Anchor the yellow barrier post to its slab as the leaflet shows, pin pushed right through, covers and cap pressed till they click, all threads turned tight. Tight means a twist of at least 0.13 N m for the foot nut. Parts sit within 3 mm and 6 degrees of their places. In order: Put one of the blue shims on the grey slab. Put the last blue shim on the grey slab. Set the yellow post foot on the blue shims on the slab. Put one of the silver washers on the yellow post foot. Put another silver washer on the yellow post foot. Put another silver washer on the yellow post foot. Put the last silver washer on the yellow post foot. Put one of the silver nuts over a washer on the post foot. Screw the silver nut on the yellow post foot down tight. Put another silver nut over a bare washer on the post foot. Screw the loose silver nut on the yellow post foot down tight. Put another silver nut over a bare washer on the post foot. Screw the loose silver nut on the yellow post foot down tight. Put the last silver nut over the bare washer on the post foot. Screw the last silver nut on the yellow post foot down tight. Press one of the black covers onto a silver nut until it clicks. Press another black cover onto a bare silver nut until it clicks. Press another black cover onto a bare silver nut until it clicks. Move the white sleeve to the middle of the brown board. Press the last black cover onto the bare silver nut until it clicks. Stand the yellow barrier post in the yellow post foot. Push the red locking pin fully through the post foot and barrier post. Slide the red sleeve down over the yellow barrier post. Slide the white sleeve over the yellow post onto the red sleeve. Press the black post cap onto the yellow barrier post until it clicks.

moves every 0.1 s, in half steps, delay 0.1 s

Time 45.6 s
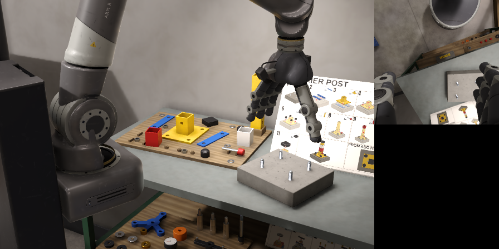C523 R558619532500600500442500582152t500408676i530590678m500590678r470590678e468510520

hold
B500500502
B500500509
B500500518
B500500527
B500500535
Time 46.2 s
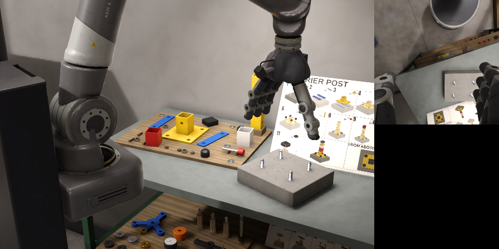C523 R556619537500600500439500579152t500408676i530590678m500590678r470590678e467510521

R499500501 B500500542
B500500549
R500500503 B500500556
B500500563
R499500501 B500500568
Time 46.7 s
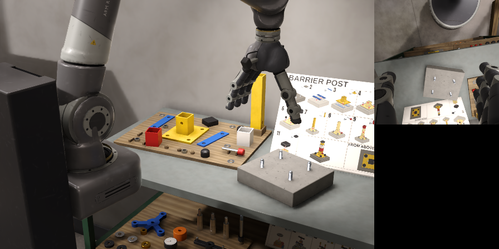C523 R545619563500600500424500565152t500408676i530590678m500590678r470590678e461510529

B500500572
B500500575
B500500577
B500500579
B500500580
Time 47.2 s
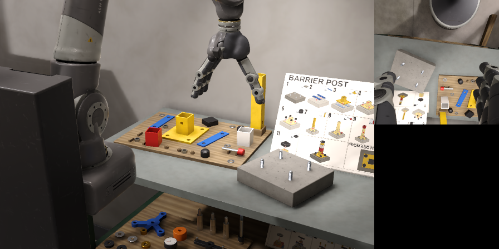C523 R522619594500600500408500540152t500408676i530590678m500590678r470590678e451510537

B500500580
B500500579
B500500577
B500500574
B500500569
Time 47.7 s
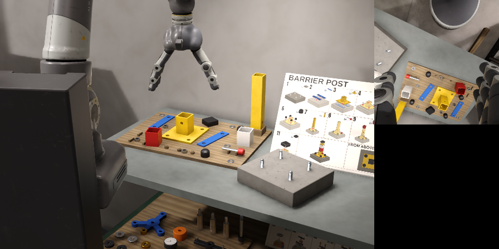C523 R493619615500600500401500514152t500408676i530590678m500590678r470590678e442510541

B500500564
B500500559
B500500553
B500500546
B500500538
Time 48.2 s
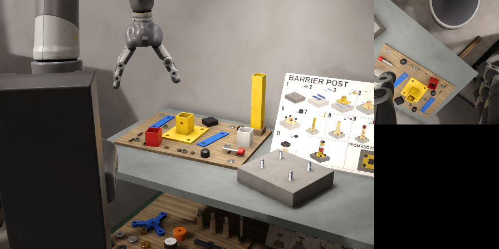C523 R464619626500600500400500491152t500408676i530590678m500590678r470590678e431510542

R503500500 B500500530
B500500521
B500500513
R501500499 B501500505
B509500500
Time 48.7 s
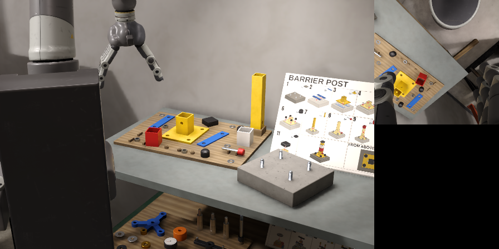C523 R453619629500600500402500482152t500408676i530590678m500590678r470590678e427510542

B523500499
B538500499
B549500499
B554500499
B555500499
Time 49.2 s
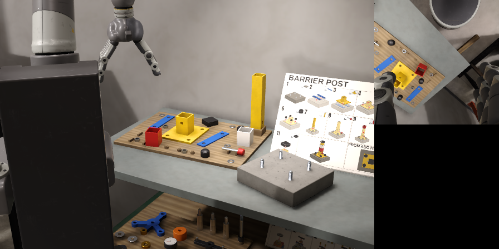C523 R450619647500600500402500482152t500408676i530590678m500590678r470590678e424510557

B552500500
B545500500
B533500500
B518500500
R502496493 B505500497
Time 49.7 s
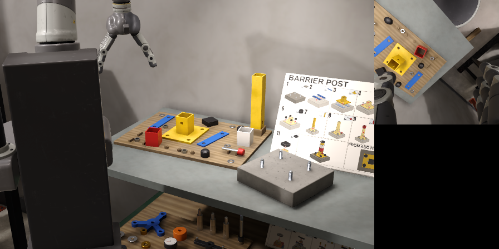C523 R446619671500600500402500482152t500408676i530590678m500590678r470590678e419510583

B499500489
B499500477
R503502503 B500500465
R503502503 B500500454
B500500445
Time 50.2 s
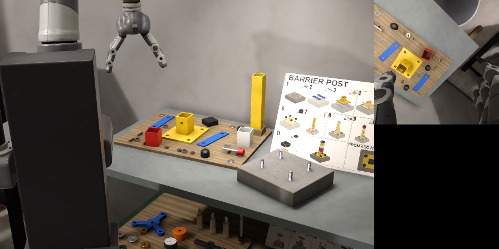C523 R460619668500600500400500492152t500408676i530590678m500590678r470590678e424510584

R502498496 B500500437
B500500431
R503500500 B500500426
B500500424
B500500425
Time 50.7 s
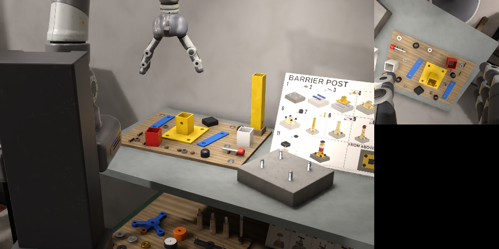C523 R489619655500600500401500516152t500408676i530590678m500590678r470590678e433510583

B500500427
B500500431
B500500436
B500500443
R499500501 B500500453
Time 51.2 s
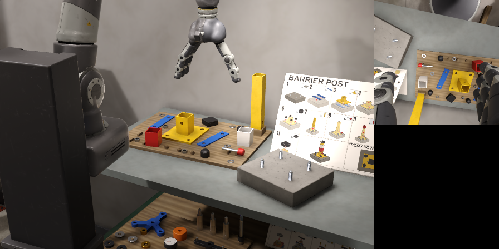C523 R519619631500600500410500544152t500408676i530590678m500590678r470590678e445510577

B500500463
R497500503 B500500474
B500500487
hold
hold
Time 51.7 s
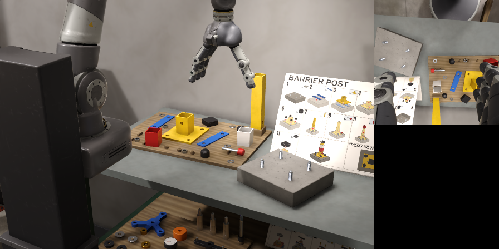C523 R526619623500600500414500551152t500408676i530590678m500590678r470590678e448510575

B500500500
Ri500506497r500506497
Ri500517492r500517492
Ri500522488r500522488
Ri500522487r500522487
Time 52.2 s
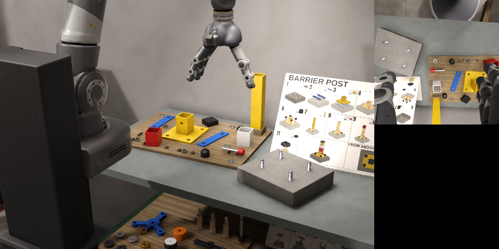C523 R526619623500600500414500551152t500408676i530605671m500590678r470605671e448510575

Ri500517488r500517488
Ri500513490r500513490
hold
hold
R492506515t500504500m500496500
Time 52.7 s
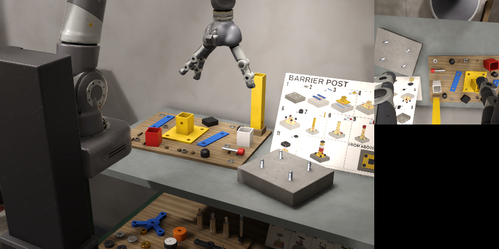C523 R526619623500600500414500551152t500407676i530624658m500590678r470624658e448510575

R482514533t500512500m500488500
R472524555
R464530571t500510499m500490499
R457538586t500508499m500490499
R451544597t500507500m500489500
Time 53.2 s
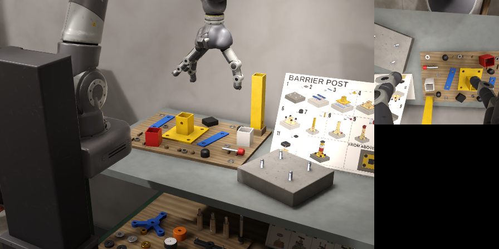C523 R517626639500600500414500551129t500422676i530624657m500574678r470624657e449513583

R446546604t500507500m500488500
R447548602501498499500t500507500m500487500
R448550600t500507500m500488500
R446550601501498499500t500508500m500488500
R447552602t500508500m500488500e490540572
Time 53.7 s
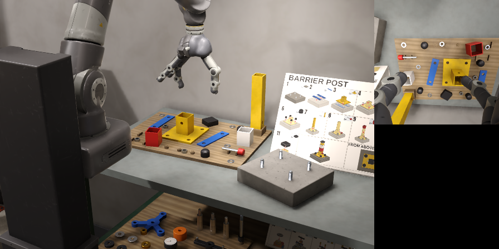C523 R504638665500600499414501551103t500430676i530624657m500557678r470624657e450518597

R449554601t500509500m500488496
R450556600501498499500t500509500m500488490
R452556598t500510500m500487483
R451560597t500510499m500489486
R451562597503500497500t500510500m500496493
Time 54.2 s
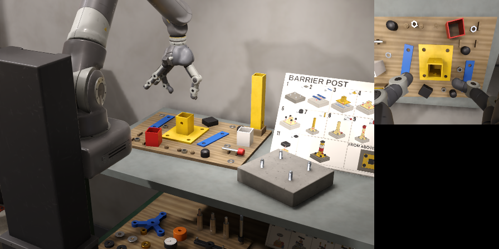C523 R490654693501600498413502550070t500443676i530624657m500536665r470624657e448532618

R452566596503498497500t500511494m500497498
R454570591t500512489
R457576586t500512485
R461580579t500511488
R470578562t500506498i500499501m500493497r500499501
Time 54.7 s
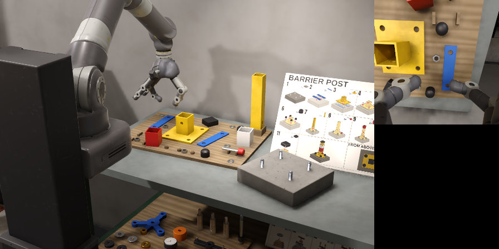C523 R476673718502600498413503549047t500461664i530624657m500532660r470624657e445554636

R481570544t500496504i500500499m500500499r500500499e490570534
R490554525t500498499m500501500
R497538511t500501495i500501499r500501499
R503518503t500504495
R503504500t500503499i500502498m500493498r500502498
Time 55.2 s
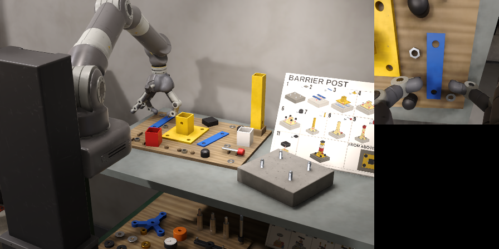C523 R472689726502600499413503549043t500464659i530621660m500531660r470621660e443572645

Rt500501499i500503497m500501500r500503497
Rt500503498i500502498m500497499r500502498
R501502501t500501499i500505496m500504501r500505496
R504514502500498503500
R507526502501498504500
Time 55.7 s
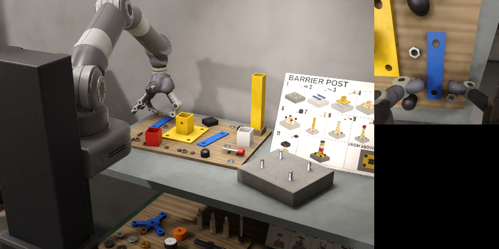C523 R472690727502600499413502548040t500467658i530623658m500530659r470623658e444573645

R506530500
R503524500
R500514500
hold
hold
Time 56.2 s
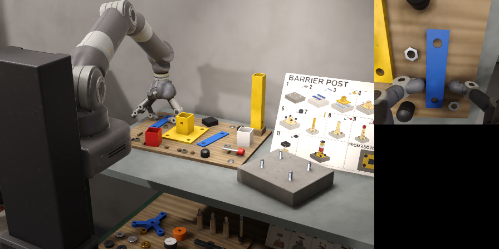C523 R473696727500600500412500548041t500467658i530625657m500531659r470625657e445577646

Rt500505500m500497501
Rt500513500m500489501
hold
Rt500506500
Rt500499499i500498502m500496498r500498502
Ri500496503m500496497r500496503
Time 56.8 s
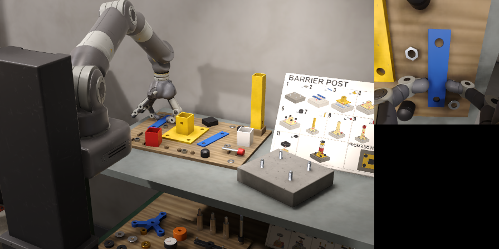C523 R473695727500600500412500548027t500475659i530625657m500525661r470625657e445576646

Rt500502498m500494497
Ri500497503r500497503
Ri500496503m500496499r500496503
hold
R500500500
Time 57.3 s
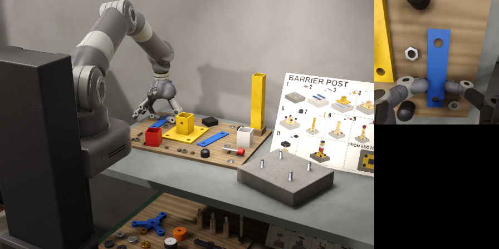C523 R473695727500600500412500548026t500474658i530618663m500523659r470618663e445576646

R500494500
R500484500
R500476500t500504499i500499501m500495499r500499501
R500472500t500504498i500498502m500494498r500498502
R500470500
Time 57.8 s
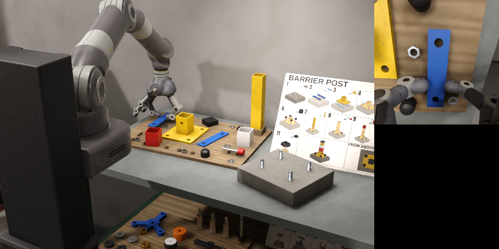C523 R473691727500600500412500548026t500474658i530616664m500523660r470616664e445573645

R500468500t500505498i500497502m500492497r500497502
R501480499
Rt500506497i500497502m500490496r500497502
R500500500t500507497i500497502m500489495r500497502
hold
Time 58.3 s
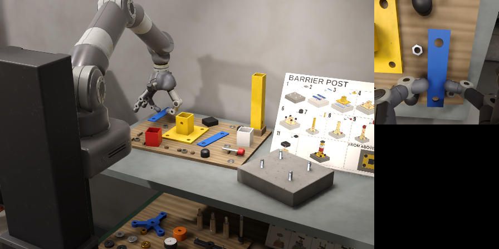C523 R473687727500600500412500548026t500474658i530612667m500523660r470612667e445571644

R500496500t500508496i500497502m500488494r500497502
R502482496t500509496i500497502m500487494r500497502
R505466490500502500500i500496502m500486494r500496502
R514450471500508500500
R523442449499514501500t500510495i500497502m500485493r500497502
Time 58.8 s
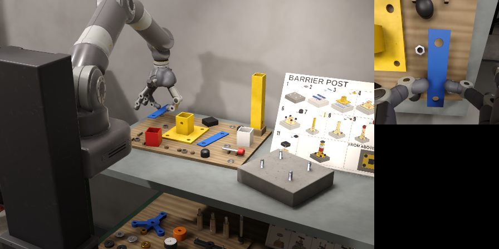C523 R474681725500600500413500550026t500474658i530608669m500523660r470608669e445567643

R539442427499522501500i500498502m500484492r500498502
R549450409499528501500t500511494i500497502m500483491r500497502
R555462400499534501500e505426449
R560472396499538501500t500512494i500497501m500481491r500497501e506438454
R564480398499542501500t500513494i500497501m500480490r500497501e512450454
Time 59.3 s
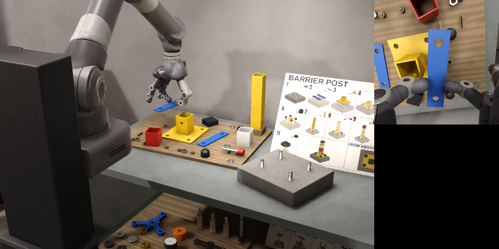C523 R488668699500600501431499573026t500474658i530603672m500523660r470603672e447543628

R570484398499544501500e516458458
R571486400499546501500t500514493i500497502m500479489r500497502
R572490401497548500500
R574494403497550500500t500514492i500497502m500478488r500497502
R576496406500550500500
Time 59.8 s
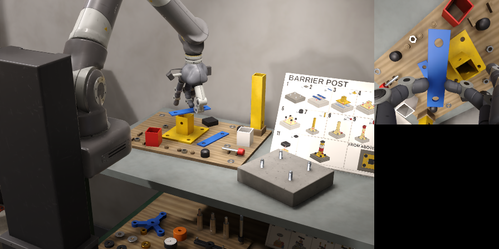C523 R506664674500600501466499594025t500475659i530600674m500523661r470600674e451534619

R579496406500550500500t500515491i500497501m500476487r500497501
R580498407499550501500e528496483
R583500410499550501500i500497501r500497501e532504487
R585504412500550500500e536506489
R586504413500548500500e542510489
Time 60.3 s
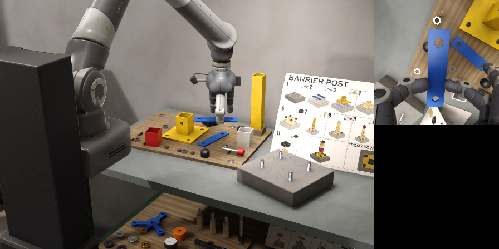C523 R528664649499600501515499599025t500475659i530596675m500523661r470596675e460532613

R587504415500546500500e546516491
R590508418500546500500e550522492
R593508420500544497500e554526491
R594510422500540497500e558530490
R595510423501536499500e564536490
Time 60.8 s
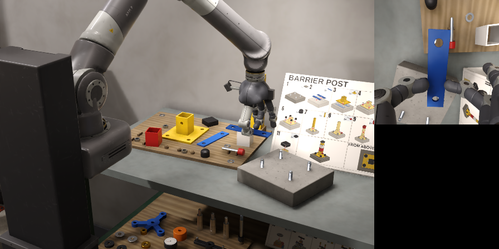C523 R556666623500600502559498581025t500475659i530595676m500523661r470595676e477539610

R595514429501532499500e567544487
R595518435501526499500e567548485
R585520444501518499500
R570520455499510499500
R547522471
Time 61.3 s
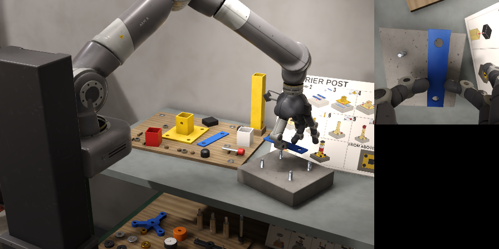C523 R579671607500600502575498566025t500475659i530595676m500523661r470595676e492550606

R526520487
R510510496
R503502500
R500498500501500499500
hold
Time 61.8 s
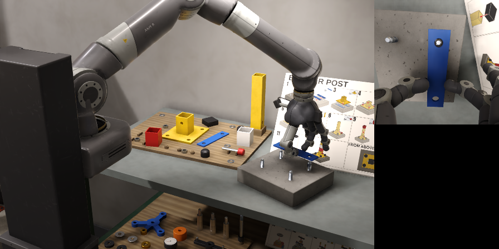C523 R584674604501600502575498566025t500475659i530595676m500523661r470595676e498555604

R500502500
R500510500
R500518500499500501500
R501520499
R500518500
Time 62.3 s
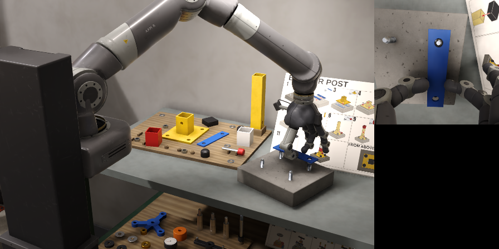C523 R584677604500600502575499566025t500475659i530595676m500523661r470595676e499557605

R500520500
R500524500
R500526500
R500526500
R500516500
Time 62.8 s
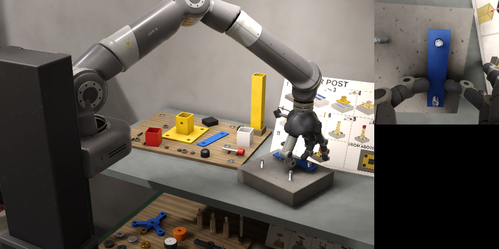C523 R584684604500600502575499566025t500475659i530595676m500523661r470595676e501561605

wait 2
Rt500512494m500482491
Rt500504498m500493497
Rt500499500m500501500
Rt500498500m500502500
Rt500496500m500504500
Rt500493500i500507497m500506500r500507497
Rt500495500i500516492r500516492
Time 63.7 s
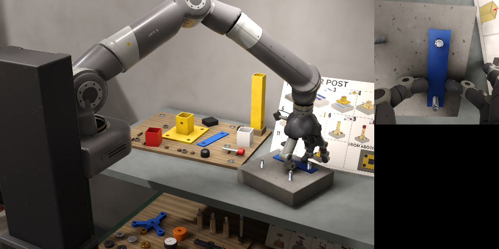C523 R584685604500600502575499566030t500472658i530595676m500526661r470595676e501561605

Ri500517490r500517490
Ri500516489r500516489
Ri500514489r500514489
Ri500511492r500511492
Ri500507495r500507495
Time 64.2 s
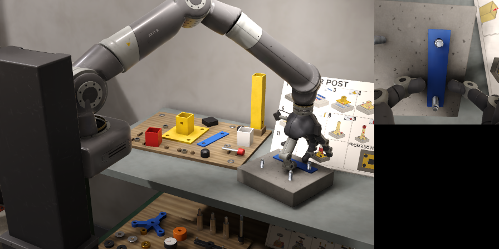C523 R584685604500600502575499566038t500468658i530619661m500530661r470619661e501561605

Ri500503497r500503497
hold
Ri500501499r500501499
R499496501m500499499
R499482501t500503499i500503497m500496498r500503497
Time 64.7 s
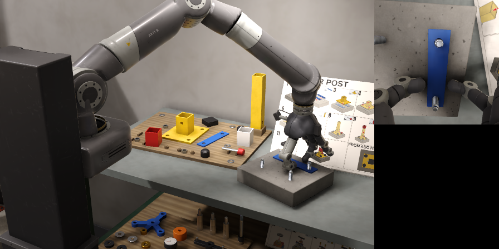C523 R584685604500600502575499566038t500468658i530621660m500530661r470621660e501561605

R496464504500502500500i500503497m500498500r500503497
R484446518499516501500i500502498m500497499r500502498
R469438540499532501500t500504498i500499500m500494498r500499500e452470533
R449444566500552500500t500500499i500504496m500499500r500504496e434472552
R434458585500568500500t500500501i500503497m500502501r500503497
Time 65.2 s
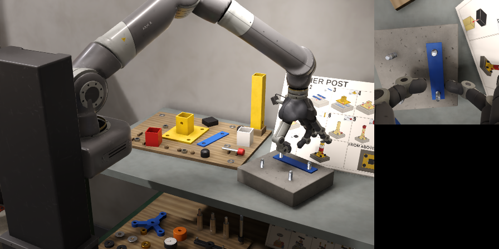C523 R577671613501600502589498545029t500472657i530618663m500524658r470618663e490553611

R431476588499578501500i500503497r500503497
R434488585499580501500t500499501i500503497r500503497
R438496581500580503500i500503497r500503497
R440500577500582503500i500505496r500505496e434526558
R442506573499582501500e434534558
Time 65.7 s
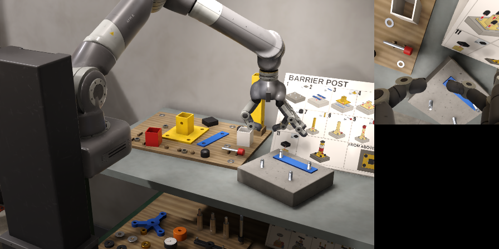C523 R561667634501600501597499478033t500471658i530616664m500527660r470616665e474553625

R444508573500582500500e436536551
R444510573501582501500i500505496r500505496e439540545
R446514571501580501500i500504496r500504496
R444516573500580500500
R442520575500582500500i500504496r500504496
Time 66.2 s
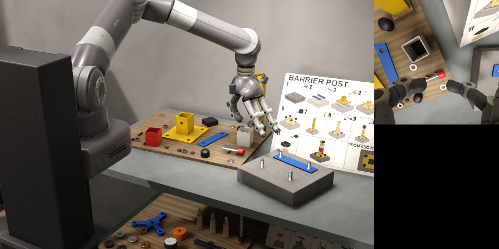C523 R545670654501600500552499414033t500471658i530621660m500527660r470621660e455564639

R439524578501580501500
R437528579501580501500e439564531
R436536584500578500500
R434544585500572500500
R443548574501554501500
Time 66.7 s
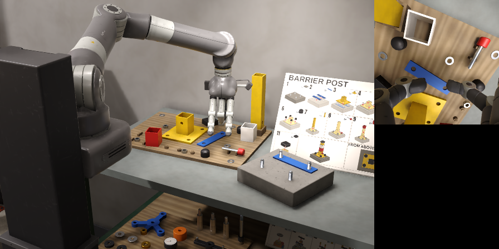C523 R525679679500600499471499404033t500471658i530621660m500527660r470621660e435584649

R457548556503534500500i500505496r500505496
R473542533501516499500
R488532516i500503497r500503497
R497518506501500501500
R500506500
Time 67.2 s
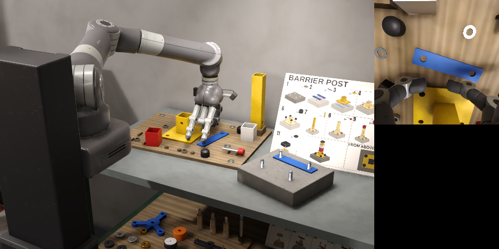C523 R519689688500600499456500410033t500471658i530625657m500527660r470625657e431593651

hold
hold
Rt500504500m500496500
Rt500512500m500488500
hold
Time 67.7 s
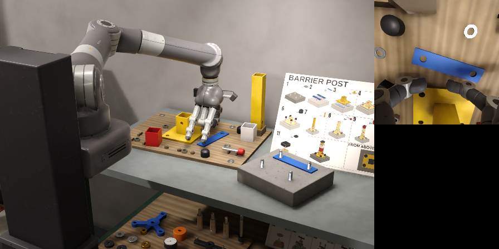C523 R519689688500600500456500410030t500472658i530625656m500525660r470625656e431593651

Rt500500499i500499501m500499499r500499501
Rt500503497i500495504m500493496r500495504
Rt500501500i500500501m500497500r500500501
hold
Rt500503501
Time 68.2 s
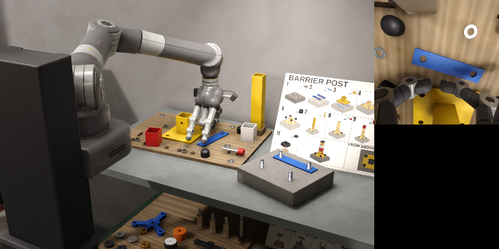C523 R519689688500600500456500410011t500480658i530624658m500515659r470624658e431593651

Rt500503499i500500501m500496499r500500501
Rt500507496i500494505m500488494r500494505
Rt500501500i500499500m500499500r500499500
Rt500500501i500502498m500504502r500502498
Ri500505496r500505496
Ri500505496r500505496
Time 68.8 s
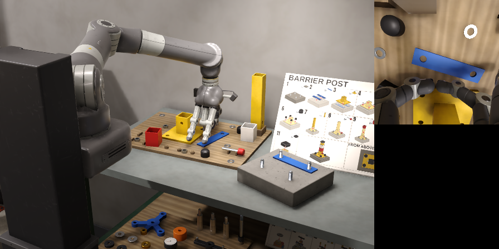C523 R519689688500600500456500410003t500484657i530618662m500511658r470618662e431593651

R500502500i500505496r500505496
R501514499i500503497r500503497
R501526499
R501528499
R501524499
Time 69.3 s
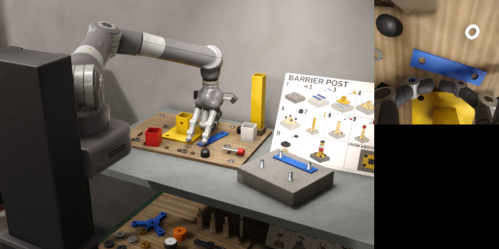C523 R519692687500600500456500410008t500483657i530624657m500514660r470624657e432595651

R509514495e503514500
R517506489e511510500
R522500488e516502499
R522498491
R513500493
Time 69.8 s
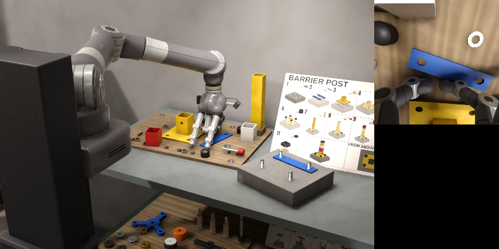C523 R523696685500600500456500410008t500483657i530625657m500514660r470625657e435597651

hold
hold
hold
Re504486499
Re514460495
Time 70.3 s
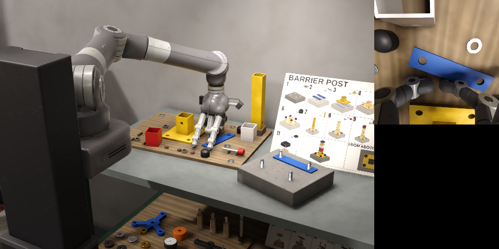C523 R524696685500600500456500410008t500483657i530625657m500514660r470625657e436596651

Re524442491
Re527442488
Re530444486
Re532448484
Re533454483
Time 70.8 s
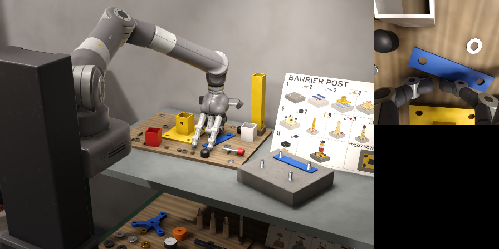C523 R524696685500600500456500410007t500483657i530625657m500514660r470625657e444581647

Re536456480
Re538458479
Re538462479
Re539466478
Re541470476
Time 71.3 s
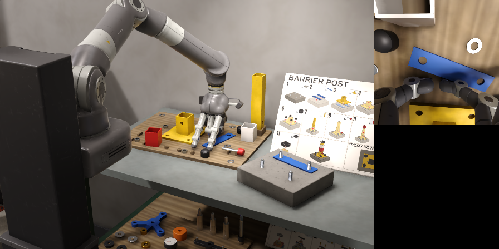C523 R524696685500600500456500410008t500483657i530625657m500514660r470625657e453572643

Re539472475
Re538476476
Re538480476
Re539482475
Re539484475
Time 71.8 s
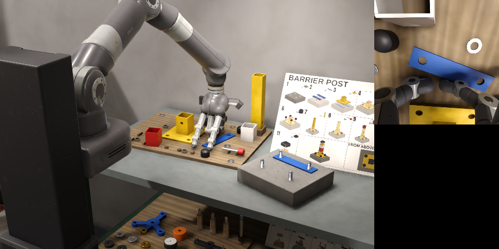C523 R524696685500600500456500410008t500483657i530625657m500514660r470625657e466564635

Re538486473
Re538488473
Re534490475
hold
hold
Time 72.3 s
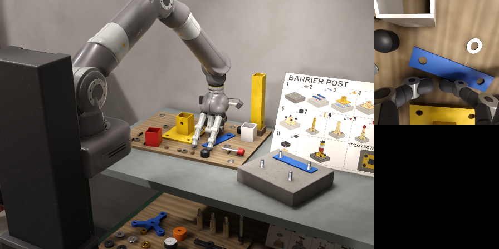C523 R524696685500600500456500410008t500483657i530625657m500514660r470625657e474561629

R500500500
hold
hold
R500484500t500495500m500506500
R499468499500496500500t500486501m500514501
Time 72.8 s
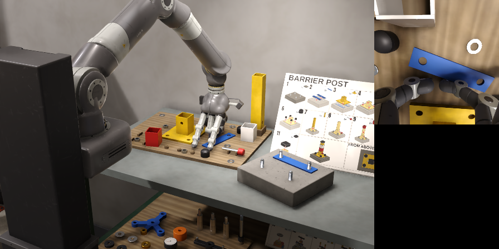C523 R524694685500600500456500410009t500482657i530625657m500515660r470625657e474560629

R499462496500478500500t500483502m500516500
R498464491500458500500m500512500e510470475
R495468483500442500500
R492472477500432500500
R491482473500428500500t500499499
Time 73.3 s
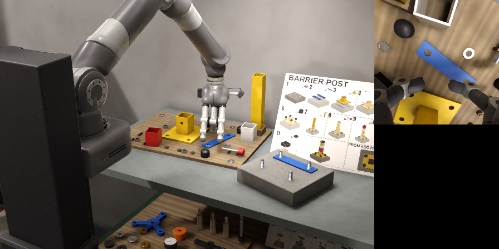C523 R523686682500600500491500400041t500467659i530625657m500531660r470625657e475554624

R490494471500430500500
R491508473499440501500
R492518480499452501500
R495522488500466500500
R499520496500480500500
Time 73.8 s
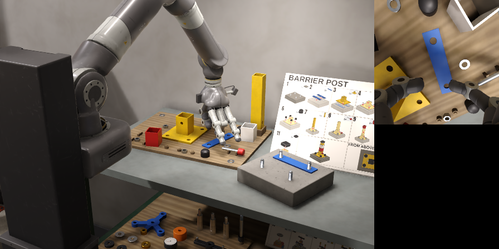C523 R521687675500600500549500413042t500466658i530625657m500532660r470625657e480549617

R499512499
hold
hold
hold
R506482500501494501500e511492485
R514468503503486503500
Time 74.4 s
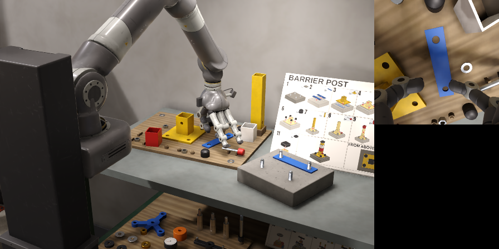C523 R520689675500600500552500414042t500466658i530625657m500532660r470625657e481550618

R532478508505474506500
R543500515507468510500
R535522511505474509500
R518530505504486504500
R501520501501494501500
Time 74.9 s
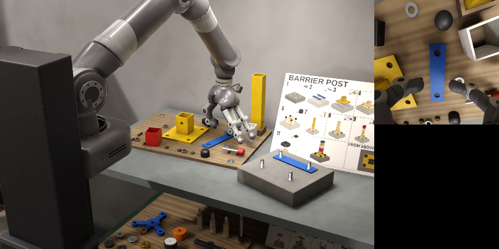C523 R529688678493600504570507429042t500466658i530625657m500532660r470625657e491556613

hold
hold
hold
R500512500496500493500
R499526501492500486500
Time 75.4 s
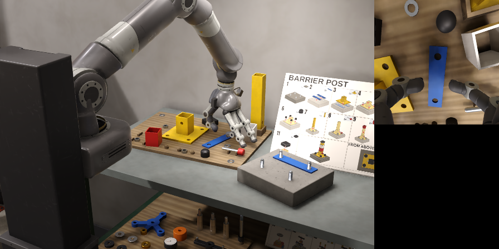C523 R529690678494600503571507430042t500466658i530625657m500532660r470625657e490557614

R497530503
R500524500499500496500
R503514497
hold
hold
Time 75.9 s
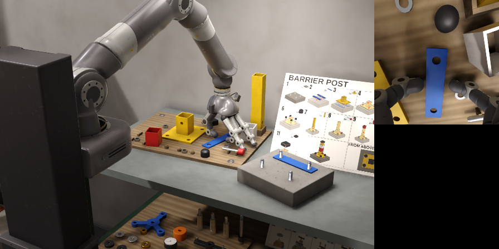C523 R529695678500600500571500430042t500466658i530625657m500531660r470625657e488559618

Rt500506500m500496501
Rt500513500m500488501
Rt500513500m500488500
Rt500500499m500500499
Rt500500498i500497502m500496497r500497502
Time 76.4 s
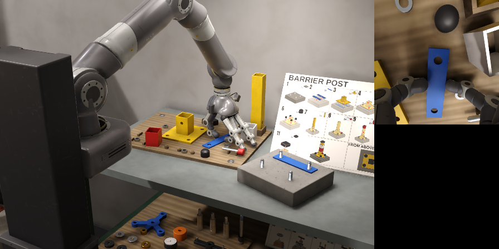C523 R529695678500600500571500430027t500474659i530625657m500525661r470625657e488559618

Ri500495504r500495504
R500500500t500502499i500494505r500494505
hold
R500498500i500497503m500497500r500497503
R500492500t500503499i500497502r500497502
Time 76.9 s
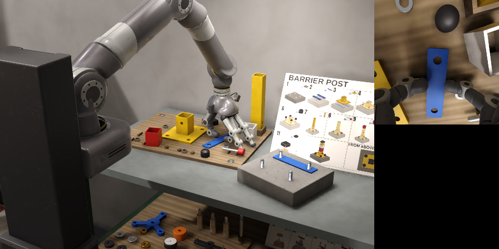C523 R529695678500600500571500430026t500473657i530619661m500523659r470619661e488559618

R500484500i500497503m500496499r500497503
R500476500t500504499i500497502m500494498r500497502
R500472500t500505498i500497502m500493497r500497502
R500470500i500499501m500492497r500499501
R500470500t500506498i500497502m500491497r500497502
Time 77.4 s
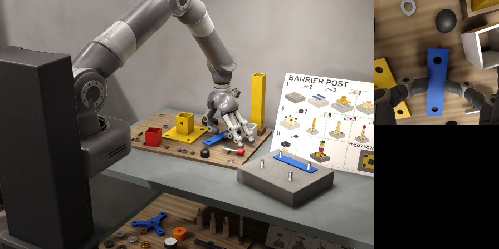C523 R529690678500600501571500430026t500474658i530614665m500523660r470614665e486555616

R500480500m500490496
Rt500507497i500499501r500499501
Rt500508497i500497502m500488495r500497502
hold
R499498499t500509496i500499500m500487494r500499500
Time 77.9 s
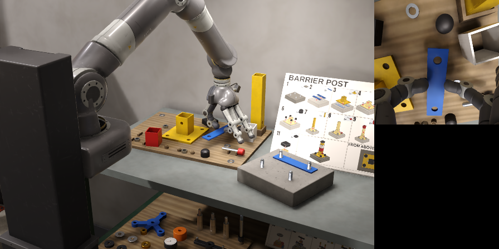C523 R529686678500600500571500430026t500474658i530613667m500523660r470613666e486553616

R499482496500502500500t500510495i500499501m500486493r500499501
R500462492500506500500i500497502m500485493r500497502
R500444473500514500500e488458473
R498432450499524501500t500511495i500499501m500483492r500498501e483442458
R501434421499538501500t500512494i500498501r500498501e477434448
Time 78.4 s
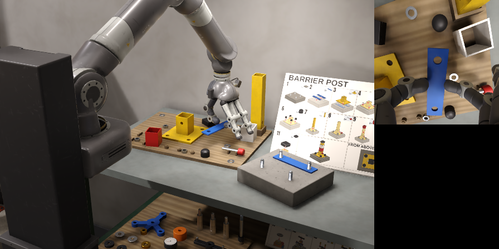C523 R528679675500600501567500426025t500474658i530608670m500523660r470608670e484547612

R507444398499550501500i500499500m500482491r500498501e474434442
R513458385499558501500i500500499m500481490r500497502e478442444
R521470381497564503500t500513493i500497501m500480490r500496502
R528482379497568503500i500494503m500480489r500496502
R534490380497570503500t500514493i500493504m500479489
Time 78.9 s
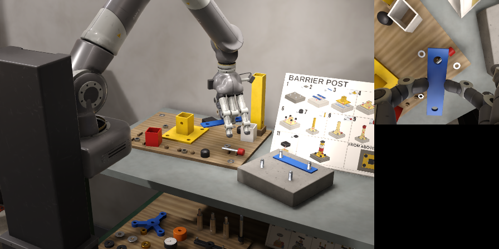C523 R531665648500600500525500403025t500474659i530606670m500523660r470604672e478530597

R543496382499570501500t500514492i500494503m500478488r500496502
R550502383499570501500
R556506389497566503500t500515492i500497502m500477488r500495502
R563510394499562501500e534512472
R571516400499556501500i500497502m500477487r500497501
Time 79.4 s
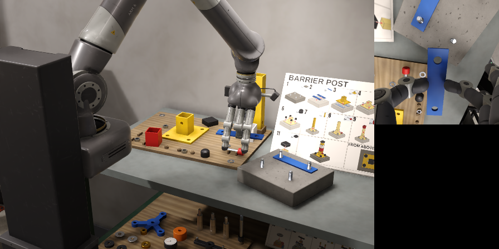C523 R545665612498600500453499412025t500474659i530598675m500523660r470598675e482527586

R578520407499548501500
R573526425500536500500
R560528445500522500500
R541528465499510499500
R525524483i500499500r500499501
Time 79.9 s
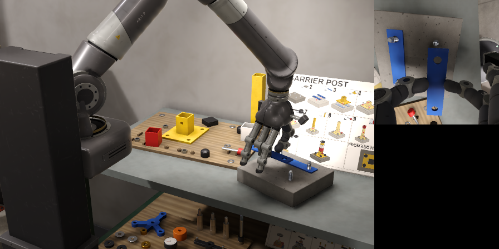C523 R564671591496600501425498434025t500474659i530596676m500523660r470596676e494537583

R509514495500500497500
hold
hold
hold
R501510501
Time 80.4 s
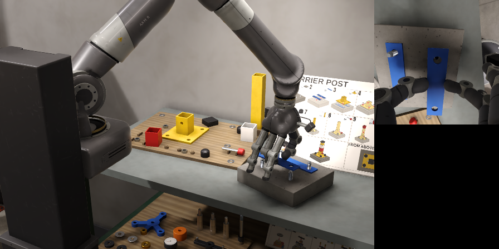C523 R566674590498600501425499434025t500474659i530595676m500523660r470595676e496538582

R500520500501500499500
R500520500
R500518500
R499520501
R500524500
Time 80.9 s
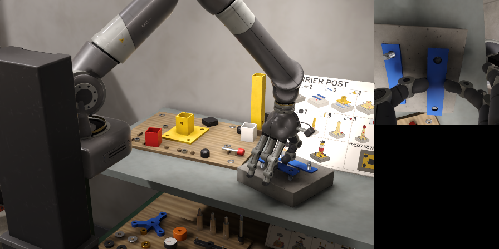C523 R566678590498600502425500434025t500474659i530595676m500523660r470595676e497540583

R500526500
R500526500
R500514500
R500504500
hold
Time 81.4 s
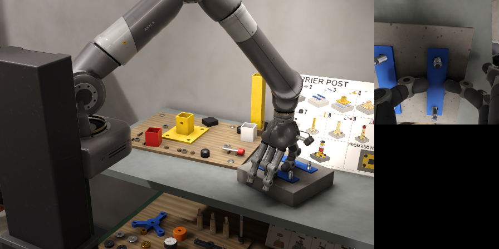C523 R566684590498600502425500434025t500474659i530595676m500523660r470595676e500543583

hold
Rt500508496m500488495
Rt500499500m500499500
Rt500498500m500501500
Rt500497500m500503500
Rt500496500m500505500
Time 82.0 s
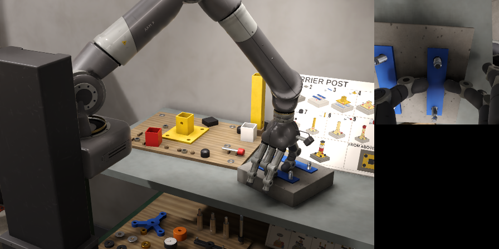C523 R566684590498600502425500434027t500473659i530595676m500524661r470595676e500543583

Rt500494500i500514493m500506500r500514493
Rt500496500i500517491r500517491
Rt500498499i500520487r500521487
Ri500515490r500517488
Ri500513490r500511492
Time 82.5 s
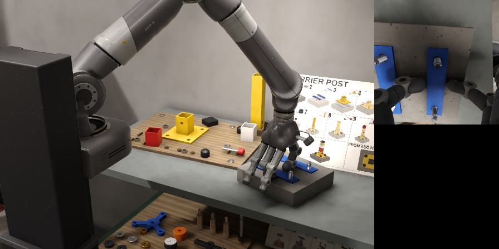C523 R566684590498600502425500434037t500469658i530616664m500529661r470617664e500543583

Rr500507494
Ri500505496
Rr500503497
hold
hold
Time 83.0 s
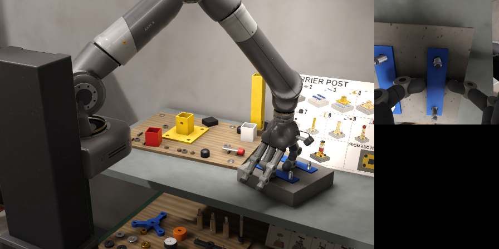C523 R566684590498600502425500434038t500468658i530624657m500529661r470624658e500543583

R500488500e499492490
R500474500e492484488
R499468499e487484495
R499472501
R500484500
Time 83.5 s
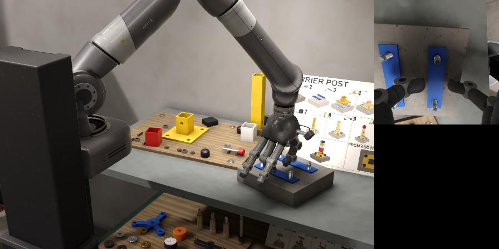C523 R566679590498600502425500434038t500468658i530624658m500529661r470625657e498540582

hold
hold
hold
Rt500500501
Rt500493508i500496503m500507506r500495504
Rt500474519i500489509m500526517r500485512
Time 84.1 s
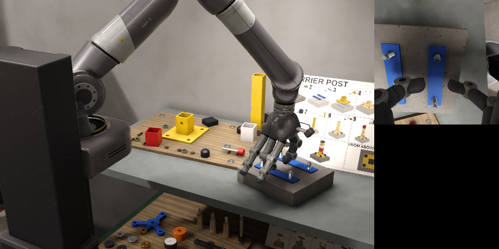C523 R566678590498600502425500434038t500468658i530624658m500530661r470624657e498539582

Rt500456519i500477515m500547518r500474517
Rt500449510i500474514m500551509r500472516
Rt500467502i500481509m500534501r500479510
Rt500483498r500490505
Rt500491498i500498500m500505499
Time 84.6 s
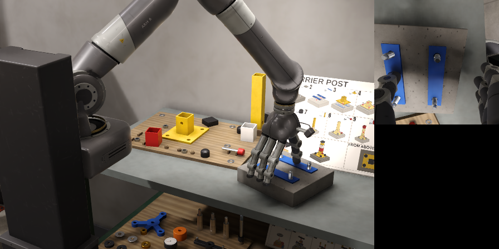C523 R566678590498600502425500434152t500413678i530591678m500589678r470592677e498539582

hold
R499496501t500502499i500496500m500496500r500494501
R494484508t500511499i500488500m500488500r500487500
R486468521500496500500i500488500m500488500
R470460544500486500500t500509499i500489499m500489499r500490499
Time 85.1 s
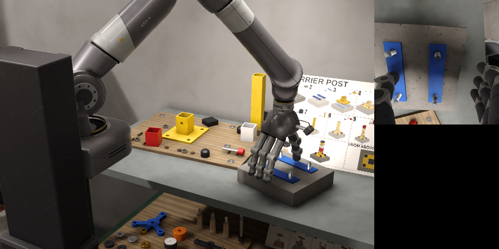C523 R566675591498600502425500434142t500416677i530582679m500581679r470581679e496538582

R453458567500474500500t500507499i500489499m500489499r500489499
R440460588500460500500t500507500i500489500m500489500r500488500
R431466599499450501500t500506500i500488500m500488500r500488500
R428472604499442501500t500507500i500487500m500487500r500487500
R427478607500438500500t500508500i500488500m500488500r500488500e464482517
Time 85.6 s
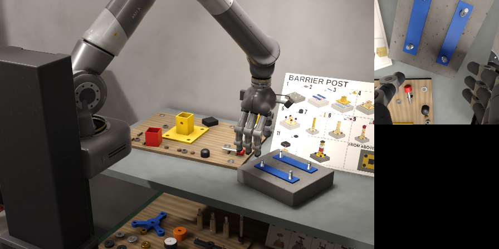C523 R550665613498600501453500412114t500427676i530564678m500564678r470564678e484530587

R426482606500434500500t500509499i500488500m500488500r500488500e471488516
R426486606500430500500t500509499i500488500m500488500r500488500
R426488609500428500500t500510500i500495500m500495500r500495500
R426490609500428500500t500511500i500495500m500495500r500495500
R427494607500428500500t500512500i500497500m500497500r500497500
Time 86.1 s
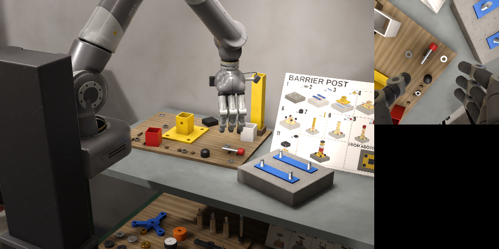C523 R527660646499600499525499403085t500440676i530549678m500549678r470549678e474527595

R427496607501430499500t500511500
R427500607503434500500t500501500i500497500m500497500r500497500e493516534
R425504607501440501500t500507500i500494500m500494500r500494500e497522538
R426510606500446500500t500501500i500499500m500499500r500499500e494528546
R429518603501452499500t500509500i500497500m500497500r500497500
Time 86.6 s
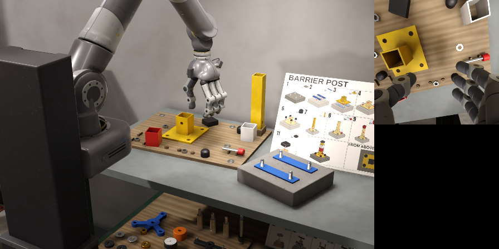C523 R509660673500600499573500432070t500449676i530544678m500543678r470543678e471531603

R437524591503464500500t500502500i500502500m500503500r500502500
R450530573503478500500i500502500r500502500
R468532545503490500500
R483530523m500501500
R494518508
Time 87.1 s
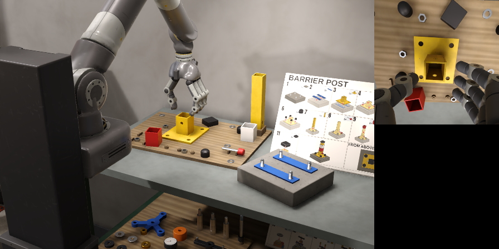C523 R495668693500600500588500452069t500453676i530545678m500545678r470545678e469540617

hold
hold
R501498499500500500500
hold
hold
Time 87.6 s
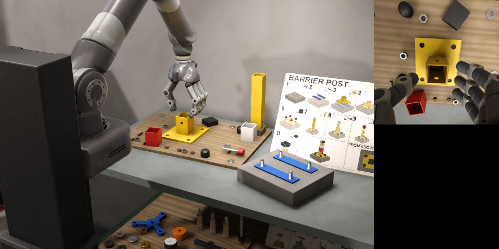C523 R495669693500600500588500452069t500453676i530545678m500545678r470545678e469542618

R500514500
R500526500
R501534501
R501534501
R500530500
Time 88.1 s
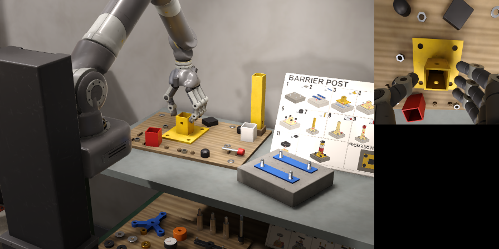C523 R495675694500600500588500452069t500453676i530545678m500545678r470545678e470544620

R500524497
R501514499
hold
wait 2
Rt500508500i500492500m500492500r500492500
Rt500512500i500488500m500488500r500488500
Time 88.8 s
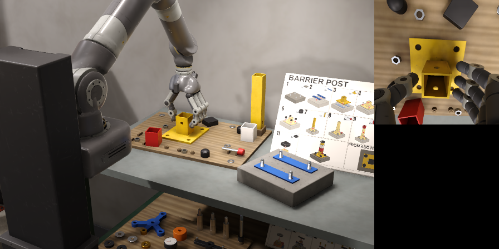C523 R495680693500600500588500452067t500453676i530544678m500544678r470544678e471547622

Rt500512500i500488500m500488500r500488500
Rt500512500i500488500m500488500r500488500
Rt500503500i500499500m500499500r500499500
Rt500509498i500497499m500496499r500497499
Rt500518494i500493497m500492497r500493497
R500500500t500523492i500490497m500488497r500489497
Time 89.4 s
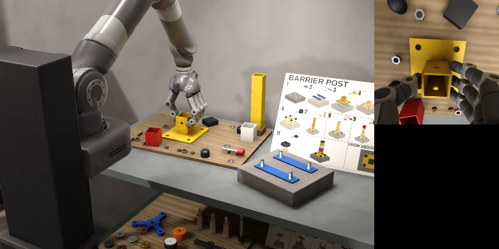C523 R495680693500600500588500452047t500464676i530533678m500534678r470533678e471547622

R500492500
R500480500t500523493i500488498m500486497r500488498
R500464500
R500446500r500488497
R500442500i500488497
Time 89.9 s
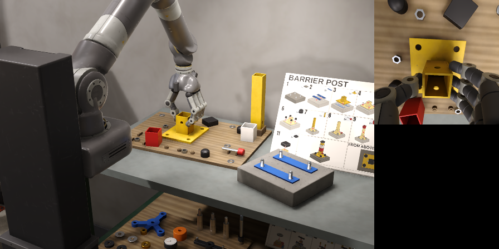C523 R495676694500600500588500452044t500466676i530531678m500533678r470531678e470544620

R500440500
R500454500e502484485
R500472500e506494492
R500488497e503500500
Re499500501
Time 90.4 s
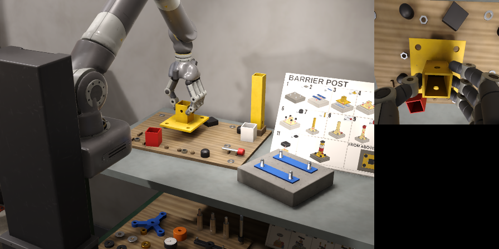C523 R495668694500600500588500452044t500466676i530531678m500533678r470531678e469541617

hold
hold
hold
R500488497
hold
R499488496
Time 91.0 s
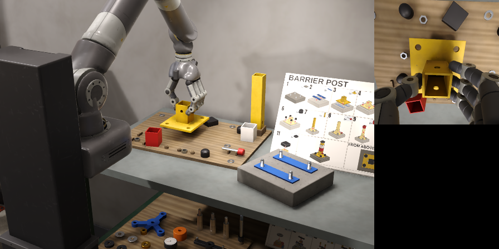C523 R495668694500600500588500452044t500466676i530531678m500533678r470531678e469541617

hold
hold
R502472496
R508452488500498500500
R524438467500492500500
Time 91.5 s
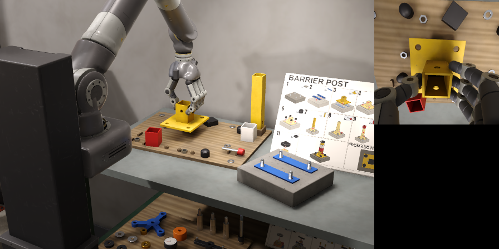C523 R495666693500600500588500452044t500466676i530531678m500533678r470531678e469540616

R542436445500484500500
R561444425500476500500
R573456411500468500500
R579470403500462500500
R579476400499460501500
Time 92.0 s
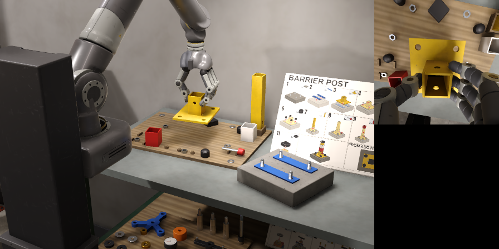C523 R508654677501600500595500469044t500466676i530531678m500533678r470531678e472530602

R579484400497458500500
R581488402499456499500e535492441
R579492400500454500500
R581492399500454500500
R579496400499456499500
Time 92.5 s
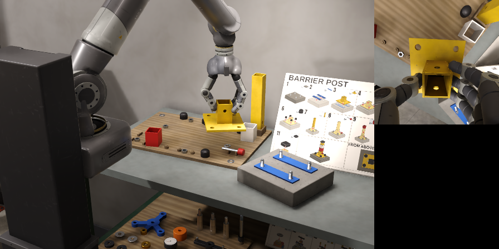C523 R531652650500600500599499511044t500466676i530531678m500533678r470531678e481527585

R579498403499456499500
R578500404500458500500
R579502403500462500500
R578504401499466499500
R575504404499470499500e538522446
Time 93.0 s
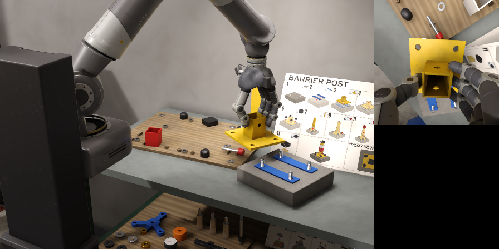C523 R554655623501600500587499550044t500466676i530531678m500533678r470531678e490529571

R567502417501478499500e535522449
R557502429501486499500
R539498451
R521494470499498499500
R509490486
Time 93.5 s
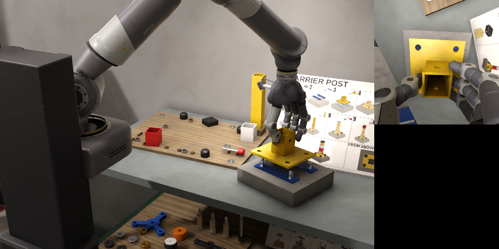C523 R571658601501600501576499565044t500466676i530531678m500533678r470531678e499535560

hold
R497490500
hold
hold
hold
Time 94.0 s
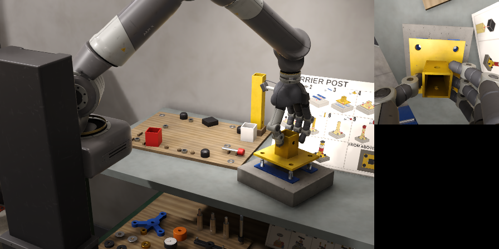C523 R573659600501600500576499565044t500466676i530531678m500533678r470531678e499535559

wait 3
R499500501503500500500
R499508501
R499510501
R499504501501500499500
R497504500
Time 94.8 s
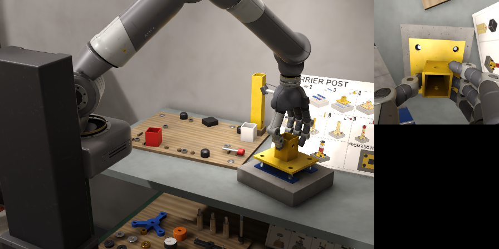C523 R573662600501600501576498565044t500466676i530531678m500533678r470531678e501537559

R499508499
R500514500
R499514501
R497504500
hold
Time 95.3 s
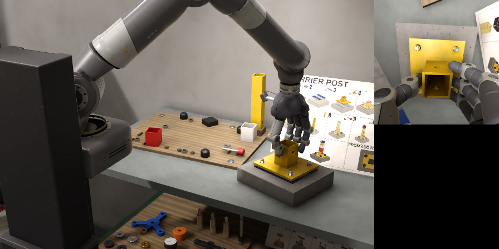C523 R573668600501600502576498565044t500466676i530531678m500533678r470531678e503539560

hold
hold
R499500499t500516496i500495499m500490498r500495499
Rt500501503i500515504m500507503r500515504
Rt500473507i500553502m500528505r500553502
Rt500452503i500581486m500546502r500581486
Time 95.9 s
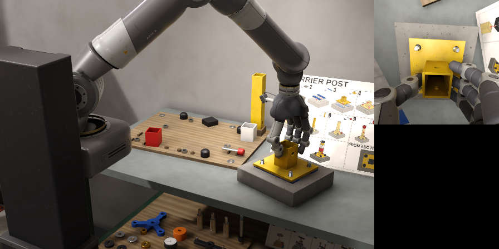C523 R573668600502600502576497565046t500465676i530533679m500534679r470533679e503539560

R499502501t500447497i500566481m500548496r500567481
Ri500535484r500536483
Rt500482495i500516489m500515496r500516489
R499500499t500492497i500512490r500511491
Rt500494498i500510492r500509493
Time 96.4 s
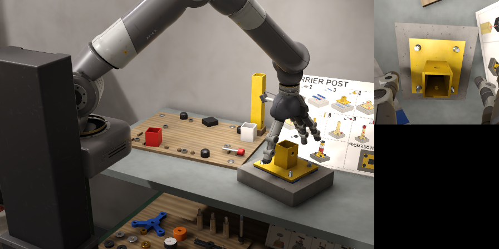C523 R573668600502600502576497565152t500411677i530617663m500590678r470617663e503539560

R497490500t500505499m500491500r500506495
R496476501t500511499m500488500
R483462508500502500500m500489499
R460452518500506500500t500509499m500490499
R436448534499514501500t500507500m500489500
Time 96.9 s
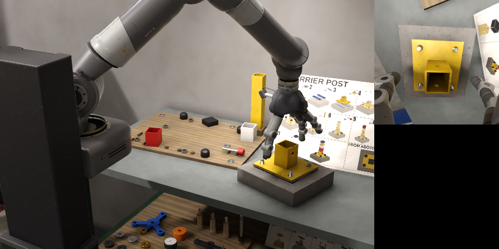C523 R570662601502600502577497564135t500419676i530625657m500577678r470624657e497534560

R421446550499522501500t500507500m500488500
R419450563499528501500t500507499m500487500
R420456573500534503500t500507499m500488500e448466529
R424466583500536503500t500507500m500488500e459478532
R432474592499538501500t500508500m500488500e468488543
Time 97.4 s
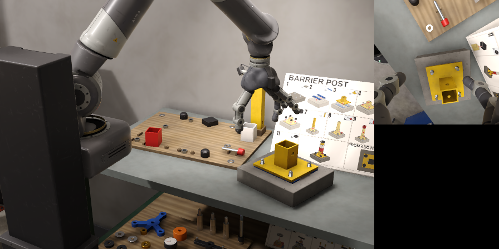C523 R551649615502600502589497546109t500428676i530625657m500561678r470624657e484524566

R443486601499540501500t500509500m500488498
R452500607500540503500t500510500m500488493
R461520606500540503500t500510500m500488487
R473544601501540501500t500510500m500487485
R483566591500538500500t500510500m500489489
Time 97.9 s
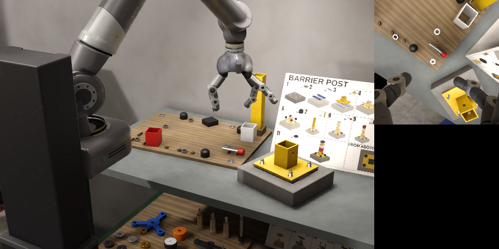C523 R535648643501600500600499508077t500440676i530625657m500541671r470624657e480525581

R492584578500536500500t500510499m500490495
R497598559503532500500t500512491m500492498
R501606540503528500500t500512487
R503602524501522499500t500512484m500497500e531558542
R504590513501514499500t500511489e527550529
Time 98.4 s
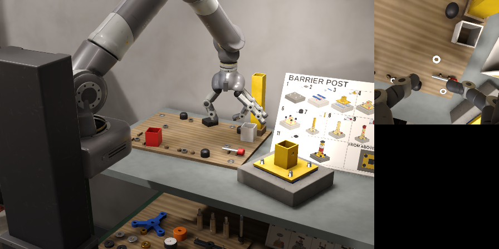C523 R533674663499600499596501473043t500459667i530625657m500526660r470624657e490544603

R501570504503508497500t500508494e518536519
R501548499t500507498
R501526499t500505500
R501510499t500496502m500497499
Rt500503501m500499500
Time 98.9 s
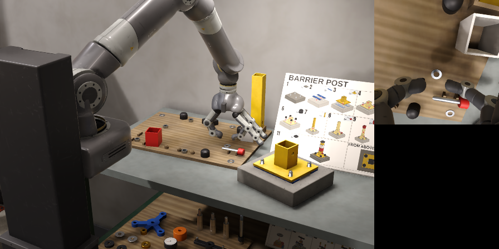C523 R533688665500600500595500468031t500470657i530625657m500525660r470624657e492551606

Rt500503500
Rm500501500
R500500500
hold
R501502501
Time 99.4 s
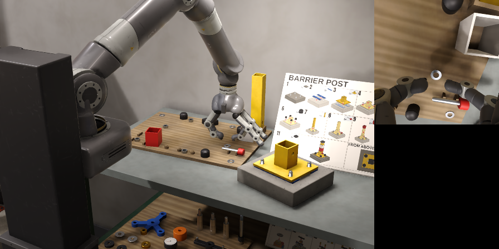C523 R533689664500600500595500468028t500473658i530625657m500524660r470624657e492551606

hold
hold
hold
R501512499
R501528499
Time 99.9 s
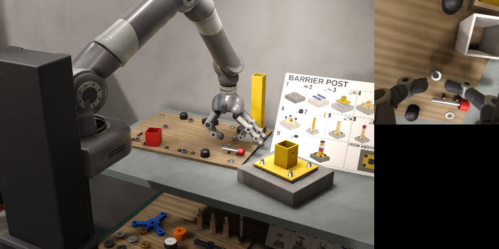C523 R533689665500600500595500468028t500473658i530625657m500524660r470624657e493551607

R500532500
R499524501
R499512501
R500504500500500500500
hold
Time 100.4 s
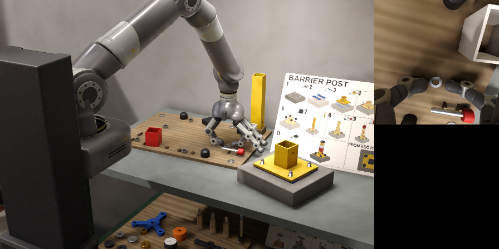C523 R533696665500600500595500468028t500473658i530625657m500524660r470624657e494555608

hold
Rt500503500m500496500
Rt500504500m500495500
hold
R500500500t500504500m500495500
Rm500495500
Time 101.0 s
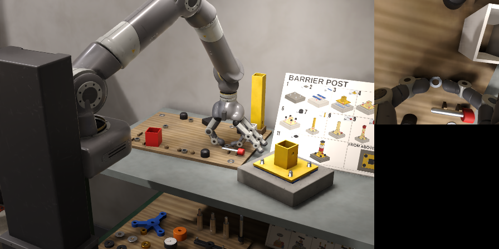C523 R533696665500600500595500468019t500477658i530625657m500519660r470624657e494555608

Rt500503500m500495500
Rt500504500m500495500
Rt500500499i500499501m500498499r500499501
Rt500502498i500495504m500495497r500496504
Ri500492507r500493506
R500500500t500504498i500492506m500494497r500492506
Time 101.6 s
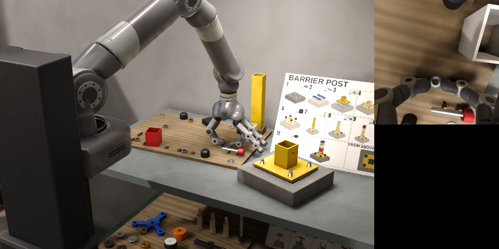C523 R533695665500600500595500468016t500478658i530623658m500517660r470623658e494555608

R500492500i500492506r500492506
R500484500i500492506r500492506
R500476500i500492505r500492505
R500474500i500492505r500492505
R500472500r500492505
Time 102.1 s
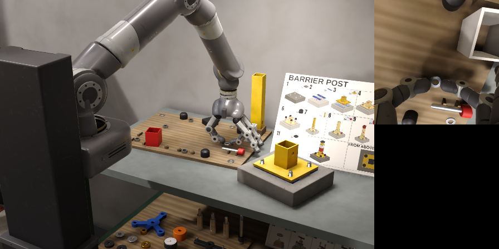C523 R533692665500600500595500468016t500477658i530609669m500516660r470609668e493552607

R500472500i500494503r500494504
R500480500i500495503r500494504
Ri500495503
hold
hold
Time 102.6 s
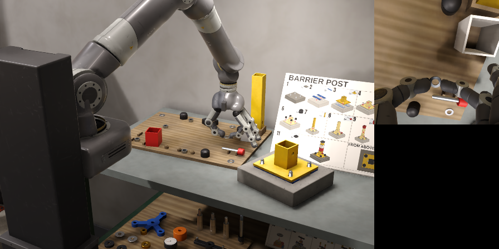C523 R533687664500600500595500468016t500477658i530602673m500516660r470601673e492550606

R501484499
R500464494500498500500
R499444482500494500500
R499432463500490500500
R507432437500484500500
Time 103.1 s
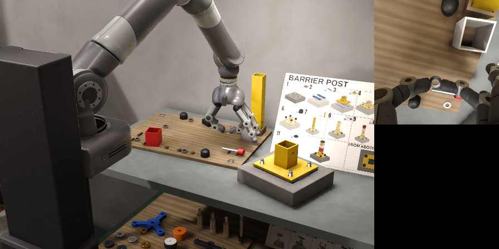C523 R533678662501600500596500471016t500477658i530600674m500516660r470600674e489541600

R517444412499478501500e498450426
R533464397500474503500
R548482393500474503500
R565500402499474501500
R577508413499474501500
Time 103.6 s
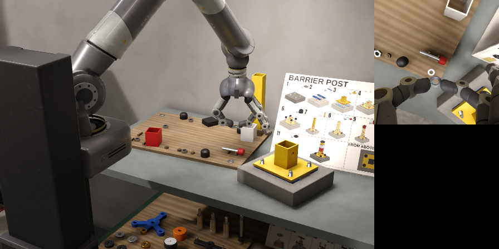C523 R542667636500600501600500493016t500477658i530600674m500516660r470600674e491533581

R590514426499476501500
R596518439499480501500
R588518457499486499500
R573514473499490499500e539540483
R554508485e530532489
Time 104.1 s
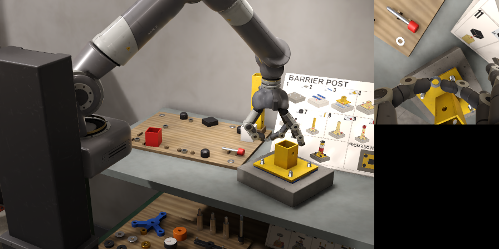C523 R564671620499600500599501512016t500477658i530600674m500516660r470600674e501541575

R537506490e517522495
R517504498e506510500
R504502502e500502500
Re499496501
hold
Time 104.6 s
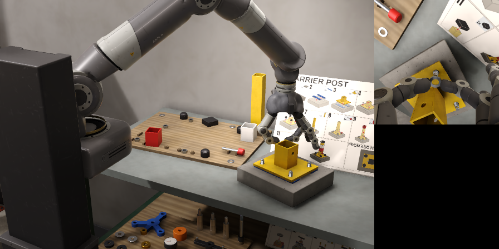C523 R573672618500600499599500514016t500477658i530600674m500516660r470600674e506546573

R500502500
R500512500
R501522499501498499500
R500526497
R499522499
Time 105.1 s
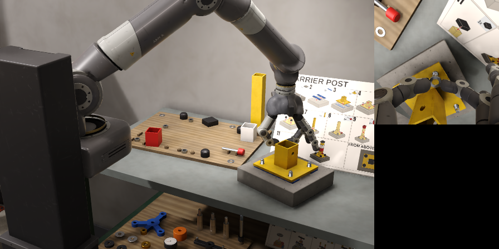C523 R573675618500600500599500514016t500477658i530600674m500516660r470600674e507547573

R499516501
R500514500
R500516500
R500518500
R500512500
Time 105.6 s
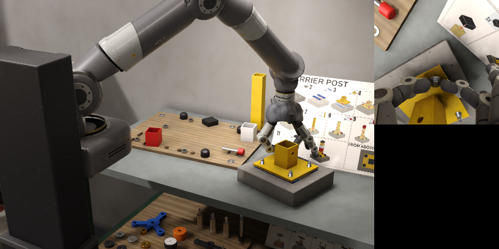C523 R573680618500600500599500515016t500477658i530600674m500516660r470600674e509550574

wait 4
Rt500502499m500497498
Rt500499500m500499500
Rt500498500m500502500
Rt500497500m500503500
Rt500494500i500504498m500508500r500504498
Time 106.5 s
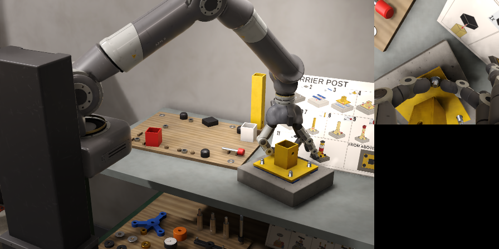C523 R573682618500600500599500515017t500476658i530600674m500517660r470600674e509551574

Rt500497500i500514491r500514491
Ri500516490r500516490
Ri500515489r500515489
Ri500512491r500511491
Ri500508493r500508493
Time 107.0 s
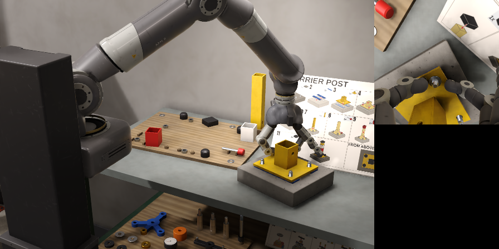C523 R573682618500600500599500515028t500473658i530616664m500524660r470616664e509551574

hold
Ri500501498
hold
Ri500503497
Ri500503497
R499490501i500503497
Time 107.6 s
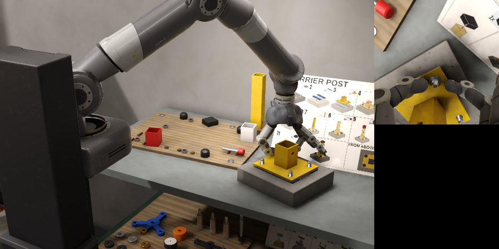C523 R573682618500600500599500515028t500473658i530619662m500524660r470624657e509551574

R499472501i500506494
R486452505500484500500
R465440513500458500500
R447444522500436500500
R432462530499422501500
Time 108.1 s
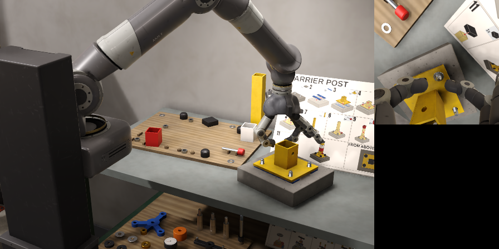C523 R568671620501600501593499536028t500473658i530619662m500524660r470624657e503541572

R428482531499416501500
R428496531499416501500e486484488
R431506528499416501500
R434518525500416503500
R436532528500416503500
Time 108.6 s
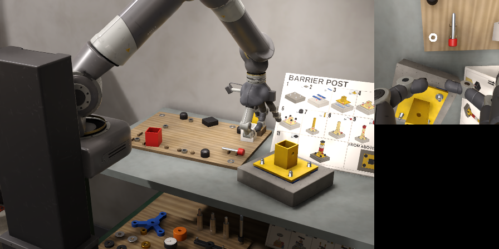C523 R548668628501600500538500593028t500473658i530619662m500524660r470624657e499537569

R441546527500416500500
R447558522500422500500
R460568515500432500500
R477566510500452500500
R490552504500478500500e525534507
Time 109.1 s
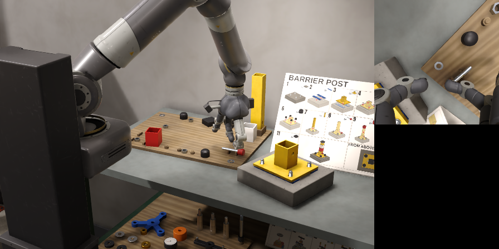C523 R535681634500600500470500596028t500473658i530619662m500524660r470624657e503542572

R496532501500494500500e515522502
Re506508500
hold
hold
R500500500
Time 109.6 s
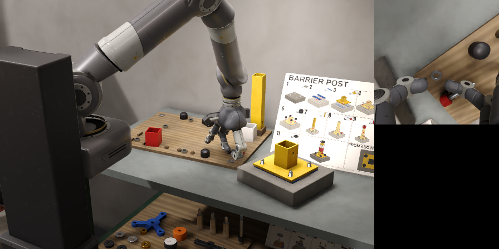C523 R533689634500600500461500592028t500473658i530619662m500524660r470624657e506547574

R501508501
R500522503
R500528503
R500526500
R500520500
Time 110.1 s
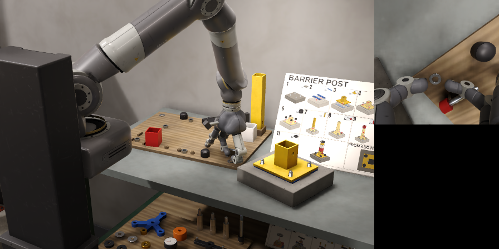C523 R534694635500600499461500592028t500473658i530619662m500524660r470624657e508549575

R500508500
Ri500506495
Ri500506494
R500502500500498500500i500506494
Ri500504496
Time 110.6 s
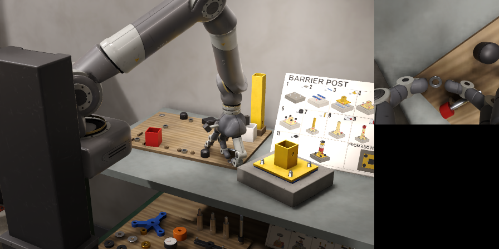C523 R533695635500600500461500592028t500473658i530622659m500524660r470624657e509551576

R500500500i500503497
Rt500505500m500495500
hold
Rm500495500
Rt500504500m500495500
Rm500495500
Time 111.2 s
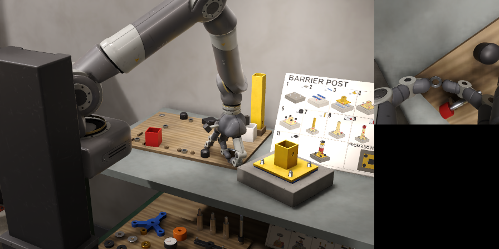C523 R533696635500600500460500592019t500477658i530621660m500520660r470624657e509551576

Rt500503500m500495500
Rt500499499m500499499
Rt500501498i500501499m500496497r500496503
R500498500t500502498i500497503m500495497r500493506
R500488500t500503499i500494505m500495498r500492506
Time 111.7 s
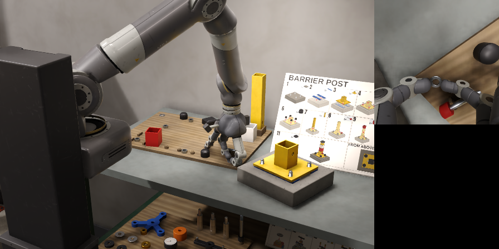C523 R533695635500600500460500592016t500478658i530620661m500517660r470622659e509551576

R500480500i500494505r500492506
R500476500i500494504r500492506
R500474500t500504498i500496503r500492505
R501470499i500498501r500492505
R500476500i500501499r500492505
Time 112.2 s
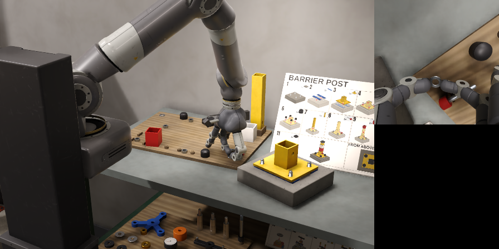C523 R533690635500600500460500592016t500478658i530610669m500517660r470611667e507548574

R497490500r500493504
Rr500494504
hold
hold
R499482496
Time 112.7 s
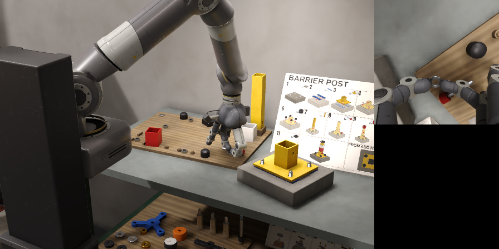C523 R533687635500600500460500592016t500478658i530606671m500517660r470601674e506546573

R496464490
R491450470
R488446446
R497452416
R514464397
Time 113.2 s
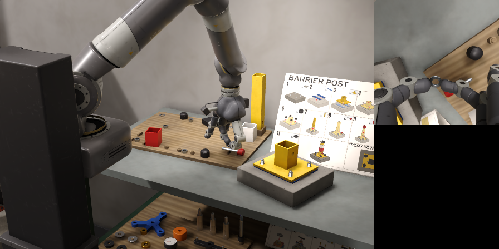C523 R532676626500600500460500592016t500478658i530606671m500517660r470600674e498534563

R547478403
R573492420e512510442
R583500446499498501500
R579504471
R560502488
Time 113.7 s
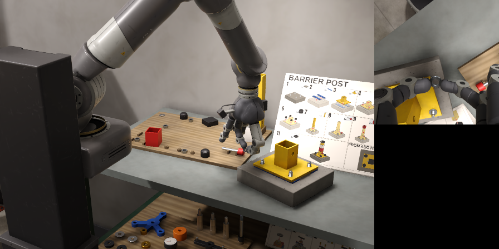C523 R546672605500600500459500591015t500478658i530606671m500517660r470600674e499535550

R540502496
R520500498
hold
hold
hold
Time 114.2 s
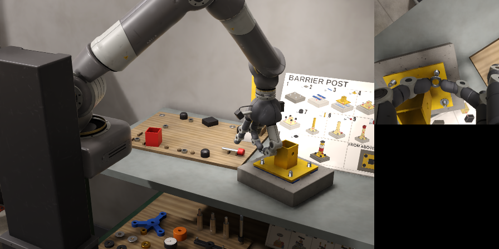C523 R555672603500600500459500591015t500478658i530606671m500517660r470600674e503539550

R499514501
R499526501
R499526501
R500520500
R500516500
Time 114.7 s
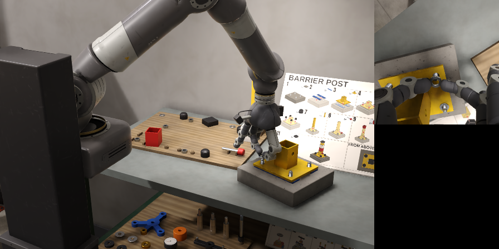C523 R555677604500600500459500591015t500478658i530606671m500517660r470600674e505541551

R500516500
R500518500
R500518500501500499500
R500510500
hold
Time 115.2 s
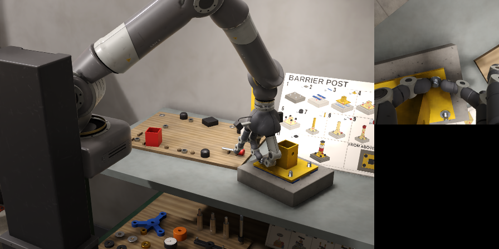C523 R555681604500600500459500591015t500478658i530606671m500517660r470600674e507544552

hold
Rt500502499i500502498m500497499
Rt500499500i500501500m500499500
Rt500498500m500502500
Rt500497500i500502499m500503500
Rt500494500i500504497m500508500r500504498
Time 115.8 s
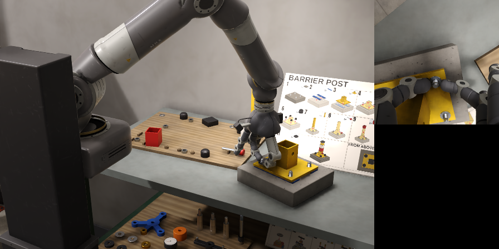C523 R555682604500600500459500591017t500477658i530606672m500517660r470600674e507544552

Rt500496500i500511492r500514491
Rt500498500i500511492r500516490
Ri500512491r500515490
Ri500509492r500511491
Ri500506494r500507494
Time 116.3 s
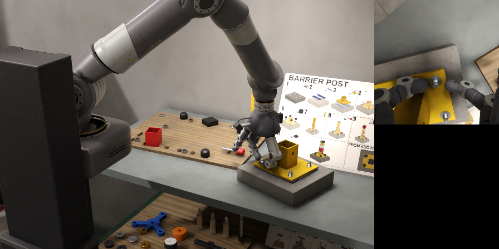C523 R555682604500600500459500591028t500473658i530618663m500524660r470617664e507544552

Ri500504496
hold
Ri500505496r500504496
Ri500505496
Ri500505496r500503497
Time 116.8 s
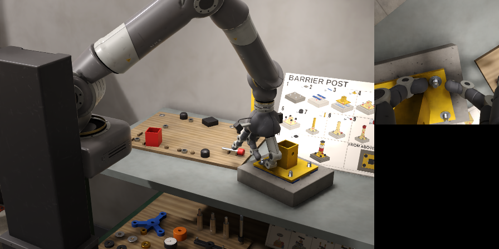C523 R555682604500600500459500591028t500473658i530621661m500525660r470622659e507544552

R499490501i500502498r500505496
R497474506
R486464523r500503497
R468464551
R453472579e486484535
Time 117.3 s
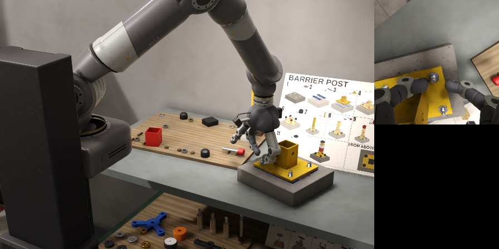C523 R553676607501600501459500591028t500473658i530625657m500525660r470625656e503539554

R443480598500498500500
R437488606
R434494609500498497500
R434500609
R434502609503498497500
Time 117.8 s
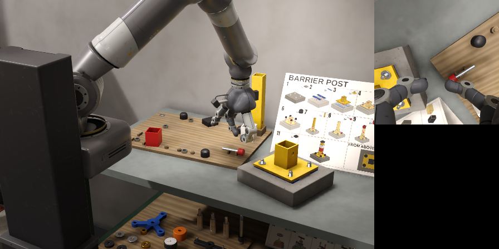C523 R538672632502600500458500591028t500473658i530625657m500525660r470625656e500538567

R434504609503496497500e492514565
R434504609
R434506609503496497500
R436508608
R435510606503498497500
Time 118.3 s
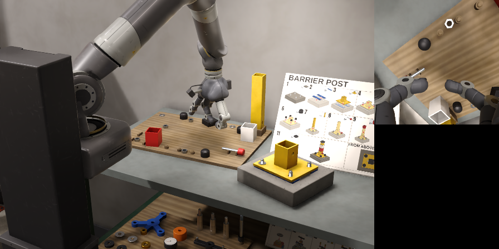C523 R520673663504600502456500590028t500473658i530625657m500525660r470625656e497542587

R436510608503496497500
R436512608503496497500
R434514609503498497500e474540575
R433514608503498497500e471546575
R435516606503496497500e461548576
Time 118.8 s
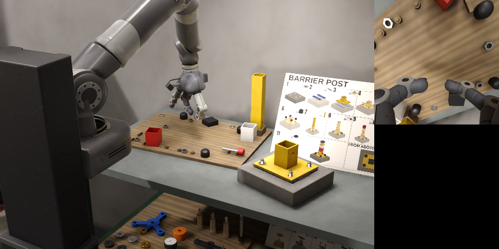C523 R502676693506600503454500589028t500473658i530625657m500525660r470625656e490551610

R436516608503496497500e456554576
R436518608504498496500e454562574
R437520606
R437522606503498497500
R441524598
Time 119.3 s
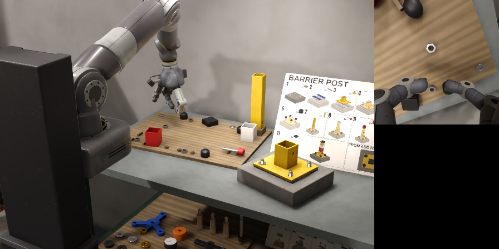C523 R483681723508600504452500588028t500473658i530625657m500525660r470625656e477568631

R450526584503498497500
R465524562
R478522542
R491514522
R497506508
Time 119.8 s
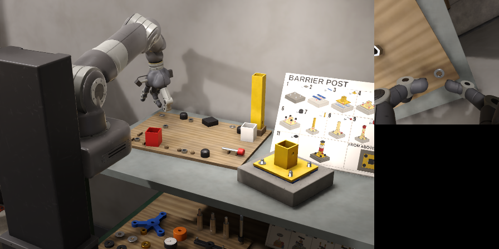C523 R471688743509599505452500587028t500473658i530625657m500525660r470625656e460590645

hold
hold
hold
R501514499
R501528499
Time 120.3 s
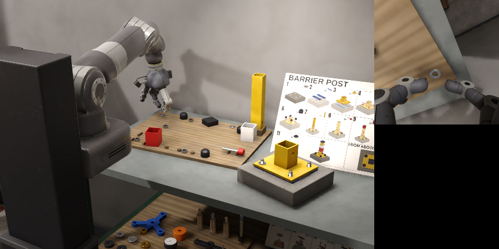C523 R470689744509599506451499587028t500473658i530625657m500525660r470625656e459592646

R501532499
R501526501
R500514500
hold
hold
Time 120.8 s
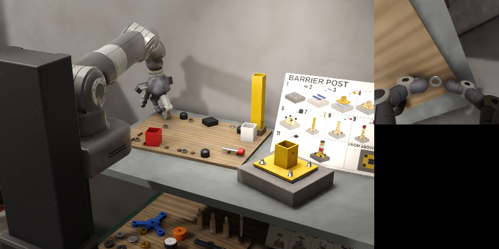C523 R471695744509599506451500587028t500473658i530625657m500524660r470625656e459596646

Rt500504500m500496500
Rt500505500m500495500
hold
Rt500504500m500495500
Rm500495500
Rt500503500m500495500
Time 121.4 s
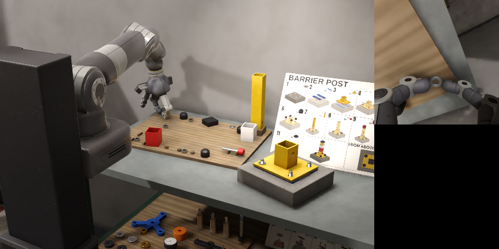C523 R471695744509599506451500587017t500478658i530625657m500518660r470625656e459596646

Rt500499500m500499500
Rt500501499i500497503m500497498r500496503
Rt500502498i500493506m500495497r500493506
R500494500t500503498i500493506m500494497r500493506
R500484500i500492506r500492506
R501476501i500492506r500492506
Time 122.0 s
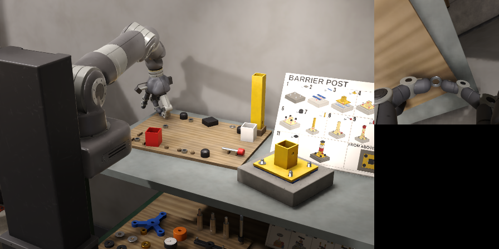C523 R471694744509599506451500587016t500478658i530618662m500517660r470619662e459595646

R501474499i500492506r500492506
R500470500i500492505r500492505
R501470501i500494504r500492505
R500482500i500495503r500493504
Ri500495503r500493504
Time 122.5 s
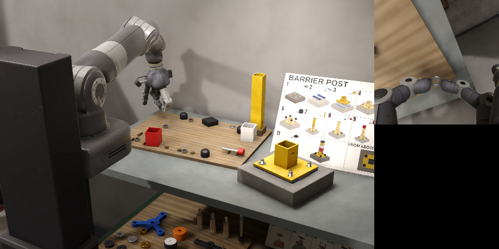C523 R471687744509599506451499587016t500478658i530607670m500517660r470606670e459590646

hold
hold
R508496482
R517492463i500498501
R529484443500508500500e554434464
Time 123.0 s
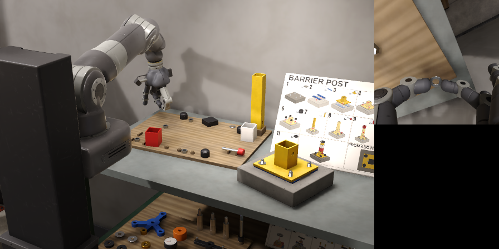C523 R471687743509599505451500587016t500478658i530603673m500517660r470601673e461588645

R540480425499518501500
R551476410499530501500
R557474399499538501500
R561472395499546501500
R565472397499550501500
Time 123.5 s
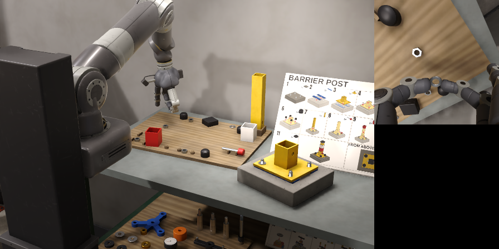C523 R483681721510599504471499596016t500478658i530602673m500517660r470601674e475566631

R567472398499554501500
R567472398499558501500e525444439
R568472400499562501500e522452439
R572472401497564500500e517456444
R574472403497566500500
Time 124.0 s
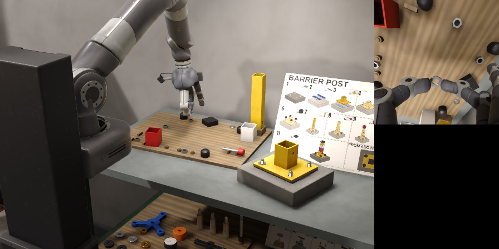C523 R503673690510599498530498595016t500478658i530602673m500517660r470601674e484545610

R572474404499568501500
R575474404499570501500
R576472406499570501500
R576474406499570501500
R579474406499570501500e515484454
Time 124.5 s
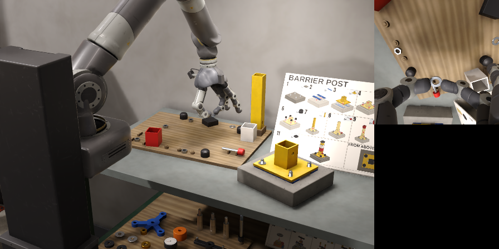C523 R524665663506600492583499556016t500478658i530602673m500517660r470601674e486536596

R580474407497570500500e516490455
R582476409497570500500
R582476409499568501500
R583474410500566500500
R586478410500564500500
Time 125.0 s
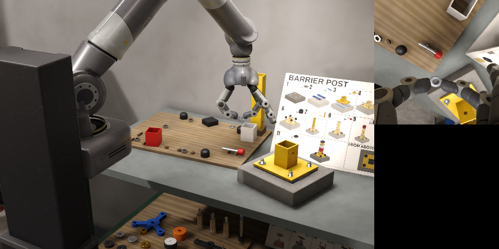C523 R544659640500599490600500498016t500478658i530602673m500517660r470601674e490534587

R587480412500560500500
R589482413499556499500
R590484415499554499500e535522470
R591490416500552500500
R591500419500546500500
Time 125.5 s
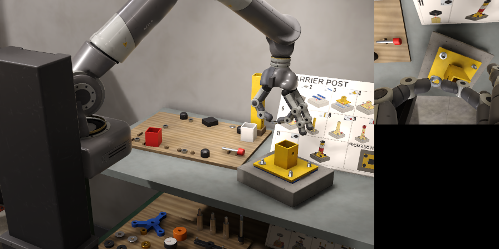C523 R569653615494599491582500443016t500478658i530602673m500517660r470601674e497538579

R587522429500540500500
R575544442499532499500
R548564464499520499500
R522574483499510499500
R506562497500504497500
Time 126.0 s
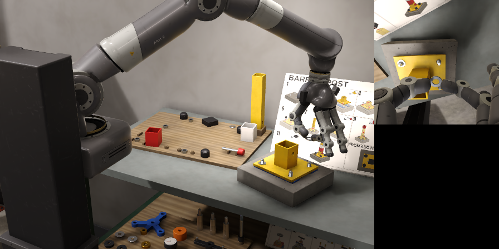C523 R590664597490599494557500418016t500478658i530602673m500517660r470601674e512555575

R501542501
R499520501
hold
hold
hold
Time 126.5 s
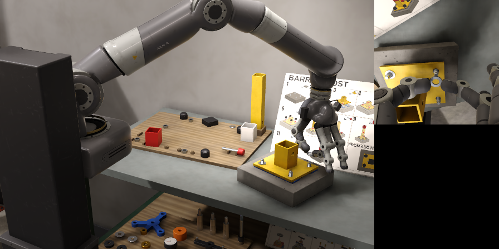C523 R591672597492599494556500417016t500478658i530602673m500517660r470601674e513557575

R499512499e506506492
R500526497
R500528497
R500522500
R500516500
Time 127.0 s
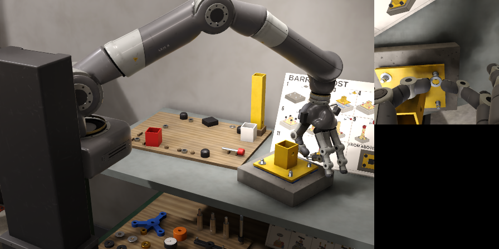C523 R591677597492599494556500417016t500478658i530602673m500517660r470601674e515560574

R500514500
R500518500
R500520500
R500512500
hold
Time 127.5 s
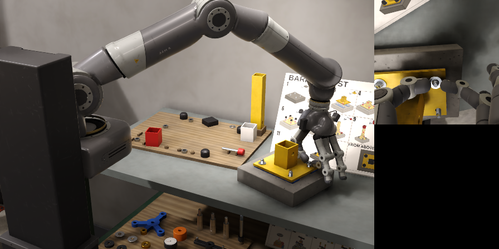C523 R591681597492599494556500417015t500478658i530602673m500516660r470601674e516562575

hold
hold
Rt500502499i500499500m500496498
Rt500501500m500499500
Rt500499500i500501500m500501500
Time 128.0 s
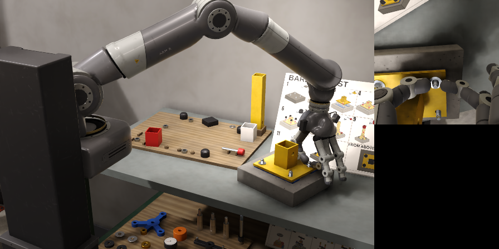C523 R591682597492599494556500417015t500478658i530601674m500516660r470601674e516562575

Rt500498500i500501500m500502500
Rt500496500m500504500
Rt500496500i500510494m500507500r500511494
Ri500514490r500516490
Rt500498500i500514490r500516489
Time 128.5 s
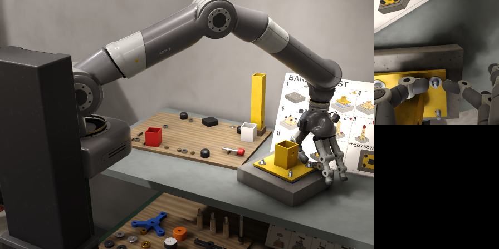C523 R591682597492599494556500417024t500474658i530610669m500522660r470609669e516562575

Ri500513490m500502500r500513490
Ri500510492r500509493
Rr500506495
Ri500503497r500503497
Ri500502499
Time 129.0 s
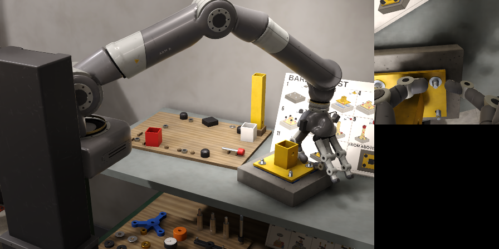C523 R591682597492599494556500417027t500473658i530623658m500524660r470623658e516562575

hold
hold
R500482500
R497460500r500501500
R496434501
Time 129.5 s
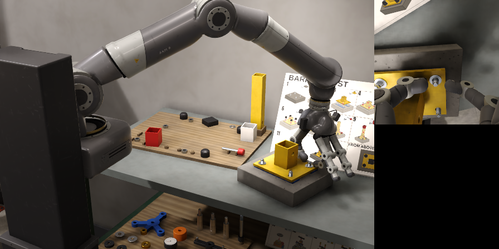C523 R591679597492599494556500417028t500473658i530625657m500524660r470624657e515562575

R490418504
R468408513
R442408526
R423420543
R411436560e440434512
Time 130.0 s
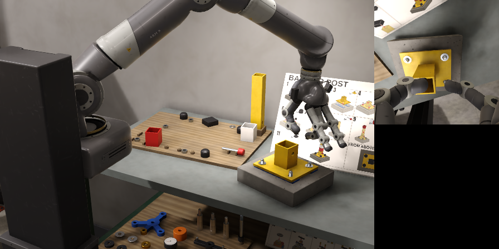C523 R582656601493600494556499417028t500473658i530625657m500524660r470625657e505545575

R410452574e446448515
R417462581
R420468593
R426470597500502503500
R433474602500508500500
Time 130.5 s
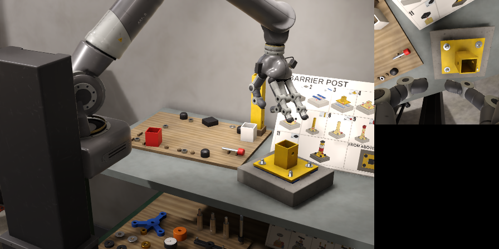C523 R558644623492600494556499417028t500473658i530625657m500524660r470625657e489531580

R442478605501514499500
R450480611503518497500
R457482616504522496500
R464488617503526494500e488516546
R469492618503528494500
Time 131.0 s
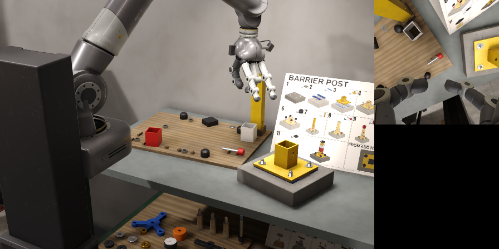C523 R543638656495600497538499408028t500473658i530625657m500524660r470625657e481531594

R478496621505530493500
R483504621503530492500
R489516621502530490500
R498530619502530490500
R504552608503530492500
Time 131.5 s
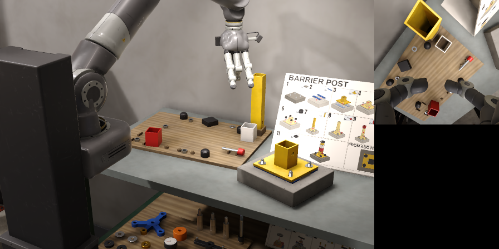C523 R539639687501600499512499401028t500473658i530625657m500524660r470625657e479542610

R507572594503528492500
R510596570502526490500
R509612549500524492500
R506620527502522493500e510576529
R507618513502518493500
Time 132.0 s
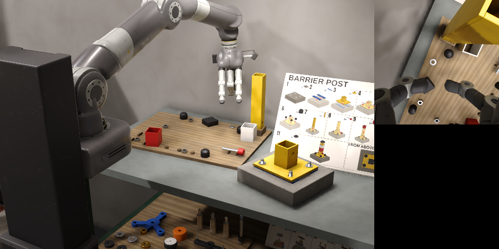C523 R540664707507600497486498401028t500473658i530625657m500524660r470625657e480569630

R506604503503512494500
R503586500503506497500
R501564499
R503544497
R503520500
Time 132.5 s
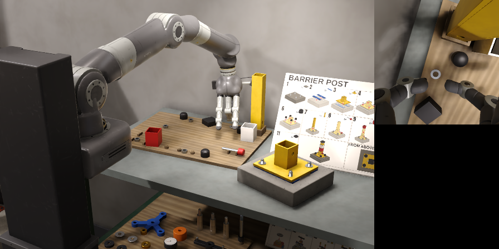C523 R541688709510599497478499403028t500473658i530625657m500524660r470625657e482585634

R501506499
hold
hold
R500514500
R499528499
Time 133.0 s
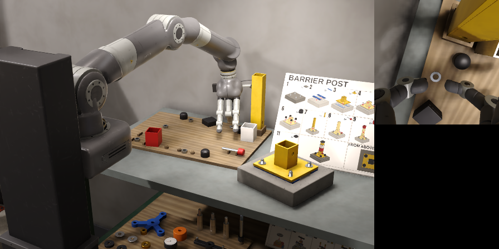C523 R541689709510599498478500402028t500473658i530625657m500524660r470625657e482585634

R500530500
R500524500
R499514499
hold
hold
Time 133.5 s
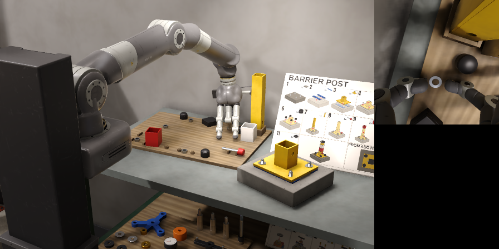C523 R541695708510599498478500402028t500473658i530625657m500524660r470625657e483589634

Rt500505500m500496500
hold
Rm500496500
Rt500503500m500496500
Rt500503500m500496500
Rt500503500m500496500
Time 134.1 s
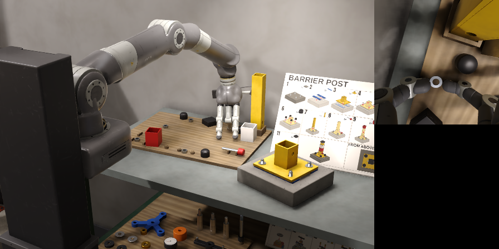C523 R541696708510599498478500402018t500478658i530625657m500520660r470625657e483589634

Rt500499500m500500501
Rt500500499i500499501m500497499r500498501
Rt500501498i500494505m500495497r500494505
Rt500503499i500493506m500495498r500493506
R500496500i500493506r500492506
R501488501i500492506r500492506
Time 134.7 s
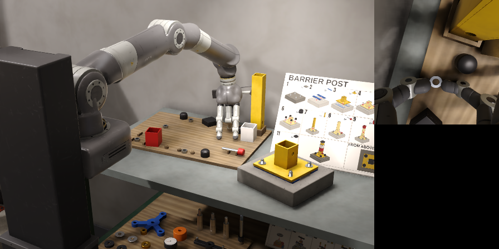C523 R541695708510599497478500402016t500478658i530620661m500518660r470622659e483589634

R501482501i500492506m500495498r500492506
R500476500r500492505
R500472500i500494504r500492505
R500470500r500492505
R500476500r500493504
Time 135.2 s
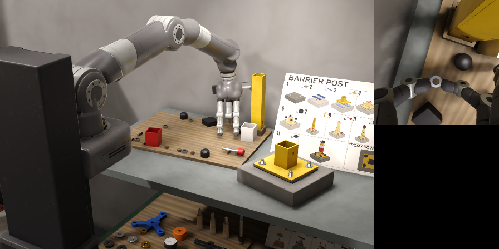C523 R541689708510599498478500402016t500478658i530609669m500518660r470609668e482585634

Ri500497501r500494504
Ri500497501r500495503
R500500500i500497502
Ri500495503
R500488500
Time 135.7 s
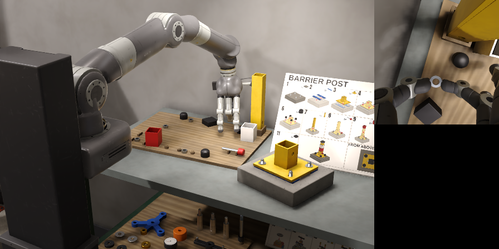C523 R541687709510599498478500402016t500478658i530605671m500518660r470601673e482584634

R500470500t500504498i500498501
R500446497i500499500
R499420496
R499398487
R497386473e491414470
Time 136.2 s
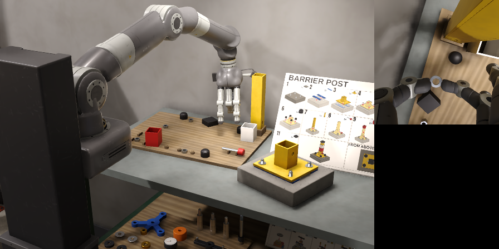C523 R541676708510599498478500402016t500478658i530600674m500518660r470601673e480576632

R499386452e491402457
R500394429e485396446
R502404411e484396436
R504416401e482402430
R507424393e482412427
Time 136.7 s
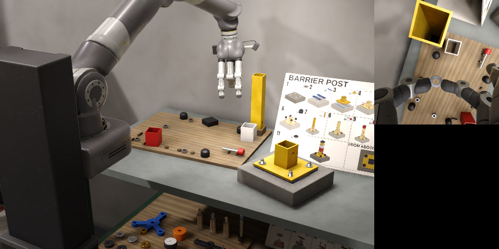C523 R541646693511599498478501402016t500478658i530601673m500518660r470601673e477548619

R510432390e481424426
R515436386e479434427
R516438385497504503500e480442428
R519440385499508501500e480450431
R522442385497510500500
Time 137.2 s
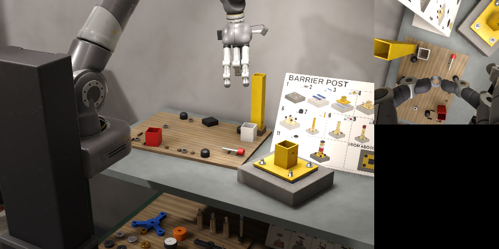C523 R544627663511599498477501403016t500478658i530601673m500518660r470601673e470526598

R526444384496512501500
R529448384497516503500
R533450383499518501500
R536452383499518501500
R538458384499518501500
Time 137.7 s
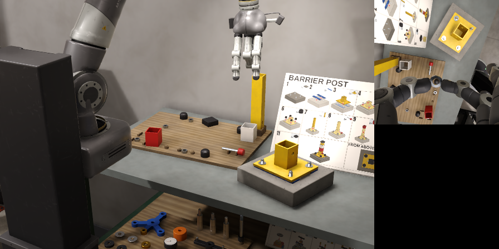C523 R552610627510599497463501407016t500478658i530601673m500518660r470601673e464515579

R542464383499520501500
R548476383499520501500
R552494385499520501500
R551526396499520501500
R548566416499520499500
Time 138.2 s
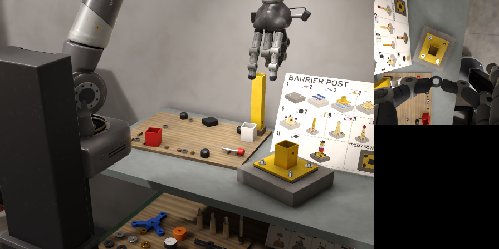C523 R563604598508600495448500414016t500478658i530601673m500518660r470601673e465515573

R538598441499520499500e545522499
R524616464499520499500e548526505
R512624481499518499500
R506628492500516497500
R503630497500514497500
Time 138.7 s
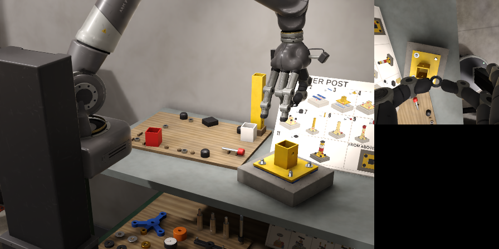C523 R573634583507600493432499427016t500478658i530601673m500518660r470601673e481523575

R501628499499512499500
R501618501500508497500
R500600503500504497500e541538512
R497578503501502499500
R499558501
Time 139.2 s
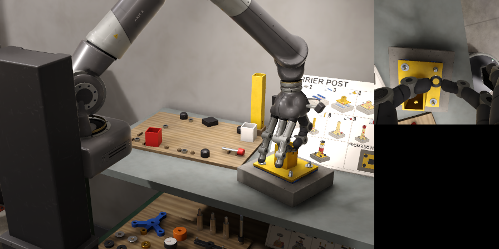C523 R573663582506599492426499433016t500478658i530601673m500518660r470601673e492533579

R499538501
R499516501
R499502501
hold
hold
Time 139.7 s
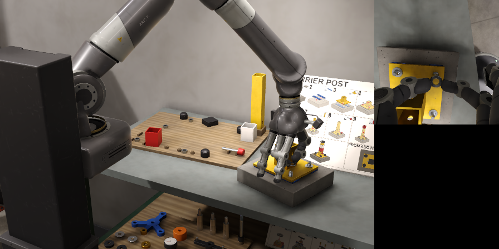C523 R573672582507599492426500433016t500478658i530601673m500518660r470601673e496537580

R501512501
R500524500
R499526501
R499522501
R500518500
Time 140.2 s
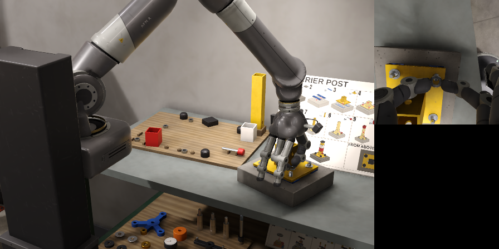C523 R573676582507599492426500433016t500478658i530601673m500518660r470601673e497539581

R500514500
R500516500
R500518500
R500512500
hold
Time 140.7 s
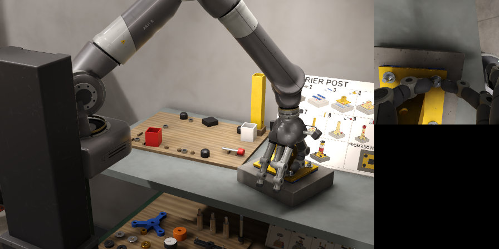C523 R573681582507599492426500433016t500478658i530601673m500518660r470601673e500542582

hold
hold
hold
Rt500502499m500498499
Rt500501500m500499500
Rt500498500m500502500
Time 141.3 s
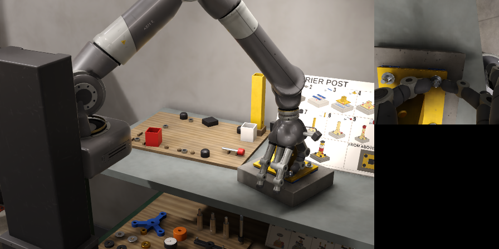C523 R573681582507599492426500433016t500478658i530601673m500518660r470601673e500542582

Rt500497500m500503500
Rt500495500m500505500
Ri500512493m500506500r500512493
Ri500518489r500516490
Ri500518488r500516489
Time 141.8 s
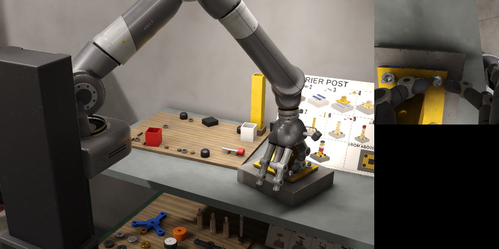C523 R573681582507599492426500433026t500474658i530611668m500524660r470610668e500542582

Ri500512491r500513490
Ri500507494r500509493
Rr500506495
Ri500503498
hold
Rr500501499
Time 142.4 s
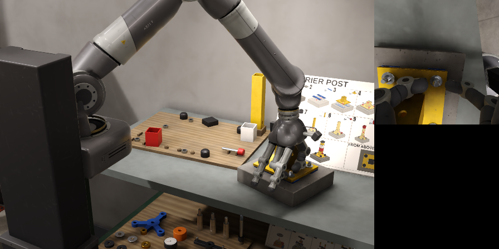C523 R573681582507599492426500433028t500473658i530624657m500525660r470624657e500542582

hold
R500490500t500501500i500501499m500499500
R500470500
R500444500
R497420500e467460487
R496398504e455452484
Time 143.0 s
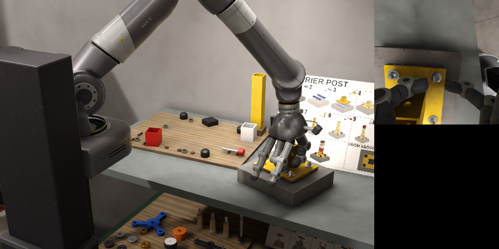C523 R573675582507599493426500433027t500474658i530623658m500524660r470625657e497538581

R493384510e447450486
R482382525e439450493
R467392547e436454501
R449420569e437462509
R432456589e443472517
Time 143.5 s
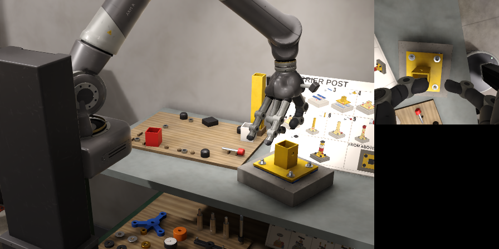C523 R567642590508599493426501433026t500474658i530623658m500524660r470625657e477522579

R423488603e454484523
R423508606
R423522603499488501500
R423530600500472503500
R425536599503456503500
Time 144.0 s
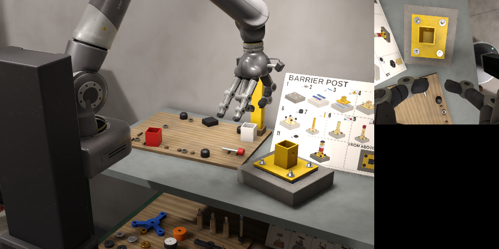C523 R549641615508599492429500430026t500474658i530623658m500524660r470625657e468519585

R424540597503446503500
R425542596501440504500
R426542597501434504500e506512524
R428544596503428503500
R428546596503424503500
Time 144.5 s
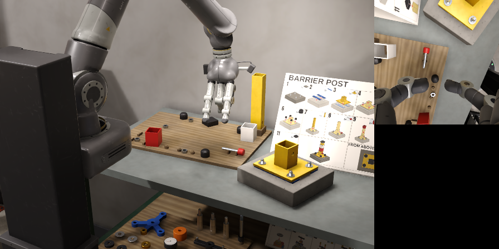C523 R525654645507600497481499402026t500474658i530623658m500524660r470625657e466522594

R428548596501424504500
R428548596500424506500
R429548595500424506500
R429548595501426504500e521544549
R429550595500430503500e518550552
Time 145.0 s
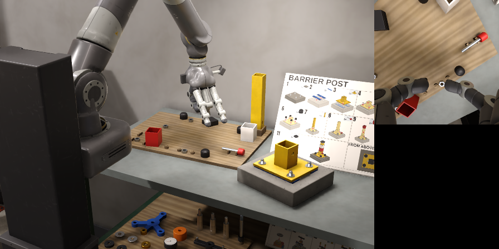C523 R507666669504600500546499411026t500474658i530623658m500524660r470625657e469530605

R429552595500436503500
R427552594500442503500
R429550595500448503500
R435546586499462501500
R444542575500478500500
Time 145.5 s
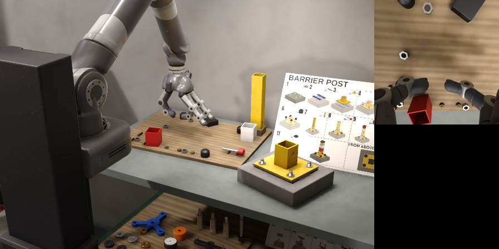C523 R487680695500600500589500454026t500474658i530623658m500524660r470625657e470547622

R456532559503490500500
R469522540
R484512521
R494504508
hold
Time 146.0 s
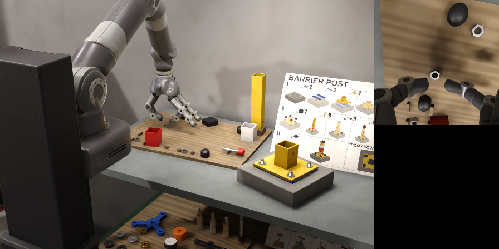C523 R476688710500600499593500464026t500474658i530623658m500524660r470625657e465559633

hold
hold
R500514500
R500528500
R500532500500502500500e508520506
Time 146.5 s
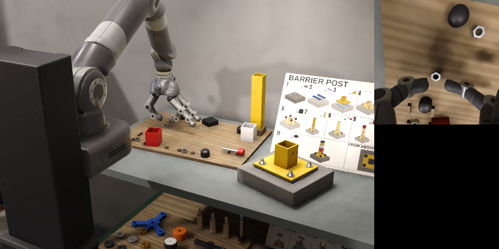C523 R476689710500600500593500464026t500474658i530623658m500524660r470625657e466559633

R500524500
R500514497
hold
hold
hold
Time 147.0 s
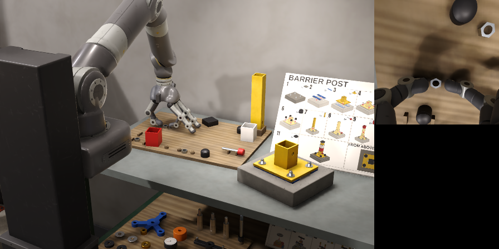C523 R476695710500600500593500463026t500474658i530623658m500524660r470625657e467563634

Rt500505500m500495500
hold
Rm500495500
Rt500503500m500495500
Rt500503500m500495500
Rt500503500m500495500
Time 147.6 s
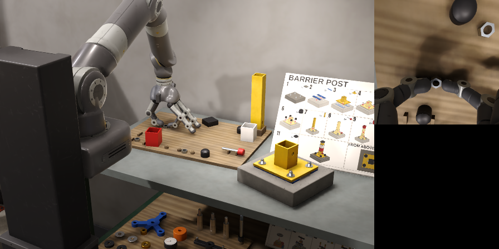C523 R476695710500600500593500463016t500479658i530623658m500518660r470625657e467563634

Rt500500499m500498499
Rt500501498i500499501m500496497r500496504
R500496500i500495504m500495497r500493506
R500488500t500503498i500493506m500494497r500493506
R500480500t500503499i500493505m500496499r500492506
R500476500t500504499i500493505m500496499r500492506
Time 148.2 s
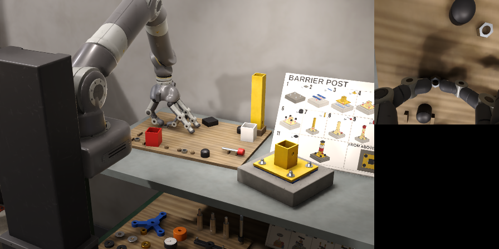C523 R476693710500600500593500463012t500479658i530619662m500515659r470619662e467562634

R500474500i500493505m500495498r500492506
R500470500t500504498i500492505r500492505
R500474500t500504498i500492505r500492505
Ri500492505r500492505
Ri500492505r500492505
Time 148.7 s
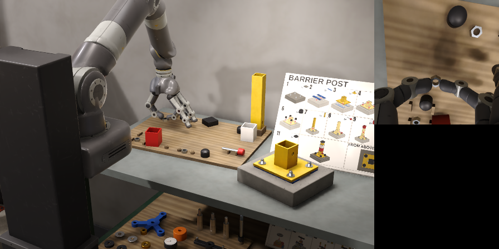C523 R476686710500600500593500463011t500480658i530607670m500515660r470607670e466557632

hold
hold
R509490483
R519482464
R531470442500504500500
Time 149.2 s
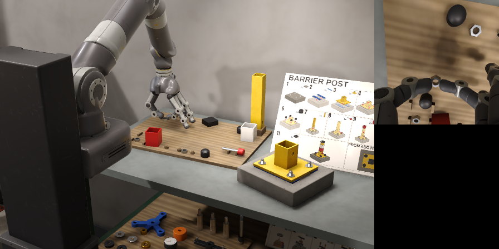C523 R477685708500600500593500463011t500480658i530599675m500515660r470599675e467554629

R540460425500508500500
R553452413500510500500
R561448404499514501500e523438427
R567446401499518501500e522442423
R569446401499518501500e516446426
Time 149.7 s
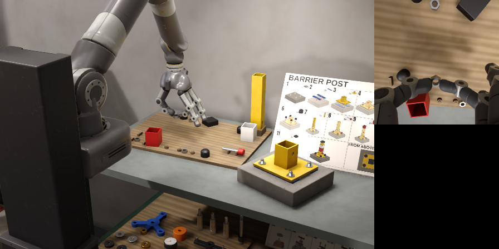C523 R489674688500600501590500455011t500480658i530599675m500515660r470599675e471540615

R572448404497520500500e509452430
R575450407497522500500
R576450408499522501500
R579450409499524501500
R583452410499526501500
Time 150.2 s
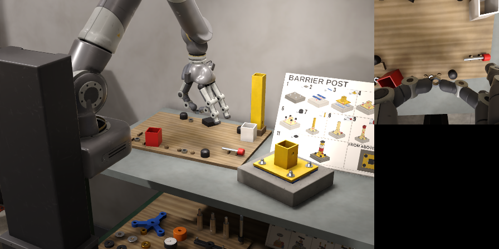C523 R512658658500600501577500437011t500480658i530599675m500515660r470599675e473525591

R585454412497524500500
R589458413497524500500e509486454
R590460415499526501500e516492458
R593464415499526501500e517498465
R594466419500524500500e521504470
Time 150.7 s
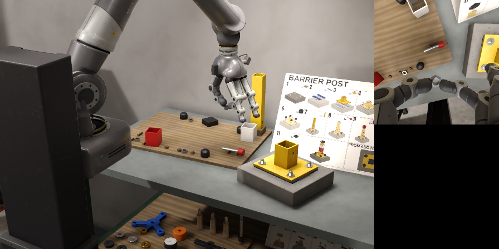C523 R533647636500600500562500421011t500480658i530599675m500515660r470599675e475521581

R598472421499522499500
R601478421499522499500
R604490424500522500500
R606502427500522500500
R606520430499520499500
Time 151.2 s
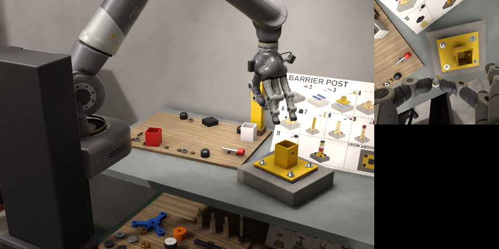C523 R564641612500600500541500409011t500480658i530599675m500515660r470599675e487527574

R602540436499518499500e571556486
R589568449500516500500
R572590461501514499500
R548596478500510497500
R523588490
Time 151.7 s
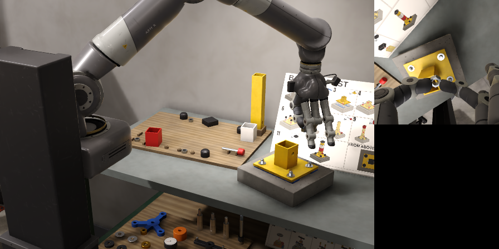C523 R588657597499600500526501403011t500480658i530599675m500515660r470599675e506545572

R507568496
R501546501
R500522503
hold
R499500501
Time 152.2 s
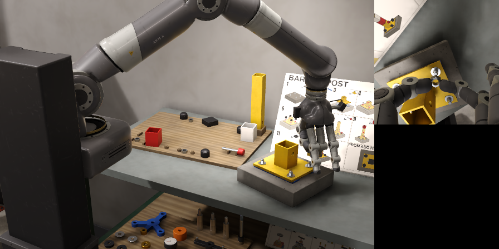C523 R591671597500600500525500403011t500480658i530599675m500515660r470599675e509551573

hold
R499502501
R500512500
R499524499500502500500
R499524499
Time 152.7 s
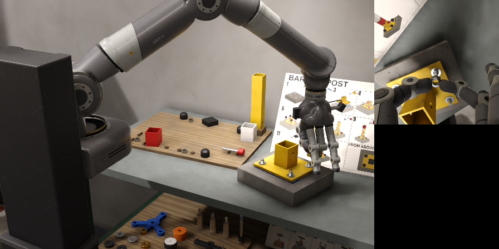C523 R590673597500600500525500403011t500480658i530599675m500515660r470599675e510552574

R500518500
R500512500
R500510500
R500510500
R500510500500502500500
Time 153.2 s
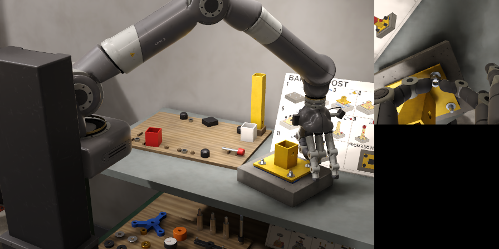C523 R590677596500600500524500403011t500480658i530599675m500515660r470599675e511554574

R500506500500520500500
R500506500500540500500
R500504500500550500500e498500510
R500504500500548500500
R500504500500528500500
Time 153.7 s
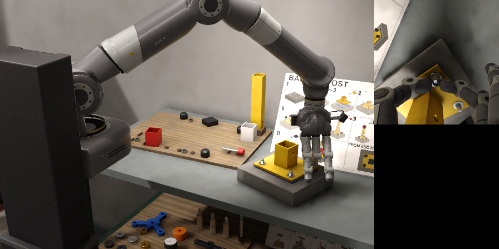C523 R590678597500600500499500400011t500480658i530599675m500515660r470599675e511554576

hold
R500504500500502500500
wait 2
Rt500503499m500496499
Rt500501500m500498500
Rt500499500m500501500
Rt500498500m500502500
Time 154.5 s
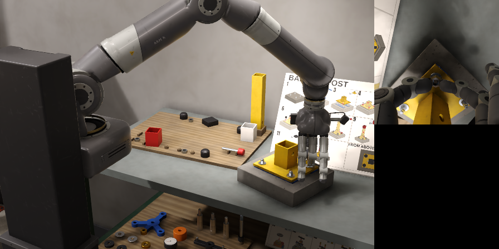C523 R590678597500600501486501401012t500480658i530599675m500515660r470599675e510554577

Rt500496500m500504500
Rt500496500m500504500
hold
Rt500499500i500510494m500502500r500510494
R501500499i500518489r500515491
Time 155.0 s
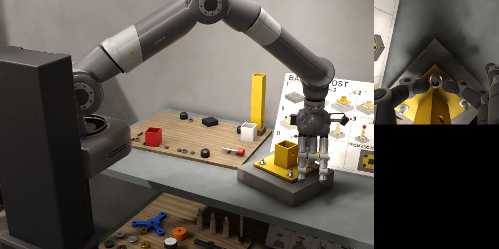C523 R590679597500600501486501401020t500476658i530601674m500519659r470601674e511554577

R510502502t500501500i500518487m500501500r500515490
R517504504i500512491r500512491
R521506505i500509492
R517506506i500507494r500507494
R490502507r500506495
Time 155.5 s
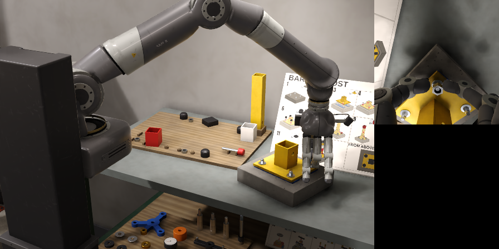C523 R594680597500600500486500401020t500477658i530621660m500520660r470614666e512557577

R463500510
R462498527
R474500537m500498500r500506495
R481502506
R489500464m500493498
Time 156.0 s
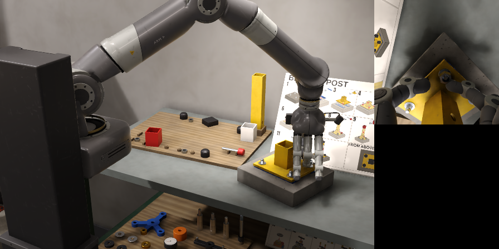C523 R587680602500600500486500401026t500477658i530624657m500526662r470617664e510554580

R513500455m500495498r500505496
R538500473m500499499r500505496
R540500469m500501500r500505496e519524480
R527502456r500504496e514514474
R517502489e510516496
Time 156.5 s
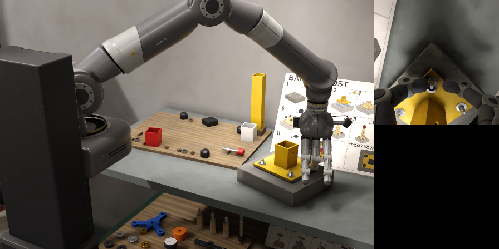C523 R593680594500600501487501401024t500473659i530624657m500521660r470623659e512555576

R508504536t500506498r500503497e506520521
R482502549t500505498r500503497e492496524
R460500531t500502500e481474515
R462498527t500500501r500505496e484478515
R474500534500500500500m500497499e489490518
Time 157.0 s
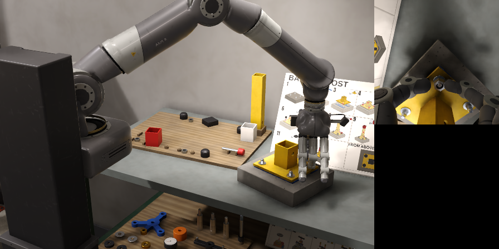C523 R590680599500600500486500401023t500478658i530624657m500524661r470621660e511556578

R483502505t500499500m500495499r500503497e492486500
R487500465m500493498
R513498455m500494499
R539500472m500499500
R541502471i500501500m500501500
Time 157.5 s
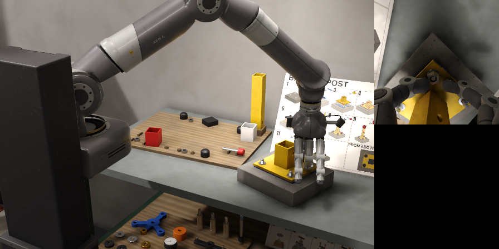C523 R588680596500600501486501401021t500475658i530624657m500519660r470625657e510553577

R527502456
R517500489t500504499
R506502536t500506498
R482502549t500505498
R460502531t500501499
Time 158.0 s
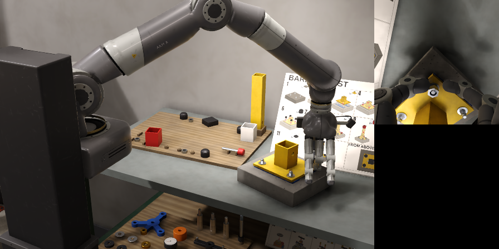C523 R594680597500600500486500401021t500477658i530625657m500521660r470625657e513558577

R465498527
R476498536t500499500
R481502506m500496499e493486495
R487502465m500493498e497482473
R513498455m500495498
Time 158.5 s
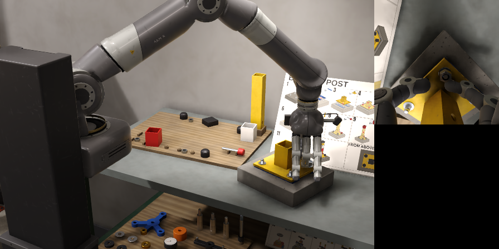C523 R586681598501600500486500401021t500477657i530625657m500522660r470625657e509552578

R539498472t500500501m500499500
R540502469
R526504457t500502500
R516502491
R507504534t500506498
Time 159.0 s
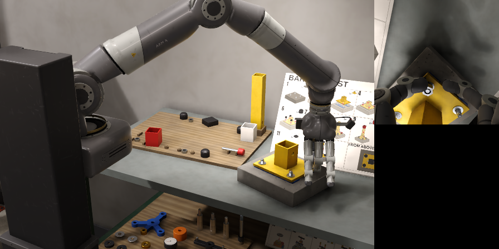C523 R594680592500600500486500401024t500473659i530625657m500521660r470625657e513556575

R484504547t500505498
R460502531t500502499
R462498527t500499500
R473498536
R481500506t500499500m500496498
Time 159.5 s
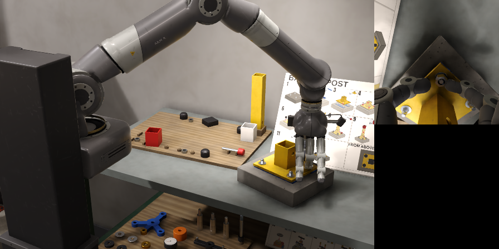C523 R587681601500600500486500401025t500477658i530625657m500526662r470625657e510555580

R489500464m500494497
R515500454m500495498e510504472
R539500472m500499499e521526478
R540502469m500501500
R527502456
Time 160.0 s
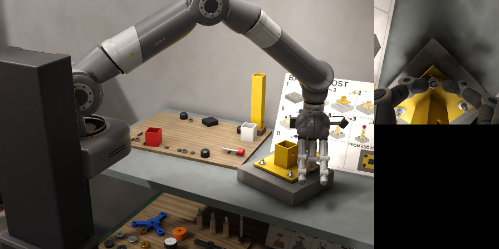C523 R592681595500600500487500401023t500473659i530625657m500520659r470625657e512556575

R521502484t500504499m500501501
R517502522t500507498
R513502535t500506498
R505500517t500502500
Rt500499500
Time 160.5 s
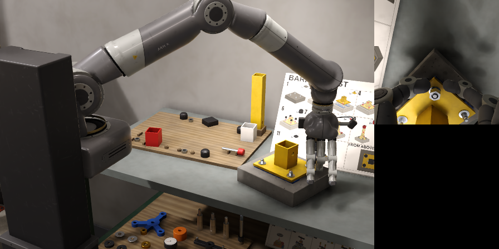C523 R596681596500600500486500401020t500478657i530625657m500521660r470625657e514560577

hold
R498500504t500499500
R497500508
R493500510
R480500508
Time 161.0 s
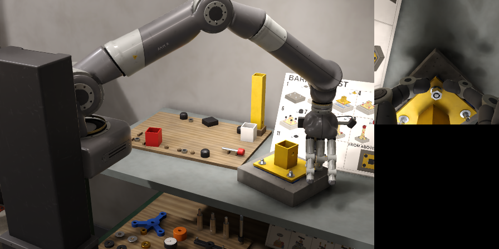C523 R595681597500600500486500401021t500477658i530625657m500521660r470625657e513560577

R466500507
R463498513
R466498523
R483500532m500498499
R496500531m500496498
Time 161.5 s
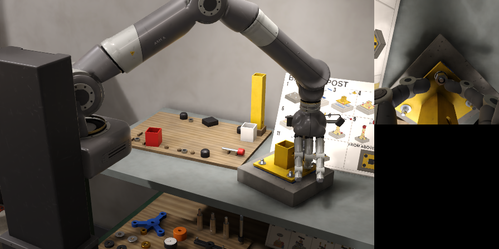C523 R587681601500600500486500401025t500477658i530625657m500525662r470625657e510554580

R490500493
R488500454m500493497
R505500455
R528500480m500500501e516518482
R539500489m500501501
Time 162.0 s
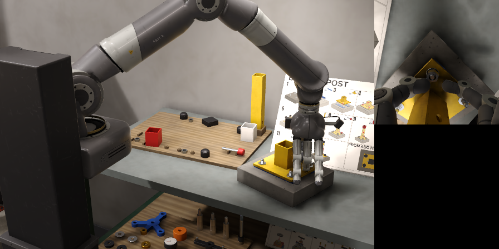C523 R587681596500600501486501401020t500476658i530625657m500519659r470625657e509552577

R538502473
R520500460m500501500
R505502461t500504499
R504502502t500506498
R507504546t500508497
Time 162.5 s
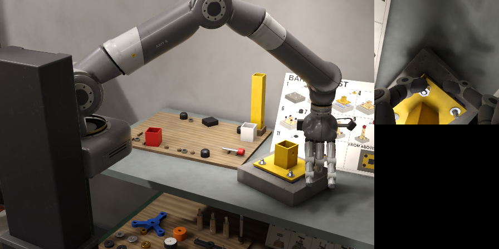C523 R594680591500600500486500401023t500475659i530625657m500521660r470625657e513557574

R491504549
R468502524t500502499
R463498513t500499500
R468498521t500498501
R484500533
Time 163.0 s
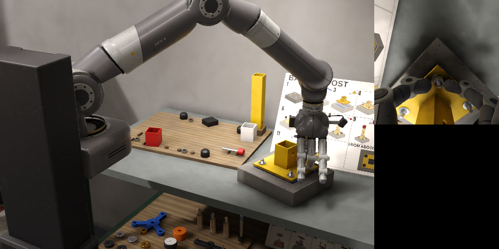C523 R588681599500600500486500401021t500478657i530625657m500523661r470625657e510555579

R496500531m500497500
R492498491m500495499
R488500454m500493498
R505500458e506496471
R528500480m500500499
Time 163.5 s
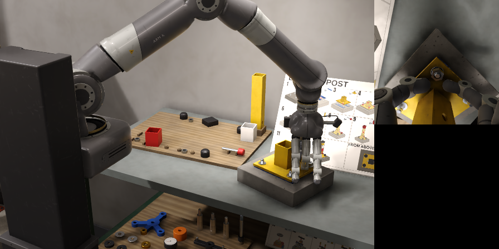C523 R586681596500600500486500401019t500477658i530625657m500520660r470625657e510553577

R539500486m500501500
R536502475
R519500461
R504502463t500504498
R506502500t500507497
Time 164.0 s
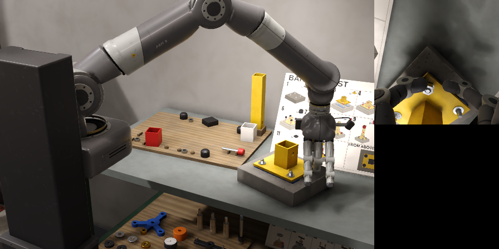C523 R594680592500600500486500401026t500471660i530625657m500520660r470625657e512557575

R507504543t500509497
R488502549t500507498
R466500525t500502500
R463498513t500499500
R468498518t500498501m500499500
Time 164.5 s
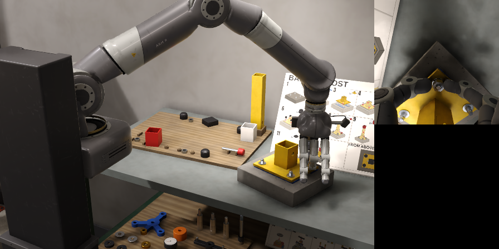C523 R590681598500600500486500401020t500479657i530625657m500522660r470625657e512557578

R480500529
R490500525
R491500490t500499500m500497499
R491500457m500496499
R512500459m500498499
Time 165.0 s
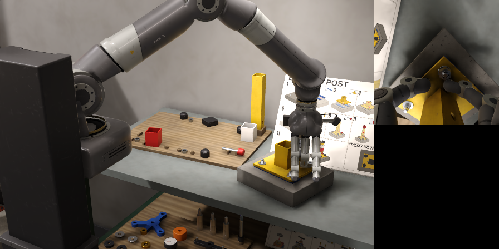C523 R586681600500600500486500401020t500478658i530625657m500521660r470625657e509553580

R536500480m500500499e519522482
R542500489m500501500
R538500476
R523502466
R511502468
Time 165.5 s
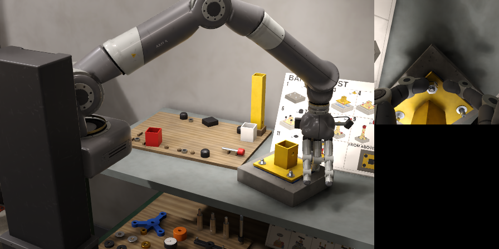C523 R594681593500600500486500401024t500474659i530625657m500521660r470625657e513557575

R505502506t500504498
R502500547
R484500547
R465500521t500500501
R461498508
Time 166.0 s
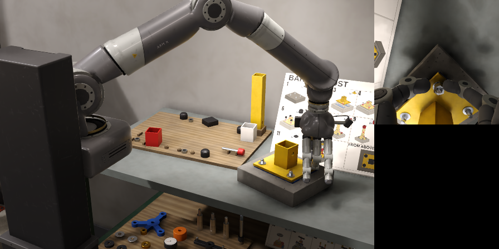C523 R592681598500600500486500401022t500477657i530625657m500523661r470625657e512557578

R468500518
R482502528m500498499
R491500522
R491498490m500496499
R492498459m500496499
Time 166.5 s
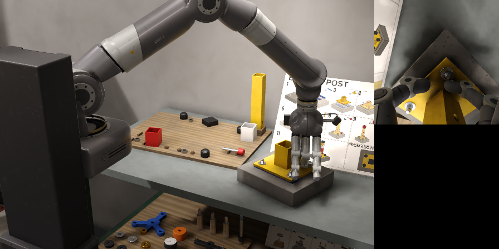C523 R586681601500600500486500401022t500477658i530625657m500522660r470625657e509553580

R512500459
R535500479m500501500
R540500488m500501500e520528487
R535502476t500501499e518522481
R523502466
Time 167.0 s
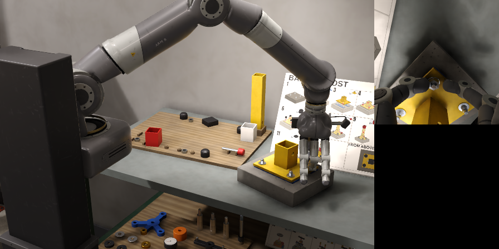C523 R593681595500600500487500401023t500474659i530625657m500521660r470625657e512557576

R513502467t500503498
R508502500t500505497
R510500534t500505498
R507500534t500502499
Rt500500501
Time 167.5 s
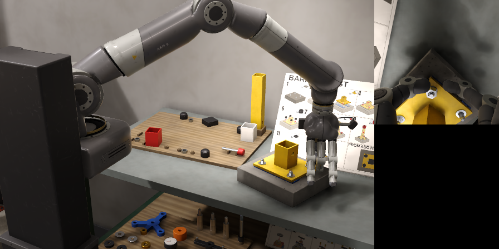C523 R596681596500600500486500401020t500478657i530625657m500521660r470625657e514560576

hold
hold
R488500505t500497500m500502500
R477502505
R473502503
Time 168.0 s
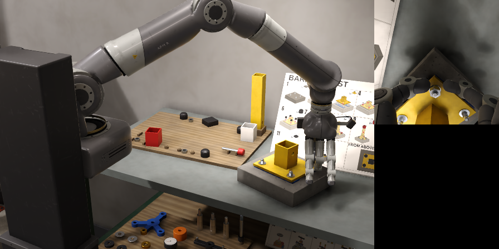C523 R594681596500600500486500401022t500476658i530625657m500522660r470625657e513559577

R474502502500494500500
R484502504500468500500
R496500501500440500500
R500500500499428501500
R501500499500426500500
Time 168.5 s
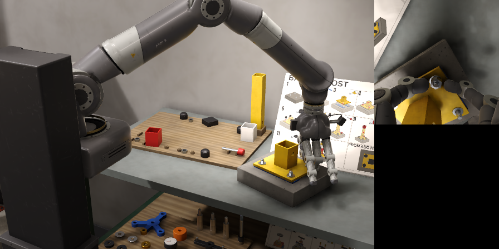C523 R590681597500600500518500402025t500475658i530625657m500523660r470625657e512555575

R500500500500424500500e508504471
R499500499500430500500
R500500500501460501500
R501500501500488500500
R500500500
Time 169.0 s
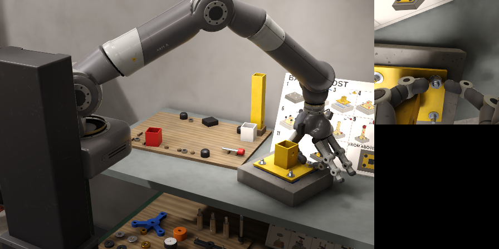C523 R590682597500600500567500426025t500475658i530625657m500523660r470625657e513556569

hold
Rt500505500m500496500
Rt500506500m500495500
Rm500495500
Rt500499500m500495500
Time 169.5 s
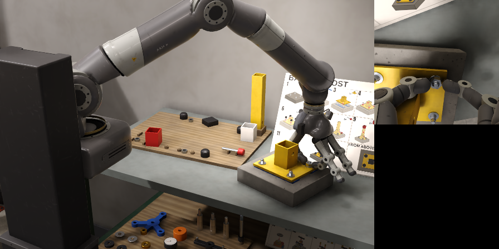C523 R590682597500600500567500426018t500478658i530625657m500520660r470625657e513556569

Rt500501499i500499501m500496498r500499501
Rt500507495i500496504m500488493r500494505
Rt500513493i500493506m500481489r500493506
Rt500514492i500491507m500480488r500492506
Rt500514493i500490507m500480489r500492506
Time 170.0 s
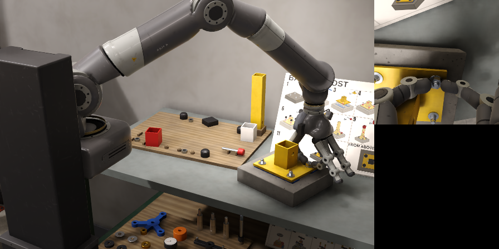C523 R590682597500600500567500426014t500479657i530616664m500517659r470618662e513556569

Ri500494505r500492506
Ri500498502m500479489r500492505
Rm500479488r500492505
Ri500499500r500492505
Rr500492505
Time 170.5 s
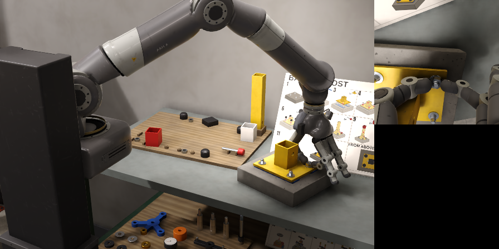C523 R590681597500600500567500426014t500479658i530607671m500517659r470606670e513556569

R500500500500502500500i500501499r500492505
R500500500500514500500r500493504
R500500500500528500500
R500500500500536500500
R500500500500536500500
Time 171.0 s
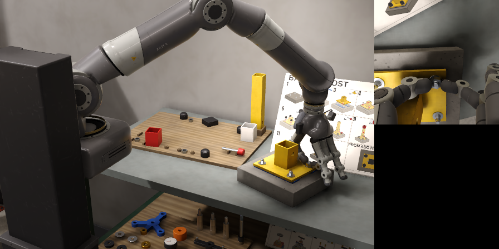C523 R590681597500600500552500415014t500479658i530603673m500517659r470597676e513556571

R500500500500534500500
R500500500500534500500
R500500500500536500500
R500500500500536500500
R501500499499534501500
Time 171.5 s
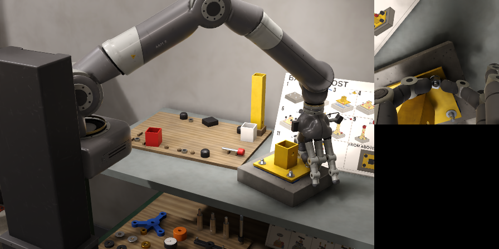C523 R590681597500600500524500403014t500479658i530603673m500517659r470597676e512556574

R501500499499532501500
R501500499500520500500
hold
R501502499500502500500
hold
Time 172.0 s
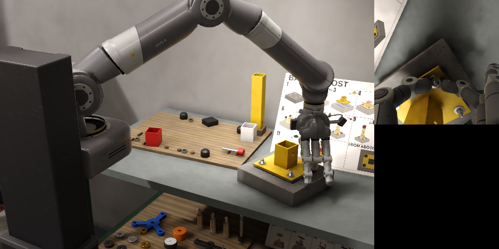C523 R590681597500600500506500400014t500479658i530603673m500517660r470597676e512556576

Rt500511494i500504497m500484491
Rt500504498i500502499m500494497
Rt500499500i500501500m500501500
Rt500498500m500502500
Rt500496500m500503500
Rt500496500i500499500m500504500
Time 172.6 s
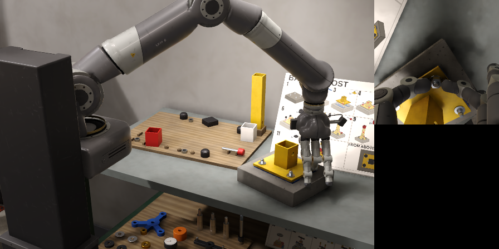C523 R590681597500600500506500400018t500477658i530603674m500519660r470597676e512556576

Rt500494501i500511493m500506500r500513492
Rt500495500i500514491r500517490
Rt500498500i500513491r500516490
Ri500508494r500516489
Ri500507494r500512491
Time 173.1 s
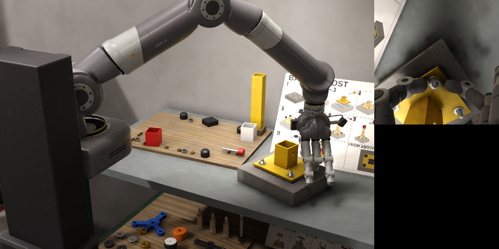C523 R590682596500600500506500400029t500472658i530615666m500525660r470612667e512556576

Rt500501500i500506494
Ri500505496r500504497
hold
hold
R500480500t500501500i500504496m500499500e496488490
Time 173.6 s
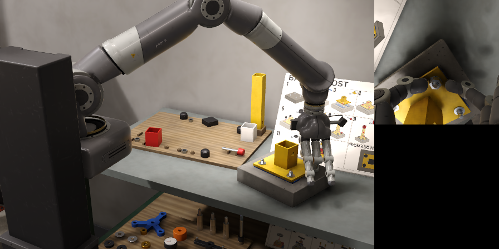C523 R590682597500600500506500400029t500473658i530621661m500525660r470624658e512556576

R499460501500498500500t500503499i500501499m500495498r500497502
R494434503500490500500t500501500i500503497m500499500r500500499
R483418511500480500500t500503499i500502498m500496499r500498502
R464406522500468500500t500500501i500505496m500501501r500503498
R442408534499456501500
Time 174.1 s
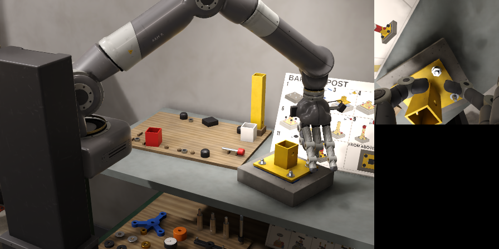C523 R589668597501600500513500401025t500474657i530620661m500523659r470623658e507548574

R420428549499446501500
R404454558500440503500i500504496
R395482563500436503500i500503497e448452496
R394500565499432501500e458464498
R393514563499428501500
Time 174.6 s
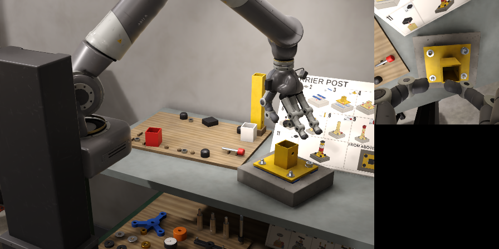C523 R563652613501600500566500425025t500475658i530622659m500523660r470625657e489528573

R395524563500428503500
R397534562500428503500
R398540561501428501500
R400544559501430501500
R401546558500432500500e500508524
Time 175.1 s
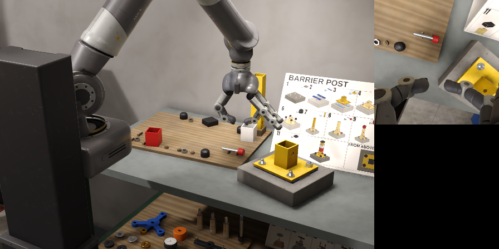C523 R534661630500600500599500487025t500475658i530622659m500523660r470625657e483525578

R404552558500436500500
R406556557501440501500
R407560555500448500500
R411562551500456500500
R423558546501468501500
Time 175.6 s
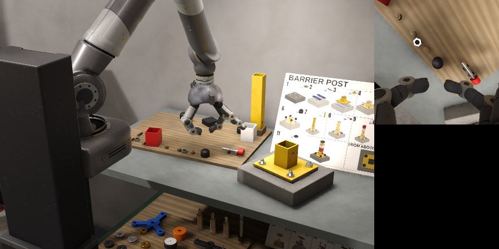C523 R510675644501600500592500539025t500475658i530622659m500523660r470625657e483529587

R439552537501480501500
R461540522500490500500
R478530512
R491516505e507510507
hold
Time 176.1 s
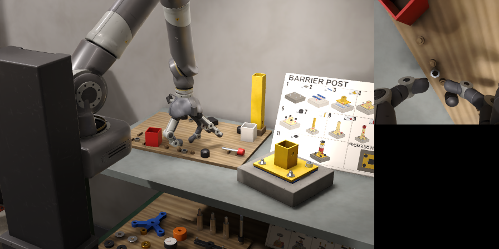C523 R495688653500600499583500555025t500475658i530622659m500523660r470625657e484537600

hold
hold
R500514503
R500526503500502500500
R499530501
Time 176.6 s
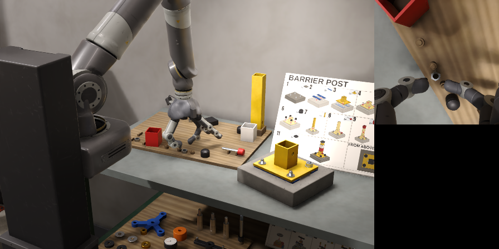C523 R495689653500600500583500555025t500475658i530622659m500523660r470625657e484538601

R499524499
R500514497
R500504500
hold
hold
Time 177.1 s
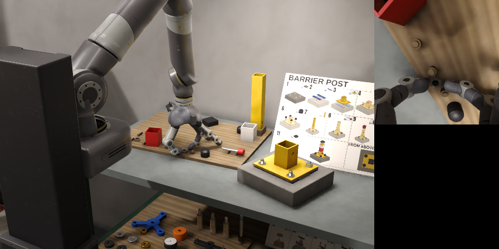C523 R495695653500600500584500554025t500475658i530622659m500523660r470625657e485541604

Rt500504500i500502498m500496501
Rt500505500
Rt500505500m500495500
Rt500504500i500503497m500494500
Rt500503500m500494500
Rt500503500m500498500
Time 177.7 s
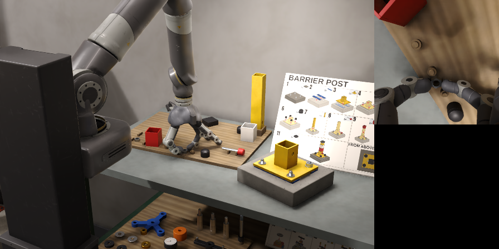C523 R495695653500600500584500554015t500479658i530621660m500518660r470625657e485541604

Rt500500499i500503497m500498498r500499501
Rt500501498i500500499m500495497r500496504
R500500500i500497502m500495497r500493506
R500492500t500503498i500496503m500495498r500492507
R500484500i500498501r500493506
R500478500i500500499r500494504
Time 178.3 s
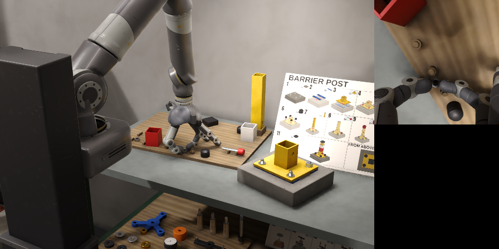C523 R495693653500600500584500555012t500480658i530612667m500515659r470618663e485540603

R500474500t500504498i500500499m500495498r500495504
R501472499i500501500r500496503
R500472500i500501499r500498501
R500482500
R500494500i500498501r500499501
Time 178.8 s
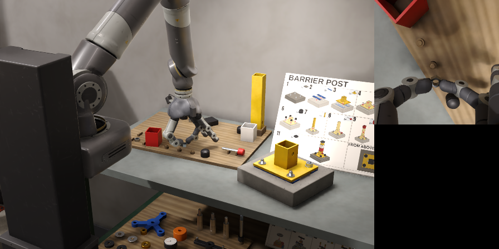C523 R495686654500600500584500554012t500480658i530608670m500515660r470609670e483535599

Ri500495503r500496502
Ri500494504r500495503
R501498499
R509488492500498500500r500496502
R521476484500494500500i500499500
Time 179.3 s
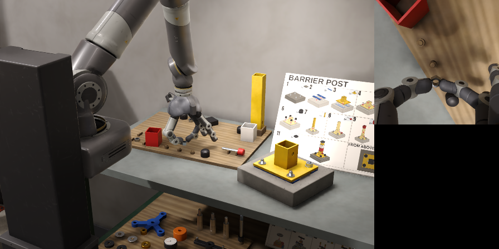C523 R495686653500600500584500555012t500480658i530603673m500515660r470604672e483535598

R540468466501484501500i500501499r500497501
R557464450501472501500i500500499r500497501
R576466435500456500500i500498501r500496502
R587468429500444500500i500496502r500496502e535494417
R590472426499438501500i500495502r500496502e536500415
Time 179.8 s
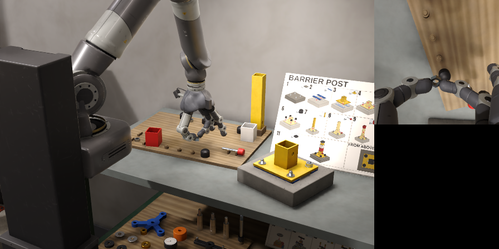C523 R508677643500600500569499572012t500480658i530602673m500515660r470599675e486531585

R591474425499434501500e530504421
R590478426500434500500i500497501e529506425
R588482427500434500500i500497501e527510429
R590486423499438499500e527516432
R591488425499444499500
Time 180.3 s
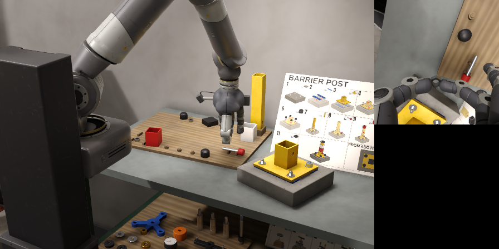C523 R533670622500600501514499599011t500480657i530596676m500515660r470595676e495532562

R581494431500454500500
R569500442500468500500
R550510460499482499500
R531516477
R515512489
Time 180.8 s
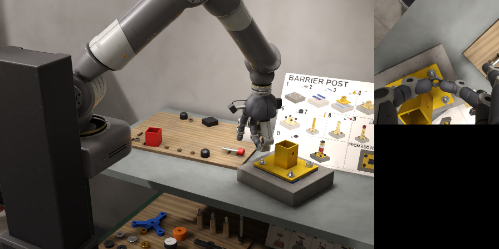C523 R553670605500600501476499597011t500480657i530595676m500515660r470595676e502538549

hold
hold
hold
R499514501
R499526501
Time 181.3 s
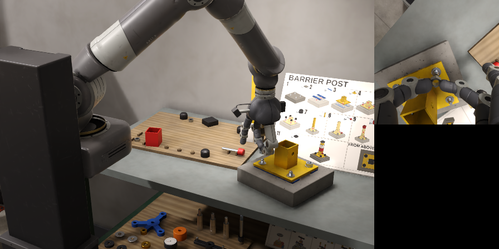C523 R555672603500600500476500597011t500480657i530595676m500515660r470595676e503539549

R500524500
R501516501
R500512500
R500510500
R500510500
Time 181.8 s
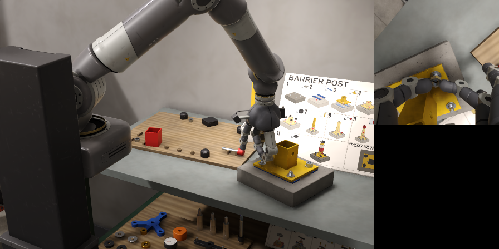C523 R555677604500600500476500597011t500480657i530595676m500515660r470595676e505542550

R500510500500504500500
R500506500500522500500
R500506500500540500500e500500506
R500506500500548500500
R500504500500546500500
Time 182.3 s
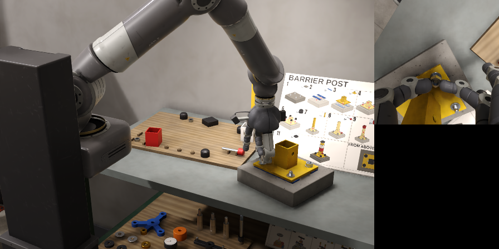C523 R555678604501600500496500600012t500480657i530595676m500515659r470595676e505542552

R500504500500530500500
hold
hold
Rt500503499m500496499
Rt500501500m500499500
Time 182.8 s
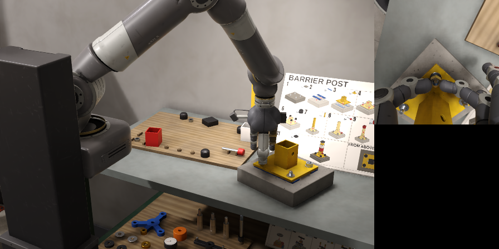C523 R556678604501600500514500599012t500480657i530595676m500515659r470595676e505541553

Rt500499500m500501500
Rt500498500m500502500
Rt500496500m500504500
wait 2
Rt500499500i500512494m500502500r500512493
R497500500t500500501i500517491m500502501r500517491
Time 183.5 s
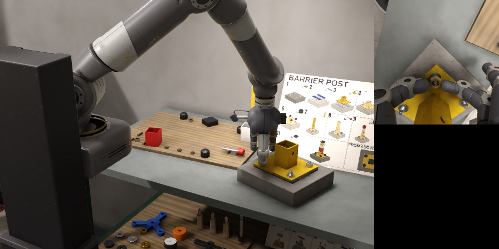C523 R556679604501600500514500599019t500476657i530595676m500519659r470595676e505541553

R490502498i500517490r500523486
R482504495i500516489r500516489
R479504495i500513490r500509493
R482504495i500510493r500507494
R510504493i500506495
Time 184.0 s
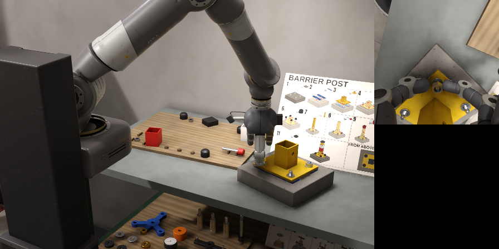C523 R552680603501600500514500599021t500476658i530620661m500521660r470620661e503540553

R539502489
R538500473
R524500464i500501499
R516500496m500495498
R510502537m500493497
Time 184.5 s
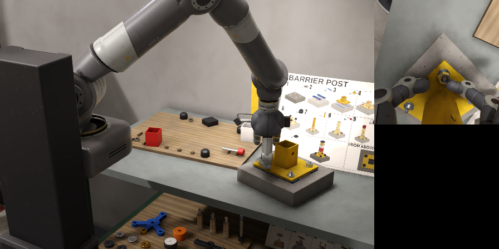C523 R558680599501600500514500599027t500476658i530624657m500527662r470624658e505542551

R487502545m500495498
R462500529m500499500
R460498531500500500500e494492514
R470500544t500503499
R481502509m500501500
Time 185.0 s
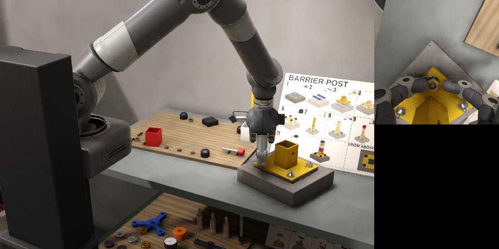C523 R553680607500600500515500599025t500471660i530624657m500520660r470624658e505542556

R492500461t500508497
R518498451t500506497
R540498469t500502499
R536502475t500499500
R526502466
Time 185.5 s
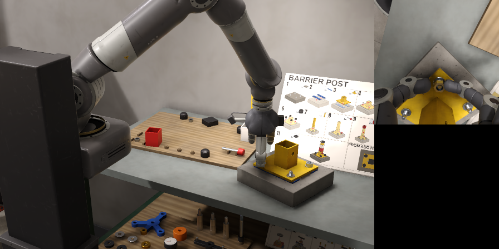C523 R555680602500600500514500599022t500478657i530624657m500524661r470624658e505541552

R517500495m500495499
R511502536m500493498
R485502546
R459500529m500499500
R459498529m500501500
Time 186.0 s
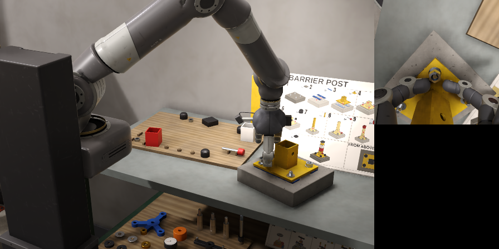C523 R558681604500600500514500599021t500476658i530624657m500520660r470624658e507543554

R471500543
R484502509t500505499e496496496
R493502463t500507498
R518500451t500506498
R538500471t500502499
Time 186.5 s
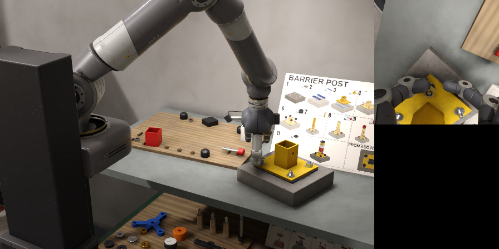C523 R552681603500600500514500599021t500477658i530624657m500521660r470624658e504541553

R535502473t500499500
R524502464
R517500495m500495499
R511502536
R485502546m500495498
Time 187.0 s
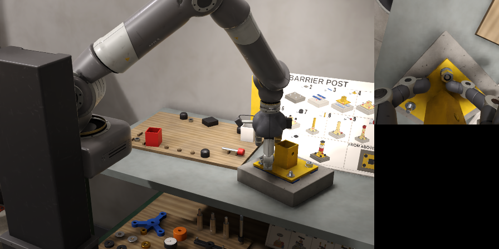C523 R559680599500600500514500599024t500477658i530624657m500524661r470624658e506543551

R462500529m500499500
R460498531
R471498543t500503499m500501500
R481502509m500501500e495494494
R493502463t500508497
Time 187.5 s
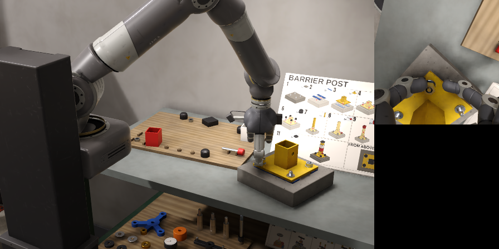C523 R552681608500600500515500599026t500471660i530624657m500520660r470624658e505542557

R518500451t500507498
R538498471t500502499
R535500473t500499500
R524502464t500498501m500497499
R517502495
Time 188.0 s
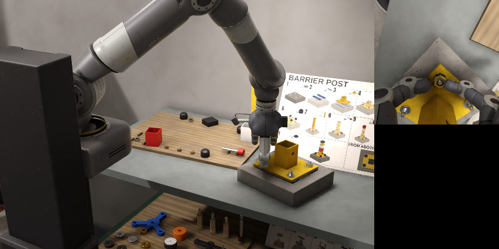C523 R557681601500600500514500599023t500478657i530624657m500525661r470624658e506542551

R511502536m500493498
R485500546m500495498
R459500529m500499500
R459500529
R471500545t500503499
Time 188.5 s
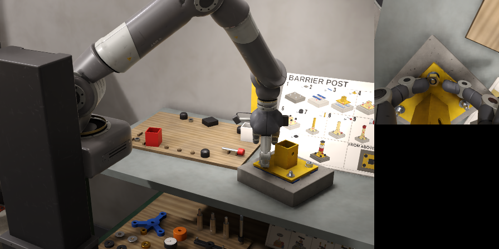C523 R556681605500600500514500599022t500474659i530624657m500520659r470624658e506543555

R479500516t500505498m500501500
R483500475t500507497e490486477
R489500464t500506497
R495500483t500502499
Rt500500501
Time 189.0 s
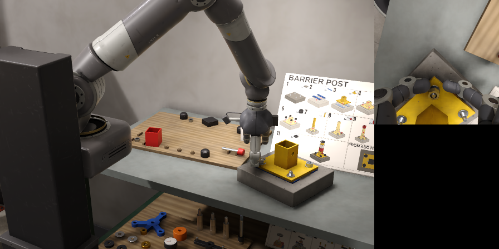C523 R550681604501600500514500599019t500478657i530624657m500521660r470624658e504540554

Rt500499501
hold
R502498493t500499500
R505500490
R520500492
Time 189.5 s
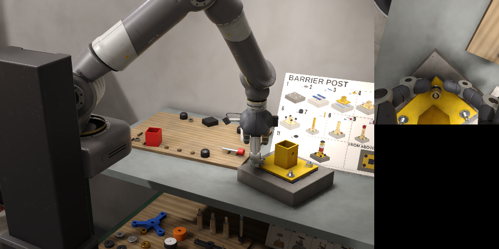C523 R550681604500600500514500599020t500477658i530624657m500521660r470624658e504540554

R536500492
R539500486
R531500477
R514500468
R503500470m500496499
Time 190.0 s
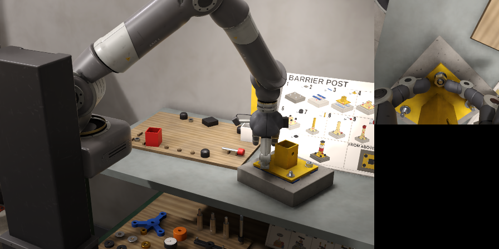C523 R558681600500600500514500599024t500477658i530624657m500525661r470624658e506543551

R508500509
R512500546m500492498
R494500544
R471500521m500499500
R461498514m500501500
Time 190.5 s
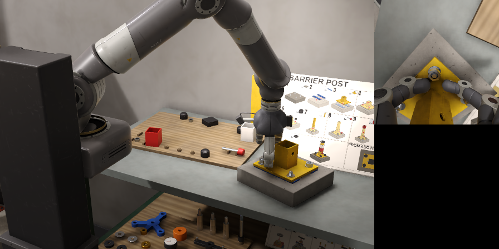C523 R559681604500600500514500599019t500477658i530624657m500520660r470624658e507544554

R464500525m500502500
R480500540
R494500538t500504499
R496500496t500507498e499498487
R494500452t500507498
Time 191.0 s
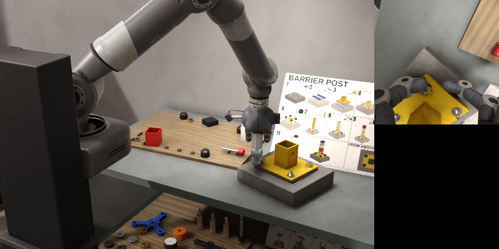C523 R551681610500600500515500599025t500473659i530624657m500521660r470624658e505542557

R509500451t500505498
R528500477t500502499
R536502489t500499500
R532502479t500498501
R516500467m500498500
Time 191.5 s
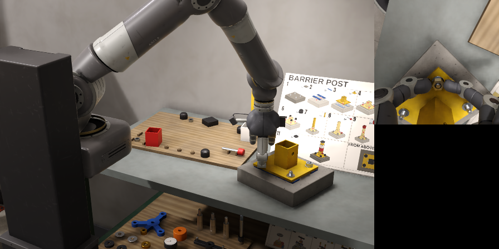C523 R556681602500600500514500599020t500479657i530624657m500523660r470624658e506542552

R503498470
R507500507m500494498
R511502542m500492497
R493500542m500494498
R466500523m500499500
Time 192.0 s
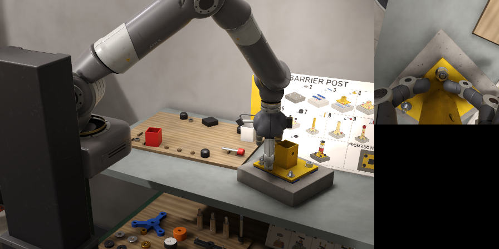C523 R560681602500600500514500599020t500477658i530624657m500521660r470624658e507544553

R458498514m500501501
R462498524m500502501
R477500534
R489502532
R492500491t500503498m500501500e499498487
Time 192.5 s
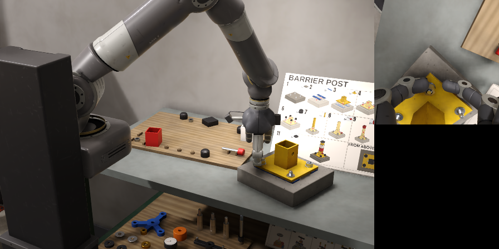C523 R551681608500600500514500599022t500474659i530624657m500520660r470624658e505541557

R496500452t500503498e493492463
R515498454t500502499
R535498479t500501500
R540502490t500500501
R532502482
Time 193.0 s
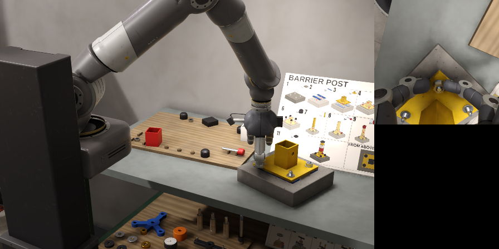C523 R554681602500600500514500599021t500477657i530624657m500522661r470624658e505542552

R520500471m500498499
R509500478m500497499
R509500510
R508500541
R487500539
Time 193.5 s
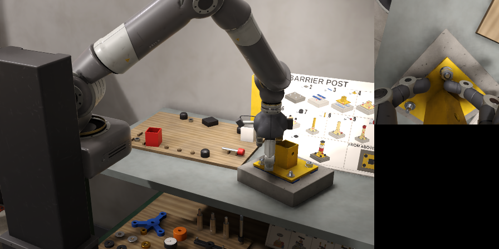C523 R560681601500600500514500599020t500477658i530624657m500521660r470624658e507545553

R464500520m500501500
R458498514m500501500
R462500524t500501499
R477500534
R490500531t500503498
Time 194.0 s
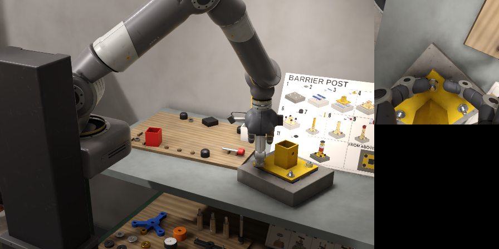C523 R553681606500600500514500599023t500475659i530624657m500521660r470624658e505542556

R495500491
R496500452t500503498
R513498455t500502499
R535498479t500500501e512516478
R539502489
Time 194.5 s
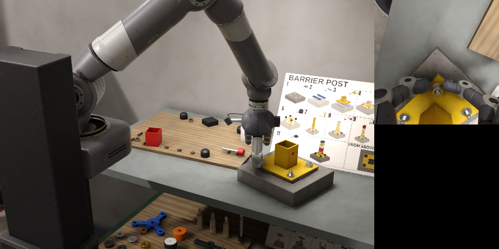C523 R553681602500600500514500599021t500477657i530624657m500522660r470624658e505542553

R532502482t500499501
R517500474m500497499
R509500478
R511500509m500495499
R510500540m500495499
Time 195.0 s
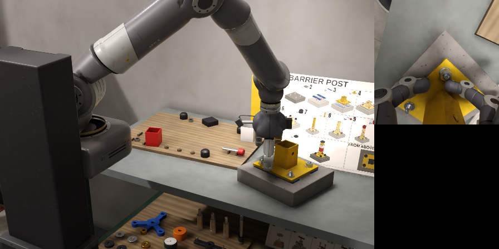C523 R559681598500600500514500599022t500477658i530624657m500523660r470624658e507544551

R487500539m500498500
R462500521m500501500
R460498512
R464500522
R477502534t500502499
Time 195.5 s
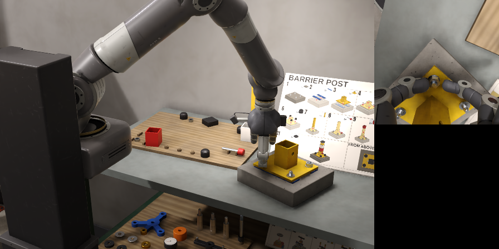C523 R554681605500600500514500599023t500474659i530624657m500521660r470624658e505542555

R487502533t500504498
R492498500t500505498
R490500466t500505498
R492500464t500501500
hold
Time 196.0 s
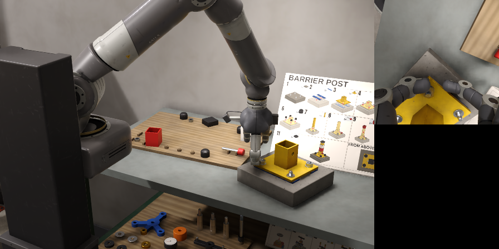C523 R550681606500600500514500599020t500478657i530624657m500521660r470624658e504540556

hold
Rt500499500
R501500499t500497500m500502500
R511500498
R521502497
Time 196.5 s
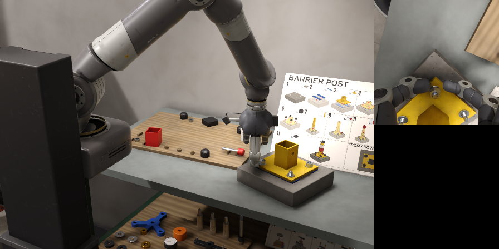C523 R550681604500600500514500599022t500476658i530624657m500522660r470624658e504540555

R527502497
R526502495500494500500
R514502498500468500500e514514482
R503500500500440500500
R501500499500428500500
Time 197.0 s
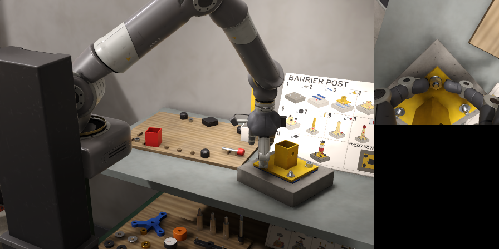C523 R555682604500600500503500600024t500475658i530624657m500523660r470624658e507543553

R500500500500426500500
R500500500500426500500
R499500499500430500500
R499500499500458500500
hold
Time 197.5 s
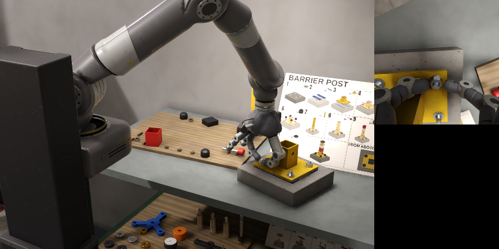C523 R555682603500600500438500578024t500475658i530624657m500523660r470624658e508546548

R500500503500500500500
hold
Rt500505500m500496500
Rt500506500m500495500
Rm500495500
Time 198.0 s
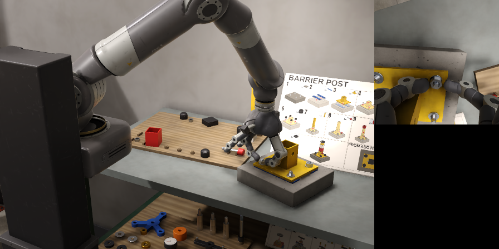C523 R555682603500600500433500575023t500476658i530624657m500522660r470624658e508546547

Rt500499500m500495500
Rt500501499i500500501m500495498
Rt500507496i500495504m500487493r500497503
Rt500513493i500493506m500481488r500493506
Rt500513493i500492506m500480488r500491508
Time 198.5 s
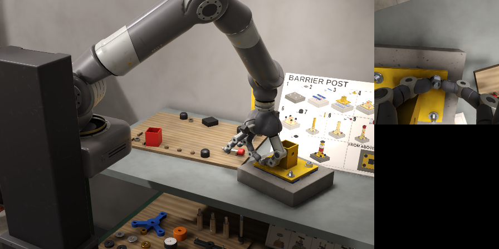C523 R555682604500600500433500575015t500479657i530622659m500517660r470623659e508546547

Rt500514493i500492506m500479488r500492506
Ri500492506r500491506
Ri500492505r500494504
Ri500492505
Ri500492505r500502499
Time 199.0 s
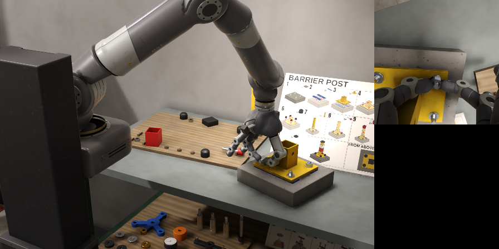C523 R555682603500600500433500575014t500480657i530608669m500517659r470605672e508546547

Ri500492505
R500500500500502500500i500492505
R500500500500514500500i500492504
R500500500500530500500e499500499
R500500500501536499500
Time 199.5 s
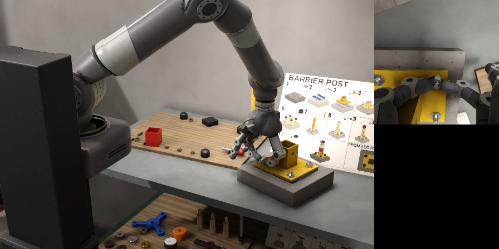C523 R555682603500600499439501580014t500480658i530598675m500517660r470607671e508546548

R500500500503536500500i500498501
R500500500501536501500
R500500500500536500500
R499500501500536500500
R499500501500536500500
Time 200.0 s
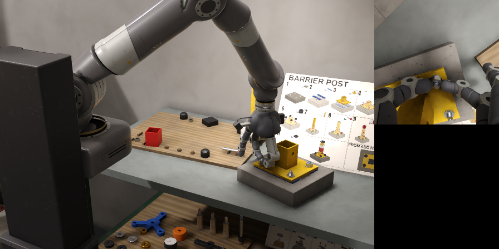C523 R556681603500600500474500596014t500480658i530595676m500517660r470607671e507545550

R499500501500536500500
R499500501500534500500
R497502500500522500500
hold
R496502501
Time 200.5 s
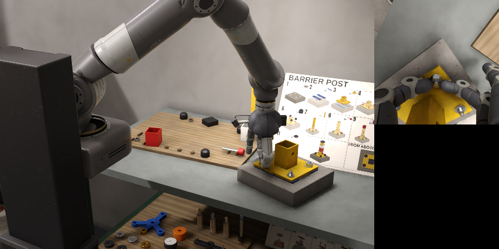C523 R556681603500600500497500600014t500480658i530595676m500517660r470607671e507544552

hold
Rt500511494m500483491
Rt500504498m500494497
Rt500499500m500501500
Rt500498500m500502500
Rt500496500m500503500
Rt500496500m500504500
Rt500494500i500514492m500506500r500508494
Rt500495500i500517491r500507495
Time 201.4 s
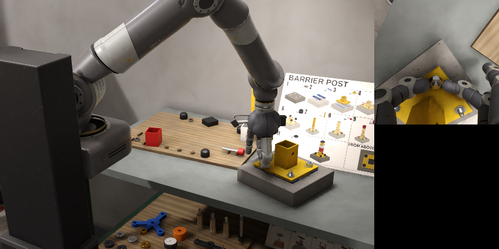C523 R555682604500600500497500600021t500476658i530595676m500520660r470607671e507544552

Rt500498500i500520488r500513490
Ri500516489
Ri500512490r500507495
Ri500508493r500505496
Rr500505495
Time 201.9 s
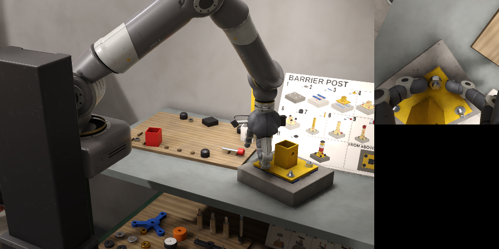C523 R555682604500600500497500600029t500472658i530620661m500525660r470619662e507544552

hold
hold
R499482501t500501500m500499500r500501499
R493464507t500503499i500497503m500495499r500497503
R471464527500506500500t500501500i500501500m500499500r500501500
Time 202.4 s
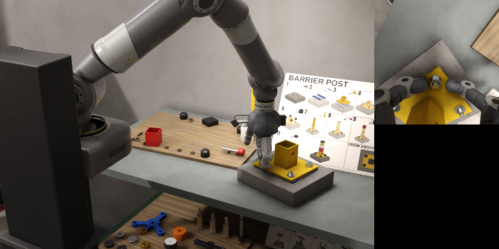C523 R555680604500600500496500600029t500472658i530624658m500525660r470624657e506543552

R445474553500512500500t500503499i500497502m500496499r500497503
R431484579499522501500t500500501i500501499m500501501r500502498e480480546
R425492593499532501500i500503497r500501499e483486559
R426500603500538500500i500503497
R430502607500542500500i500505496
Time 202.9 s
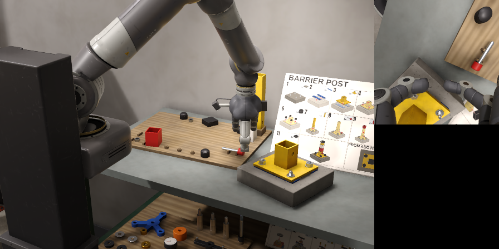C523 R541674620500600500514500599025t500474658i530621661m500523660r470624658e500536562

R433504610500546500500i500505496
R439506611501550501500i500505496
R443508612501552501500
R447508614501552499500e482522581
R450510617501554499500
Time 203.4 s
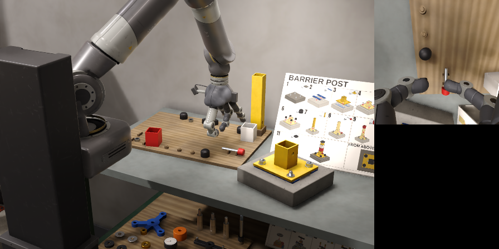C523 R521675654500600500561501580026t500474658i530624658m500523660r470624657e493539590

R454510618501554499500
R457512618500552500500
R461514620501550499500
R465514622501546499500
R468516622501542499500
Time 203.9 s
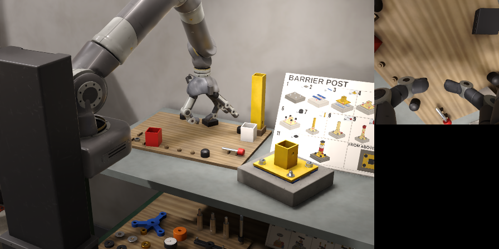C523 R510678684500600499590501544026t500474658i530623658m500523660r470624657e487548610

R471520622501538499500e473576577
R475522618501534499500
R483522605503524500500
R488524587504514499500
R495524559503506497500
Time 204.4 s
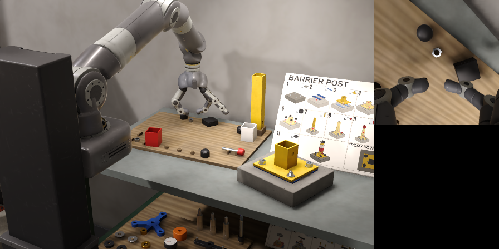C523 R502684719499600499600501509026t500474658i530623658m500523660r470624657e477576635

R500522533
R502514514
hold
hold
hold
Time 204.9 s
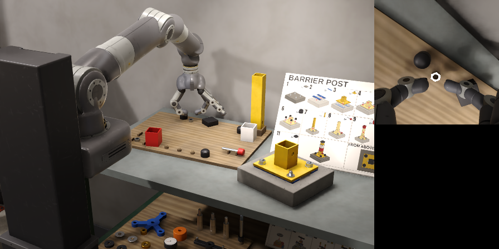C523 R501688725500600500600500508026t500474658i530623658m500523660r470624657e475582638

R501512499
R501526499
R500530500
R500524500
R500514500
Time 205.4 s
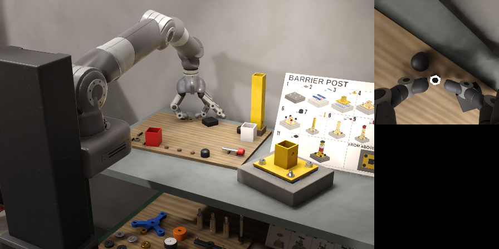C523 R501694725500600500600500508026t500474658i530623658m500523660r470624657e475586638

hold
hold
hold
Rt500506500m500495500
hold
Rm500495500
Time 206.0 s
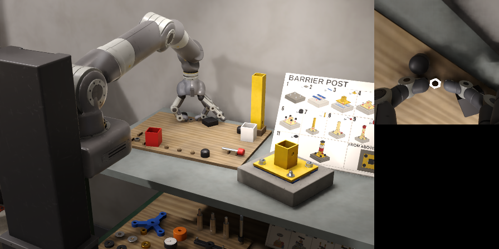C523 R501695725500600500600500508019t500477658i530623658m500520660r470624657e475586638

Rt500504500m500495500
Rm500495500
Rt500499499m500499499
Rt500500498i500499500m500497498r500498502
Rt500501498i500496503m500496497r500493506
R500496500t500503498i500494505m500495498
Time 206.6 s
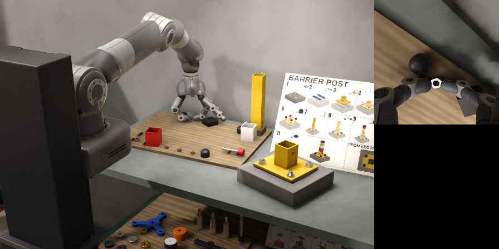C523 R501695725500600500600500508014t500479658i530621660m500517660r470624658e475586638

R500488500i500496503r500492506
R500480500i500498501r500492506
R500474500t500504499i500499501m500496499r500492506
R501472499i500499500r500492505
R501470499i500499500m500495498r500492505
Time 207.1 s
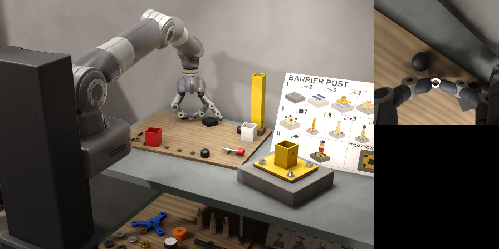C523 R501690725500600500600500508012t500480658i530610669m500515660r470611668e475582638

R500476500r500493504
R500488500t500504498i500501499m500494497r500492504
Rr500493504
R500500500r500494503
Rr500494502
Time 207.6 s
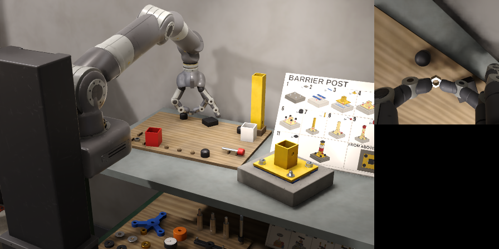C523 R501686725500600500600500508011t500481658i530603674m500515660r470600674e474581637

R502496490
R505488473
R509478451
R514466427501502501500
R521458407501506501500e531406433
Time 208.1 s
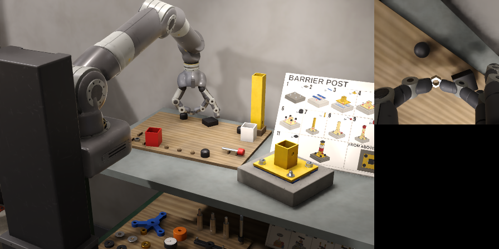C523 R503684719500600500600500508011t500481658i530602674m500515660r470594676e477573633

R529452392499506501500e527404423
R532448384499506501500e519408420
R533448385499508501500e512416418
R536448385497510500500e508426420
R542448386499510501500e503432421
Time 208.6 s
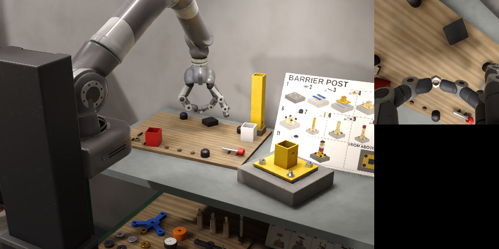C523 R510671690500600501600500502011t500481658i530602674m500515660r470594676e483546612

R545450386497510503500e499440422
R546452387497510503500e495448423
R547452389499512501500e491452425
R550452389499512501500e489458429
R554454388497512500500e487464433
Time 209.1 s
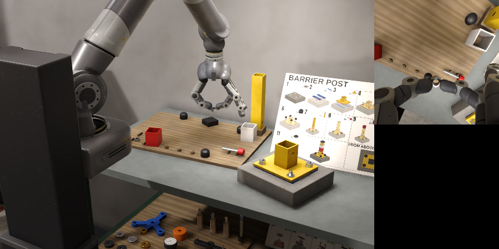C523 R524656656500600501600500490011t500481658i530602674m500515660r470594676e481527586

R556456389497512500500
R558460392497512503500
R561462392499510501500
R567468392499510501500
R570472393499512501500
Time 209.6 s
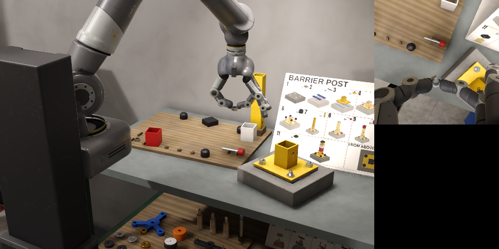C523 R538645628500600501598500481011t500481658i530602674m500515660r470594676e477521572

R573480393499512501500
R574490394499510501500
R578506399500508500500e535518465
R579528403499508499500e548528467
R573554417499508499500
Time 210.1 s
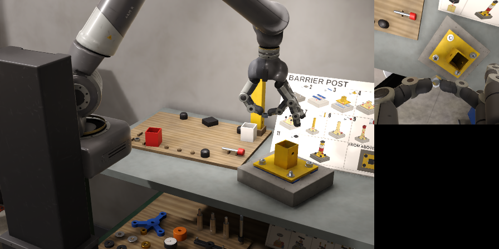C523 R558641599499600501596501471011t500481658i530602674m500515660r470594676e482522562

R561582436499508499500
R543596455499506499500
R527596476
R513580491
R503556500
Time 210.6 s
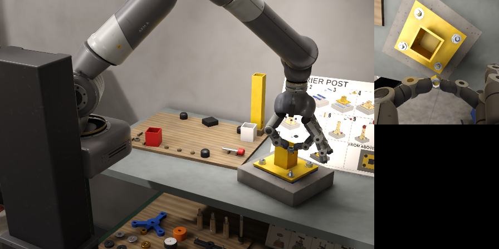C523 R574665582499600500594501466011t500481658i530602674m500515660r470595676e501537558

R497532503
R499514501
hold
hold
hold
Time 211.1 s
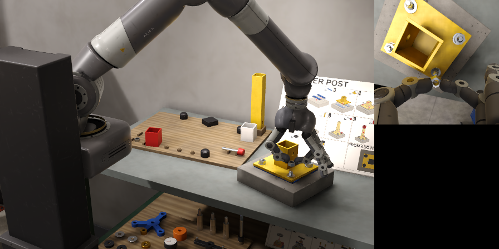C523 R574672582500600500594500466011t500481658i530602674m500515660r470595676e502539559

R497512500
R499522499
R500522500
R501516501
R499512501e507508493
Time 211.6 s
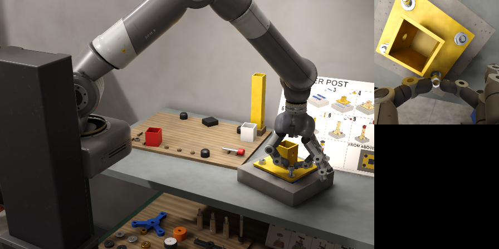C523 R574676582500600500594500466011t500481658i530602674m500515660r470595676e504540559

R500510500
R500510497
R500510500500504500500
R500506500500522500500
R500504500500540500500
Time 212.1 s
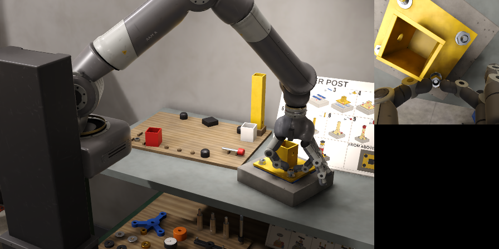C523 R574678582500600500593500462011t500480658i530602674m500515660r470595676e505542558

R500504500500548500500
R500504500500548500500
R500504500500530500500
hold
hold
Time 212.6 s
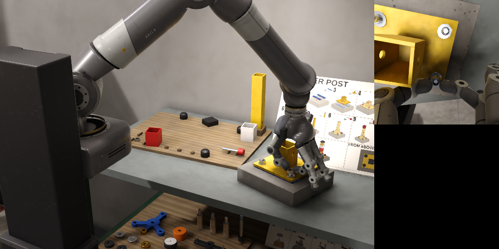C523 R574678582500600500574500433011t500480658i530602674m500515660r470595676e504541562

Rt500503499i500504497m500495498
Rt500501500i500502499m500498500
Rt500499500i500501500m500501500
Rt500498500m500502500
Rt500496500m500504500
Rt500496500i500499500m500504500
Ri500504498m500504500r500506498
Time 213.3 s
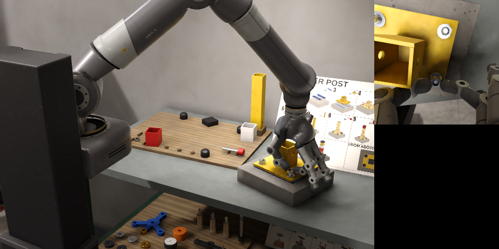C523 R574679582500600500574500433016t500478658i530602674m500518660r470595676e504542562

Rt500499500i500512492r500516492
R500500500500496500500i500515490r500520489
R502502496500474500500r500518488
R503502489500450500500t500501500i500509492r500514490
R503502486500440500500i500507494r500510492
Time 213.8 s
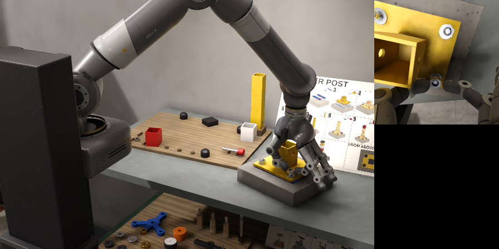C523 R574679582500600500580500440021t500476658i530616665m500521660r470614665e505542561

R504504483500436500500i500505496
R505506482500436500500r500502498
R505506490500442500500i500505496e507508469
R502502517500464500500i500503497
R504500543
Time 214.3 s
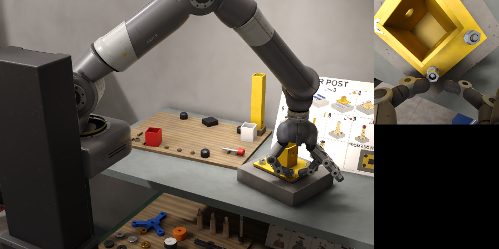C523 R575680578500600500600500495021t500477658i530622660m500521660r470624658e507544554

R523500546i500503497r500501499
R540500534i500505496
R505500514t500505498
R458500498t500506498i500503497
R453498475t500504499
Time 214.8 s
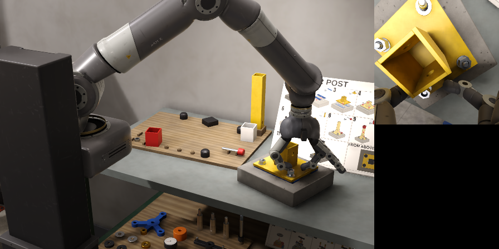C523 R578680587500600500600500500023t500475658i530624658m500521660r470624657e508546558

R475498458t500502500
R481502458t500499500
R470504468t500499500m500496499
R498500483m500494499
R538500497m500493498
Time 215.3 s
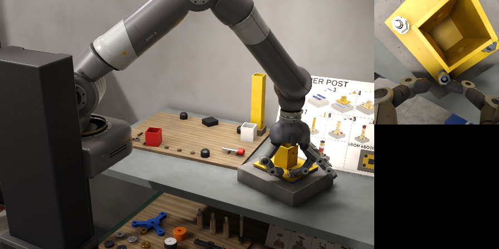C523 R569680578500600500600500500025t500477658i530625657m500525661r470624657e504541554

R543504520m500495498
R521502541m500499499e513518518
R524498543m500501500
R538498536m500502501
R506502519t500505498
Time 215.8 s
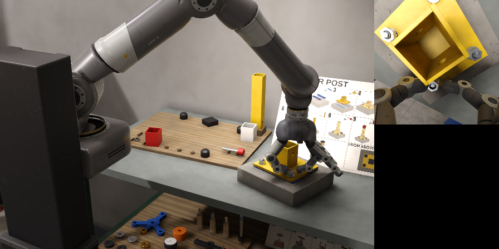C523 R576680584500600500600500500024t500473659i530625657m500520659r470624657e508546556

R460502498t500506498
R453498475t500505498
R475498458t500502500
R479502459t500499500
R470504470m500496499
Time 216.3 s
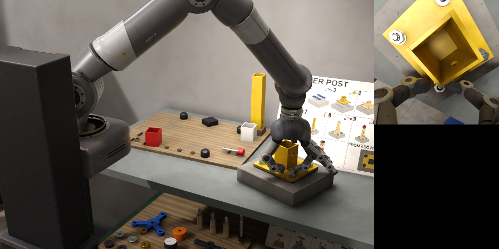C523 R572680583501600500600499500023t500478657i530625657m500524661r470625657e506542556

R498500483m500494498
R537500496m500493497
R542502522m500495498
R522502542m500499500
R524498543m500501501e516520518
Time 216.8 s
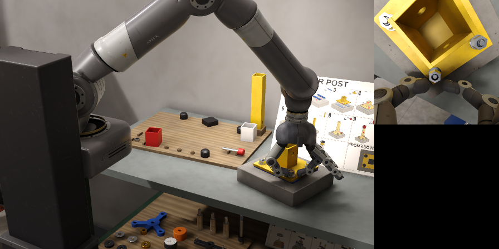C523 R575681580500600500600500500020t500476657i530625657m500520659r470625657e507544554

R538498536t500503500
R505502517t500505499
R458504498t500507498m500501500
R453500475
R478496458t500502500
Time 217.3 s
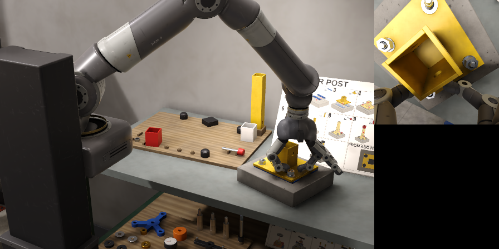C523 R574681587500600500600500500021t500476658i530625657m500520660r470625657e507545558

R480500461t500499500
R469502469
R498500483m500495498
R538502497m500493497
R543504520m500495498
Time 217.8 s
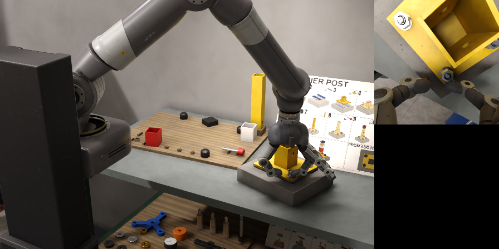C523 R571680578500600500600500500022t500477658i530625657m500522660r470625657e506543553

R522502542m500499500
R524496543m500501501
R538498536
R505502517t500506498e500502503
R458502498t500507498
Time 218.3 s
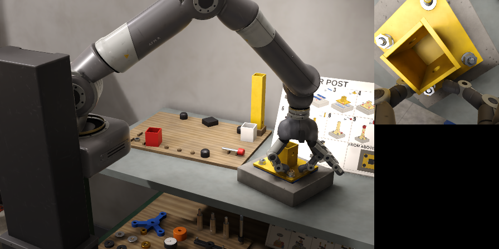C523 R578681587500600500600500500025t500472659i530625657m500520660r470625657e509547558

R453498475t500505499
R476496459t500502500
R479502459t500499500
R469504469
R494500479m500494498
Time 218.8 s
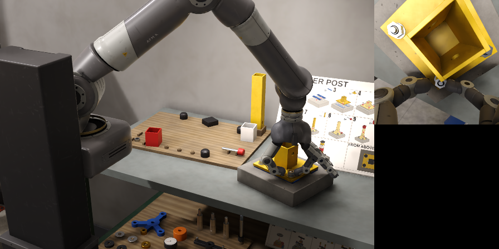C523 R571681580501600500600499500024t500478658i530625657m500525662r470625657e505542554

R529500484
R533502489m500496498
Rm500499500
R500498500m500501500
R499498501
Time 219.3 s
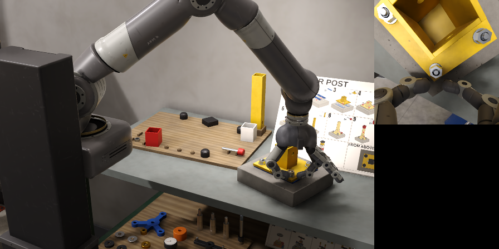C523 R574681576500600500600500500019t500477658i530625657m500520660r470625657e506543552

hold
R506500503
R508500509
R505500523
R503500536
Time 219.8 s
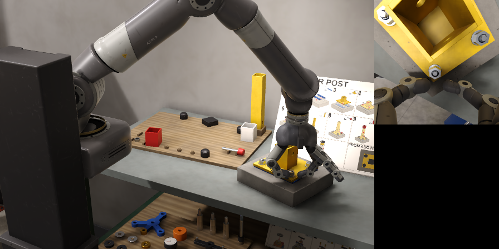C523 R575681578500600500600500500020t500477658i530625657m500521660r470625657e507544554

R508500541
R521498541
R536500524
R534502507t500504499
R493500501t500505499
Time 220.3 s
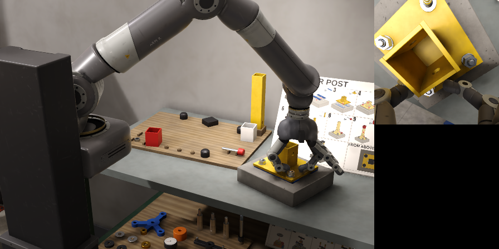C523 R579681587500600500600500500024t500474659i530625657m500521660r470625657e510548559

R448500499t500505499e479472492
R453500484
R483498467t500501500
R495500462t500499500
R482502465m500499500
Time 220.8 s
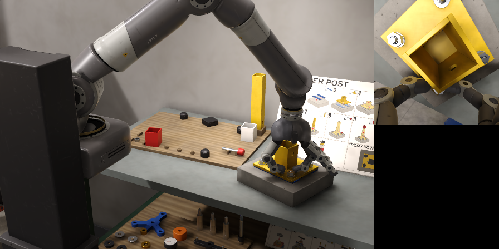C523 R572681584501600500600499500020t500479658i530625657m500522660r470625657e506543556

R468502477t500498500
R471500492m500496499
R510500496
R547502495m500494498
R542502510m500496498
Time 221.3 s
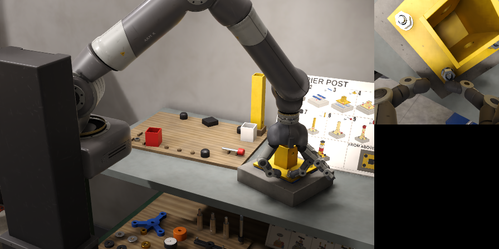C523 R570681578500600500600500499022t500477658i530625657m500522661r470625657e505541553

R517500530m500499500
R508498541m500501500
R517498542t500501500m500502501
R534500526t500503499
R535502509
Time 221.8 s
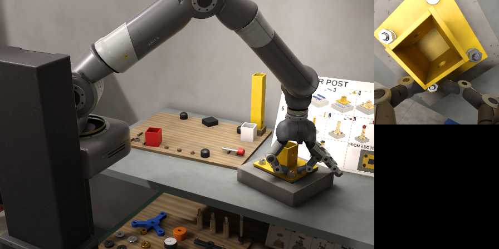C523 R576681585500600500600500500024t500473659i530625657m500520660r470625657e508546557

R493500501t500506498
R448500499
R453500484t500503499
R482500468t500501500
R492502461t500499501e496492471
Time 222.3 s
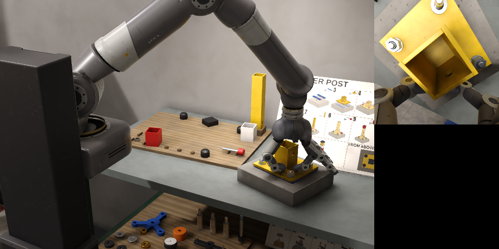C523 R572681585501600500600499500019t500479657i530625657m500521660r470625657e506543557

R483502464t500498501
R470500479m500497499
R469500493
R509500495m500494498
R544500495m500493498
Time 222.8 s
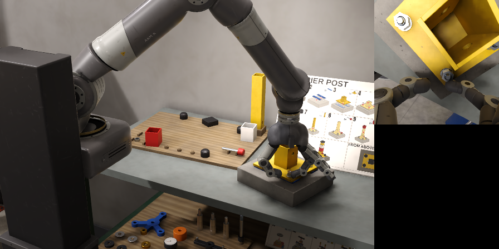C523 R568681578500600500600500499024t500477658i530625657m500524661r470625657e505541553

R539502513m500496498
R515502535m500500499
R508498544m500502501
R517498542m500502501
R529500528t500502499
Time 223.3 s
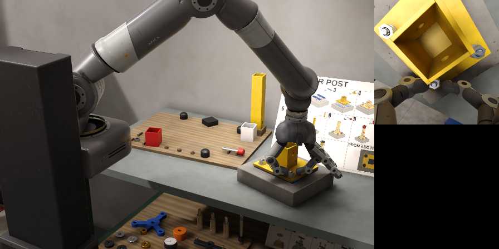C523 R575681585500600500600500500022t500475659i530625657m500520660r470625657e508546557

R526502514
R490500504t500503498
R452500495t500503499
R458498478
R485498463t500500501
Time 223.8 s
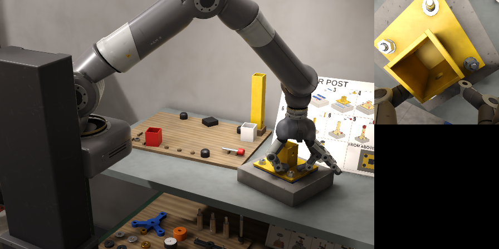C523 R574681587500600500600500500020t500477657i530625657m500521660r470625657e507545559

R495500459
R485502465t500499500e495492474
R474502478
R478502488
R512500495m500496499
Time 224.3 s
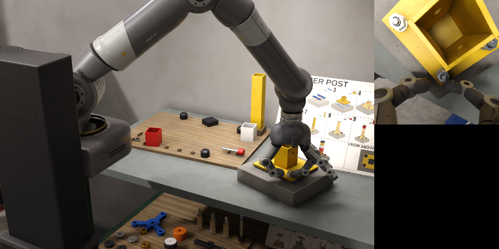C523 R570681578500600500600500500023t500477658i530625657m500524661r470625657e505541553

R543500499
R536500516
R513500537m500501500
R508498544m500501500
R515498540t500501500
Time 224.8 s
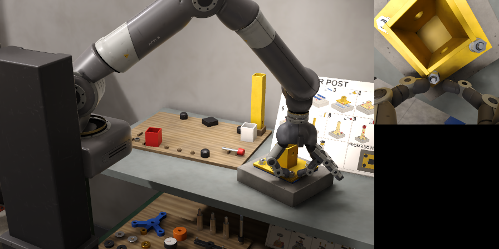C523 R575681581499600500600501500021t500476658i530625657m500520660r470625657e507544555

R527502527t500502500
R529502514
R491500505t500504499
R453500497
R458498478
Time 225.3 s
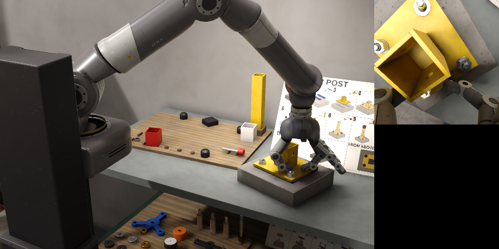C523 R577681588500600500600500500021t500476658i530625657m500521660r470625657e509547559

R483498461t500500499
R493502460t500499500
R487502463
R477500478m500497499
R477500486
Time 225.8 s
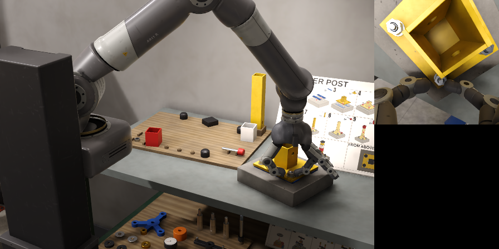C523 R571681580500600500600500500023t500477658i530625657m500524661r470625657e505542554

R506500489m500495499e502506487
R536502489
R530502491m500499500
R510500499m500501500
R499498501
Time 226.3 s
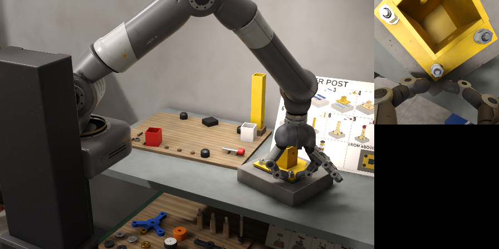C523 R574681576500600500600500500019t500477658i530625657m500520660r470625657e506544552

hold
R501500501t500498500m500503500
R501502513
R499502523
R500502527
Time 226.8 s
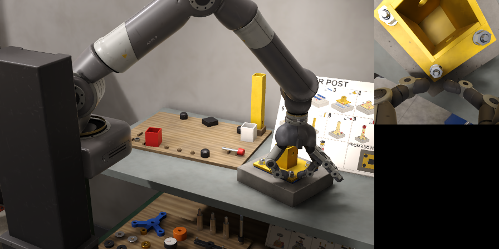C523 R574681577500600500600500500023t500476658i530625657m500522660r470625657e507544553

R500502524500502500500
R499500514500518500500
R501500504500534500500
R500498500500524500500
R500500500
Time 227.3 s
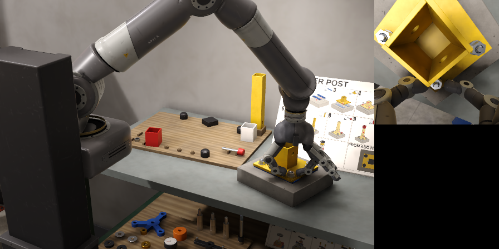C523 R574681582500600500599500486025t500475658i530625657m500523660r470625657e507544557

hold
hold
Rt500505500m500496500
Rt500506500m500495500
Rm500495500
Rt500499499m500495500
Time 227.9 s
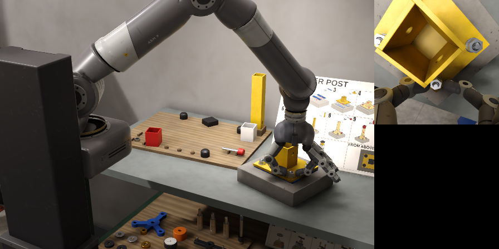C523 R574682582500600500599500483018t500478658i530625657m500520660r470625657e507544557

Rm500499500
Rt500504497i500497503m500493496r500497503
Rt500511495i500493506m500485492r500493506
Rt500515493i500493506m500480488r500493506
Rt500513493i500492506r500492506
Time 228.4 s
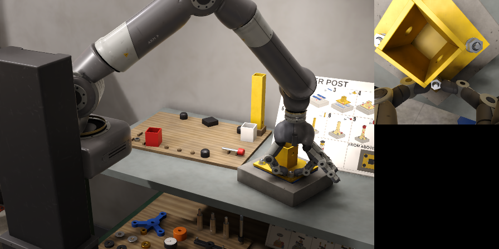C523 R574682582500600500599500483014t500479657i530622659m500516659r470622659e507544557

Rt500514493i500492506m500480488r500492506
Ri500492506m500479488r500492506
Ri500492505r500492505
Ri500492505r500492505
Ri500492505r500492505
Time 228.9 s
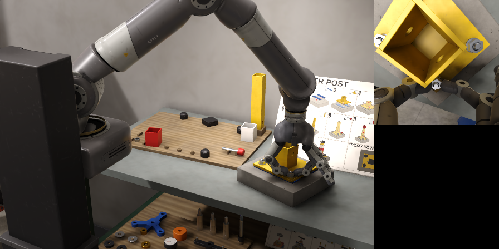C523 R574682582500600500599500483013t500480657i530610668m500516659r470610668e507544557

R500500500500504500500i500492505r500492505
R500500500500516500500
R500500500500530500500
R500500500500536500500
R500500500500536500500
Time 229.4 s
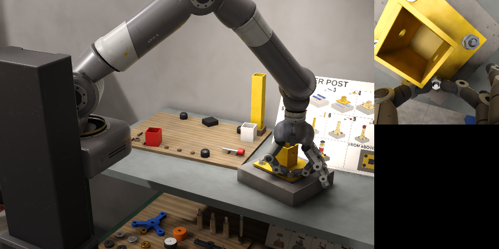C523 R574681582500600500596500471012t500480657i530600674m500516659r470600675e507544558

R500500500500538500500
R500500500500538500500
R500500500500538500500e498498507
R500502500500538500500
R500502500500538500500
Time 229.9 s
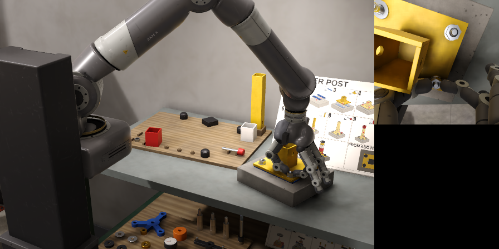C523 R574681582500600500577500436012t500480657i530600675m500516659r470600675e506543562

R500502500500534500500
R500502500500522500500
hold
hold
Rt500510495m500483491r500499500
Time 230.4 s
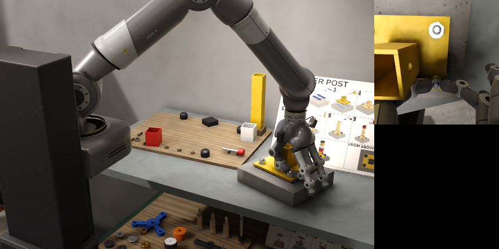C523 R574681582500600501563500422013t500480658i530600675m500516660r470599675e505543564

Rt500503498m500494497r500499500
Rt500499500m500501500r500501500
Rt500498500m500502500r500501500
Rt500497500m500504500
Rt500496500m500504500
Rt500493500i500512493m500507500r500512493
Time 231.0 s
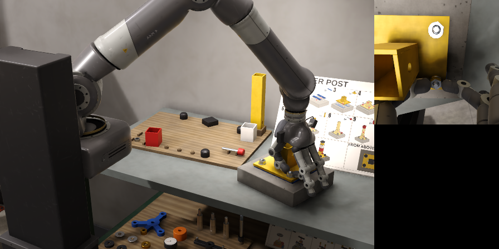C523 R574681582500600501563500422019t500477658i530600675m500520660r470600675e505543564

Ri500518488r500514491
Rt500497500i500518488r500512492
Ri500513489m500501500r500513490
Ri500509493r500514489
hold
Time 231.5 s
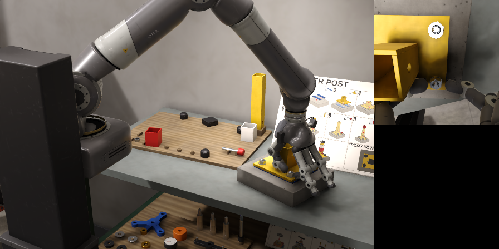C523 R574682582500600500563500422029t500472657i530621660m500525660r470618663e505543564

Ri500503497r500505496
Ri500501499r500503497
hold
R500496500
R500482500t500502500i500498502m500496499r500499501
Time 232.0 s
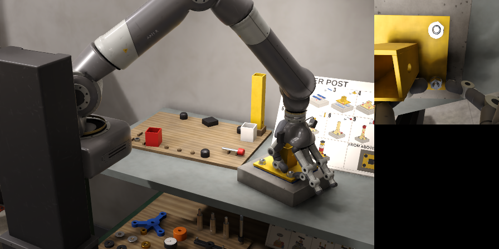C523 R574681582500600501563500422029t500472657i530625657m500525660r470624658e505543564

R494464503i500501500m500499500r500501499
R477444508500494500500i500499501m500497499r500499501
R455432516500488500500i500501499m500501500r500501499
R429434530499478501500
R408446541499470501500
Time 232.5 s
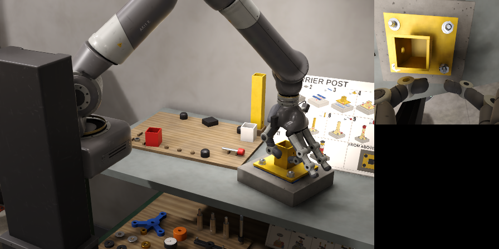C523 R567668585501600501568500427026t500474658i530623659m500523660r470624657e498534564

R396460549499464501500e429444500
R390470555499458501500
R390480558500454503500
R393486563500452503500
R395492566500450503500
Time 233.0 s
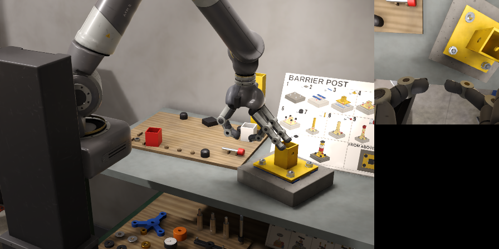C523 R534659601501600500593499462026t500474658i530623659m500524660r470625657e475518566

R395496566500448503500
R396498571501446501500
R399500573501444501500e474490513
R401504575499444501500e482496516
R403508575499444501500e488500525
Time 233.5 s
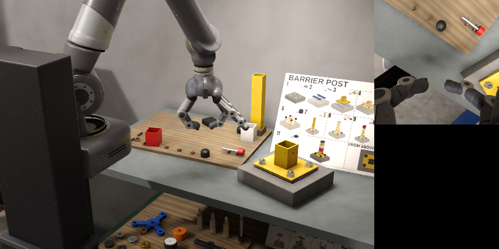C523 R506658621501600500599499515026t500474658i530623659m500524660r470625657e465514570

R405510579501444501500
R407512582501446501500
R411516584501448501500
R414518587501448501500
R415522588501450501500
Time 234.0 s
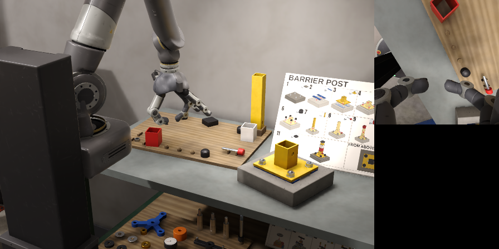C523 R480662644501600500578500563026t500474658i530623659m500524660r470625657e465517582

R417526590501452501500
R421532591501456501500e518540573
R425538590500460500500e515546579
R433548586500464500500
R440556582503470500500
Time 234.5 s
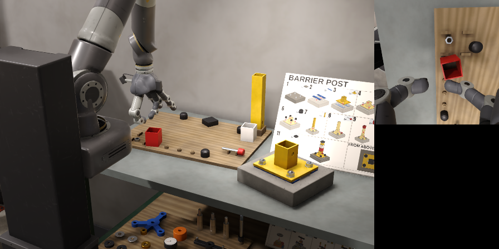C523 R458672669500600499546501589026t500474658i530623659m500524660r470625657e468530604

R456564567503480500500
R470564547503488500500
R485554525
R497536508
R503518503
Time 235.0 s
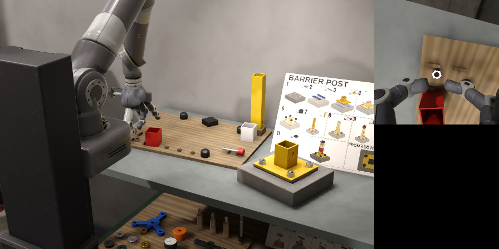C523 R450687680500600499535501593026t500474658i530623659m500524660r470625657e467541619

R503506500
hold
hold
hold
hold
R500512500
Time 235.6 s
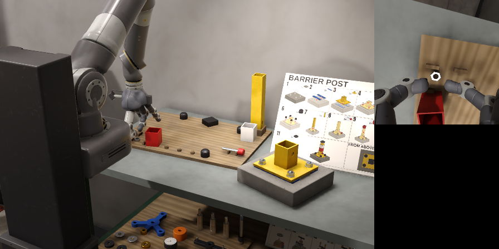C523 R451688680500600500536500593026t500474658i530623659m500524660r470625657e467543620

R500526500500498500500
R500530500
R500526500
R500514500
hold
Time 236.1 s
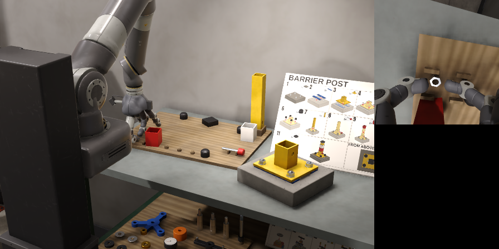C523 R451695680500600500535500594026t500474658i530623659m500524660r470625657e467547623

hold
hold
Rt500505500i500502498m500496500
hold
Rm500496500
Rt500503500m500496500
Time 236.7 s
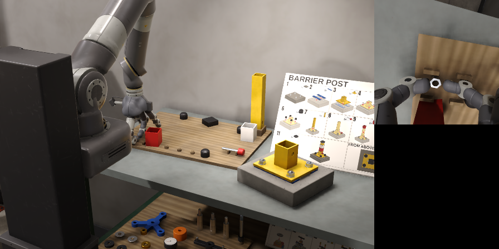C523 R451695681500600500535500594019t500478657i530622659m500520660r470625657e467546623

Rt500503500m500496500
Rm500496500
Rt500499500m500499500
Rt500500499i500501499m500497498r500497503
Rt500501499i500497502m500496498r500493506
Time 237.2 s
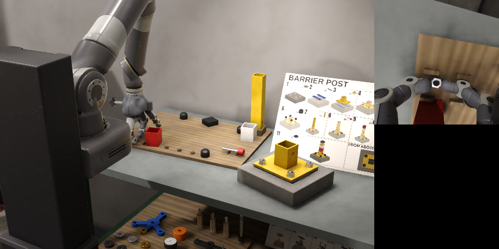C523 R451694681500600500535500594015t500479658i530622660m500518660r470624657e467546623

Rt500503499i500495504m500495498r500493506
R501496499t500503499i500495504m500497499r500492506
R501488499i500498502m500497499r500492506
R500482500t500503499m500497499r500492506
R499476501i500499501m500496499r500492505
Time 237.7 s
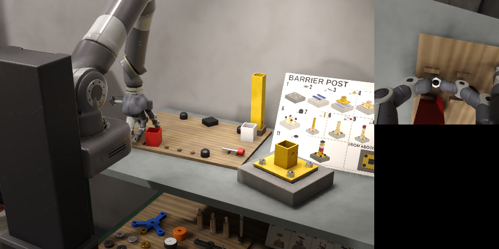C523 R451692680500600500535500594012t500480658i530613667m500516659r470612667e467545622

R500472500t500503499i500497502r500492505
R500470500t500504498i500496503m500495498r500493504
R500476500i500497502r500492504
Ri500499501r500493504
R500498500r500494503
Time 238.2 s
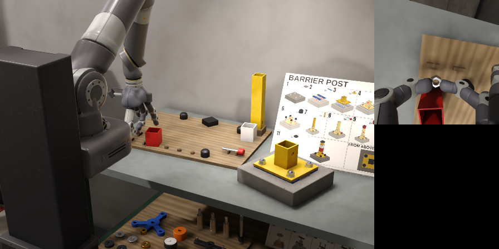C523 R451686680500600500535500594011t500481658i530609670m500515660r470602673e467541619

Rr500494502
hold
R501490499
R507474496e509488481
R525458488500504500500
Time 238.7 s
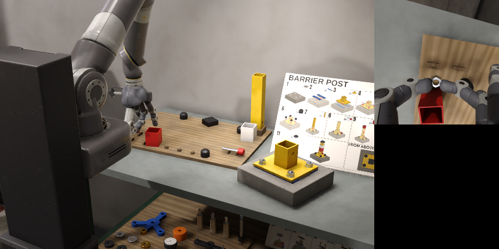C523 R451684680500600500535500594011t500481658i530607671m500515660r470594676e467541618

R549448474500508500500
R572448461499512501500
R594458452499516501500
R607468445499520501500
R613476443500522500500
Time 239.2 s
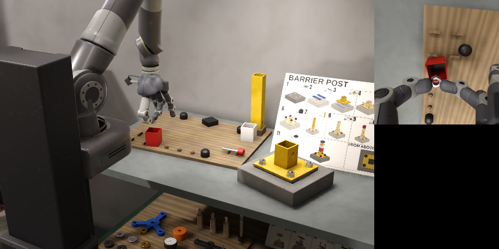C523 R470672671500600500545500589011t500481658i530607671m500515660r470595676e472532604

R612484441500524500500e534488445
R612490441499526501500e536494451
R614494441497528500500e532498457
R614494441499528499500e529502460
R613496443500528500500e530506462
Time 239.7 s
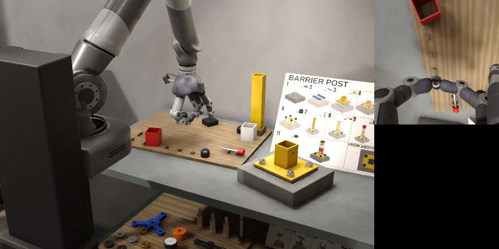C523 R501668654500600500566500575011t500481658i530607671m500515660r470595676e481528589

R613500443500530500500e531510466
R614502441499528499500e534514469
R614504441499526499500
R613504440499526499500
R612506441500524500500
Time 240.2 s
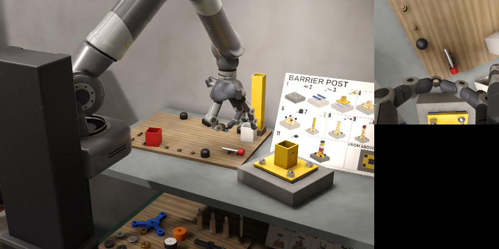C523 R533668638499600500583501555011t500481658i530607671m500515660r470595676e490532580

R613506443501522499500
R613508443500520497500
R603508446499516499500e542536475
R590508453499510499500
R570506463
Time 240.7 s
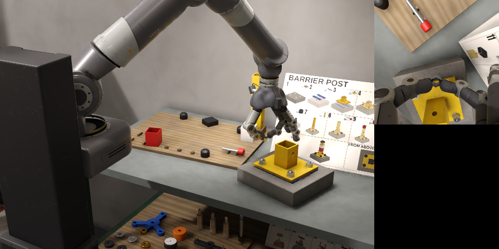C523 R566671621499600500592501538011t500481658i530607671m500515660r470595676e504543572

R548504475501502499500
R526502487
R510500493
hold
hold
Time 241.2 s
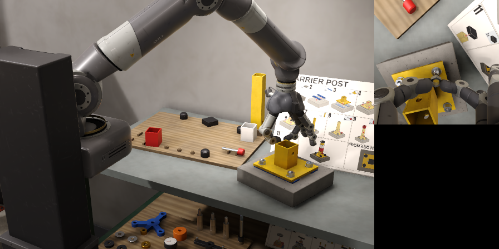C523 R573671618499600500593500537011t500481658i530607671m500515660r470595676e507546570

R499500501499500499500
hold
hold
R500512500
R500524500
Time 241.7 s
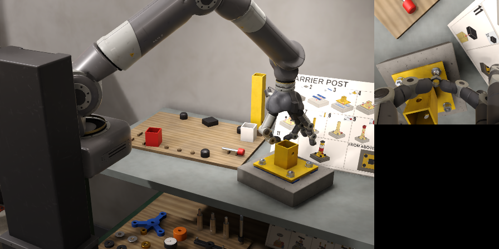C523 R573671618500600500593500537011t500481658i530607671m500515660r470595676e507546571

R501524501
R500518500
R499512499
R500510500
R501510501
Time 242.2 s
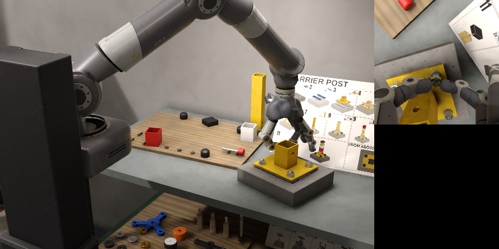C523 R573677618500600500593500537011t500481658i530607671m500515660r470595676e508549571

R500510500500502500500
R500506500500520500500
R500506500500540500500
R500504500500550500500
R500504500500548500500
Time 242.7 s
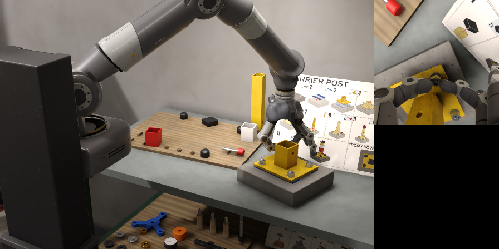C523 R573678618500600500599500513012t500480658i530607671m500515659r470595676e508549574

R500504500500528500500
R500504500500510500500
hold
hold
Rt500502499i500501500m500498499
Rt500499500m500499500
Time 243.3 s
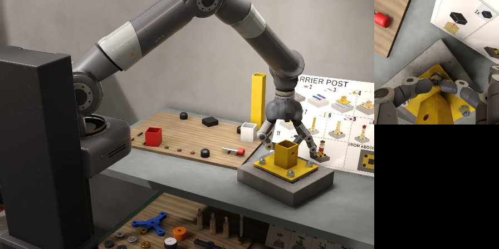C523 R573678618500600500600500500012t500480658i530607671m500515659r470595676e507548575

Rt500498500m500502500
Rt500497500i500500501m500503500
Rt500496500i500500501m500504500
Ri500501500m500503500r500502499
Rt500499500i500507495m500502500r500511495
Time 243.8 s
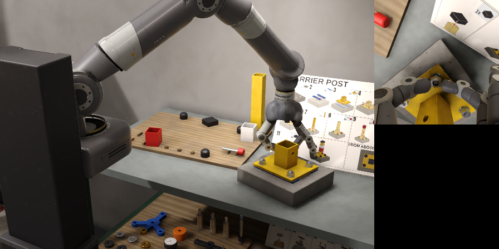C523 R573679618500600500600500500018t500477657i530606672m500518659r470595676e508549575

Ri500513491m500502501r500519490
R498500504r500517490
R495504513i500507494r500515490
R493506520i500505496r500512491
R492506524i500505496r500509493
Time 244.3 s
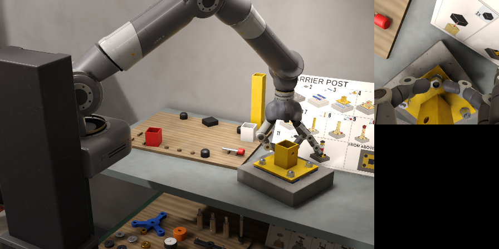C523 R572679619500600500600500500020t500477657i530615665m500520660r470617663e508549577

R493504504i500507495r500506495
R496502471
R488498457i500505496e497484467
R469500463i500505496e490476471
R481500477i500504496
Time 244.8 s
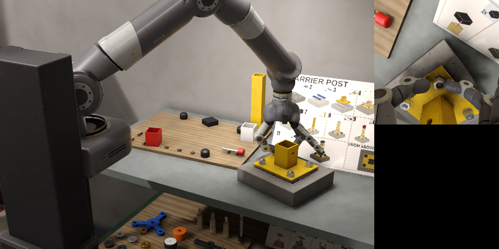C523 R570680616500600500600500500025t500477657i530622660m500525661r470624657e506546573

R523500490m500494498
R545502508i500503498m500495498
R530502532i500505496m500498499
R518500546i500503497m500501500
R535498544t500502500
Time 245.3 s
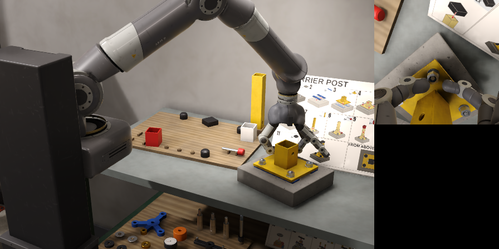C523 R574680616499600500600501500022t500475658i530624658m500520660r470624657e509550574

R526502525t500505499
R479504506i500503497
R451500485t500506498
R465496465t500503499
R481498458t500501500
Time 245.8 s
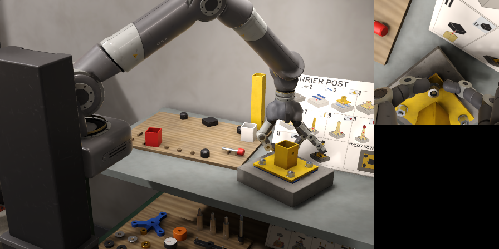C523 R572680621500600500600500500020t500477658i530622659m500521660r470624657e508550577

R472502463t500499500
R481502477m500495499
R522500488
R545502508t500499500m500494498
R530502532m500498499
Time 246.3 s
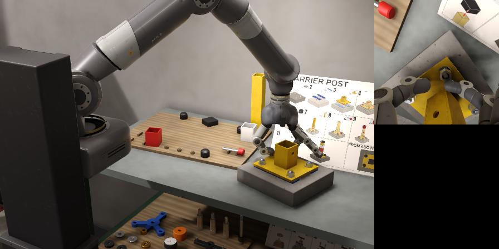C523 R572680613500600500600500500020t500477657i530622659m500521660r470624657e508549573

R519500545m500501500e512526519
R538498544
R526502525t500504499
R479504506t500506498
R451500485t500506498
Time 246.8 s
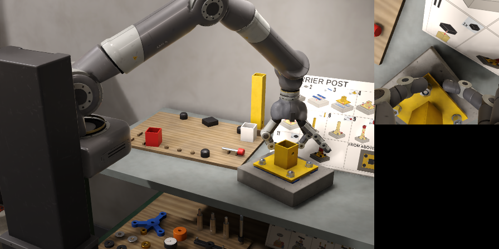C523 R577681623500600500600500500023t500474658i530622659m500521660r470624657e509553578

R466496466t500504499
R482500460t500501500
R470504465t500499501
R480500475m500496499
R522498488m500494498
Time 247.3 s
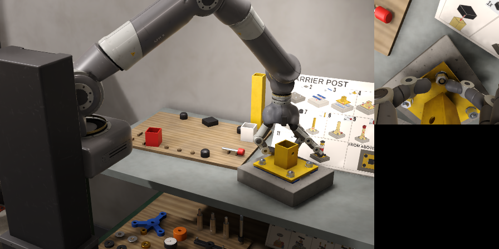C523 R568681614500600500600500499024t500478658i530622659m500526662r470624657e506546573

R545502508t500499500m500494498
R531504531m500498499
R519500545
R538496544m500501501
R527502527t500504498
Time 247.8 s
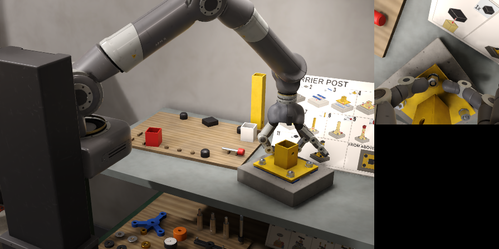C523 R574680619499600500600501500023t500473659i530622659m500520660r470624657e509552576

R479504506t500506498
R451500485t500506498m500501500e482466484
R465496465t500503499
R481500458t500501500
R470504465t500499501
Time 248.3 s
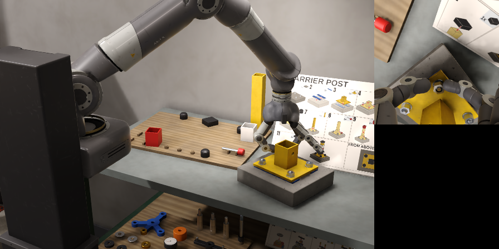C523 R571680619501600500600499500022t500478657i530622659m500523661r470624657e508549575

R480500478m500496498
R522498488t500499500m500494498
R546500509m500494498
R531504534m500498499
R519500545m500501500
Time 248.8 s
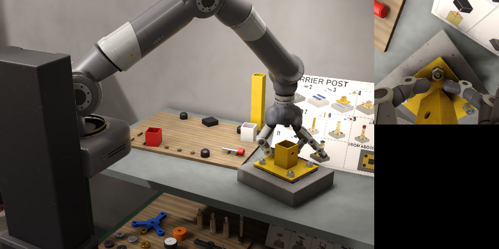C523 R573681614500600500600500500020t500477658i530622659m500520660r470624657e509549573

R536498543
R531502528t500504499
R488504514t500506498
R460500507t500506498
R471496504t500503499
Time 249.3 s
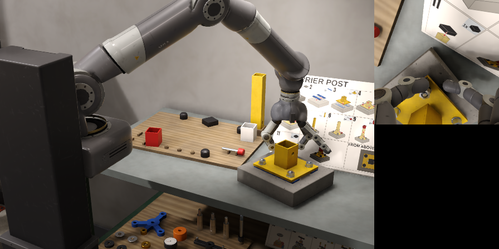C523 R576681623500600500600500500022t500476658i530623659m500521660r470624657e510554578

Rt500501500
Rt500499500
hold
R494498500t500499500
R490500498
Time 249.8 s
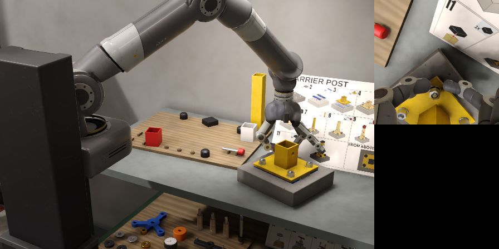C523 R573681623500600500600500500020t500477657i530623659m500521660r470624657e508551579

R492500486
R499500469
R496500460
R487500463
R477500475m500498500e492482477
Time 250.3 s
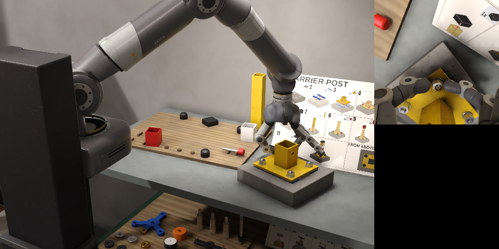C523 R571681618500600500600500500022t500477658i530623659m500523660r470624657e508549576

R468498489
R489500494m500495499
R531500493m500494498
R548500502m500495498
R527502521m500499499
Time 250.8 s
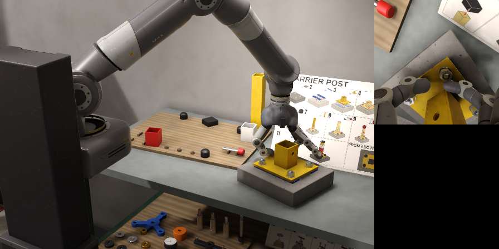C523 R572681613500600500600500500020t500477657i530623659m500520660r470624657e509549572

R510500537m500501500
R512498543
R528500537
R542502516t500504499
R517502504t500505499
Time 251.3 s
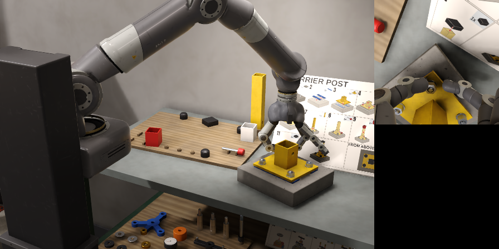C523 R577681622500600500600500500024t500473659i530623659m500520660r470624657e511555578

R466500501
R448500491t500504499
R469498475
R490500463t500499500
R489502461
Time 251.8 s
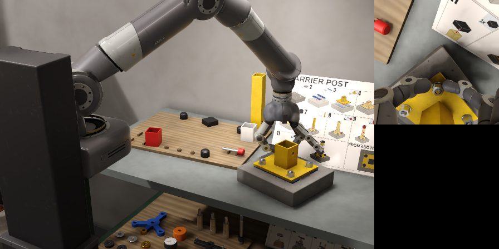C523 R571681619501600500600499500020t500478658i530623659m500521660r470624657e508549575

R474500472
R465498489
R487500495m500496499
R531500493e516520488
R547500503m500495498
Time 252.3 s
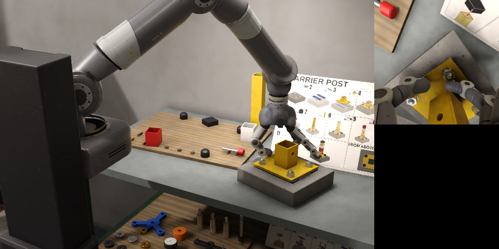C523 R568681613500600500600500499023t500477658i530623659m500524661r470624657e506546573

R527500524m500498499
R509500543m500501500
R511500544
R523500534
R533502518t500503499
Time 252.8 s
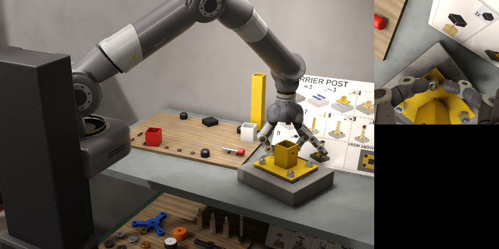C523 R575681621500600500600500500023t500475659i530623659m500521660r470624657e510553577

R512500508
R467500503
R451498488t500503499
R473498468t500501500
R492500459t500499500
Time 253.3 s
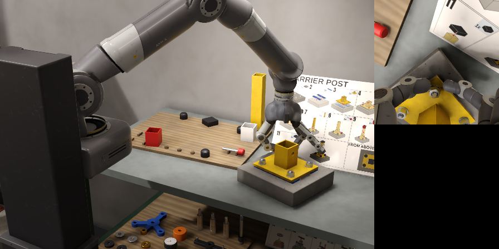C523 R572681622500600500600500500020t500477658i530623659m500521660r470624657e508551577

R492502461m500499500
R480500472t500499500
R472500485m500497499
R495500491m500497499
R531500493
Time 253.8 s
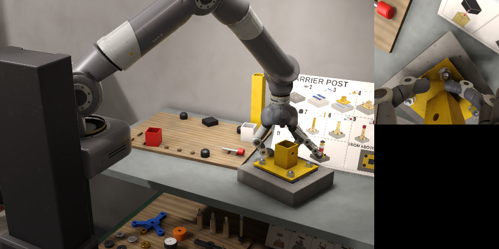C523 R568681613500600500600500500023t500477658i530623659m500523661r470624657e506546573

R544500506
R523502528m500499500
R508500541m500501500
R511498544
R524500532e512524513
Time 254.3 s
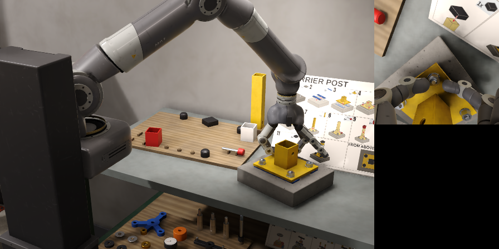C523 R574681618500600500600500500021t500475658i530623659m500520660r470624657e509551575

R533502518
R512500508t500504499
R467500503t500504499
R452500489t500503499
R472498469t500501500
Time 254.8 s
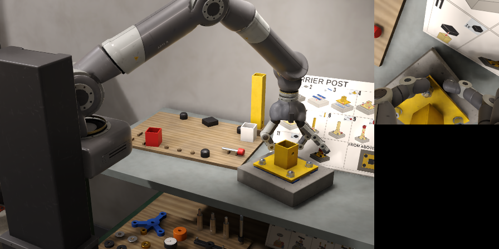C523 R575681623500600500600500500021t500477658i530623659m500521660r470624657e510553578

R492500459t500499500
R490502463m500499500
R481500474
R475498485
R493500490m500497499
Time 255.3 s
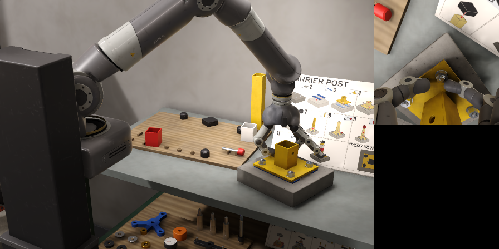C523 R569681614500600500600500500023t500477658i530623659m500523661r470624657e507547573

R529500493m500496498
R544500506m500497499
R526502528m500499500
R508500541m500501500
R511498547
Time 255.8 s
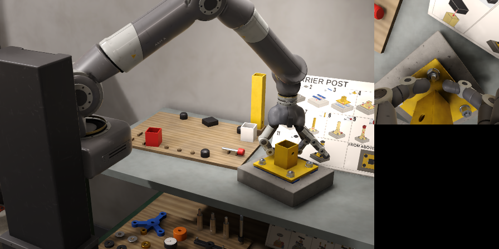C523 R574681615499600500600501499022t500475658i530623659m500520660r470624657e509551575

R524502538
R533502518t500503499
R515500508t500504499
R474500507t500504499e493486495
R462500505
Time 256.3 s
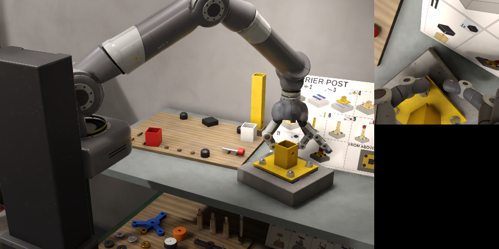C523 R577681623500600500600500500021t500476658i530623659m500521660r470624657e510554578

R477498502t500501500
Rt500499500
hold
hold
R498500489t500497500m500502500
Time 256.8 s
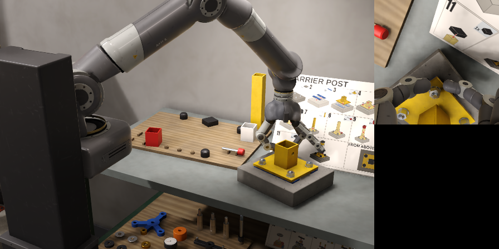C523 R573681624500600500600500500021t500477658i530623659m500521660r470624657e509552578

R500502476
R501502472
R500502476500496500500
R498502486500478500500
R499500496500464500500
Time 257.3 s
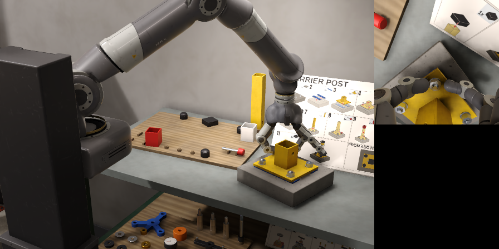C523 R573681618500600500600500501025t500475658i530623659m500523660r470624657e509551575

R500500500500474500500
hold
R500500500
R500500500500500500500
Rt500505500i500502498m500496500
Rt500506500m500495500
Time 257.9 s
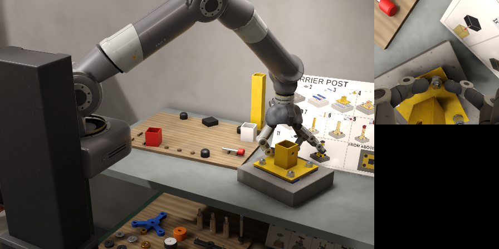C523 R573682618500600500598500519025t500475658i530623659m500523660r470624657e509551573

R500498500
Rt500499500m500495500
Rt500501498i500502498m500496498
Rt500507496i500499501m500488494r500494505
Rt500513493i500496504m500482489r500493506
Rt500514493i500492506m500481489r500492506
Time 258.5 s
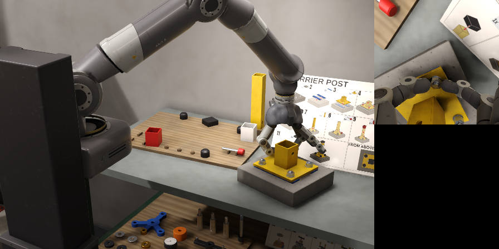C523 R573682618500600500598500519016t500478658i530621660m500517659r470623658e509551573

Rt500514493i500491507m500480488r500492506
Ri500492506m500479488r500492506
Ri500492505r500492505
Ri500495503r500492505
Ri500496503r500492505
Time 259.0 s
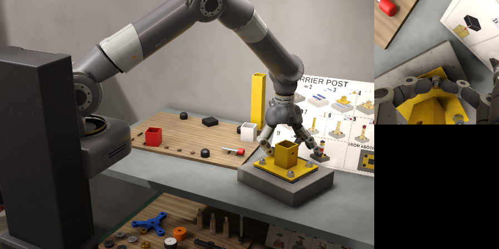C523 R573681618500600500598500519014t500479657i530608670m500517659r470609669e509551573

Ri500494503r500492505
R500500500500502500500i500496502r500492505
R500500500500516500500i500501499r500493503
R500500500500530500500
R500500500500534500500
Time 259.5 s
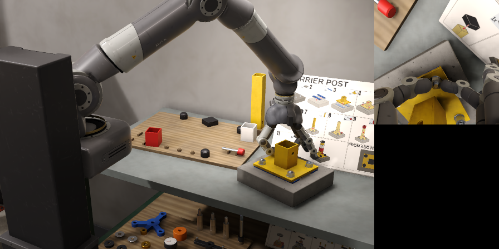C523 R573681618500600500599500513014t500479657i530599676m500517659r470599675e509551574

R501500499500534500500r500498501
R500502500500536500500
R500502500500534500500
R500502500500520500500
hold
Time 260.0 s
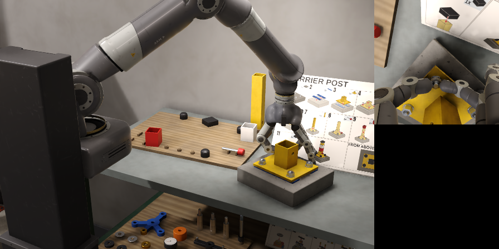C523 R573681618500600500598500480012t500480657i530603673m500516659r470595676e508550577

hold
Rt500510495i500504498m500485491
Rt500503499i500501499m500494498
Rt500499500i500499500m500501500
Rt500498500i500499501m500502500
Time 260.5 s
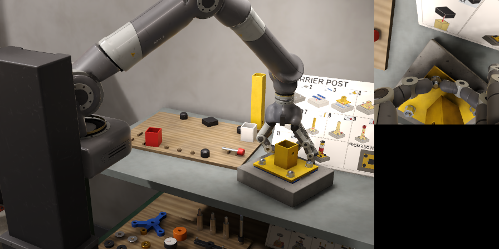C523 R573681618500600500597500477012t500480657i530604673m500516659r470595676e508550577

Rt500497500i500496502m500503500
Rt500496500m500504500
Rt500496500i500501500m500505500r500504498
Rt500496500i500502499m500503500r500505498
Rt500499500r500505498
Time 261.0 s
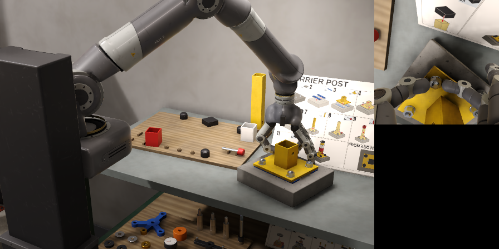C523 R573682618500600500597500477022t500475657i530602674m500521659r470596675e508550577

Ri500505497r500505497
Ri500514491m500501500r500514492
Rt500500501i500517488r500516490
R500500500500496500500t500500501i500514489r500516489
R500500500500478500500r500512491
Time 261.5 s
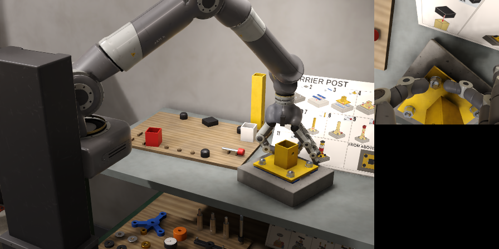C523 R573682618500600500597500478024t500475657i530614666m500522660r470611668e508550577

R500500500500456500500i500506494r500509493
R500500500500448500500e509506478
R499500501500450500500i500503497r500502498
R499500499500470500500
Ri500501499r500501499
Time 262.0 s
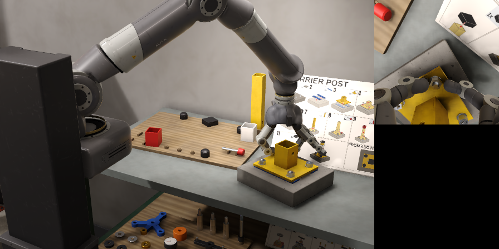C523 R573682618500600500599500515025t500474658i530623658m500523660r470624658e509551573

Rr500503497
R500498500500500500500
hold
R500500500t500504500m500496500r500502498
Rt500505500
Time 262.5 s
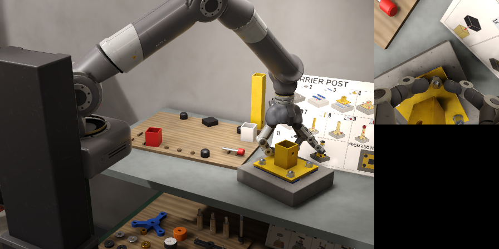C523 R573681618500600500598500519024t500475658i530624657m500522660r470622659e509551573

Rt500505500m500496500
Rt500499500m500496500
Rt500501499i500500501m500496499
Rt500506496i500498502m500488494r500499500
Rt500512493i500493506m500482489r500496503
Rt500510495i500493506m500486492r500493506
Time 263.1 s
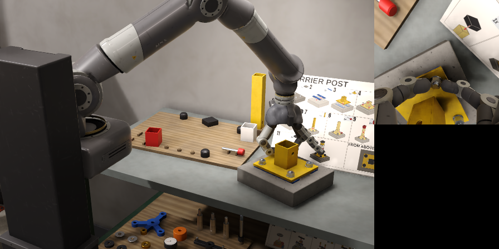C523 R573682618500600500598500519016t500478657i530623658m500517659r470619662e509551573

Rt500507498i500492506m500490496r500493505
Rt500506498i500492506m500491496r500495503
Ri500492506r500496503
R500500500i500492505r500494504
Ri500492505
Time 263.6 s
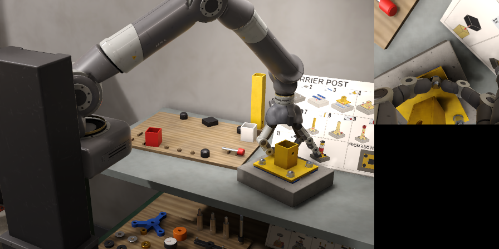C523 R573682618500600500598500519015t500479657i530612667m500517659r470610669e509551573

Ri500492505r500498501
R500500500500502500500i500492505r500499500
R500500500500516500500i500492504r500499500
R500500500500530500500r500497502
R500500500500534500500t500507497i500496502m500490495r500495502
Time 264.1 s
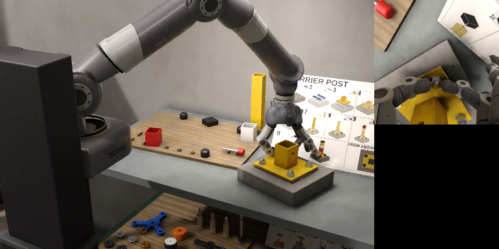C523 R573682618500600500600500507015t500479657i530598675m500517659r470604672e509551574

R500500500500534500500t500508496i500497501m500488494r500496502
R500500503500536500500t500509496m500486493
R500500500500534500500t500510495m500484491r500496501
R500500500500520500500t500511495m500482490
Rt500512494m500481489r500496501
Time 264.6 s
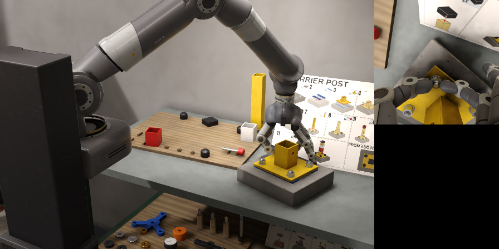C523 R573681618500600500598500478012t500480657i530595676m500516659r470598675e508550576

R500502500r500498501
Rt500513493m500479488
Rt500510495m500484491
Rt500503499m500494498
Rt500499500m500501500r500500499
Rt500498500m500502500
Rt500496500m500503500
Rt500496500m500504500r500501500
Rt500496500i500502499m500504500r500503499
Rt500498500r500501500
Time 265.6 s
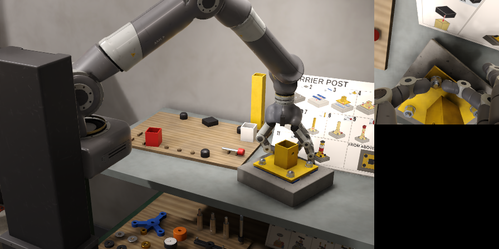C523 R573682618500600500597500478020t500476657i530595676m500520659r470596675e508550577

Rr500502500
Rr500501500
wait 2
R500500500500496500500
R500500500500478500500
R500500500500456500500
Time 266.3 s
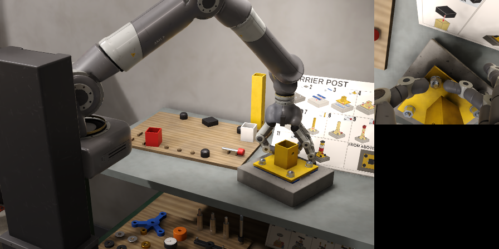C523 R573682618500600500598500479024t500475657i530596675m500522659r470598675e508550577

R500500500500448500500
R499500501500450500500
R500500500500470500500i500505498r500505497
R500500500500490500500i500516491r500515491
Rt500500501i500520488m500501501r500516490
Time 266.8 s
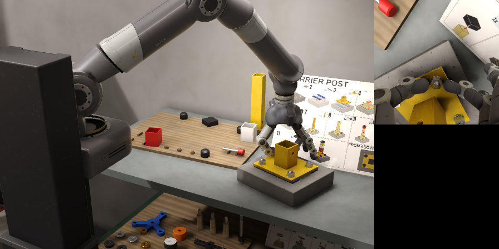C523 R573682618500600500598500519024t500475657i530599674m500522659r470600673e509551574

Ri500518488r500515491
Rt500504501i500515489m500497501r500515489
Rt500505500m500495500
Rt500505500m500495500
Rt500499500m500495500
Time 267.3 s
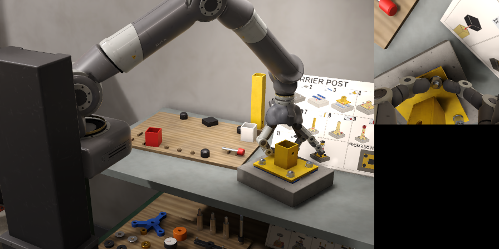C523 R573682618500600500598500519020t500477658i530624658m500520660r470622659e509551574

Rt500502499i500499500m500495498
Rt500507496i500496503m500487493r500495504
Rt500513493i500493506m500481488r500493506
Rt500514492i500492506m500480487r500492506
Rt500515493i500492506m500479488r500492506
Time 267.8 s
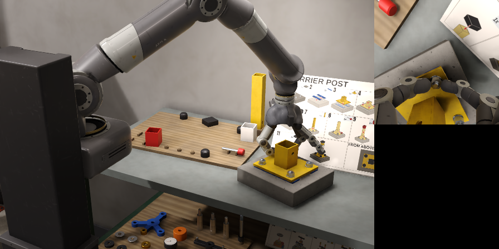C523 R573682618500600500598500519015t500478658i530620661m500517659r470619661e509551574

Ri500492506r500492506
Ri500492505r500492505
Rt500514492i500492505r500492505
Ri500492505m500478487r500492505
Ri500492505r500492505
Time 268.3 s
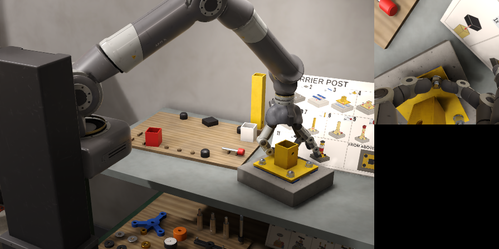C523 R573682618500600500598500519015t500479658i530607670m500517660r470607669e509551574

R501500501500502500500i500492505r500492504
R500500500500516500500i500493504r500492504
R500500500500530500500e500500503
R501500501500534500500
R500500500500536500500
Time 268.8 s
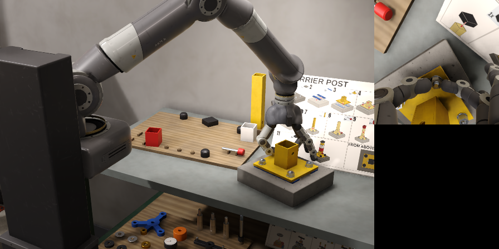C523 R573682618500600500600500507014t500480657i530598675m500517660r470597675e509551574

R500500500500536500500
R501500499500534500500
R500500500500520500500
R500500500500506500500
hold
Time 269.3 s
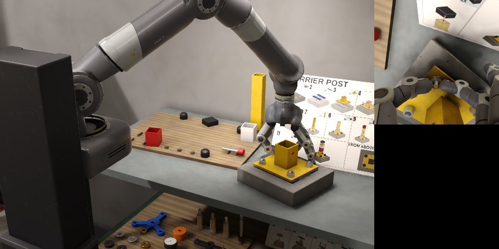C523 R573681618500600500597500478012t500480657i530597676m500516659r470596676e508550577

hold
Rt500506497m500489495
Rt500499500m500499500
Rt500498500m500501500
Rt500497500m500503500
Rt500496500m500503499
Rt500496501i500508496m500506500r500508496
Ri500516491r500516491
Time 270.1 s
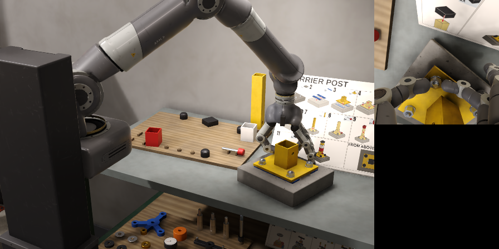C523 R573681618500600500597500477021t500476657i530599675m500520660r470597675e508550577

Rt500499501i500516490r500519489
Ri500512492m500501500r500517489
R500500500r500513490
Ri500507495r500509493
Ri500505496
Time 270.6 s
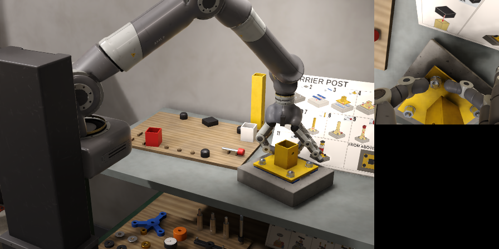C523 R573682618500600500597500477025t500475658i530615665m500523660r470620661e508550577

R500500500500488500500i500505496r500503497
R500500500500466500500i500505496
R500500500500450500500i500505496
R499500501500446500500i500505495
R500500500500458500500
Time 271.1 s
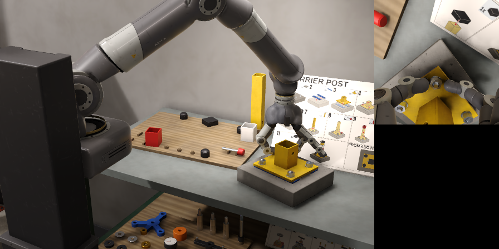C523 R573682618500600500600500506025t500475658i530622660m500523660r470624657e509550575

hold
hold
R500500500500500500500
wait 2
Rt500505500m500495500
hold
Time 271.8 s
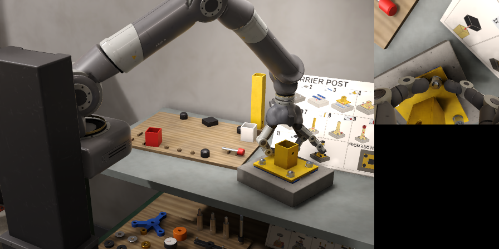C523 R573682618500600500598500519023t500475658i530625656m500522660r470624657e509551573

Rt500505500m500495500
Rt500499500m500495500
Rt500502498i500499501m500496498r500499501
Rt500507495i500495504m500488493r500495504
Rt500513492i500493506m500481488r500493506
Rt500512493i500492506r500492506
Rt500509496i500492506m500487494r500492506
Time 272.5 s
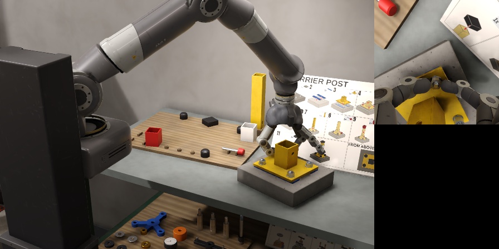C523 R573682618500600500598500519015t500478657i530621660m500517659r470621660e509551573

Rt500507497i500492506m500490496r500492506
Rt500506498i500492505m500491497r500492505
Ri500492505m500491496r500492505
Ri500492505r500492505
Rt500507497i500492504r500492505
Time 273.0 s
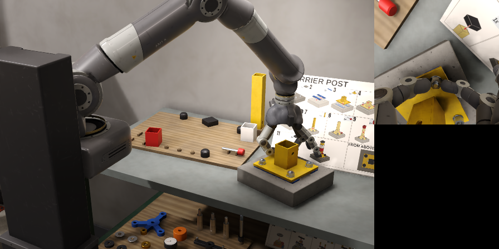C523 R573682618500600500598500519016t500478658i530608669m500517660r470607669e509551573

R500500500500508500500i500492504r500492504
R500500500500524500500i500493504r500491504
R500500500500534500500m500490495r500493503e498500504
R499500501500534500500t500509496i500496503m500488494r500496502
R500500500500534500500t500510495i500496502m500486492
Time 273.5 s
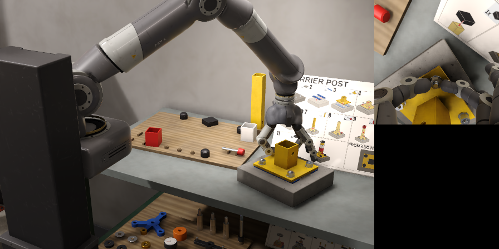C523 R573682618500600500600500500015t500478658i530598675m500516659r470596675e509550574

R500500500500536500500t500511495m500484491
R500500500500528500500t500511494m500482489
Rt500512493m500480488
R500502500500502500500t500512494
Rt500513494m500479488
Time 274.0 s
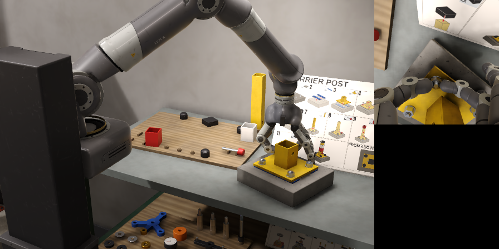C523 R573681618500600500597500478012t500480657i530594676m500516659r470595676e508550576

hold
Rt500507497m500489495
Rt500499500m500499500
Rt500498500m500501500
Rt500497500m500502500
Rt500496500m500503499
Rt500496500m500503499
Rm500503500
R500500500t500499500r500501500
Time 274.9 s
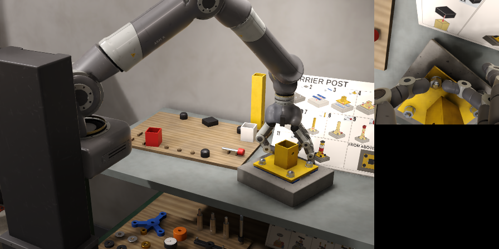C523 R573682618501600500597500478022t500475657i530594676m500521659r470595676e508550577

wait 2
Rr500499500
Rr500499500
R500500500500488500500
R500500500500466500500
R500500500499450501500
R500500500500446503500
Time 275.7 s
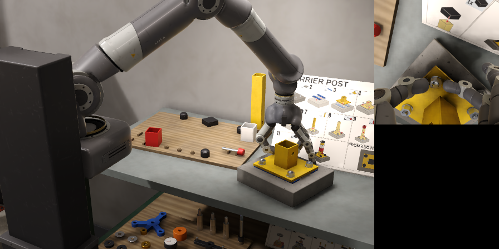C523 R573682618501600500600499495023t500475657i530594676m500521659r470595676e508550575

R500500500501460501500
R500500500500482500500i500507497m500501500r500507497
Ri500519490r500518490
R499500501500500500500t500500501i500520489r500520489
Ri500516489m500501501r500519488
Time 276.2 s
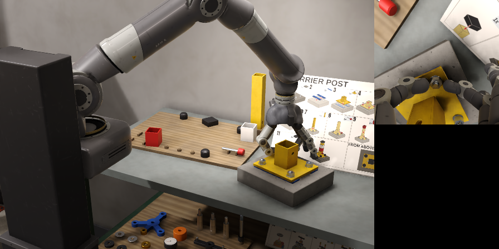C523 R573682618500600500598500519023t500475657i530606671m500522659r470606670e509551574

Rt500505501i500515488m500496501r500514489
hold
Rt500505500i500507494m500495500
Rt500499500m500499500
Rt500504497i500498502m500491495r500498502
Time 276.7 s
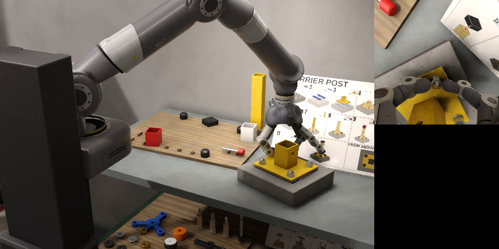C523 R572682618500600500598500519018t500478658i530624657m500519661r470624658e509551573

Rt500509494i500493506m500483490r500494505
Rt500514492m500478487r500493506
Rt500512494i500492506m500482490r500492506
Rt500510495i500492506m500484492r500492506
Rt500511495i500492506m500482491r500492506
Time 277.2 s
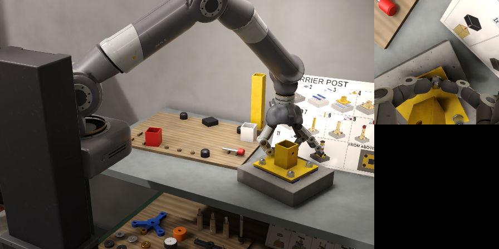C523 R573682618500600500598500519015t500479657i530617663m500517659r470617663e509551573

Ri500492505m500483491r500492505
Rt500507497i500492505m500489495r500492505
Rt500506498i500492505m500491496r500492505
Rt500506497i500492505r500492505
R500500500500508500500i500493504r500491504
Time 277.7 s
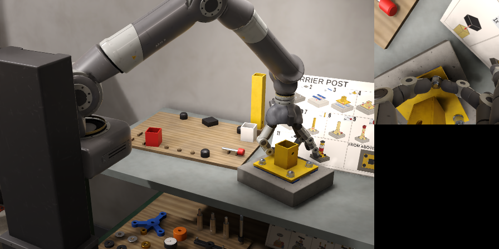C523 R573682618500600500598500519015t500479658i530604672m500517660r470604672e509551573

R500500500500522500500
R500500500500532500500t500507497m500489495r500496502
R501500501500536500500r500498501e498498504
R500502503500536500500t500508496i500499500m500488493
R500502500500536500500t500509495m500486492
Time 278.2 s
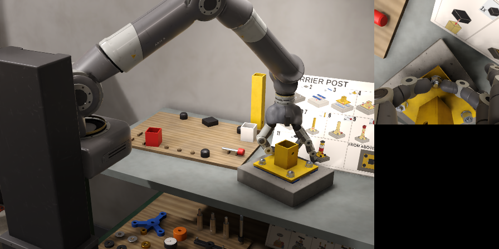C523 R573681618500600500600500493013t500479657i530598675m500516660r470596676e509550575

R500502500500528500500t500510495i500499500m500484491
Rt500511495i500497501m500483491
R500502500500502500500t500512494m500481489
hold
hold
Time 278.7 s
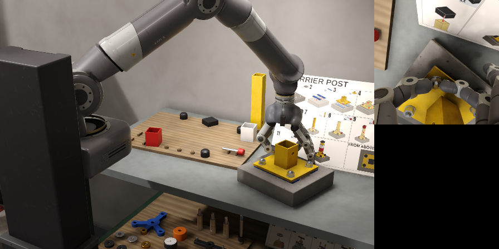C523 R573681618500600500597500477012t500480657i530595676m500516659r470596676e508550576

Rt500506497m500490495
Rt500499500i500501500m500499500r500501500
Rt500498500m500501500r500501500
Rt500497500m500502500r500499500
Rt500496500i500499500m500503500r500499500
Ri500499500m500504500
Rt500497500
Rt500499500
hold
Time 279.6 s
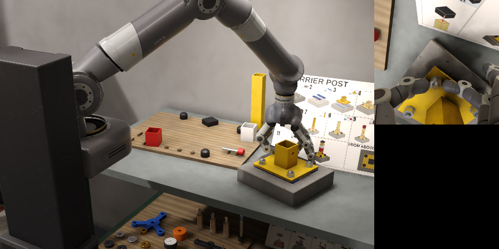C523 R573682618500600500597500477022t500475657i530595676m500521660r470596675e508550577

hold
Rr500498501
hold
R500500500500488500500
R500500500500466500500
R500500500501450501500
R500500500501446501500
R500500500500460500500
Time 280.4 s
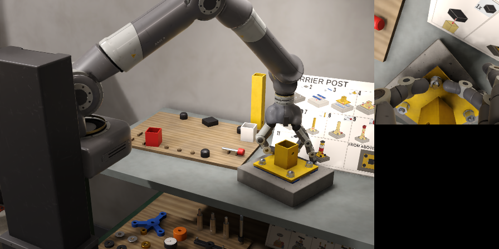C523 R573682618500600500600500500023t500475657i530595676m500521660r470595676e509550575

R499500501500482500500i500506497m500501500r500505498
Rt500500501i500516491r500516491
Ri500517491m500501500r500517491
R500500500500500500500i500516490m500501500r500516490
R500500500t500505500i500517488m500495500r500517487
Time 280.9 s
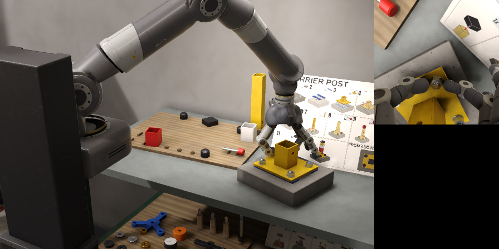C523 R573682618500600500598500519024t500475657i530611668m500522660r470611668e509551573

R500500500t500505500m500495500
Rr500508493
Rt500499500m500499500
Rt500504498i500498502m500492496r500498502
Rt500509495i500493506m500484491r500494505
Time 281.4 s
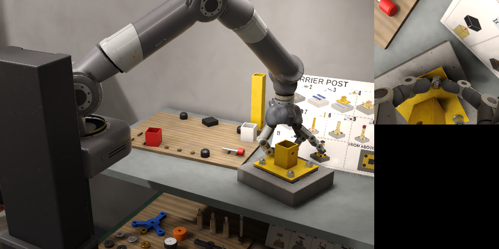C523 R573682618500600500598500519018t500477658i530624657m500519660r470624657e509551573

Rt500514492m500479487r500493506
Rt500513493i500492506m500481489r500492506
Rt500514494i500492506m500480489r500492506
Ri500492506r500492506
Ri500492505r500492505
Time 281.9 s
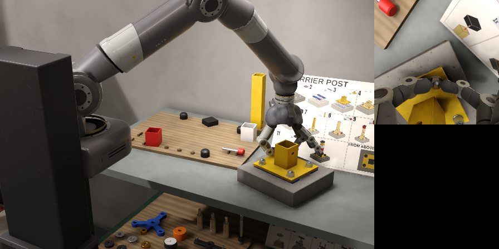C523 R573682618500600500598500519015t500479657i530613666m500517659r470614665e509551573

Rt500513493i500492505m500479488r500492505
Ri500492505r500492505
Ri500492505r500492505
R500500500500508500500r500492504
R500500500500522500500
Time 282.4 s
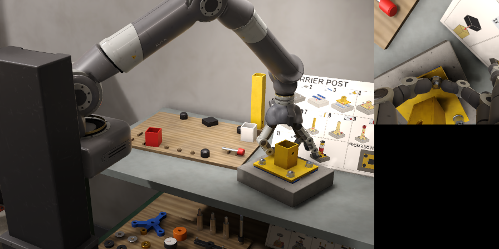C523 R573682618500600500598500519014t500479657i530603673m500517659r470603672e509551573

R500502500499532501500i500499500r500495502
R500500500499536501500
R500502500500536500500
R501502499500536500500i500497501r500498501e498500504
R500502500500528500500
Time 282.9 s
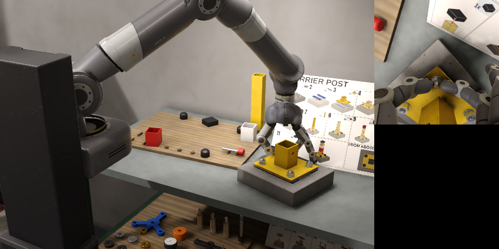C523 R573681618500600500599500487013t500480657i530599675m500516659r470596675e508550576

R500502500
R500502500500502500500i500497501m500481489
hold
hold
R500502500500510500500
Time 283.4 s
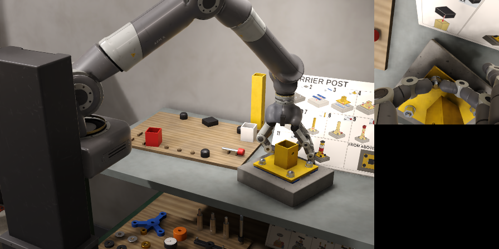C523 R573681618500600500597500477012t500480657i530594676m500516659r470596676e508550576

R500502500500520500500
R500502500500522500500
R500502497500524500500
R499504496499520501500
R497504494499516501500
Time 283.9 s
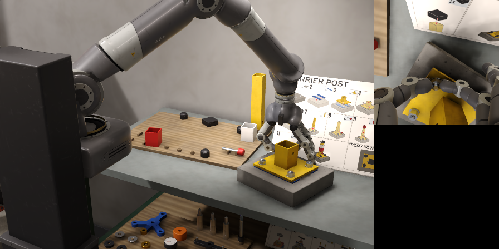C523 R573681619500600501594500467012t500480657i530594676m500516659r470601673e508550578

hold
R498506491
Rt500509496m500485492r500495502
Rt500503499m500495498r500498501
Rt500499500m500501500r500500501
Rt500498500m500502500r500500501
Rt500496500m500504500r500499500
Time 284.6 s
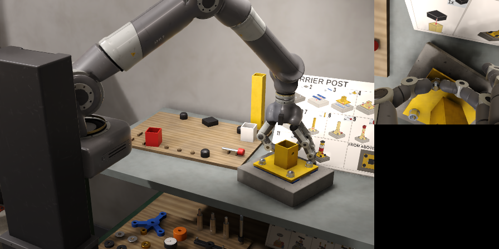C523 R573681619500600501594500466014t500479657i530594676m500516659r470604672e508550578

Rt500495500m500504500r500497501
R496504490
Rt500498500m500502500
Rt500501500r500496502
Rt500501500
Rr500495502
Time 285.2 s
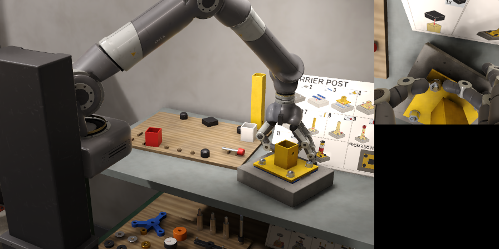C523 R573681619501600500593500464022t500475656i530594676m500521659r470603672e507550578

Rr500495503
R493502490499504501500r500495503
R493502490499478501500r500494503
R495502491500448500500r500494503
R500500497501432501500i500502499m500501500r500499501
R503500500500428500500t500500501i500515492m500502500r500513493
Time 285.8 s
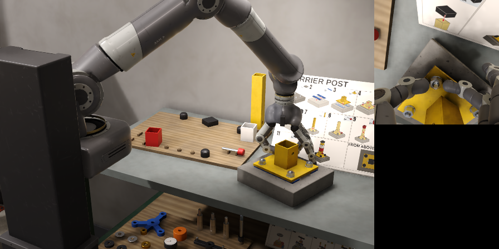C523 R572682617500600500599500485022t500475656i530594676m500521659r470598674e508550576

R500500503500428500500i500520489r500516490e512510475
R499500501500434500500i500520488r500516489
R501500499500460500500i500513491r500513491
R500500500t500500501i500510492r500510493
Ri500507494m500500501r500506495
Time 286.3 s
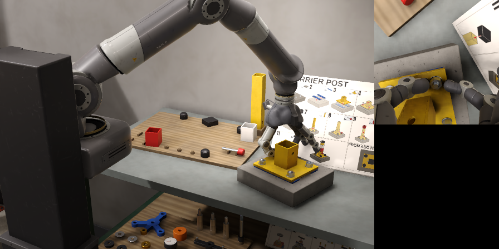C523 R573682618500600500590500544024t500475657i530618663m500523659r470620661e510552571

Ri500505496r500503497
Rt500504500i500503497m500496500r500502498
Rt500505500m500495500
Ri500501499m500495500
Rt500499500m500495500
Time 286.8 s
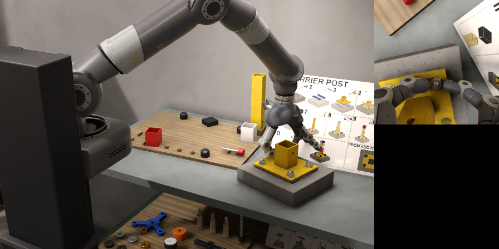C523 R573682618500600500590500544019t500477658i530624657m500520660r470621660e510552571

Rt500501499i500500501m500496498
Rt500507496i500496504m500488493r500499500
Rt500513493i500493506m500481488r500496504
Rt500514492i500493506m500480488r500493506
Rt500512494i500492506m500483491r500493506
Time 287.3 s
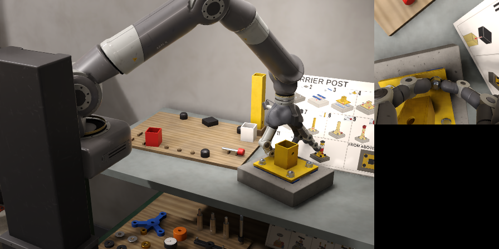C523 R573682618500600500590500544016t500478658i530619662m500517659r470617664e510552571

Rt500508496i500492506m500489495r500492506
Rt500507497i500492506m500490496r500493505
Ri500492505
Ri500492505
Ri500492505
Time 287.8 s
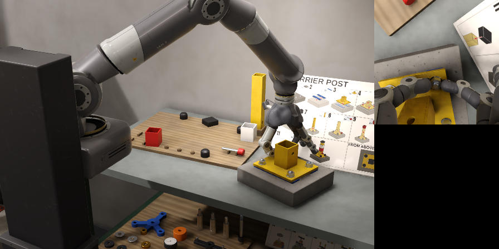C523 R573682618500600500590500544016t500478658i530608670m500518660r470608670e510552571

R500500500500502500500i500492505
R500500500500518500500
R500500500500534500500
R500500500500540500500i500499500m500489494
R500500500500540500500
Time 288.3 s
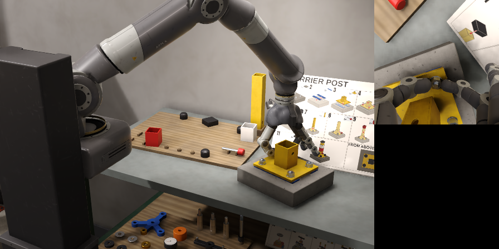C523 R573682618500600500597500524016t500479658i530599675m500518660r470608670e510551573

R501500501500540500500t500508496m500487494
R500500503500538500500t500510495i500498501m500486493
R501500504500524500500t500511494i500497501m500484492
Rt500513493m500482490
Rt500514492i500498501m500480488
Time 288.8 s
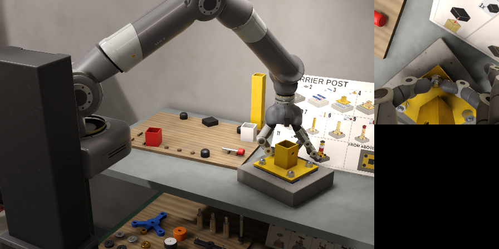C523 R573682617500600500600500498015t500479658i530597676m500517660r470608670e509550575

Ri500498501
Rt500511494i500499500m500484491
Rt500504498m500494497
Rt500499500i500501499m500501500
Rt500498500m500502500
Rt500496500i500501500m500504500
Rt500496500m500504500
Rt500494500i500513493m500506500r500508494
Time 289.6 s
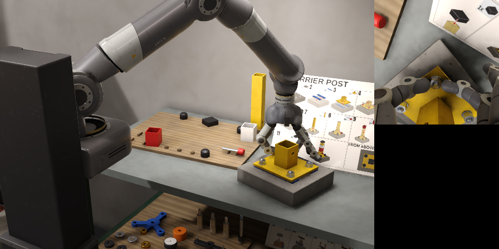C523 R573682618500600500600500498019t500476658i530596676m500519660r470608670e509551575

R499500499t500497500i500519489r500511491
Rt500499500i500520488r500511491
Ri500516488r500510492
Ri500510492r500507494
Ri500506494
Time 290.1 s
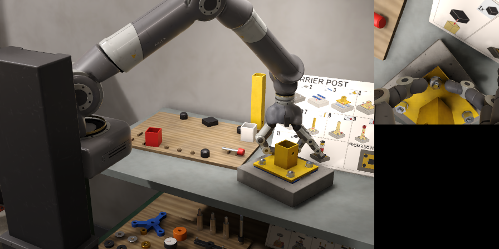C523 R573682618500600500600500498029t500472658i530618663m500524660r470620661e509551575

Ri500504497r500501499
hold
Ri500501499r500503497
R500498500r500504496
R500490500r500504496
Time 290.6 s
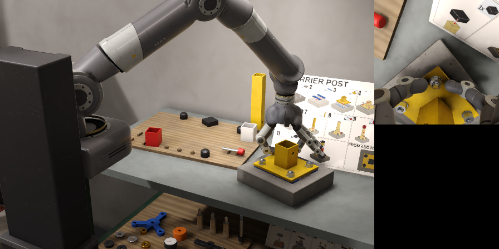C523 R573682618500600500600500498029t500472658i530625657m500525660r470621660e509551575

R500484500i500504496
R500488500i500505496
hold
R500498500
Ri500501499
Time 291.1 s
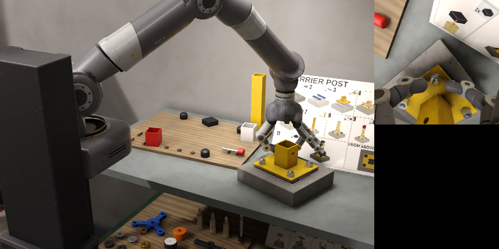C523 R573679618500600500600500498029t500472658i530624658m500525660r470621660e508549575

hold
hold
Rt500498503m500503503
Rt500488512m500517513
Rt500462521m500540520
Rt500448517m500550515
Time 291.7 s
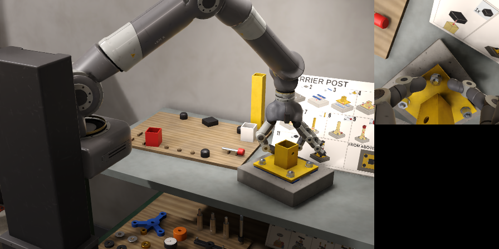C523 R573679618500600500600500498046t500466665i530625657m500535669r470621660e508549575

Rt500447508m500543506
Rm500524499
Rt500482496m500515498
hold
Rm500504499
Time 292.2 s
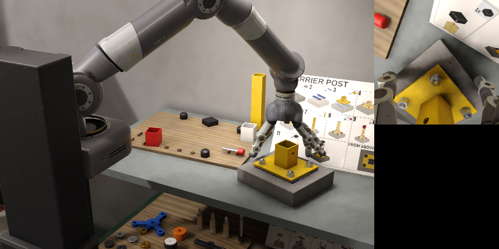C523 R573679618500600500600500498152t500408677i530625657m500590679r470621660e508549575

R497492503t500507499m500491499r500504497
R490478507t500511499m500488499
R475468517500498500500t500510499m500490499
R456464532500496500500t500509499m500489500e474468505
R436464548500492500500t500508499m500488500e466460510
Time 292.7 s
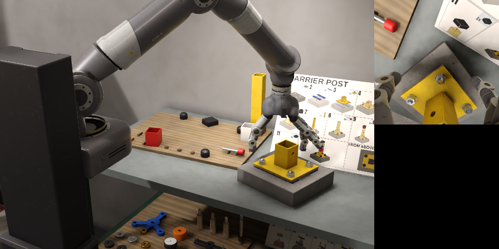C523 R567673622500600500600500499133t500420676i530625657m500576678r470624657e504544575

R417466557500488500500t500507500m500488500e458458519
R408472565499486501500t500507500m500488500e458462525
R407478567499486501500t500507500m500488500e459470527
R407482567499484501500t500507500m500488500e462474527
R402486568500482503500t500508500m500488500
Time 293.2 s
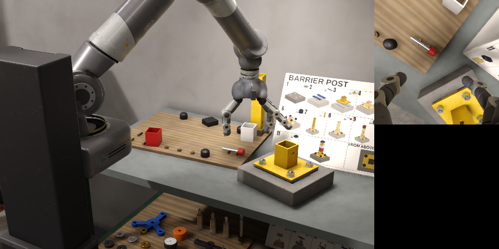C523 R545666637501600500599499511106t500430676i530625657m500559678r470625657e494535580

R402488568501482501500t500509500m500488500
R405492568500480500500t500509500m500488500
R405494568500480500500t500510500m500488500
R404498567499480501500t500510500m500488500
R405500568499480501500t500510500m500488500e477502534
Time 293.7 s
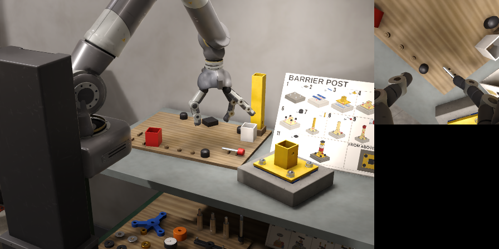C523 R518664656500600500596500529076t500441676i530625657m500541678r470625657e484530589

R404502569501480501500t500509500m500495500
R404506567501480501500t500511500m500495500
R402510568500482500500t500512500
R405516568500482500500t500512500
R405520568500484500500t500512500
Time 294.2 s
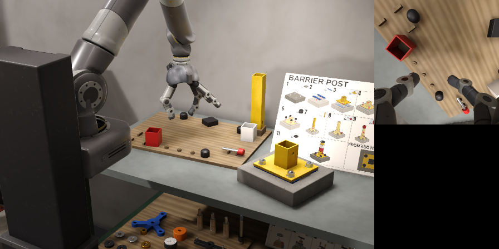C523 R488666677500600500588500548050t500458676i530625657m500531678r470625657e475533604

R408526565501486501500t500503499i500499501m500494499r500499501e481528553
R411536563501488501500t500508498i500496504m500485496r500495504e482534554
R424544553500490500500t500503499i500499500m500498499r500499500e479538554
R442550540501494499500t500509498i500498501m500494498r500497503e484538547
R464548525503496500500t500501500i500504496m500509502r500503497e491532535
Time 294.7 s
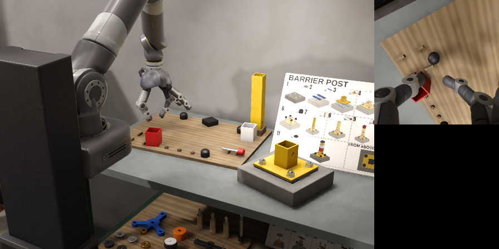C523 R466677693500600499582500557033t500467675i530620662m500523676r470622659e469543619

R484538512t500500501i500505496
R497524506i500508493
Ri500505496r500505496
R499500499r500505496
hold
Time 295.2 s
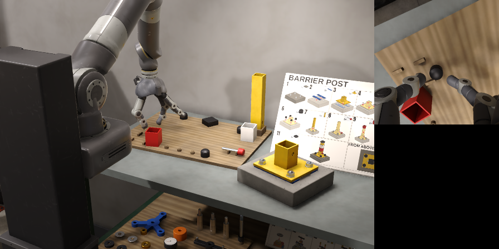C523 R464683694500600500582500558040t500467676i530625657m500530678r470621660e468546622

hold
R501516501
R501532501
R500536500
R501528499
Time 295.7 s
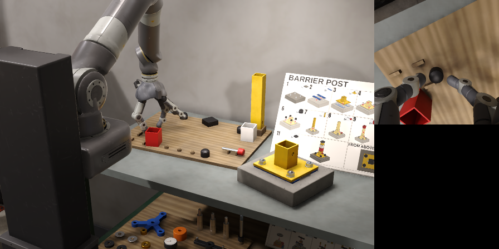C523 R464687695500600500582500558040t500467676i530625657m500530678r470624657e469548624

R501516499
hold
hold
hold
Rt500505500m500496500
hold
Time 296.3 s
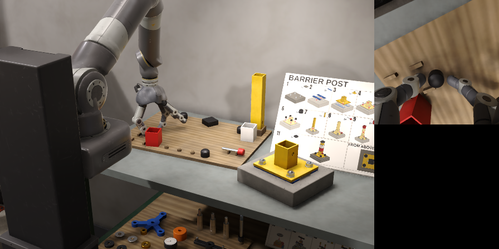C523 R464690694500600500582500558040t500467676i530625657m500530678r470624657e469551625

Rt500505500m500496500
Rt500505500m500496500
Rt500505500m500496500
Rt500505500m500496500
Rt500504498i500499501m500494498
Rt500512495i500494505m500480493r500496503
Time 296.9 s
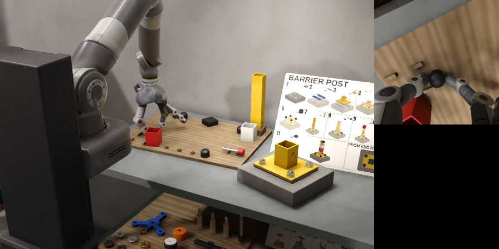C523 R464690694500600500582500558028t500474676i530625657m500526678r470624657e469550625

Rt500520492i500493506m500469486r500493506
Rt500521491i500493506m500467485r500493506
R500494500t500522492i500492506m500467485r500492506
R500484500i500492506r500492506
R500474500t500521492i500492506r500492506
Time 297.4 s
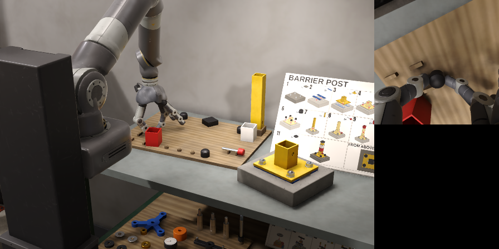C523 R464689695500600500582500558024t500476675i530615665m500524677r470615665e469550625

R499468499i500492505r500492505
R500464500i500492505r500492505
R501468499
R501478499i500494504r500494503
R500490500
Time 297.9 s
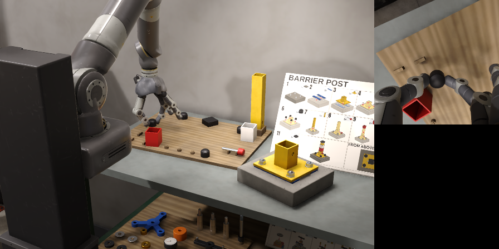C523 R464681694500600500582500558024t500476675i530604672m500524677r470605672e468545622

Ri500497502r500495502
Ri500500499r500495502
Rr500495502
R503492497i500500499r500496502
R510478493i500496502
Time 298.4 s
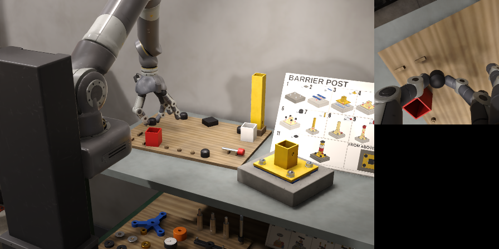C523 R464680694500600500582500558024t500476675i530601673m500524677r470596675e468545621

R528466480i500494503
R550462465500502500500e523470457
R570464449500504500500e531470448
R589468437500506500500e531470442
R595474432499508501500e532472441
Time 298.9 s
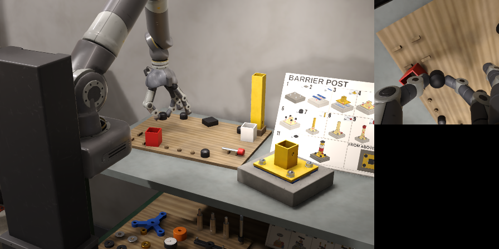C523 R477671685500600501583499556024t500476675i530596676m500524677r470595676e472538612

R598478429499508501500e532478443
R601482429499508501500e531482445
R601484429500508500500e528488447
R599488428499510499500e528492450
R599490428497510500500
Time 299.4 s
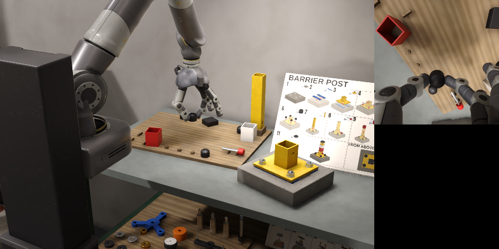C523 R507665664500600501587500548024t500476675i530595676m500524677r470595676e482531593

R601492429499508501500
R601494429500508500500
R599496428499510499500
R599496428499510499500
R601498429500510500500e536514459
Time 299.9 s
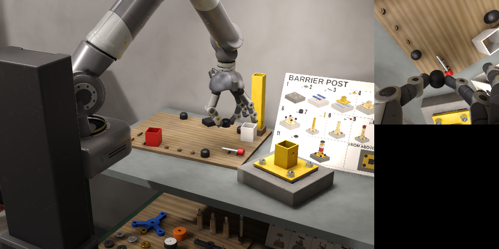C523 R535664644500600500591500541024t500476675i530595676m500524677r470595676e490532582

R602500428500508500500e539520459
R599504428499506499500e537522466
R598506429499506499500
R591508436501506499500
R577512445
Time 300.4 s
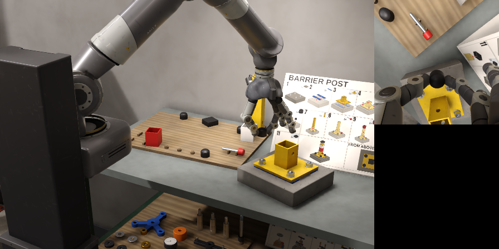C523 R563665624500600500594500535024t500476675i530595676m500524677r470595676e501539572

R560514459499502499500
R536516475
R519514488
hold
hold
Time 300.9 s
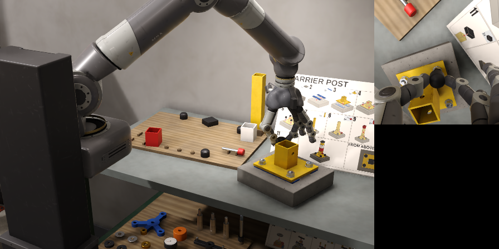C523 R572668618500600500594500534024t500476675i530595676m500524677r470595676e505544570

hold
hold
R500512500
R500522500
R500524500
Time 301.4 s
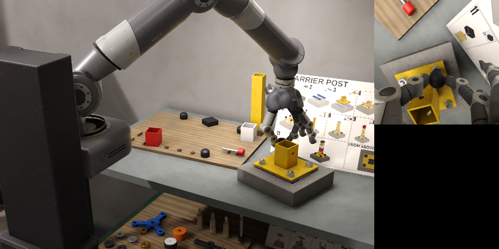C523 R572670618500600500594500534024t500476675i530595676m500524677r470595676e506544571

R500518500
R499514501
R499512501
R500516500
R500518500
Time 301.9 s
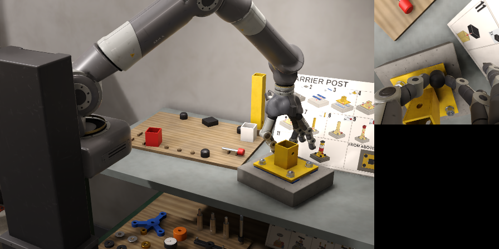C523 R572675618500600500594500534024t500476675i530595676m500524677r470595676e507547571

R500518500
R500514500
R500518500
R500522500
R500522500
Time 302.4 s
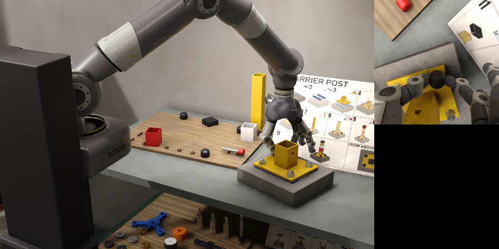C523 R572677618501600500594500534024t500476675i530595676m500523677r470595676e508549572

R500520500
R500512500
R500502500
R500498500
R500494500
hold
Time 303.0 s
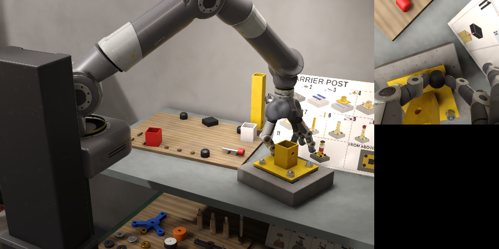C523 R572677618500600500594500534024t500475675i530595676m500523677r470595676e508548572

R500494500
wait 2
Rt500511496m500483494
Rt500501500m500499500
Rt500499500m500501500
Rt500498500m500502500
Rt500498499m500502499
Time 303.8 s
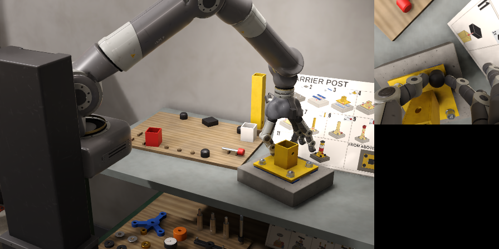C523 R572676618500600500594500534030t500473676i530595676m500526678r470595676e508548572

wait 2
Rt500498500i500504498r500504498
Ri500516491m500501501r500516491
Rt500498501i500519489r500520489
Ri500518488m500501501r500519488
Ri500515489r500515489
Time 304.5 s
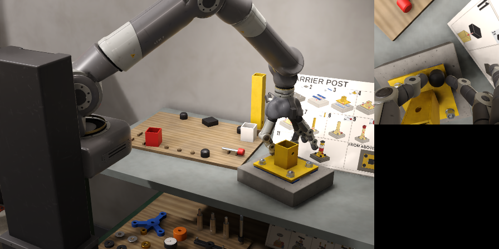C523 R572676618500600500594500534035t500470676i530611668m500528678r470611668e508548572

Rt500499500m500501500r500510492
R500492500t500498500i500507495m500502500r500507494
R500474500e495490488
R491462502e486480488
R477458508i500501499
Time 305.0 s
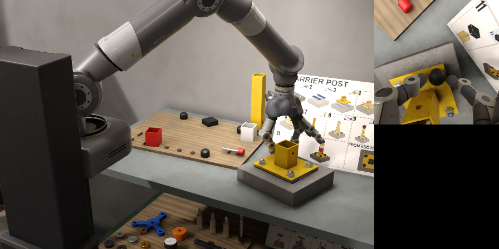C523 R572673618500600500594500534038t500468676i530623658m500530678r470624658e506545570

R455468522500496500500
R426484538500492500500
R403500545500488500500
R393510549500484500500
R392518551500484503500
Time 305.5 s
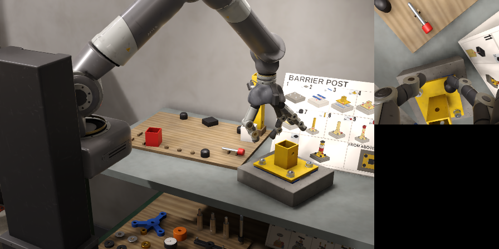C523 R556667625501600500592499539039t500468676i530623659m500530678r470624657e498537573

R392522551500484503500e476486527
R394526551499482501500e479490530
R395532548500484500500e480494537
R403534545500486500500e483500540
R421534538500490500500
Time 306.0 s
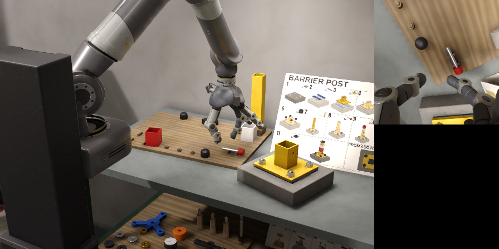C523 R524675640501600500584500554039t500468676i530623659m500530678r470624657e490533584

R442534526501494501500
R465530515
R484520506
R494508503
hold
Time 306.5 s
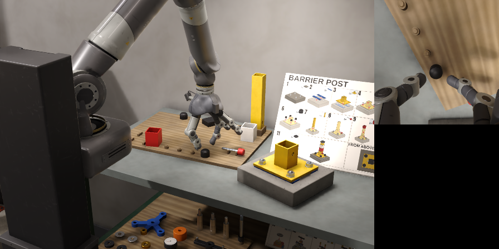C523 R512683646500600500582500558039t500468676i530623659m500530678r470624657e489535590

R500500500
hold
R501508499
R501524499
R501534499
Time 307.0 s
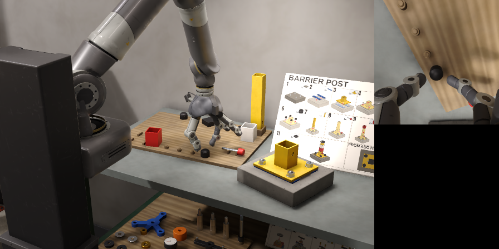C523 R512684646500600500582500558039t500468676i530623659m500530678r470624657e490536590

R501532501
R500522500
hold
hold
R500500500
hold
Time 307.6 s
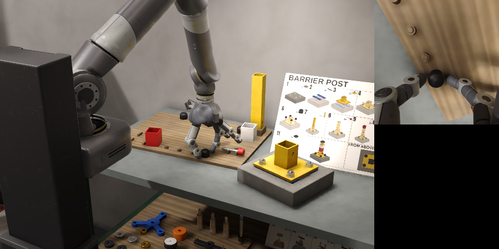C523 R513690646500600500582500558039t500468676i530623659m500530678r470624657e492540593

Rt500505500m500495500
hold
Rt500505500
Rt500505500m500495500
Rt500505500m500495500
Rt500501500m500499500
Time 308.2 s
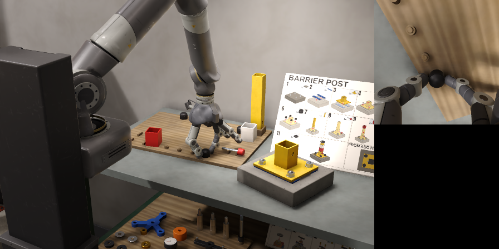C523 R513690646500600500582500558028t500473676i530623659m500525678r470624657e492540593

Rt500508497i500499500m500487495r500497503
Rt500517493i500496503m500474489r500493506
Rt500523490i500493506m500466484r500493506
Ri500494505m500468485r500492506
R500494500t500521492i500495504m500467485r500492506
R500486500i500495503r500492506
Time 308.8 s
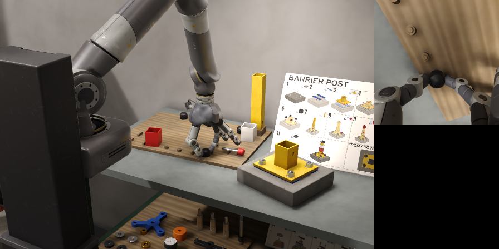C523 R513690646500600500582500558024t500476675i530614666m500523677r470617663e492540593

R500474500i500496503r500492505
R500466500i500498501r500492505
R500464500r500493504
R500468500r500492504
R500478500
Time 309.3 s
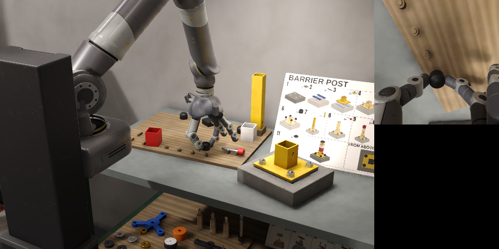C523 R513683646500600501582499558024t500476675i530605672m500523677r470605671e489535590

Rr500494503
Rm500466485r500494503
hold
hold
R510494488500498500500
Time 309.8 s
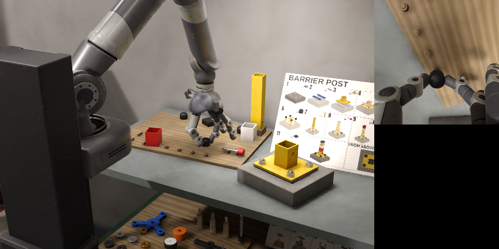C523 R513680646500600500582500558024t500476675i530603673m500523677r470596676e488534589

R524488476500494500500
R537482461500484500500
R550476448499472501500
R564472436499458501500e521494432
R574468427500446500500e523496422
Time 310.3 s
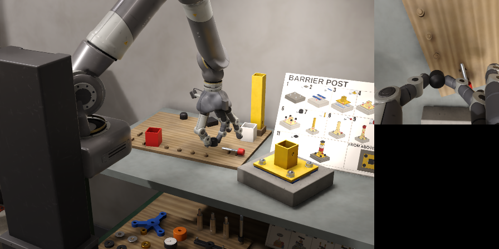C523 R520676638500600500574500568024t500476675i530603673m500523677r470595676e490532581

R578468420500438500500
R580470421500434500500
R578474423500438500500
R577478424500444500500
R567486434499458501500
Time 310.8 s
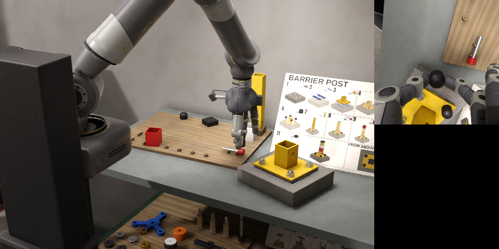C523 R544667614500600501519499598024t500476675i530603673m500523677r470595676e496532557

R553496446497472500500
R535508465499484499500
R519512480e513514485
R509510492
R503504497
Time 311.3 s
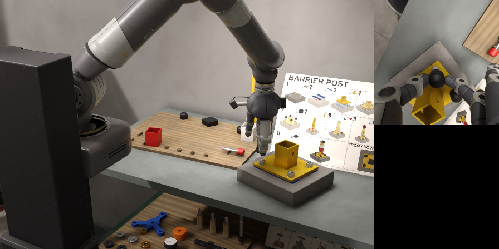C523 R555668603500600500500500600024t500476675i530603673m500523677r470595676e500536551

hold
hold
hold
R500512500
R501522501
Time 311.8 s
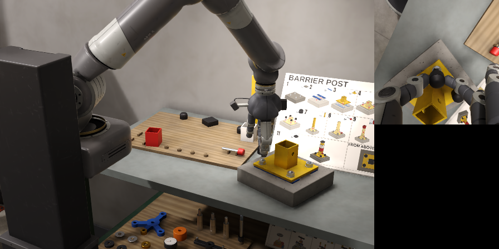C523 R555668603500600500500500600024t500476675i530603673m500523677r470595676e500536551

R501524501
R500518500
R499514499
R500512500
R500516500
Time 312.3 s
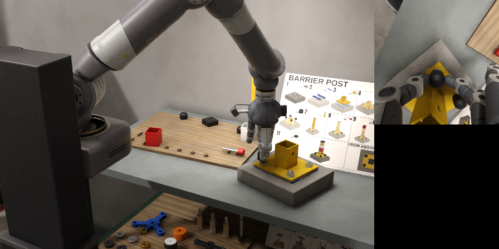C523 R555673603500600500500500600024t500476675i530603673m500523677r470595676e503539552

R500518500
R499518501
R499514501
R500516500
R500522500
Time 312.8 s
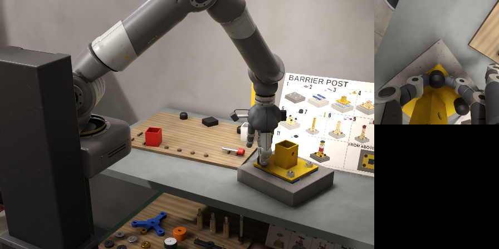C523 R555677603500600500501500600024t500476675i530603673m500523677r470595676e504540553

hold
hold
R500510500
R500502500
R500496500
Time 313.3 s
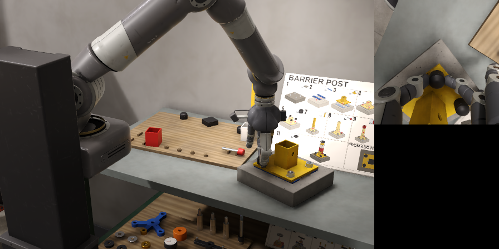C523 R555677603500600500500500600024t500476675i530603673m500523677r470595676e504540553

R500494500
R500494500
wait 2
Rt500511496i500503498m500483494
Rt500501500i500501500m500499500
Rt500499500m500501500
Rt500498500m500502500
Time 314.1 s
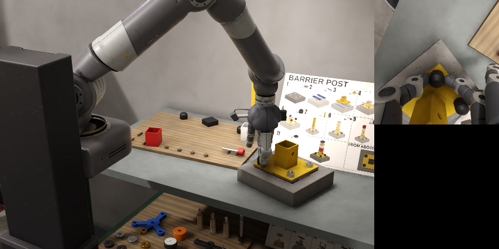C523 R555677603500600500501500600026t500474676i530602674m500524678r470595676e504540552

Rt500497499i500501500m500502499
Rr500502499
Ri500502499m500501500r500504498
Ri500506496m500501500r500510495
Rt500498501i500508495m500502501r500517490
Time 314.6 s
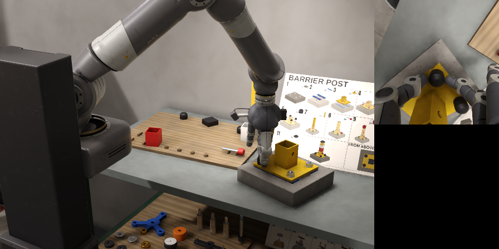C523 R555676603500600500500500600032t500471675i530604673m500527677r470596676e504540552

Ri500513490r500516490
Ri500509493r500516489
Ri500509493r500513491
Ri500509492r500509493
R500490500t500498500i500508494m500502500r500505495
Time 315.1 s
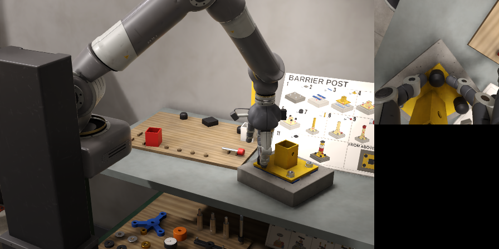C523 R555676603500600500500500600036t500469676i530617664m500528678r470619662e504540552

R500474500
R495460507r500502498
R491452519500502500500
R480458543500512500500
R464472576500530500500e486486540
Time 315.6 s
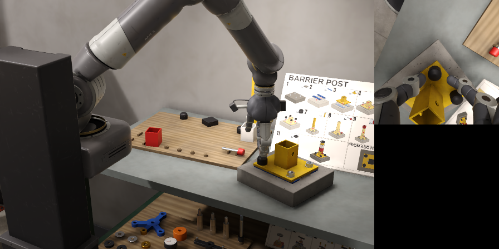C523 R554668605500600500501500600039t500467676i530624657m500530678r470625657e500536553

R453488600499546501500
R450496608499556501500
R449504610500564500500
R449508610501572499500
R449510607501576499500
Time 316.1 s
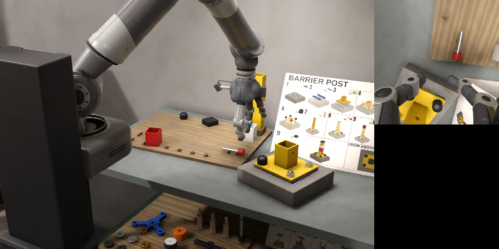C523 R542665631500600499545501589040t500467676i530624657m500530678r470625657e496534570

R450512605500578500500
R450512603500580500500e483518576
R453514600501580499500
R455514596501580499500
R453516597501580499500
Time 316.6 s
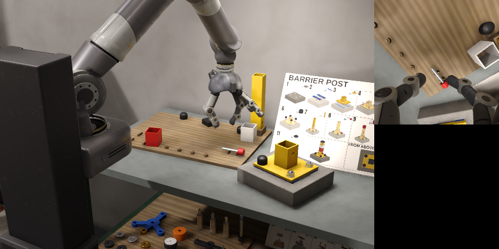C523 R527669663500600499597500526040t500467676i530624657m500530678r470625657e489539597

R455516599501580499500
R453518597501580499500
R453518600501580499500e466540572
R449518604501578499500
R450520605501576499500
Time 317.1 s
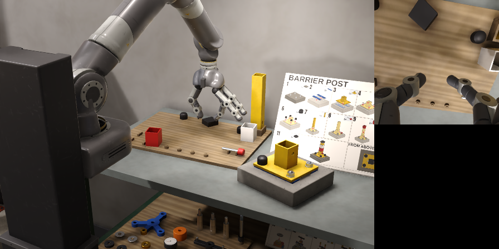C523 R515673687499600499590500456040t500467676i530624657m500530678r470625657e481547615

R449522610501574499500
R449522610501566499500
R449522607501558499500
R453522597501544499500
R461520585501528499500
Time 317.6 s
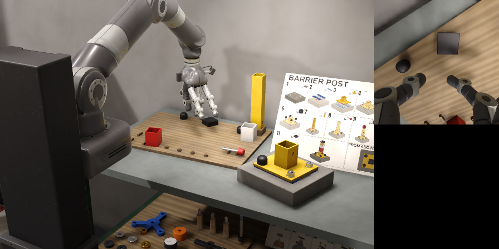C523 R501679717499600499543500410040t500467676i530624657m500530678r470625657e468567635

R472516564501514499500
R481510544
R489504526503500500500
hold
R501500501
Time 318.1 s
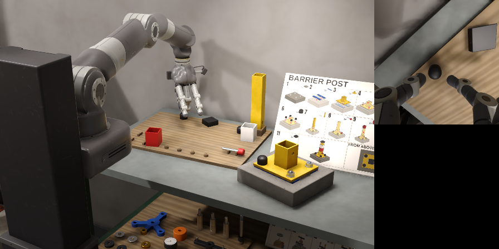C523 R493683733500600499530499404040t500467676i530624657m500530678r470625657e462587644

hold
hold
hold
R500516500
R501530501
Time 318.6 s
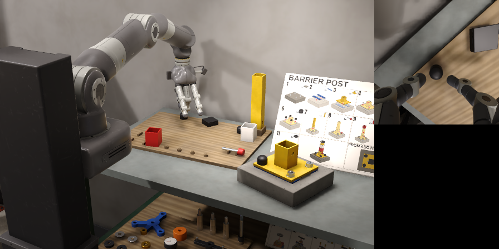C523 R493683734500600500530500405040t500467676i530624657m500530678r470625657e462586644

R501536501
R500528500
R499516499
hold
hold
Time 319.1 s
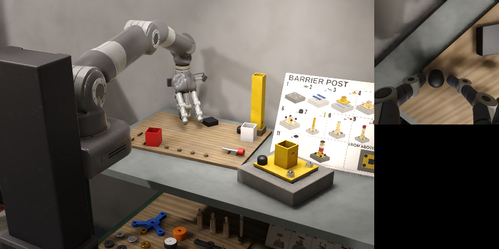C523 R493690734500600500530500405040t500467676i530624657m500530678r470625657e462592645

hold
Rt500505500m500495500
hold
Rt500505500m500495500
Rt500505500m500495500
Rt500505500m500495500
Rt500504499m500494498r500499501
Rt500512496i500495504m500481493r500495504
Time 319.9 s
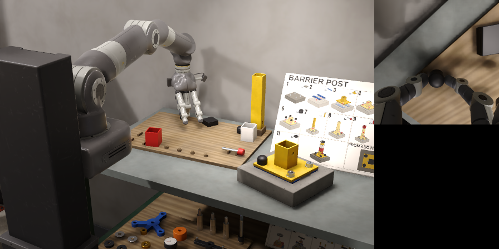C523 R493690734500600500530500405028t500473676i530624657m500525679r470624657e462591645

Rt500520492i500493506m500469486r500493506
R500496500t500522491i500492506m500466484r500492506
R500486500t500523491i500492506m500466484r500492506
R501474499i500492506r500492506
R501466499i500492505r500492505
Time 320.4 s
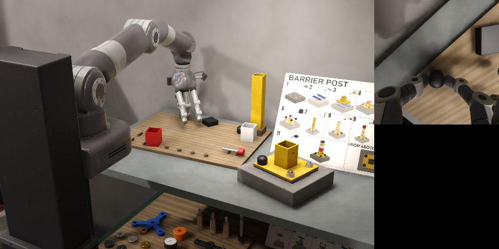C523 R493687734500600500530500405025t500475675i530613666m500523678r470614665e462589644

R500464500i500492505r500492505
R500466500i500492505r500492505
R499478499i500492505r500492504
R500490500i500492505r500492504
Ri500492504r500493504
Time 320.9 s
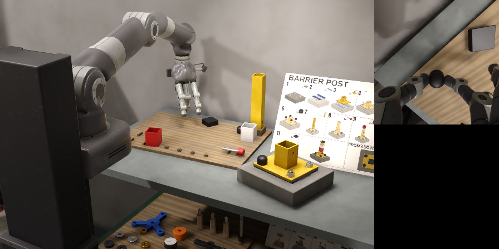C523 R493680734500600500530500405025t500475675i530602673m500523678r470602672e462585644

hold
Rr500495503
R503496492
R510490475e512454484
R518484451e521426473
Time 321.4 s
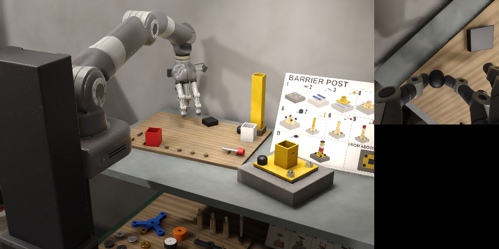C523 R494680731500600500530500405025t500475675i530596676m500523678r470595676e463581642

R528476430
R536470412500502500500
R544464400
R551460393499502501500
R556460392
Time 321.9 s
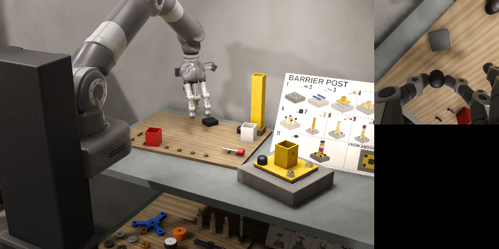C523 R505671707500600501529501404025t500475675i530596676m500523678r470595676e469554628

R557462393497502500500
R560462394497502500500e524442435
R561462395499502501500
R564462395499502501500
R565462397
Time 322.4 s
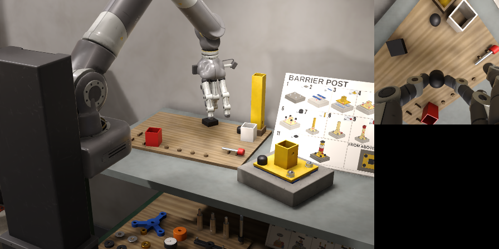C523 R520662680500600501527501404025t500475675i530596676m500523678r470595676e474540612

R565462399497504500500
R568464400
R571464400499502501500e519478444
R571464403499502501500e521482446
R574464403499502501500
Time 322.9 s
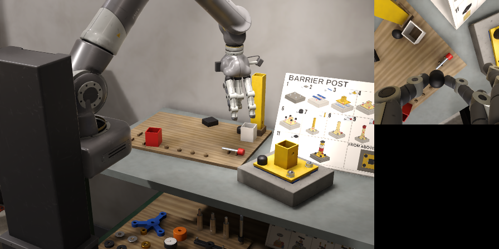C523 R541650650500600501525500403025t500475675i530596676m500523678r470595676e479529593

R573466406499504501500
R578468407
R579470406500502500500
R580472407500502500500
R583476407
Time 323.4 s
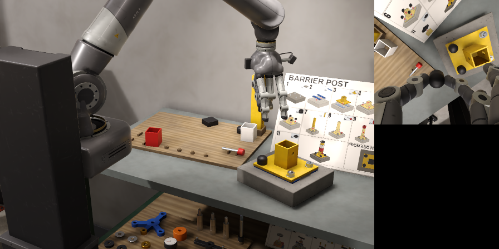C523 R563641623500600501523501403025t500475675i530596676m500523678r470595676e485528582

R586482410499502499500e541520465
R589496413499504499500
R587514417
R575546434
R554582456500502500500
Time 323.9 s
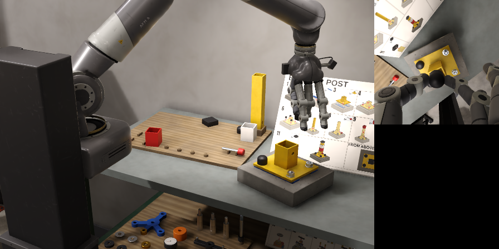C523 R586644601500600500521500402025t500475675i530596676m500523678r470595676e498538575

R531598474
R513594491
R501576499
R499556501
R500532503
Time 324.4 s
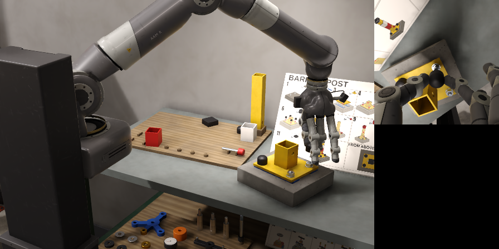C523 R591665597499600500520500402025t500475675i530596676m500523678r470595676e507548575

R499512501
hold
hold
R500500503
hold
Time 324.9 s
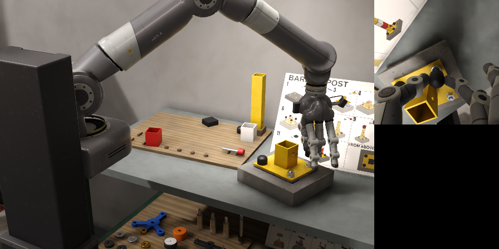C523 R591668597500600500520500402025t500475675i530596676m500523678r470595676e508549575

hold
hold
hold
R500512500e505504493
R499522499
R500524497
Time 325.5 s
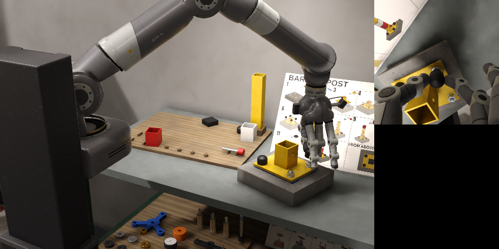C523 R591670597500600500520500402025t500475675i530596676m500523678r470595676e509550575

R499520499
R499516501
R500512500
R500514500
R500518500
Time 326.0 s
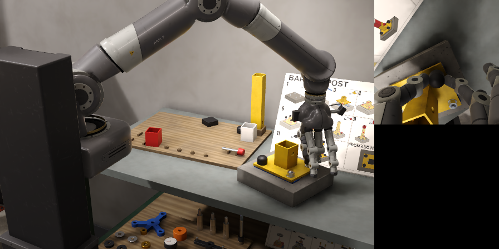C523 R591674597500600500520500402025t500475675i530596676m500523678r470595676e510552575

R500518500
R500514500
R499516499
R500522500
R500522500
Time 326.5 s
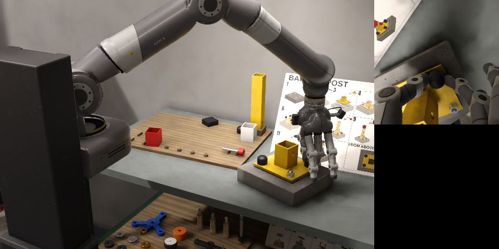C523 R590677597500600500520500402024t500475675i530596676m500523677r470595676e511554576

R500518500
R500510500
R500500500
R500496500
R500494500
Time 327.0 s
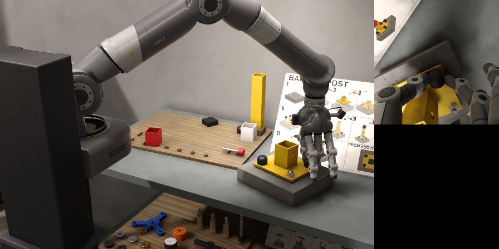C523 R590677597500600500520500402025t500475675i530596676m500523677r470595676e511554576

R500492500
hold
R500494500
hold
Rt500517494i500499500m500474490
Rt500506498m500491497
Rt500499500i500501500m500501500
Rt500498500i500501500m500502500
Rt500497500m500502500
Rt500497500m500502500
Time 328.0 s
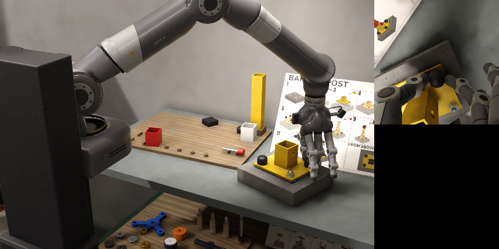C523 R591676597500600500520500402029t500473676i530596676m500526678r470595676e510553576

hold
Ri500510494r500511494
Rt500499500i500517490m500501500r500517491
Rt500499500i500517490m500501500r500520488
Rt500499500i500515490r500516489
Rt500499500i500512491r500513490
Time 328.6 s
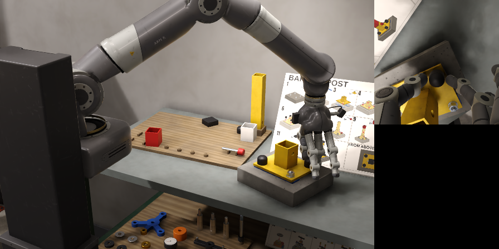C523 R590676597500600500520500402035t500470676i530613666m500528678r470612667e510553576

Ri500510492r500509493
Rr500506495
hold
hold
hold
R499500499
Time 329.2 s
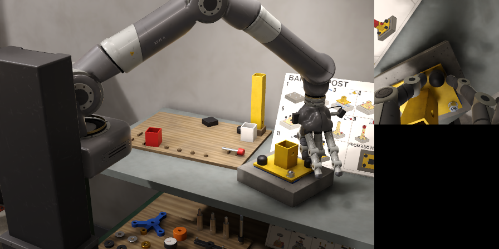C523 R590676597500600500520500402036t500469676i530624657m500528678r470624657e510553576

R500500497
hold
hold
hold
R500480500t500492500m500508500
R500460500500498500500t500487500m500513500
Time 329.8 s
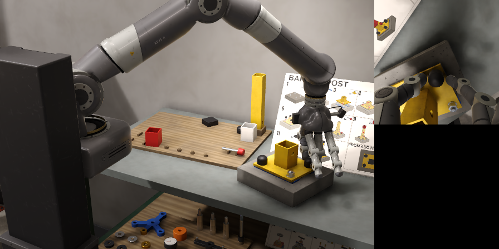C523 R590676597500600500520500402036t500469676i530624657m500529678r470624657e510552575

R497440500500490500500
R494426500500478500500
R481416503500454503500
R464418508497432506500e468454477
R445440517496420504500
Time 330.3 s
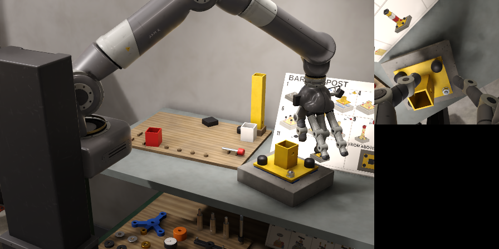C523 R589659597500600500539500408061t500457676i530624657m500541678r470624657e504544573

R432470527496416504500
R432492535496418504500
R436504540496418504500
R442510540496418504500
R446514542496418504500
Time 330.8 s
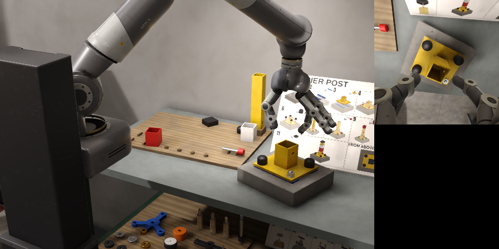C523 R570651606499600495596499471061t500457676i530624657m500541678r470624657e494532571

R451516545496418501500e491494502
R456518546494418500500e494496503
R463518548496420498500
R465518551497420500500
R468520551496418498500
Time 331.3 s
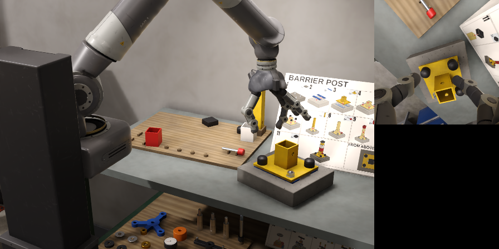C523 R559655617505600492591499542061t500457676i530624657m500541678r470624657e492531572

R471520551497418497500
R474520554497420497500
R475520556497420497500
R480522559499418496500e514514501
R486522559502418496500e520518498
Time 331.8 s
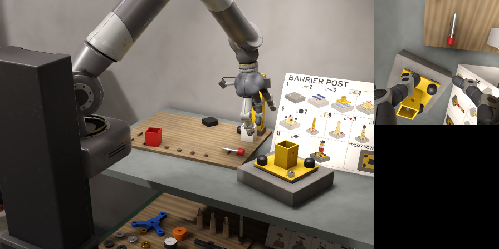C523 R551661632512599495533501594061t500457676i530624657m500541678r470624657e492532576

R489522559502420496500e523520501
R492520565502418496500
R494522571502418496500
R500524574503420497500
R506526581504418496500
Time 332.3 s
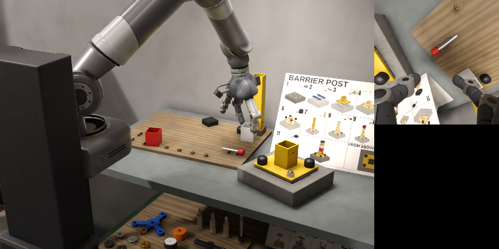C523 R548667650515599507455501589061t500457676i530624657m500541678r470624657e499539576

R513526586504422496500
R516524586504436499500
R521520579504454499500
R517516560504476499500
R513510537501494499500
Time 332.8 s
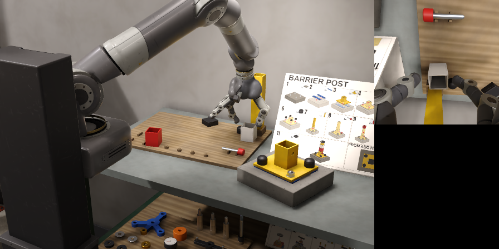C523 R551674673508598518410500543061t500457676i530624657m500541678r470624657e510557583

R506504519
hold
hold
hold
R501512501500498500500
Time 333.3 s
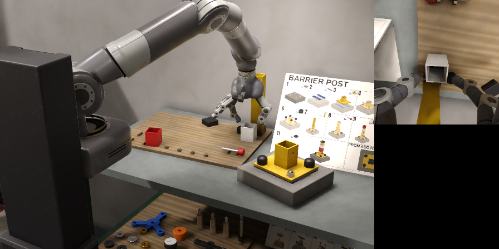C523 R553675678508598519409500541061t500457676i530624657m500541678r470624657e511561587

R500524503500496500500
R500532503e510522499
R500532500
R500528500
R499522501
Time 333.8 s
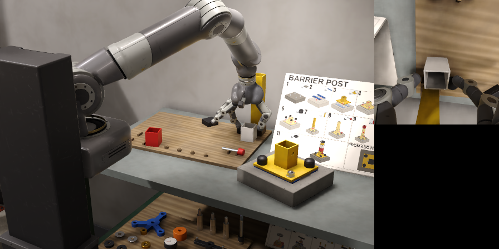C523 R553683679508598519408500539061t500457676i530624657m500541678r470624657e513566588

R500510500
hold
hold
R500500500
Rt500504500m500495500
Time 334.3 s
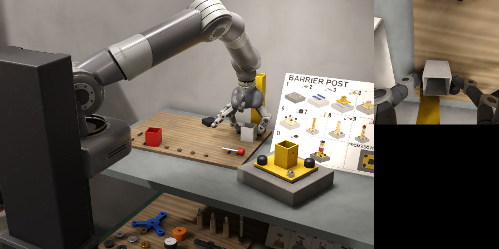C523 R553685679508598519408500539061t500457676i530624657m500541678r470624657e513567588

Rt500505500
Rm500494500
Rt500505500m500494500
Rt500505500m500494500
Rt500505500m500494500
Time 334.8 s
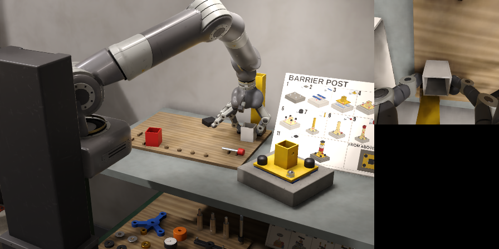C523 R553685679508598519408500539049t500462676i530624657m500534678r470624657e513567588

Rt500505500m500494500
Rt500503499m500494498
Rt500508498i500495504m500485496r500494505
Rt500514496i500493506m500477492r500493506
Rt500516496i500492506m500476492r500492506
R500490500t500517496i500492506m500476492r500492506
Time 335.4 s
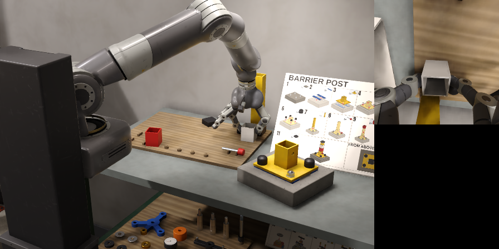C523 R553685679508598519408500539042t500465676i530619661m500530678r470619661e513567588

R500478500i500492506r500492506
R500468500i500492505r500492505
R500462500i500492505r500492505
R500464500i500492505r500492505
R500470500i500492505r500492505
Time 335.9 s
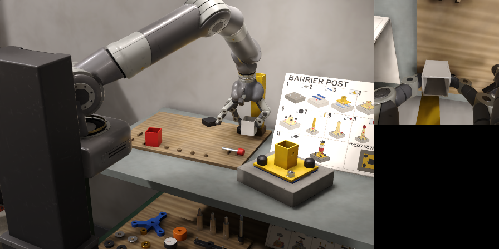C523 R553676679508598519408500539042t500465676i530606670m500530678r470606670e512562587

R499482499i500492505r500492505
Ri500493504r500492504
hold
hold
R483498505
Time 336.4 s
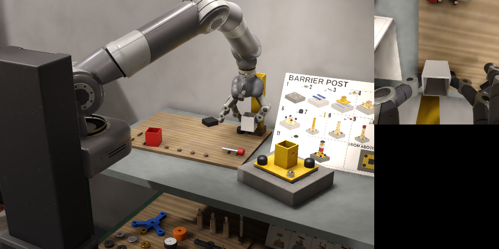C523 R553674679508598519408500539042t500465676i530597676m500530678r470596676e511561586

R461498508
R439496513
R420496516
R401498520e472468514
R389500521
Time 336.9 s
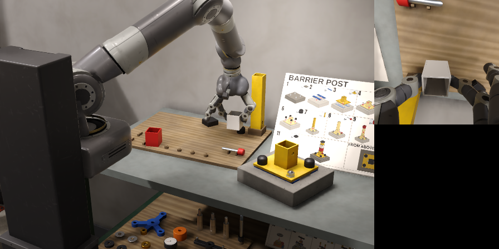C523 R538674682508598519408500539042t500465676i530597676m500530678r470596676e507555588

R384502522
R386506523
R401512520
R421516515
R449520509499500501500
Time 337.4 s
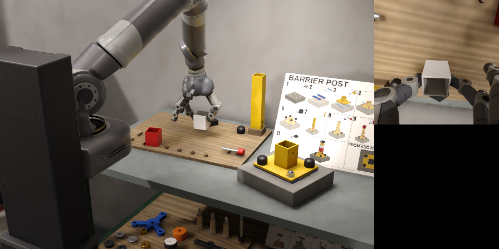C523 R508676688509598519408500539042t500465676i530597676m500530678r470596676e497547596

R471522504
R489514502
R497504500
hold
hold
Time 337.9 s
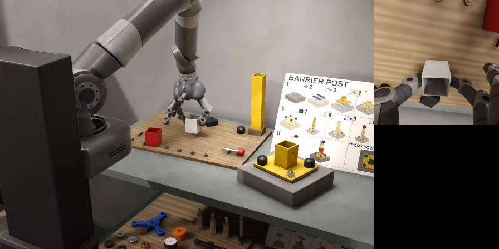C523 R502679689508598518408500539042t500465676i530597676m500530678r470596676e495548601

R500512500e507508502
R500522500e508514506
R500526500e505514509
R500522500e502512509
R500512500e501506504
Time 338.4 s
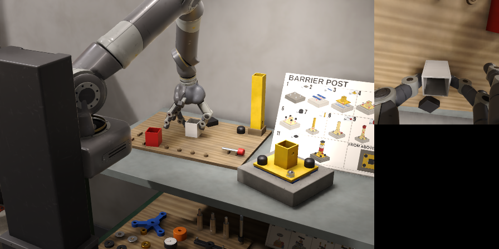C523 R502684689508598518408500539042t500465676i530597676m500530678r470596676e496550602

Re501502501
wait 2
Rt500512497m500482495r500499500
Rt500504499m500494499
Rt500499500m500501500r500501500
Rt500498500m500502500r500501500
Rt500497500m500503500
Rt500496500m500503500
Rt500491500i500513492m500509500r500514492
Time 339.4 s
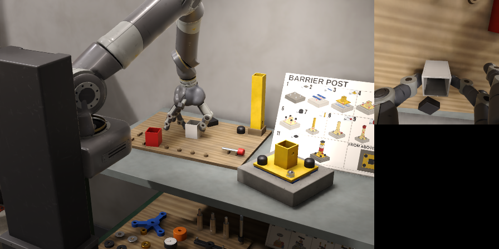C523 R502685689508598518408500539049t500462676i530597676m500534678r470596676e496551603

Rt500494500i500517490r500517490
Ri500516490m500505500r500520487
Ri500516489r500515489
Ri500512491r500511491
Rr500507494
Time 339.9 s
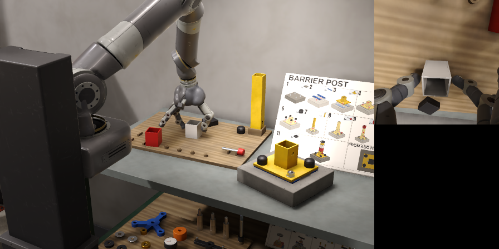C523 R502685689508598518408500539061t500456676i530621661m500541678r470620661e496551603

Ri500504497r500505497
Ri500502498
hold
R500498500t500504500m500495500
R500484500t500505500
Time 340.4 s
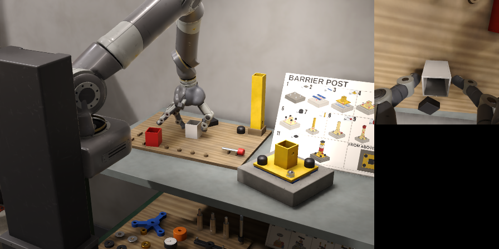C523 R502685689508598518408500539060t500457676i530625657m500540678r470624657e496551602

R500466500
R503454500t500505499i500498501m500493498r500499501
R511450500500502500500t500502500i500499500m500499500r500501500
R539460505500516500500i500501500
R572474510500534500500
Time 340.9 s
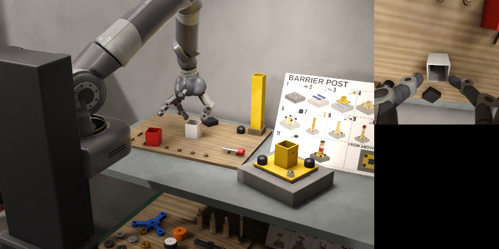C523 R505675689509598518409500541049t500462675i530623658m500534678r470625656e495547599

R597492514500554500500m500501500
R611504515500568500500e509534527
R613514516501572499500e510546534
R608522515501570499500e510554540
R591528514500556497500e511558539
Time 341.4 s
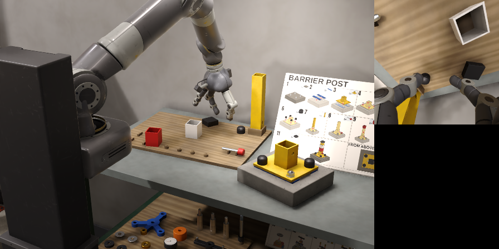C523 R533675693517598511446500584051t500462676i530625657m500536678r470624658e497553604

R573532509500540497500e510554532
R548532505500522497500
R525528504
R510516502501500499500
R501504501501500499500
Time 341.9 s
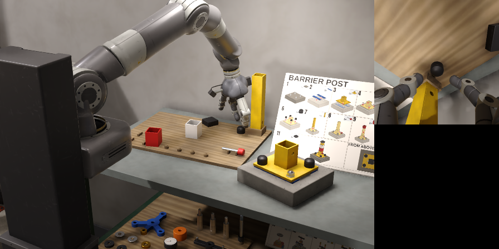C523 R548683695519598506470500595051t500462676i530625657m500536678r470624658e500567611

R500498500
hold
R500504500t500504500m500496500r500501499
R500516500t500505500m500495500
R499530501
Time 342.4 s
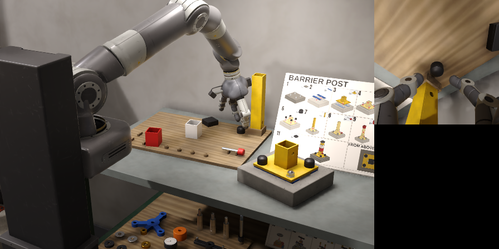C523 R548684695520598506470500596045t500464676i530625657m500533678r470624658e500568612

R499534501i500499501m500496499r500501499
R500530500t500507498i500494505m500489497r500498502
R500516500t500501500i500500501m500497500r500501499
Rm500502501r500502498
R500500500i500503497
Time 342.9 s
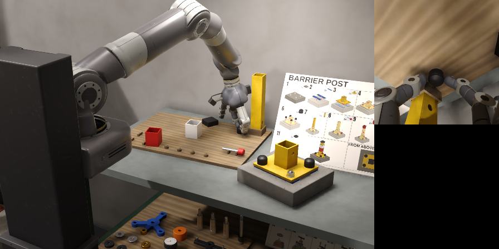C523 R548690695520598506470500596034t500469675i530622659m500526677r470622659e500571613

Rr500503497
Rt500503500i500501499m500496500
Rt500504500
Rr500503497
Rt500504500m500496500
Rt500504500m500496500
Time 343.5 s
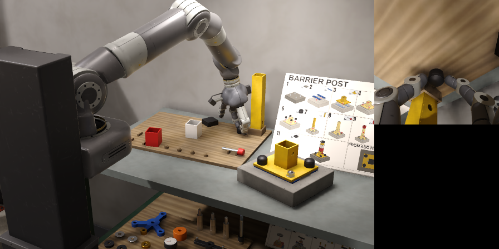C523 R548690695520598506470500595031t500471675i530625657m500525678r470622660e500571613

Rt500499500m500499500r500503497
Rt500507498i500497503m500488496r500502498
Rt500515495i500494505m500476490r500498501
R500498500t500523491i500493506m500467485r500495504
R500490500i500492506m500469486r500493505
R500480500t500523491i500492506m500469486r500495504
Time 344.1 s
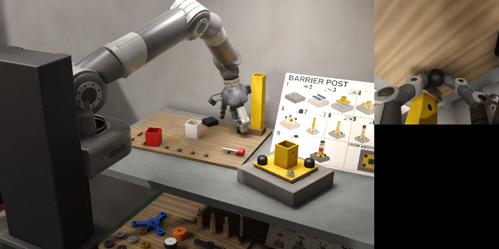C523 R548689695520598506470500595025t500473675i530618663m500522677r470613667e500571613

R500470500i500492506r500497502
R500464500i500492505r500499500
R500466500i500492505
R499472499i500492505r500496502
R500482500i500492505r500493504
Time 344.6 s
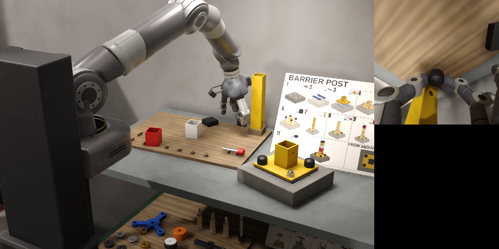C523 R548681695520598507470500595025t500474675i530606671m500522677r470607670e499566611

Ri500492504r500492504
Ri500493503r500494503
Ri500495502r500495502
R499498499i500496502r500495502
R499482499
R499462496
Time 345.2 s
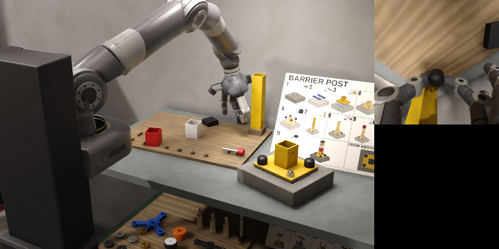C523 R548680695520598506470500595025t500474675i530596676m500522677r470598675e499565611

R498442477
R496432455
R496436422e499428431
R499448395
R504460383
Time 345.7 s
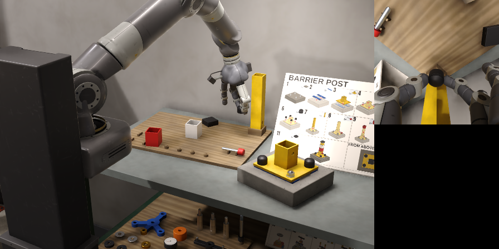C523 R547665685521598507470500595025t500474675i530594676m500522677r470596676e497551601

R504466380499502501500
R507470380499510501500
R511470379499524501500
R517474379497548503500
R519476385498570504500
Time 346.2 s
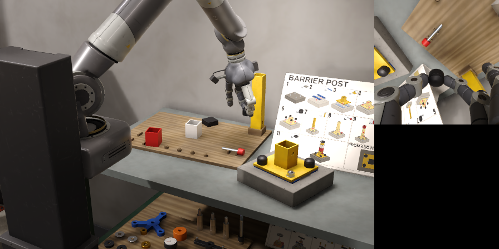C523 R549655649522598504483500599025t500474675i530594677m500522677r470595676e489530576

R520480398499580501500e478474476
R522482406499582501500
R525484412499584501500
R526484419499584501500
R526486422499582501500
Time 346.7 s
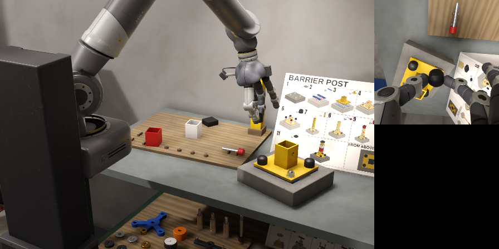C523 R555649621517598489557499582025t500474675i530594677m500522677r470595676e485525572

R529488422499582501500
R532490419499582501500
R535492419497580500500
R539498418497580500500e528518486
R545506418500580500500
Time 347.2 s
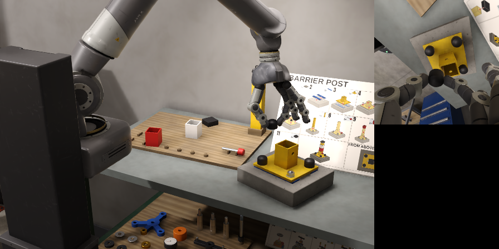C523 R564646599504598480599500517025t500474675i530594677m500522677r470595676e489528570

R546532423500576500500
R542556437500566500500
R527574462499550499500
R512578484499532499500
R501562499
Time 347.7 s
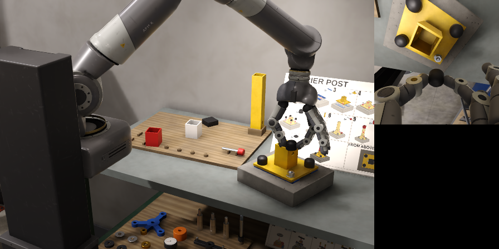C523 R573660582490598481590500456025t500474675i530594677m500522677r470595676e502540569

R500540500501502499500
R499520501
hold
hold
hold
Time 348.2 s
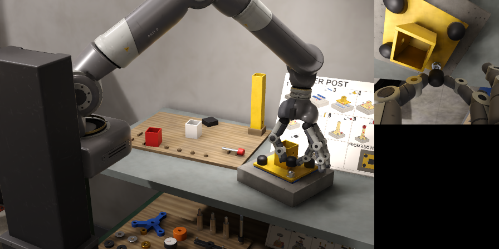C523 R574668582490598482588500453025t500474675i530594677m500522677r470595676e504542569

R500510500499500499500
R500522500
R500524500
R500520500
R500514500
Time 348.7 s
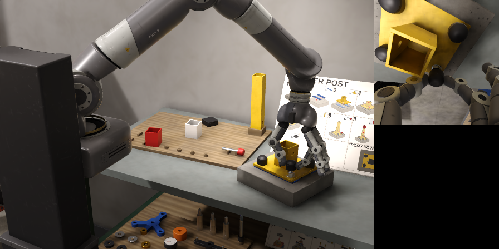C523 R574671583490598481588500453025t500474675i530594677m500522677r470595676e505544570

R500512500
R500516500
R500518500e510512493
R500516500e507510493
R500514500
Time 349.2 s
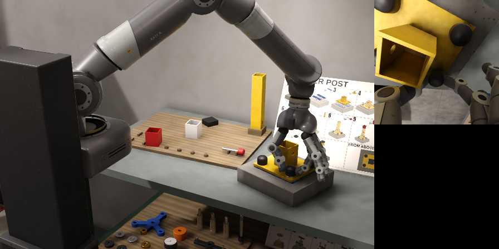C523 R574676583491598481588500453025t500474675i530594677m500522677r470595676e507547570

R500516500
R500520500
hold
hold
R500508500
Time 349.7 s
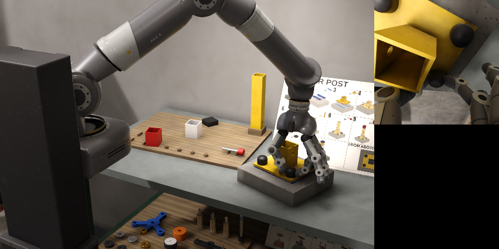C523 R574677583491598482588500453024t500474674i530594677m500522677r470595676e508548570

R500500500
R500494500
R500492500
R500492500
hold
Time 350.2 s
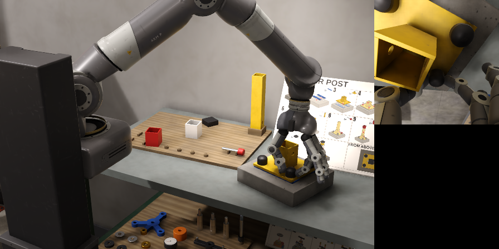C523 R574677583490598482588500453025t500474675i530594677m500522677r470595676e507547570

hold
Rt500511497m500483494
Rt500500499m500499500
Rt500499500m500501500
Rt500498500m500502500
R500498500t500498500m500502500
hold
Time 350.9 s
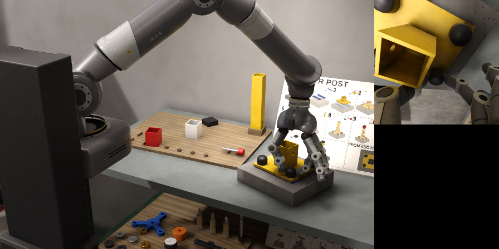C523 R574676583491598481588499453031t500471675i530594677m500526678r470595676e507546570

hold
Ri500507497m500502500r500507497
Ri500517491m500503499r500518490
Rt500499501i500517491m500503500r500520488
Ri500516490r500517488
Ri500514490r500513490
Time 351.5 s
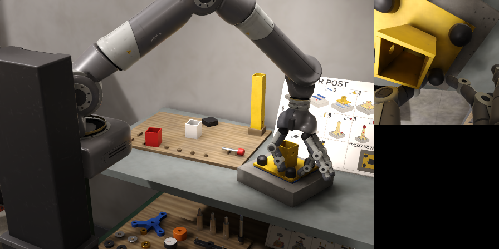C523 R574676583491598481588499453035t500470676i530612667m500529678r470615665e507547570

Rt500499500i500511492r500509493
R500490500t500491500i500508493m500508500
R500474500t500490500m500510500
R500454503500498500500i500503497r500501499
R498438507500492500500i500504496m500504500
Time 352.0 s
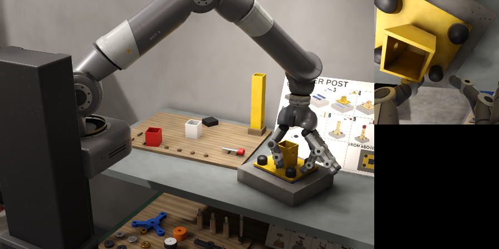C523 R574672583491598481588499453050t500462676i530621660m500536678r470624657e506545570

R498424521501478501500
R494412541501458501500
R492408562500440500500
R488416579499428501500
R489432586499422501500e470474509
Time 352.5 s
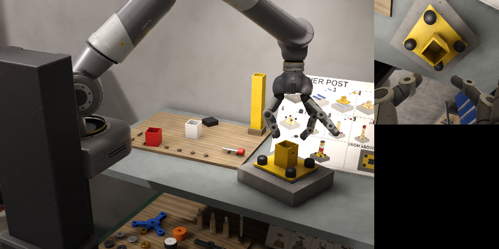C523 R572647596500598480600500497055t500460676i530622660m500538678r470624657e494533572

R492444586500420500500
R491454582501422501500
R489458583501422501500
R491464585500420500500
R491470582500420500500
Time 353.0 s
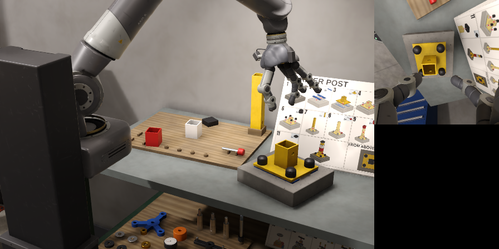C523 R570634620513598486573500568055t500460676i530622660m500538678r470624657e488528574

R492474580501420501500
R494476582501422501500
R492478583501422501500e511510500
R491480585501420501500e517514501
R492482586500420500500e519520509
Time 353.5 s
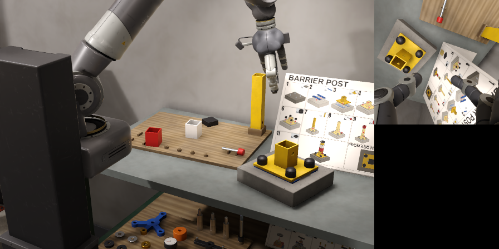C523 R567627643518598499504500600055t500460676i530622660m500538678r470625657e490530575

R493484590500422500500
R492490597501422501500
R493492604501420501500
R491496609501422501500
R491504614500428500500
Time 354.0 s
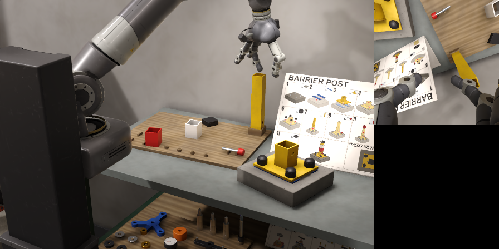C523 R565624671513599511433500575055t500460676i530622660m500538678r470625657e498542585

R493514607501442499500
R492524592501462499500
R494528562501480499500
R497528535501492499500
R499520514
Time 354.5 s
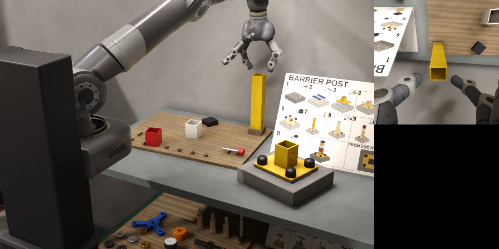C523 R563630693508599514413500549055t500460676i530622660m500538678r470625657e501557601

R500510503
hold
hold
hold
R501514499
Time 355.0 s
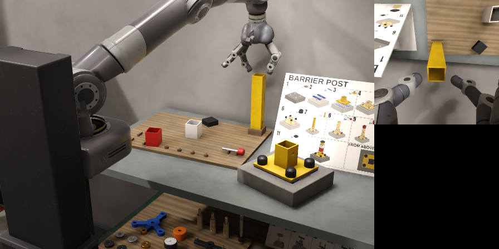C523 R563632693509598515413500549055t500460676i530622660m500538678r470625657e501557601

R500528500500498500500
R501538501500496500500
R500538503500494500500
R499538501
R500538500
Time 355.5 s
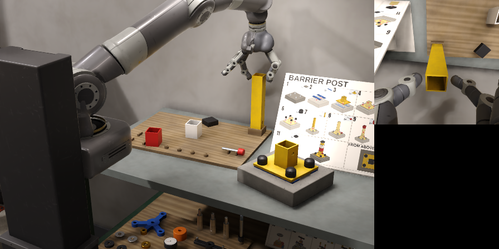C523 R563641693508599515411500546055t500460676i530622660m500538678r470625657e503560602

R501540499e513516491
R500540500
R500538500
R500536500
R499534499
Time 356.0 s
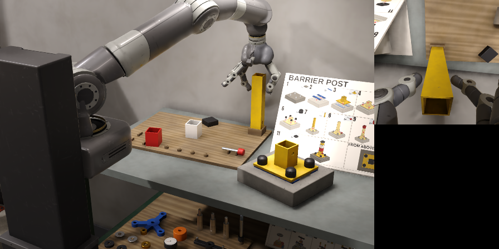C523 R563651693508599515411500546055t500460676i530622660m500538678r470625657e505564601

R499528499
R500514500
hold
hold
hold
Rt500504500i500503497m500496500
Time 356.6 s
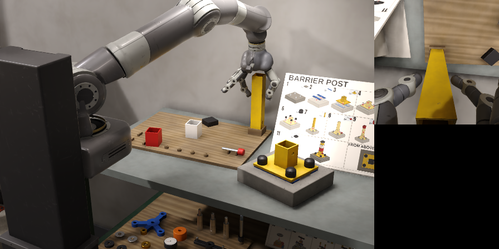C523 R563656693508599515411500546055t500460676i530622660m500538678r470625657e506566601

Rt500505500m500495500
Rt500505500m500495500
Rt500505500m500495500
Rt500505500m500495500
Rt500505500m500495500
Rt500505500m500495500
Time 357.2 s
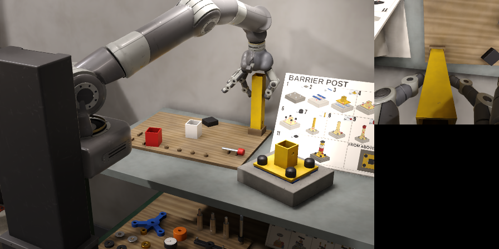C523 R563656693508599515411500546040t500467676i530621660m500531678r470625657e506566601

Rt500505500m500495500
Rt500504499m500494498r500499501
Rt500512496i500500499m500482494r500494505
Rt500519493i500497503m500471488r500493506
Rt500521492i500494505m500468487r500492506
Rt500521492i500494505m500468487r500492506
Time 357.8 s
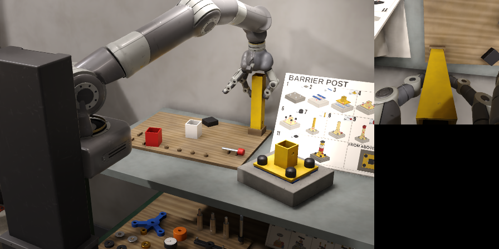C523 R563656693508599515411500546034t500470676i530617664m500527678r470619661e506566601

R500488500t500521493i500493505r500492506
R500476500i500494504r500492505
R500460500i500496503r500492505
R499452499i500495503r500492505
R499450499r500492505
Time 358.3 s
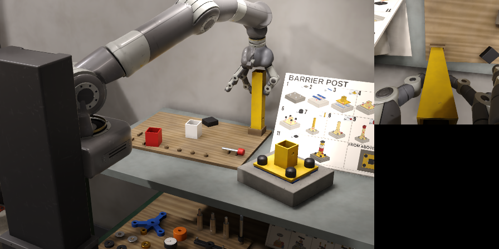C523 R563650693508599515411500546033t500471675i530608670m500528678r470606670e505564601

R499458499i500498501r500492505
R497474500i500497501r500493504
hold
Ri500496502
Ri500494503
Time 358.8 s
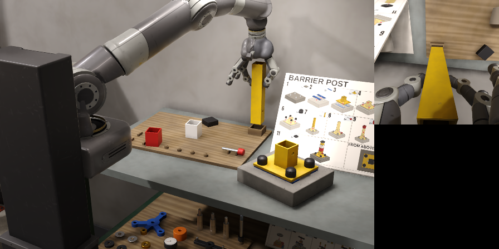C523 R563645693508599515411500546033t500471675i530602673m500528678r470597676e504562601

R500490497
R496478493
R494464484i500497501
R489450464501502499500
R483444440501506499500i500497501
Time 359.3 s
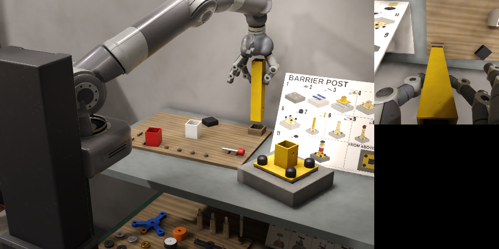C523 R562641691508598515411500546033t500471675i530596676m500528678r470597676e503559599

R480444416500510497500
R477448399500512497500e474416407
R479454389502514496500
R481460385502514496500
R485464383500516497500
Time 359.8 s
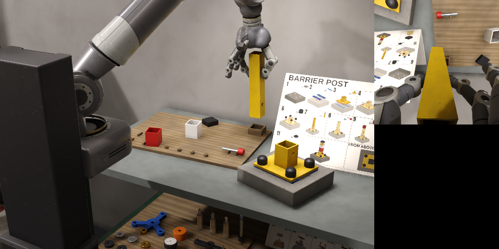C523 R557627662515598516418503557033t500471675i530594676m500528678r470597676e494533572

R491468384500516497500
R498470382499518496500
R504472383499518496500
R512474383499516496500
R518478383500514497500
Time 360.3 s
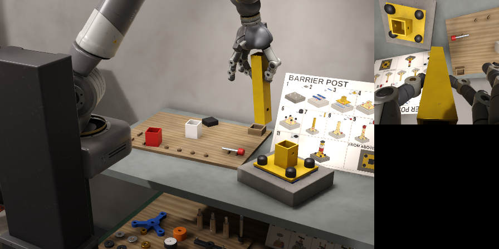C523 R557621633521597514428506569033t500471675i530594676m500528678r470597676e480520558

R526482386500514497500e465482459
R534488392499512496500
R538496411497508497500
R534504431499506499500
R527512456
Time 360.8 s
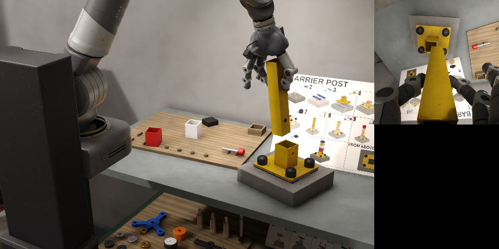C523 R566619603526596511436508576033t500471675i530594676m500528678r470597676e471516546

R517514477
R506506492
hold
R497494500
hold
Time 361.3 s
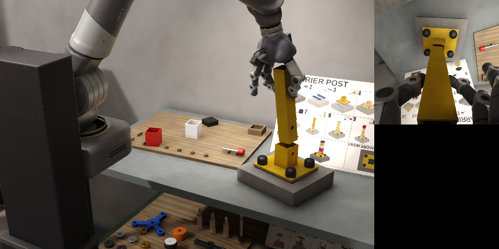C523 R569622600526596511436509576033t500471675i530594676m500528678r470597676e473517545

hold
R499498501
R499502501501500499500
R499504499
R499504499500500497500
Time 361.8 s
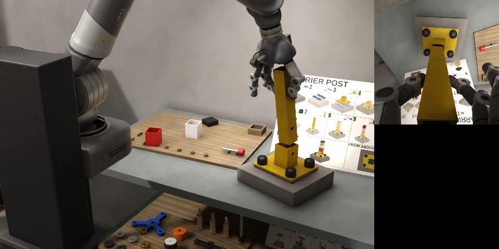C523 R569623600526596511436508576033t500471675i530594676m500528678r470597676e474517545

R497504500
R496502501
R494500500
R492496500
R489494500
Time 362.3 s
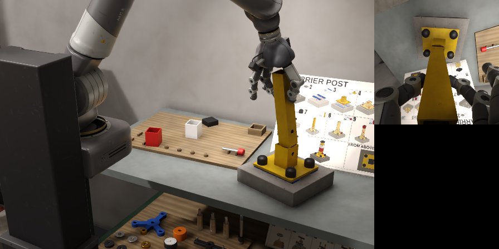C523 R568625600527596511436509576033t500471675i530594676m500528678r470597676e474517545

R490496501
R494500500501500501500
R501500499
R509500498500500506500
R513500499501498510500
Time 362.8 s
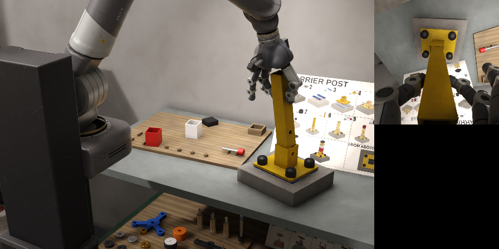C523 R567626600526596512436508576033t500471675i530594676m500528678r470597676e473517545

R518500499501500510500
R519500497501500510500
R516500499501500510500
R513500499501500510500
R509498498
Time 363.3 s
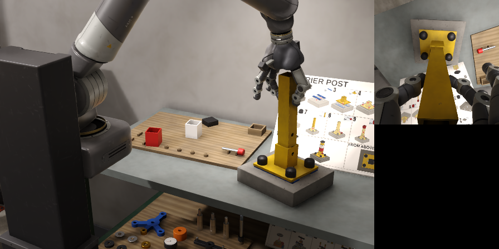C523 R572628600515598513435500576033t500471675i530594676m500528678r470597676e484523543

hold
hold
hold
hold
hold
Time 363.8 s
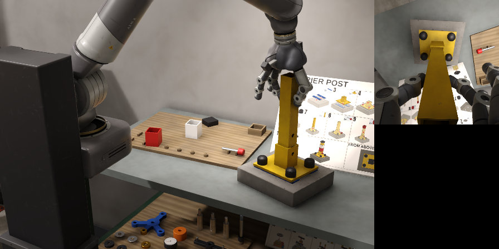C523 R573628600514598513435500576033t500471676i530594676m500528678r470597676e484524543

R497506500
R497518500
R500532500499500501500
R500540500
R499540499
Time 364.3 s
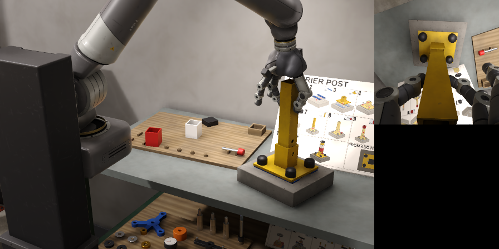C523 R573635600514598512435500576033t500471676i530594676m500528678r470597676e488526543

R499534499500500500500
R499524499
R499514499
R497504500
hold
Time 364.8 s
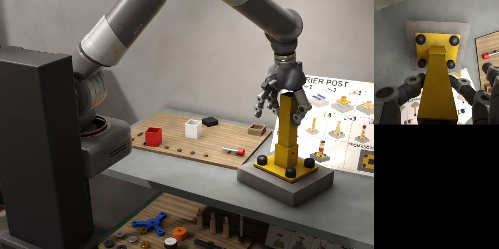C523 R573642600513598512435499576033t500471675i530594676m500528678r470597676e491528543

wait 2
R499502499t500510497m500483495
Rt500501500m500499500
Rt500498500m500501500
Rt500497500m500502500
Rt500496500m500503500
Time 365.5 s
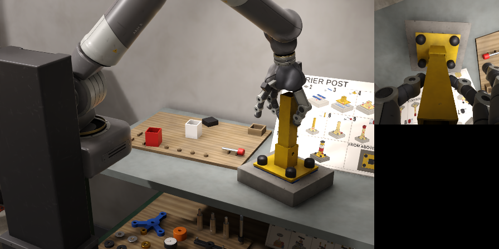C523 R573643600514598512435500576038t500469676i530594676m500530678r470597676e491528543

R500500500t500494500i500509496m500506500r500508496
Ri500517491m500505500r500516491
Ri500517490r500521487
Ri500516489r500517488
Ri500515489r500512490
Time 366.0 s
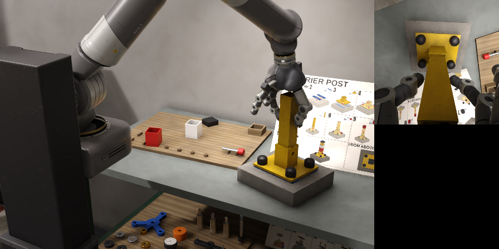C523 R573643600513598512435500576049t500463676i530610668m500535678r470614666e491528543

Rr500507494
Ri500507495r500504496
Rr500505496
Ri500501499
Ri500501499
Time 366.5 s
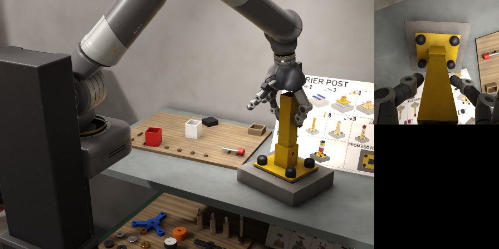C523 R573643600513598512435500576050t500463676i530623658m500536678r470623659e491528543

R500490500t500502500m500497500r500501499
R500472500t500507499i500499500m500489498r500497502
R499456501t500503499i500502498m500496499r500499500
R499446501t500509498i500499500m500489497r500496503e482488495
R500442500t500499501i500503497m500503501r500503498
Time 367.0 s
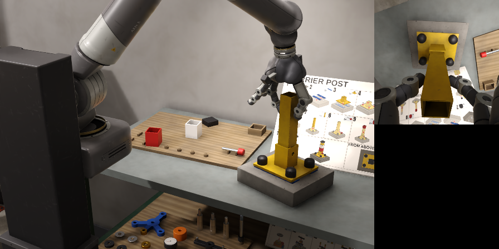C523 R573634600514598512435500576038t500467675i530620661m500529677r470622659e487526543

R500444497
R500442500i500507494
R498442504
R489444518500514500500i500505496
R474450540501538499500i500503497
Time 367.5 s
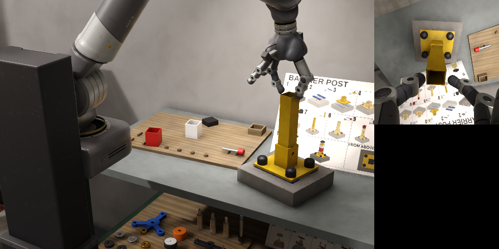C523 R572618601514598512439500579043t500466676i530624658m500532678r470625657e481521544

R462462556501556499500
R461478561500564497500i500501499
R465492557502568496500
R468502551500570494500
R468506548499570496500
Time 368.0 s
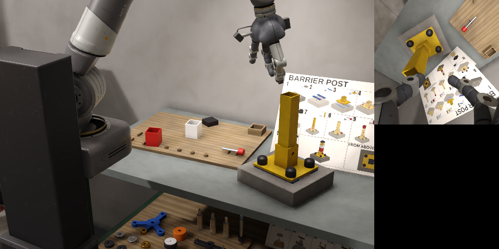C523 R563613615521598503489499599043t500466676i530625657m500532678r470625657e473516555

R470512547499570496500e507506540
R474520543499572496500
R477524540499574496500
R477530543496580496500
R477534540496582496500
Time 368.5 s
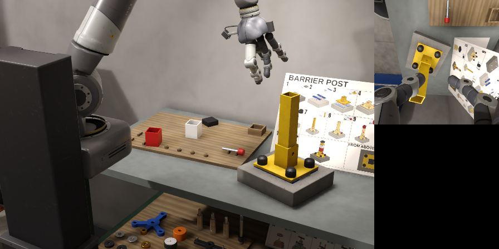C523 R555617626521597486556499583043t500466676i530625657m500532678r470625657e475518568

R481540536496582496500
R485540530494584497500
R486544526496584498500e543548553
R488546525494582500500e543550547
R491546519494582500500e541552544
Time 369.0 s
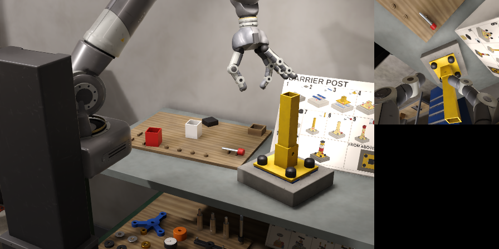C523 R550630636502595469600500507043t500466676i530625657m500532678r470625657e487532587

R492548521496582501500
R492550518496584501500
R494552514496582501500
R495554510497582503500
R495554510498584504500
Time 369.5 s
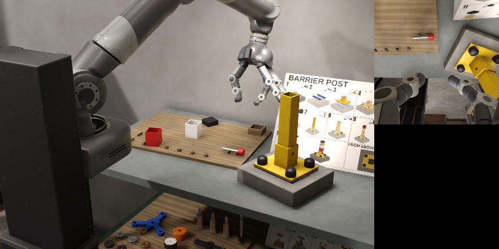C523 R547643640479593471579499439043t500466676i530625657m500532678r470625657e495543595

R497556508498584504500e535534487
R497560506498582504500e532526479
R496562504500582506500e525516474
R497566503501584504500e521508470
R497574503503584503500
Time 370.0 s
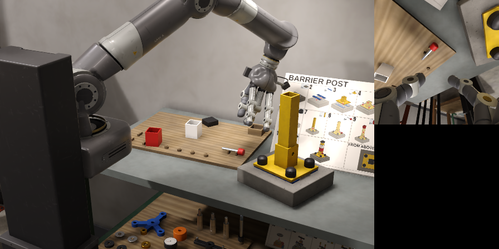C523 R545661643459591498502499400043t500466676i530625657m500532678r470625657e504553591

R496576501503576503500
R496576498503562503500
R497568500504544502500
R499554499503522500500
R500534497501506499500
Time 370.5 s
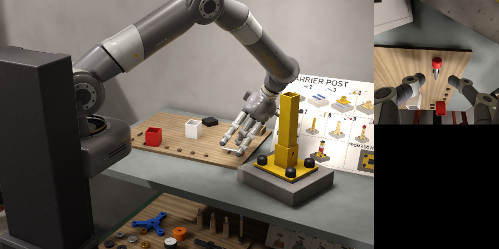C523 R545679644460590520453499412043t500466676i530625657m500532678r470625657e508555587

R500514500
hold
hold
R501516499500498497500t500506500m500495500
R501534499500496497500
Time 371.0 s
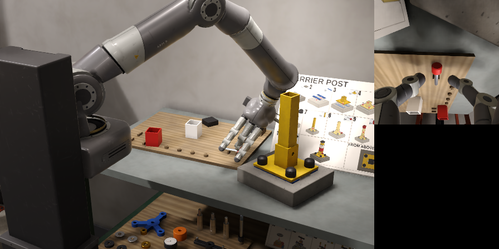C523 R545683644461590521453500412043t500466676i530625657m500532678r470625657e509557587

R500538500m500495500e516526499
R500532500t500503499m500496499r500499500
R500518497500500500500t500507498i500496504m500490497r500497503
Rt500501500i500500499m500499500r500500499
Ri500501499m500501501
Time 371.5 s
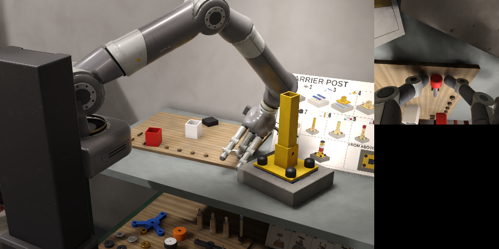C523 R545690643461590520454500411025t500474675i530622659m500522677r470624658e512562587

Rr500501499
Rt500503501m500497501
Rt500504500m500495500
Rt500505500m500495500r500503497
Rt500505500m500494500
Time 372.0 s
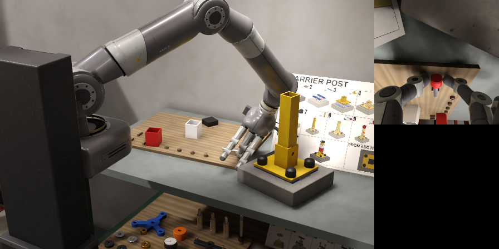C523 R545690644462590520454501411022t500476676i530625656m500521678r470623659e512562587

Rt500502500m500499500
Rt500504498i500498502m500493497r500502498
Rt500508497i500493506m500487495r500499501
Rt500512496i500493506m500482493r500495504
R500498500t500511496i500492506r500492506
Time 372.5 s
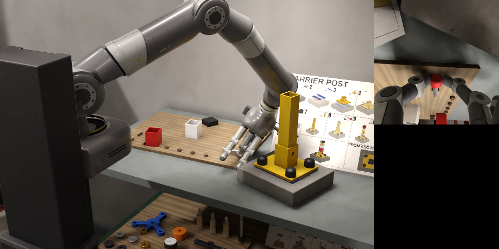C523 R545690644462590520454501411018t500477676i530620661m500519678r470619662e512562587

R500484500t500512496i500492506r500491506
R500466500t500510497i500492506m500486495r500492506
R499456501t500506498i500492505m500491497r500492505
R499458501t500505499i500492505m500493498r500492505
R500474500i500492505r500497502
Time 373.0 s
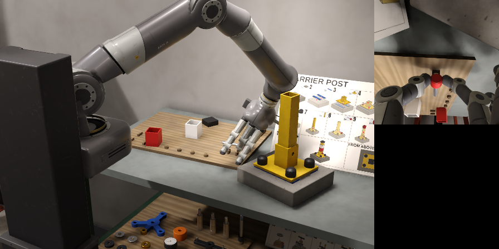C523 R545682644462590520454500411019t500477676i530608669m500520678r470606671e509557586

Ri500492505m500492497r500497502
Rt500505498i500493504r500498501
Ri500496502r500499500
R500496500
R500480500i500499500r500498500
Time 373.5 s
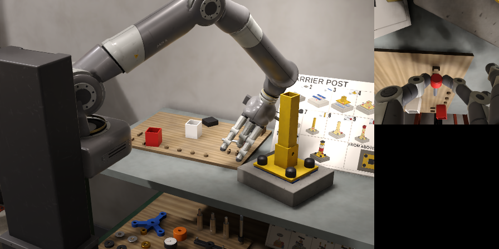C523 R545681643461590520454500411019t500477676i530599674m500520678r470603672e508556586

R500458500i500498500r500497502
R499434499r500495502
R499412496501502501500
R502394487500504503500t500506498m500491497e470446473
R504382478499506501500t500507498i500499501m500489496r500498501e465442467
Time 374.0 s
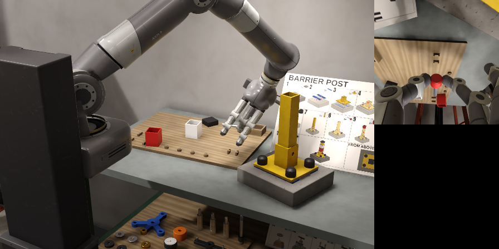C523 R545664643462590521453501412019t500477676i530597675m500520678r470598675e504548584

R509382459499506501500t500508497m500487495r500498501
R511388444500506503500t500509497i500498501m500486495
R519398429501508504500t500510496i500498501m500484494r500498501
R528406418500508503500t500511496m500482493
R536414412500508503500
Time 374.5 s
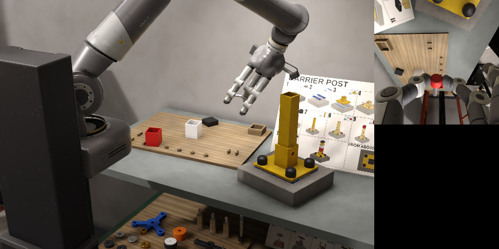C523 R549633628463590524447501415018t500478675i530595676m500519678r470596676e493533574

R542420410500508503500
R549426409500508503500e506498456
R555428409500508503500
R562432408500510503500
R568438411500510503500
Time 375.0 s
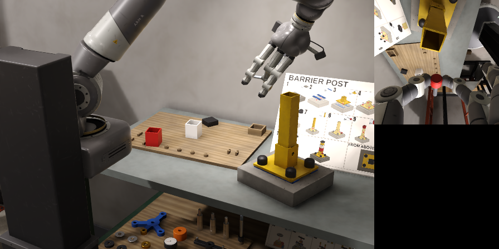C523 R562612604464589527440500420018t500478675i530595676m500519678r470595676e492529563

R575448413501510501500
R580458416501510501500
R575480428500508503500
R566502445500506503500
R560518453501506501500
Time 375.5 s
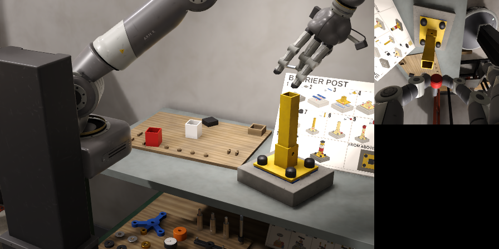C523 R583601581465589531433499426018t500478675i530595676m500519678r470595676e509546555

R554554461500508500500
R547594471500508500500
R532620487501508501500
R516628499500508500500
R503628503501508499500
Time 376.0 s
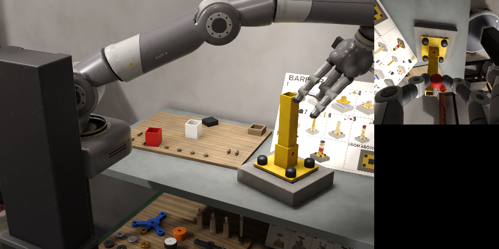C523 R593625575466588534428499431018t500478675i530595676m500519678r470595676e518562552

R498628507501508499500
R495628510499508499500
R494624511499506499500e506518492
R493608510500504497500e509522492
R493588507e509520498
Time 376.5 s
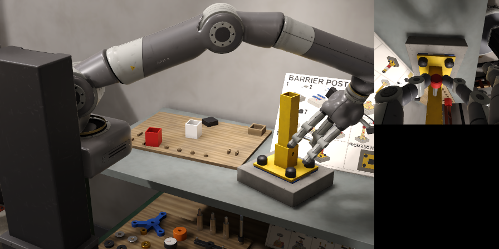C523 R592656578468588536424499434018t500478675i530595676m500519678r470595676e519566551

R494568505499502499500
R497548506
R497526503
Rt500509497m500485494r500499500
Rt500508497i500499500m500487495
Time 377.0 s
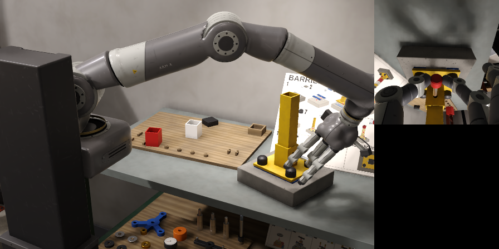C523 R591669579469588536424499435018t500478675i530595676m500519678r470595676e521571551

R500500500t500504499m500492498
Ri500501500r500501500
R494500505500498500500i500503499m500492497r500502499
R488500511r500503499
R488500514500498500500
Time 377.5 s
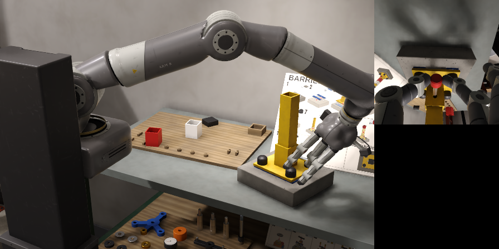C523 R590670579469588536424500435019t500477676i530596676m500519678r470595676e521570551

R491500511
R495500507
hold
R500498500
hold
R499498501
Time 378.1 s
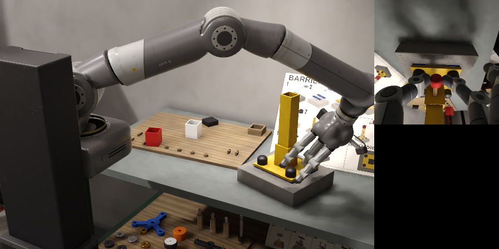C523 R589670581469588535425499434019t500477676i530596675m500519678r470597675e521568552

R491498508
R484500518
R476500527
R473500533
R473498533
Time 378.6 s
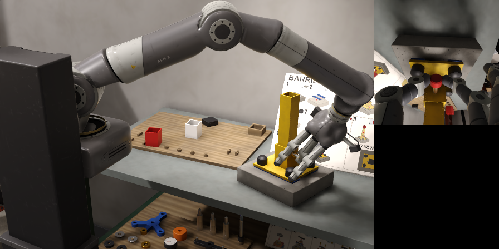C523 R584670587469588535425500434019t500477676i530597675m500519678r470597675e518563554

R473500530
R481498523
R487500515
R494500508
R496500504
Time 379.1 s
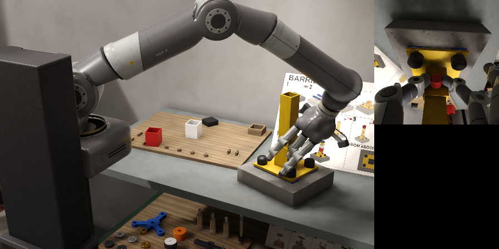C523 R580669592469588535425500434019t500477676i530597675m500519678r470597675e516559557

Rt500507498m500490497r500499500
Rt500508497i500499500m500489496
Rr500499501
Rt500503499m500495498r500501500
Rt500499500i500501500m500501500
Rt500498500m500502500
Rt500497500m500503500
Rt500496500m500503500
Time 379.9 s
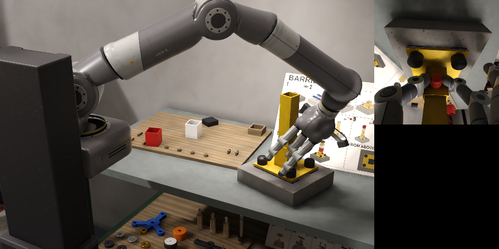C523 R579669592469588535425500434022t500476676i530597675m500521678r470597675e516559557

hold
Rm500503500
Rt500498500
Rt500498500
Rm500502501
hold
Rm500502501
Rt500496501i500505497m500506501r500505497
R503486494t500486500i500516491m500516500r500516491
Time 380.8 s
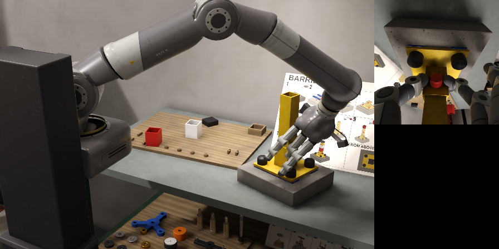C523 R579669592469588535425499434029t500471676i530597675m500524678r470597675e516559557

R509470489t500479500i500519489m500524500r500519489
R510446488t500487500i500519488m500516500r500518488
R506426492t500495500i500513490m500505500r500512491e485472489
R503402494i500508493
R502386496i500505496r500505496
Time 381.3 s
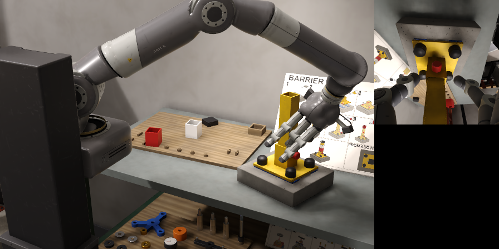C523 R581652590469588535425500434064t500455676i530622660m500543678r470621661e513552555

R499376499m500498500r500504496
R497372500m500499500
R494370500
R487372501e473466495
R474376507
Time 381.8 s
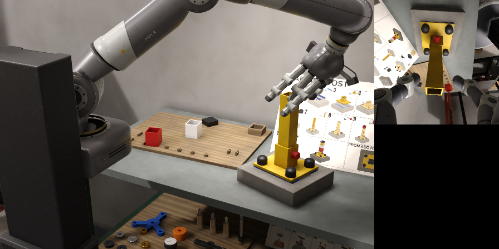C523 R580621590469588535424500435063t500456676i530624657m500542678r470624657e506543556

R458382514
R431412528501498501500
R403450540500494500500
R392490551493472495500
R390520558488446490500
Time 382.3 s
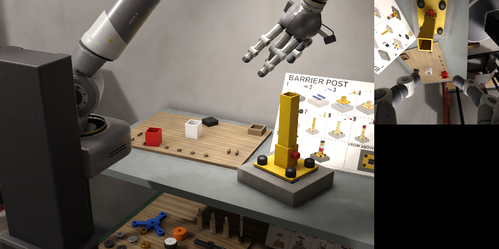C523 R562598597469589534427501431063t500456676i530624657m500542678r470624657e489526557

R398540561488430484500e442466526
R407548558488422478500e445472523
R414548552491418476500
R421546550494418476500
R427546548498420474500
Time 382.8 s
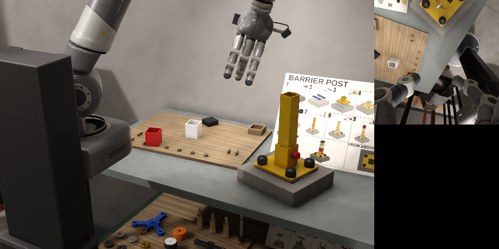C523 R536610611475597504490501401063t500456676i530624657m500542678r470624657e471516564

R433546542503420473500
R436544540507420475500
R437542538511420476500
R440544538516420479500
R443544539519422482500
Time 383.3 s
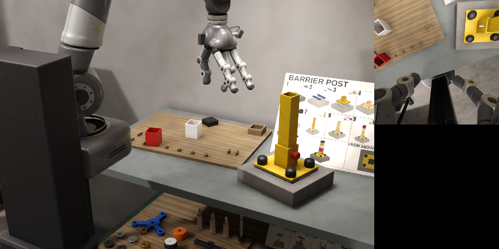C523 R517624624501600501570500428063t500456676i530624657m500542678r470624657e451509565

R446544536522422485500
R449546536523422490500
R453544535524426494500
R458542534524430497500
R462540532524434500500e533506494
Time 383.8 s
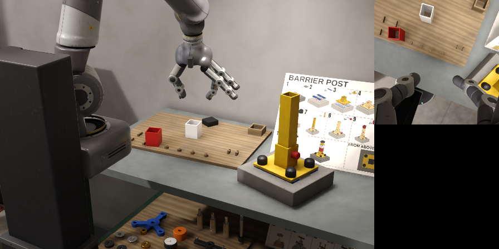C523 R503636635502597523600500495063t500456676i530624657m500542678r470624657e447508563

R462540535524436502500e557512494
R463540537522438507500e578518493
R459546541522432509500e603532497
R457552548523428514500e615548513
R454558556522424518500e618562543
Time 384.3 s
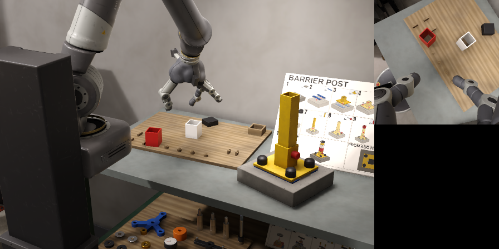C523 R490649646475590535582500558063t500456676i530624657m500542678r470624657e470515564

R448564564519422521500e613576573
R445568570516426521500e593586599
R443570571512432519500e564590617
R446566568508450514500e539582611
R452560563502474509500
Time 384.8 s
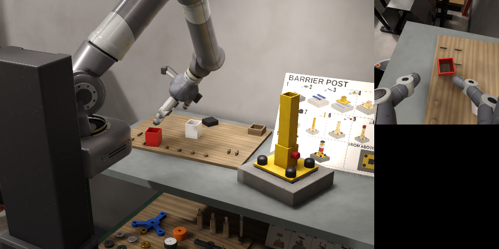C523 R474667664441579518529500596063t500456676i530624657m500542678r470624657e492538591

R464546549501490501500
R476532533
R488516519
hold
hold
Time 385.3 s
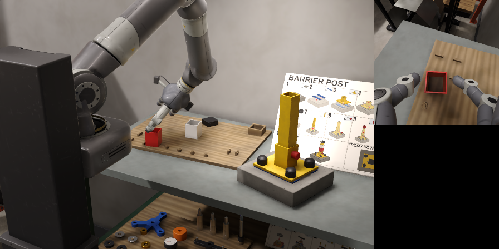C523 R468675673439578515524500597063t500456676i530624657m500542678r470624657e493546600

hold
hold
R500516500
R500530500
R500538500
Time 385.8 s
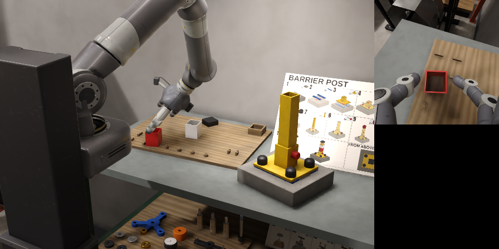C523 R468677672439578515524500597063t500456676i530624657m500542678r470624657e494547600

R500538500
R500534500
R500526500500500500500
R499514499
hold
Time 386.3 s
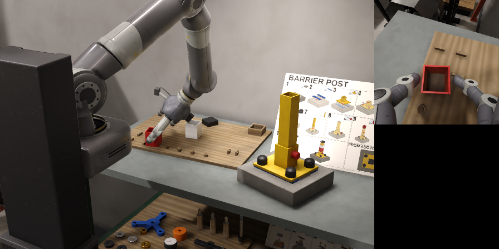C523 R468686672439578515524500597063t500456676i530624657m500542678r470624657e497554603

R500500500
hold
Rt500504500m500496500
Rt500505500m500495500
Rt500505500m500495500
Rt500505500m500495500
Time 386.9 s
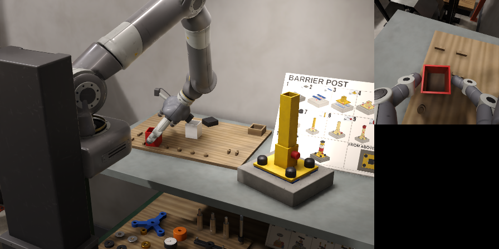C523 R468686672439578515524500597056t500459676i530624657m500539678r470624657e497554603

Rt500505500m500495500
Rt500505500m500494500
Rt500506500m500495500
Rt500506500m500494500
Rt500505499i500499501m500491498r500498502
Rt500510497i500496504m500482495r500494505
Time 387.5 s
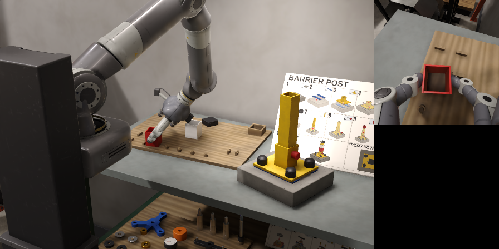C523 R468686672439578515524500597044t500465677i530624657m500533679r470624657e497554603

R500498500t500515495i500492507m500475491r500493506
R500490500i500492507r500492506
R500480500t500517495i500492506m500474491r500492506
R500468500i500492506m500475492r500492506
R499462499i500493505r500492505
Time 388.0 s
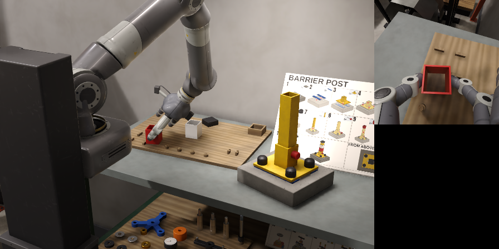C523 R468683673439578516524500597042t500466676i530614666m500531678r470614665e497552603

R499464499i500493505r500492505
R500470500i500496503r500492505
R501482501r500492505
Ri500500499r500492504
R500500500r500493503
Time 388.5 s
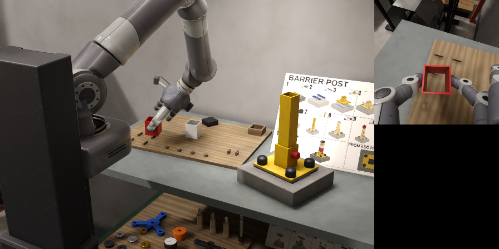C523 R468676672439578516524500597042t500466676i530607671m500531678r470602673e494546600

hold
R501498499r500496502
R510484493
R522468485
R540454469500504500500
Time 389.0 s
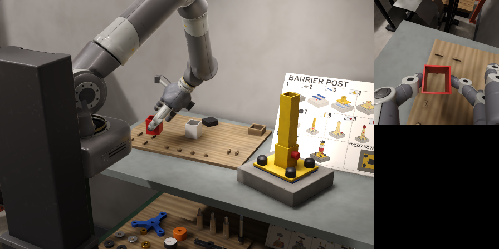C523 R470672671439578516525500597042t500466676i530602674m500531678r470594676e493544598

R557444456500508500500
R573434447501510499500
R583430440501512499500
R588430436501516499500
R589432434500516497500
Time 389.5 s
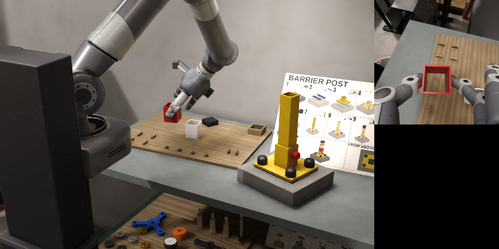C523 R489656658443579523534498594042t500466676i530602674m500531678r470594677e491534584

R589434434500518497500
R589436434500520497500
R591436433500520497500
R593436433500520497500
R593440433500520497500
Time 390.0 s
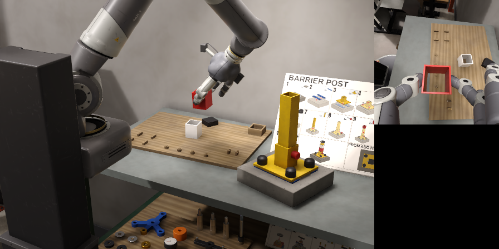C523 R514638640451581534551495586042t500466676i530602674m500531678r470594677e485524569

R592442435500520497500
R592442432500520497500
R594442430500518497500
R595444432500518497500
R595448432500518497500
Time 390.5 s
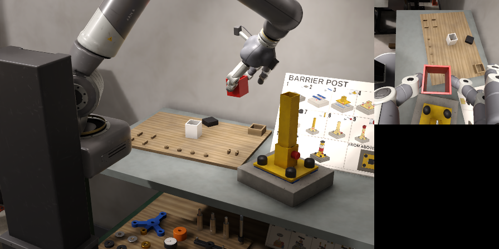C523 R543620619462582543568492573042t500466676i530602674m500531678r470594677e484523558

R596452431500516497500
R595458432500512497500
R588472439500508497500
R574486448499506499500
R550504465
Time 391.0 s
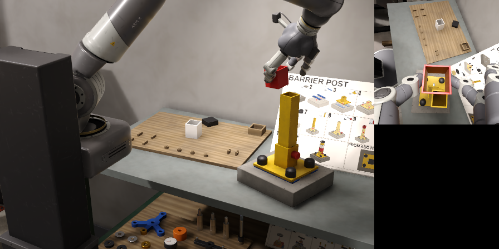C523 R568610601469583547575491566042t500466676i530602674m500531678r470594677e494530553

R526516481
R510514493
R503504500
hold
hold
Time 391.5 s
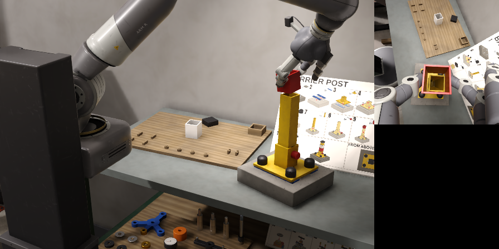C523 R572612599469583547575491565042t500466676i530602674m500531678r470594677e498533552

R499504501
R499508501
R499510501501502499500
R500510503
R500508500
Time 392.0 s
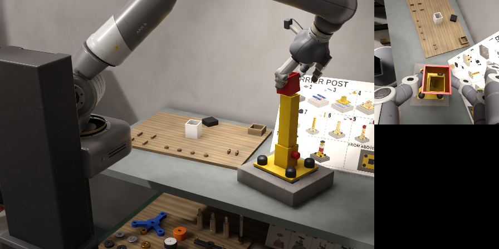C523 R571614599470583547576490565042t500466676i530602674m500531678r470594677e497533552

R500508500
R503504500
R506502500
R507500499
R507502499
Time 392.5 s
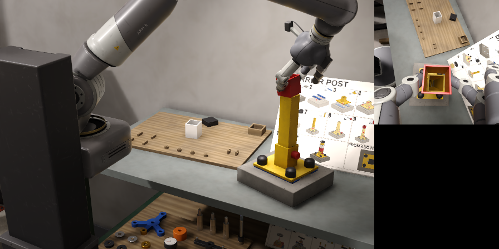C523 R573615599470583547576490565042t500466676i530602674m500531678r470594677e498534552

R506502500499500501500
R503504500
R501506501500500506500
R500504500502500509500
R503504500501500510500
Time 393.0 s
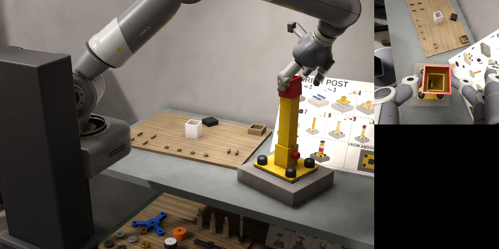C523 R573616599467581547576493565042t500466676i530602674m500531678r470594677e501537552

R504504499501500510500
R503506500501500510500
R503504500501500510500
R503502500501500507500
R500500500
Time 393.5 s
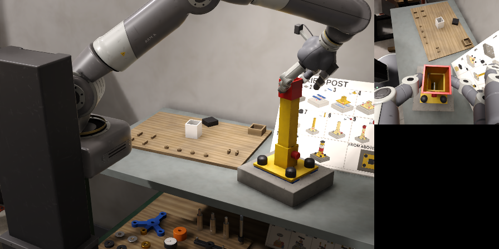C523 R574617599460578548576499565042t500466676i530602674m500531678r470594677e506542552

hold
hold
R500512500
R500528500
R500540500
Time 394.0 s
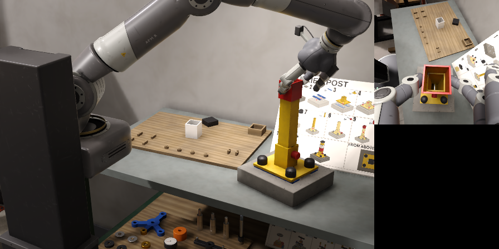C523 R574620599460578548576500565042t500466676i530602674m500531678r470594677e507544552

R500548500
R500558500
R499566499
R499568499
R500566500
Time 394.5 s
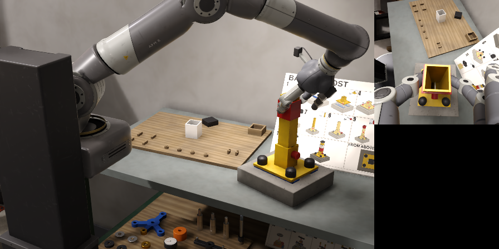C523 R574637599459578548576500565042t500466676i530602674m500531678r470594677e510549552

R500564500
R500562500
R500554500
R500544500
R500532500
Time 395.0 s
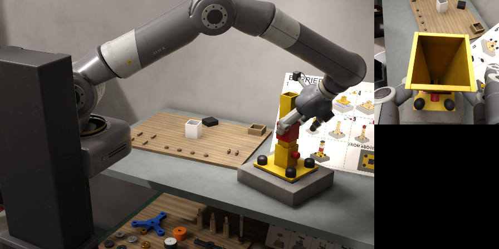C523 R574653599459578548576500565042t500466676i530602674m500531678r470594677e515556552

R499520499
R499510499
hold
R500502500
hold
Rt500512497i500505497m500481495
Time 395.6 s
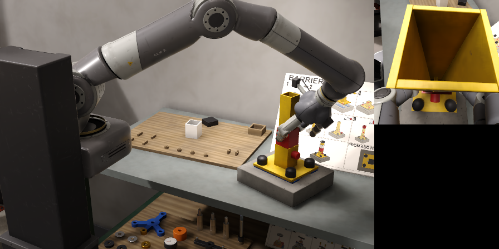C523 R574656599460578548576499565042t500466676i530602674m500531678r470594677e515557552

Rt500504499i500502499m500493499
Rt500499500i500501500m500501500
Rt500498500i500499501m500502500
Rt500497500m500503500
Rt500496500m500504500
Rt500493500i500509494m500506500r500515492
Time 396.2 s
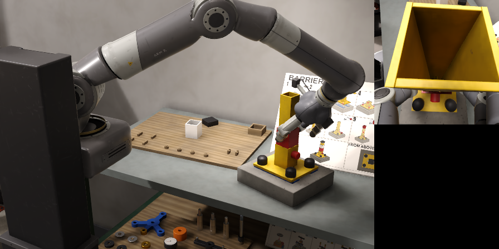C523 R574656599460578548576500565048t500463676i530601675m500535678r470594677e515557552

Rt500495500i500512492r500517491
Rt500497500i500518487m500503500r500520488
Ri500513491m500501500r500516489
Rr500513490
hold
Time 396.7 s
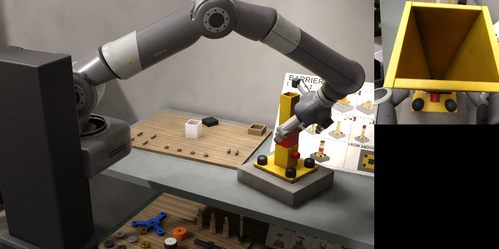C523 R574656599460578548576500565058t500459676i530615665m500540678r470618663e515557552

Ri500507494r500505496
Ri500507494
hold
R501498499t500498500m500502500
R506486492
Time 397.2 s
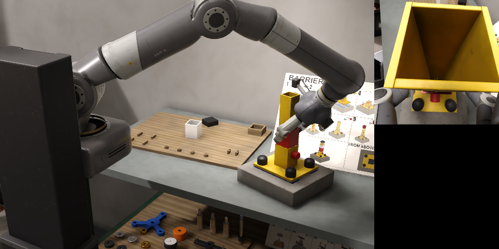C523 R574656599460578548576500565058t500459676i530624658m500540678r470625657e515557552

R514470482
R521460475
R518456478
R498456504499500499500
R473456536496498498500
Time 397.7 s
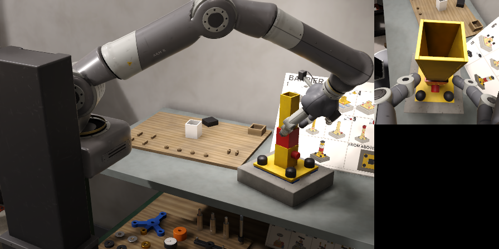C523 R578648594460578548576499565061t500457676i530624658m500541678r470625657e515556550

R446462568493494495500
R431472590490490493500
R422484601488488490500
R419492604485486487500
R418496605486486485500
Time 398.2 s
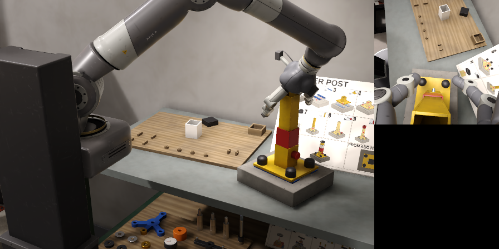C523 R563639613462584540572500569061t500457676i530624657m500541678r470625657e503540561

R418500605485484484500
R418506603484484482500
R419510604485484481500
R418514603485482481500
R418520603485482478500
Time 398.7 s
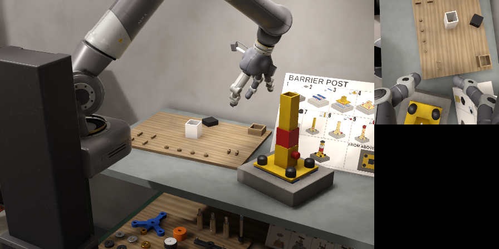C523 R538641645473594520560500580061t500457676i530624657m500541678r470625657e486529581

R421526603487484480500e461498561
R421532600488484481500
R424542597490484480500
R422550596491486481500
R427564589492486483500
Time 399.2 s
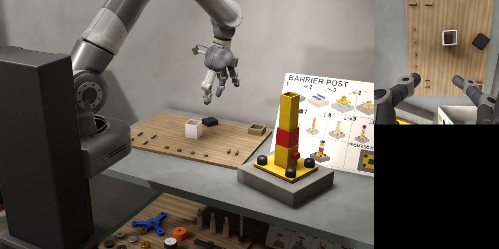C523 R519649670488599506548500588061t500457676i530624657m500541678r470625657e478530597

R439576578494488484500
R455582558496492487500
R472578537500494492500
R486562518502498496500
R497544506
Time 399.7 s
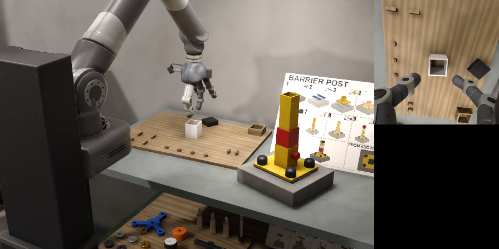C523 R503671689500600500539500592061t500457676i530624657m500541678r470625657e472543618

R500522500
hold
R501500499500500500500
R501500499
hold
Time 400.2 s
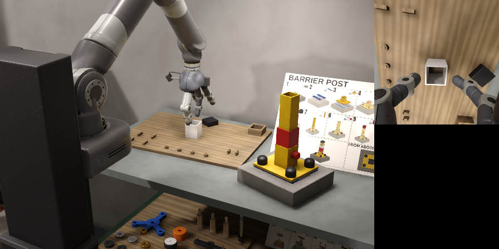C523 R503675689500600500539500592061t500457676i530624657m500541678r470625657e472545619

R500502500
R501512499
R501524499
R501532499
R500532500
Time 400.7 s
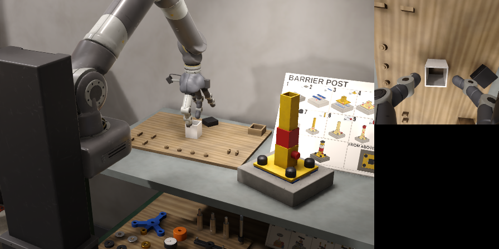C523 R503679689500600500539500592061t500457676i530624657m500541678r470625657e473547620

R500526500
R500522500
R500512500
hold
hold
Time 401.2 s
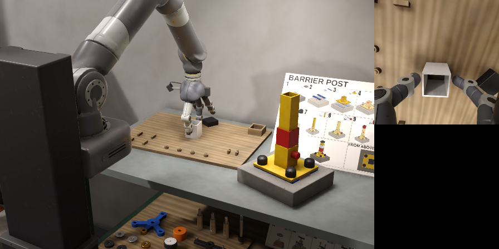C523 R503685689500600500539500592061t500457676i530624657m500541678r470625657e474550622

Rt500504500m500495500
Rt500505500
Rm500495500
Rt500505500m500494500
Rt500505500m500494500
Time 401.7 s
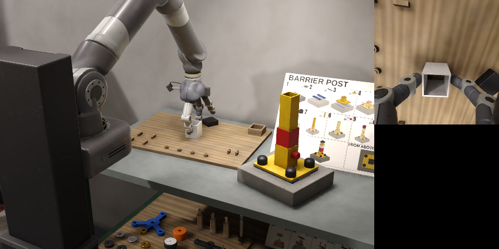C523 R503685689500600500539500592052t500461676i530624657m500536678r470625657e474550622

Rt500505500m500494500
Rt500505500m500494500
Rt500503499m500494498
Rt500508498i500497503m500485496r500496503
Rt500514496i500493506m500477492r500492506
Rt500515496i500491508m500476492r500493506
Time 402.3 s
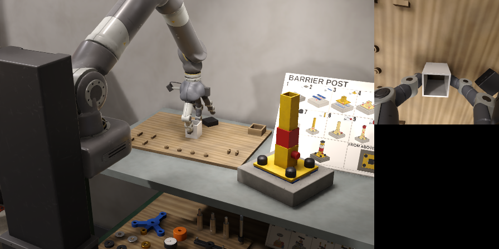C523 R503685689500600500539500592043t500465676i530622660m500531678r470620661e474550622

R500490500t500517496i500492506m500476492r500492506
R500478500i500491506r500492506
R500468500i500494504r500492506
R500462497i500498501r500492505
R501464499r500492505
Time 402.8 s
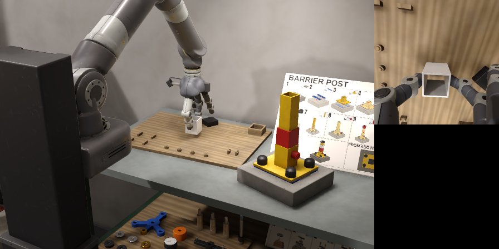C523 R503678689500600500539500592042t500465676i530604672m500531678r470609669e473546620

R500470500r500493504
R500484500r500493504
R500494500
hold
Rr500497501
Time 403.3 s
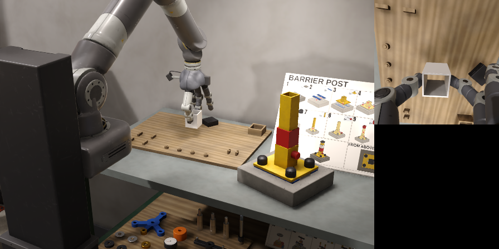C523 R503674689500600500539500592042t500465676i530602674m500531678r470600675e472544618

R500498500
R502484496
R509466489r500497501
R520450474500502500500
R532438457500506500500
R544428441501508499500
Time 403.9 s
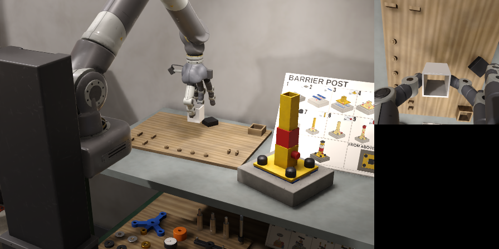C523 R507664684500600500541500591042t500465676i530602674m500531678r470595676e471537612

R551424431500510497500
R556424425500512497500
R559428422500514497500
R560432420500516497500
R562432419497516497500
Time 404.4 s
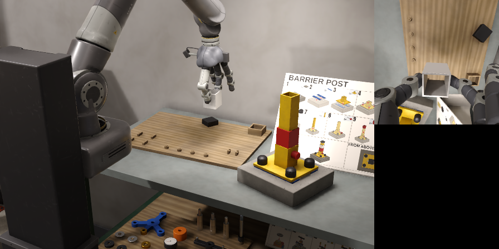C523 R521645665504600502550497586042t500465676i530602674m500531678r470595676e469526598

R562434419497516497500
R562438419499516496500
R563440418499516496500
R563440418499516496500
R564442416499516496500
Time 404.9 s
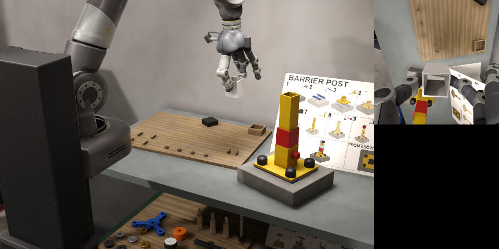C523 R539628642508600501563495578042t500465676i530602674m500531678r470595676e466518584

R565444414500514497500
R566446412500514497500
R566450412497514497500
R566456412497512497500
R566462415497510497500
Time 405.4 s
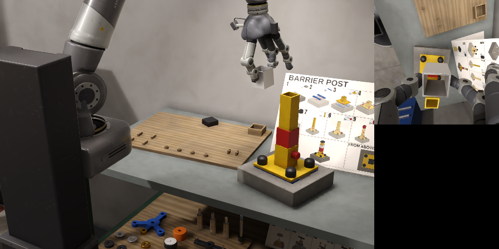C523 R559611616511599499573492568042t500465676i530602674m500531678r470595676e466515574

R559474422499508499500
R549490436
R533508459
R515518478
R506512492
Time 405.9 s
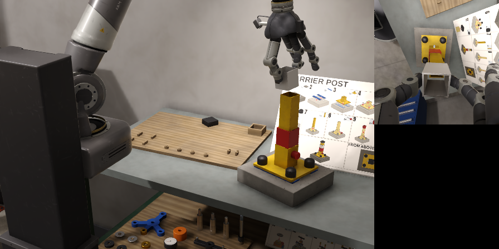C523 R570610601511599499576493565042t500465676i530602674m500531678r470595676e471517572

hold
hold
hold
R500504500500500497500
R500508500
R497510500
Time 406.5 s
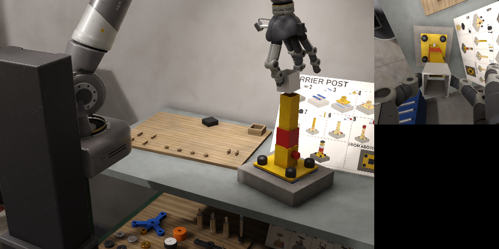C523 R571611601513599498575492565042t500465676i530602674m500531678r470595676e471517572

R499510501
R500508500
R500508500
R503506500
R506502500
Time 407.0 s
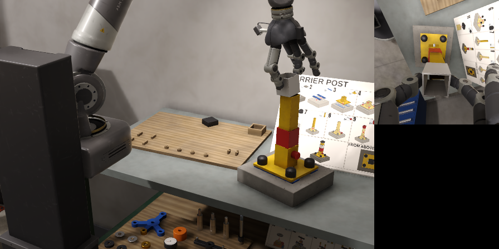C523 R570614601513599498575491565042t500465676i530602674m500531678r470595676e472517572

R507500499
R507500499
R506502500
R503506500500500503500
R501506499500500506500e517508495
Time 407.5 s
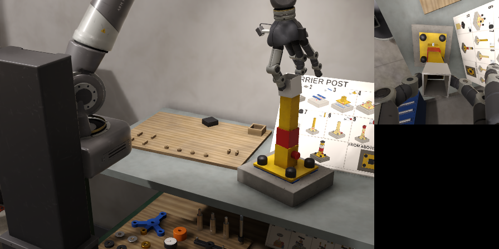C523 R572614601513599498575491565042t500465676i530602674m500530678r470595676e473518572

R503504500501500507500
R504502499501500510500
R503504500501500513500
R504504502502500511500
R503504500501500510500
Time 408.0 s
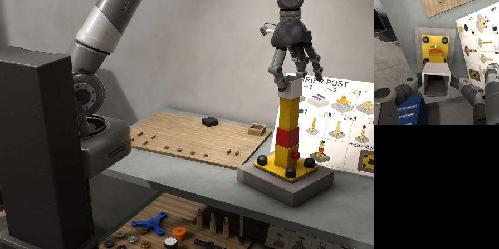C523 R573615600504600499576498565042t500465676i530602674m500531678r470595676e479521572

R501500499
hold
hold
hold
R500514500
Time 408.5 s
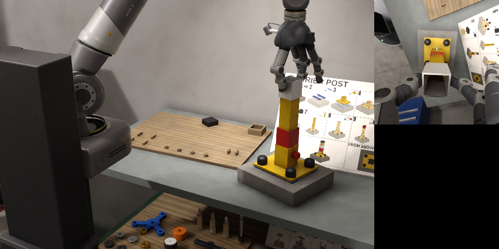C523 R573616600500600499576501565042t500465676i530602674m500531678r470595676e482523573

R500528500
R500542500
R500552500
R499560501
R500564500
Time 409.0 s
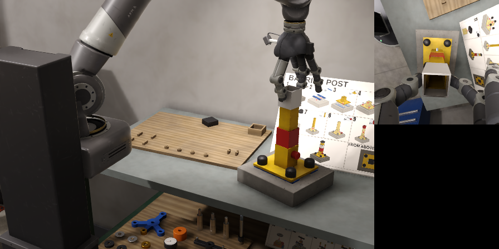C523 R573627600500600499576501565042t500465676i530602674m500531678r470595676e485525574

R500556500
R499548499
R499532499
R499522499
R500510500
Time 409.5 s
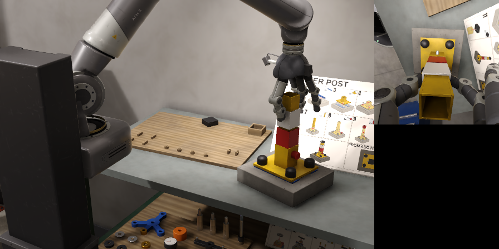C523 R573640600500600499576501565042t500465676i530602674m500531678r470595676e488528575

hold
hold
Rt500512497i500505497m500482495
Rt500504499i500502499m500494499
Rt500499500i500500501m500501500
Rt500498500m500502500
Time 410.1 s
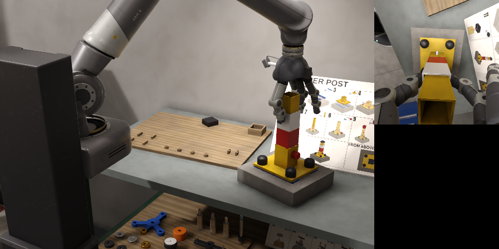C523 R573640600500600499576501565043t500465676i530604673m500531678r470595676e488528575

Rt500497500m500503500
Rt500496500m500504500
Rt500493500i500511493m500506500r500514493
R500500500t500496500i500510493r500520489
Ri500515489r500522486
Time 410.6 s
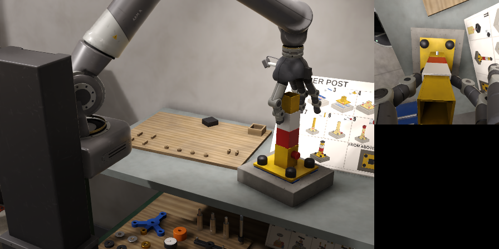C523 R573640600500600499576501565056t500459676i530609670m500538678r470607671e488528575

Ri500509494r500515489
Ri500509494r500510492
Ri500510491r500506495
Rr500504497
Ri500505496
Rr500501499
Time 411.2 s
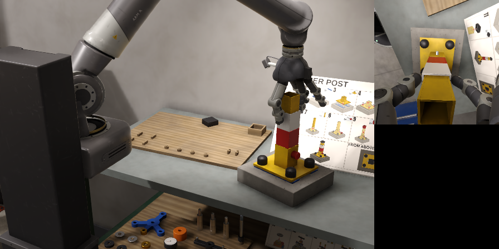C523 R573640600500600499576501565057t500458676i530619662m500539678r470624658e488528575

R500496500t500499500i500505496m500501500
R500482500i500505496
R499464501
R488458508m500501500
R475462520500502500500
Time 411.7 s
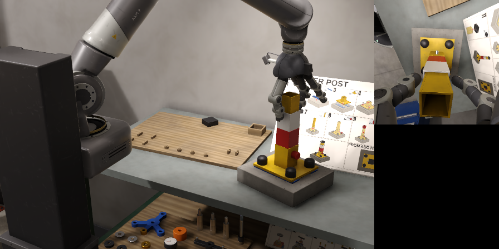C523 R573636600500600499576500565059t500458676i530623658m500540678r470624657e487527574

R453484546501510501500i500502498
R435506571501522501500
R425522587501532501500
R425530596501540501500
R428536599501546501500
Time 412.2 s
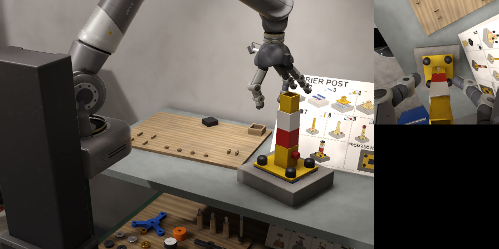C523 R557635618500600501587500549059t500458676i530623659m500540678r470624657e476522581

R433538602503550503500
R436538605504552502500
R442540608504556499500
R446540609504558499500
R449542610506558500500
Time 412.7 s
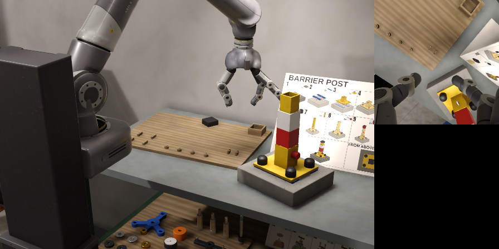C523 R539646647500600503600500500059t500458676i530623659m500540678r470624657e471526596

R454544610504558499500
R457544613506560497500
R460546613506558497500
R464548612504554496500
R470550615504552496500
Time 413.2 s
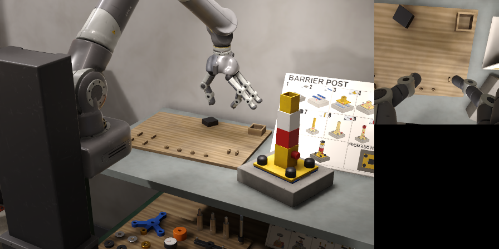C523 R527658678503600506584500446059t500458676i530623659m500540678r470624657e465538617

R471554616504548496500
R475558612503542497500
R481560607503538497500
R489562592503528497500i500503497
R494560571503516497500
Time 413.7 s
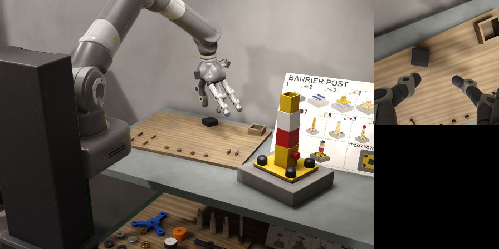C523 R520672706507600505557500418059t500458676i530623659m500540678r470624657e460558635

R498548542
R501536518
R503518506
hold
hold
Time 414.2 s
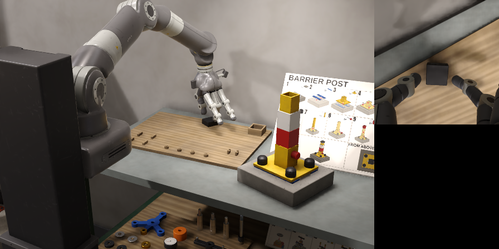C523 R519684717509599505551500414059t500458676i530622659m500540678r470624657e461574641

hold
hold
R501500499500502500500
R501508499
R501520499
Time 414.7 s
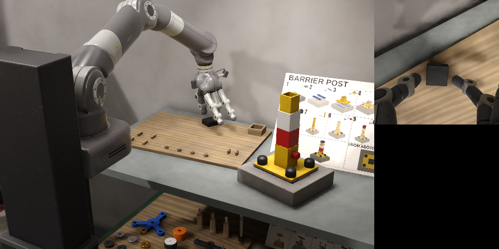C523 R519684717509599505550500414059t500458676i530622659m500540678r470624657e461573641

R501528499
R501530499
R501522499
R500508500
hold
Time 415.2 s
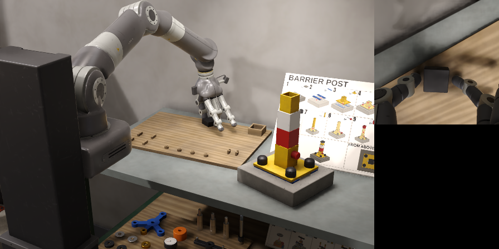C523 R520690717509599505550500413059t500458676i530622659m500540678r470624657e462577642

hold
Rt500504500i500502498m500496500
Rt500505500m500495500
hold
Rt500505500m500495500
Rt500505500m500495500
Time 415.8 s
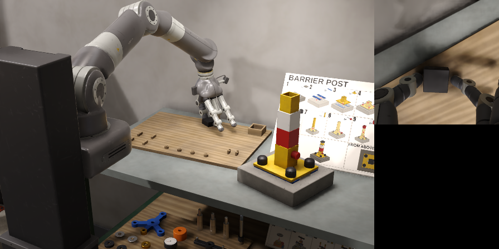C523 R520690717509599505550500413052t500462676i530621660m500537678r470624657e462577642

Rt500505500m500495500
Rt500505500m500495500
Rt500500501m500499500
Rt500508498i500502498m500486497r500497503
Rt500516495i500498501m500474491r500493506
Rt500523492i500494504m500465487r500493506
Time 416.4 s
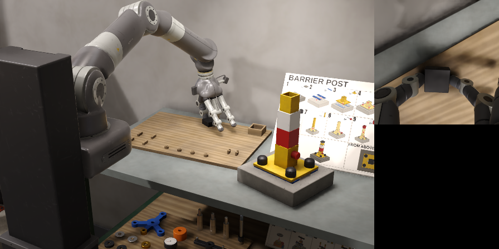C523 R519690717509599505550500414042t500466676i530619662m500532678r470622659e462577642

R501492499i500493505r500492506
R501480499t500524492i500495503m500466487r500492506
R500468500i500498501m500465487r500492506
R500462500i500501499r500492505
R500464500i500503498r500492505
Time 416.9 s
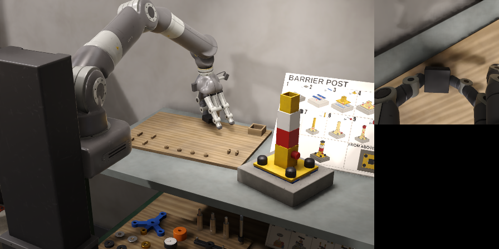C523 R520686717509599505550500413041t500467675i530605672m500532677r470611668e461575641

R500472500r500492505
R500484500r500492504
hold
hold
R503484494i500503498r500495502
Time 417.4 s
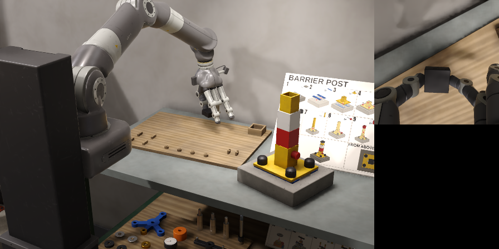C523 R519681717509599505550500413041t500467675i530605672m500532677r470599674e460571640

R508464485
R516444467
R522434447499498499500
R530426429e505420455
R536422418499498499500
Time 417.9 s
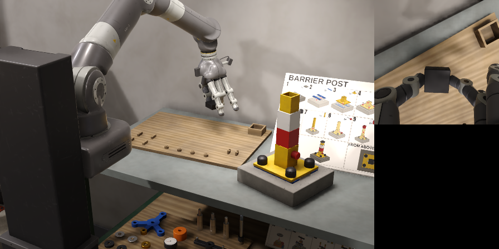C523 R524666706510599505551500414041t500467675i530605672m500532677r470595676e460556633

R541422411499496499500
R539426407499496499500
R541428406497496497500
R542430404496494498500
R541432403496494498500
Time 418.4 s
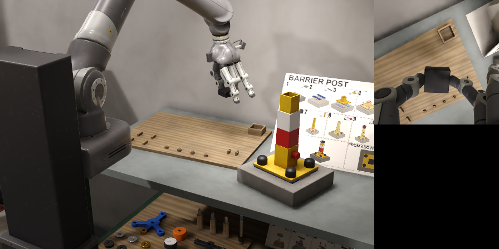C523 R536645680512599506555498416041t500467675i530605672m500532677r470595676e461535616

R542434401497496497500
R544436400497494497500
R545438399497494497500
R544442400497496497500
R544444400497496497500
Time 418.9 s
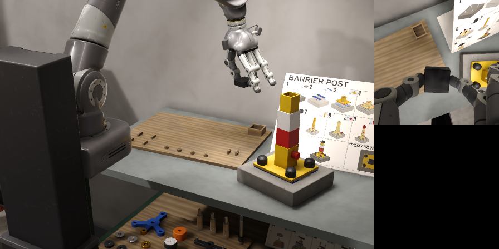C523 R547629655515599505559495419041t500467675i530605672m500532677r470595676e460525602

R546444396497494497500
R547448394
R547452394499496499500
R546456393497496497500
R547464392497496497500
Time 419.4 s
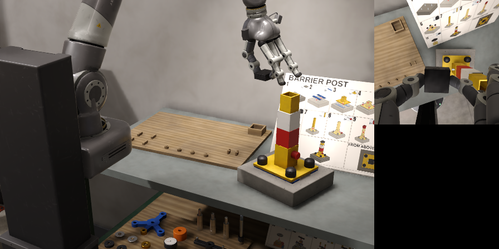C523 R560615626518598505562493422041t500467675i530605672m500532677r470595676e460517587

R546476393
R542496407499498499500
R533516426
R519528456
R508530482
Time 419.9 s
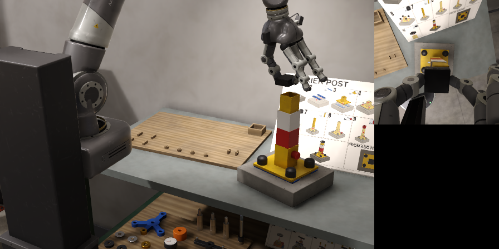C523 R570613601519598505564491423041t500467675i530605672m500532677r470595676e464516580

R502518496
hold
hold
hold
R501504501
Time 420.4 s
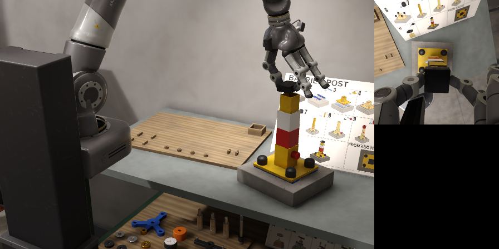C523 R571616600519598504564491423041t500467675i530605672m500532677r470595676e466517580

R501508501499500501500
R500510500
R500510500
R500510500
R500508500
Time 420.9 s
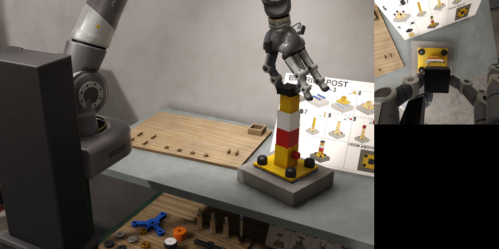C523 R571619600518598504564491424041t500467675i530605672m500532677r470595676e467518581

R503506500
R504502499
R507500499
R507500499
R506504500
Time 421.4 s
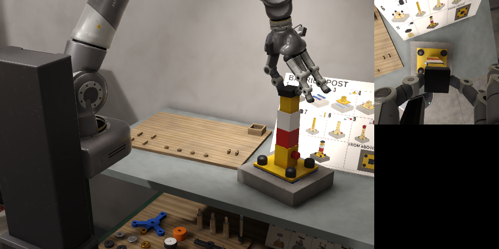C523 R572620600518598504564491424041t500467675i530605672m500532677r470595676e468518581

R503504500500500503500
R501504499500500506500
R501504499501500507500
R501504499501500510500
R503502500502500511500
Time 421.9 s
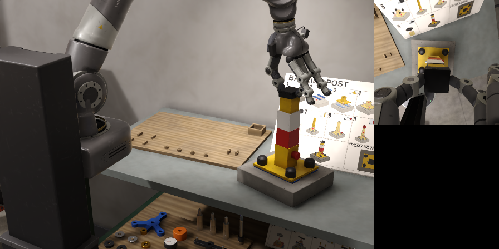C523 R573621600513599504564495424041t500467675i530605672m500532677r470595676e472520582

R501504501502500511500
R501502501501500510500
R500500500500500506500
hold
hold
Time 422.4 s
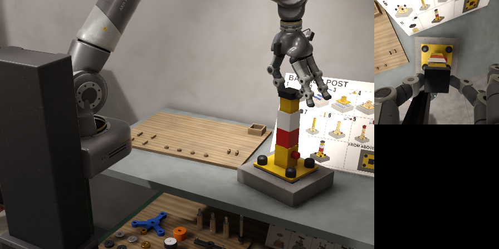C523 R573622600506600505564500424041t500467675i530605672m500532677r470595676e476523583

R500506500
R500512500
R500514500
R500514500
R500518500
R500522500500502503500
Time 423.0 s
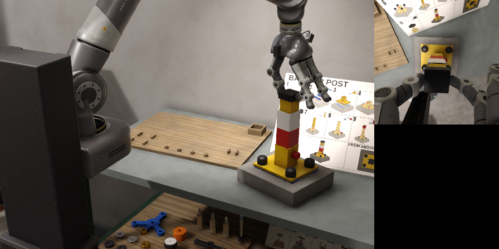C523 R573623600506600505564500424041t500468675i530605672m500532677r470595676e476523583

R500522500
R500520500
R500512500
R500504500
R500498500
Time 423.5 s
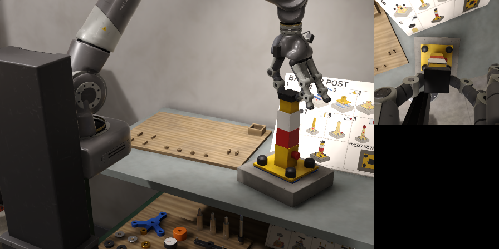C523 R573623600506600505564500423041t500467675i530605672m500532677r470595676e476523583

R500496500
R500496500
R500496500
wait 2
Rt500512497i500501499m500482495
Rt500501500i500501500m500499500
Rt500499500i500501500m500501500
Rt500497500m500502500
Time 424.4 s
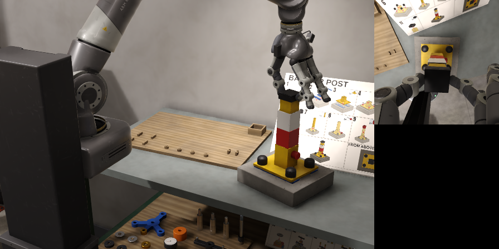C523 R573623600505600505564500423044t500466676i530604673m500533678r470595676e476523583

Rt500497500m500503500
Rt500494500i500505497m500505500r500508496
Rt500494500i500512491r500516491
Ri500509493r500517490
Ri500512490r500516490
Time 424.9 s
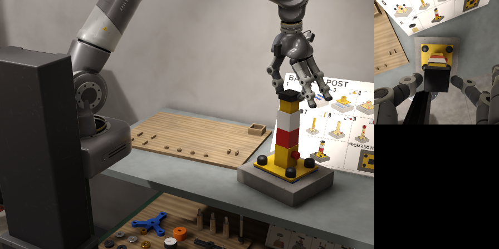C523 R573623600505600505564501423055t500460676i530611668m500539678r470605671e476523583

Rt500499500i500511491r500512491
Rr500510492
Ri500505496r500508494
hold
hold
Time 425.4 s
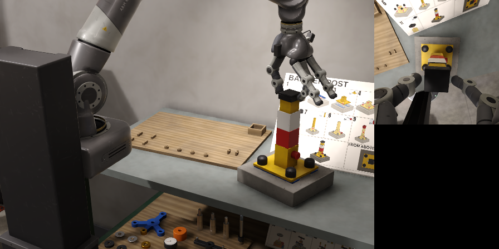C523 R573623600505600505564501423057t500459676i530624657m500539678r470625657e476523583

R500484500t500491500m500509500
R497466500t500483500m500517500
R482456492t500480500m500520500
R462454486
R435460476
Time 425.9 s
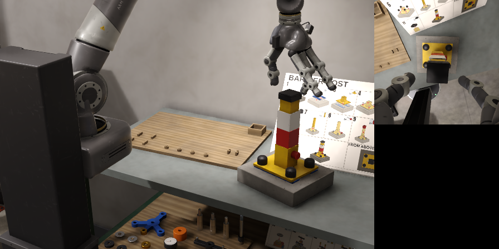C523 R569614599505600505564501423094t500441676i530624657m500558678r470625657e471519580

R416470468
R418482467
R430492472
R450498481
R468500489
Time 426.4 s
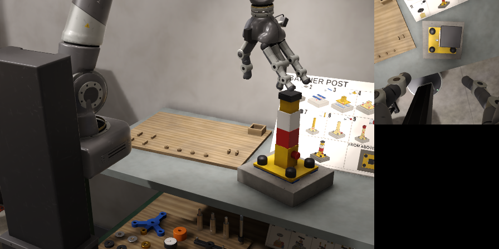C523 R551609591506600506564500423099t500438676i530624657m500560678r470625657e455511570

R483500494
hold
hold
hold
hold
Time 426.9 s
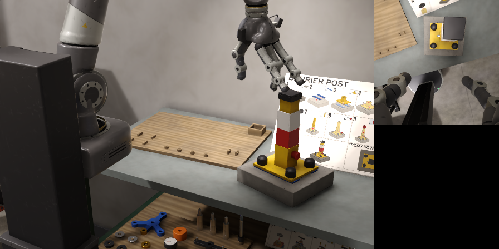C523 R547609590505600505564501423099t500438676i530624657m500560678r470625657e452510568

hold
hold
hold
hold
hold
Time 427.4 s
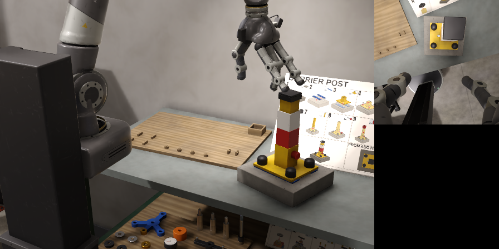C523 R547609590505600505564501423099t500438676i530624657m500560678r470625657e452510568

hold
hold
hold
hold
hold
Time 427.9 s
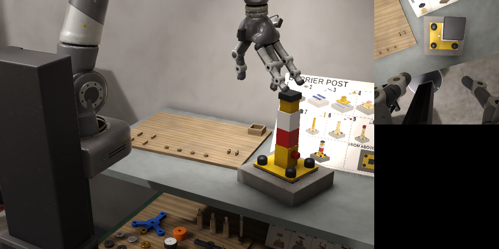C523 R547609590505600505564501423099t500438676i530624657m500560678r470625657e452510568

done
